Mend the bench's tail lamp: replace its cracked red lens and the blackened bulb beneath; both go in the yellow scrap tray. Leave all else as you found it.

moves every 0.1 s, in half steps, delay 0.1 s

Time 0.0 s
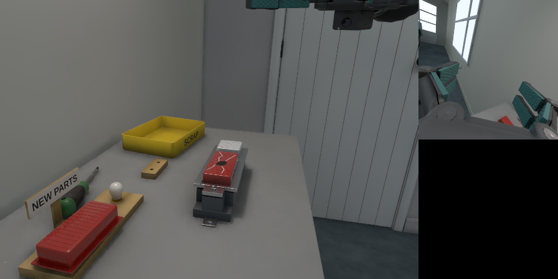C519 R520486324427507432432499573112e642463452

hold
R496506505498504497500
R492514516494510495500
R482524530487520489500
R473534544482532481500
R464540553479542473500
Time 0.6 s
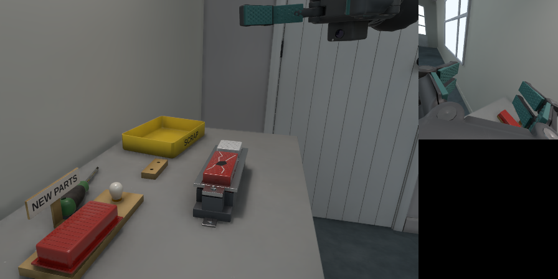C519 R516491331418508443444512582112e643459450

R460542561478548469500
R455540564478552466500e500406421
R456536566477554465500e496394402
R457532560479556463500
R460528558480556462500
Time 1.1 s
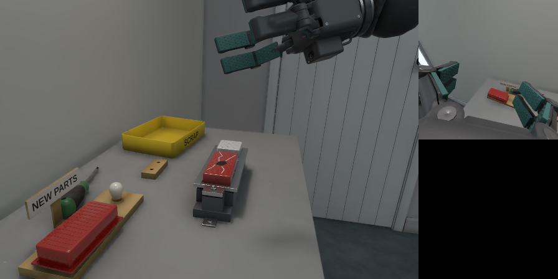C519 R504502348406528481495541591112e642436429

R467524550483550463500
R475518540484544464500
R482512533487540468500
R486510525489534471500
R487508519489530474500e485462403
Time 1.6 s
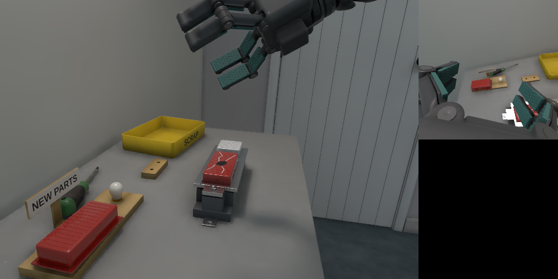C519 R498507359418556511543548577112e640414393

R488506518489528474500e474498474
R491510519488526469500e462528540
R492514520484528460500e447546567
R493514517479530453500e437548560
R495512511478524452500e436548548
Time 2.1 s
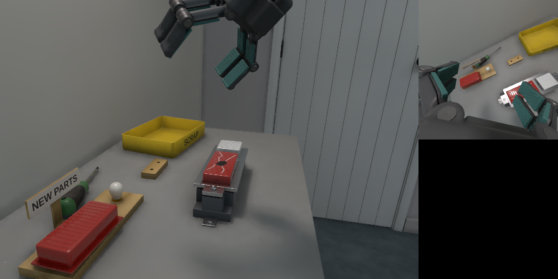C519 R495510364446582520575537555112e629421399

R499508506479516456500e443544538
R499504506481510467500
R500500503488506479500
R500500500493502490500
R500500500
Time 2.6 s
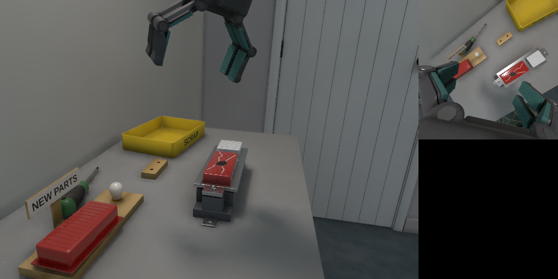C519 R495511365472595511588521543112e619429406

hold
hold
R484498502501502502460
R463496507500502500460
R434496515499506498460
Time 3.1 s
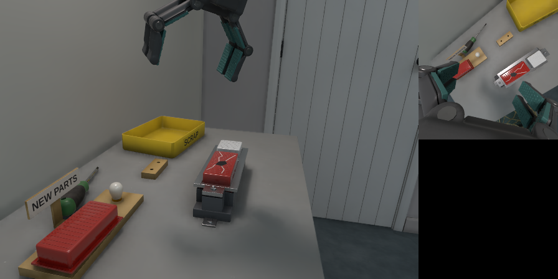C519 R491511366472595511588521543101e616430406

R410496522496512498460
R399498523494514499464
R397504524496516501500
R397514524497516500500
R399528523497516500500
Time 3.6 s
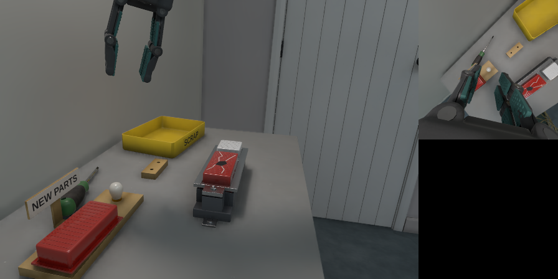C519 R464511372475596510593521530040e593442399

R407548522496516501500
R419566521496516501500
R437582518497518500500
R454596511497516500500
R472600505497514500500
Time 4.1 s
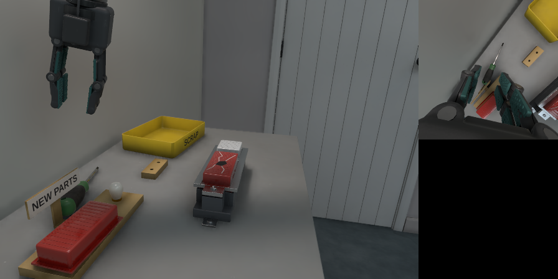C519 R444530377479597509597520514040e574460394

R485596506497514500500
R494574502e483522497
R499548498500504500500e492512499
R502520499e498504501
hold
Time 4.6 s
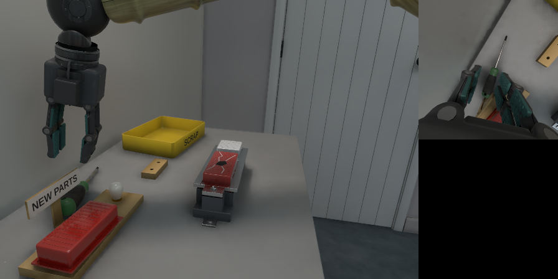C519 R442548377480598510598519507040e569466393

hold
hold
R500508500496500498500
R501522502493500493500
R501544502488500487500
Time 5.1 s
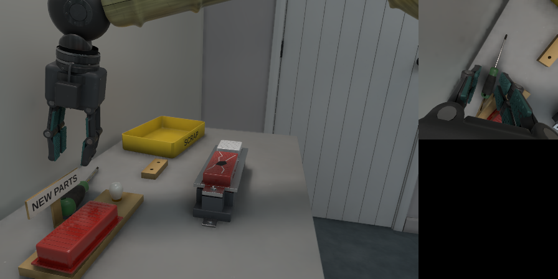C519 R442550377483598507598517506040e568469395

R502558499486502483500
R500564497489502488500
R500556497
R502540496499500498500
R500524497
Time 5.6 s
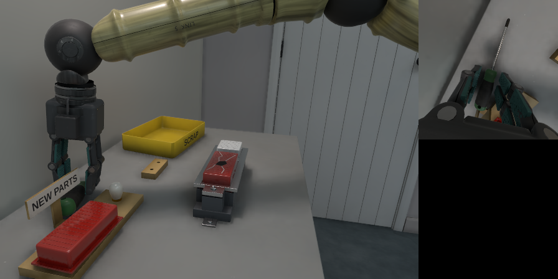C519 R442565377492600499600508504040e563480397

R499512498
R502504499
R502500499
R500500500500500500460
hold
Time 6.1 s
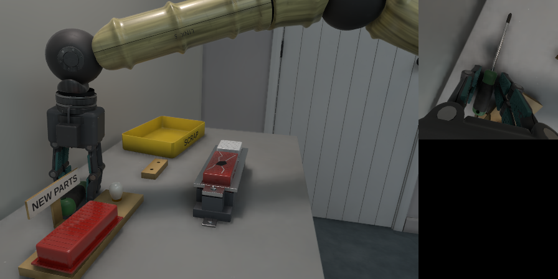C519 R442567377492600499600508504040e562481397

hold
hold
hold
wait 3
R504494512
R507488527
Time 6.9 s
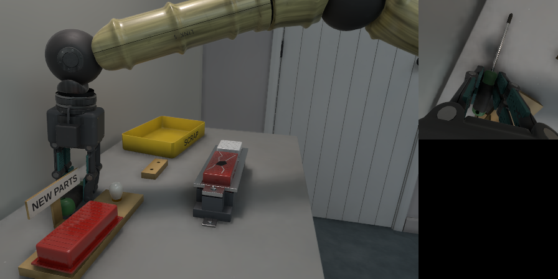C519 R442566378492600499600508505030e563481397

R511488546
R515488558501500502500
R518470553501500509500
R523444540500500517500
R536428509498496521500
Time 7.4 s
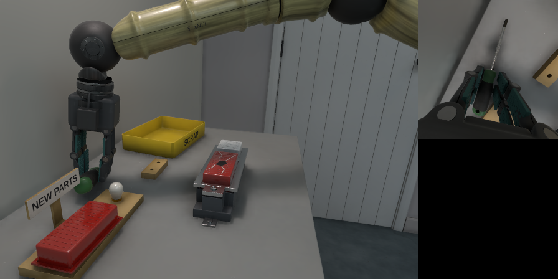C519 R446559391485599500599515504030e571474407

R548432481498492521500e578420533
R560456457499490513500
R569480441499488506500
R570498433498484501500
R573502433499484498500
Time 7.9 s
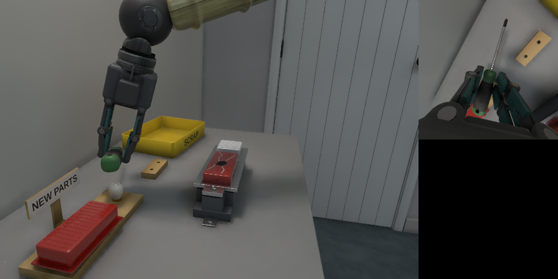C519 R463549379473596496595527515030e589457414

R573502433500486497500
R570506433500486497500
R563524440500486490500
R550546452503488483500
R525566470505494477500
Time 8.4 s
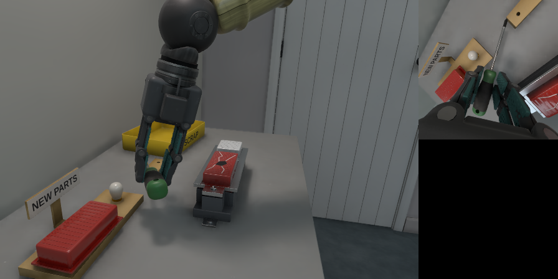C519 R482555363480598495594521527030e594451413

R506570488505498477500
R499554498504500485500
R501532502503500493500
R502512499
hold
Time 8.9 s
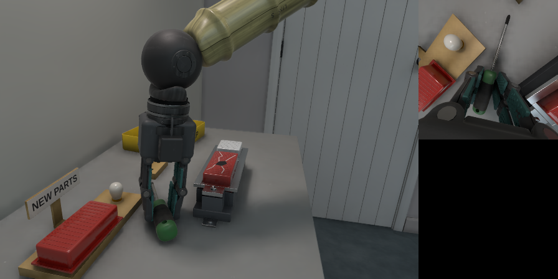C519 R482566362492600498596509528030e586457409

hold
R500504500500500500513
R500500500
R500498500
hold
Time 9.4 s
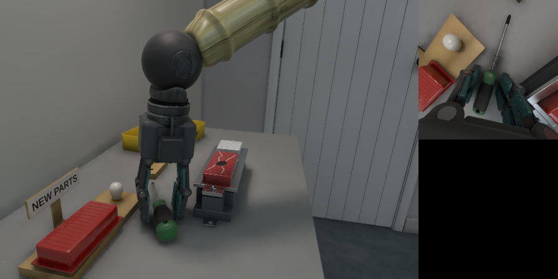C519 R482566362492600498596509528044e586457409

hold
hold
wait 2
R502486499506500501500
R500470497514500502500
R501458492536500506500
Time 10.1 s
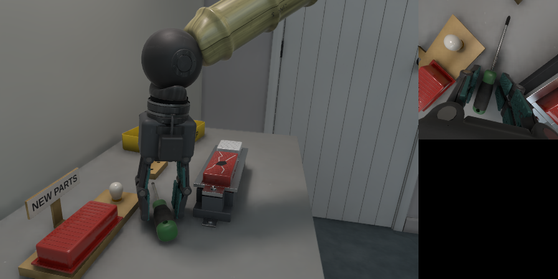C519 R482564362491600501595508528044e586453406

R502452489560502509500
R503448483571504511500e489426336
R503450483570504512500e483460370
R502466486553502509500e485480400
R503480483536500506500e489486419
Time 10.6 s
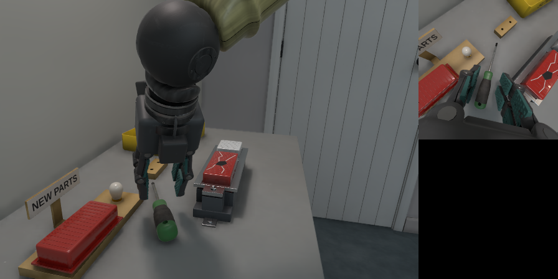C519 R483551359483584552596502529044e584438371

R502490486520500503500e494492450
Re499498481
hold
hold
hold
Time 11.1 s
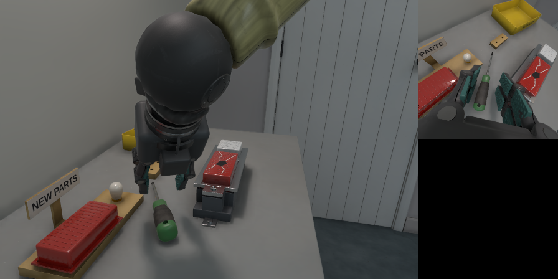C519 R483550357481576562596500529044e583437365

hold
R501518502
R501536502
R500554500
R500562500
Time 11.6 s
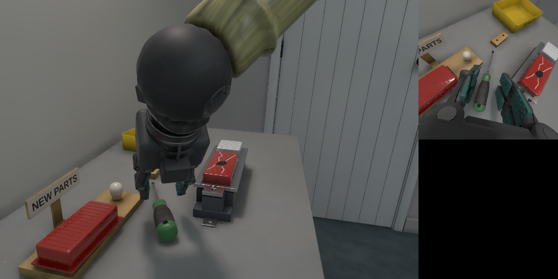C519 R483555357481577562596500529044e580440364

R501550502
R502532499
R502514499
hold
hold
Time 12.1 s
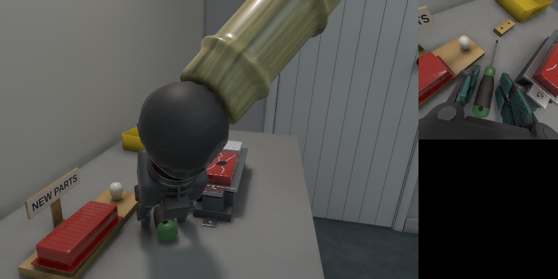C519 R484565357481576562596500529044e577443363

R500498500500502500460
R500500500500502500460
R500500500500500500460
R500500500500500500469
hold
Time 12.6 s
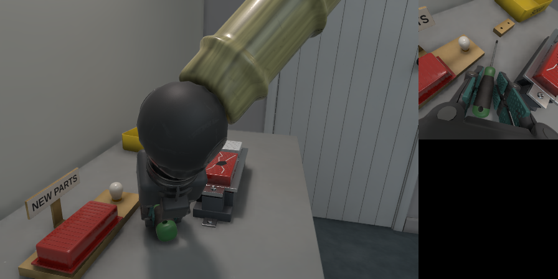C519 R484565357482577562596500528030e577443363

hold
R500486500
R500470500497500502500
R504450502484506509500
R506436505471512518500
R509430509459518525500
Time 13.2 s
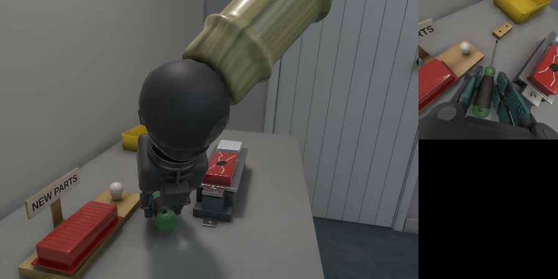C519 R484557357480580556597507525030e584438371

R510432507453522526500
R511434509450522526500
R511436509449524524500
R514436510446524521500
R517438510446524517500
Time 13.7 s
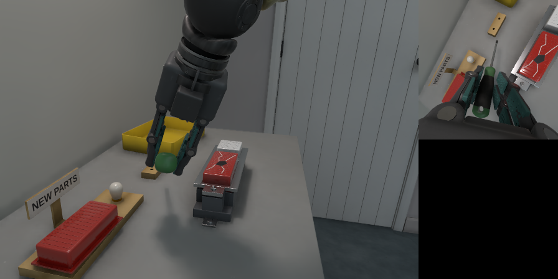C519 R487538359467592521594535494030e605434400

R519440509444524515500
R520442510445524512500
R524442510444524511500
R530444511443524509500
R538450512443522506500
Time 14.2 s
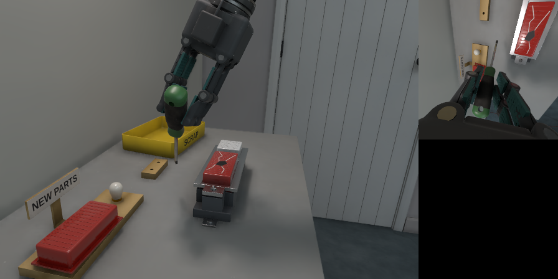C519 R493522362457588482583532455030e624442427

R545458515442520502500
R552484517444520501500
R553510519448516500500
R538526512464510498500
R516528506483504497500
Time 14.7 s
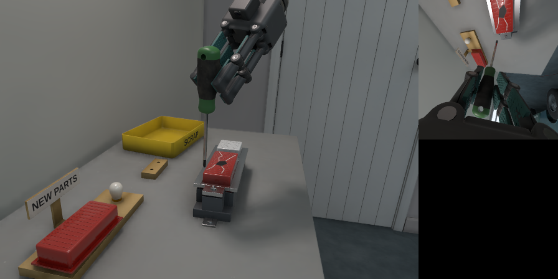C519 R506517367449570450573504431030e642459449

R503520498494500499500
hold
hold
hold
R503504500
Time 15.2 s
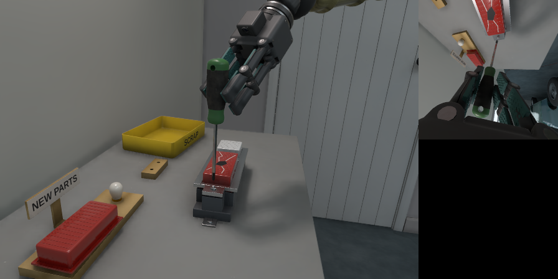C519 R507520367449568448572501431030e642462451

R506510501
R503510500
R499510498
R497510495
R498510494
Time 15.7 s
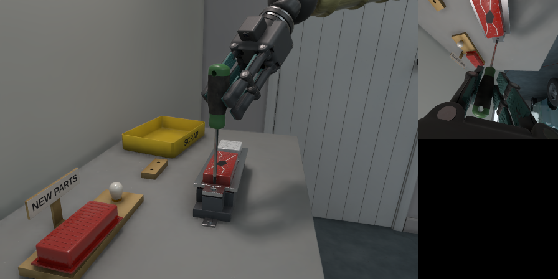C519 R507523367449568448572501431030e642462451

R500510497
R502512503503500498500
R502512503510500490500
R501510502517500483500
R499508498525500477500
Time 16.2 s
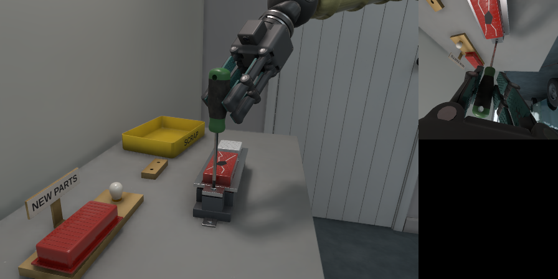C519 R508523367452571449572500431031e640459449

R498506501531500471500
R497506502532502470500
R497506502533502471500
R498506501535500473500
R497506502535500473500
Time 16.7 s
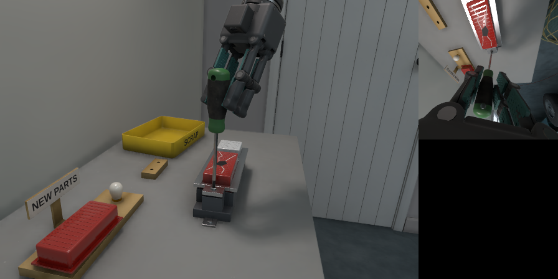C519 R508522367472590468572499431031e630444432

R497508502533500471500
R497508502533500471500
R497508502535500473500
R496508501533500474500
R498510501527502479500
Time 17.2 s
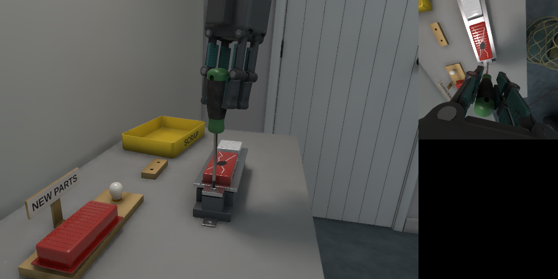C519 R507520366494600492573499431030e617434413

R500512503520502483500
R501512504
hold
hold
hold
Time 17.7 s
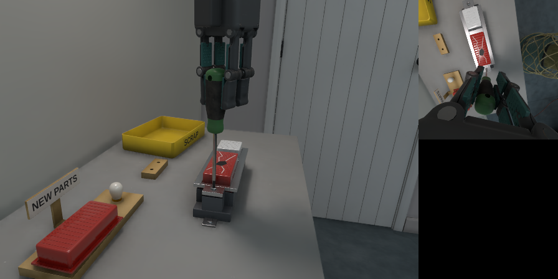C519 R507520366502600501572499431029e614432407

R502514506503478500500
R500516507498452504500
R494516509497426502500
R486516508499406498500
R483514504499396498500
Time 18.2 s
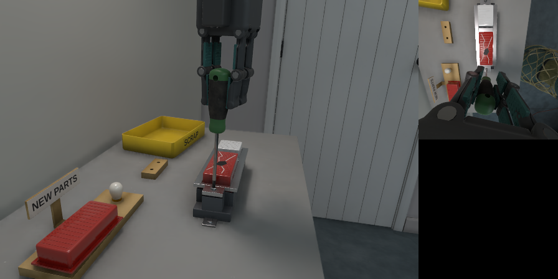C519 R506520367499600501594501467029e613440417

R484514502499394498500
R486514498498394501500
R487514495499394498500
R488514494499394498500
R491514491499396498500
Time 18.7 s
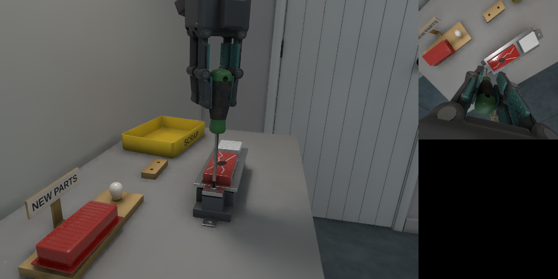C519 R502520367499600501579500562029e606453426

R495514489499396498500e472556530
R495514489499394498500
R496514488499394496500
R501514487500394497500
R502514486500394497500
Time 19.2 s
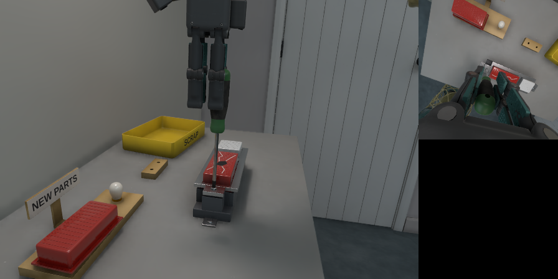C519 R500520363499600500491500600029e600465432

R505514489500394497500
R507514490500394497500
R510514490500396497500
R511514492500396497500e486546518
R512514496500394497500e487548519
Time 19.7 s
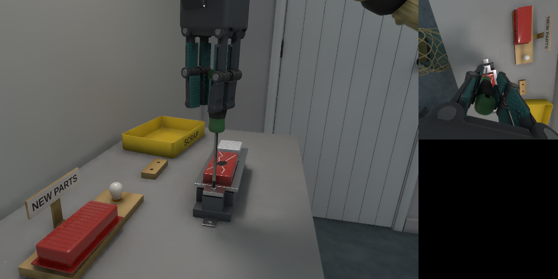C519 R502520360499600500412499547029e596475435

R514514500499394498500e488546518
R514514502499396498500e493544517
R512514503500396497500e492544516
R512514506500394497500
R511514509500394497500
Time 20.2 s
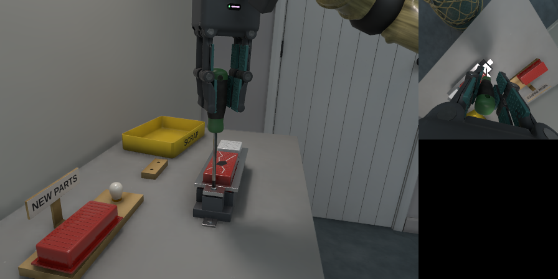C519 R506520360499600500413499451029e594485440

R510514510500396497500
R508514511500396497500
R505514514500400497500
R504514512500418497500e501510504
R501514509500440497500e506492501
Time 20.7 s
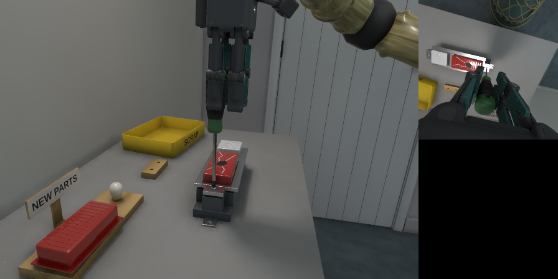C519 R508520363499600499490499401029e595491443

R501514504502466496500e503496500
R500514503502488496500e496502498
Re496502498
hold
R498512501
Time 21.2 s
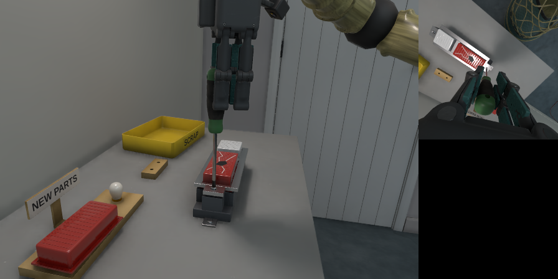C519 R508520363499600499511499401029e596490443

R497502500e501480492
R496488498e507456485
R497484495502520499500e507456485
R500486493503544500500
R499496491501570502500
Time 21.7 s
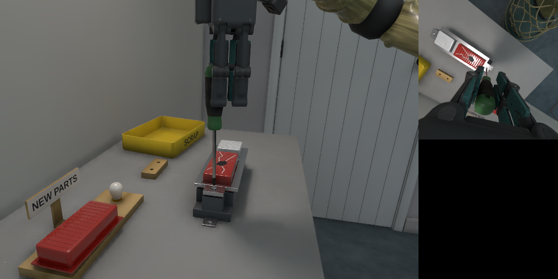C519 R507518363500600500500500400029e597482440

R495500489500592500500
R492498489500602500500
R490498490500604500500
R490498493500602500500
R489500495500602500500
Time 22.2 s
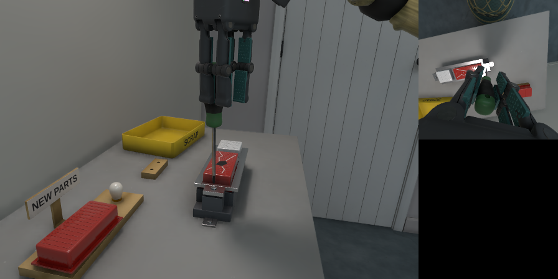C519 R506518360501600500422500438029e599471435

R488498497501604502500
R487498499501604502500
R488500504500604500500
R489500505500604500500
R490498507500604500500
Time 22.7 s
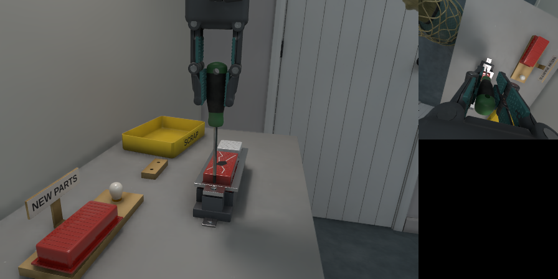C519 R502518360500600499405501532029e601460429

R491498509501604502500
R494498509501598502500e510474483
R497498510500594500500e507482490
R498500511500594500500e510474483
R499498513500598500500
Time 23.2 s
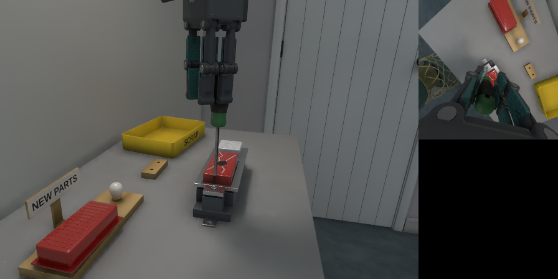C519 R500518363500600499471500596029e605452424

R503498510502602499500
R505498511502604499500
R507500510500604500500
R510498507500604500500
R512498506502604499500
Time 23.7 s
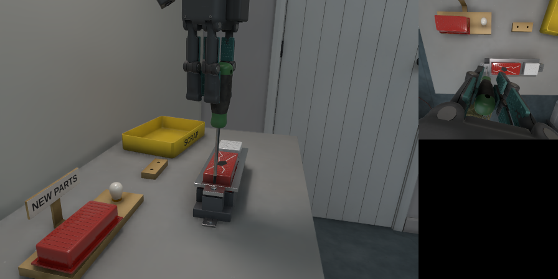C519 R501518366500600500564501577029e610440415

R512498503502604499500
R511498502500590500500
R508498501500568500500
R506500501500542500500
hold
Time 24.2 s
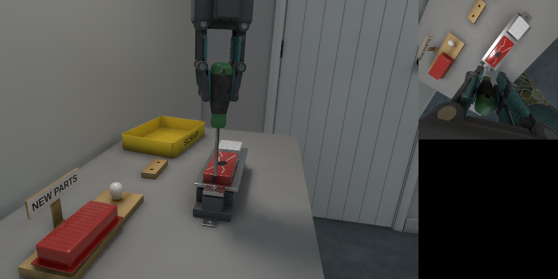C519 R504518367500600500600500506029e615430405

hold
R500498500
hold
hold
R499510498
R499520498502498499500
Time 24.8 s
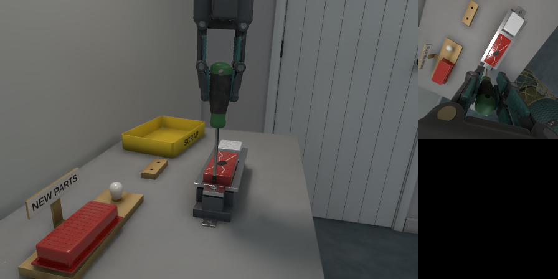C519 R504518367500600500600500503029e615430404

R496518501502478499500
R493510500500454500500
R491510501498428501500
R487510499498406501500
R488510497500396500500
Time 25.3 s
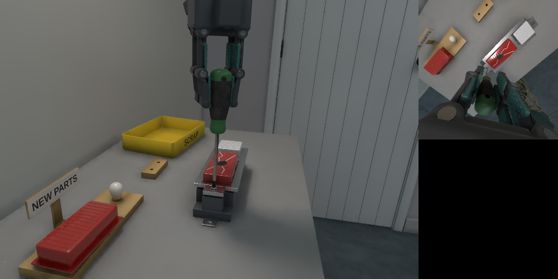C519 R503520367500600501590500544029e611437412

R488510494500394500500
R489510491498394501500
R490510490498396501500
R493510487498396501500
R495510486498394501500
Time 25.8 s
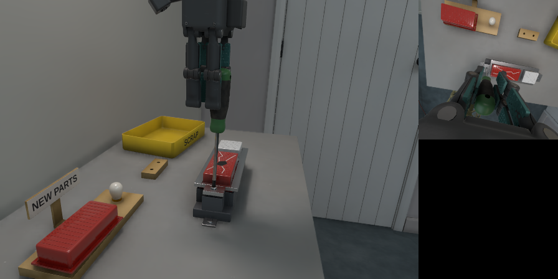C519 R500520364500600500512499599029e604451422

R501510487498394501500
R503510488497394502500
R506510488497394502500
R507510490498394501500
R510512490498396501500
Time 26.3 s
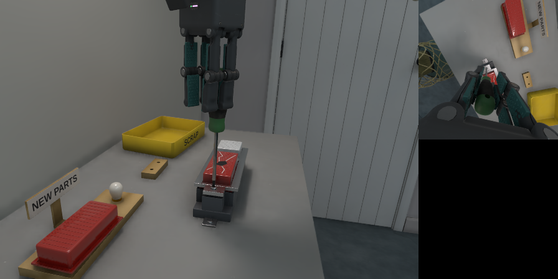C519 R501520360500600500423500563029e600462429

R513510493497396500500
R513510498497394500500
R514510500497394500500
R516512501497394500500
R515512504499394498500
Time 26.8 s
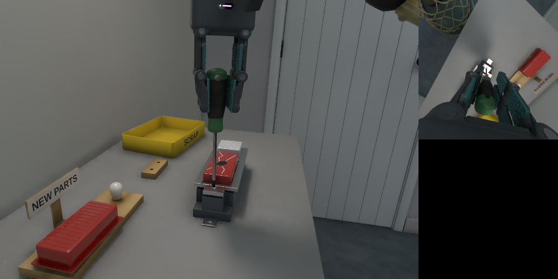C519 R505520359499600501405499469029e598472436

R511510509498394497500
R510510510498394497500
R509512513498394497500
R508512514499398498500
R504512512500418497500
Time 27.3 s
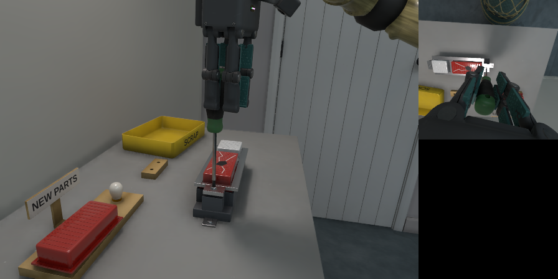C519 R508520362499600500474500403029e598483441

R501512509500440497500
R501512504502468496500
hold
R500512500499498496500
hold
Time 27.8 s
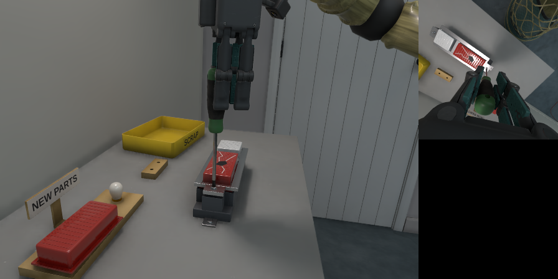C519 R508520363499600500511500401029e597485442

R500510500
R497498500
R494486499500502497500
R497484495502522499500
R500488493502546499500
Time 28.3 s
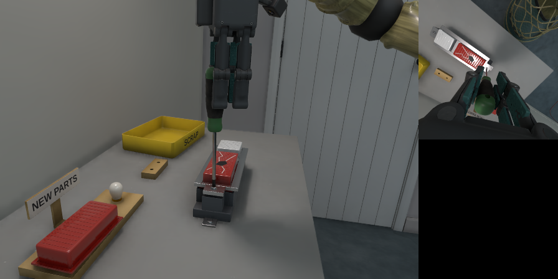C519 R507518363500600500508500400029e597483441

R499496491500572500500e503478490
R495500489500594500500e505472489
R493498490500602500500e505466487
R490496490501604502500
R490500493500604500500
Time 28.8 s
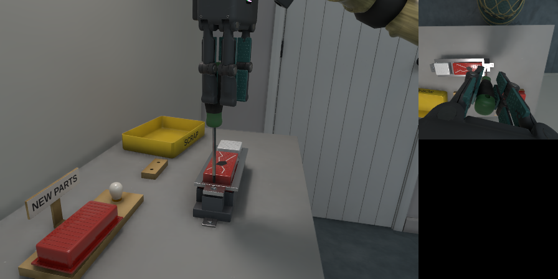C519 R506517361501600500434500425029e598475437

R487500495500604500500
R486498498500604500500
R488498501501604502500
R490498503501602502500
R489498505500602500500
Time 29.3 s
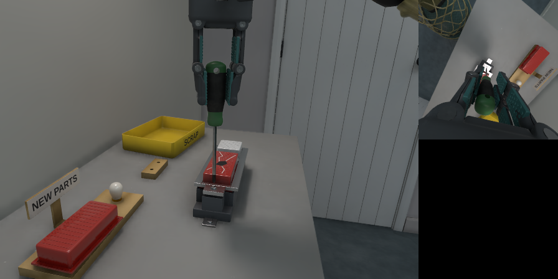C519 R503518360500600500401500515029e600464431

R490498507500604500500
R493498507500604500500
R494498509501604502500
R495500511503604500500
R498498511500604500500
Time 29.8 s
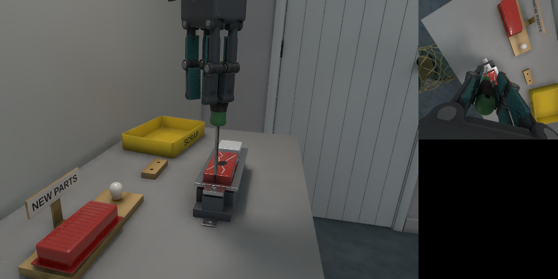C519 R500517362499600500459500591029e604452424

R501498512500604500500
R505498514500604500500
R507498513500604500500
R509498509502604499500
R509498506502604499500
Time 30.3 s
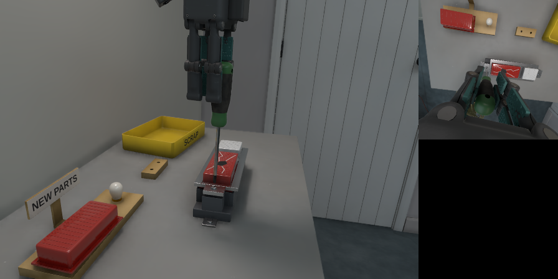C519 R501517366500600500555501584029e610440415

R511498505502604499500
R512498503500600500500
R511500502500580500500
R507498500500558500500
R502498499500532500500
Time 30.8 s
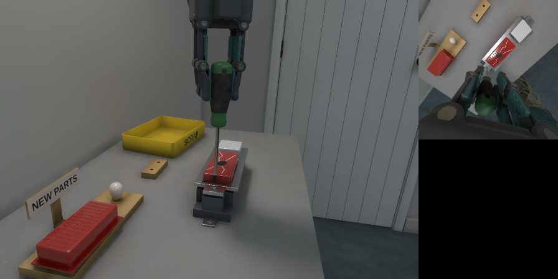C519 R504517367500600500599500511029e615429404

R502500499
hold
hold
R500508500
R498518501502496499500
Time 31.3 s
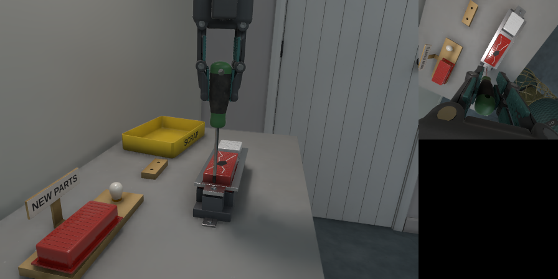C519 R504518367500600500600500502029e615429403

R497518502502478499500
R494510502500454500500
R491508501500426500500
R487508499500406500500
R488508497500398500500
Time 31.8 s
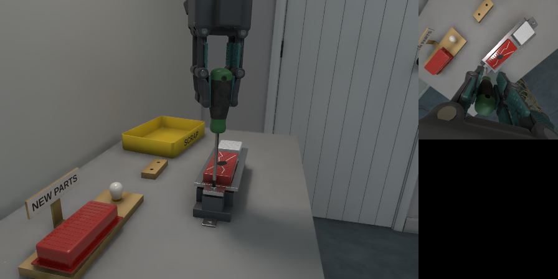C519 R503520367500600501590500544029e611437412

R488508494500394500500
R490508493500394500500
R490508490500396500500
R493508487500394500500
R496508488498394501500
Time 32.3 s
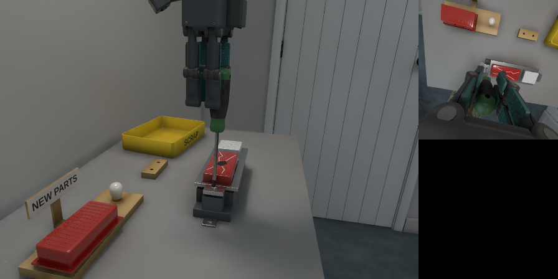C519 R500520364500600500512500599029e604450422

R501508487498396501500
R503508488498396501500
R506508488498394501500
R509508489498394501500
R511510492498394501500
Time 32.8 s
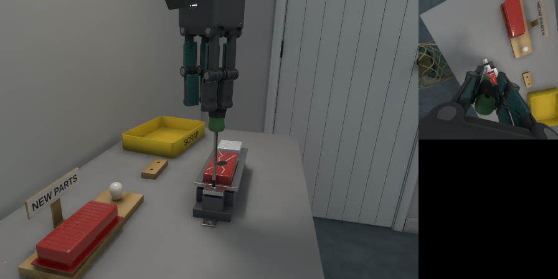C519 R501520361500600500423500564029e600461429

R513510493498394501500
R514510495499394498500
R514510500499394498500
R516510501499394498500
R516510506499394498500
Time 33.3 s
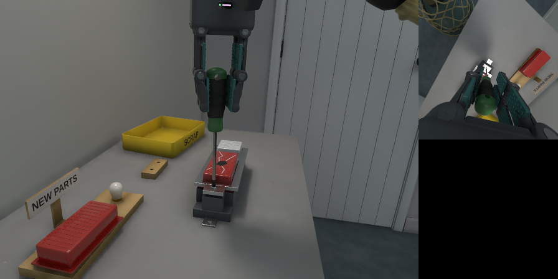C519 R505520359499600500405500469029e598472435

R513510508499396498500
R511510512499396498500
R509510513500394497500
R507510513500398497500
R504510512500416497500
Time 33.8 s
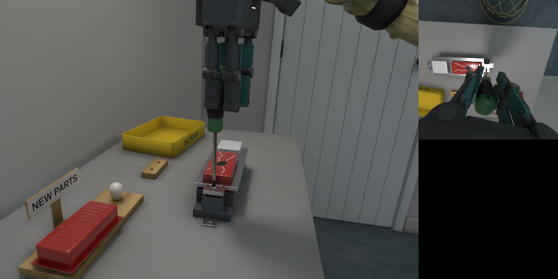C519 R508520362499600500474500403029e598482441

R503510510500440497500
R501510504500468497500
hold
R500510500
hold
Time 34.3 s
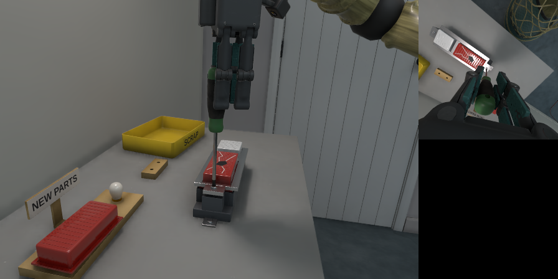C519 R508520363499600500511500401029e598485442

R498508501
R497496500
R496486498502502496500
R498482497502522499500
R500488493501546502500
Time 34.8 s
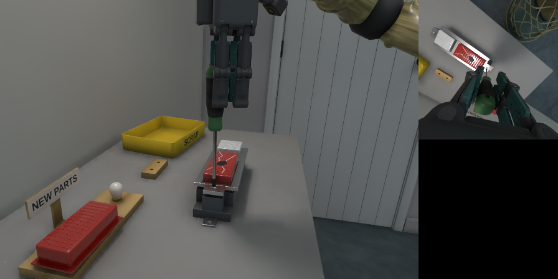C519 R508518363501600500508500400029e597483441

R497496490500572500500e503478490
R493500487500592500500e503474488
R490500490500602500500
R491498491500604500500
R490498493500604500500
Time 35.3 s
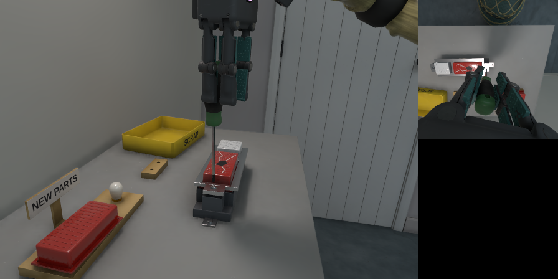C519 R506517361501600500434500425029e598474437

R488498494500604500500
R486498498501604502500
R487498499501604502500
R487498502500604500500
R488498504500604500500
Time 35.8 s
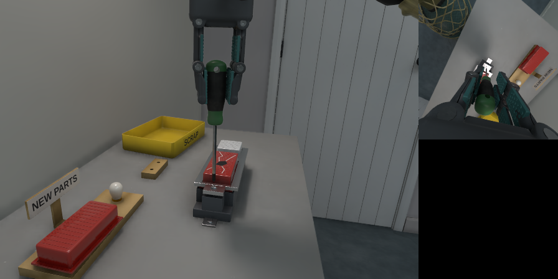C519 R503517360500600499401500515029e600463430

R490500507500604500500
R493498510501604502500
R494498512501604502500
R497498512500604500500
R499498513500604500500
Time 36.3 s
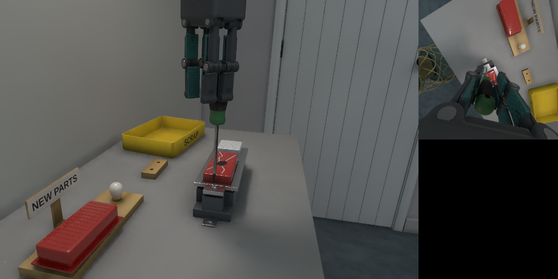C519 R500517363499600500459500591029e605452424

R500498514502604499500
R504498512502604499500
R507498510500602500500
R509498509500602500500
R510498507500604500500
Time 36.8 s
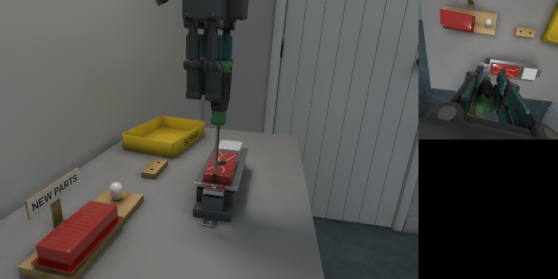C519 R501517366500600500554500584029e610440415

R512498506502604499500
R512498503502600499500
R512498499500582500500
R509500499500558500500e509484481
R504500499500530500500e502498499
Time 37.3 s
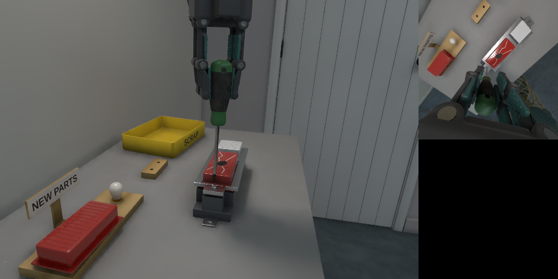C519 R504517367500600500599500511029e615430404

R501500502500510500500
hold
hold
hold
hold
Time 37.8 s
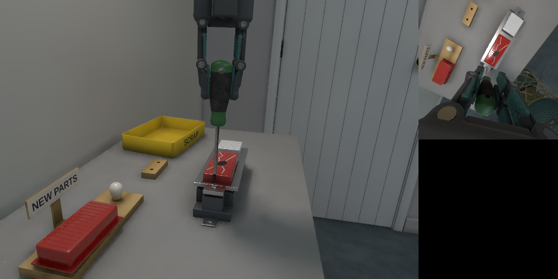C519 R504517367500600500600500502029e615429404

R498510501
R498520501499496498500
R496520501499478498500
R493512500500454500500
R492510499500428500500
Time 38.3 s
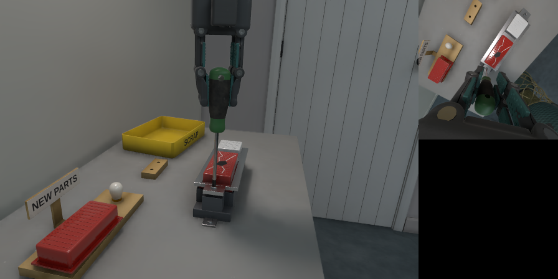C519 R504520367500600500598500520029e613433408

R486510498500406500500
R486510498500396500500
R488510494498394501500
R491510491498394501500
R490510490500396500500
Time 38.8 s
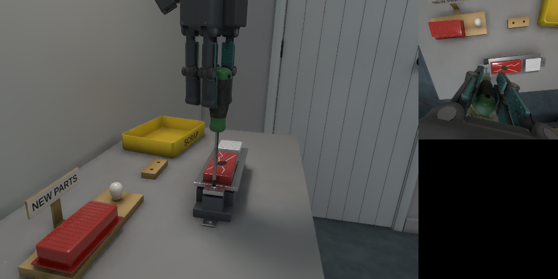C519 R500520366500600500540500592029e607446420

R493510487500396500500
R498510487500394500500
R501510487500394503500
R503510488498394501500
R505510489500394500500
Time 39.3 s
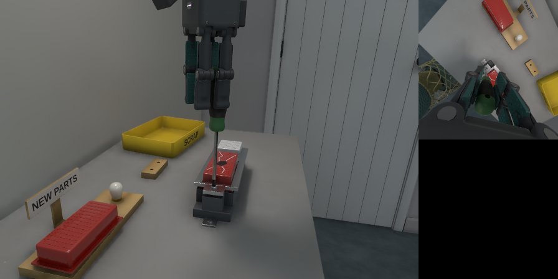C519 R500520362500600500445500583029e601458427

R507510490500394500500
R511510492500396500500
R514510495498396501500
R513510498498394501500
R513510501500394500500
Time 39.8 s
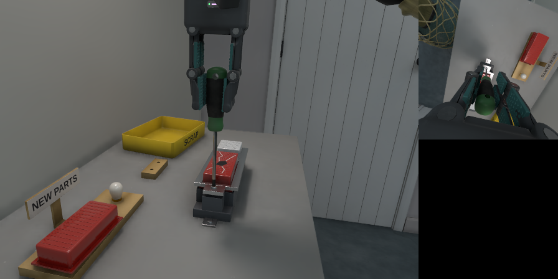C519 R503519359499600500400499499029e599468433

R514510502500394500500
R513510505500394500500
R511510509499396498500
R510510510499396498500
R508510511500394500500
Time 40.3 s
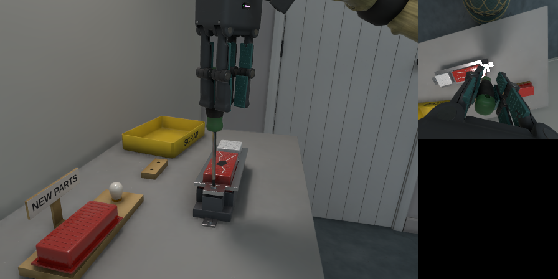C519 R507519361500600499447499415029e598479439

R508510514500398500500
R504510512500416500500
R501510509502440499500
R501510504502468499500
hold
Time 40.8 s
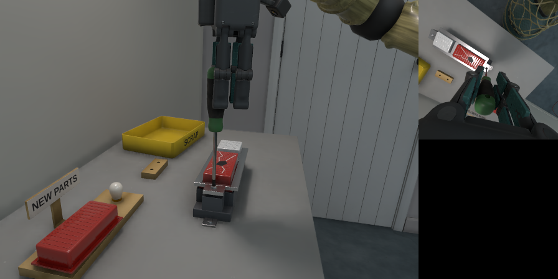C519 R508519363499600499510499401029e597485442

R498510501500498497500
hold
hold
R497498500e493504497
R497486500502504499500
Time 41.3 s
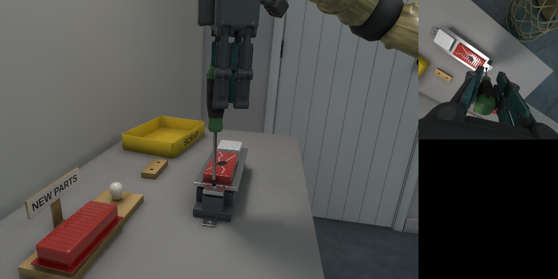C519 R508519363500600499511499401029e597486442

R497484495502522499500
R499488491503544500500
R496496491500572500500
R495498489498594501500
R493498490500602500500
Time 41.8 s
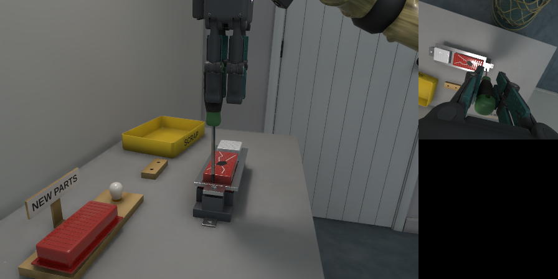C519 R507517362500600499459500409029e597479439

R490498490500604500500
R487500492500604500500
R487500495500604500500e503466480
R488498497501604502500e506466481
R488498501501604502500
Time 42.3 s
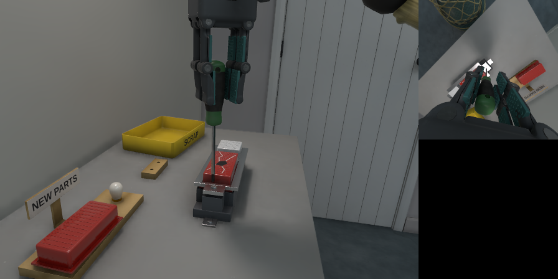C519 R503517360500600500401500485029e599469433

R488498504500604500500
R487498507500604500500
R490500507500604500500
R491498509500604500500
R494498512503604500500
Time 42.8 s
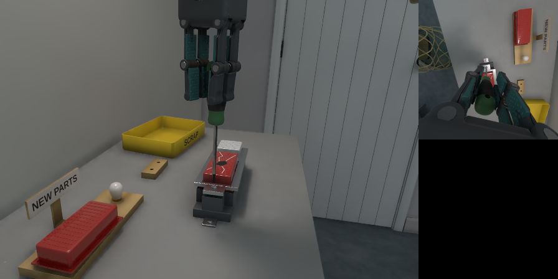C519 R500517362500600499434500575029e602458427

R497498512503604500500
R501498512500602500500
R502498513500602500500
R505498514500604500500
R507498510500604500500
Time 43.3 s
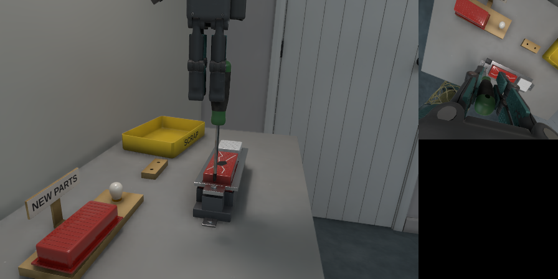C519 R500517365500600500527500596029e607446420

R509498509502604499500
R510498507502604499500
R512498503500604500500
R514498502500600500500
R511498502502582499500
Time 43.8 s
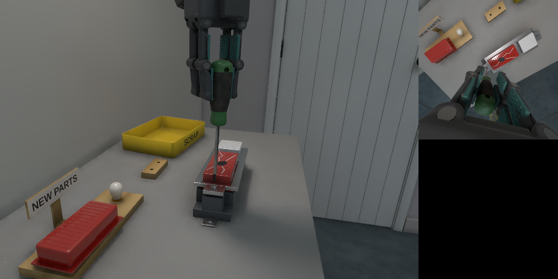C519 R503517367500600500595500530029e613433409

R507500500502558499500
R504500499500530500500
hold
hold
R497498500500500500500
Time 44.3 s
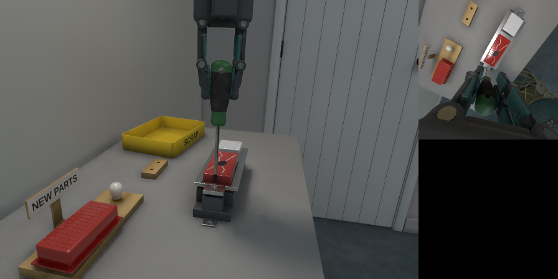C519 R504517367500600500600500503029e615430404

R499500498
R500510500
R500518500501496502500
R497518500500478500500
R494512499500454500500
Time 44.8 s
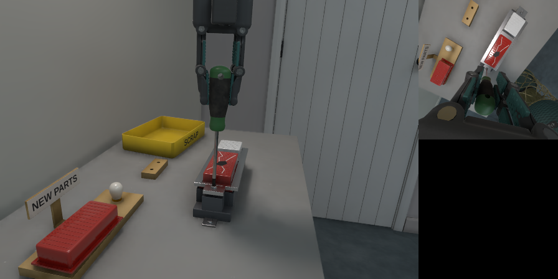C519 R504520367500600500600500510029e614431406

R490510500500428500500
R487510499500406500500
R486510498500396500500
R487510495500396500500
R489510491500396500500
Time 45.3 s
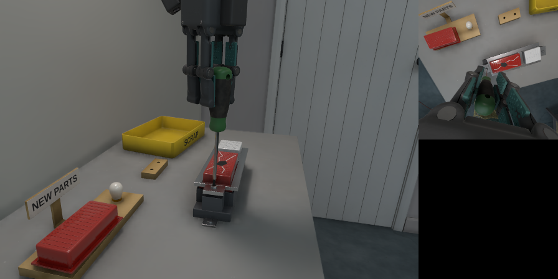C519 R501519366500600500558500581029e608443417

R490510490500394500500
R493510487501394502500
R496510488500394503500
R501510487500394503500
R502510489498396501500
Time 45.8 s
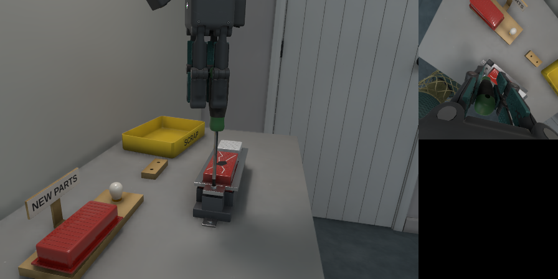C519 R500519362500600500462500593029e602455426

R505510489498396501500
R507510490500394503500
R510510490500394503500
R513510493498394501500
R512510496498394501500
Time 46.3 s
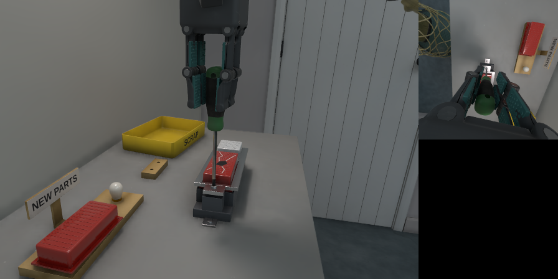C519 R502519359500600500402500519029e599466432

R514510500498394501500
R514510502498394501500
R513510505500394500500
R511510509500396500500
R510510510499396498500
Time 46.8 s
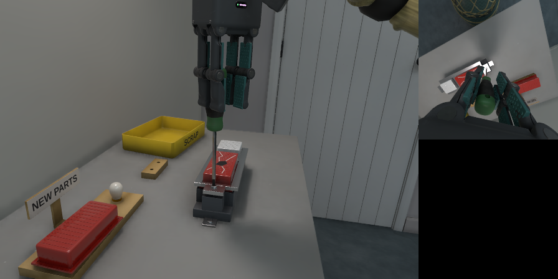C519 R506519360500600500431500427029e598476438

R509510513499394498500
R507510513500398500500
R504510512500416500500
R501510509499440498500
R501510504500468497500
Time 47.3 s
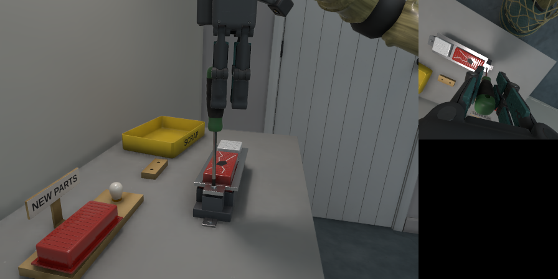C519 R508519363500600499507499400029e597485442

R500510500502488499500
hold
hold
R498498501
R496486501500504497500
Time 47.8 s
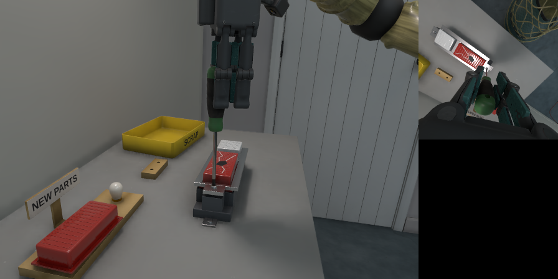C519 R508519363500600500512500401029e597485442

R496484498502522499500
R499488491501546502500
R497494490500574500500e504478492
R495498489500594500500e503472488
R492500489500602500500
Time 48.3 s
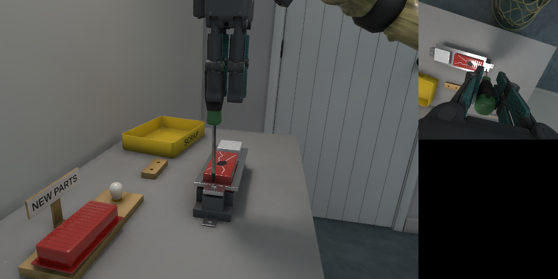C519 R507517362501600500459500409029e597479439

R492498489500604500500
R489498491500604500500
R487500495500602500500
R486498498501604502500
R487498499501604502500
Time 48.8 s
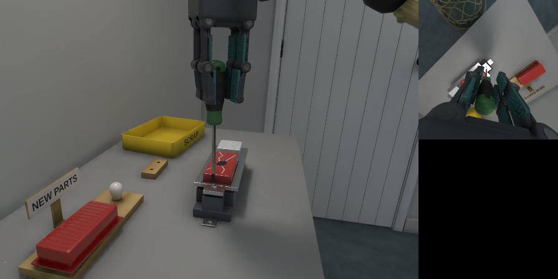C519 R504517360500600500401500485029e599468433

R487498502500604500500
R489500505500604500500
R490500507500604500500
R491496509501604502500
R494496512501604502500
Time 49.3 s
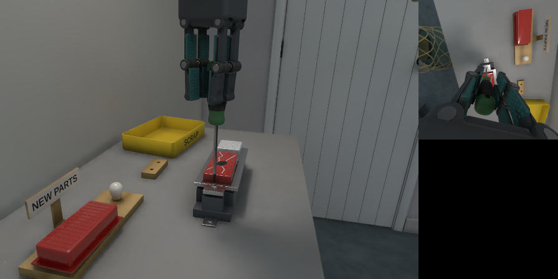C519 R500517361500600499434500575029e602457427

R495498513500604500500
R498500514500604500500
R501500512502604499500
R505498511502602499500
R507496513500602500500
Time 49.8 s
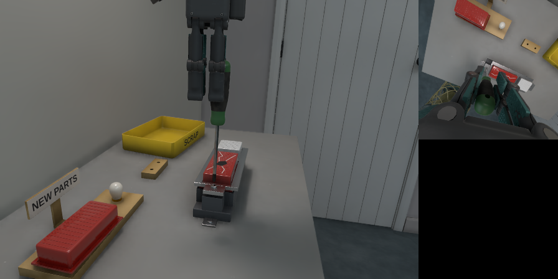C519 R500517365500600500527500596029e607445419

R510498510500604500500
R510500507502604499500
R511498505502604499500
R512498503500600500500
R511498502500582500500
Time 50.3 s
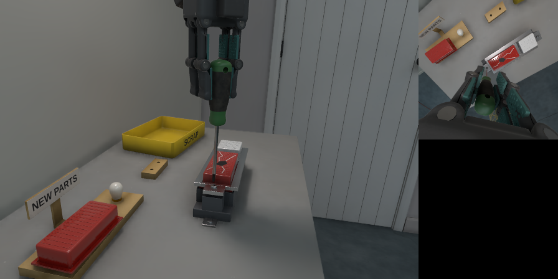C519 R503517367500600500595500530029e613432407

R510498500502558499500
R504498499502530499500
R500500500500510500500
R500500500
hold
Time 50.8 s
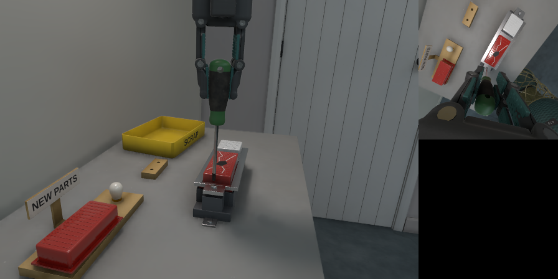C519 R504517368500600500600500502029e615429403

hold
hold
R500498500
hold
R500498497
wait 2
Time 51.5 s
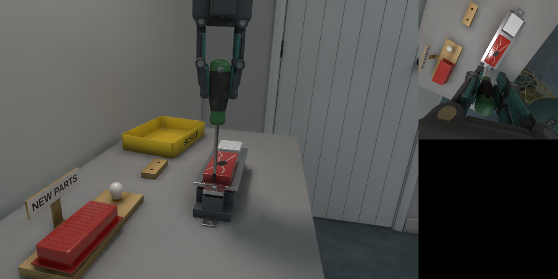C519 R504517367500600500600500502029e615429403

hold
R500510500
R500520503500496500500
R497518502500478500500
R493510500500454500500
R490510500500428500500
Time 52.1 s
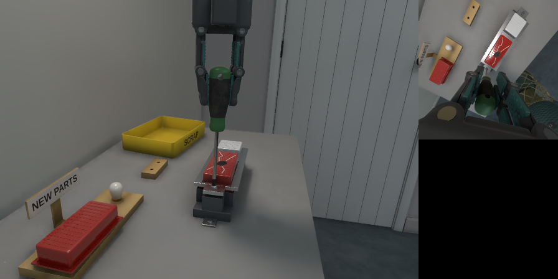C519 R504519367500600500599500515029e613432406

R489510498498406501500
R488510497498396501500
R488510494500394500500
R489510491500396500500
R492510489500396500500
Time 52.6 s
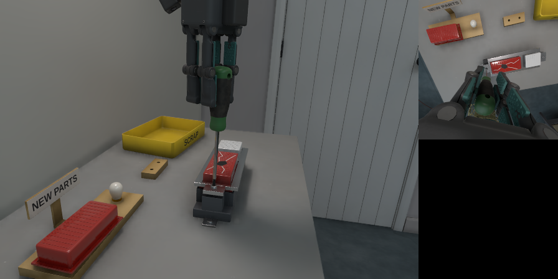C519 R501519366500600500549500587029e607445419

R493510487500394500500
R498510487500394500500
R501510487500394500500
R503510488500394500500
R507510490500396500500
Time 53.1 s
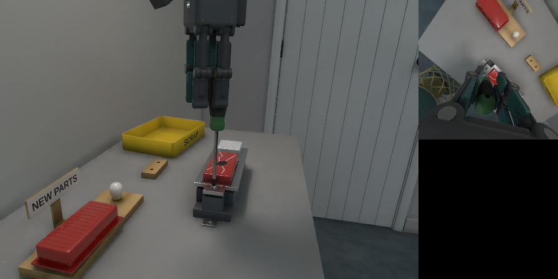C519 R500519362500600500453500588029e602457426

R509510491500396500500
R511510492500394500500
R513510493500394500500
R513510498500394500500
R513510501499394498500
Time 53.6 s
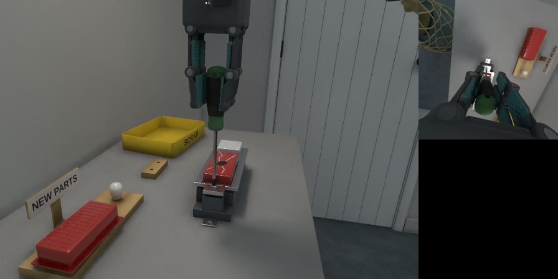C519 R503519359499600500400499509029e599468433

R514510502499394498500
R513510505500396500500
R513510508500396500500
R511510512499394498500
R508510514500394497500
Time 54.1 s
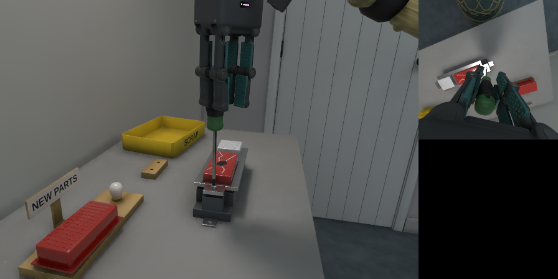C519 R507519360499600499439499421029e598478439

R507510513502398499500
R504510512502416499500
R501510509502440499500
R499510506502468499500
hold
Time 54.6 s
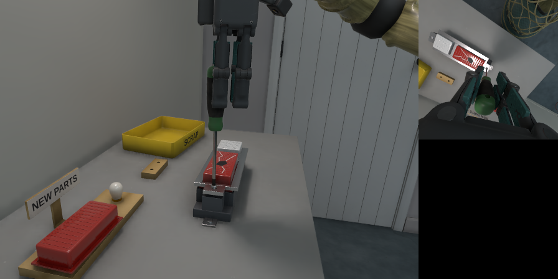C519 R508519363499600499510499400029e597485442

hold
R497498500
R497486500502504499500
R498484497502522499500e496488491
R499488491503546500500e499484491
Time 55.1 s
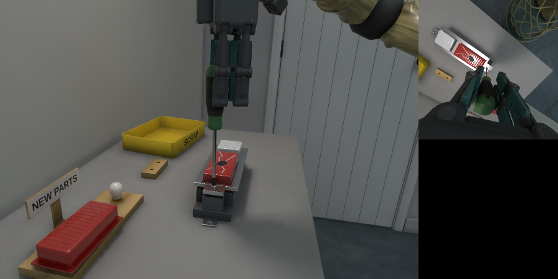C519 R508517364500600500508500400029e597483441

R496496488500572500500
R493498487500594500500
R493498490500604500500
R490498490500604500500
R489500491500604500500
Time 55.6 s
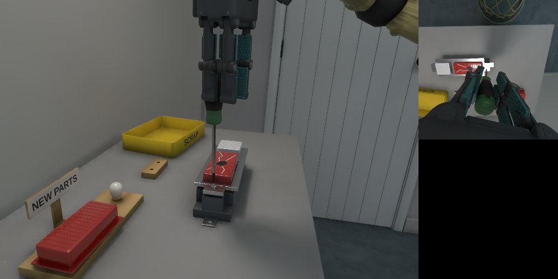C519 R506517361501600500434500425029e598474436

R487500495501606502500
R487498499501606502500
R488498501500604500500
R487498502500604500500
R486498505500606500500
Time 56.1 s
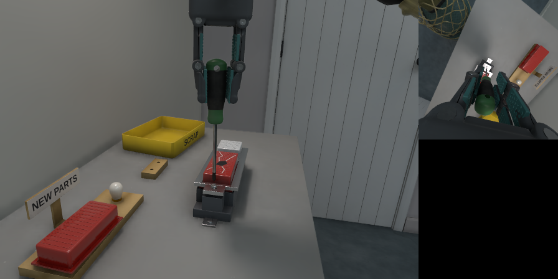C519 R503517360500600500401501516029e600463430

R490498507501606502500
R493498510501604502500
R494498512500604500500
R495498513500602500500
R498498511500582500500
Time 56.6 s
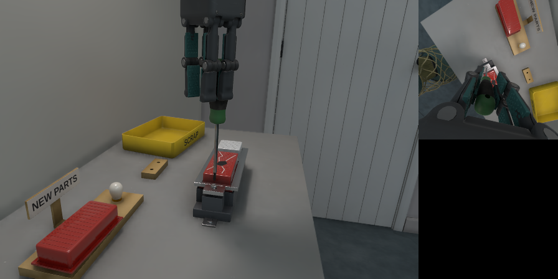C519 R500517363500600499461500592029e604452423

R502498506500558500500
R502500503502532499500
R500500500
hold
hold
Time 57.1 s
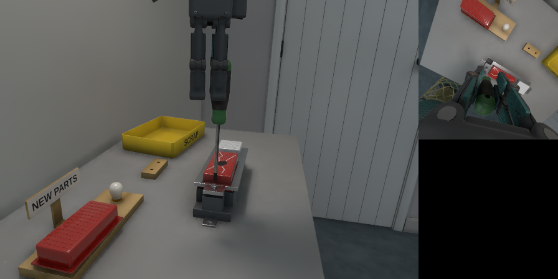C519 R500517364500600500498500600029e606448421

R499510498
R498520497500496500500
R499518496500478500500
R500512493500454500500
R500510490498426501500
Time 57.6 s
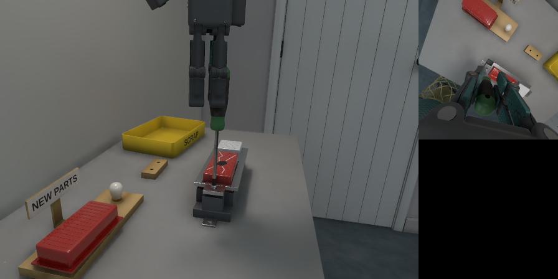C519 R500519363500600500486500599029e604451423

R502510489498404501500
R503510488497396500500
R506510488498394501500
R510510490498394501500
R513510493498394501500
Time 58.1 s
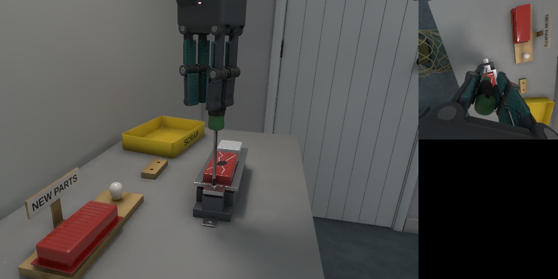C519 R501519360500600501413500549029e600462429

R512510496497392500500
R513510501497392500500
R514510502497394500500
R515510504499394498500
R512510506499394498500
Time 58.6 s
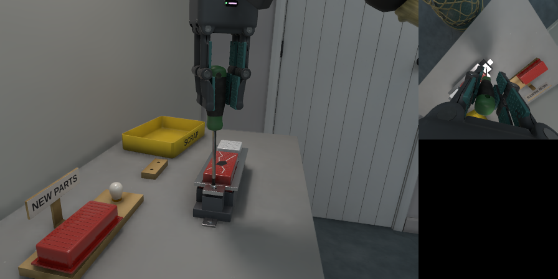C519 R505519359500600500412500452029e598473436

R510510510499394498500
R509510513499396498500
R508510514499400498500e492548520
R504510512499416498500
R500510510500438497500
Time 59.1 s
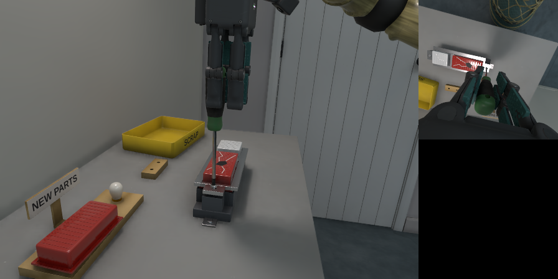C519 R508519362499600500489500401029e597483441

R499510506500464497500
hold
hold
R497504500502504499500
R496500498502508499500
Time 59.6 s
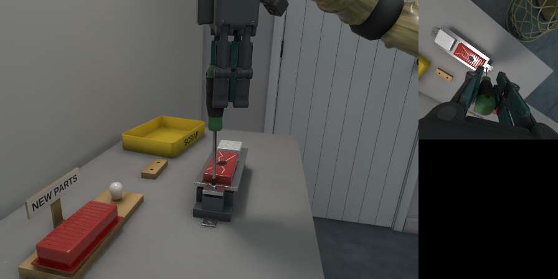C519 R508519363500600500511500401029e597485441

R497492500502508499500
R500484500
R501472504501512502500
R502466506501526502500
R504466512500558500500
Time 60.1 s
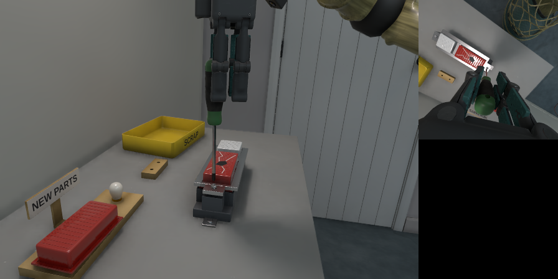C519 R507515364500600500500500400029e598481440

R502470520500588500500
R499476523500602500500
R499482523500606500500
R497486527500608500500e525468497
R495488531500608500500
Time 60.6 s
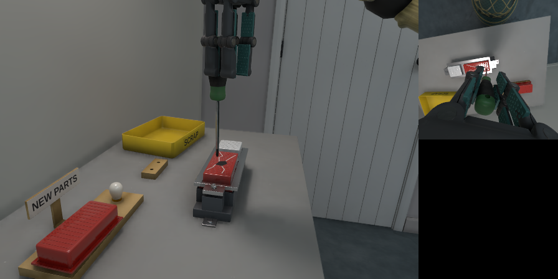C519 R507508370501600500423500436029e605470439

R494490533500608500500
R495492538501608502500
R496494540501608502500
R499494543500608500500
R497496544500608500500
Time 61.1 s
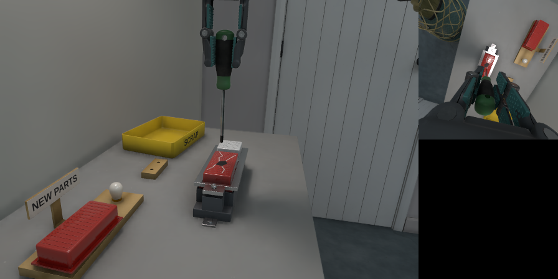C519 R506506380500600499406500534029e613461437

R499496547502608499500
R502498548502608499500
R506498550502608499500
R509500550501608502500
R510500549501608502500
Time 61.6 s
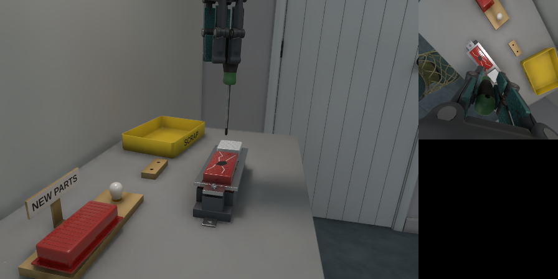C519 R506506394500600499482501598029e621452435

R513502550502608499500
R515502548502608499500
R517504544500606500500
R521506544500606500500
R522508541502608499500
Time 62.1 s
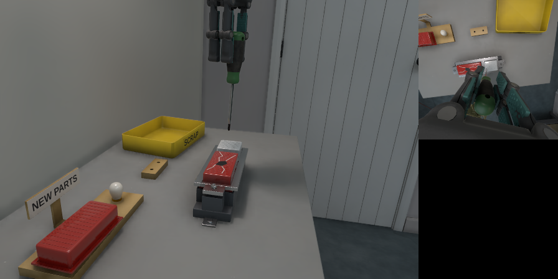C519 R510507407499600500575501566029e630443431

R521508537502608499500
R520510532502608499500e521470478
R522514531500608500500e519470474
R520520528500606500500
R518524522502600499500
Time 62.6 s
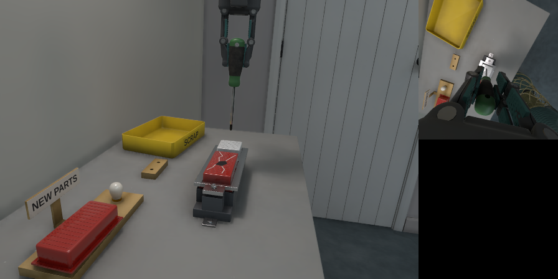C519 R516511417500600500595500468029e636434424

R512528513502572499500
R506528508500542500500
R502518506500520500500
hold
R500498497
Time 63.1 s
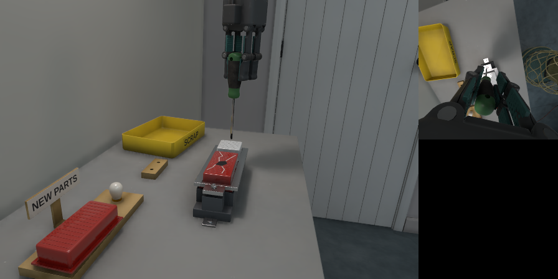C519 R518517421500600500569500427029e635431420

R502498499500500500500
hold
R503502498
R505506497
R503512498
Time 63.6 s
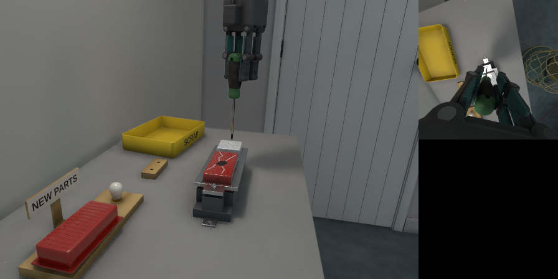C519 R519518420500600501569500427029e636431420

R500518500500496500500
R500518503499478498500
R496514505499454498500
R493514507499426498500
R490514510499404498500
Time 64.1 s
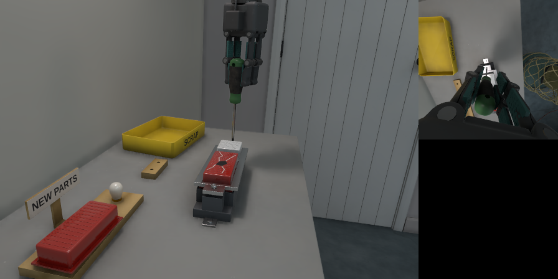C519 R519520421500600501585501447029e635436426

R489514508499396498500
R488512504500394500500
R486512500500392500500
R484512499499392498500
R485512496499392498500
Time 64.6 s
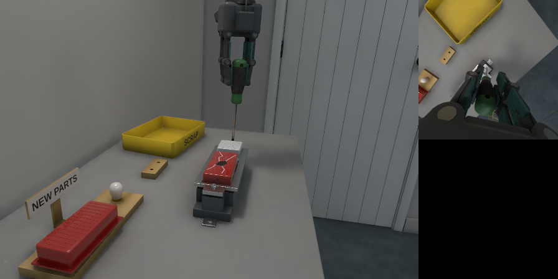C519 R515520422500600500591500542029e633449438

R490512493500394500500
R491512491500394500500
R492512489500392500500
R495512486500392500500
R498512487500394500500
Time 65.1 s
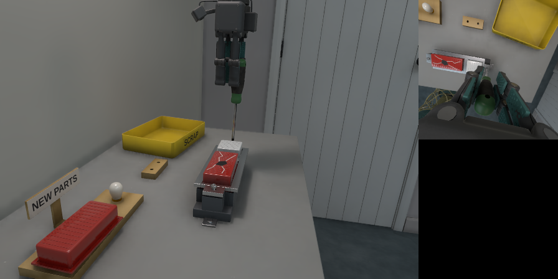C519 R512520419500600500512500599029e630459445

R501512487500394500500
R503512488500392500500
R506512488498394501500
R510512490498394501500
R511512492499392498500
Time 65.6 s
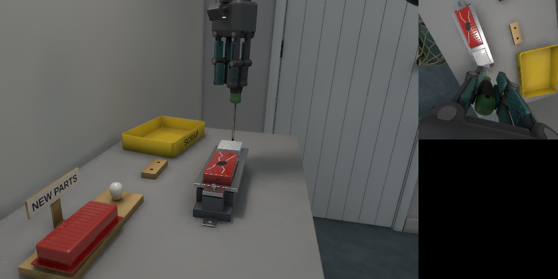C519 R513520415499600500423499563029e629467450

R513512493499392498500
R515512497499394498500
R514512500497394500500
R515512504499394498500
R513512505499392498500
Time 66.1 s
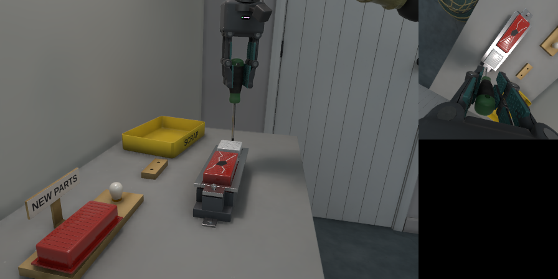C519 R517520414499600500405499468029e631475455

R513512508499394498500
R511512509499400498500
R507512510499418496500e498534514
R504512509499438496500
R502512506499464496500
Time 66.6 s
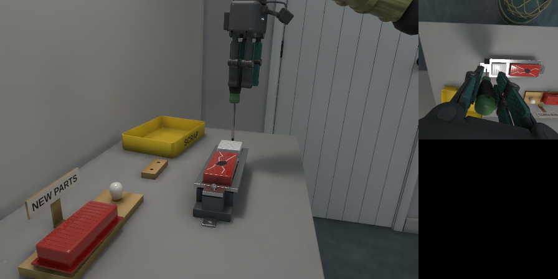C519 R520520416499600500465500406029e632483459

R501512502
R500512500500498497500
hold
hold
R497500500
R496488501499502496500
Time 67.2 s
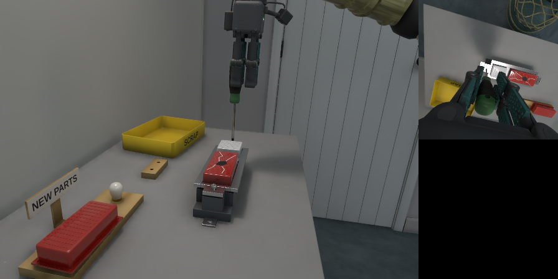C519 R520520417499600500475499403029e632483459

R496484498500520497500
R497486492502542499500
R494494492501570502500
R490498493501592502500
R490498493500600500500
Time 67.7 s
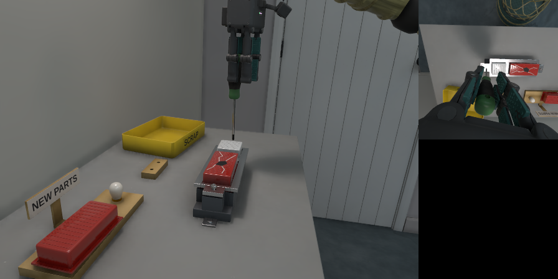C519 R519518416500600500438500422029e631478456

R489498491500604500500
R487500495500604500500
R487500499500604500500
R487498502500604500500e497476485
R488498504501604502500e497476485
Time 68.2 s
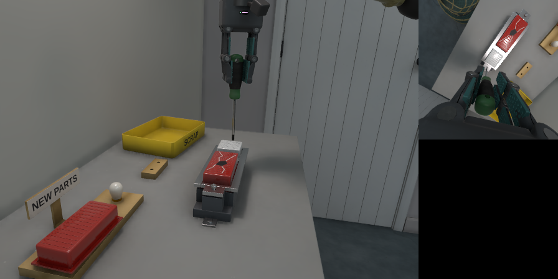C519 R515518415500600500400500509029e629469452

R487498507501604502500
R491498509500604500500
R493500510500604500500
R495500511502604499500
R498498511502604499500
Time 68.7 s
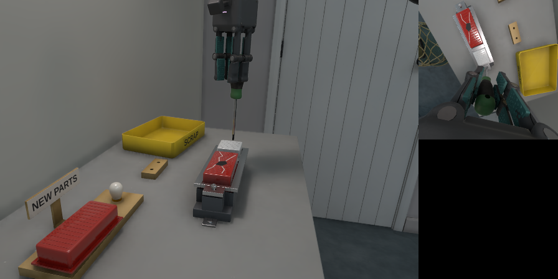C519 R512518417500600500454500589029e630461446

R501498512500604500500
R504498512500604500500
R507498513502604499500
R507498510502604499500
R510498507500602500500
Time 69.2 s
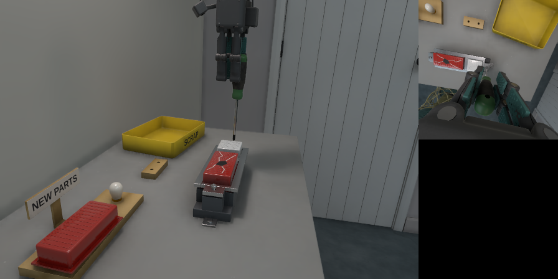C519 R513518421500600500550500586029e632451440

R511498505501602502500
R512498503502604499500
R513498501502604499500
R513498498500602500500
R512498496500584500500
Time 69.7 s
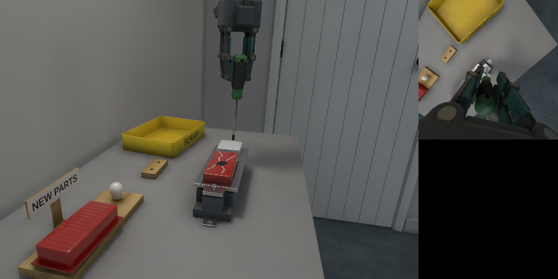C519 R516518422500600500600500505029e635440431

R508498497500560500500
R502500499500534500500
hold
hold
hold
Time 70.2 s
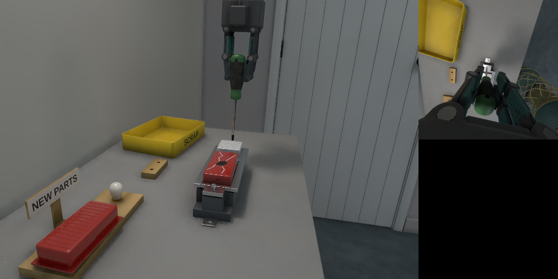C519 R518518422500600500594500467029e636437427

R499508498500500497500
R500518500500496497500
R497518502500478500500
R497512502500454500500
R491510501500428500500
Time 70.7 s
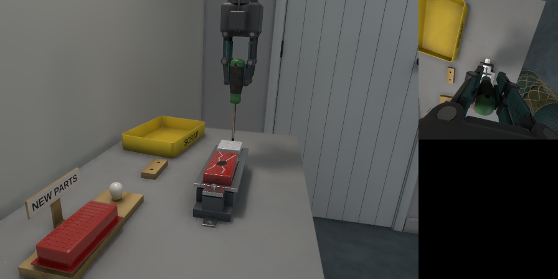C519 R517520422500600500598500478029e635439430

R487510502499406498500
R486510500499396498500
R487510499500394500500
R489510495500394500500
R488510494500394500500
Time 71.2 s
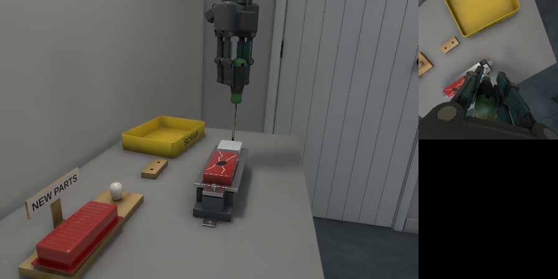C519 R514520421500600501577500564029e632451439

R490510490500394500500
R492510489500396500500
R495510486500396500500
R498510487498394501500
R502510486498394501500
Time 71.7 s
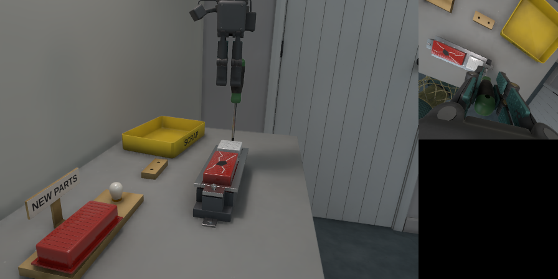C519 R512520418500600501489499599029e629460445

R505510487498394501500
R506510488498394501500
R510510490498394501500
R511510492498394501500
R513510493498396501500
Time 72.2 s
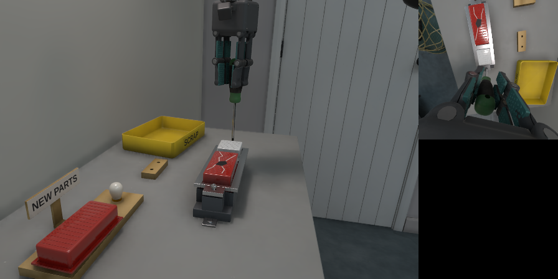C519 R514520414499600500410499544029e629469451

R515510497497396500500
R514510500497394500500
R514510502497394500500
R513510505499394498500
R513510508499396498500
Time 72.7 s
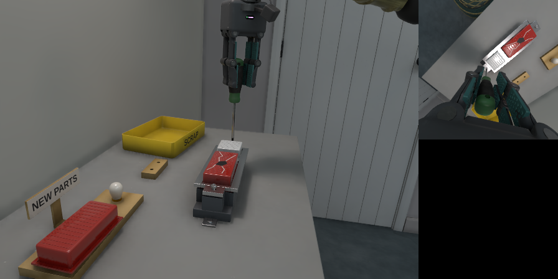C519 R518520414499600500414499448029e631477456

R511510509499400498500
R509510509499418498500e499534516
R505510507499438498500
R502510503498464497500
hold
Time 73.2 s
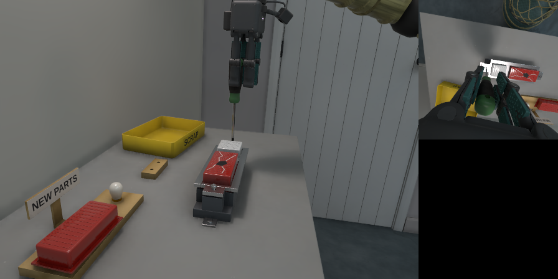C519 R520520416499600500473499404029e632483459

R500510500
hold
R500508500
R499498498
R496486498500502497500
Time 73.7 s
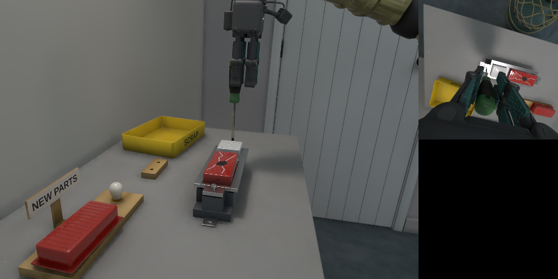C519 R520520417499600499475499403029e631483459

R495482496500520497500
R495488493500542500500
R494496492500570500500
R491498491500592500500
R489498491500600500500
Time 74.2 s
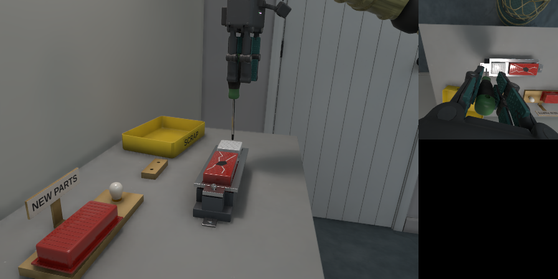C519 R519517415500600499438499422029e630477456

R487498492501604502500
R486500498503604500500
R487498499500604500500
R488498501500604500500
R488500504500604500500e497476485
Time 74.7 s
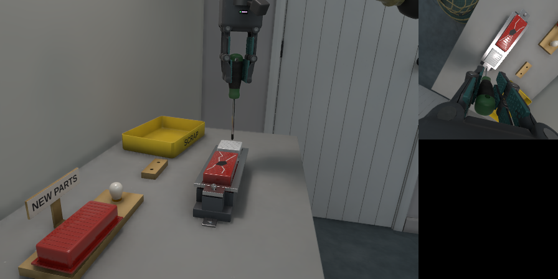C519 R515517414500600500400500509029e629469451

R489498508500604500500
R491500511500604500500
R494498509501604502500
R495498511503604500500
R497498512502604499500
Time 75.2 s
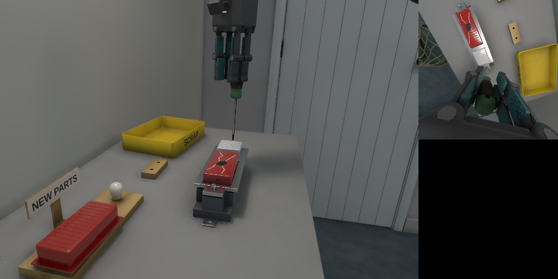C519 R512517417499600500454499589029e630460446

R499500513500604500500
R504498512500604500500
R507496510500604500500
R509498509500602500500
R510498507502602499500
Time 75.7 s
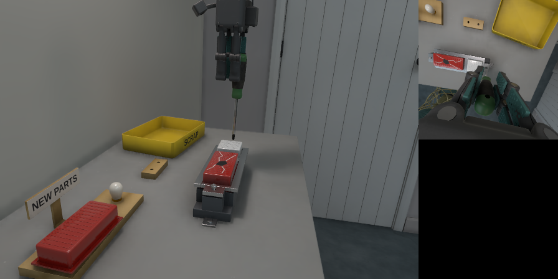C519 R513517421499600500550500587029e632451440

R512498506502604499500
R512498503502604499500
R513498501500604500500
R513498498500602500500
R512498496500584500500
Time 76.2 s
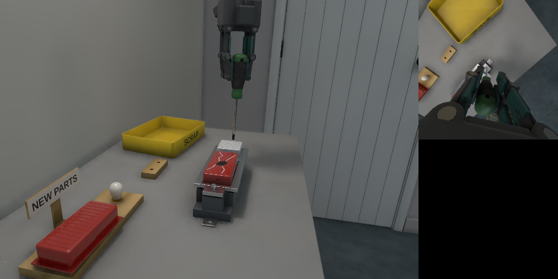C519 R516517422500600500600500505029e635440430

R508498497500560500500
R503500498500534500500
hold
hold
R500508500
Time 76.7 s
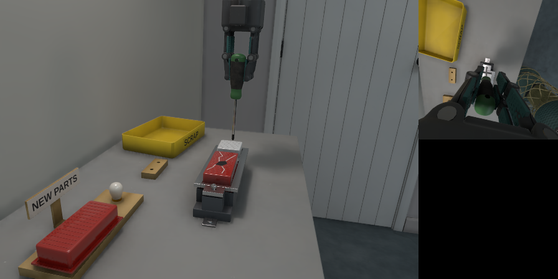C519 R518517421500600500594500467029e636436427

R498518501500496497500
R497518502499478498500
R494512502500454500500
R492510503500428500500
R488510504499406498500
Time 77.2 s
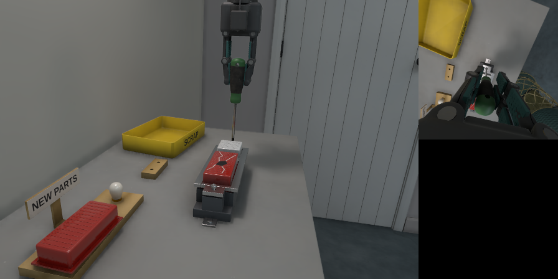C519 R517520422500600501600500491029e634441431

R486510500499396498500
R486510498500394500500
R489510495500394500500
R488510494500394500500
R490510493500394500500
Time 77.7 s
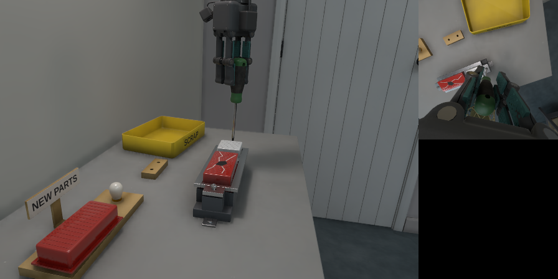C519 R513520421500600501563499578029e631452441

R492510489500396500500
R496510488501396502500
R498510487501394502500
R502510489498394501500
R503510488500394500500
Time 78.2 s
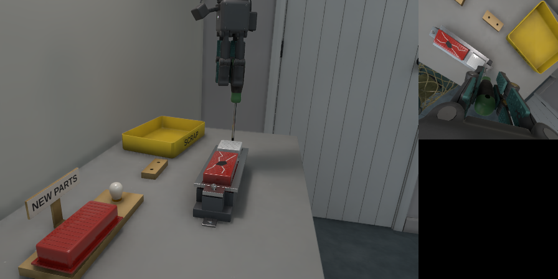C519 R512520417500600500469500595029e629462447

R506510488500394500500
R510510490498394501500
R513510493498394501500
R514510495498394501500
R513510498500396500500
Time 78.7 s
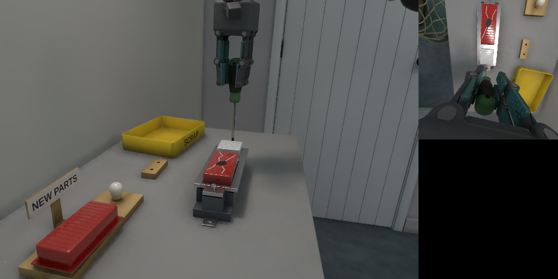C519 R515520414499600500403499525029e629470452

R514510500500394500500
R514510502499394498500
R515510507499394498500
R511510509499396498500
R510510510499402498500e503538518
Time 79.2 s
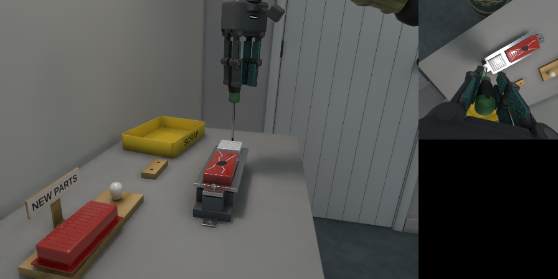C519 R518520415499600500427499432029e631478457

R509510509499418498500
R506510508499438498500
R503510505499464498500
hold
R500510500500498497500
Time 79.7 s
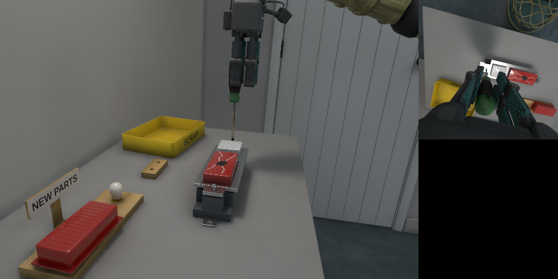C519 R520519417499600499475499403029e632483459

hold
R500508500
R497498500
R497486500500502497500
R495482496502520499500
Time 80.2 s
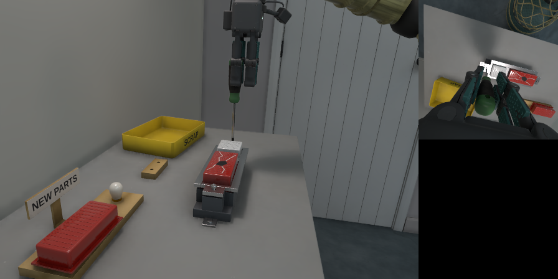C519 R520519417500600499475499403029e631482458

R497488492500542500500
R494496492500570500500
R490498493500592500500
R489498491500602500500
R487498492501604502500
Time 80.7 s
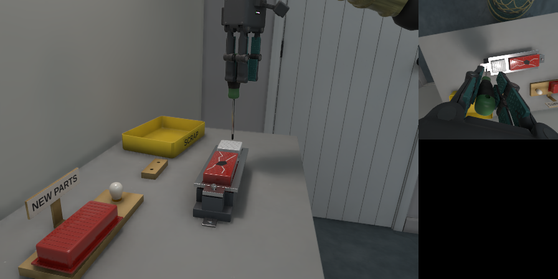C519 R518517415500600499424500435029e630475455

R486498498503604500500e495474486
R487500499500604500500
R487500502500604500500
R488498504500604500500
R489498505501604502500
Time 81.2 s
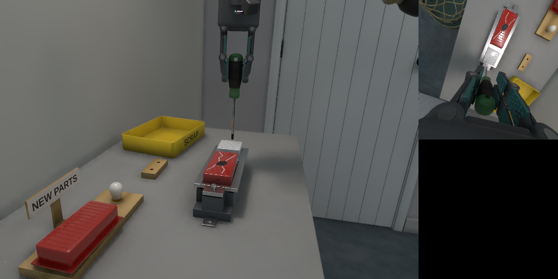C519 R514517415500600500404500529029e629467450

R490498510501604502500
R494498512500602500500
R495498511500602500500
R498498511502604499500
R502498513502604499500
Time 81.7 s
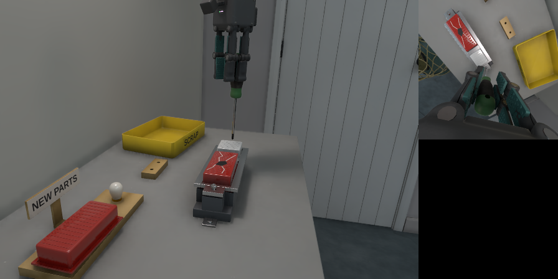C519 R512517418499600500472500596029e630458445

R504498512500604500500
R505498511500604500500
R507500510500604500500
R510498507502604499500
R512498506502604499500
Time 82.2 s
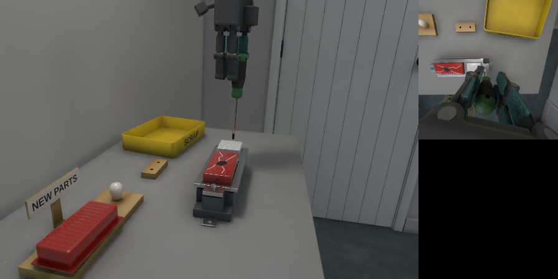C519 R513517421500600500566500575029e633449438

R512498503502604499500
R514498500500604500500
R513498498500600500500
R512498496500584500500
R508498497502562499500
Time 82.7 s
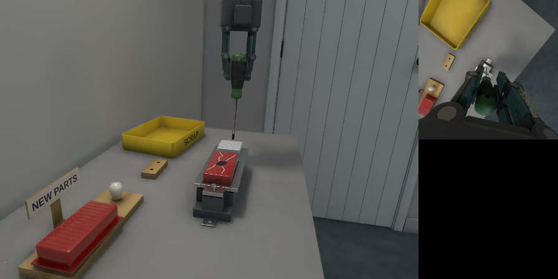C519 R517517422500600500599500488029e635438428

R503498498502534499500
hold
R500500500
hold
hold
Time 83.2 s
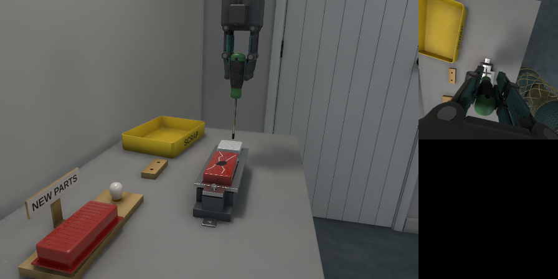C519 R518517422501600501594500467029e635436426

R502508499498500501500
R500520500498498501500
R498520501498480501500
R494512502500458500500
R491510501500430500500
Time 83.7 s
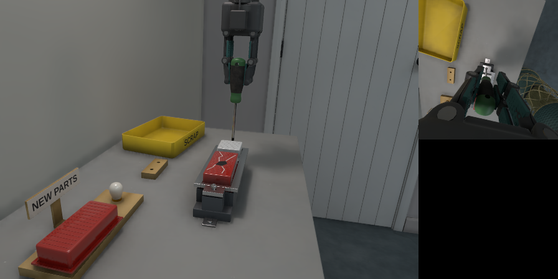C519 R518520422500600500597500477029e635438429

R487510502500406500500
R486510500497396500500
R486510498497396500500
R487510495498394501500
R488510494500394500500
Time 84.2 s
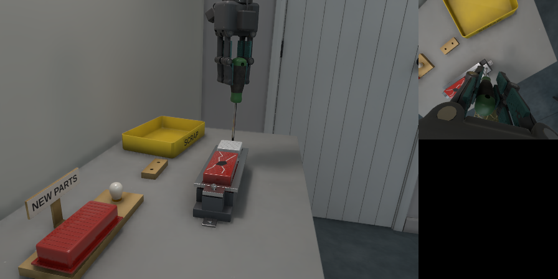C519 R514520422500600500579500562029e632450439

R491510491500396500500
R492510489500394500500
R496510488500394500500
R498510487500394500500
R502510486500394500500
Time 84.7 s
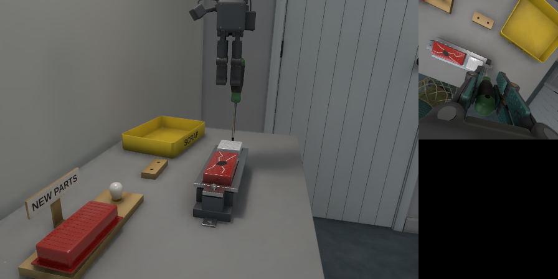C519 R512519418500600500490500600029e629460445

R503510488500394500500
R507510490500396500500
R510510490500396500500
R513510493500394500500
R512510496499394498500
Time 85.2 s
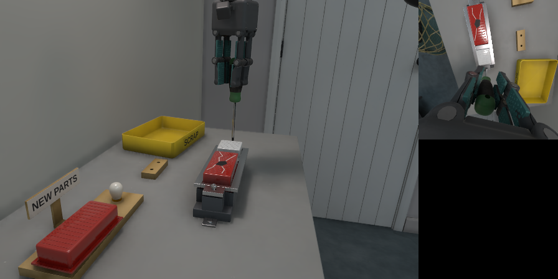C519 R514519414499600501411499546029e629468451

R513510498499394498500
R514510500500394500500
R515510504500394500500
R515510507500394500500
R513510508500398500500
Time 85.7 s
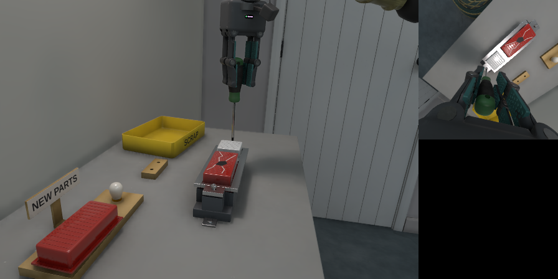C519 R518519414499600500414499449029e631476456

R510510510500400500500e503538518
R507510510502414499500
R504510509499436498500
R502510506500464500500
R501510502502486499500
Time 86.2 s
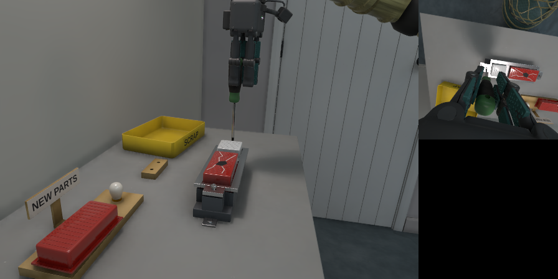C519 R520519416499600499472499404029e632482459

hold
hold
R498498501
R497486502499504498500
R496484498500522500500
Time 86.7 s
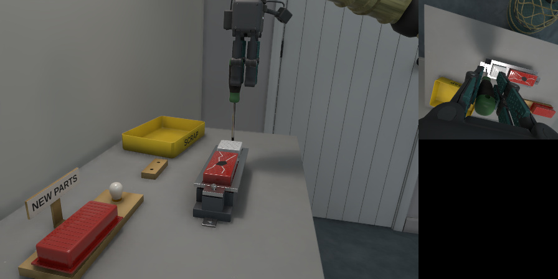C519 R520519417500600499475499403029e631482458

R497488492503546500500
R493496490502572499500
R489498491500592500500
R488498494500602500500
R488498494500604500500
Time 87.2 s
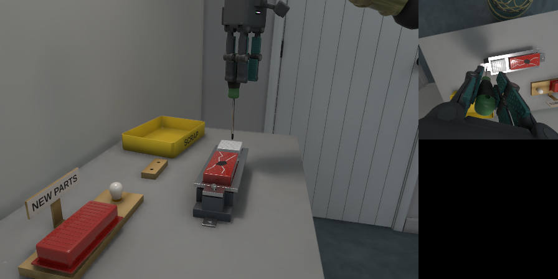C519 R518517415500600500423500436029e630475455

R486498498500604500500e494476485
R487500499500604500500
R487500502501604502500
R488498504503604500500
R489498505500604500500
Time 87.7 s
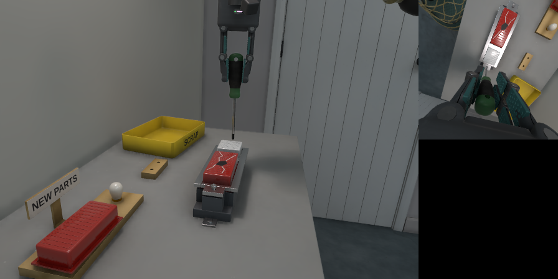C519 R514517415500600500405500531029e629467450

R490500510500604500500
R494498512500604500500
R497498512502604499500
R498498511502604499500
R501498512501604502500
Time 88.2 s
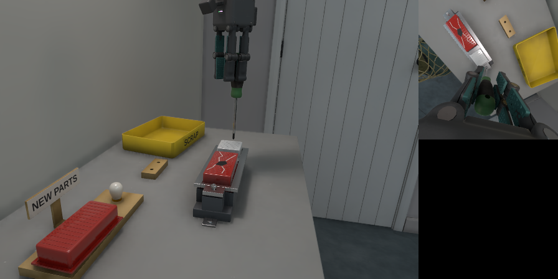C519 R512517418501600500475500597029e630458444

R504498512501604502500
R508498511500604500500
R508500511502604499500
R510500507502602499500
R512498503500602500500
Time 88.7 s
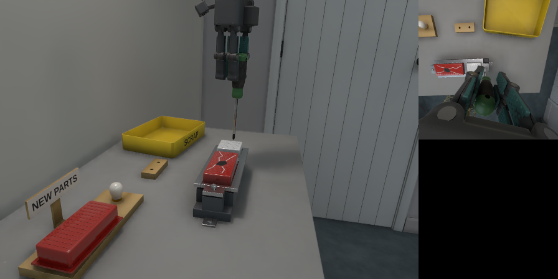C519 R514517422500600500568500574029e633448437

R512496503500604500500
R513498501500604500500
R513498498500600500500
R512498496502582499500
R508498497500558497500
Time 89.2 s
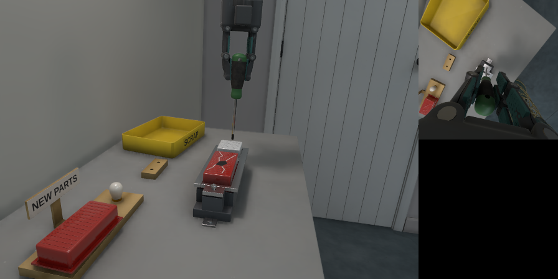C519 R517517422499600500599501486029e636437428

R502498499500532500500
R500498500500510500500
hold
R499500498
hold
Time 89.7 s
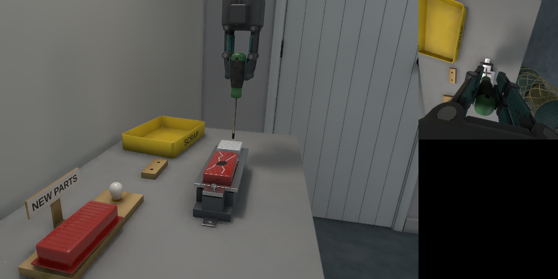C519 R518517422500600500594500467029e636435426

hold
R500510497
R500520497500496500500
R497518500500478500500
R494510502500454500500
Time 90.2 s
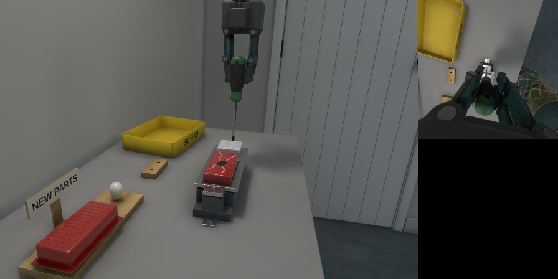C519 R518519422500600500595500470029e635437427

R491510504498428501500
R488510504497406500500
R486510500497396500500
R486510498500394500500
R487510495498396501500
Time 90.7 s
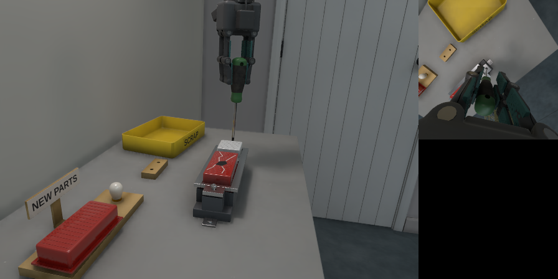C519 R515519422500600500588500547029e633447437

R488510494498396501500
R490510490498394501500
R492510489500394500500
R495510486500394500500
R498510487498394501500
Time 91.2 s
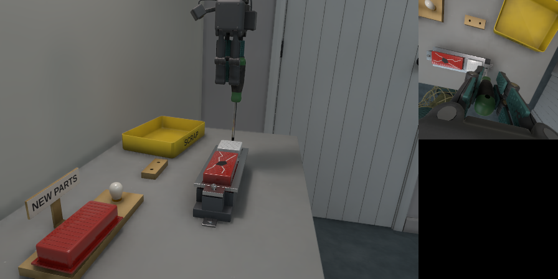C519 R512519419500600500508500600029e629458444

R502510486498394501500
R503510488498396501500
R506510488499396498500
R510510490499394498500
R513510493498394501500
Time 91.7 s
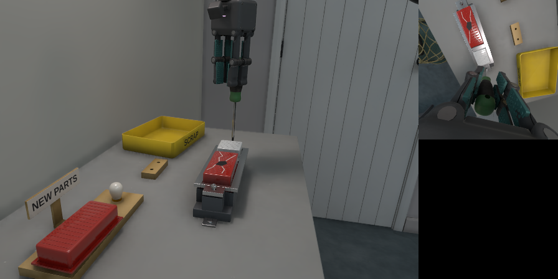C519 R513519415500600501421500561029e628466449

R514510495497394500500
R513510498499394498500
R514510500499396498500
R517510503499396498500
R516510506499394498500
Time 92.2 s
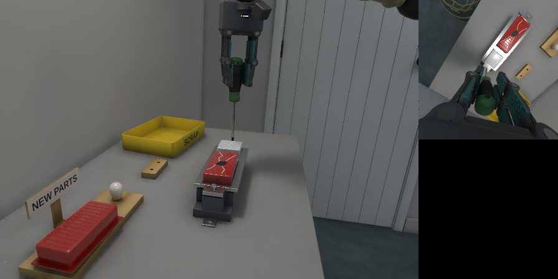C519 R517519414499600501406500466029e630474455

R513510508499396498500
R510510510499402498500
R507510510500418497500
R506510508500438497500
R503510505499464498500e499520508
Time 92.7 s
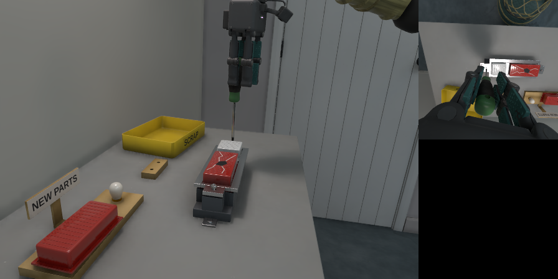C519 R520519416499600500466500406029e632481458

hold
hold
R498510501500500497500
hold
R498498501
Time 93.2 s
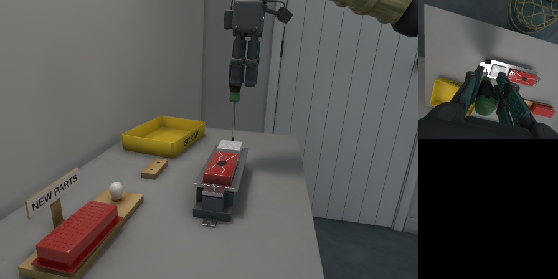C519 R520519416499600500475500403029e632482459

R496488501500502497500
R496484498502520499500
R497488492502544499500
R494494492500570500500
R490498493500592500500
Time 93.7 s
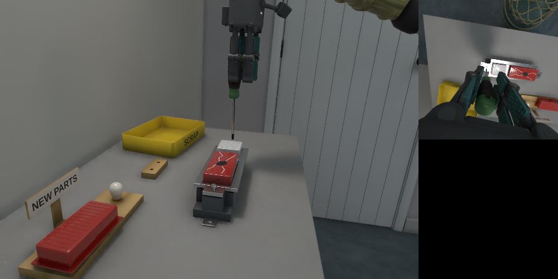C519 R519517416500600500453500412029e631478457

R489498491500602500500
R487498492501604502500
R486498498501604502500
R488500501500604500500e495476486
R487500502500604500500
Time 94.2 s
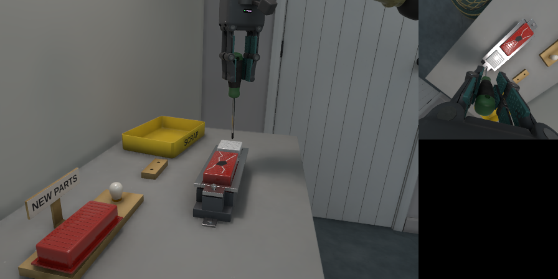C519 R516517415500600500401500490029e630470452

R488500504500602500500
R490496507500604500500
R491498509502604499500
R493498510502604499500
R494498512503604500500
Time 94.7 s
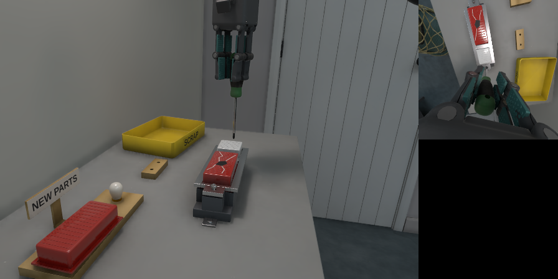C519 R513517416501600500437501578029e629461447

R499498513501604502500
R501498512500604500500
R503500510500604500500
R505498511502604499500
R510498510502604499500
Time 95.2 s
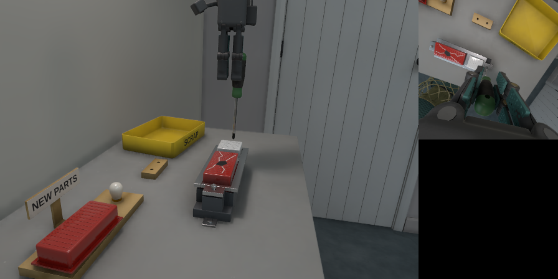C519 R513517420500600500532500595029e631452441

R510498507500602500500
R511498505500602500500
R512498503502604499500
R514498500502604499500
R513498498500602500500
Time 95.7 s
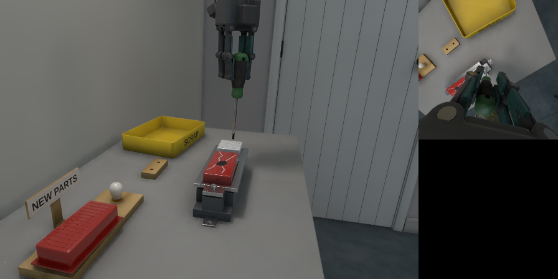C519 R516517422500600500597500525029e635441432

R510498497500584500500
R508498497502560499500
R503498498500534500500
hold
hold
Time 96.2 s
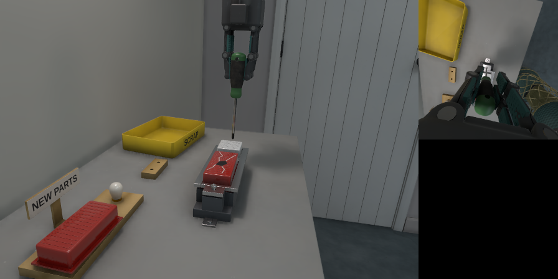C519 R518517421500600500594500467029e636435426

hold
R500510497502500499500
R499520498502496499500
R496520501502478499500
R494512502500454500500
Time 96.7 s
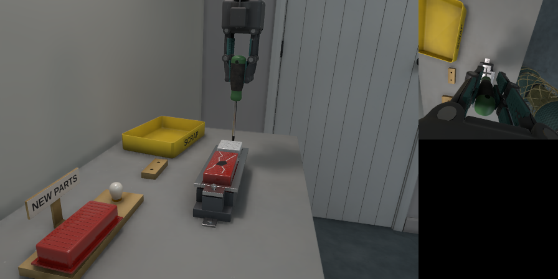C519 R518519421500600501595500470029e635436427

R492512503500428500500
R488512504499406498500
R485512503497396500500
R486512500497394500500
R487512495498394501500
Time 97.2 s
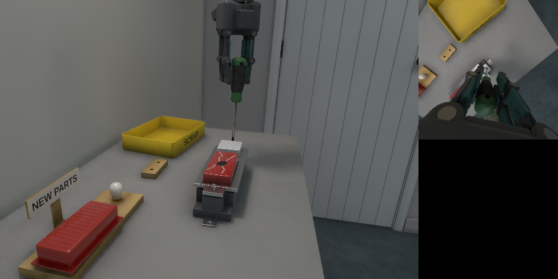C519 R514519422500600500588500547029e632447437

R487512492501394502500
R490512490498396501500
R493512490498396501500
R495512486498394501500
R498512487500394503500
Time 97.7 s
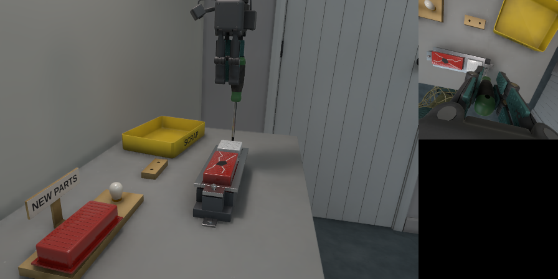C519 R512519419500600500509500600029e629457444

R501512487498394501500
R503512488498394501500
R506512488498394501500
R509512489498396501500
R511512492496396501500
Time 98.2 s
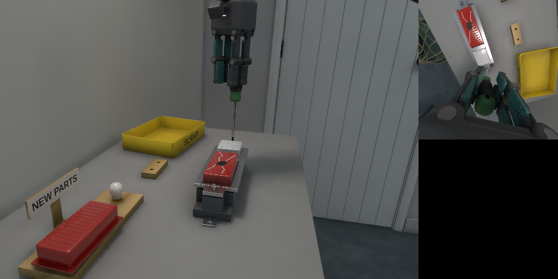C519 R513519415500600501421499561029e629466449

R513512493496394501500
R515512497497394500500
R514512500497394500500
R514512502496394498500
R513512505496394498500
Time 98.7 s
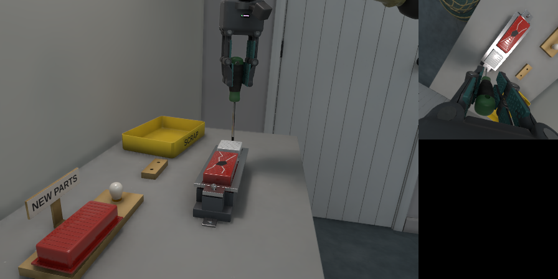C519 R517519414500600501406500466029e630474454

R513512508497394500500
R511512509497398500500
R509512509498418497500
R505512507498440497500
R503512505498466497500
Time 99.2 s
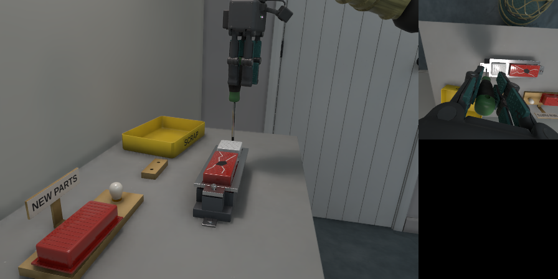C519 R520519416499600500466500406029e631480458

hold
hold
hold
R497498500
R496488501498504497500e490500497
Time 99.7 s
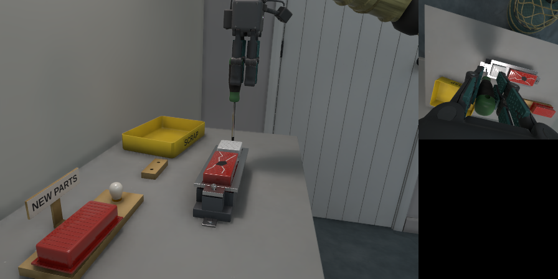C519 R520519416499600500475500403029e631481458

R496484498499522498500e494494495
R497488492501546502500e500486493
R494494492503570500500
R491498491502590499500
R489498491500600500500
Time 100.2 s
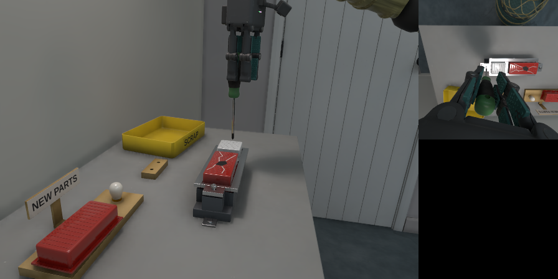C519 R518517415500600500437500422029e630476456

R488498494500604500500
R486498498500604500500
R486500500500604500500
R487500502501606502500
R488498504501606502500
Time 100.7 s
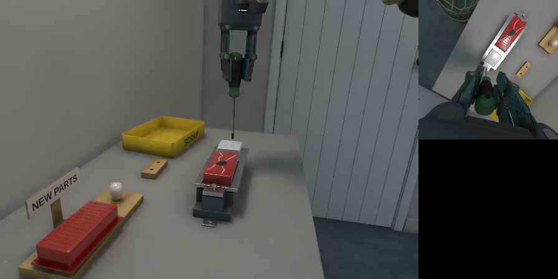C519 R515517415500600499401500510029e629468451

R490498507500604500500
R491498509500604500500
R494500512502604499500e500472483
R495498511502606499500e502472482
R499500513502606499500
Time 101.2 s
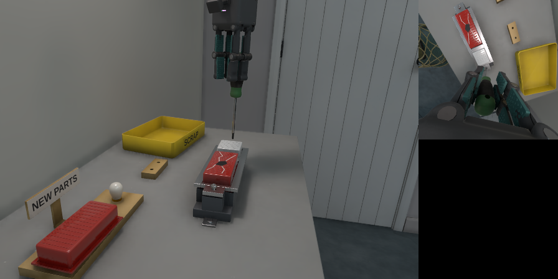C519 R512517417500600500456500590029e630459445

R501498512500602500500
R501498509501584502500
R503498508502562499500
R502500503502534499500
R500498500
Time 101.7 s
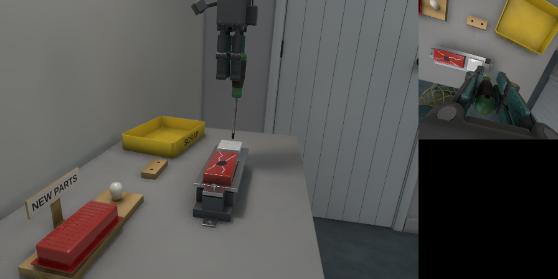C519 R513517420500600500532500595029e631453441

hold
R500500500500500500500
hold
hold
R500508497
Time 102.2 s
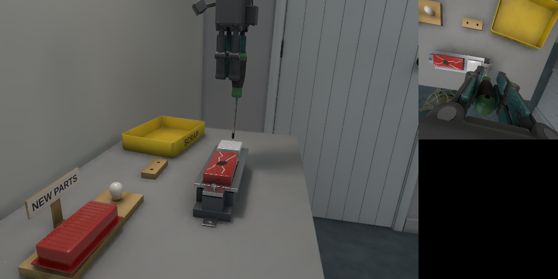C519 R513517420500600501533499594029e631453441

R499518496497498500500
R498518497497480500500
R497512495500456500500
R496512491500428500500
R496512488497406500500
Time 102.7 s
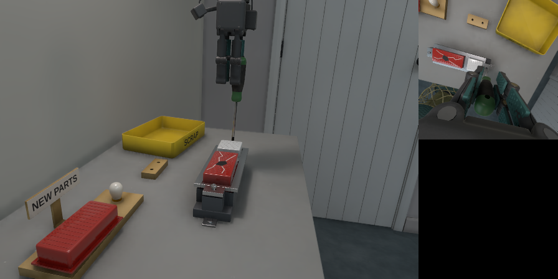C519 R512519419500600501510499599029e630457443

R498512487497398500500
R501512487498394501500
R505512487498394501500
R507512490496394501500
R511512492496394501500
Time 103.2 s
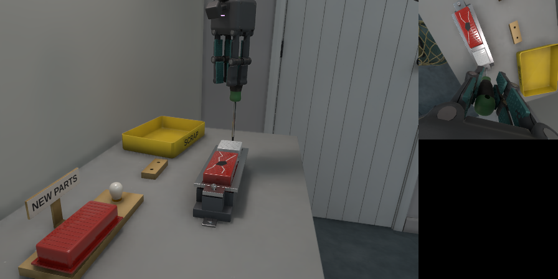C519 R513519415501600501423500564029e628465448

R513512493496394501500
R514512495497394500500
R513512498497392500500
R514512502497392500500
R513512505496394498500
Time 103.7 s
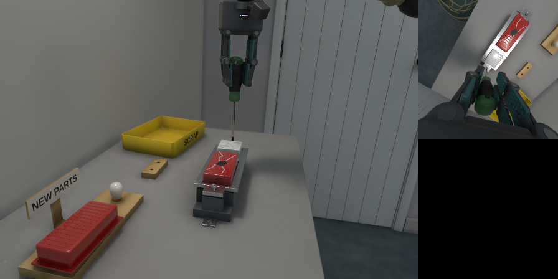C519 R517519414500600502405500468029e630473454

R511512509496396498500
R511512509499400498500
R509512509499416498500
R504512509498434497500
R502510506498462497500
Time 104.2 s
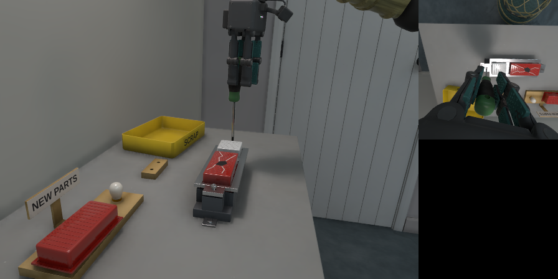C519 R520519416499600501464501407029e631480458

R501512502499486498500
hold
hold
R497506502498504497500
R494500502498510497500
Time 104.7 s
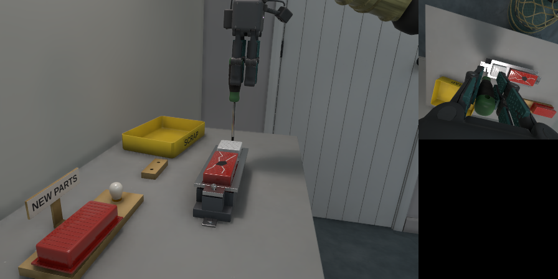C519 R520519416499600501475501403029e631481458

R494492502
R497484500
R495474493504508502500
R488470487504520502500e486484488
R475472471507546503500
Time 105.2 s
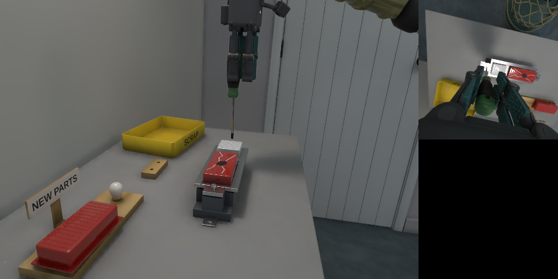C519 R518515416500600501467501406029e629478456

R464478457511572505500
R461484452513584508500
R461488452512588513500
R461496456510590515500
R460500457509588516500
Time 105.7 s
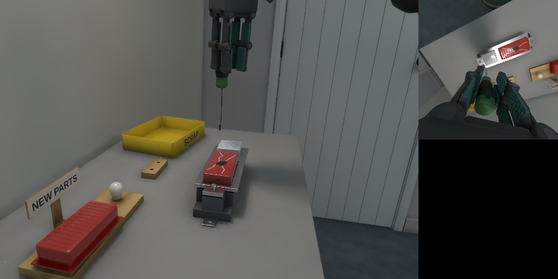C519 R509511404497599512412503452029e619465444

R457500457508588519500
R458502459510588520500
R459504463509588523500
R458508466509588526500
R461508466508586529500e465472451
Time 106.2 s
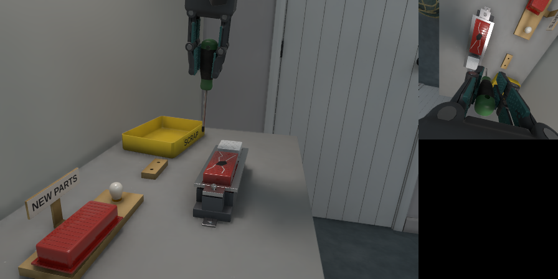C519 R497512393493597524407485534029e609453429

R464510467506586530500e467474450
R464512470506584533500
R466512470504584534500
R469514470504584537500
R471516474503582539500
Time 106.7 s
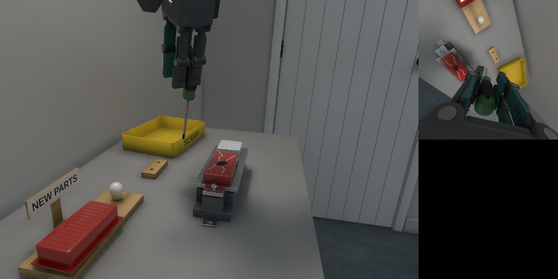C519 R487515385490593536468463587029e600446414

R476520473505582541500
R477524472503580542500
R480528472503578545500
R484532474501578546500
R490534475499576547500
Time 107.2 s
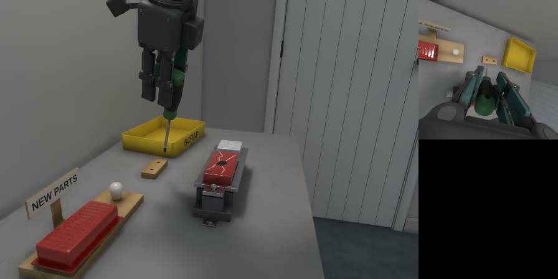C519 R481523377485587548552466578029e594440397

R494538477499572547500
R498546480501566546500
R500554483500558542500
R501548487499536526500
R501536494500514510500
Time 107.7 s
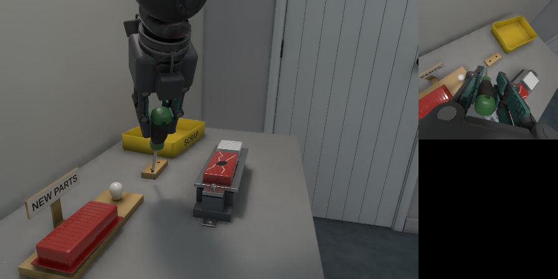C519 R479535372483580557595498531029e588438384

R502528489
R505528477503500500500
R509542461503498500500
R511558453502500499500
R511568457502500499500
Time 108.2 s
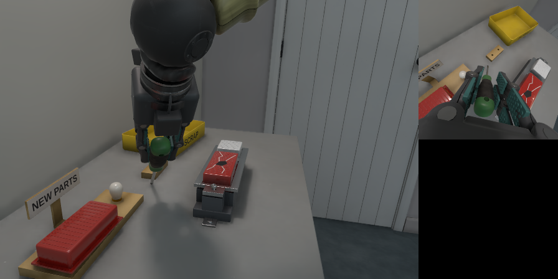C519 R481545366481578560596501529030e583440377

R509570464503500500500
R507562473
R504554482500500500500
R503540490
R504530495
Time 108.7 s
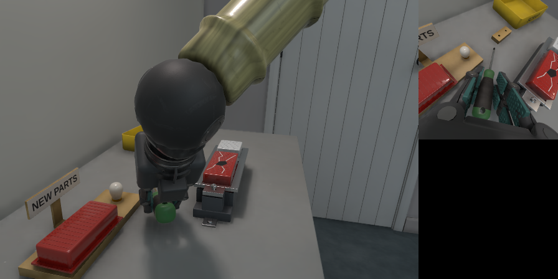C519 R483562358481576562596500529029e576445370

R503516498
hold
hold
R500502500499500498514
hold
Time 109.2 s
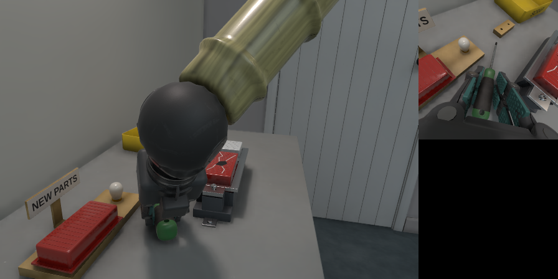C519 R483565358481576562596500529029e575446370

hold
hold
hold
hold
hold
hold
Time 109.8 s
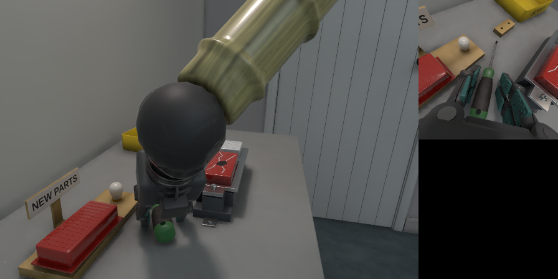C519 R483565358482577562596500529043e575446371

R500486500
R500472500
R502460499498500501500
R504456499494504502500
R517450500477514502500
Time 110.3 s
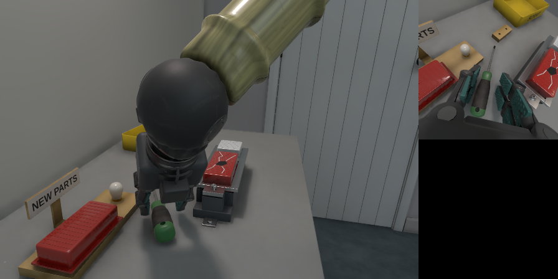C519 R484557358482578560596501528043e579443373

R533448501456524504477
R549458507444534503500
R557474508438538500500
R558488505440540496500
R556498507445538492500
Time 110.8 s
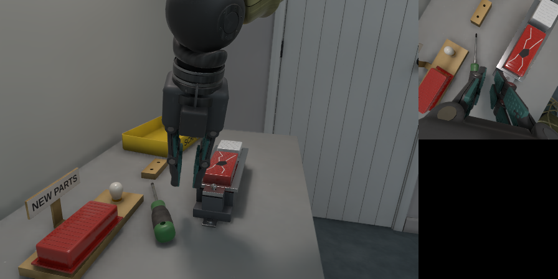C519 R496547359494598520600508494020e595443404

R542510504460528492500
R524518503478518493500
R512514499489508495500
hold
hold
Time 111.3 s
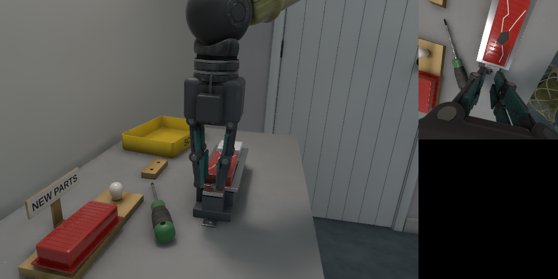C519 R503550360500600500598500479020e600449417

hold
R499510498
R500518500
R500522500
R500518500
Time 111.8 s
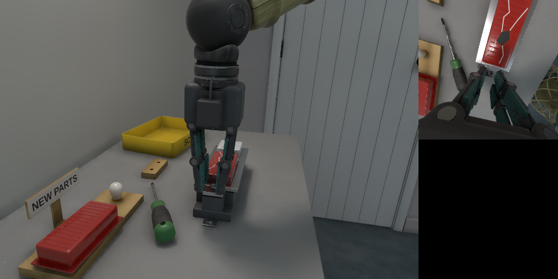C519 R503553360500600500598500479020e599450417

R502510499
R500504500
R500502500
R499500498502500499488
hold
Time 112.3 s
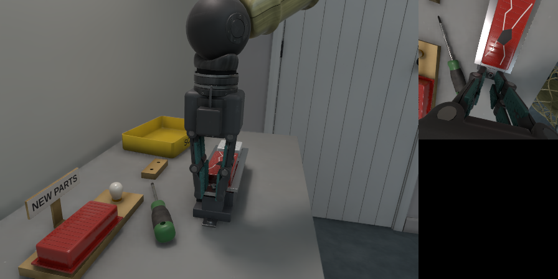C519 R503555360500600500598500479017e598450416

R500500500500500500500
R500500500
hold
R499500498500500500497
hold
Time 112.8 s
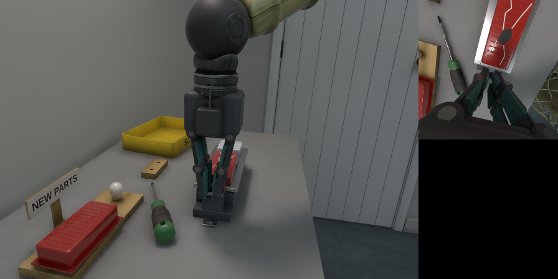C519 R503555360500600500598500479009e598450416

R500500500
hold
R500500500500498500500
R502498499500486500500
R502498499500474500500
R503496500500468500500
R504492499500470500500
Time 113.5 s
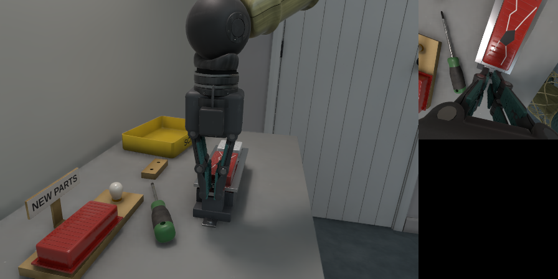C519 R503554360500600500600500492009e598452419

R502482499500482500500
R498474501500492500500
R486462518500484500500
R472456540500468500500
R456466563498448501500
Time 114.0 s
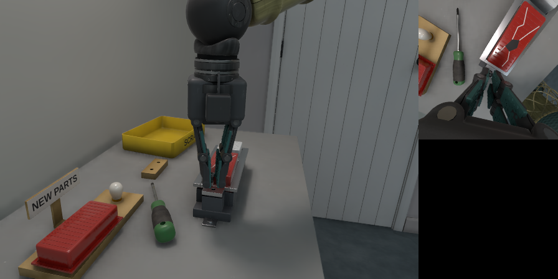C519 R502547362500600500599500512009e600453422

R446482580500432500500
R442496588500424500500
R441508589500424500500
R441520589501424502500
R442532583501424502500
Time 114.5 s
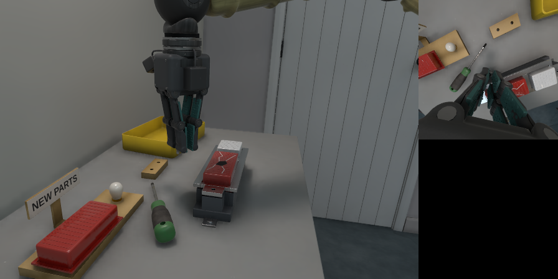C519 R486544385500600500571500570009e595470431

R449550576501426502500
R458562562501434502500
R475558537501458502500
R489542515501480502500
R497520502
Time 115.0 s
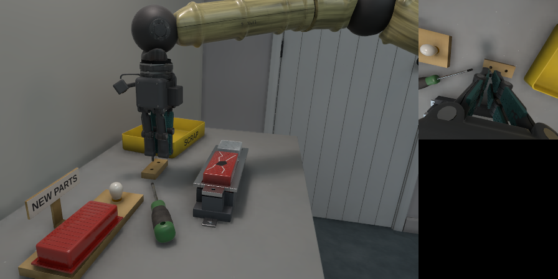C519 R475558401500600500524500597009e590484435

hold
R500502497
hold
hold
R499502498
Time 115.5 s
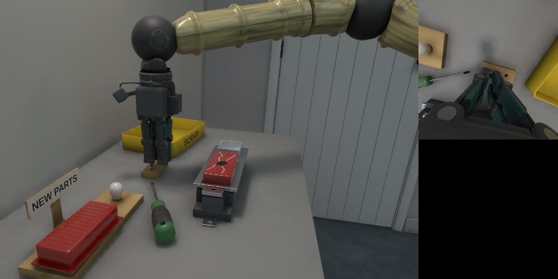C519 R475560401500600500522500598009e589485435

R500506497
R500508497
R500506500
R500504500
hold
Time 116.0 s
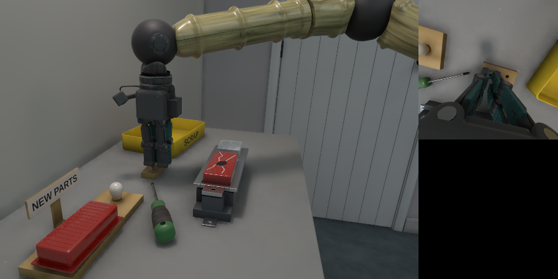C519 R475561401500600500522500598009e589485435

hold
hold
R499504498
R499510498
R500512500500498500500
R502510499
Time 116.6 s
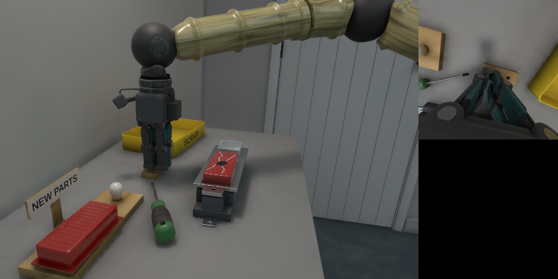C519 R475563401500600500522500598009e589486435

R502506499
hold
hold
R500502500500500500509
hold
hold
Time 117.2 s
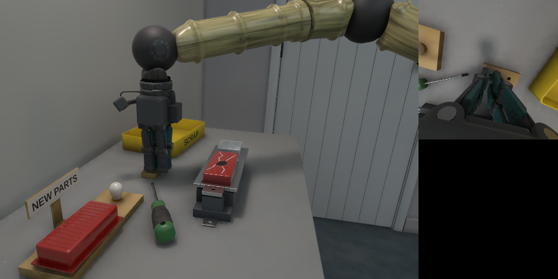C519 R475564401499600500521500598018e589487436

hold
hold
hold
hold
hold
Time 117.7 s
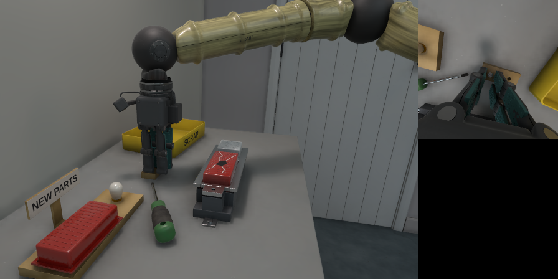C519 R475564401500600500521500598018e589487436

hold
hold
hold
hold
hold
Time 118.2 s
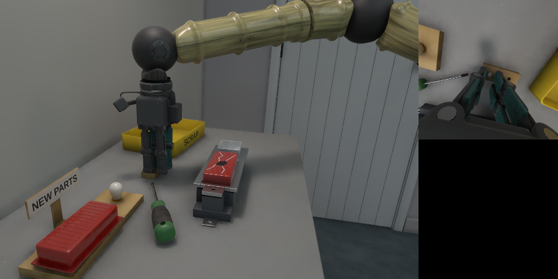C519 R475564401500600500521500598018e589487436

hold
hold
hold
hold
hold
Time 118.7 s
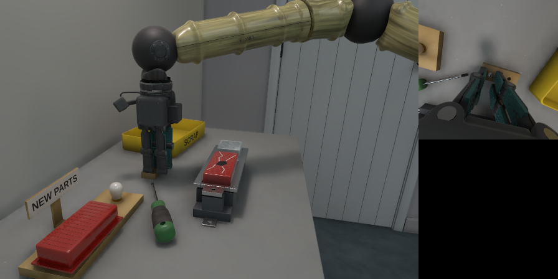C519 R475564401500600500521500598018e589487436

hold
hold
R500486500
R503472500500496500500
R517454507500478500500
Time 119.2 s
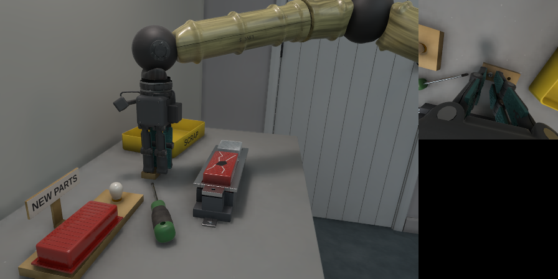C519 R475562401499600500521500598018e590485436

R532446517500458500500
R547452525500444500500
R559464527499434498500
R562472532499430498500
R565480532500430500500
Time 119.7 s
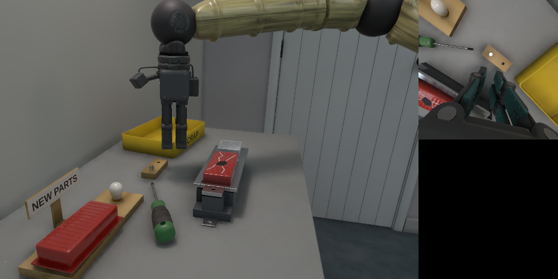C519 R487550407499600500473500596018e603483445

R565486532500430500500
R565490532499430498500
R564496531499430498500
R563500529500430497500
R561502527500432497500e556524534
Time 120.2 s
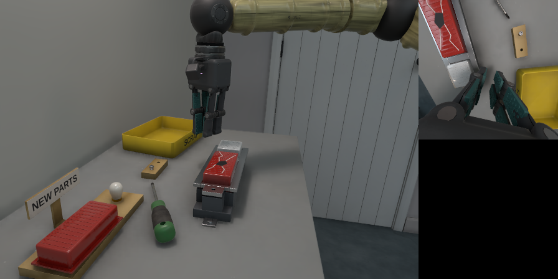C519 R504547416499600500419500558018e620486456

R557506525500438500500
R544512520500458500500
R528512512499480498500
R512508503
R503502500502498499500
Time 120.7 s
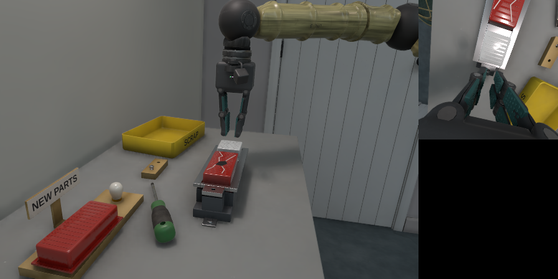C519 R516550422500600499402500522018e630491462

hold
R500500497
R500502497
R500508497
R500516497
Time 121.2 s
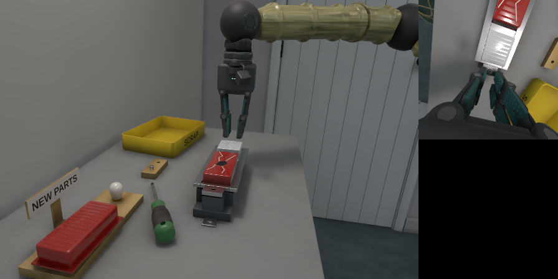C519 R517550422500600500402500521018e630491462

R500518497
R500516500
R500510500
hold
hold
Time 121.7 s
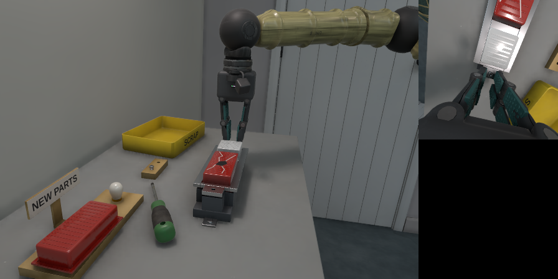C519 R517554421500600500402500521018e630492462

R500500500499500498490
hold
hold
R500500497
hold
R499500498500500500497
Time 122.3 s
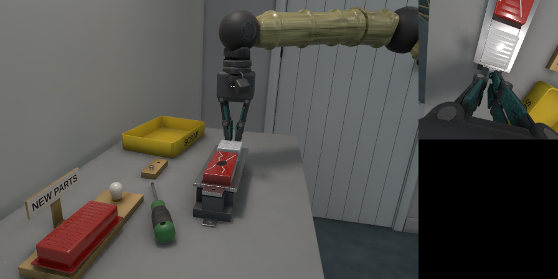C519 R517554421501600500402501521010e630492462

hold
hold
R499498498500488500500
R497496500500474500500
R496496498500468500500
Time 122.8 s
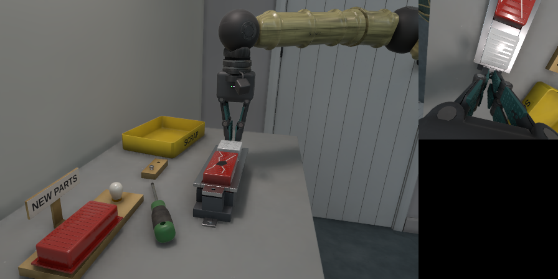C519 R516554422501600500401501515009e630493462

R496492498500468500500
R497484500500480500500
R496474498501496502500
R482474496500516500500
R464478494500532500500
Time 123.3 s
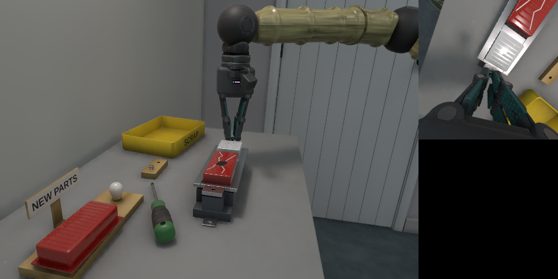C519 R515550421500600500400500499009e628491461

R451488490500550500500
R450494489500564500500e458490479
R452498488500570500500e457490477
R452500488501572502500e455488475
R451502486501572502500
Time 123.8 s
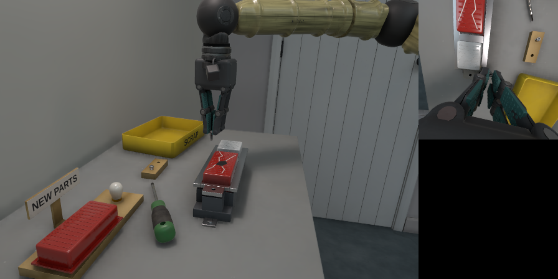C519 R502548419501600499414501552009e616487454

R450506484501570502500
R447508484500570500500
R448510483500570500500
R448514483501570502500
R450518484501570502500
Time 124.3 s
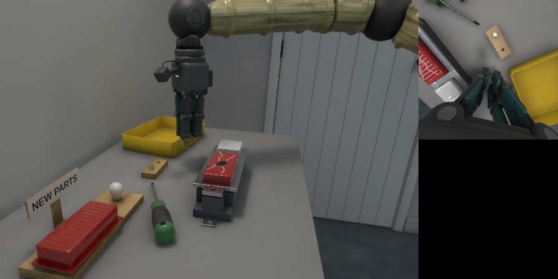C519 R488550414500600499466501594009e603484445

R452526485500568500500
R457532484500564500500
R472534488503544500500
R487528495501524502500
R496516498
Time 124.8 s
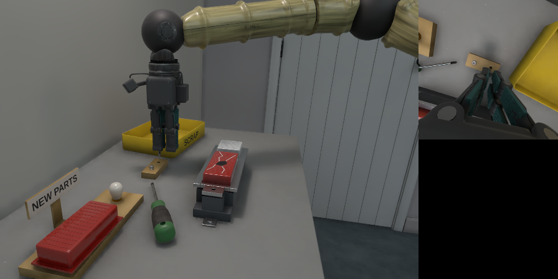C519 R477558410500600500519500598009e593485439

hold
hold
R499498498
R500500500
R500504500502500499500
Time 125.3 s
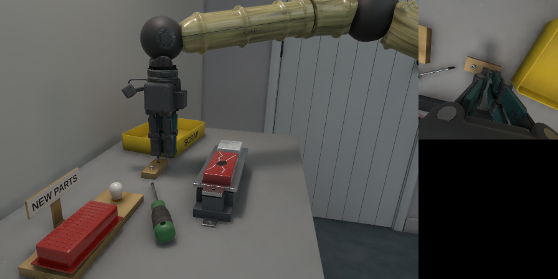C519 R477559410499600499521501598009e593486439

R500506500
R500508500
R501508502
hold
hold
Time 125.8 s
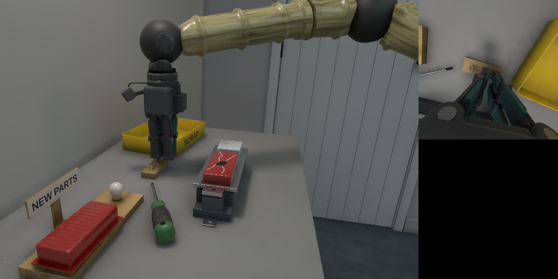C519 R477561411500600500521500598009e593486439

R500498497
hold
R500500500
R500506500
R500510500
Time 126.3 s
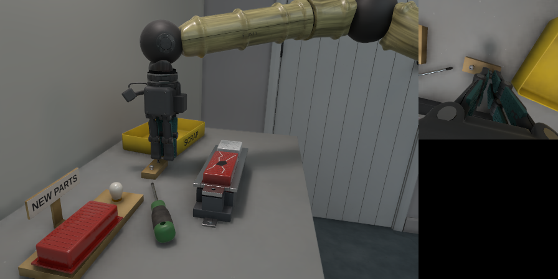C519 R477562410500600500521500598009e593486439

R500512500
R500510500
R502506499
hold
hold
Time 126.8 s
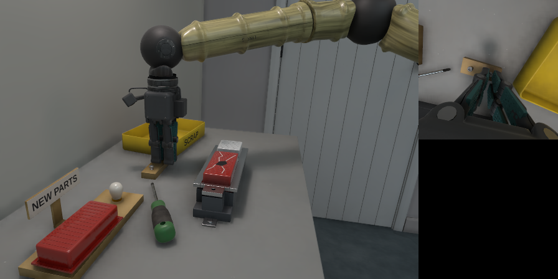C519 R477564410500600500521500598009e593487439

hold
R499502498500500500509
hold
hold
hold
R500498500
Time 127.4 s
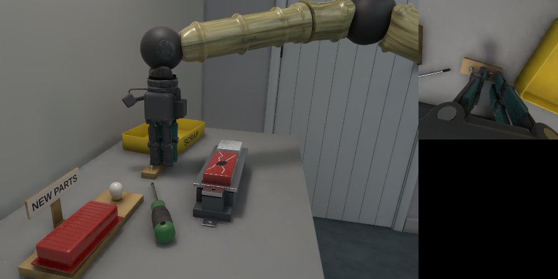C519 R477564410500600500521500598019e593487439

hold
hold
R500498500
R500486500
R502472499500496500500
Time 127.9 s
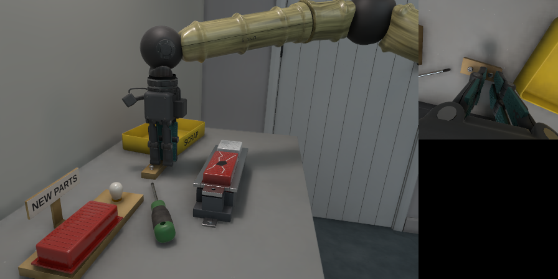C519 R477563410500600500521500598019e593487439

R507454495497480502500
R513442493492460503540
R525440490491444504540
R533448484489434505540
R542456480489430508540
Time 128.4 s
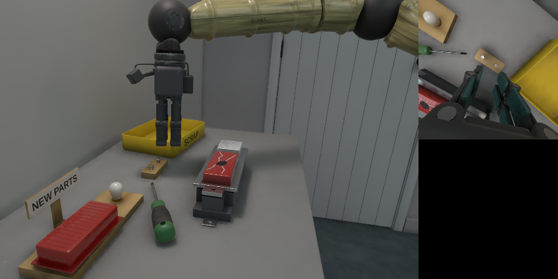C519 R482548408498600493480506598057e600485443

R548466478489430508539
R554472476490432510500
R555478473489432513500
R558484471490432514500
R559490473490432514500e546534536
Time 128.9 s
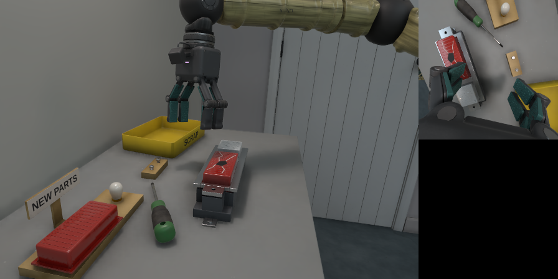C519 R497541402495598482423508564096e613489454

R556496472490434514500
R555504473492440516500
R544508479494458512500
R531510485496478505500
R513508491
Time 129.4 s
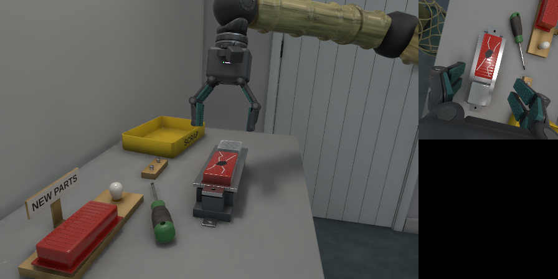C519 R510542396493596473402499522096e623496461

R502504496
hold
hold
R499508496504500499500
R499518491512500496500
R498530484523500494500
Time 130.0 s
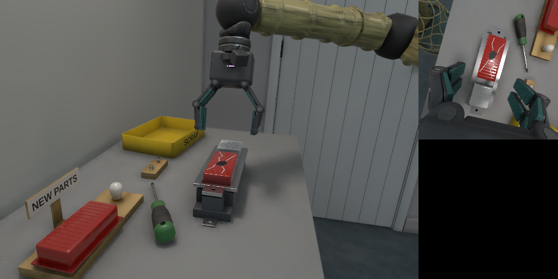C519 R511544395494597476402500522096e622495460

R498542480529500492500
R498546480527500493500
R498542484524500495500
R499534491515500497500
R499526496
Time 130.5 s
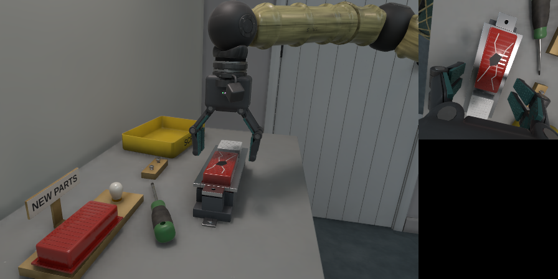C519 R510555390500600498402500522096e613491454

hold
R500504500
R500498497500500500473
hold
R500500500
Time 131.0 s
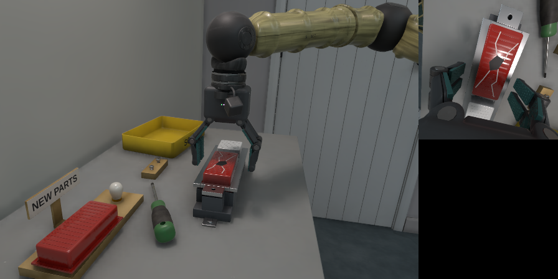C519 R510557390500600499402500522096e612491454

hold
hold
hold
hold
hold
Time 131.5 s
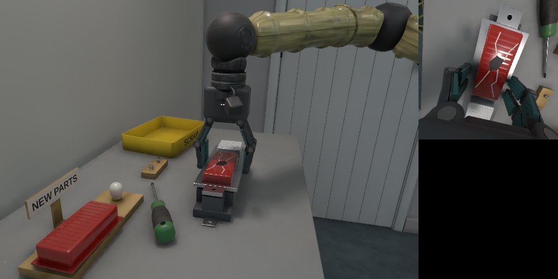C519 R510558390500600499402500522075e612491454

hold
R500498500501500502492
hold
hold
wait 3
R500488500
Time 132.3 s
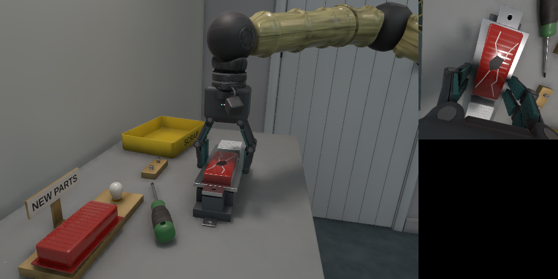C519 R510557390500600500402500522075e612491454

R500476500
R500468497e500492497
R500464497
R509452499
R524444495
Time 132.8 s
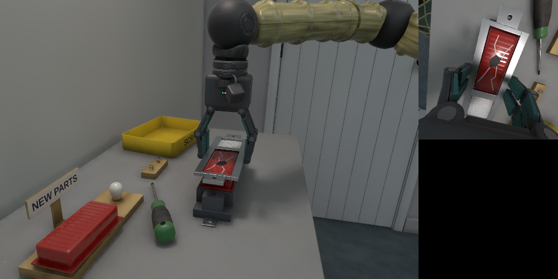C519 R510550390500600499402500522075e614488453

R552456487
R578482481
R582518484
R570554484e537526525
R551580488e521540522
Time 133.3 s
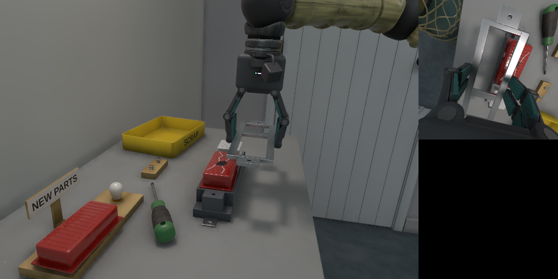C519 R527546387499600500402499522075e626486459

R534590493
R519580496499500498500
R508564497
R503542498
R502524499
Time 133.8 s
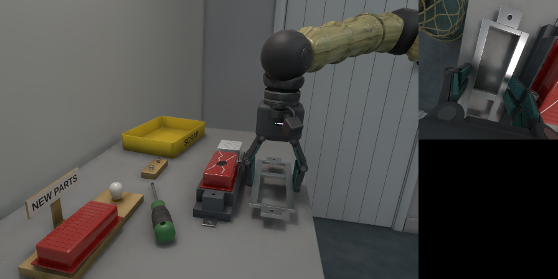C519 R534567385500600499402500522075e626495462

R500510500
hold
hold
R500500500500500500520
hold
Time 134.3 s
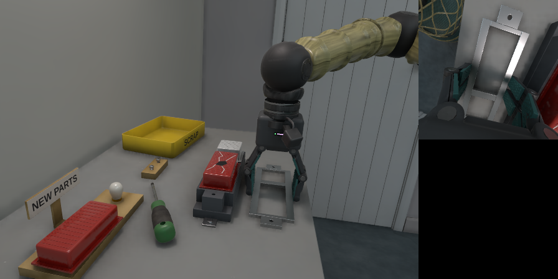C519 R534569386500600500402500522076e626495462

hold
hold
hold
hold
R499486498
R499472498
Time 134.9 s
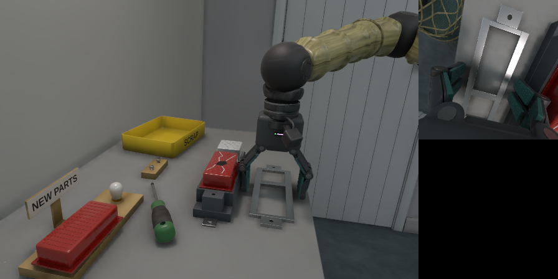C519 R534569386500600499402500522096e627495462

R499456498497500500500
R496442501493500500466
R483424500485500503500e515494504
R469412498477500506500
R446422497473500507500
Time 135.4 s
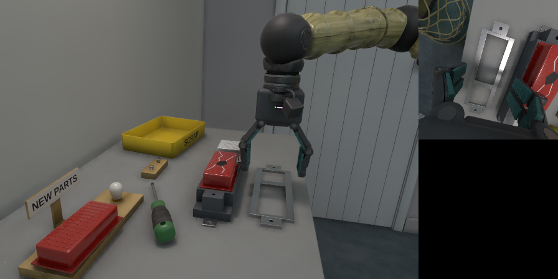C519 R531552385498600491402500522071e630492462

R426436496473500507500
R414462493475500506500
R413486491476500505500
R435508492483500504500
R465520496492500503500
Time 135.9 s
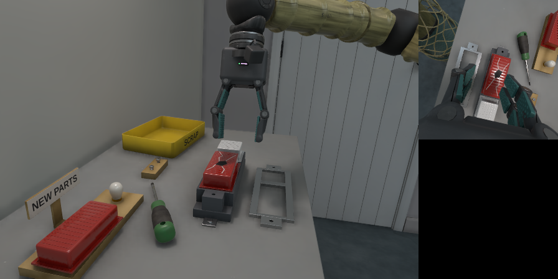C519 R511540384494595468402501521062e620496459

R486514498
hold
hold
hold
R500514497
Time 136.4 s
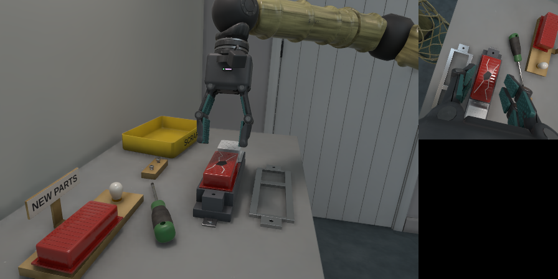C519 R508543383493594466402500522062e619497459

R500528497
R500538497
R500540497
R500532497501500502500
R502522499
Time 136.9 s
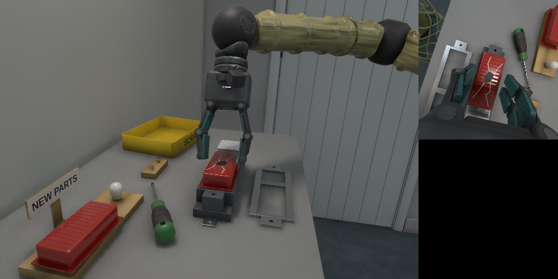C519 R508552383493594467402500521062e618501460

R500512500
hold
hold
R502498499500500500484
hold
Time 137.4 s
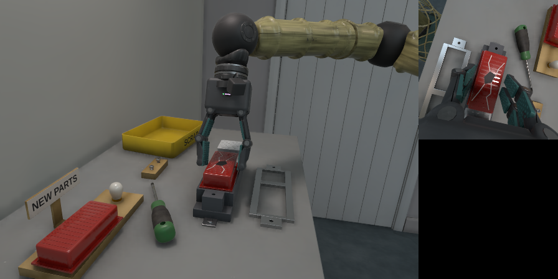C519 R508554383492594467402500522061e618501460

hold
hold
hold
R500500500500500500496
hold
hold
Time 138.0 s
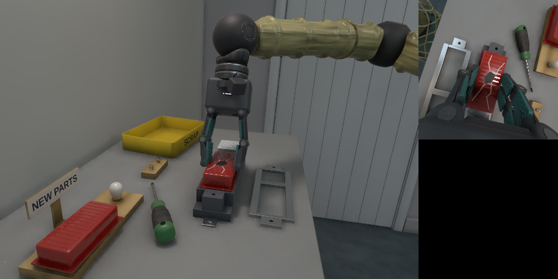C519 R508554383492594467402500522048e619501460

R499486498
R499472498
R498458501e500490497
R495450511
R482448537500502500500
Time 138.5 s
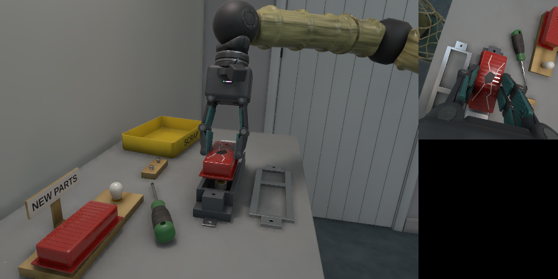C519 R508545384492594467402500522048e619499460

R471448563
R464460580500504500500
R459472588500506500500
R456482590500506500500
R457488592502506499500
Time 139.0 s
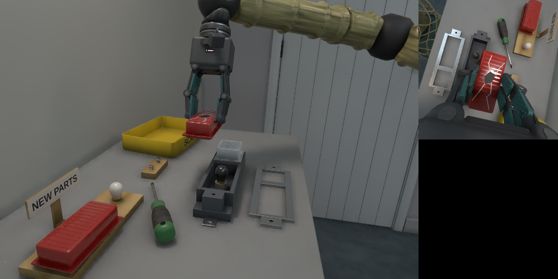C519 R497535406491594466403500525048e617497459

R456494593503506500500
R456496593501506502500
R456502593501506502500
R457506595503506500500
R459510593503506500500
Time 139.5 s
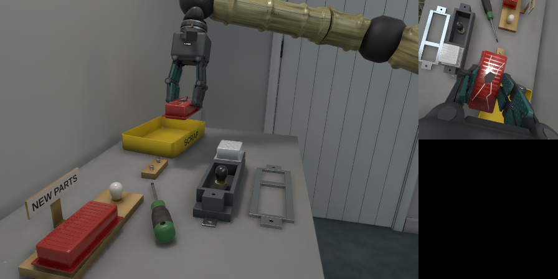C519 R485534432490594466405500530048e610499455

R457514592503506500500
R457522592503506500500
R457528587
R461538579501504502500
R466548569503506500500
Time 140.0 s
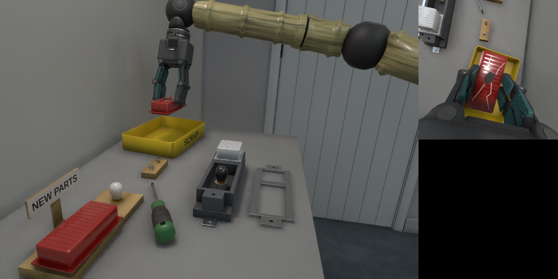C519 R473541456488593466406500534048e597504448

R478546545503504500500
R491536519
R499518506
hold
hold
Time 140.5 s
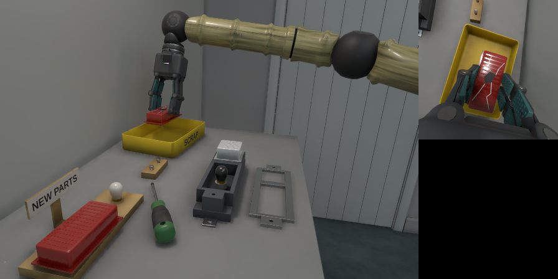C519 R471548463487594468407500536048e592508446

hold
R502508506
R505516514
R506530515
R505542514
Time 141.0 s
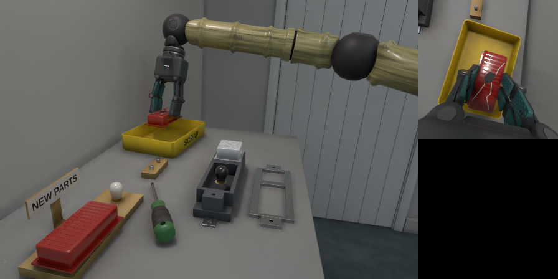C519 R471552465488594468407500536048e593510447

R503548508
R501544502
R502530499
R500518497
hold
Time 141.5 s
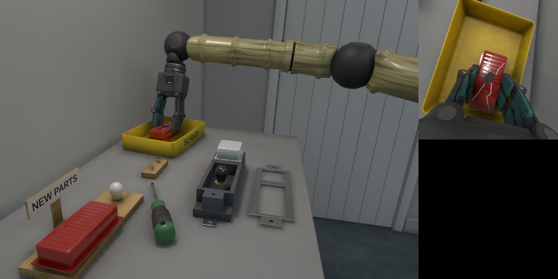C519 R472562466487594468407500536048e594515449

hold
hold
R500504500500500500510
R500504500500500500509
hold
hold
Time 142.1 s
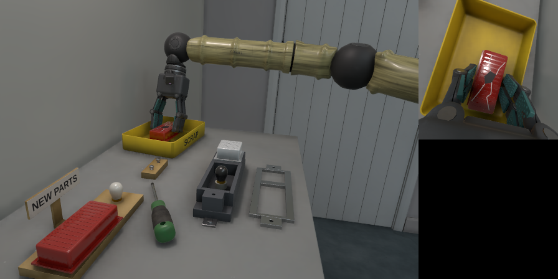C519 R472563466487594468407500536057e594515449

hold
hold
hold
R499486498
R499470498
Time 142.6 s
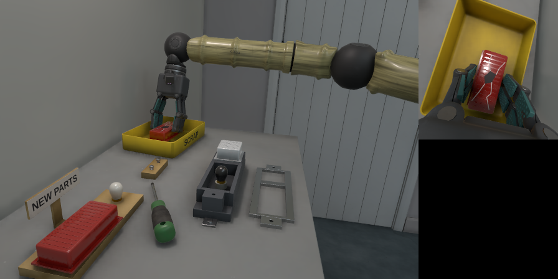C519 R472562466487594468407500536057e594515449

R499458498
R502454496
R510452476
R521452450502498499500
R532458428502496499500
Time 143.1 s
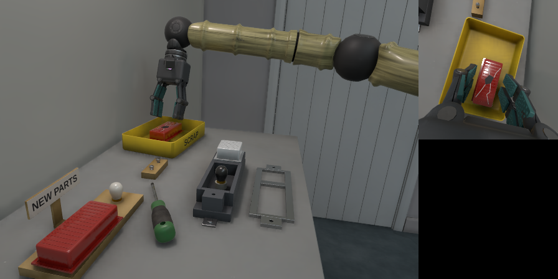C519 R474549461488594468406500535057e597508450

R538468412500496500483
R537478404500494500500
R541484402499494498500
R540486401499494498500
R542490401499494498500
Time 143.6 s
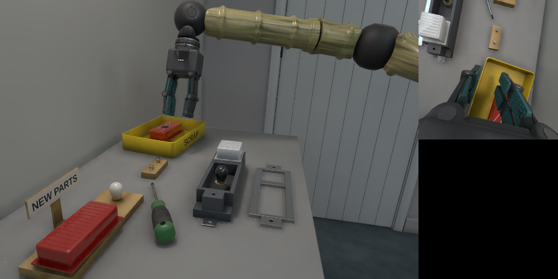C519 R485543435489595469405499531040e611502457

R541494399497494500500
R540494401497494500500
R540496401499494498500
R540500401500494500500
R541502402500494500500e511498505
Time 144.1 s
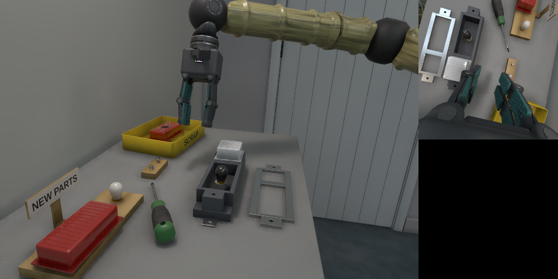C519 R497542408491595469403499526040e618499459

R541504402499494498500
R539508403499494498500
R535512408
R527514434499496498500
R517516461
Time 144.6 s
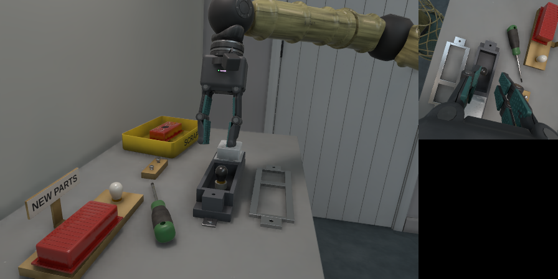C519 R507545385493595469402499522040e618497459

R507512483
hold
hold
hold
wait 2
R499502498504500499500
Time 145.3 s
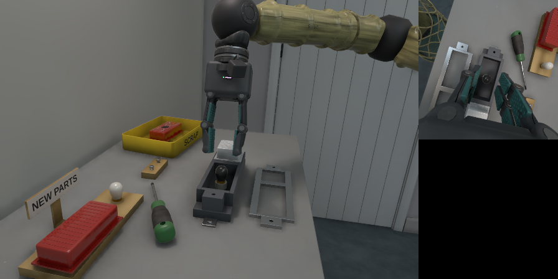C519 R508546382493595468402500521040e618498459

R499506498510500497500
R499512496519500496500
R499518496525500494500
R499522496530500494500
R498522497530500494500
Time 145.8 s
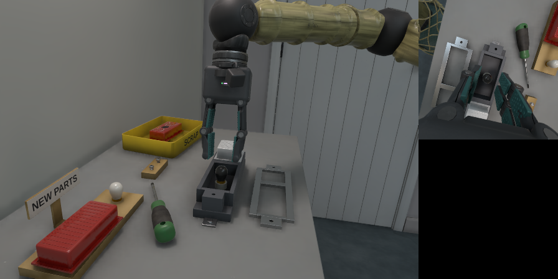C519 R508550382497599484402500521040e612491454

R498522497524500495500
R500522497515500497500
R502520499
R500518500502500499500
R499512498
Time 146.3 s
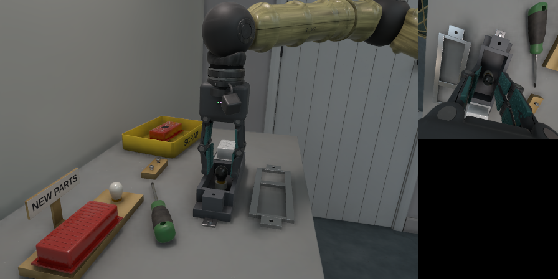C519 R508556382500600499402500522040e607489450

hold
hold
R500500500501500502472
R500500500
hold
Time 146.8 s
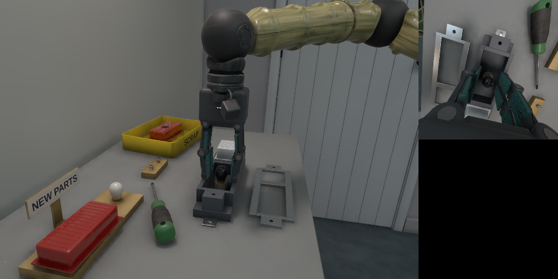C519 R508557381499600500402499522033e607489450

hold
hold
R500494500
R500492500
R500490500500500500490
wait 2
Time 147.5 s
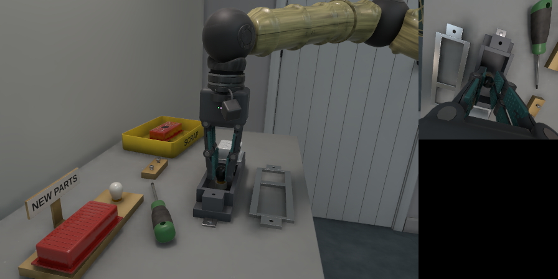C519 R508557381499600500402499521020e607488450

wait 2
R499484498
R499480498
hold
R500500500
hold
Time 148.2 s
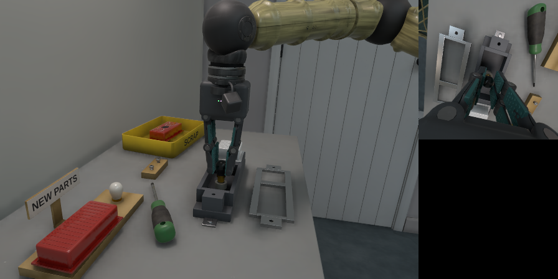C519 R508554381499600500402499522020e607487450

hold
R502490499
R500480500
R500472500e500494497
R498468501e500494497
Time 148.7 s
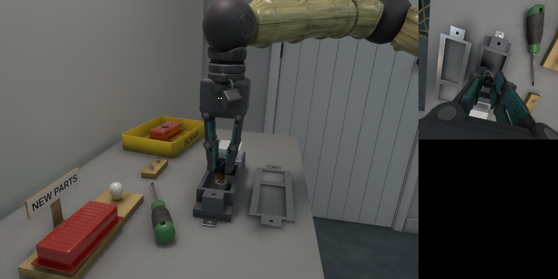C519 R508551382499600500402499521020e608486449

R488470518
R476472539501500502500
R465482564505500514500
R453488583510500527500
R450494592513500535500
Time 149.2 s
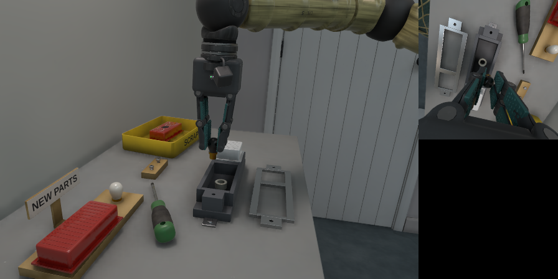C519 R501545392493600502403492521020e612485451

R449498593513500535500
R447504592510500520500
R449506590504500502500e487522502
R447512587496500483500e456526487
R446516586491500470500e429524470
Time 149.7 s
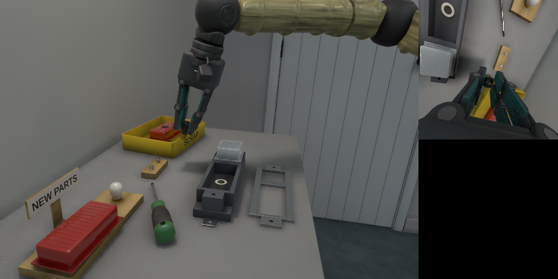C519 R487545417478597508405477520020e611491453

R446522583490502468500e419530462
R450530578491502474500e422530460
R466538559495500486500e447530474
R480542534499500496500
R493538515
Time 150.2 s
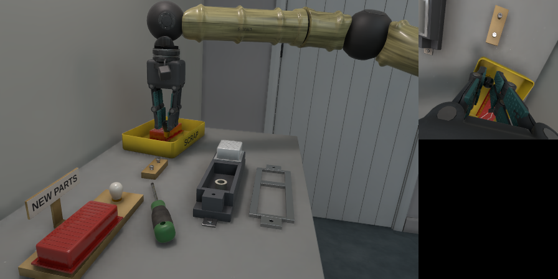C519 R475553437500600499402500522020e595499445

R498532504
R499526498
R499522498
R500512500
hold
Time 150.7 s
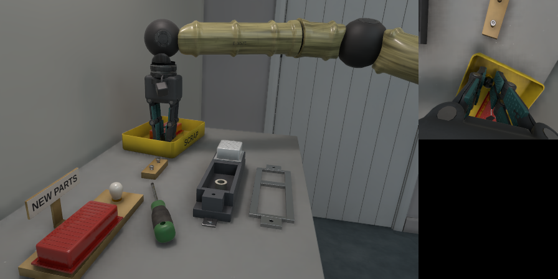C519 R474560438500600500402500522020e594502446

hold
hold
hold
R502502499500500500511
hold
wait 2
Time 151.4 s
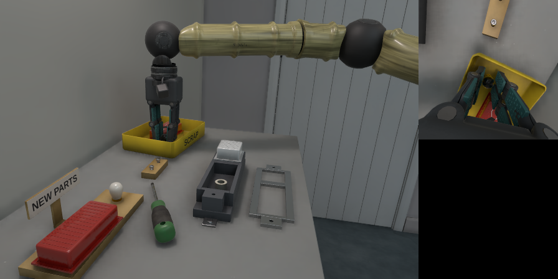C519 R474561438499600500402500522031e595502446

R499498498
hold
hold
hold
R500484500
R500468497
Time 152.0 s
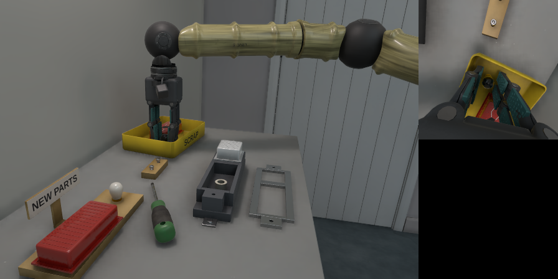C519 R474560438500600499402500522031e594501446

R497454485
R493450466497500500509
R487458433491500501500
R481468405487500502500
R478478393485500503500
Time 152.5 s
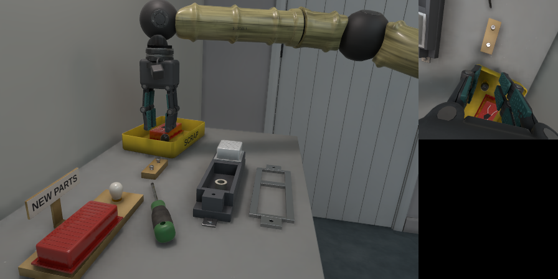C519 R471548424499600494402500522040e592496442

R478484390483500504500
R478490390483500504500
R478496390483500504500
R479500387482500503500
R478504390482500503500
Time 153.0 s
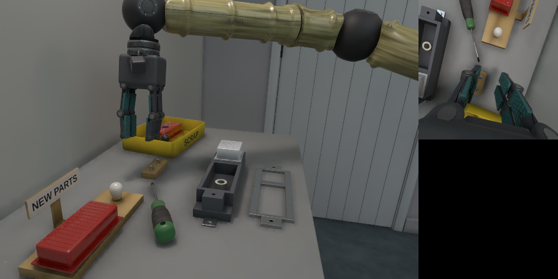C519 R466546393496598479402500522040e585498437

R478508393483500504500
R481514401485500506500
R485516427490500503500
R491518457494500502500
R496512481
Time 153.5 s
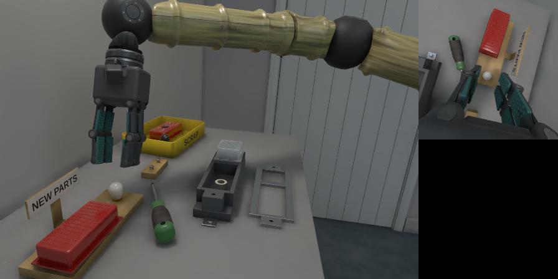C519 R461550371493595468402500522040e578502432

hold
hold
hold
R500504500504500499500
R500508500510500497500
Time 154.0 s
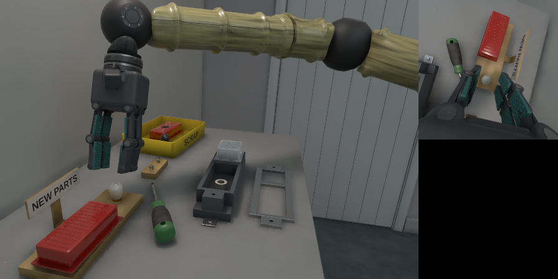C519 R461551370493595469402500522040e578502431

R499512498518500494500
R500518497527500493500
R500522497531500492500
R499522496531500492500
R499522498524500495500
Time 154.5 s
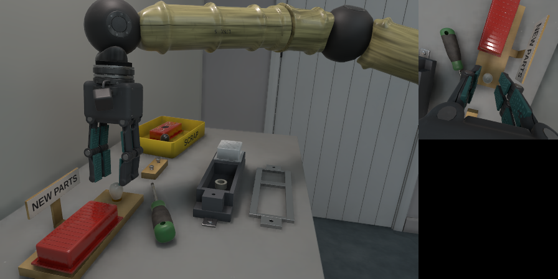C519 R461556370499600492402500522040e573495422

R502522499517500496500
R502520499
R499518498
R500510500
R500502500
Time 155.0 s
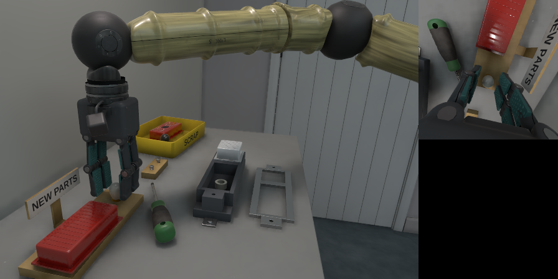C519 R461561369500600500402501522040e571495420

hold
R500500500500500500473
hold
hold
hold
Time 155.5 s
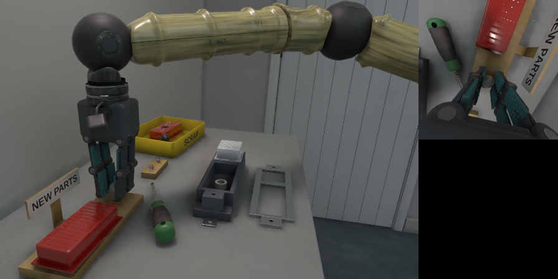C519 R461561369500600500402500522020e571495420

hold
hold
R502488499
R502476499500500500490
R506464501
R514458502501500502500
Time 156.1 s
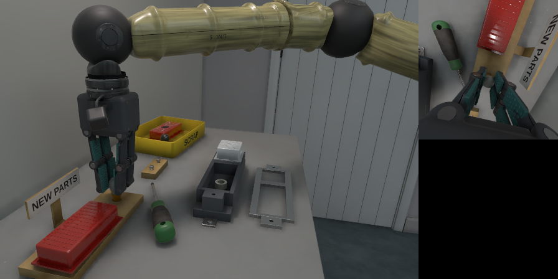C519 R462556370500600500402500522019e571493420

R540458508503500510500
R568460516502500520500
R584466521504500527500
R588476521503500525500
R591488521501500509500e584484563
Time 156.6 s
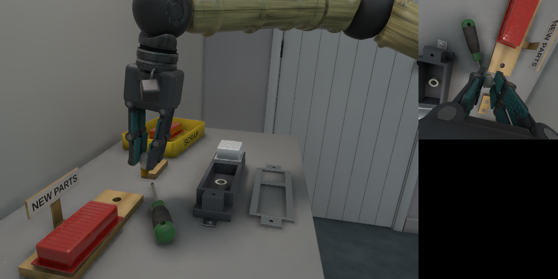C519 R480547374481598503404481521019e592483437

R595492523499500491500e564496548
R588498523495500476500
R581502521495500469500
R572510518497500475500
R560516516497500485500
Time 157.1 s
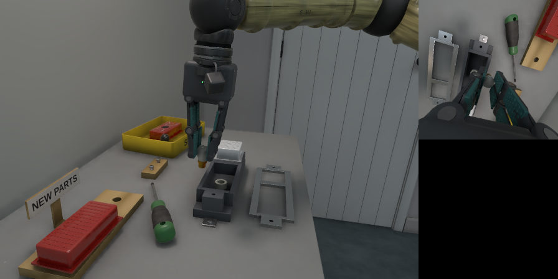C519 R503547380497600501402497522019e605482446

R537522510
R512526503
R499526498
R499524498
R500522500
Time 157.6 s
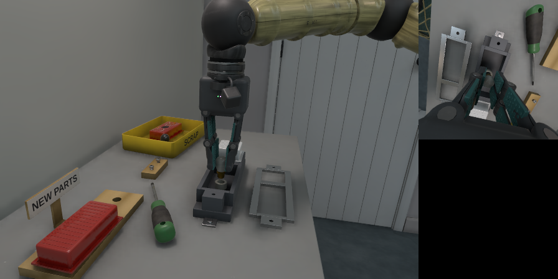C519 R508553382500600500402500522019e607485449

R500518500
R500510497
hold
R500500500
hold
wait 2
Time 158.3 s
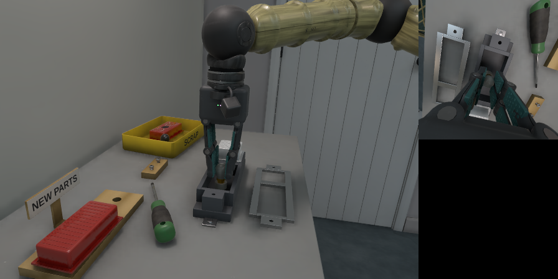C519 R508556382500600500402500522019e607486449

R499506498
R500512497
R500516497
R499518498
R499522498
R499524498
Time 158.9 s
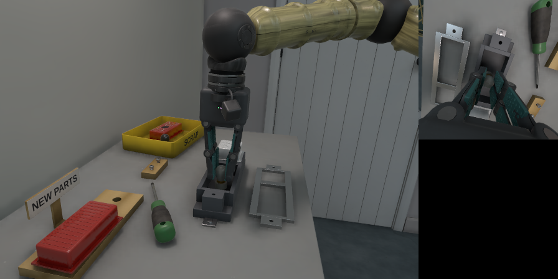C519 R508557382499600500402499522019e607487449

hold
hold
R499516498
R499508498
R499502498
R499496498
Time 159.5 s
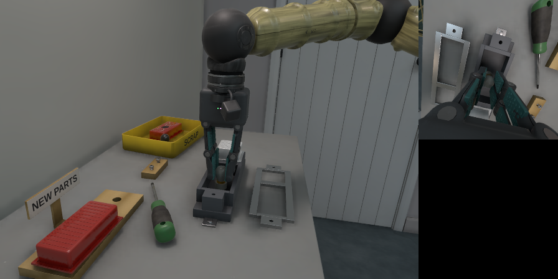C519 R508557382500600500402500522019e607487449

hold
hold
R498494497500500500521
hold
hold
R502498499
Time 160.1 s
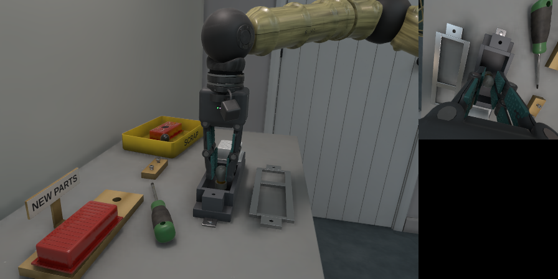C519 R508556381500600500402500522040e607486449

hold
hold
R499500498
hold
hold
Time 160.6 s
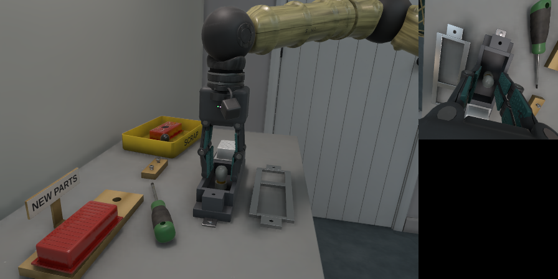C519 R508556381500600500402500522040e607486449

hold
R500486500
R499472498
R487462489
R471460477497500500517
R445466458491500501500
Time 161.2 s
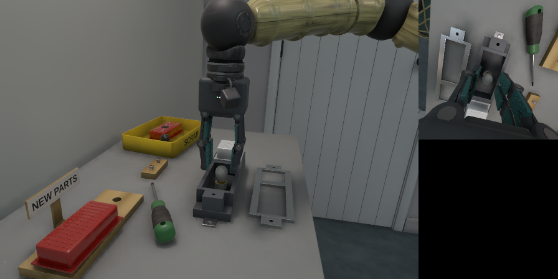C519 R506550380500600499402500522040e605483446

R428476443486500505500
R417486439483502504500e434524463
R415490436482502506500
R415496436482502506500
R416500434482502506500
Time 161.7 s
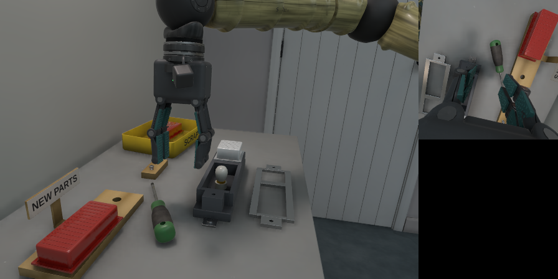C519 R485545364497599485403501523057e587488435

R415504436483502507500
R415506436485502506500
R419510438485502506500
R425516440485502506500
R445520458491502504500
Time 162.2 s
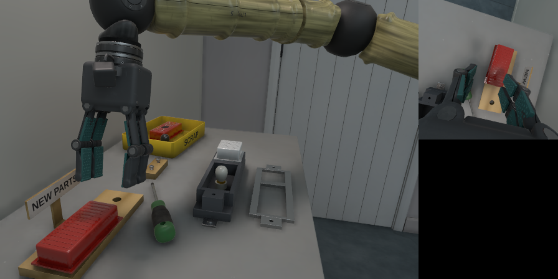C519 R463546346493595470403501524057e571497421

R468520476495502503500
R487510489
R498504497
R500500500500500500500
hold
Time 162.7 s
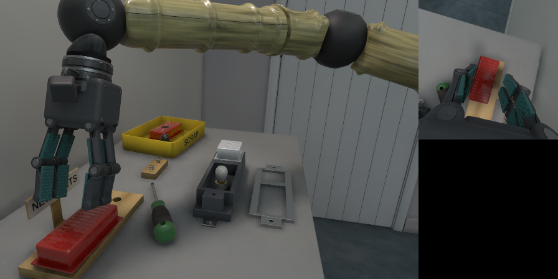C519 R457549341492594467403500525057e567499417

hold
hold
hold
R503514500
R507528503
R507536503
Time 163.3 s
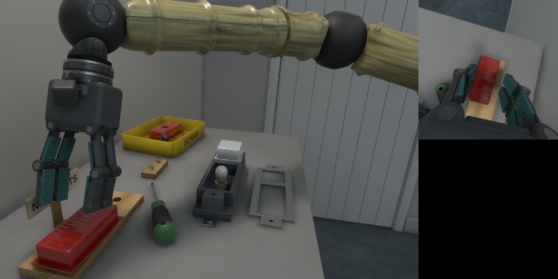C519 R457552341492594467403500525057e568501419

R506538501
R504532499
R503524500
hold
R500502500
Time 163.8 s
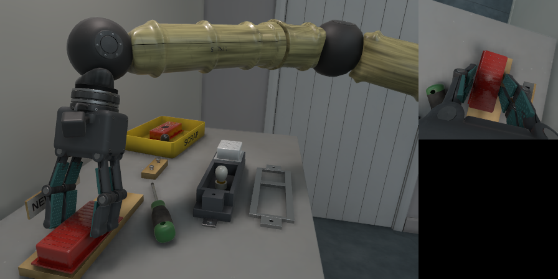C519 R458560342492594467403500525057e568504420

R500500500501500502489
hold
hold
hold
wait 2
R503482500
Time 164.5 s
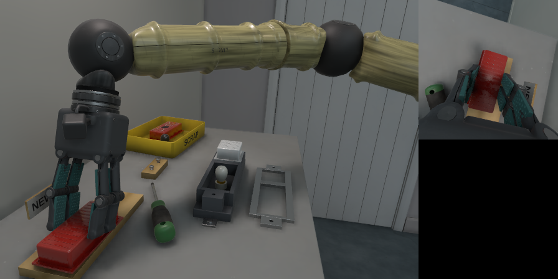C519 R458560342491594467403500525048e568504420

R509464506
R530448525
R554442545501498502500
R575450560
R584466566501498502500
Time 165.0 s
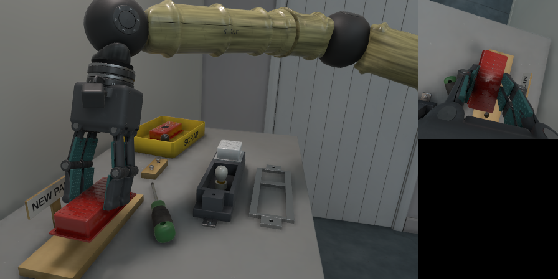C519 R467548349490594468403498524048e579497430

R583478568502498503500
R584484570
R587490570503496500500
R587496570503496500500
R589502569503498500500
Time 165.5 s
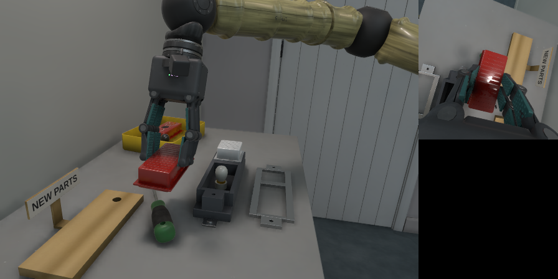C519 R490543368488594470403495522048e603495450

R585508567503498500500
R568518554
R549528538
R526534519
R507530507
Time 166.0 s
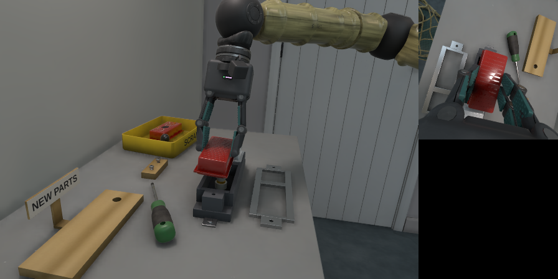C519 R508548383487595471403493521048e620498460

R500518500
hold
hold
hold
R500504500
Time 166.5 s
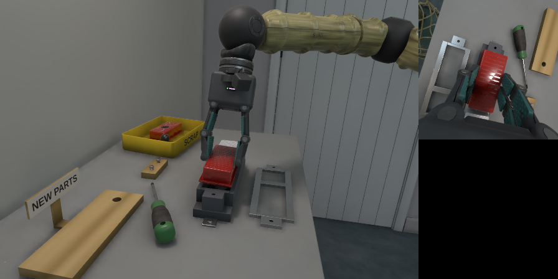C519 R508551383488595471402494521048e620499460

R499508498501500502500
R499506498
R499504498
R499502496
R498502494
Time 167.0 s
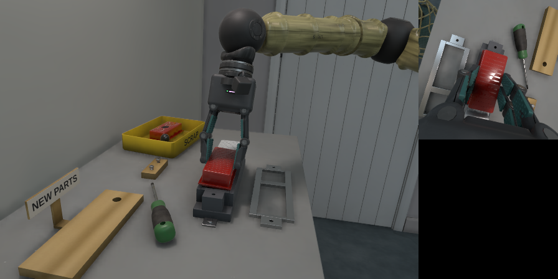C519 R508553383487595471403493521048e620499460

R499502496497500500500
R500504500496498501500
R504504499496498501500
R506502498
R503504498498500494500
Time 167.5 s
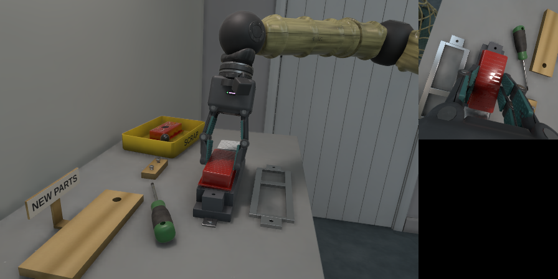C519 R509553383487594468402493521048e621501461

R500504500497500490500
R497506500497500490500
R497504500500500493500
hold
R500504500
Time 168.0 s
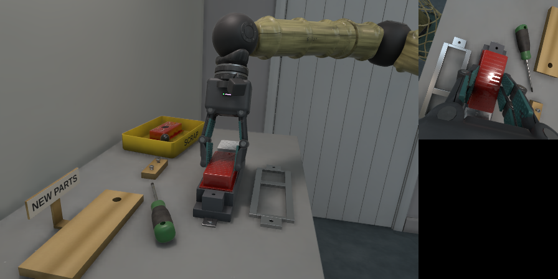C519 R508554383493594467402500521048e618501460

R500504500500500500500
hold
R499504498500500500516
hold
R500502500
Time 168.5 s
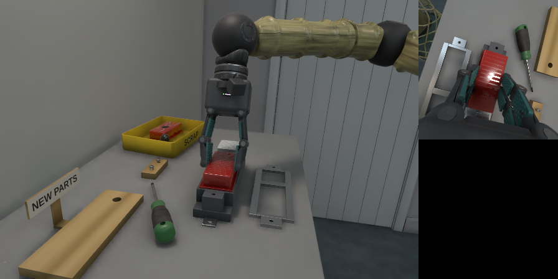C519 R508554383493594467402500521058e618501460

hold
hold
hold
R499486498
R503468500
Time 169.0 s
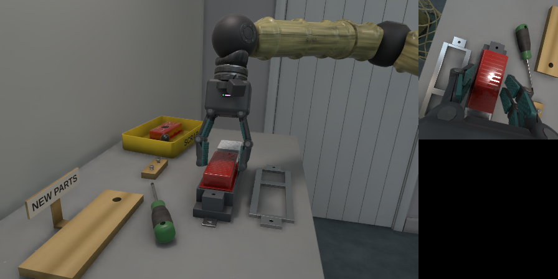C519 R508554383493594467402500521064e618501460

R517454503502500499500
R535452507502500499532
R566464517504500499500
R592486523506500498500
R598516524506500498500e583512530
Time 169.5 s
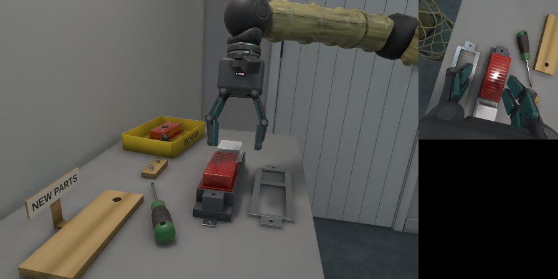C519 R519544386493595469402500521093e631496464

R586540520506500498500
R554546513
R523538505
R507524500
R502508499502500499500
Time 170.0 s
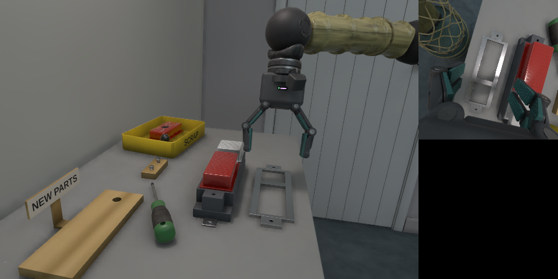C519 R535553390494596472402500521096e642501468

hold
hold
R497508495506500498500
R497518492512500496500
R497532485521500495500
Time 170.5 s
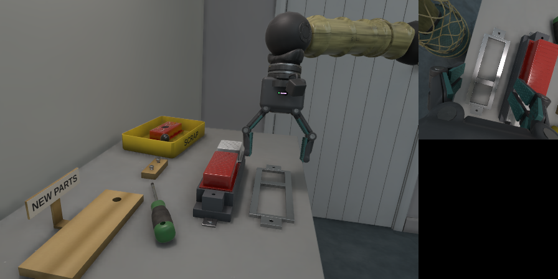C519 R535555390494597476402500522096e639499467

R497544482529500492500
R496546481529500492500
R496542483525500494500
R501536492515500497500
R502526496
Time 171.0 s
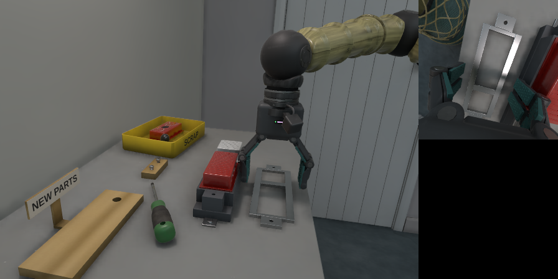C519 R534566385500600499402500522096e627494461

R500514500
hold
hold
R500500500502500499473
R500500500
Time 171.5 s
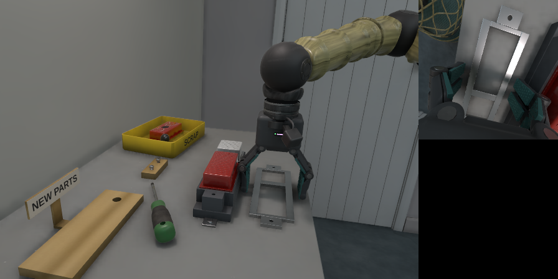C519 R534569385500600499402500522096e626494461

R499500498500500500500
hold
hold
R500500500
R500500500500500500492
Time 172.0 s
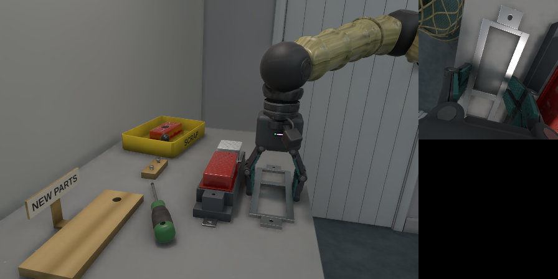C519 R534569385500600500402500522076e626494461

hold
hold
R500488500e500502500
R499470498e506494501
R494444499e507476495
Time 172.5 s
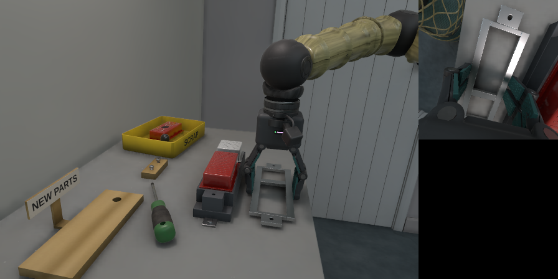C519 R534566385500600500402500522075e626494461

R488424501e503468490
R476412505
R460414509
R437430511
R420454515
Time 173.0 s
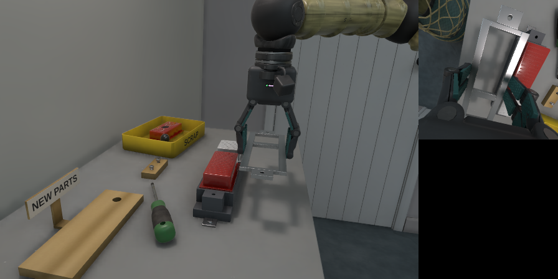C519 R525544387501600500402501522075e623485457

R418498516
R432534514
R457544509
R482536503
R497520500
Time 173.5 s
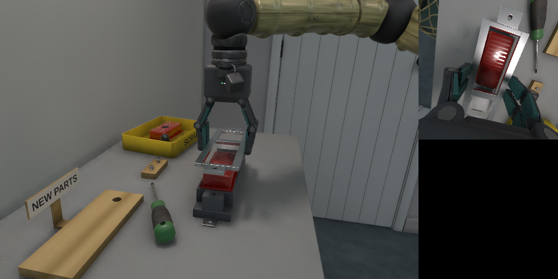C519 R510550390501600500402501522075e612487452

hold
hold
hold
R501502502500498500500
R501504502e502512506
R500508500e498512504
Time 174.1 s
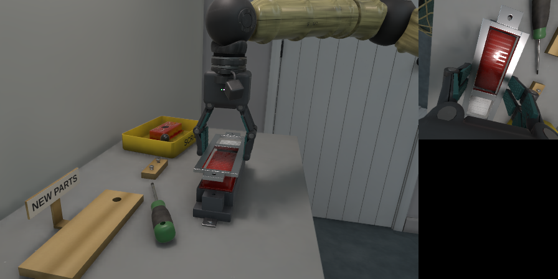C519 R510551390500600500402500521075e612489453

R500510500
R499506498
hold
hold
hold
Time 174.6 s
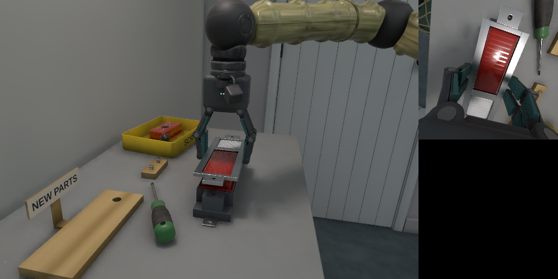C519 R510553390500600500402500521075e612490453

R500508497
R502518499
R500524500
R502522499
R502514499
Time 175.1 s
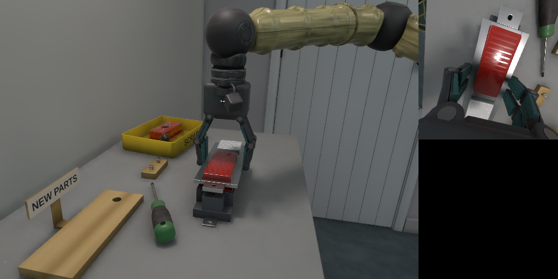C519 R510557390500600500402500521075e612491454

hold
hold
R500500500500500500514
hold
hold
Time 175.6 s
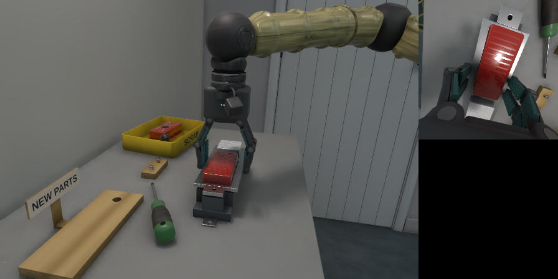C519 R510558390500600500402501521088e612492454

hold
hold
hold
R499488498
R499474498
R500462500
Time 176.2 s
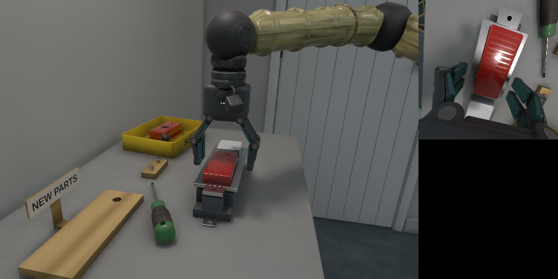C519 R510555390500600500402500521090e612490454

R495460503500504500500
R477468516500522500500
R461480528500544500500
R453492534500558500500
R453498534500566500460
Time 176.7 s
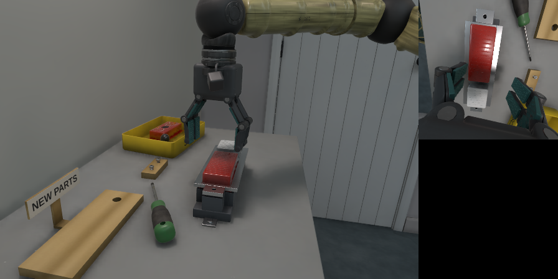C519 R502548396500600499412501548090e610486450

R454500533501570502460e477496485
R453504531503570500460
R452508529503568500460
R451510528501568502478
R451514528501570502500
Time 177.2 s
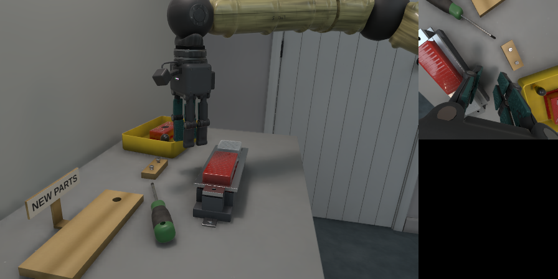C519 R489549404500600500462500592024e602485445

R451520528501568502500
R455528523500566500500
R462534520500562500500
R475536513501542502500
R487530507501520502500
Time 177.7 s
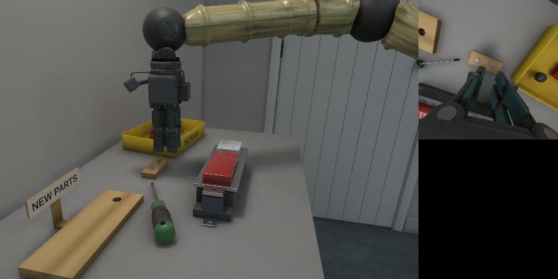C519 R478557410500600499518501598024e594487440

R496516501501508502500
hold
hold
hold
R500508500
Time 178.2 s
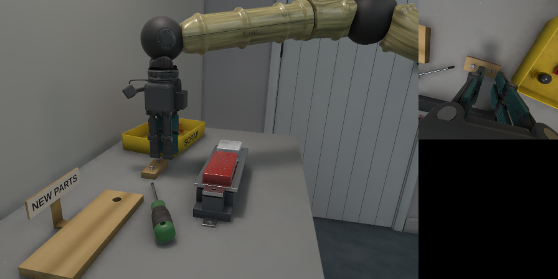C519 R477559410500600500522500598024e593487440

R500518500
R500520500
R500516500
R499510498
R499506498
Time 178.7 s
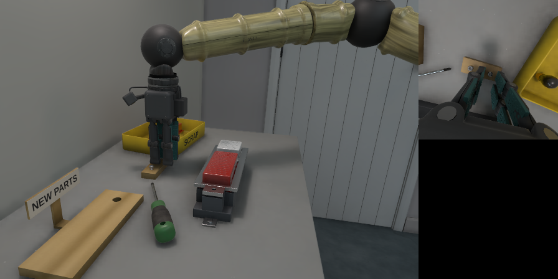C519 R477564410500600500521500598024e593489440

hold
R500500500502500499484
hold
hold
hold
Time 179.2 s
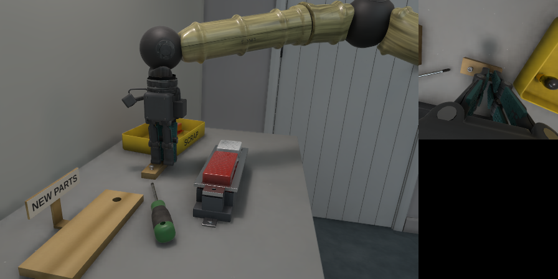C519 R477564410500600500521500598010e592489440

hold
R502498499500500500497
hold
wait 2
R500488500
R500474500500496500500
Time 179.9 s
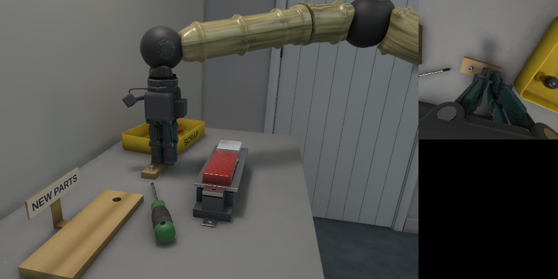C519 R477564410500600500521500598009e593489440

R507456503500486500500
R516446506500474500500
R533442511498454501500
R549448514500434500500
R561460520500426500500
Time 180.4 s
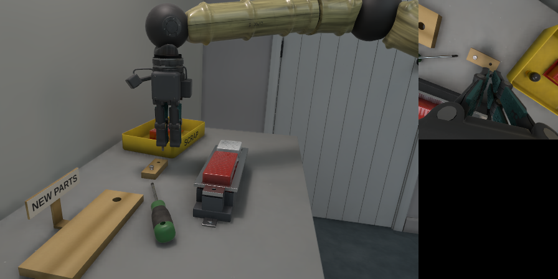C519 R483551412500600500493500600009e601484444

R567470518499426498500
R570480519499426498500e562512542
R569486517500426500500
R567494518499426498500
R569498517499426498500
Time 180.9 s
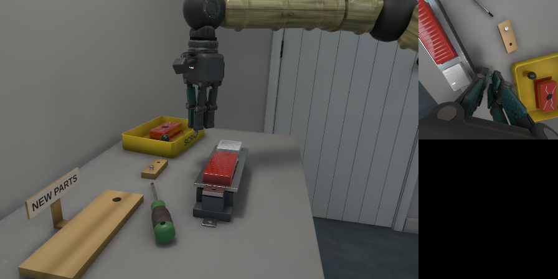C519 R501544418499600500429499571009e618486455

R568506516499428498500
R562514515500434500500
R543522509500456500500
R525524504500478497500
R510518500
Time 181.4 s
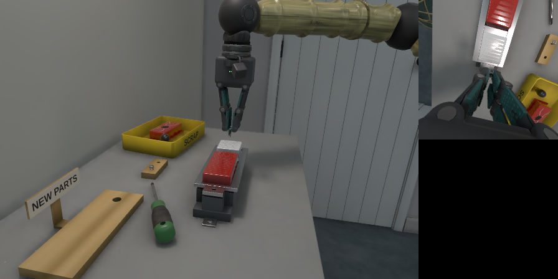C519 R516548422499600500403499523009e631491462

R500508500
hold
hold
hold
R500504497498500501500
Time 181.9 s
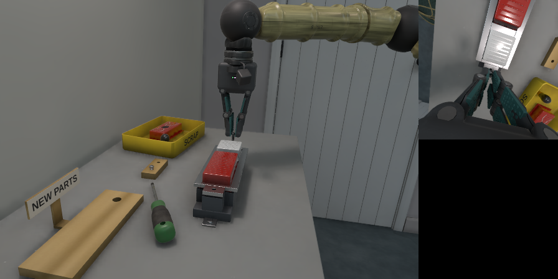C519 R517549422500600500402500521009e631491462

R499508496
R499510496
R500508497
R502504499
hold
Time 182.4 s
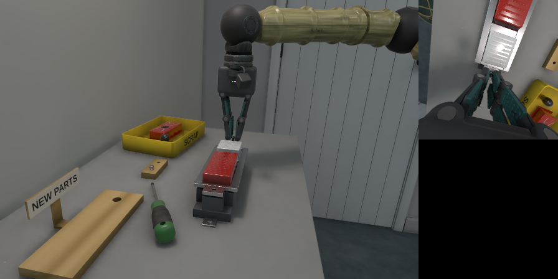C519 R517552421500600499402500521009e631492462

R499500498
hold
hold
hold
R500504500
R501508502
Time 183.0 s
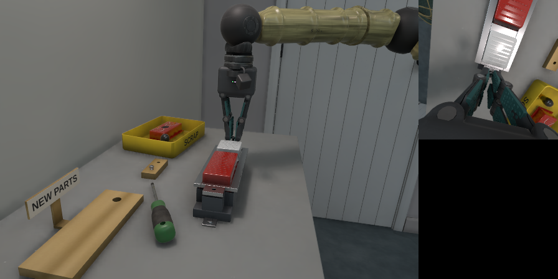C519 R517552421500600499402500521009e631493462

R501510502
R500510500
R499506498
hold
hold
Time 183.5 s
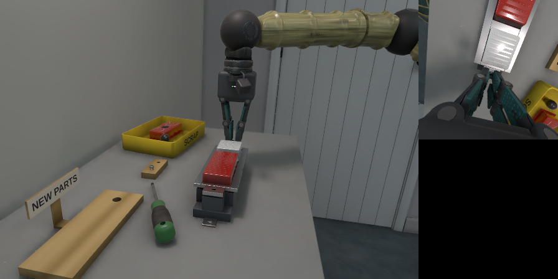C519 R517554422500600499402500521009e631493463

hold
R500502500500502500500
R502504499500506500500
R502504499500512500500e498506501
R503500498502520499500
R503500498502524499500
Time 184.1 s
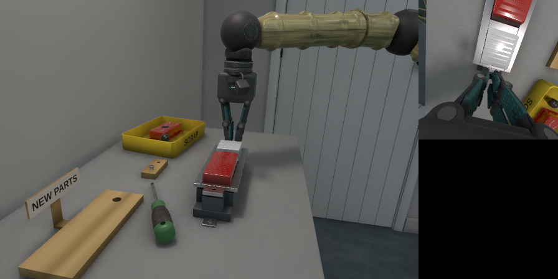C519 R517555421499600499404500528009e631494463

R503500498500526500500
R503500498500520500500
R502500499500512500500
R502500499
hold
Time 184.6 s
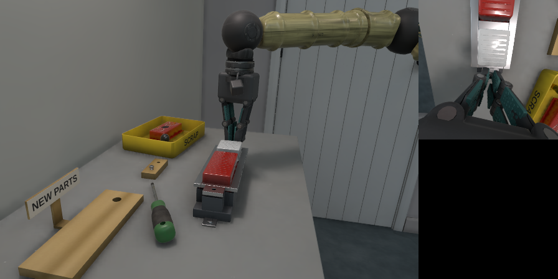C519 R518555421499600500411499545009e631493463

hold
R502500499500500500509
hold
hold
hold
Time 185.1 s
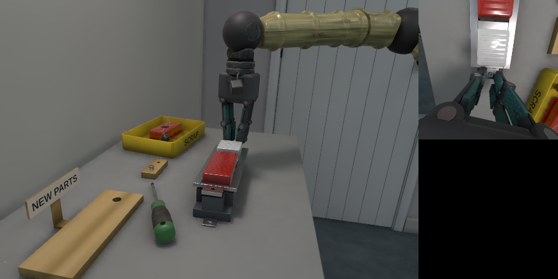C519 R518555421499600500411499545018e632493463

hold
hold
R499486498
R493472497500504500500
R472460488500522500500
R447458474500542500500
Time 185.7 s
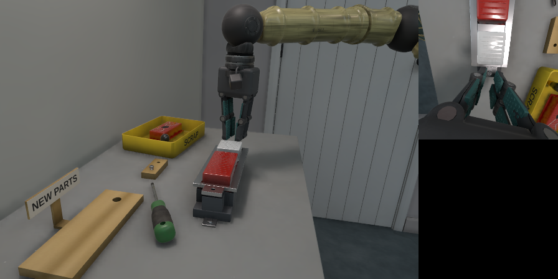C519 R515549420499600499414500551018e629490461

R428470465502558499500
R419484462502568499506
R415496460500572500500e419486455
R414506458500574500500
R414518458501574502500
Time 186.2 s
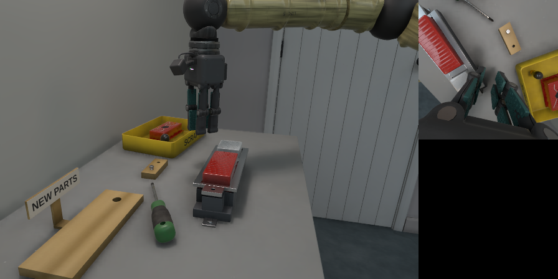C519 R494546410501600500462501592024e607484448

R417526459501572502500
R426542462501568502500
R436554469501562502500
R460550482501542502500
R484538492501518502500
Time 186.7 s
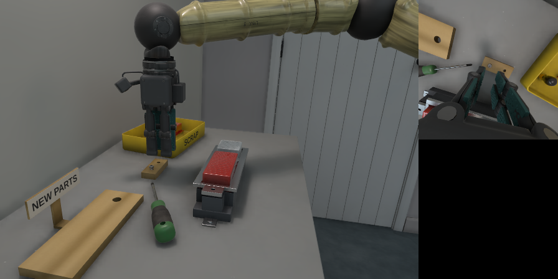C519 R475557400501600500519500598024e590485436

R500520500500506503500
hold
R500500500
hold
hold
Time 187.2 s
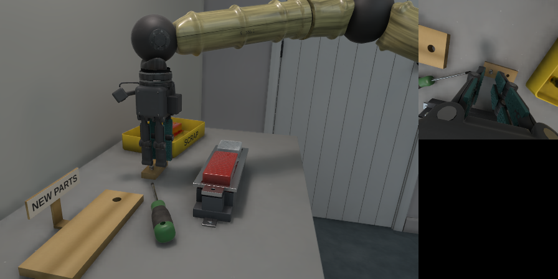C519 R475559400499600500522500598024e589487436

hold
hold
R501500502
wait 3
R499508498
R499518498502500499500
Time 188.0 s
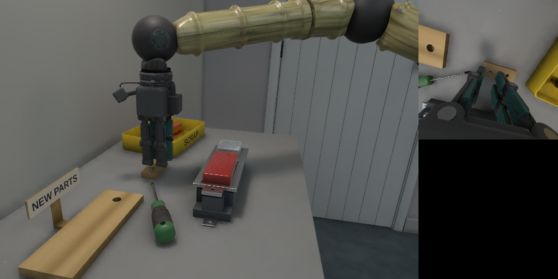C519 R475560401499600500521500598024e589487436

R500520500
R502514499
R502508499
R499504498
R499502498
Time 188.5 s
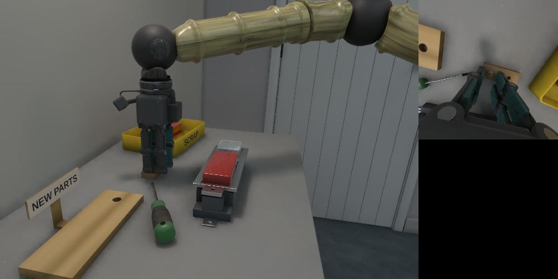C519 R475564401500600501521499598024e589488436

hold
R500500500500500500484
hold
hold
hold
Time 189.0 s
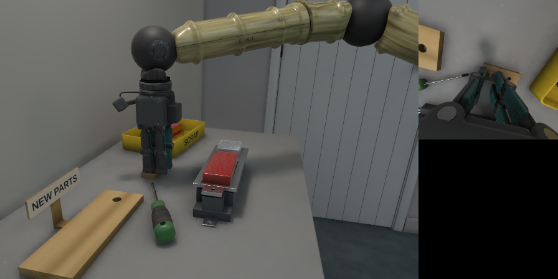C519 R475564401500600501521499598009e589488436

hold
R500498500500500500497
R500498500500500500506
hold
hold
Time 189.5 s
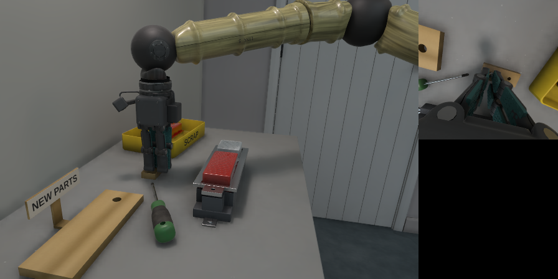C519 R475564401500600501521499598009e589488436

hold
hold
R502488499
R500472497500502500500
R504454492500512500500
R508442484500524500500
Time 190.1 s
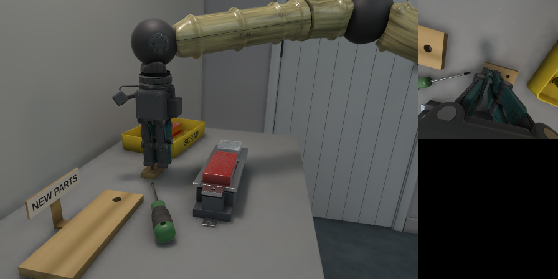C519 R475558400500600500525500597009e589485436

R520434466500546500500
R532438445499566498500
R541450434500574500500
R545464429500576500500
R548476426499576498500
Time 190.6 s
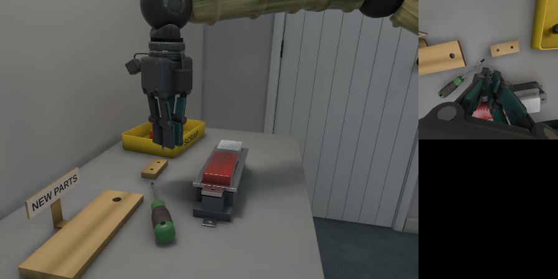C519 R485544386499600501575500566009e595469431

R547484425499574498500
R547494425499574498500e513452474
R547502427499576498500e512454472
R544514431499574498500
R541526437499566498500
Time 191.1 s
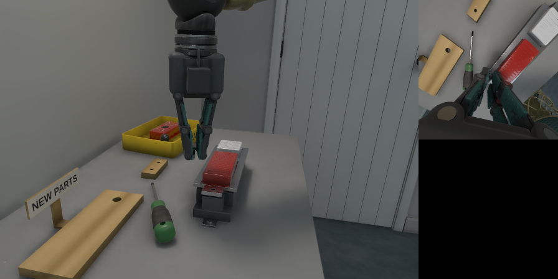C519 R498543366500600500600500500009e599455423

R529532457500544500500
R515530480500520500500
R505520494
R503508498
R502500499500500500500
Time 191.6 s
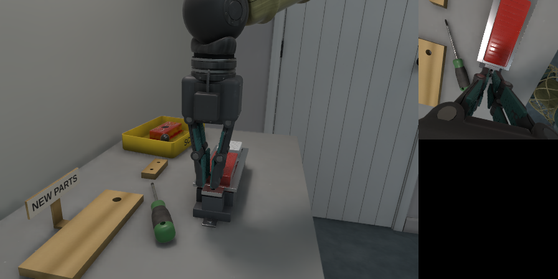C519 R502550360500600500598500479009e599452419

hold
R500500500
hold
hold
R502504499
R503508500
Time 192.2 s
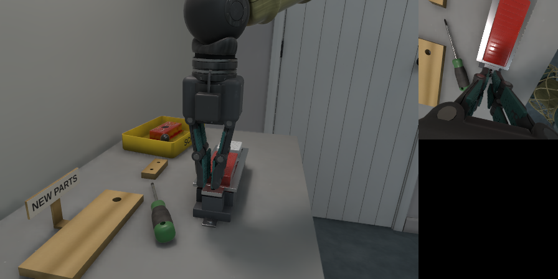C519 R503550360500600500598500479009e599452419

R503510500
R500508500
R499506498
hold
hold
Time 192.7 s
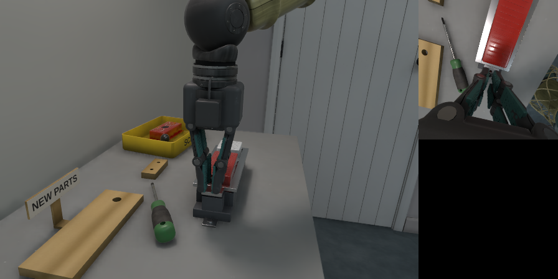C519 R503552360500600500598500479009e598453419

hold
R501504502
R501508502
R500510500
R500510500
R502506499
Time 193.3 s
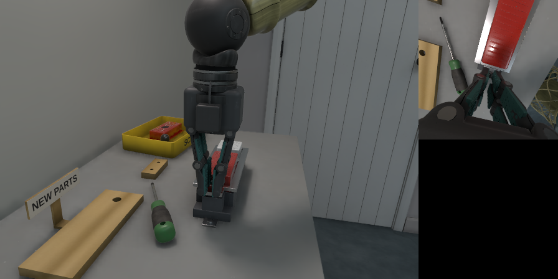C519 R503554360500600500598500479009e598453420

hold
R500500500
hold
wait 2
R500502500500502500500
R500504500500506500500
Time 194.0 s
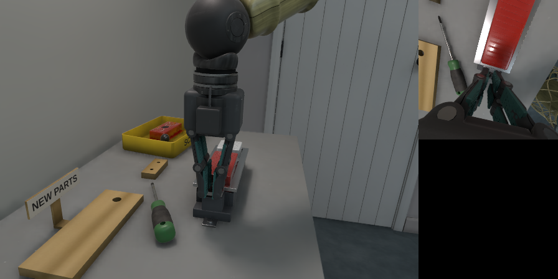C519 R503554360500600500598500479009e598453420

R498504501500514500500
R496500501500520500500
R496500501500524500500
R496500501500526500500
R497500502501520502500
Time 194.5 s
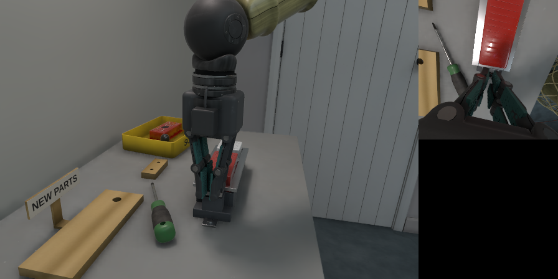C519 R503555360501600500593499463009e598451417

R498500501501512502500
hold
hold
R498500501500500500510
R498500501500500500509
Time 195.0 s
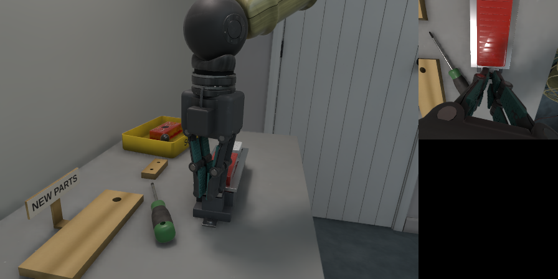C519 R502555360500600500589500455010e598450416

hold
hold
R500500497
hold
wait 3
R500488500
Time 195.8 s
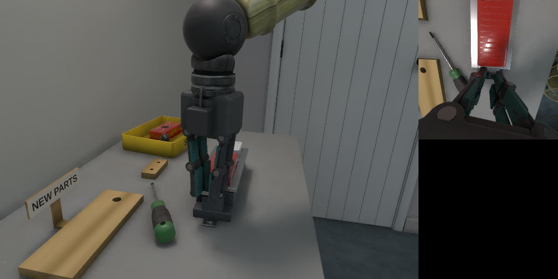C519 R502555360500600500589500455018e598450416

R497476500503498500500
R486476498514484502500
R472484495528468505525
R462490495538458505500
R460490496545454505500
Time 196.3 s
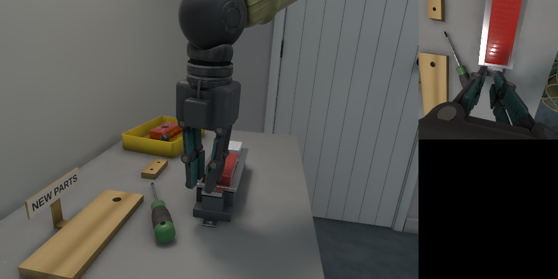C519 R498550360496599514595507471032e594445406

R459492495549454500500
R460494492551454496500
R461498491549456492500
R465498493546462489500
R472502495536472492500
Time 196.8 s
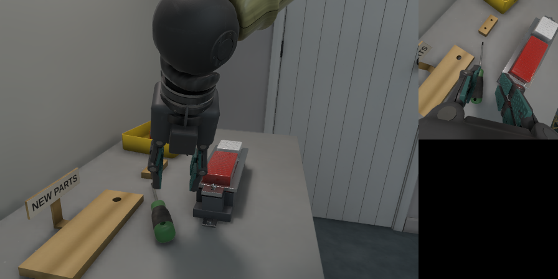C519 R487549358485584552598506517043e584441381

R479506495522484497500
R490502500510492497500
R498500501
R500500500
hold
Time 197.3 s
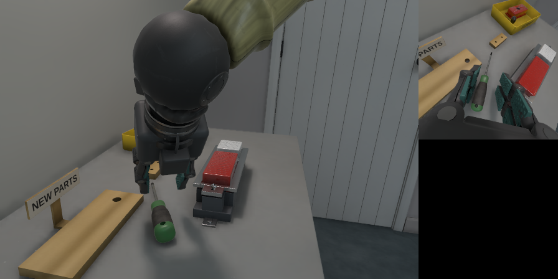C519 R484550357482577562596499529043e581441375

hold
hold
R500510500
R499522498
R498538497501502502500
R496548498
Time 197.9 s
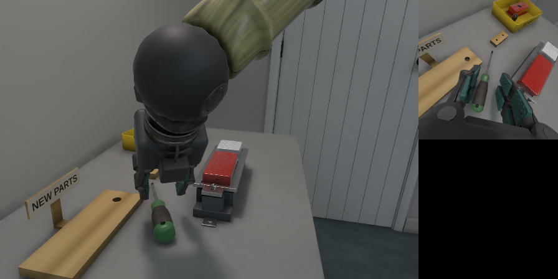C519 R483555357482576562596500528043e579443374

R498548497
R499540498498502501500
R500528500
R500518500500500500500
R502510499
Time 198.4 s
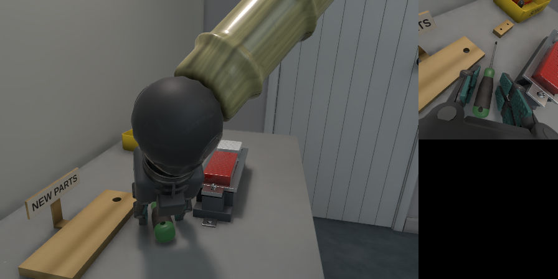C519 R483564357482576562596500527043e574448373

hold
R500500500
R500500500500500500460
R500500500500500500460
R500500500500500500460
R500500500500500500469
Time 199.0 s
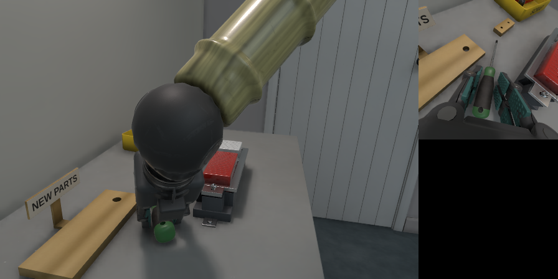C519 R483565357482576562596500527030e574448373

hold
hold
R500486500
R499470498502496496500
R499454498504484482500
R496448498506472467500
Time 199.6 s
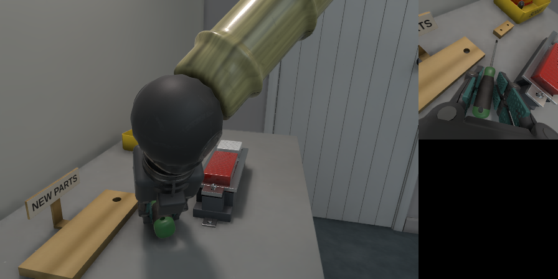C519 R483561356483576562595497530030e576446373

R493452497507464458500
R493458497509460454500
R496460498508460453500
R496460498506460454500
R499462498505458452500
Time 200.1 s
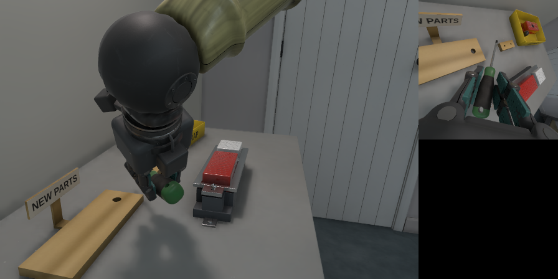C519 R481548356493577563570459559030e576447376

R500462497505458452500
R502462496504460453500
R505464497501460453500
R507464500500460451500
R509466499500460451500
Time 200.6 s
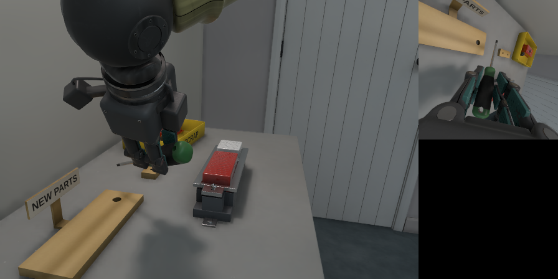C519 R482538355502576565517436575030e575449378

R510466497498460452500
R514466500497462451500
R517466503497462451500
R520468503495460452500e510484486
R524470503492462451500e515474477
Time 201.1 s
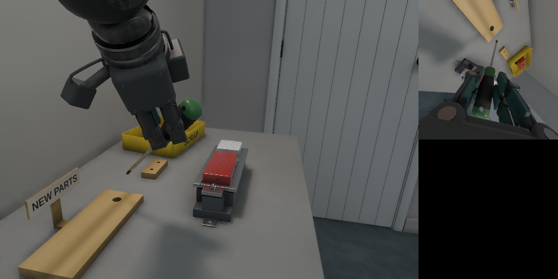C519 R486528355513574566459444572030e576448378

R528468502492462451500e517470473
R531470505492462451500e522464469
R535474507490464451500e523468477
R541478505488464452500e523472484
R543482511490466455500e525472487
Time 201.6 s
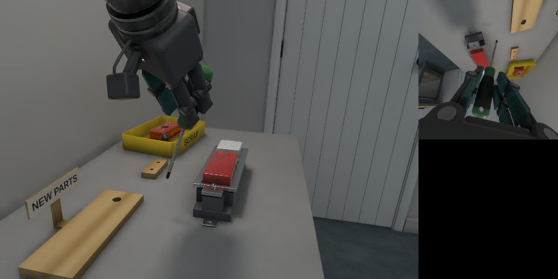C519 R494521357523571567417479552030e582440372

R537490510492476469500e526472484
R530500508494488482500e522474479
R518502504499496491500e513484484
Re503494493
hold
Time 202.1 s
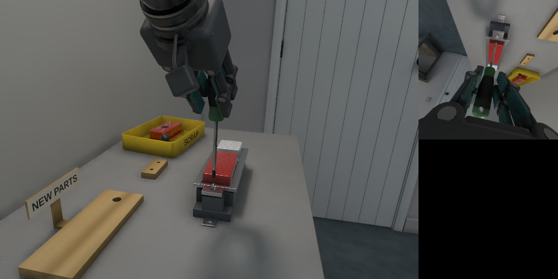C519 R502520359528568567408500538030e587434369

hold
R498504494
R497508492
R499510496
R500508500
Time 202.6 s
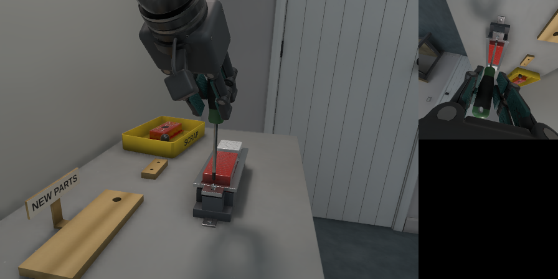C519 R502521358528568567408500539030e586435368

R501508504
R501510504
R500512500
R499512496496500501500
R499508496487500507500
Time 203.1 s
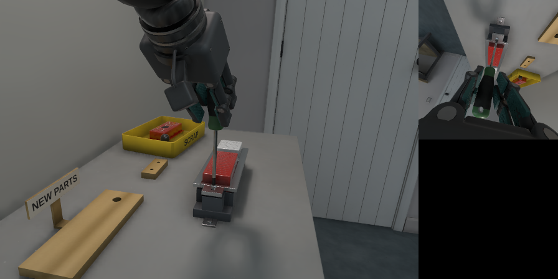C519 R502523359528568568408500539030e585436369

R500506497477500509500
R500504500468500510500
R500504500462500512500
R502504499460500513500
R502504499459500515500
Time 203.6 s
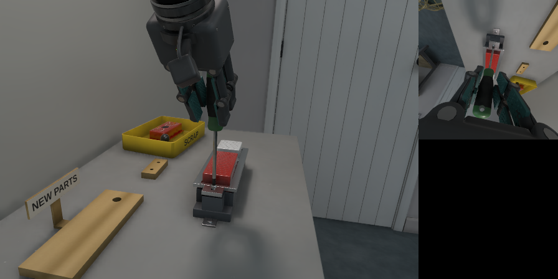C519 R502522359520584551408498538031e592435384

R502504499458500513500
R503504500459500512500
R503506500459500512500e538522584
R502506499458500513500
R503506500459500512500
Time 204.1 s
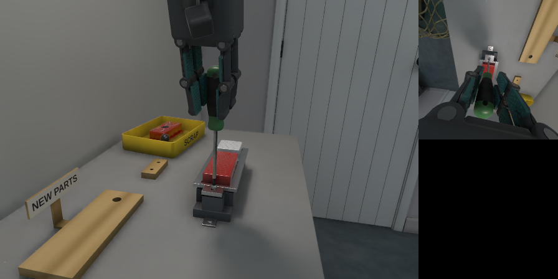C519 R502520359506598521408498538030e602438405

R502506503461500511500
R502508499467500509500
R500510497477500506500
R499512496485500503500
hold
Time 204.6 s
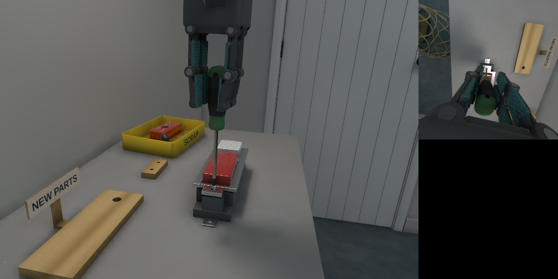C519 R502519360498600498408499538029e608444418

hold
R493514497500530497500
R486514498504564495500
R486514505504588495500e496462446
R491512511500602497500e505458445
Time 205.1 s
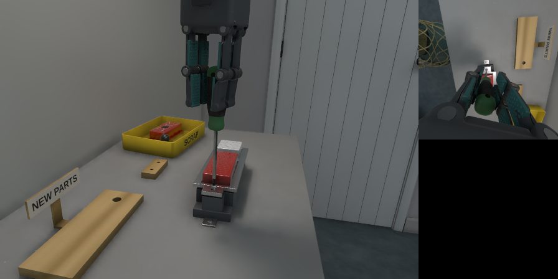C519 R500519360500600500424500566029e607438410

R496512515500608500500e512458447
R499512516499608498500e510458441
R502512513500610497500
R505512514500610497500
R509512513500610497500e508462428
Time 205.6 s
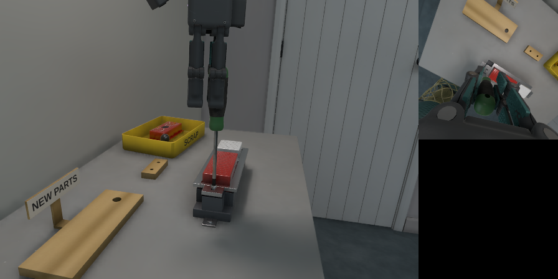C519 R499519364498600500517501599029e612426395

R511512512499610496500e506462419
R513512508499610496500e504464413
R515512504500610497500e504470419
R516510501500606497500e504484450
R514510500500602497500e503494483
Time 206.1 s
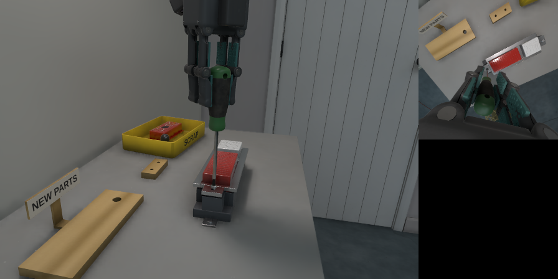C519 R503520367498600501594502535029e615417375

R515510497498600497500e504498499
R515510494498598497500e504498502
R514510492498592497500e502500503
R510510490498582497500e501500504
R507510493496556498500e497502507
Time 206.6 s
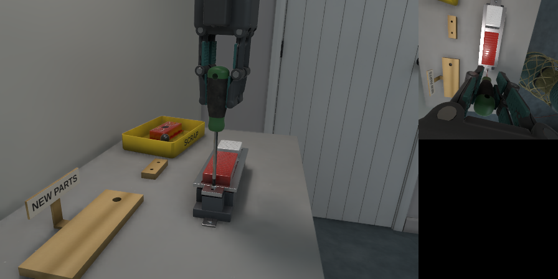C519 R506520367499600502585502448029e618416374

R504510495496524498500e497504510
hold
hold
R500508497
R497498500e498508528
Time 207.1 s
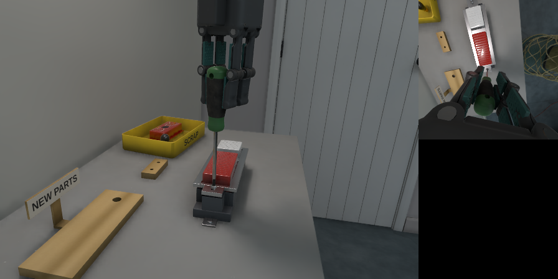C519 R507520366499600502575502434029e618416374

R494488502496496498500e498516553
R493486505497478500500e499528584
R495492506500456500500e496542608
R491498504500432500500e489552609
R486500505498414501500
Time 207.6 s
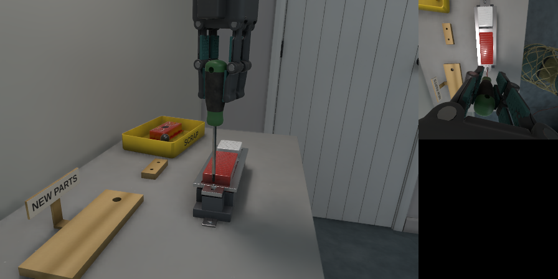C519 R505517367500600501592500461029e616425397

R486500500498404501500
R486498498500398500500
R485500496500396500500
R485502493500396500500
R489502491500398500500
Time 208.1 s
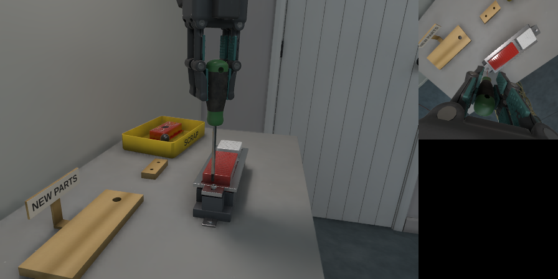C519 R501517367500600501584500554029e610439413

R491500487500398500500
R494500485498396501500
R496500483497396500500
R498500484500396500500
R501500484500396500500
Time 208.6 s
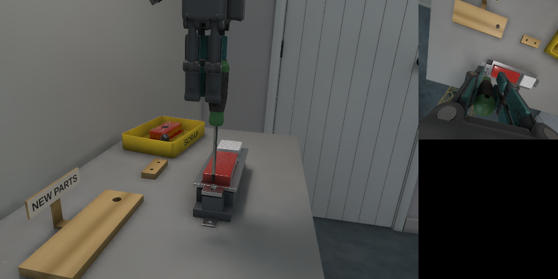C519 R499517363499600500500500600029e604451423

R505500487500400500500e489524515
R506500488500406500500e491520511
R510500486500408500500e490530517
R512502489499402498500
R513500493499398498500
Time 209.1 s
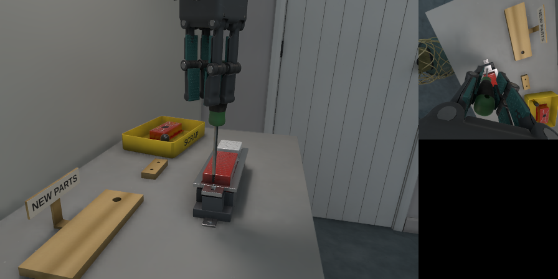C519 R501517359500600500419500559029e601460428

R514500495500396500500
R515500497500396500500
R516500501500396500500
R515500504500396500500
R513500505500396500500
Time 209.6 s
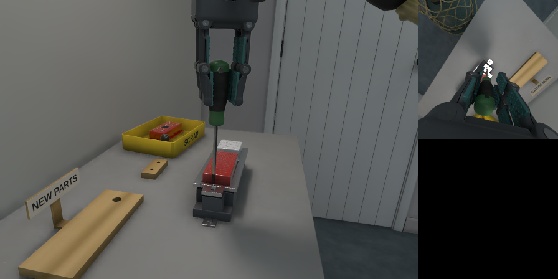C519 R506518359500600500407500464029e599471435

R509500506499408498500
R507500507499430498500
R505500504500456500500
hold
R500498500502496499500
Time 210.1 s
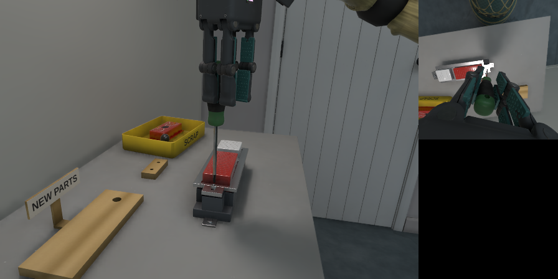C519 R507517361500600499440500420029e598477438

hold
hold
R502510499501500502500
R502520499501504502500
R498520497501522502500
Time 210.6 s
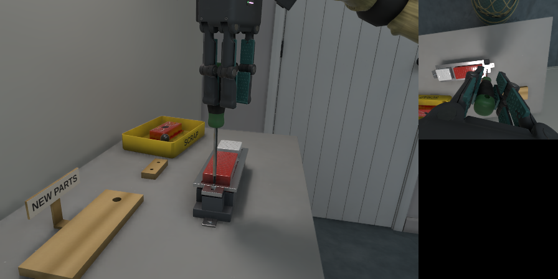C519 R507519361500600500440500420029e598477439

R497514495500546500500
R491514494500574500500
R487514492499594498500
R484514494500602497500e498472480
R485514496502606499500e498470480
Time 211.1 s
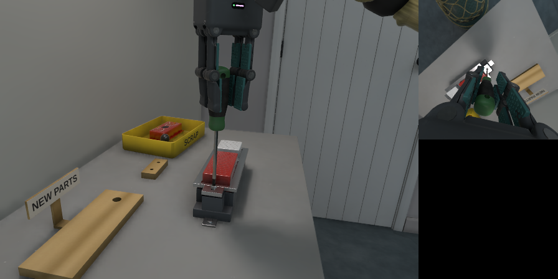C519 R505520359500600500402500479029e599470434

R486514500500606500500e503468480
R486514505500606500500
R487514507502606499500
R487514507500606497500
R490514510500604497500
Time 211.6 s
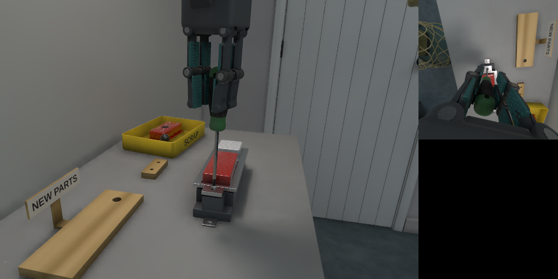C519 R501520360499600500430500571029e601459428

R494514512500604497500
R497514512500606497500
R498514511500606497500
R501514512500606497500
R503514510500606497500
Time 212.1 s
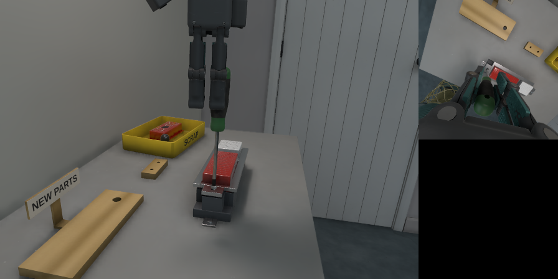C519 R500520364499600500522500598029e606448421

R505514511499606498500
R507512510499604498500
R509512506499604498500
R511512505500606497500
R513512501502606499500
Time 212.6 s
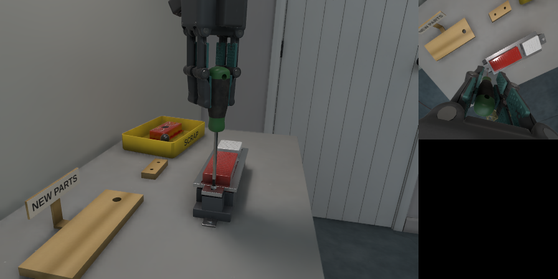C519 R502520367500600500594500534029e611436410

R513512498500606500500
R513512498500606500500
R512512496499602498500
R508512494500582497500e505478462
R507512495502560499500e500492483
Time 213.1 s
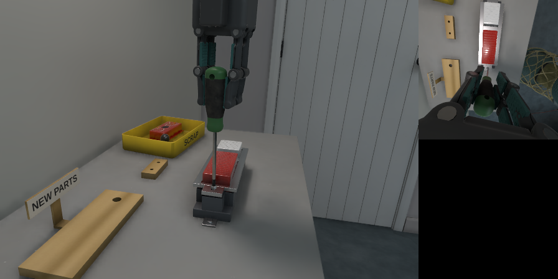C519 R506520366499600500584501445029e616424396

R502512499500532497500
R500512500
R499512498502502499500
hold
R500512500
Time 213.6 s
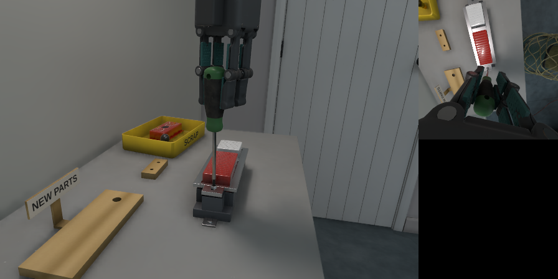C519 R506520366499600500575501434029e617424395

R500510500
R498498497
R495488496500496497500
R495484496502478499500e492522537
R494490499500456500500e490536566
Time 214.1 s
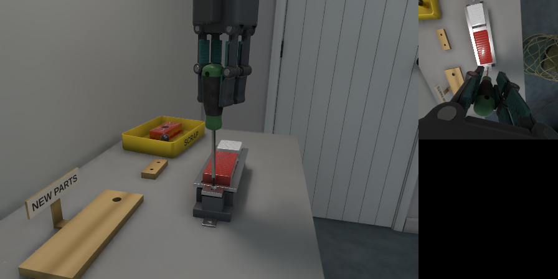C519 R505518365500600501580500440029e616426398

R492498506498428501500
R490500503498406501500
R489500498500398500500
R489500498500396500500
R489502495500396500500
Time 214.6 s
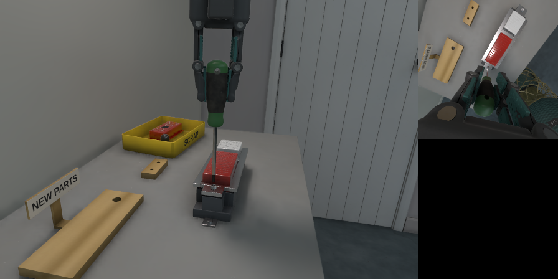C519 R503518366500600500598500521029e611438414

R491502494500398500500
R493500490500396500500
R495500489499396498500
R495500489499396498500
R497500490498398501500
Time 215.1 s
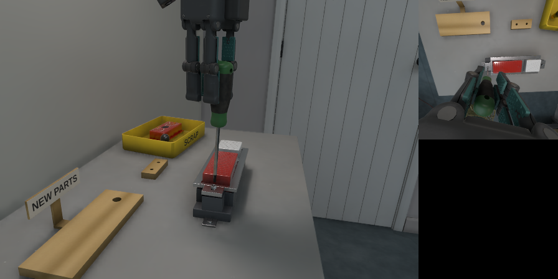C519 R501518364500600500535500594029e604451424

R500500490498402501500e489528515
R502500489500406500500
R503500488500406500500
R505502489500402500500
R510500493499398498500
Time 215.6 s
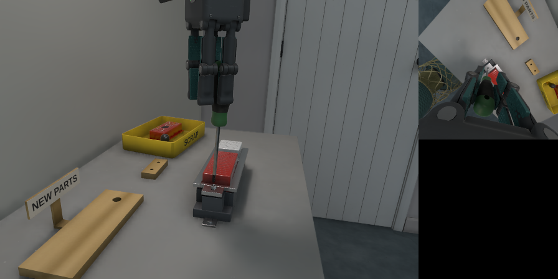C519 R501518361500600500445500584029e601460429

R510500493499396498500
R510500493500396500500
R510500497500396500500
R512500499500396500500
R511500502500396500500
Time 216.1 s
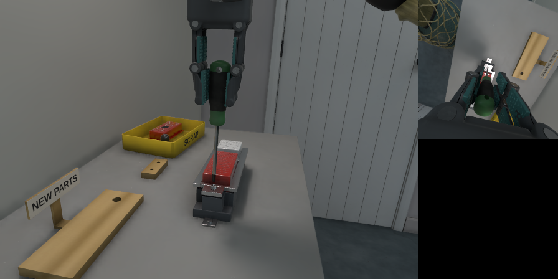C519 R504518360500600500400500499029e598471435

R510500503500396500500
R511500505499396498500
R507500507500412500500e490536514
R503500505500434500500e493528510
R501500502502462499500
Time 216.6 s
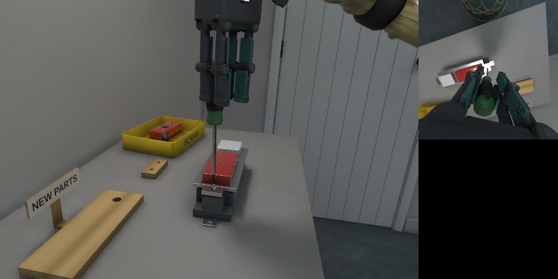C519 R506518362500600500436500423029e597481439

R502500499500486500500
hold
R500498500500500500500
hold
R499506498
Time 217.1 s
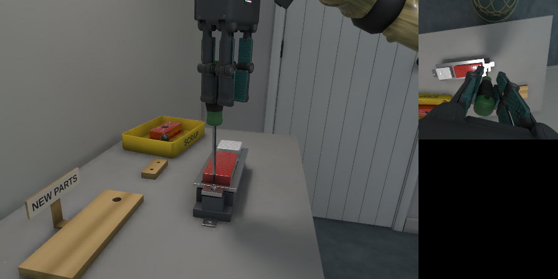C519 R506518362500600500441500419029e597481439

R502518499
R502520499500516500500
R499512496500538500500
R495512493500564497500
R491512491500590497500
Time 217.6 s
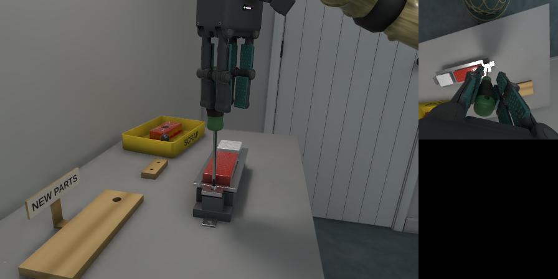C519 R506520361499600500421499439029e597479439

R490512490500602497500e500472483
R489512491499604498500
R487512495498606497500
R486512498496606498500
R486512500497606500500
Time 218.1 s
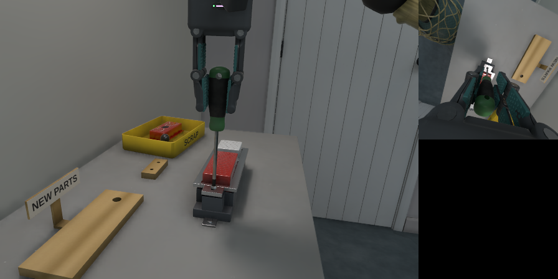C519 R503520360500600501405500532029e598468433

R487512502497606500500
R486512505497606500500
R489512508497606502500
R491512511497606502500
R494512512497606502500e516472488
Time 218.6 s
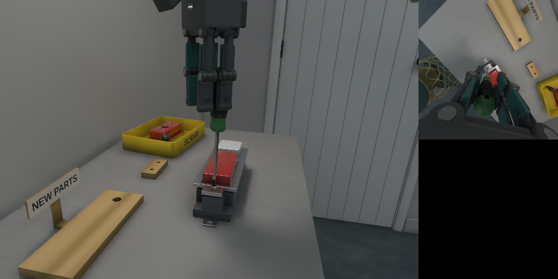C519 R500520362501600500476500597029e601458426

R497512512500604503500e517468486
R498512511500604503500
R501512512500606503500
R504512512501606502500
R507512510501606502500
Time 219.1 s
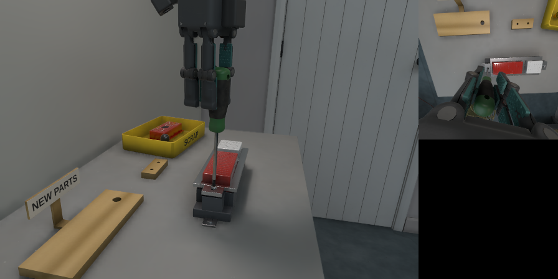C519 R501520366501600499569500573029e606447420

R511512509501606502500
R512512506501606502500
R512512503503606500500
R512510499504606499500
R513510498504604499500
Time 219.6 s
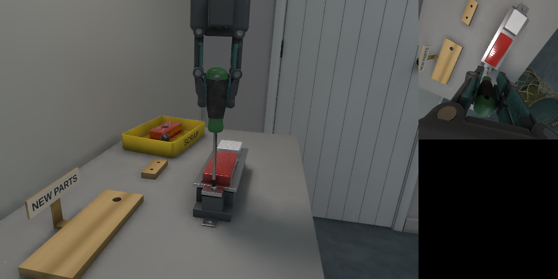C519 R504520367500600499598500481029e613434409

R512510496502590499500
R509510496502568499500
R504510499503540498500
R502510499502516496500
hold
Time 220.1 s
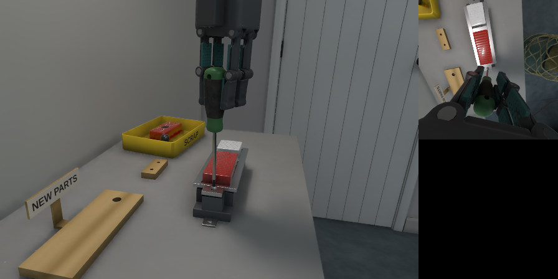C519 R506520366499600499575500434029e617426399

hold
R498498497
R494486495503496498500
R495484496502478499500
R496488501500456500500
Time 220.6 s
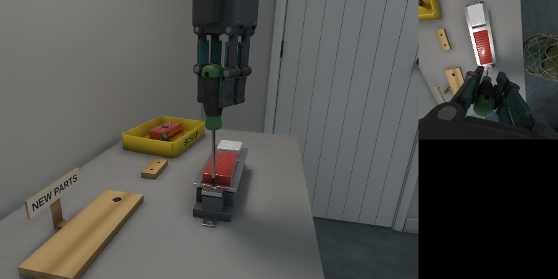C519 R505518365500600501580500440029e616426399

R493498505498428501500
R490502503498406501500
R490500500500398500500
R490498497500396500500
R489500495500396500500
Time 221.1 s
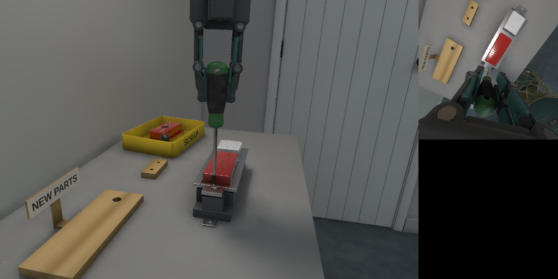C519 R503518366500600500598500521029e611438414

R491502494498396501500
R494502492498396501500
R495500489500398500500
R495500489500398500500
R497500490500396500500
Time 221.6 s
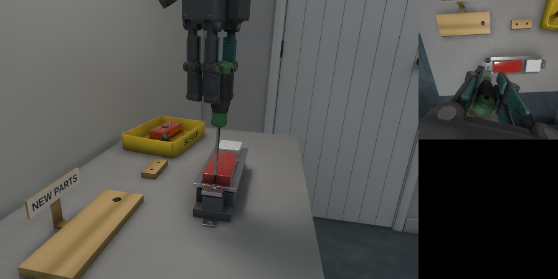C519 R501518364500600500535500594029e605451424

R500500490500396500500
R503500488500396500500
R505500489499396498500
R507500493499396498500
R508502494500396500500
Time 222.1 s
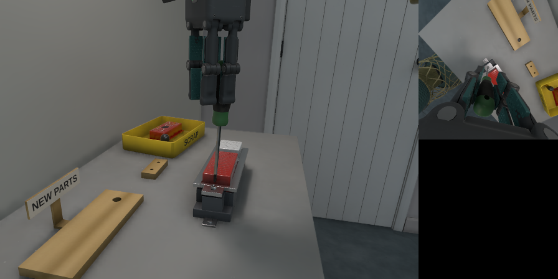C519 R502518361500600500440500580029e601462430

R510502493500396500500
R510500493500396500500
R509500496500396500500
R510500500499396498500e488546521
R510500503499396498500
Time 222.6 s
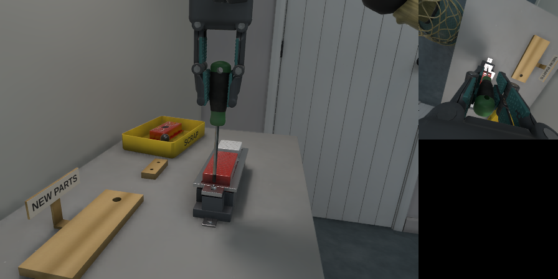C519 R505518360500600500400500493029e598474436

R509500506500396500500
R509500506500400500500
R507500503500418500500
R502500503500442500500
R501500502500470500500
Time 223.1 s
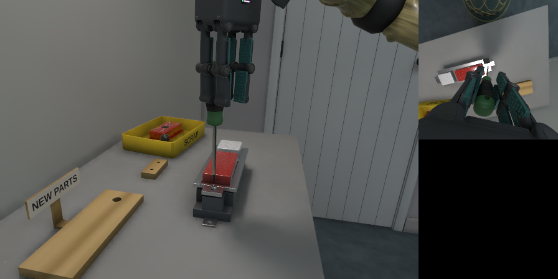C519 R506518362500600500438500422029e596482439

hold
hold
R500510500502500499500
R500518497502504499500
R499518496500522500500
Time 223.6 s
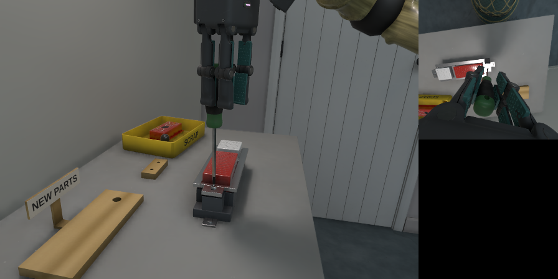C519 R506520362500600500440500420029e596483440

R499512496500546500500
R495512493500572500500e500486493
R491512491500594497500
R489512491500604497500
R489512491499606498500
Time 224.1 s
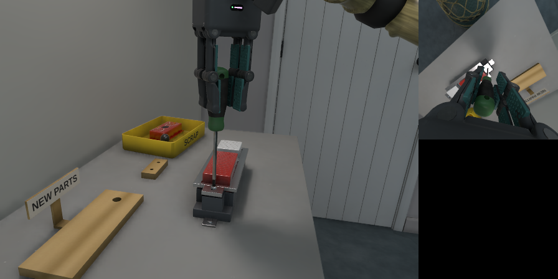C519 R505520360500600501402500479029e597476437

R487512492499606498500
R485512496497606500500
R484512499497606500500
R485512503496604501500e506478488
R486512508497604502500
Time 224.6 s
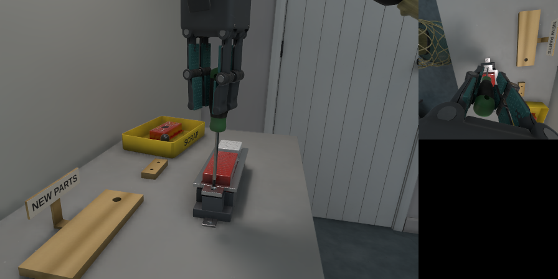C519 R501520360501600501430500571029e598465430

R488512511497606502500
R491512511498606504500
R494512512500606503500
R497512512500606503500
R499512513501606504500
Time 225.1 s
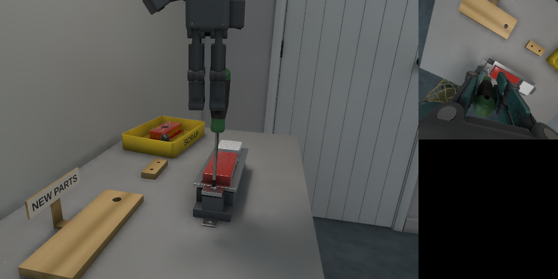C519 R500520364502600499522500598029e602455425

R502512513502606503500
R505512514502606503500
R508512511502604503500
R510512510504606502500
R512512506504606499500
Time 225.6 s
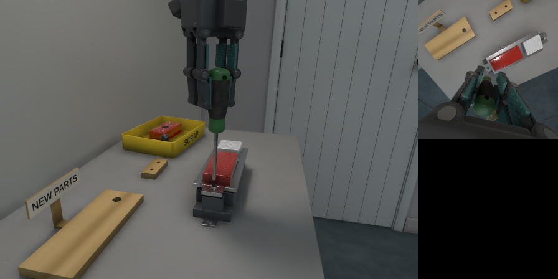C519 R502520367500600498594501534029e610443418

R512510503504606499500
R514510500504606499500
R514510500504602499500
R510510497505582497500
R508510497505560497500
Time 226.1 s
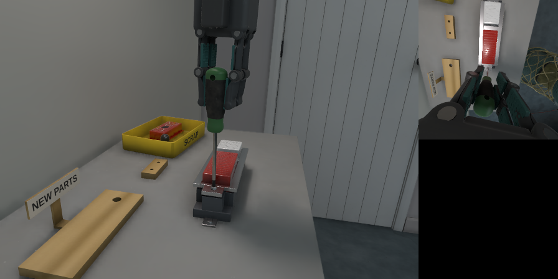C519 R506520367498600499584501446029e616429405

R504510499505534497500
hold
R501510502502502496500
hold
R501508502
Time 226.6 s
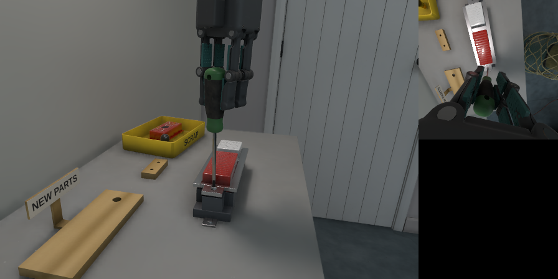C519 R506520367498600499575501434029e617427402

R498498497
R494486495503496498500
R492482496503478498500
R493488497500454500500
R492500503500428500500
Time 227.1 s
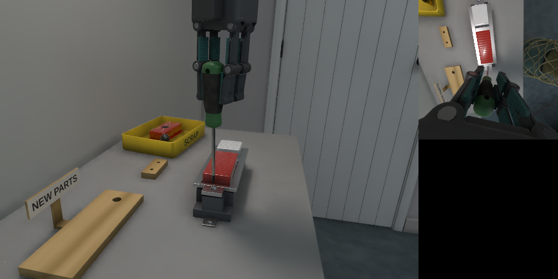C519 R505518366500600501586501448029e615429403

R491502504500408500500
R490500500498398501500
R489500495498396501500
R491500494500396500500
R493500493500396500500
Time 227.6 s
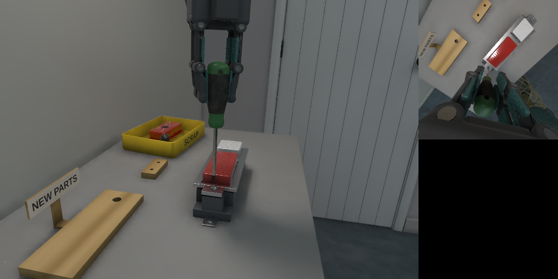C519 R502518366499600500592501540029e610442417

R493500490500396500500
R494500492499396498500
R496500491499396498500
R499502488498398501500
R501500487498398501500
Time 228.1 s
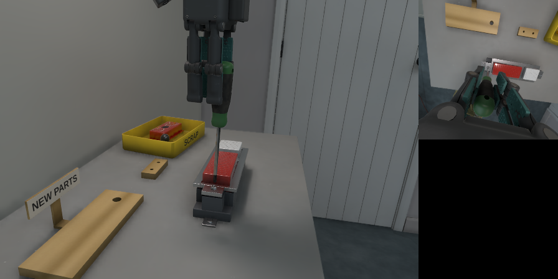C519 R501518363500600500516501599029e604455426

R503500488500396500500e480548527
R505500489500396500500
R507502493499396498500
R510500493499396498500
R508500494500396500500
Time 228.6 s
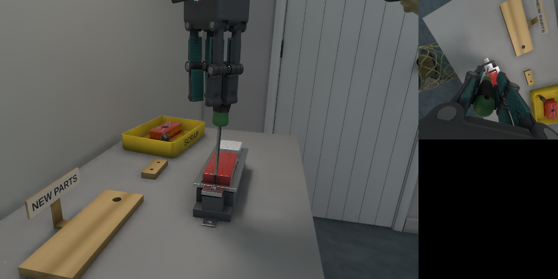C519 R503518361500600499425501567029e599467432

R509500496500396500500
R510500497500396500500
R510500500500396500500
R510500503500396500500
R510500503500396500500e490544517
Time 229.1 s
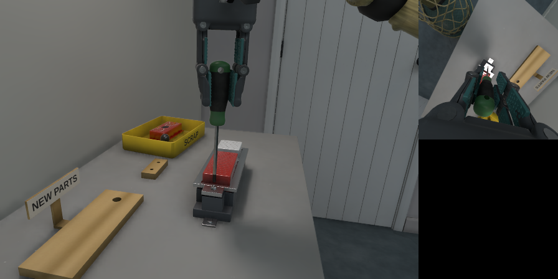C519 R505518361500600500404500473029e597476437

R509500506500400500500
R505502507502418499500
R502500503502442499500
R503500500500470500500
hold
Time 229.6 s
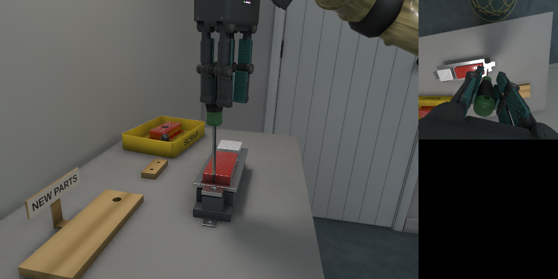C519 R507518362500600501440501420029e596484440

R500498500
R499498498500500500500
hold
R500502500
R499510498
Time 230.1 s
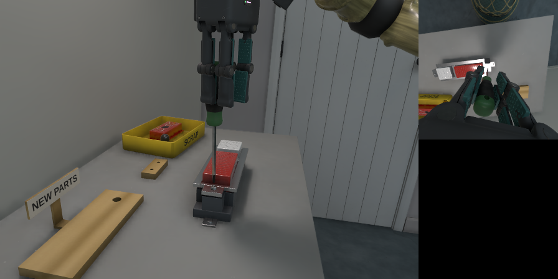C519 R507518362500600500441500419029e596484440

R500518497500504500500
R499518496500522500500
R498512494500546500500
R496512491500572500500
R493512490499594498500
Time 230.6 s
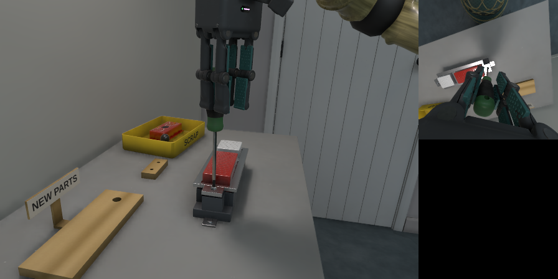C519 R506520361499600501418500443029e596481439

R489512491499604498500e500476486
R489512491499604498500
R485512493497604500500
R485512496496606501500
R484512499496606501500
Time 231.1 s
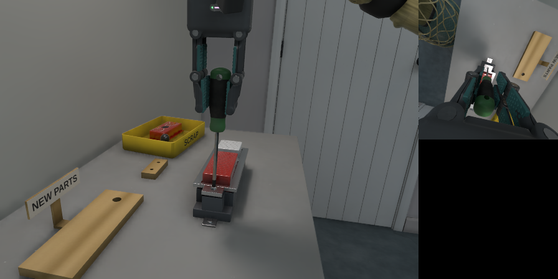C519 R503520359500600502408500538029e597471433

R484512502496606501500
R485512506497606502500
R487512509497604502500e514476492
R491512511498604504500e517476496
R495512513498606504500e521468492
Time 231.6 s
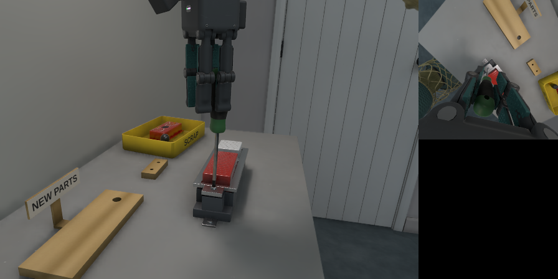C519 R500520362502600500482500598029e599461428

R498512514499606506500e523464488
R498512514501606504500
R500512514501604502500
R504512512502604503500
R510512510502606503500
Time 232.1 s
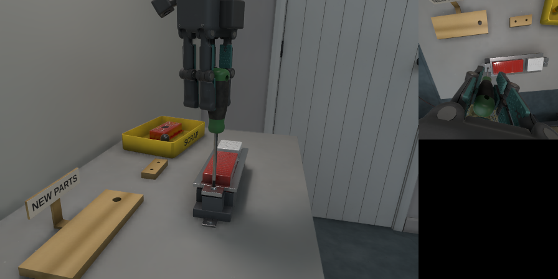C519 R501520366501600499573500569029e605450423

R511512509504606502500
R512512506503606500500
R513512505504606499500
R514512502504606499500
R514512500503602498500
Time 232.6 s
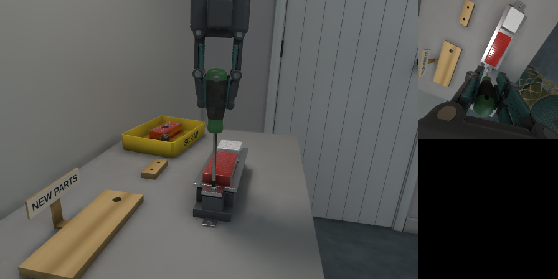C519 R504521367499600498597501475029e613437413

R512512496503582498500
R508510497505560497500
R503510498504534495500
hold
hold
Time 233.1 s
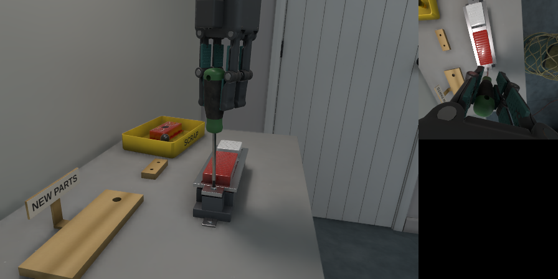C519 R506521366499600499575500434029e616430405

hold
R498498497503500498500
R495486493503496498500
R494484495502478499500
R494488499500454500500
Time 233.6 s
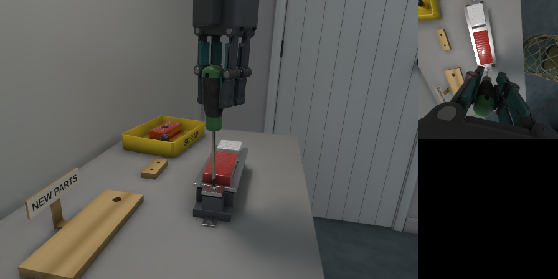C519 R505518365500600501580501439029e615430404

R493498505500428500500
R490502503500406500500
R489500498500398500500
R488500497498398501500
R489500495498396501500
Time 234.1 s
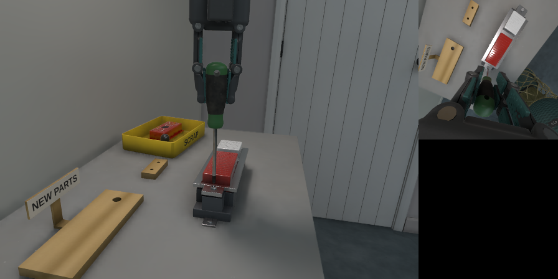C519 R502518366499600500598500521029e610441417

R493500493500396500500
R493500490500396500500
R495500489500396500500
R497502490500396500500
R499502488499396498500
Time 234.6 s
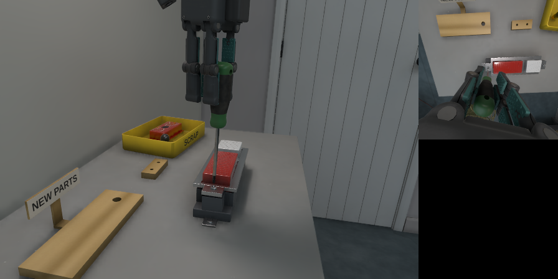C519 R501518364499600500535500594029e604454426

R502500489499396498500e478550528
R502500489500396500500
R506500491498398501500
R507500490500398500500
R507500493500396500500
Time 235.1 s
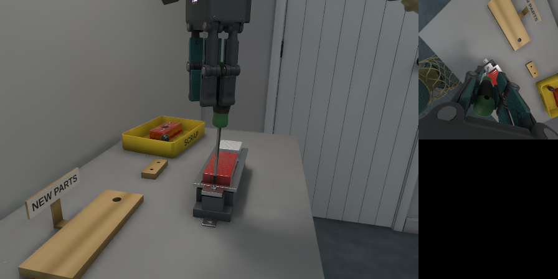C519 R502518361499600500441500580029e600466432

R510502493499396498500
R510500497499396498500
R512498499500396500500
R510500500500396500500e490542517
R510500500500396500500e489542515
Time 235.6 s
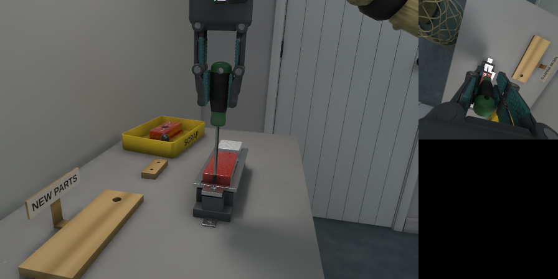C519 R505518360500600500400500493029e597477437

R509502506500396500500e490538514
R509500506500400500500e492534513
R506500505500418500500
R502500503502442499500
R501500502502468499500
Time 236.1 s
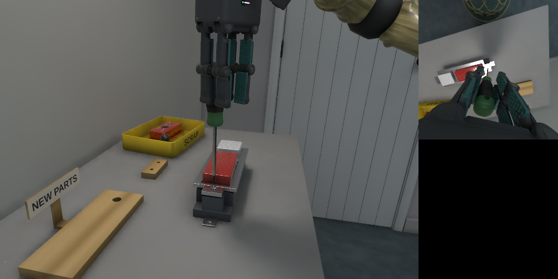C519 R507518362500600500437500422029e595485440

R502500499500490500500
hold
R500498500
hold
hold
hold
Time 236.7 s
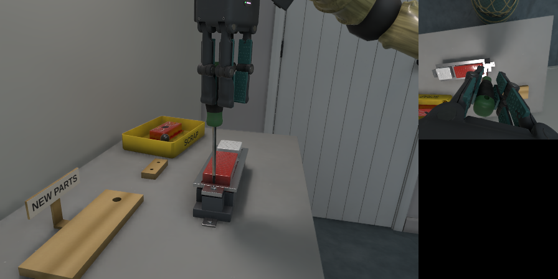C519 R507518362500600500441500419029e595485440

R499500498
hold
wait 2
R502510499
R502518499500504500500
R500518497500522500500
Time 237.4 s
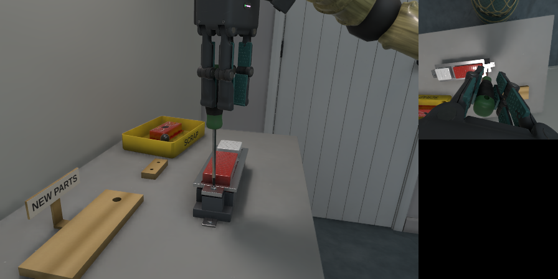C519 R507520362500600500440500420029e595486441

R498512494500544500500
R496512491502572499500
R492512489499594498500e501476487
R489512491499604498500e500476486
R487512492499606498500e500474486
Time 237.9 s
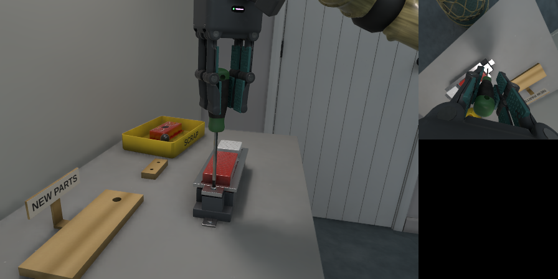C519 R505520360499600501402500479029e596479438

R485512493497606500500
R485512496497604500500
R484512499496604501500
R485512503496606501500
R486512505497606502500
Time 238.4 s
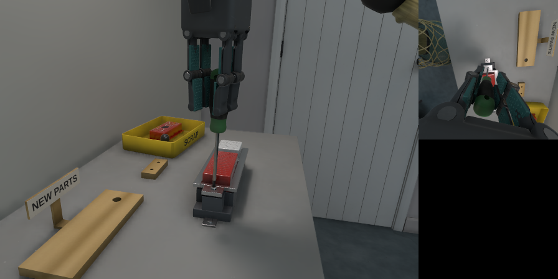C519 R502521360501600501430499571029e597468432

R489512508497604502500
R491512511497604502500e514476492
R492512513498606504500e517474493
R496512515500606503500
R498512514500606503500
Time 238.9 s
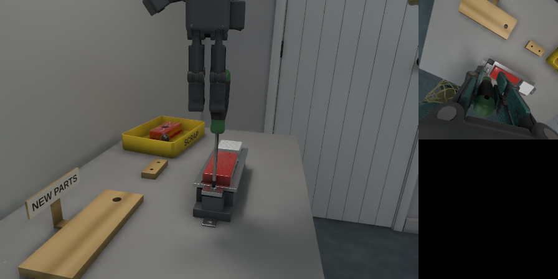C519 R500521363501600500522500598029e601459428

R502512513500606503500
R507512513502604503500
R507512510504604502500
R509512509503606500500
R512510506503606500500
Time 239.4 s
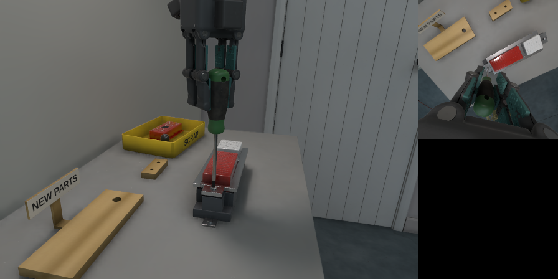C519 R502521367501600499594500534029e608447422

R515510504503604500500
R514510500504604499500
R513510498503602498500
R510510497503584498500
R508510497503560498500e504474465
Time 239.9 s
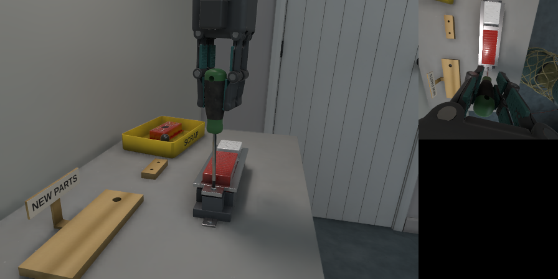C519 R506521367498600499584501445029e615433410

R504510499502532496500
hold
hold
hold
R498504497503496498500
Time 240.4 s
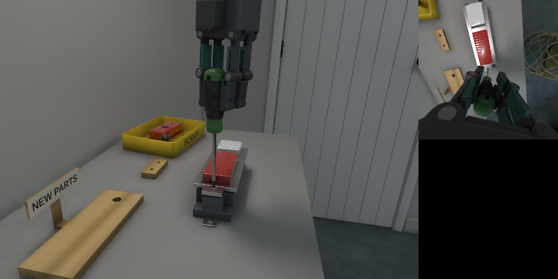C519 R506521367499600499575500434029e616432409

R494498492503492498500
R495492493503492498500
R498482497
R500472503498492501500
R500466507498480501500
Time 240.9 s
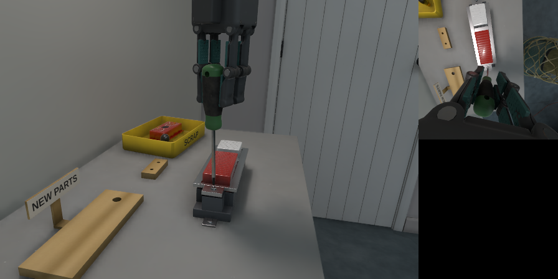C519 R505517366500600501579501439029e615432408

R499464516500448500500
R497464527500418500500
R496470532499404498500
R497478534499400498500
R498482531500398500500
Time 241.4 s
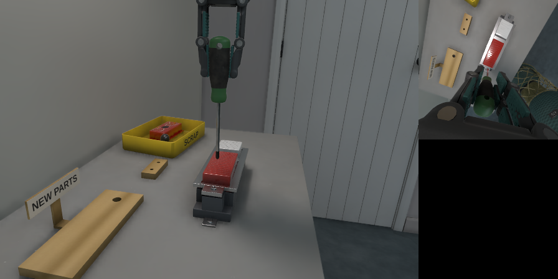C519 R504508373500600500600500509029e615441420

R501484529498398501500
R501486529498398501500
R502490530500398500500
R503492528500398500500
R507492527500398500500
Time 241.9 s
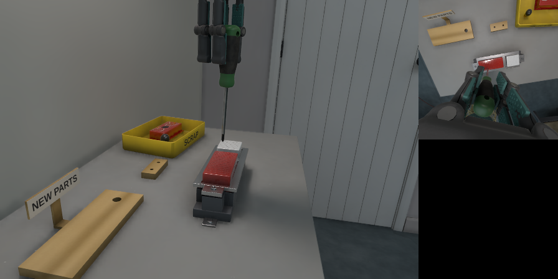C519 R505505381500600500547500588029e614453432

R510496527500398500500e501548539
R511496529500398500500
R511498529500398500500
R514498530500396500500
R516502530500396500500
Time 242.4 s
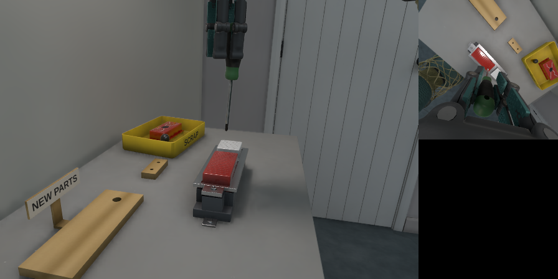C519 R508504390500600500453500588029e615465442

R518502532500398500500
R519504533500400500500
R519504533500402500500e509544530
R518506536500404500500
R518508536500404497500
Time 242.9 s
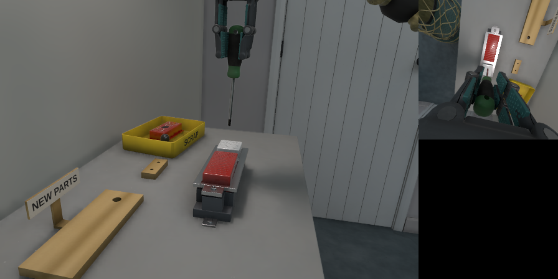C519 R513505400499600500401499512029e619476451

R518510536500402500500
R517512537500402500500
R516514543500402500500
R515516541500402500500e511542522
R513522540500404500500e511544522
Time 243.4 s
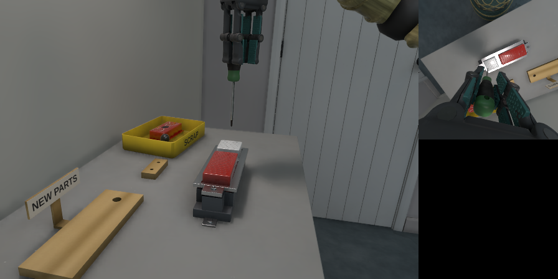C519 R517509411500600499432499427029e623487457

R511530539502404499500e511540519
R506532530500422500500e515524514
R503534518500452500500e517502507
R502522506501476502500e514490502
hold
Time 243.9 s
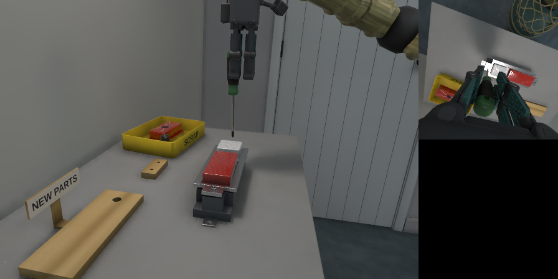C519 R519517418500600500485500401029e627492461

hold
R500500500
hold
R500506500e503490498
R500518500502500499500e509480496
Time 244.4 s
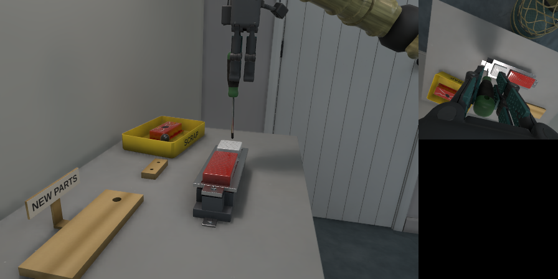C519 R519518418500600500485500401029e628491461

R502520499502514499500e512478496
R502514496500538500500e508484497
R500516493499562498500e500492497
R497516490500584497500
R496516488500596497500
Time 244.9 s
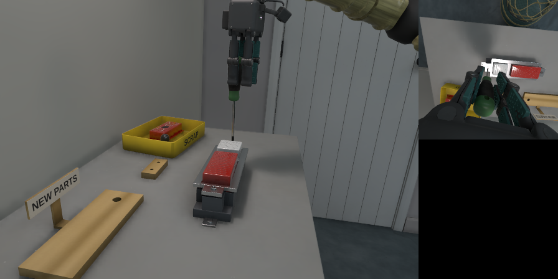C519 R519519417499600500444500417029e630485459

R493516487498602497500
R490516490498604497500
R487516489498604497500
R487514492496604498500e490484490
R485514493496604498500e490486490
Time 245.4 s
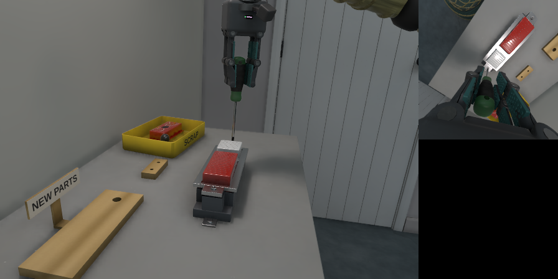C519 R517520414499600502400499500029e629477456

R483514497494604499500
R483514500496606501500
R483514504496608501500
R486514508497608502500
R488514511498608504500
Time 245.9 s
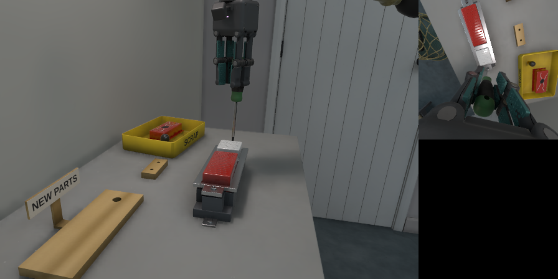C519 R513520415501600501447500585029e627469451

R491514511498610504500
R492514513500610503500e510482493
R496514515500608503500
R499514516501608504500
R503514515502610503500
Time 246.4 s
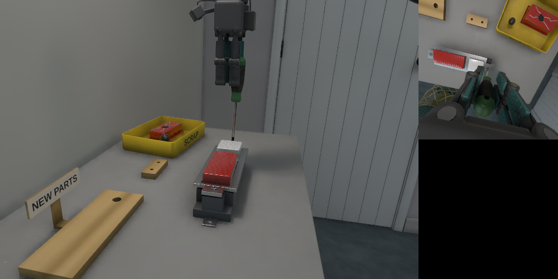C519 R512520419501600499546500589029e629462447

R505514514504610502500
R508514511504610502500
R511512509504608502500
R512512506506608501500
R512512503504610499500
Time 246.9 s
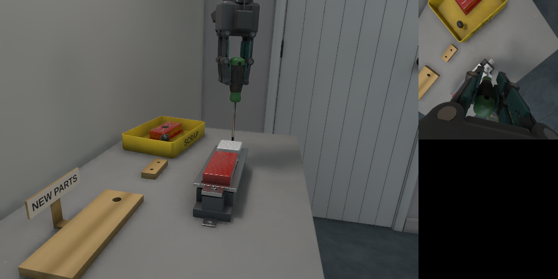C519 R515520422499600498600501506029e634452441

R513512501505610497500e511458467
R513512498505604497500
R510512497505584497500
R508512497505560497500
R504512499505530497500
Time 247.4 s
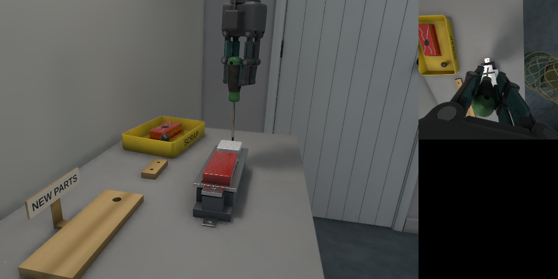C519 R518520421498600499571500429029e637442434

hold
R501512502502502496500
hold
hold
R498498497
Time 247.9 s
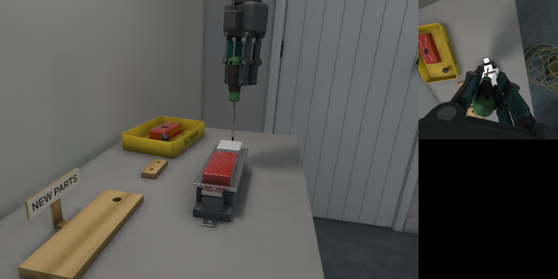C519 R519520421498600499568500427029e638442433

R494486495504496495500
R495484496503478498500
R496488498502454499500
R492496503500428500500
R488502504498408501500
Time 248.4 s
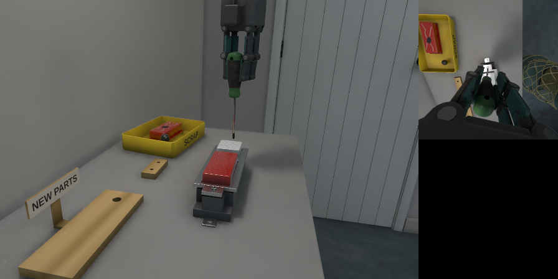C519 R517517421500600501589500453029e635444435

R487500499498398501500
R490500497500396500500
R491500494500396500500
R491500494500396500500
R493500493498396501500e491544529
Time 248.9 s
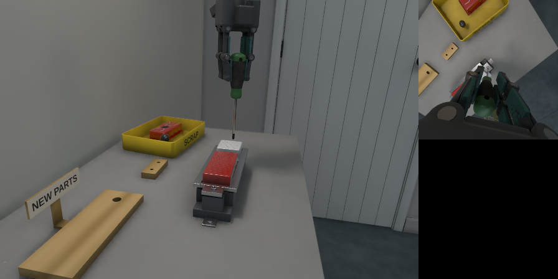C519 R514517420500600501587500549029e632455443

R493500490498396501500
R495500489500396500500
R496500488500396500500
R499500488500396500500
R502500489500396500500
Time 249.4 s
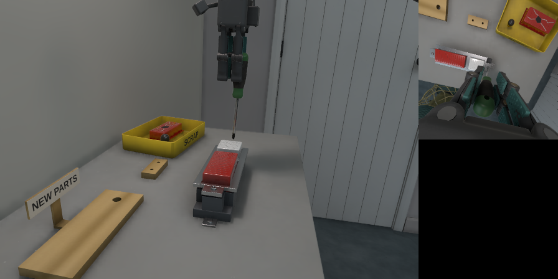C519 R513517418499600500506500600029e630465449

R505500489500396500500
R506500488499396498500
R509500491499396498500
R508500494498396501500e497536520
R509500496498396501500
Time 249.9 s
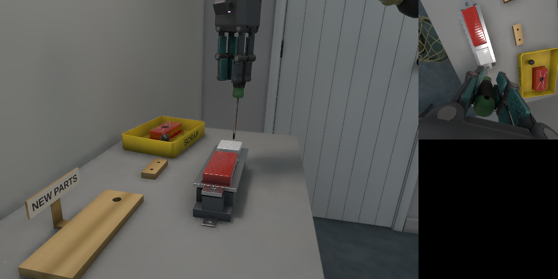C519 R515517415500600500419500559029e629473453

R510500497500396500500
R510500497502398499500
R512498499500396500500
R510500503499396498500
R509500506500400500500e497530512
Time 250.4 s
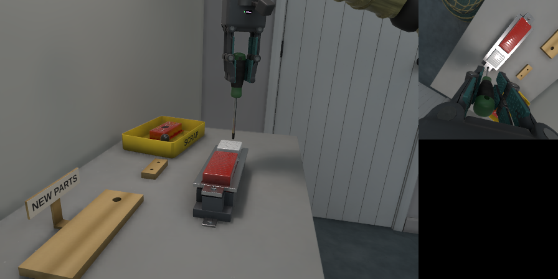C519 R518517416500600500407500464029e629480457

R505500504500418500500
R505500504500442500500
R501498502500470500500
R500498500500490500500
hold
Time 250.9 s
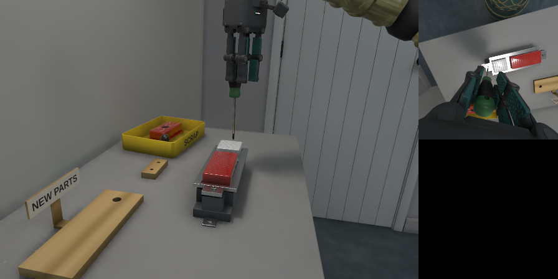C519 R519517417500600500433500426029e629484459

hold
R499510498
R498518497502504499500
R498518494502522499500
R498512494500546500500
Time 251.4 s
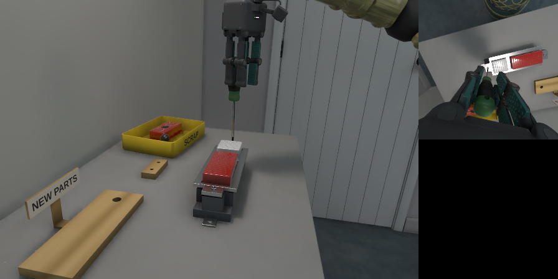C519 R518520416500600500428500431029e629484459

R495512493500570500500
R491512491499590498500
R489512491499600498500e492482489
R487512492499604498500e492484489
R485512496497606500500e492482489
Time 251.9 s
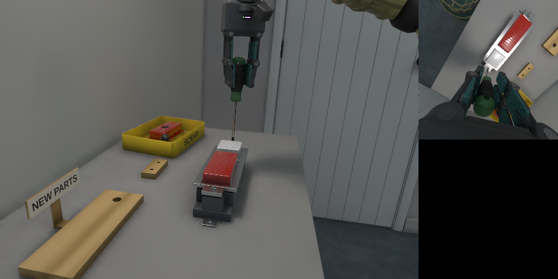C519 R516520414500600501400500507029e628478456

R484512499497606500500
R484512502497606500500
R485512503498606501500
R487512507497604502500
R490512510497604502500
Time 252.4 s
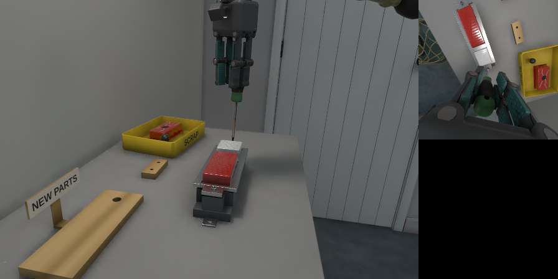C519 R513520415501600501452500588029e627470451

R491512511497606502500
R494512512500606503500e510482493
R498512514500606503500
R500512514500606503500
R503512515501606504500
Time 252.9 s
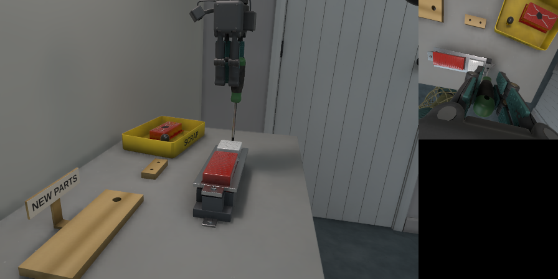C519 R512520419501600499548500588029e629463447

R507512513502606503500
R508512511501604502500
R510512507503604500500
R512510506503606500500
R514510502504606499500
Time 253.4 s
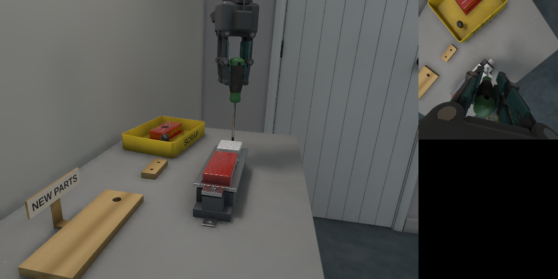C519 R515520422499600499600501507029e634453443

R514510500503606498500e512462472
R513510498503604498500
R512510496503586498500
R508510497502562496500
R503510498502534496500
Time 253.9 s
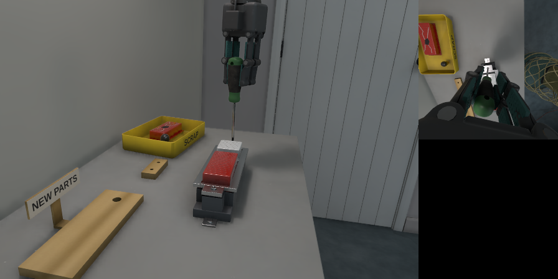C519 R518520421498600499572501430029e637444435

R503510500502512496500
hold
hold
R496498498
R494486495502498496500
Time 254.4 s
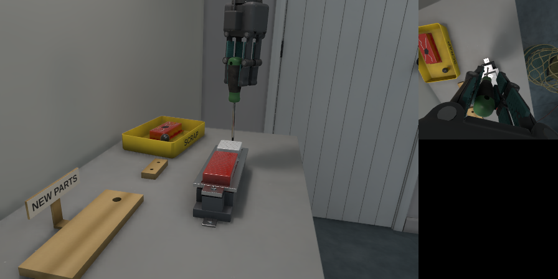C519 R518520421499600500568501427029e637443434

R492484496502478499500
R494490499500454500500
R493498505500428500500
R490500503500406500500
R490498500500398500500
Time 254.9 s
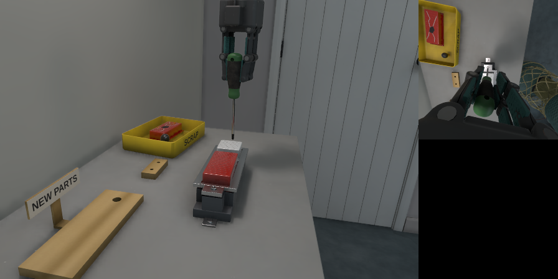C519 R516518421500600500596500472029e635448438

R489498498500396500500
R489500495498396501500
R491502494498398501500e489544530
R493500493500396500500
R493500490500396500500
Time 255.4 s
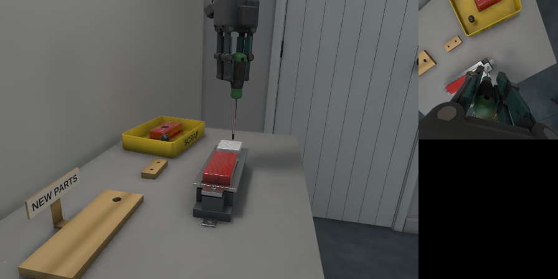C519 R514518420500600500576500565029e631459446

R493500487498396501500
R496500488500396500500
R499500488500396500500
R502500489500396500500
R506500488499396498500
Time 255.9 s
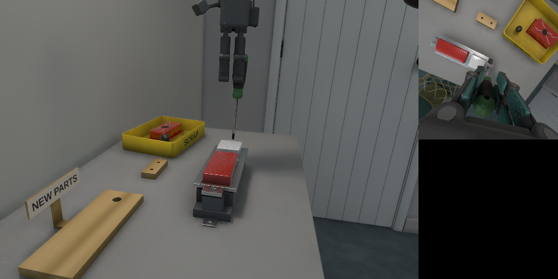C519 R513518417500600500486500599029e629467450

R506498488499396498500e496534518
R507500490500396500500
R508500494500396500500
R511498495499396498500
R509500496499398498500
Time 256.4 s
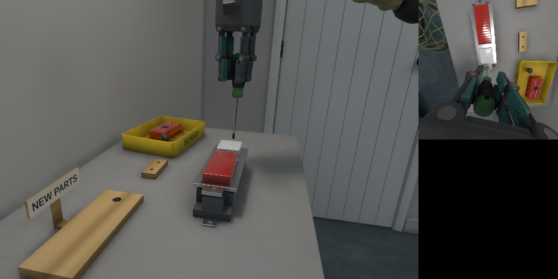C519 R515517415500600500409500541029e628475454

R509500499500398500500
R511500502500396500500
R512500503500396500500e502534516
R510500503499400498500
R506500505499418498500
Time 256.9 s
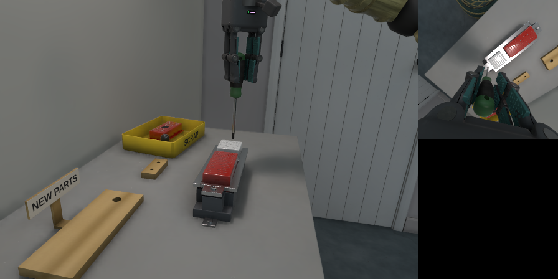C519 R518518416500600500415500447029e628483458

R502500503500442500500
R501498502500468500500
hold
hold
hold
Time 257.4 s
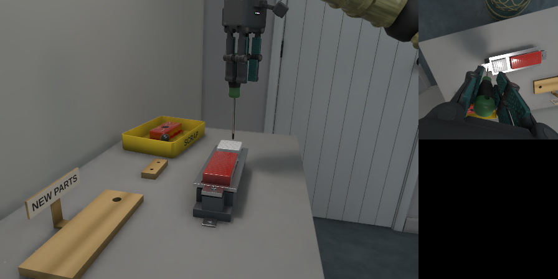C519 R519518416501600500433501426029e628485459

R502510499
R500520497501504502500
R499518496501522502500
R498512494500546500500
R494512492500570500500
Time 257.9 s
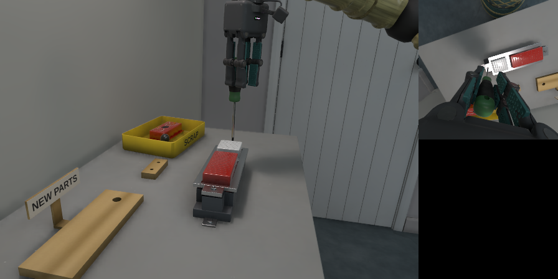C519 R519520415499600501421500439029e629485459

R491512491499590498500e494486492
R488512494499600498500e493484490
R487512495499604498500e492480489
R485512496497606500500
R484512499497606500500
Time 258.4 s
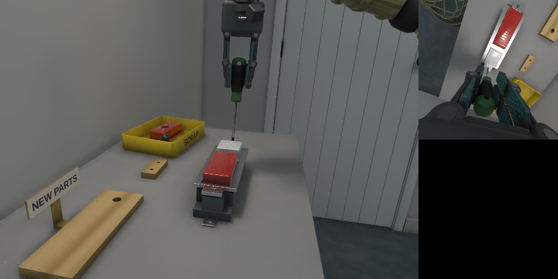C519 R516520414500600502404499527029e628478456

R484512502497606500500
R485512503497604500500
R487512507498604501500
R490512510497606502500e504484492
R492512513497606502500e505486494
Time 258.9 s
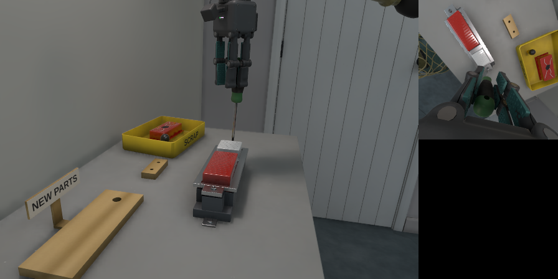C519 R513520416501600501471499596029e627470451

R495512513498606501500e509482491
R498512514501606502500
R500512514501606502500
R503512515501606502500
R507512513501604502500
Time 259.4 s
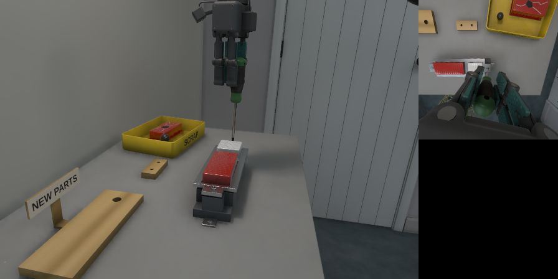C519 R513520420501600499565500576029e629463447

R510512510503604500500
R510512507503606500500
R513512505503606500500e516468484
R514512502503606498500
R514512500503606498500
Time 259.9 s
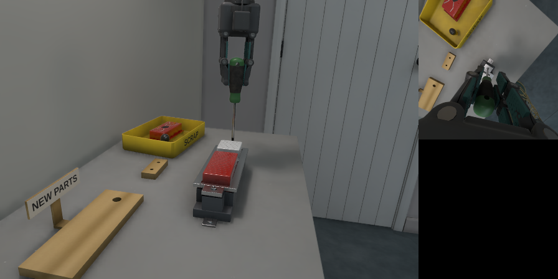C519 R516520422499600499599501487029e635453443

R513512498502602496500
R512512496502584496500
R508510497502562496500
R505510497502536496500
hold
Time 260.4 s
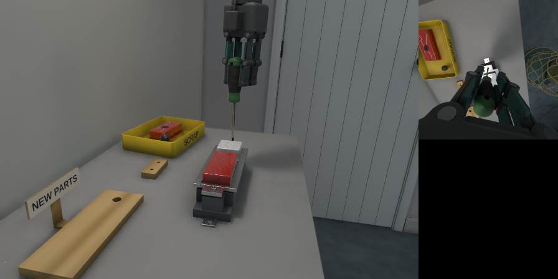C519 R519520421498600499569501427029e638445437

hold
hold
R496498498
R494486495502496496500
R492484496500478497500
R494488499500456500500
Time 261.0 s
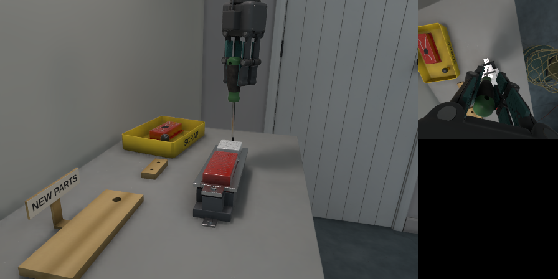C519 R518519420500600500571500429029e636445436

R493498505500428500500e495536531
R490500503498406501500
R487500499498398501500
R490500497500396500500
R491500494500396500500
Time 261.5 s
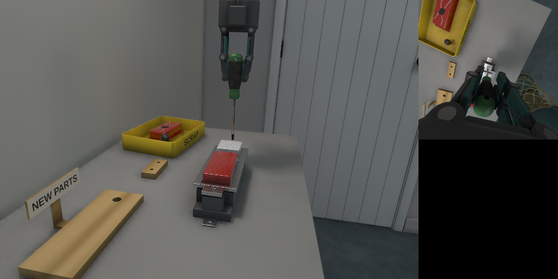C519 R515518421500600500600500501029e633455443

R491500494500396500500
R491500491498396501500
R493500490498396501500
R496500491500396500500
R496500488500396500500
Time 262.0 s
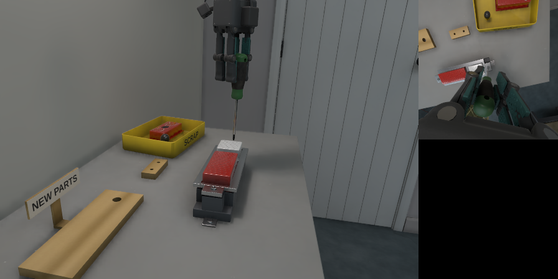C519 R513518419500600500553500585029e630464448

R498500487500396500500e491536519
R501500487500396500500
R505500489500396500500
R507498490499396498500
R509500491499396498500
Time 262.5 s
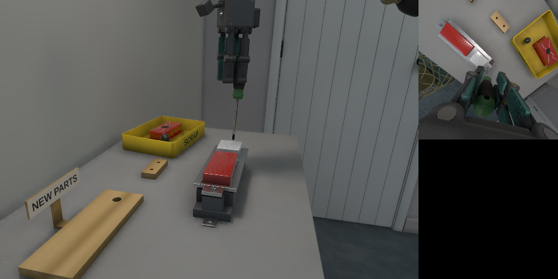C519 R514518416500600501457499590029e628472453

R507500493498398501500
R509500496498398501500
R512498496500396500500e499532516
R510500497500396500500
R510502500499396498500
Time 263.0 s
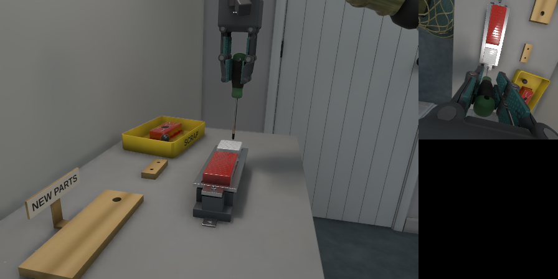C519 R516518415499600500401499513029e628480457

R510500503499396498500
R508498504500400500500
R506498505500418500500
R505500504500442500500
R501500502500468500500
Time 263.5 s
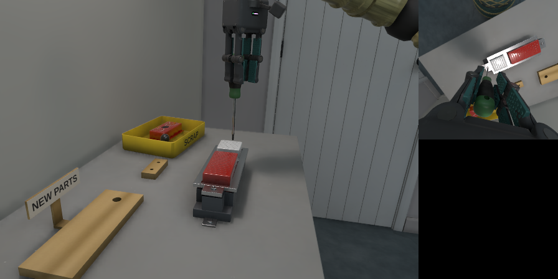C519 R518518416500600500427500432029e629485459

R500500500
hold
hold
R502510499e500510503
R500518500503504500500e501512504
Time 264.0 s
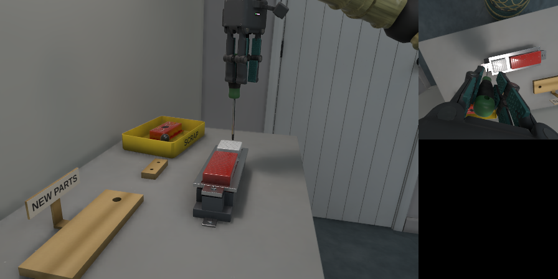C519 R519518416500600500433500426029e628486459

R499518498503522500500
R498512494500546500500
R494512492502572499500
R490512493499590498500
R488512494499600498500
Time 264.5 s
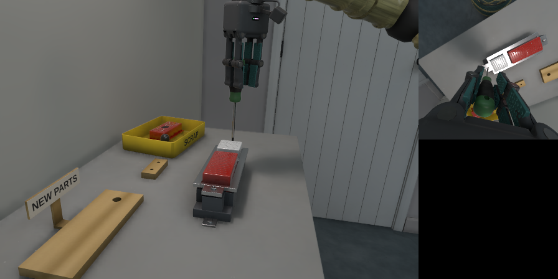C519 R518520415499600501408500460029e628483458

R487512492499604498500e492482489
R485512496499606498500e490484490
R484512499497604500500
R485512503497604500500
R485512503497606500500
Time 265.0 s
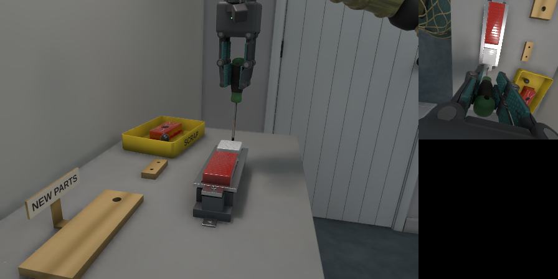C519 R515520414500600501416500554029e627476454

R486512508498606501500
R490512510498606501500
R492512513497606502500e508486494
R495512513500604503500e509486496
R498512514500606503500
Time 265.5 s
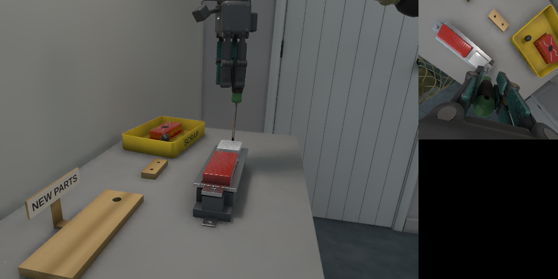C519 R512520417501600500500500600029e627469451

R500512514501606502500
R504512512501606502500
R505512511503606500500
R509512509503604500500
R511512509503604500500
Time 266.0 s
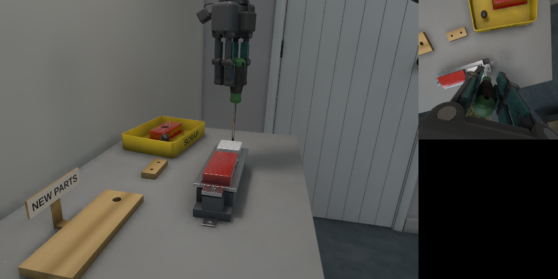C519 R513520421501600499584500554029e631460447

R515512507503606500500e520472486
R515512504502606499500e517470483
R514512500502606499500
R512512496502602496500
R509510496502586496500
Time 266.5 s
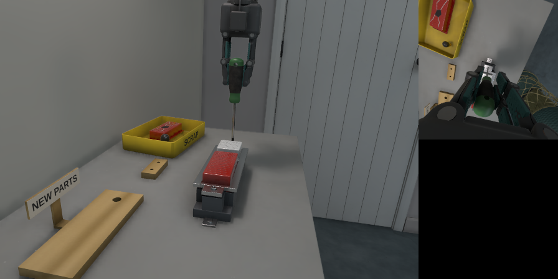C519 R518520422498600499591501458029e637451442

R507510495502562496500
R505510497502534496500
hold
R501510502500504497500
hold
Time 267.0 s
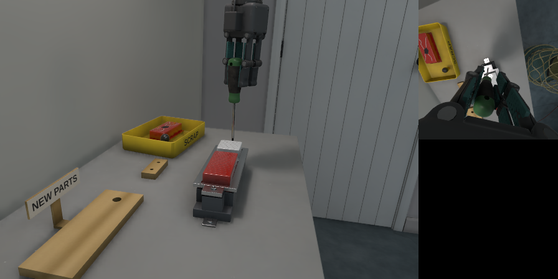C519 R519520421498600500568501427029e638447438

hold
R496498498
R494486495502496496500
R492482496500478497500
R493488497500454500500
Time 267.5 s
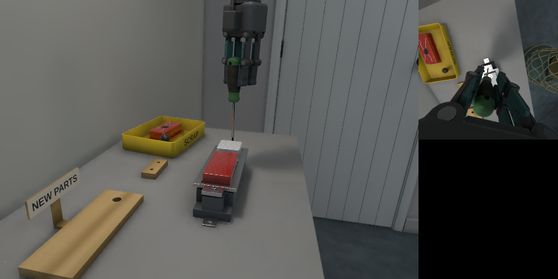C519 R518519420500600500570500429029e636447437

R492498503500428500500
R490500503500406500500e490542531
R489500498498398501500
R489500498498396501500
R490500497500396500500
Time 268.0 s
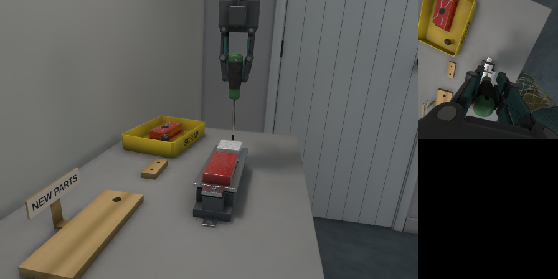C519 R515518421500600499600500501029e633457445

R491500494500396500500
R491500491500396500500
R493500490498396501500
R496500491498396501500e490536520
R499500488500398500500e488536518
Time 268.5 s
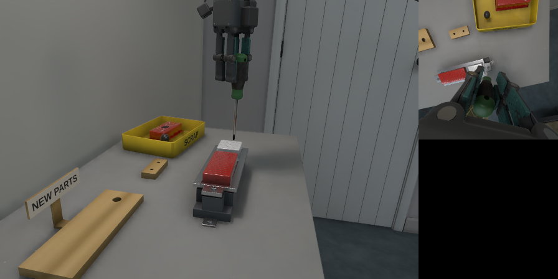C519 R513518419500600499553500585029e630466449

R501500487500398500500
R501500487500396500500
R502500489500396500500
R506500491500396500500
R509500491499396498500
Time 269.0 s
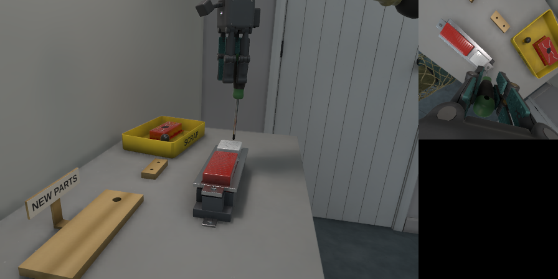C519 R513518416500600501458500591029e628473453

R510500493499396498500
R509500496500396500500e499532516
R509498496498396501500e499534516
R512500499499396498500
R511500502499396498500
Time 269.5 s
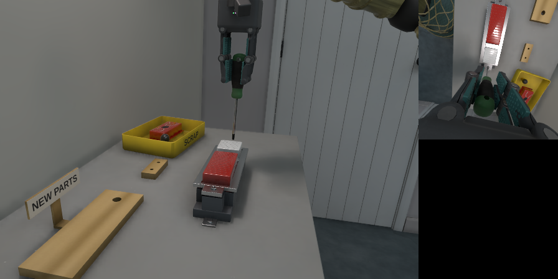C519 R516518415500600500401500513029e628481457

R510500503500396500500
R508500504500400500500
R505500504500418500500
R504498502500442500500
R503500500500470500500
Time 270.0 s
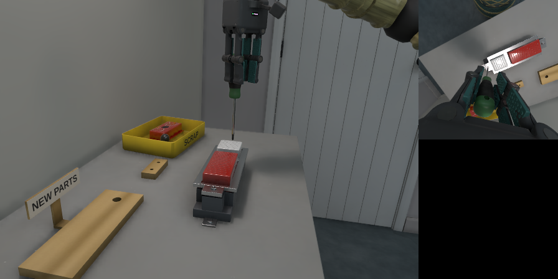C519 R518518416500600500427500432029e628486459

R500500500500490500500
hold
R500498500
hold
R500508500
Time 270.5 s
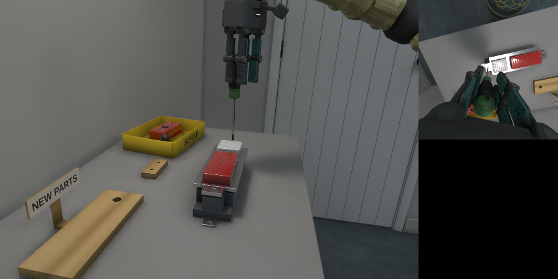C519 R519518416500600500433500426029e628487459

R499518498500504500500e499514506
R498518497500522500500
R498510494500544500500
R496510491500570500500
R491510491499590498500
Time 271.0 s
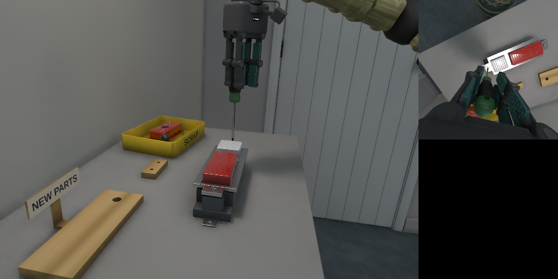C519 R518520415499600501413500451029e628486459

R490510493499600498500
R487510492499604498500e493482490
R487510495499606498500e490484490
R483510497497606500500
R484510502497606500500
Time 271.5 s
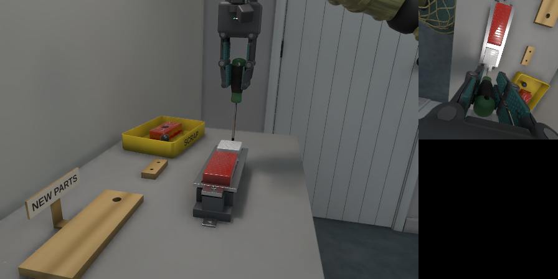C519 R515520414500600502411500546029e626479455

R485510503496604501500
R487510507497604502500
R490510510497606502500e504484492
R491510511500606503500e505486494
R495510513500606503500
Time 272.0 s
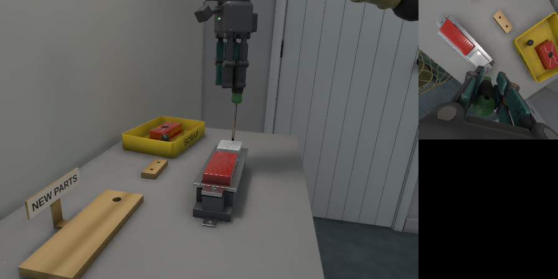C519 R512520417502600501490500600029e626472452

R498510514500606503500
R500510514500604503500
R502510513501604502500
R507510513503606500500
R510510510504606502500
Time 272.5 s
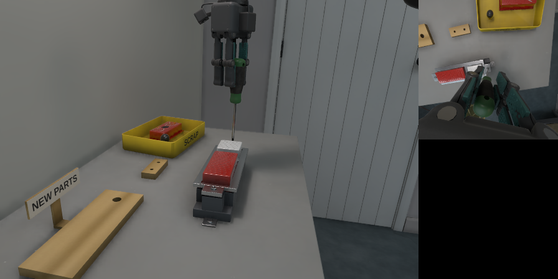C519 R513520421501600499579500562029e630464449

R511510509504606502500e521470488
R512510506503606500500e517470486
R512510503503606498500e516464481
R514510500503604498500
R515510497503602498500
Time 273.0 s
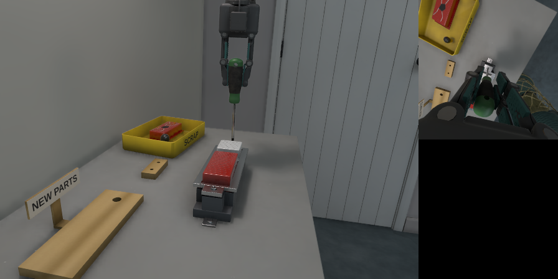C519 R517520422499600499595501467029e636455445

R512510496503586498500
R508510497502562496500
R503510498502534496500
R502510499502512496500
hold
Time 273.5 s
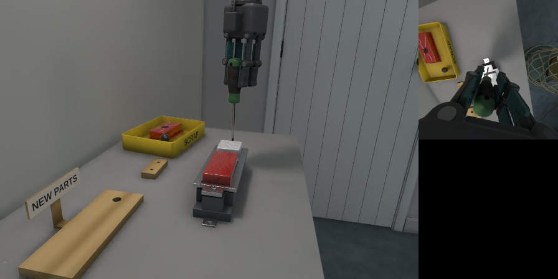C519 R519521421498600499568501427029e638449440

R501510502
R501508502
R497498500
R494486495502498496500
R494482495500480497500
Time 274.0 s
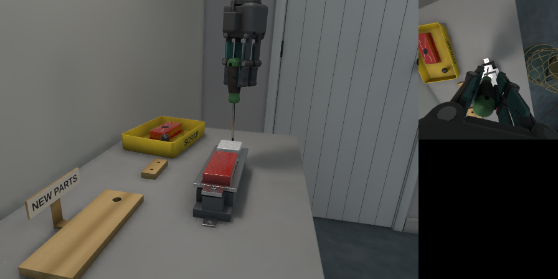C519 R518520421500600500569500427029e637448439

R493488497500458500500
R492498503500430500500
R491500504500408500500e491542529
R490498500500400500500
R489500498498396501500
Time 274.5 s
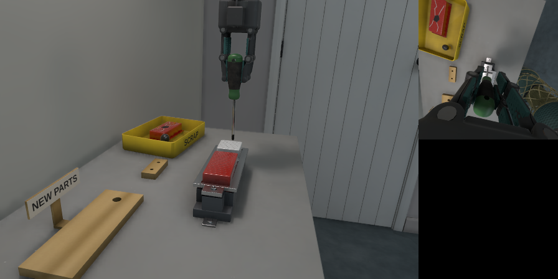C519 R516518421500600500599500489029e634456444

R489500495498396501500
R491500494500396500500
R493500493500396500500
R493500490500396500500
R495500489498396501500e488536518
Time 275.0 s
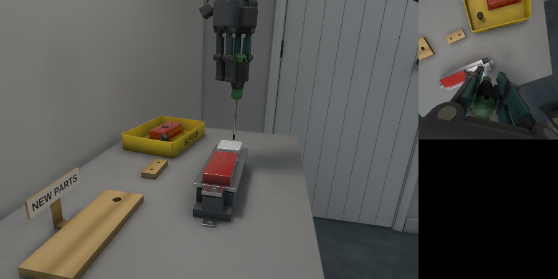C519 R513518419501600500563500578029e630465449

R496498488498396501500e488536518
R499500488500396500500
R502500489500396500500
R503500488500396500500
R506500491500396500500
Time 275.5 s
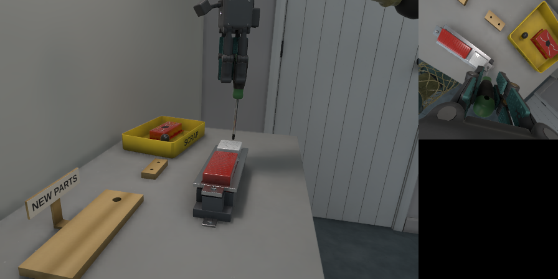C519 R513518416500600500468500595029e627473453

R507500493499396498500
R509500491499396498500e496532515
R510500493500398500500e499532516
R510500497500398500500e502528513
R512500499499396498500e501526512
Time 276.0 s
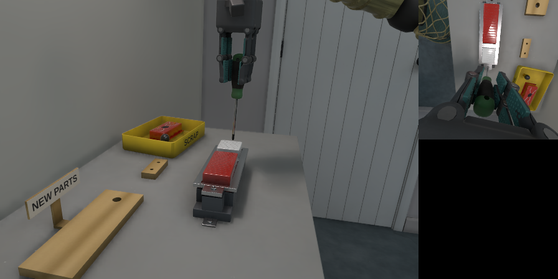C519 R516518415500600501403500525029e627481457

R510500500499396498500e501526512
R510500503500396500500e501526512
R508500504500398500500e503526510
R508498504500416500500
R505498504500440500500e504502502
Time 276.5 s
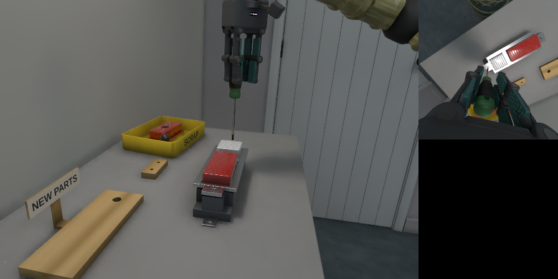C519 R518518416500600500422500437029e628487460

R501498502500466500500
hold
hold
R500500500500500500500
hold
hold
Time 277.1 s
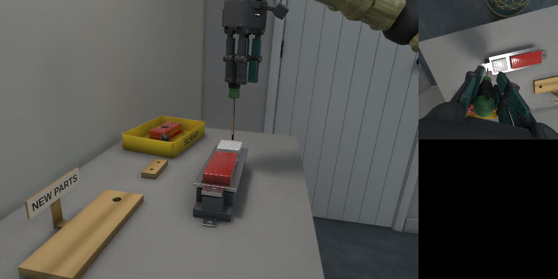C519 R519518416500600500433500426029e628487460

R500508497
R500518497500502500500
R499518498500520500500
R497512495500542500500
R494510492500568500500
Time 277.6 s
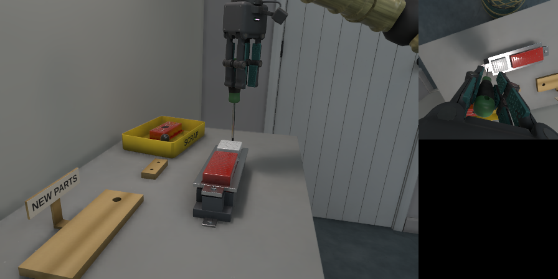C519 R519520416499600500422500437029e628487460

R491510491499590498500
R490510493499600498500
R487510492499604498500
R485510493499604498500
R485510496497604500500
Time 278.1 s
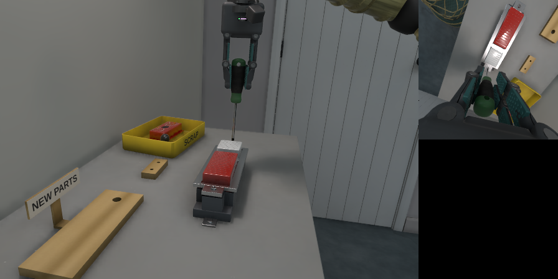C519 R516520414500600502403500525029e627479456

R486510500496606501500
R485510503496606501500e497486492
R485510506498606501500e497486492
R487510509497606502500
R492510513498604504500
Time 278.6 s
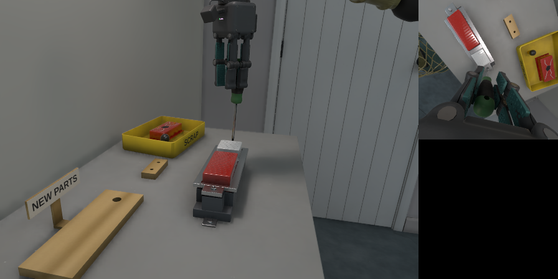C519 R512521416502600501469500595029e626472452

R495510513498604504500
R498510514500606503500
R499510513501606502500
R504510512502606503500
R505510511502604503500e517476490
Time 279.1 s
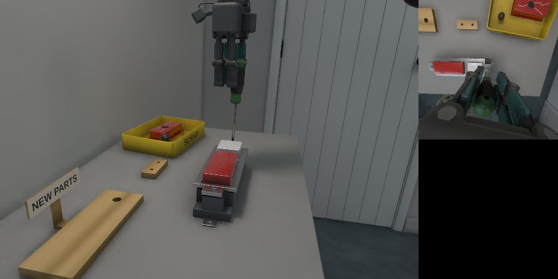C519 R513521420501600499563500577029e629464448

R508510511501604502500e517476490
R510510510503606500500e517470486
R512510506503606500500
R514510502504606499500
R514510500503606498500
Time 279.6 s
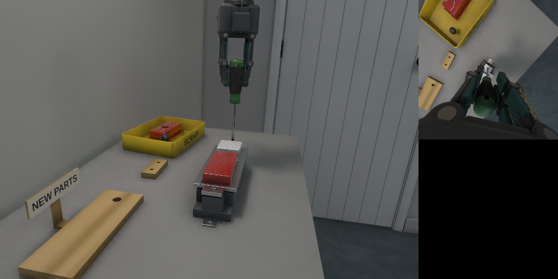C519 R516521422499600499599501489029e634455444

R513510498503604498500
R512510496502586496500
R509510496502564496500
R505510497502538496500
hold
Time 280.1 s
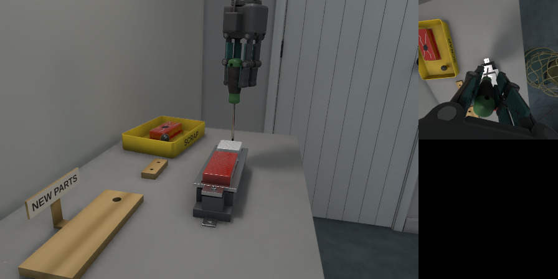C519 R519521421498600499569501427029e638447438

hold
R498496497
R494486495502498496500
R492482496500478497500
R494490499500454500500
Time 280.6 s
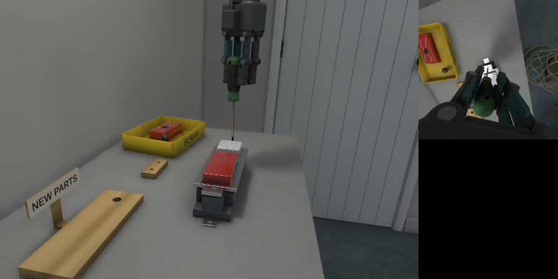C519 R518518420500600500573500432029e636446437

R493498505500428500500e495534528
R490500503500406500500
R487500499500398500500
R490500497498396501500
R492500496498396501500
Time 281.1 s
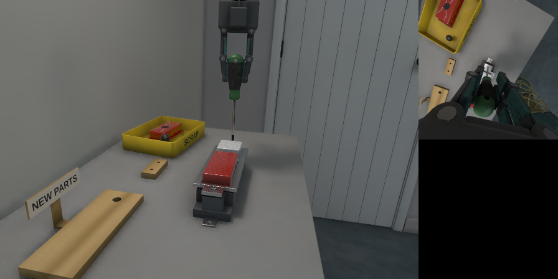C519 R515518421500600500599500511029e633456444

R491500494500396500500
R490500493500396500500
R492500489498396501500
R496500491498398501500e490536520
R497500490500398500500e490536520
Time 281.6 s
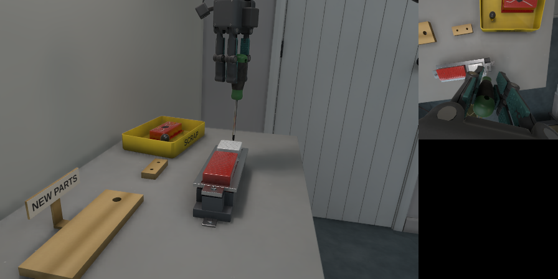C519 R513518419500600500545500589029e630465449

R499500488500396500500
R501500487500396500500
R503500488500396500500
R506500491500396500500
R509500491499396498500
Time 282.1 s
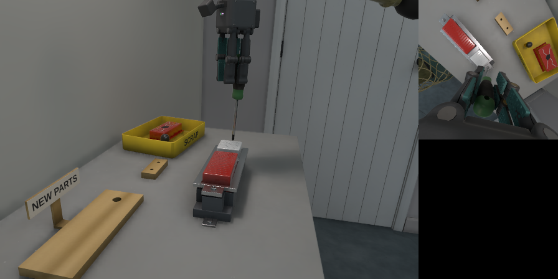C519 R514518416500600500449499586029e628473453

R509498491499396498500
R508500494500396500500e499534516
R509500496500396500500
R512500499499396498500
R513500501499396498500
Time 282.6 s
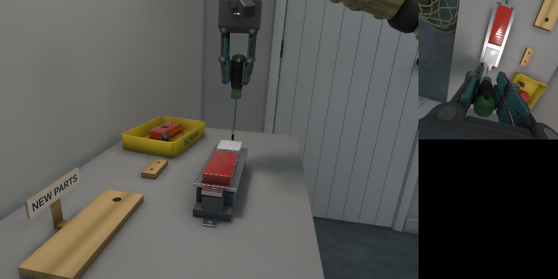C519 R516518415500600500400500503029e628481457

R511500502500396500500
R508500504500400500500
R506500505500418500500e500526510
R505498504500442500500
R501500502500470500500
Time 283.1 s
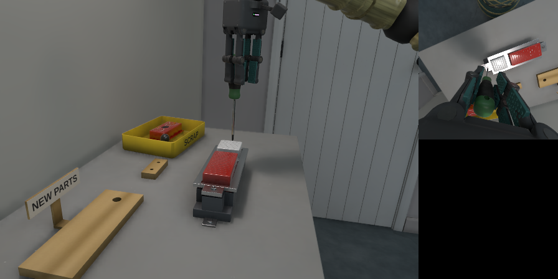C519 R519518416500600500430500429029e628487460

R500498500500490500500
hold
hold
R499510498
R499520498500504500500
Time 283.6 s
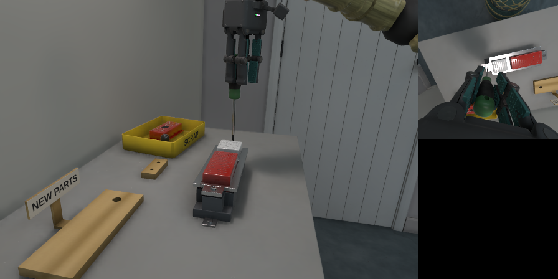C519 R519519416500600500433500426029e628488460

R498520497500524500500
R498512494500548500500
R495514489499574498500
R490514490499592498500
R489512491496600498500e491486491
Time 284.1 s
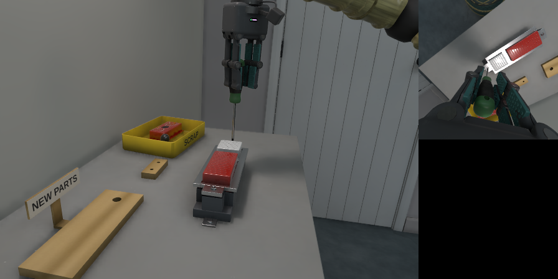C519 R518521415499600502405500470029e628484458

R485512493496602498500
R485512496497604500500
R484512499497606500500
R485512503496606501500
R485512506497608502500e500486493
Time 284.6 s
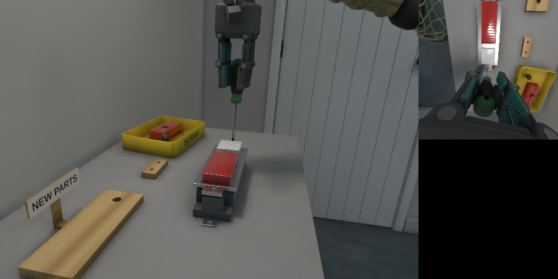C519 R514521415501600501422500563029e626476454

R489512508497610502500
R490512510497610502500
R493512510498598504500
R494512509500578503500
R496512505500548503500
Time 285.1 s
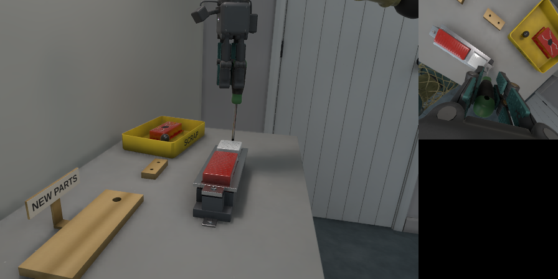C519 R512521417501600501502499600029e627470451

R497512502500522503500
hold
hold
R501512502500532503500
R505512507500564503500
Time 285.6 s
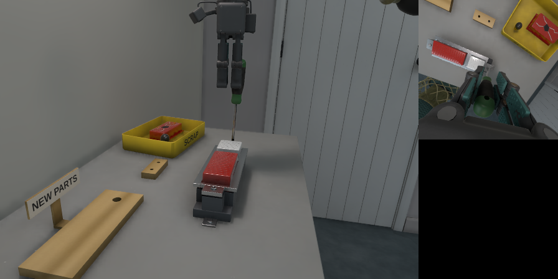C519 R512521418501600501520499598029e627469451

R506512508500586503500e516486498
R506512508500600500500e513482493
R506512508499594498500
R503512505499576498500
R504512502500546500500
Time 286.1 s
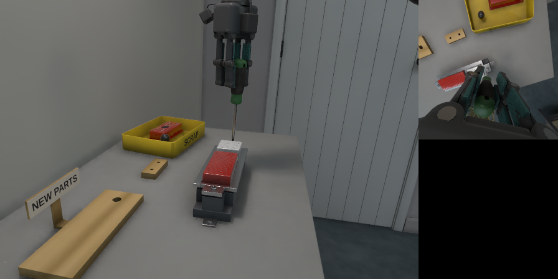C519 R514521420499600500583500556029e631463449

hold
hold
hold
R498506497499498498500
R498500497499492498500
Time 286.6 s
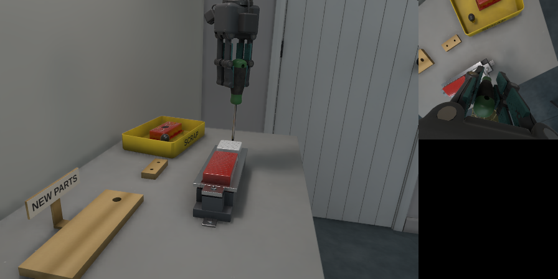C519 R514521420499600500586500551029e632462448

R499492496
R499482496500496500500
R498472494500494500500
R497468490500486500500
R491460474500456500500
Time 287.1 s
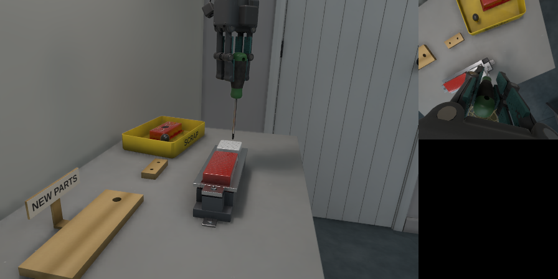C519 R514516419500600500581500558029e631461447

R486456456500424500500
R485462444500408500500
R485472437500402500500
R486480436500400500500e462518495
R488486435500400500500e460522496
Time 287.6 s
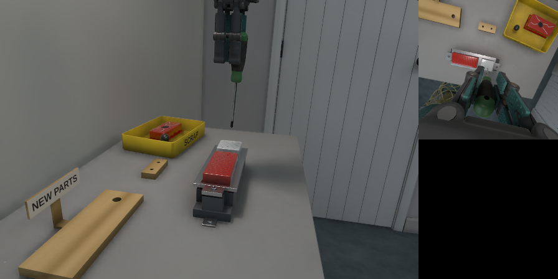C519 R510506404500600501510500600029e623463445

R488492435499400498500
R491492433499400498500
R491496433498402501500
R494500436498402501500
R496502439499400498500
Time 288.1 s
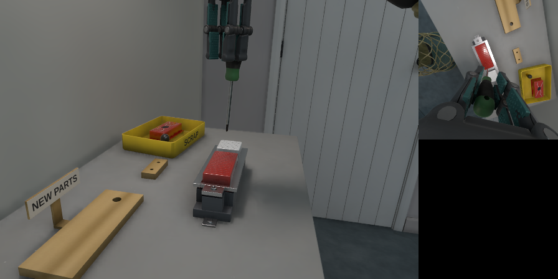C519 R508505386499600500424500565029e613468442

R496504439499400498500e459530495
R496508439500400500500
R497514444500400500500
R497518448500402500500
R495522452500402500500
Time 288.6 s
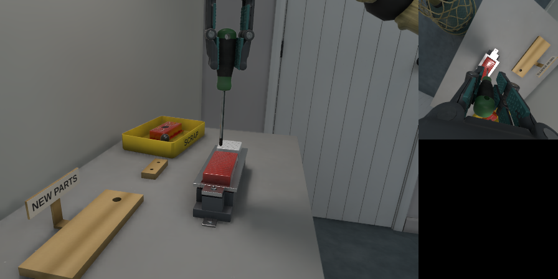C519 R507508370500600500403500475029e602475440

R496530456499402498500e477510489
R498538462499412498500e483510493
R499536474498440501500
R497534490498470501500
R499520498500488500500
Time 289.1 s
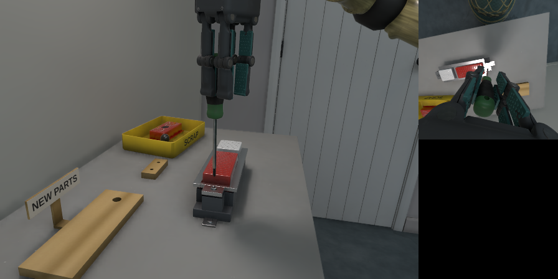C519 R506517362500600500439500420029e597481439

hold
hold
hold
R502512499
R502522499500504500500
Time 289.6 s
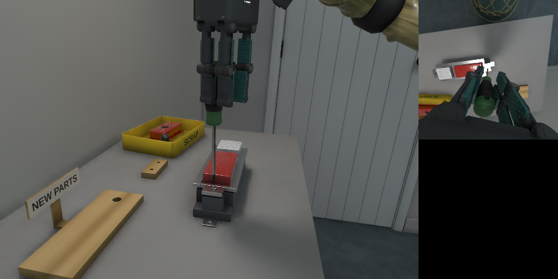C519 R507519362500600500441500420029e596481439

R500522497500522500500
R498514494500546500500
R496514491500574500500
R492514489499594498500
R487514489498606497500
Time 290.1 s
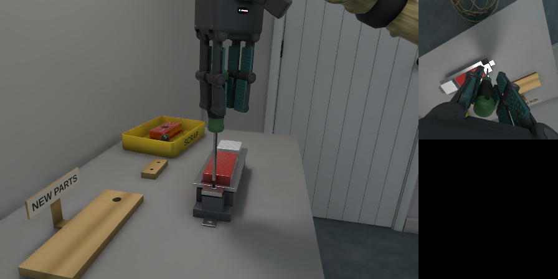C519 R506521360499600501408499460029e598476437

R486514490496610498500
R485514493497610500500e503474483
R483514497496610501500
R484512502496612501500
R485512506496612501500
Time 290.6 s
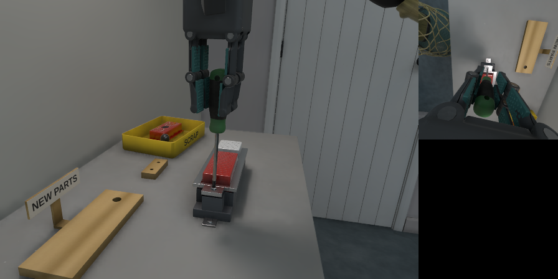C519 R502521359501600502418499557029e598465430

R487512509497612502500
R489512513498612504500
R492512513500612503500
R495514513500612503500
R498512514500614503500
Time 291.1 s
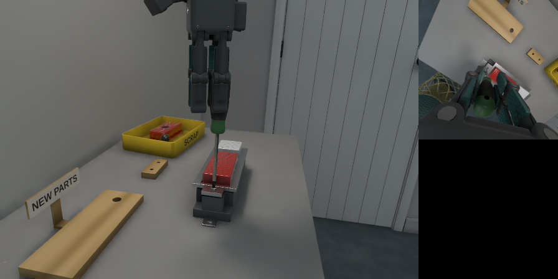C519 R500521363501600500506500600029e602455425

R500512514501612502500
R502512513501594502500
R503512508501570502500
R502512506501542502500
R500512503503520500500
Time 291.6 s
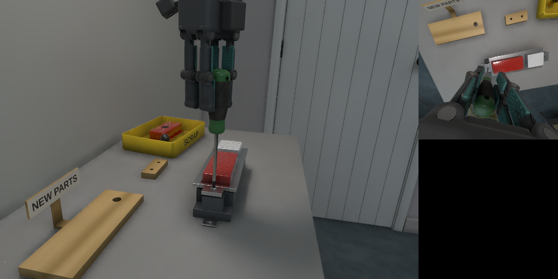C519 R501521366500600499569500573029e607446420

hold
hold
R500506497501500502500
R504500495501494502500
R504492495501494502500
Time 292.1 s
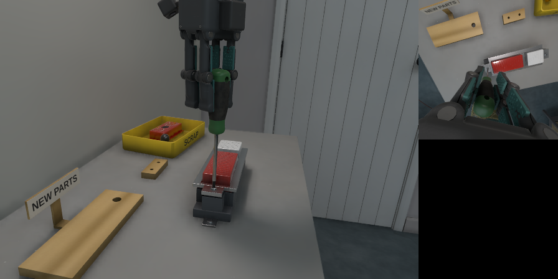C519 R501521365500600500568500573029e607446420

R500482497
R497472502499500498500
R491464509502504499500
R469454529504514499500
R447448550509526499500
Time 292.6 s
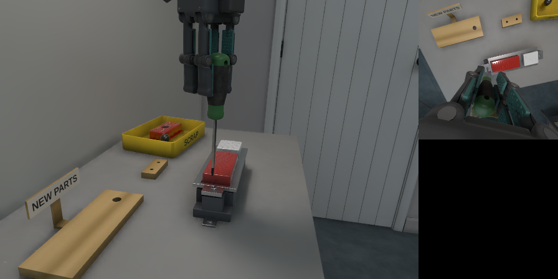C519 R498512368500600502571499571029e607444417

R432462566512534499500
R425476573513540501500
R423488577514542502500
R423500577515542504500
R421510576515542504500
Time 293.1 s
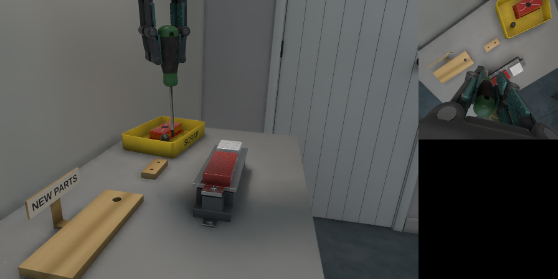C519 R478506388502599512591493540029e594446406

R421518576516542506500
R423530575516542506500
R425542571516540506500
R430560564517540507500
R441574555517538510500
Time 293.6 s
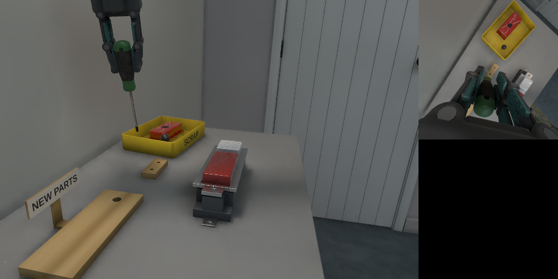C519 R457516407505597523600495500029e574461396

R458582537513530508500
R476580522509520506500
R488564511505510504500
R497542500
R500524486497502502500
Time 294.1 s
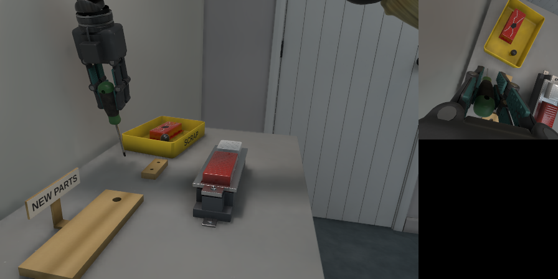C519 R450534413505596529599500484029e567470395

R497520472490500503500
R495530455482500503500
R491550443478500503500
R491560445478500503500
R492560447478500503500
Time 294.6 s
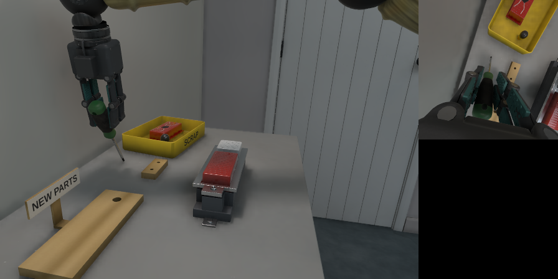C519 R448543401503599516599500483029e567473397

R492560451481500504500
R493566459482500503500
R494564470487500502500
R498556480491500501500
R500544486494500502500
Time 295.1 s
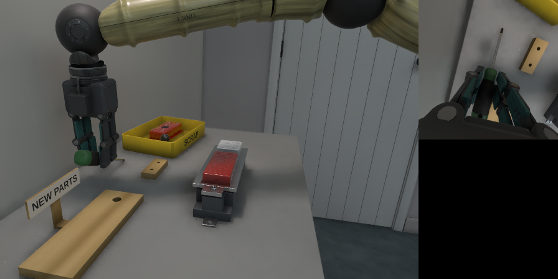C519 R447559391501600503599500483029e565481401

R499536491496500501500
R498528494496500501500
R499524496496500501500
R500514497
hold
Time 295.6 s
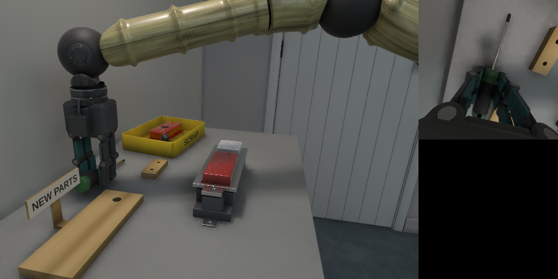C519 R447566389500600501599500484029e564484402

hold
hold
R499500496504500499500
R497502490509500499500
R493500476510492497500
R487498465509484499500
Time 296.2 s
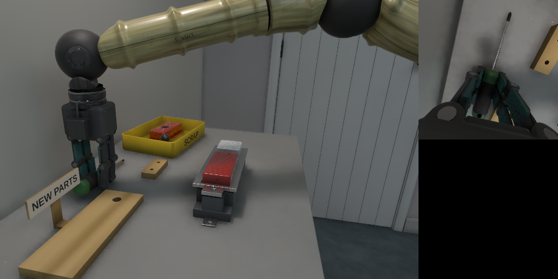C519 R446567388501600505599500484029e562484399

R481498457504480499500
R480500455500480500500
R486504470494486502500
R495504486491494501500
R499502496493500500500
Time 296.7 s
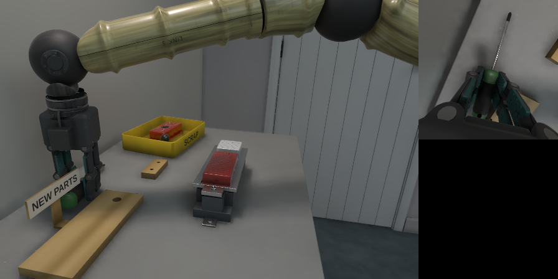C519 R442567378500600505600500500029e559487394

hold
hold
hold
R501502502498500501510
R500502500500500500505
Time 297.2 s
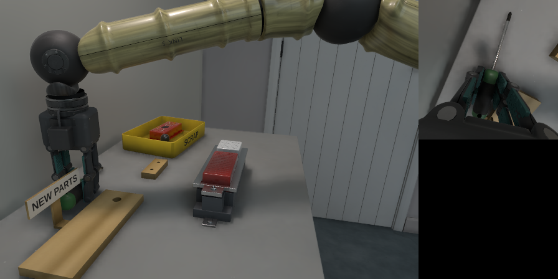C519 R442568378500600504600500500029e559487395

hold
hold
R501502502500500500505
hold
hold
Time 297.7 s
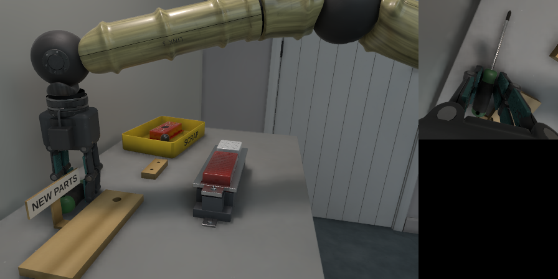C519 R442568378500600504600500500038e559487395

hold
hold
hold
R500486500497500500500
R500468500
R500446503498500504500
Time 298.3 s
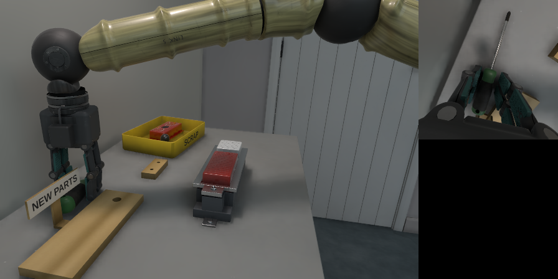C519 R442564378500600502600500500039e560486395

R501430502497500507500
R506412505499498516500e539434517
R516402508503496522540
R539400509505494524540
R557412511504490519540
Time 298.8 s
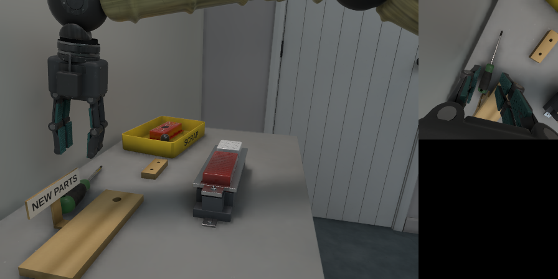C519 R446541380484599503599516503062e572467401

R568420513504486517538
R574422514506482515500
R575426513508480514500
R574436514507480513500
R557454511506484508500
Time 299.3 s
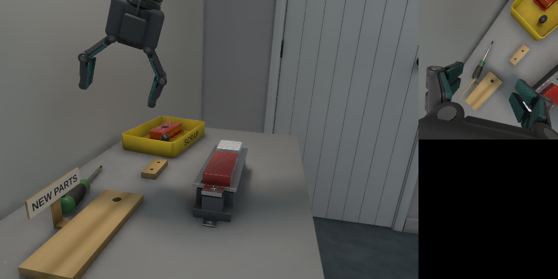C519 R466520384468595505593530520100e599448415

R536472509503490505500
R514488502
hold
R500500500
hold
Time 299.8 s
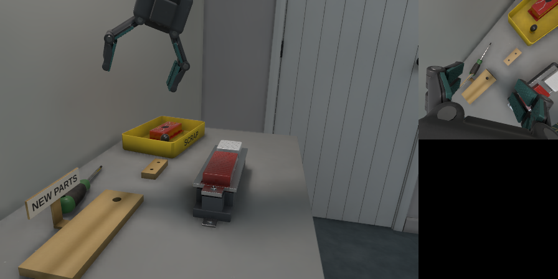C519 R471516385466594505591532525100e605445417

hold
hold
hold
hold
hold
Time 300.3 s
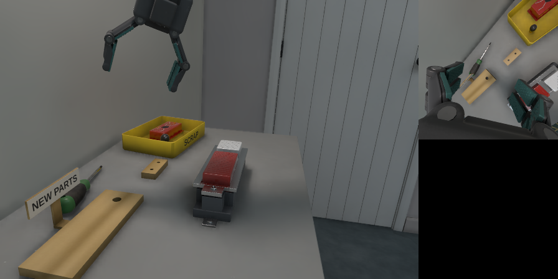C519 R471516385466594505591532525100e605445417

hold
hold
hold
hold
hold
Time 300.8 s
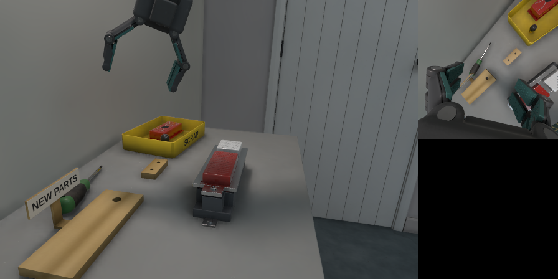C519 R471516385466594505591532525100e605445417

done
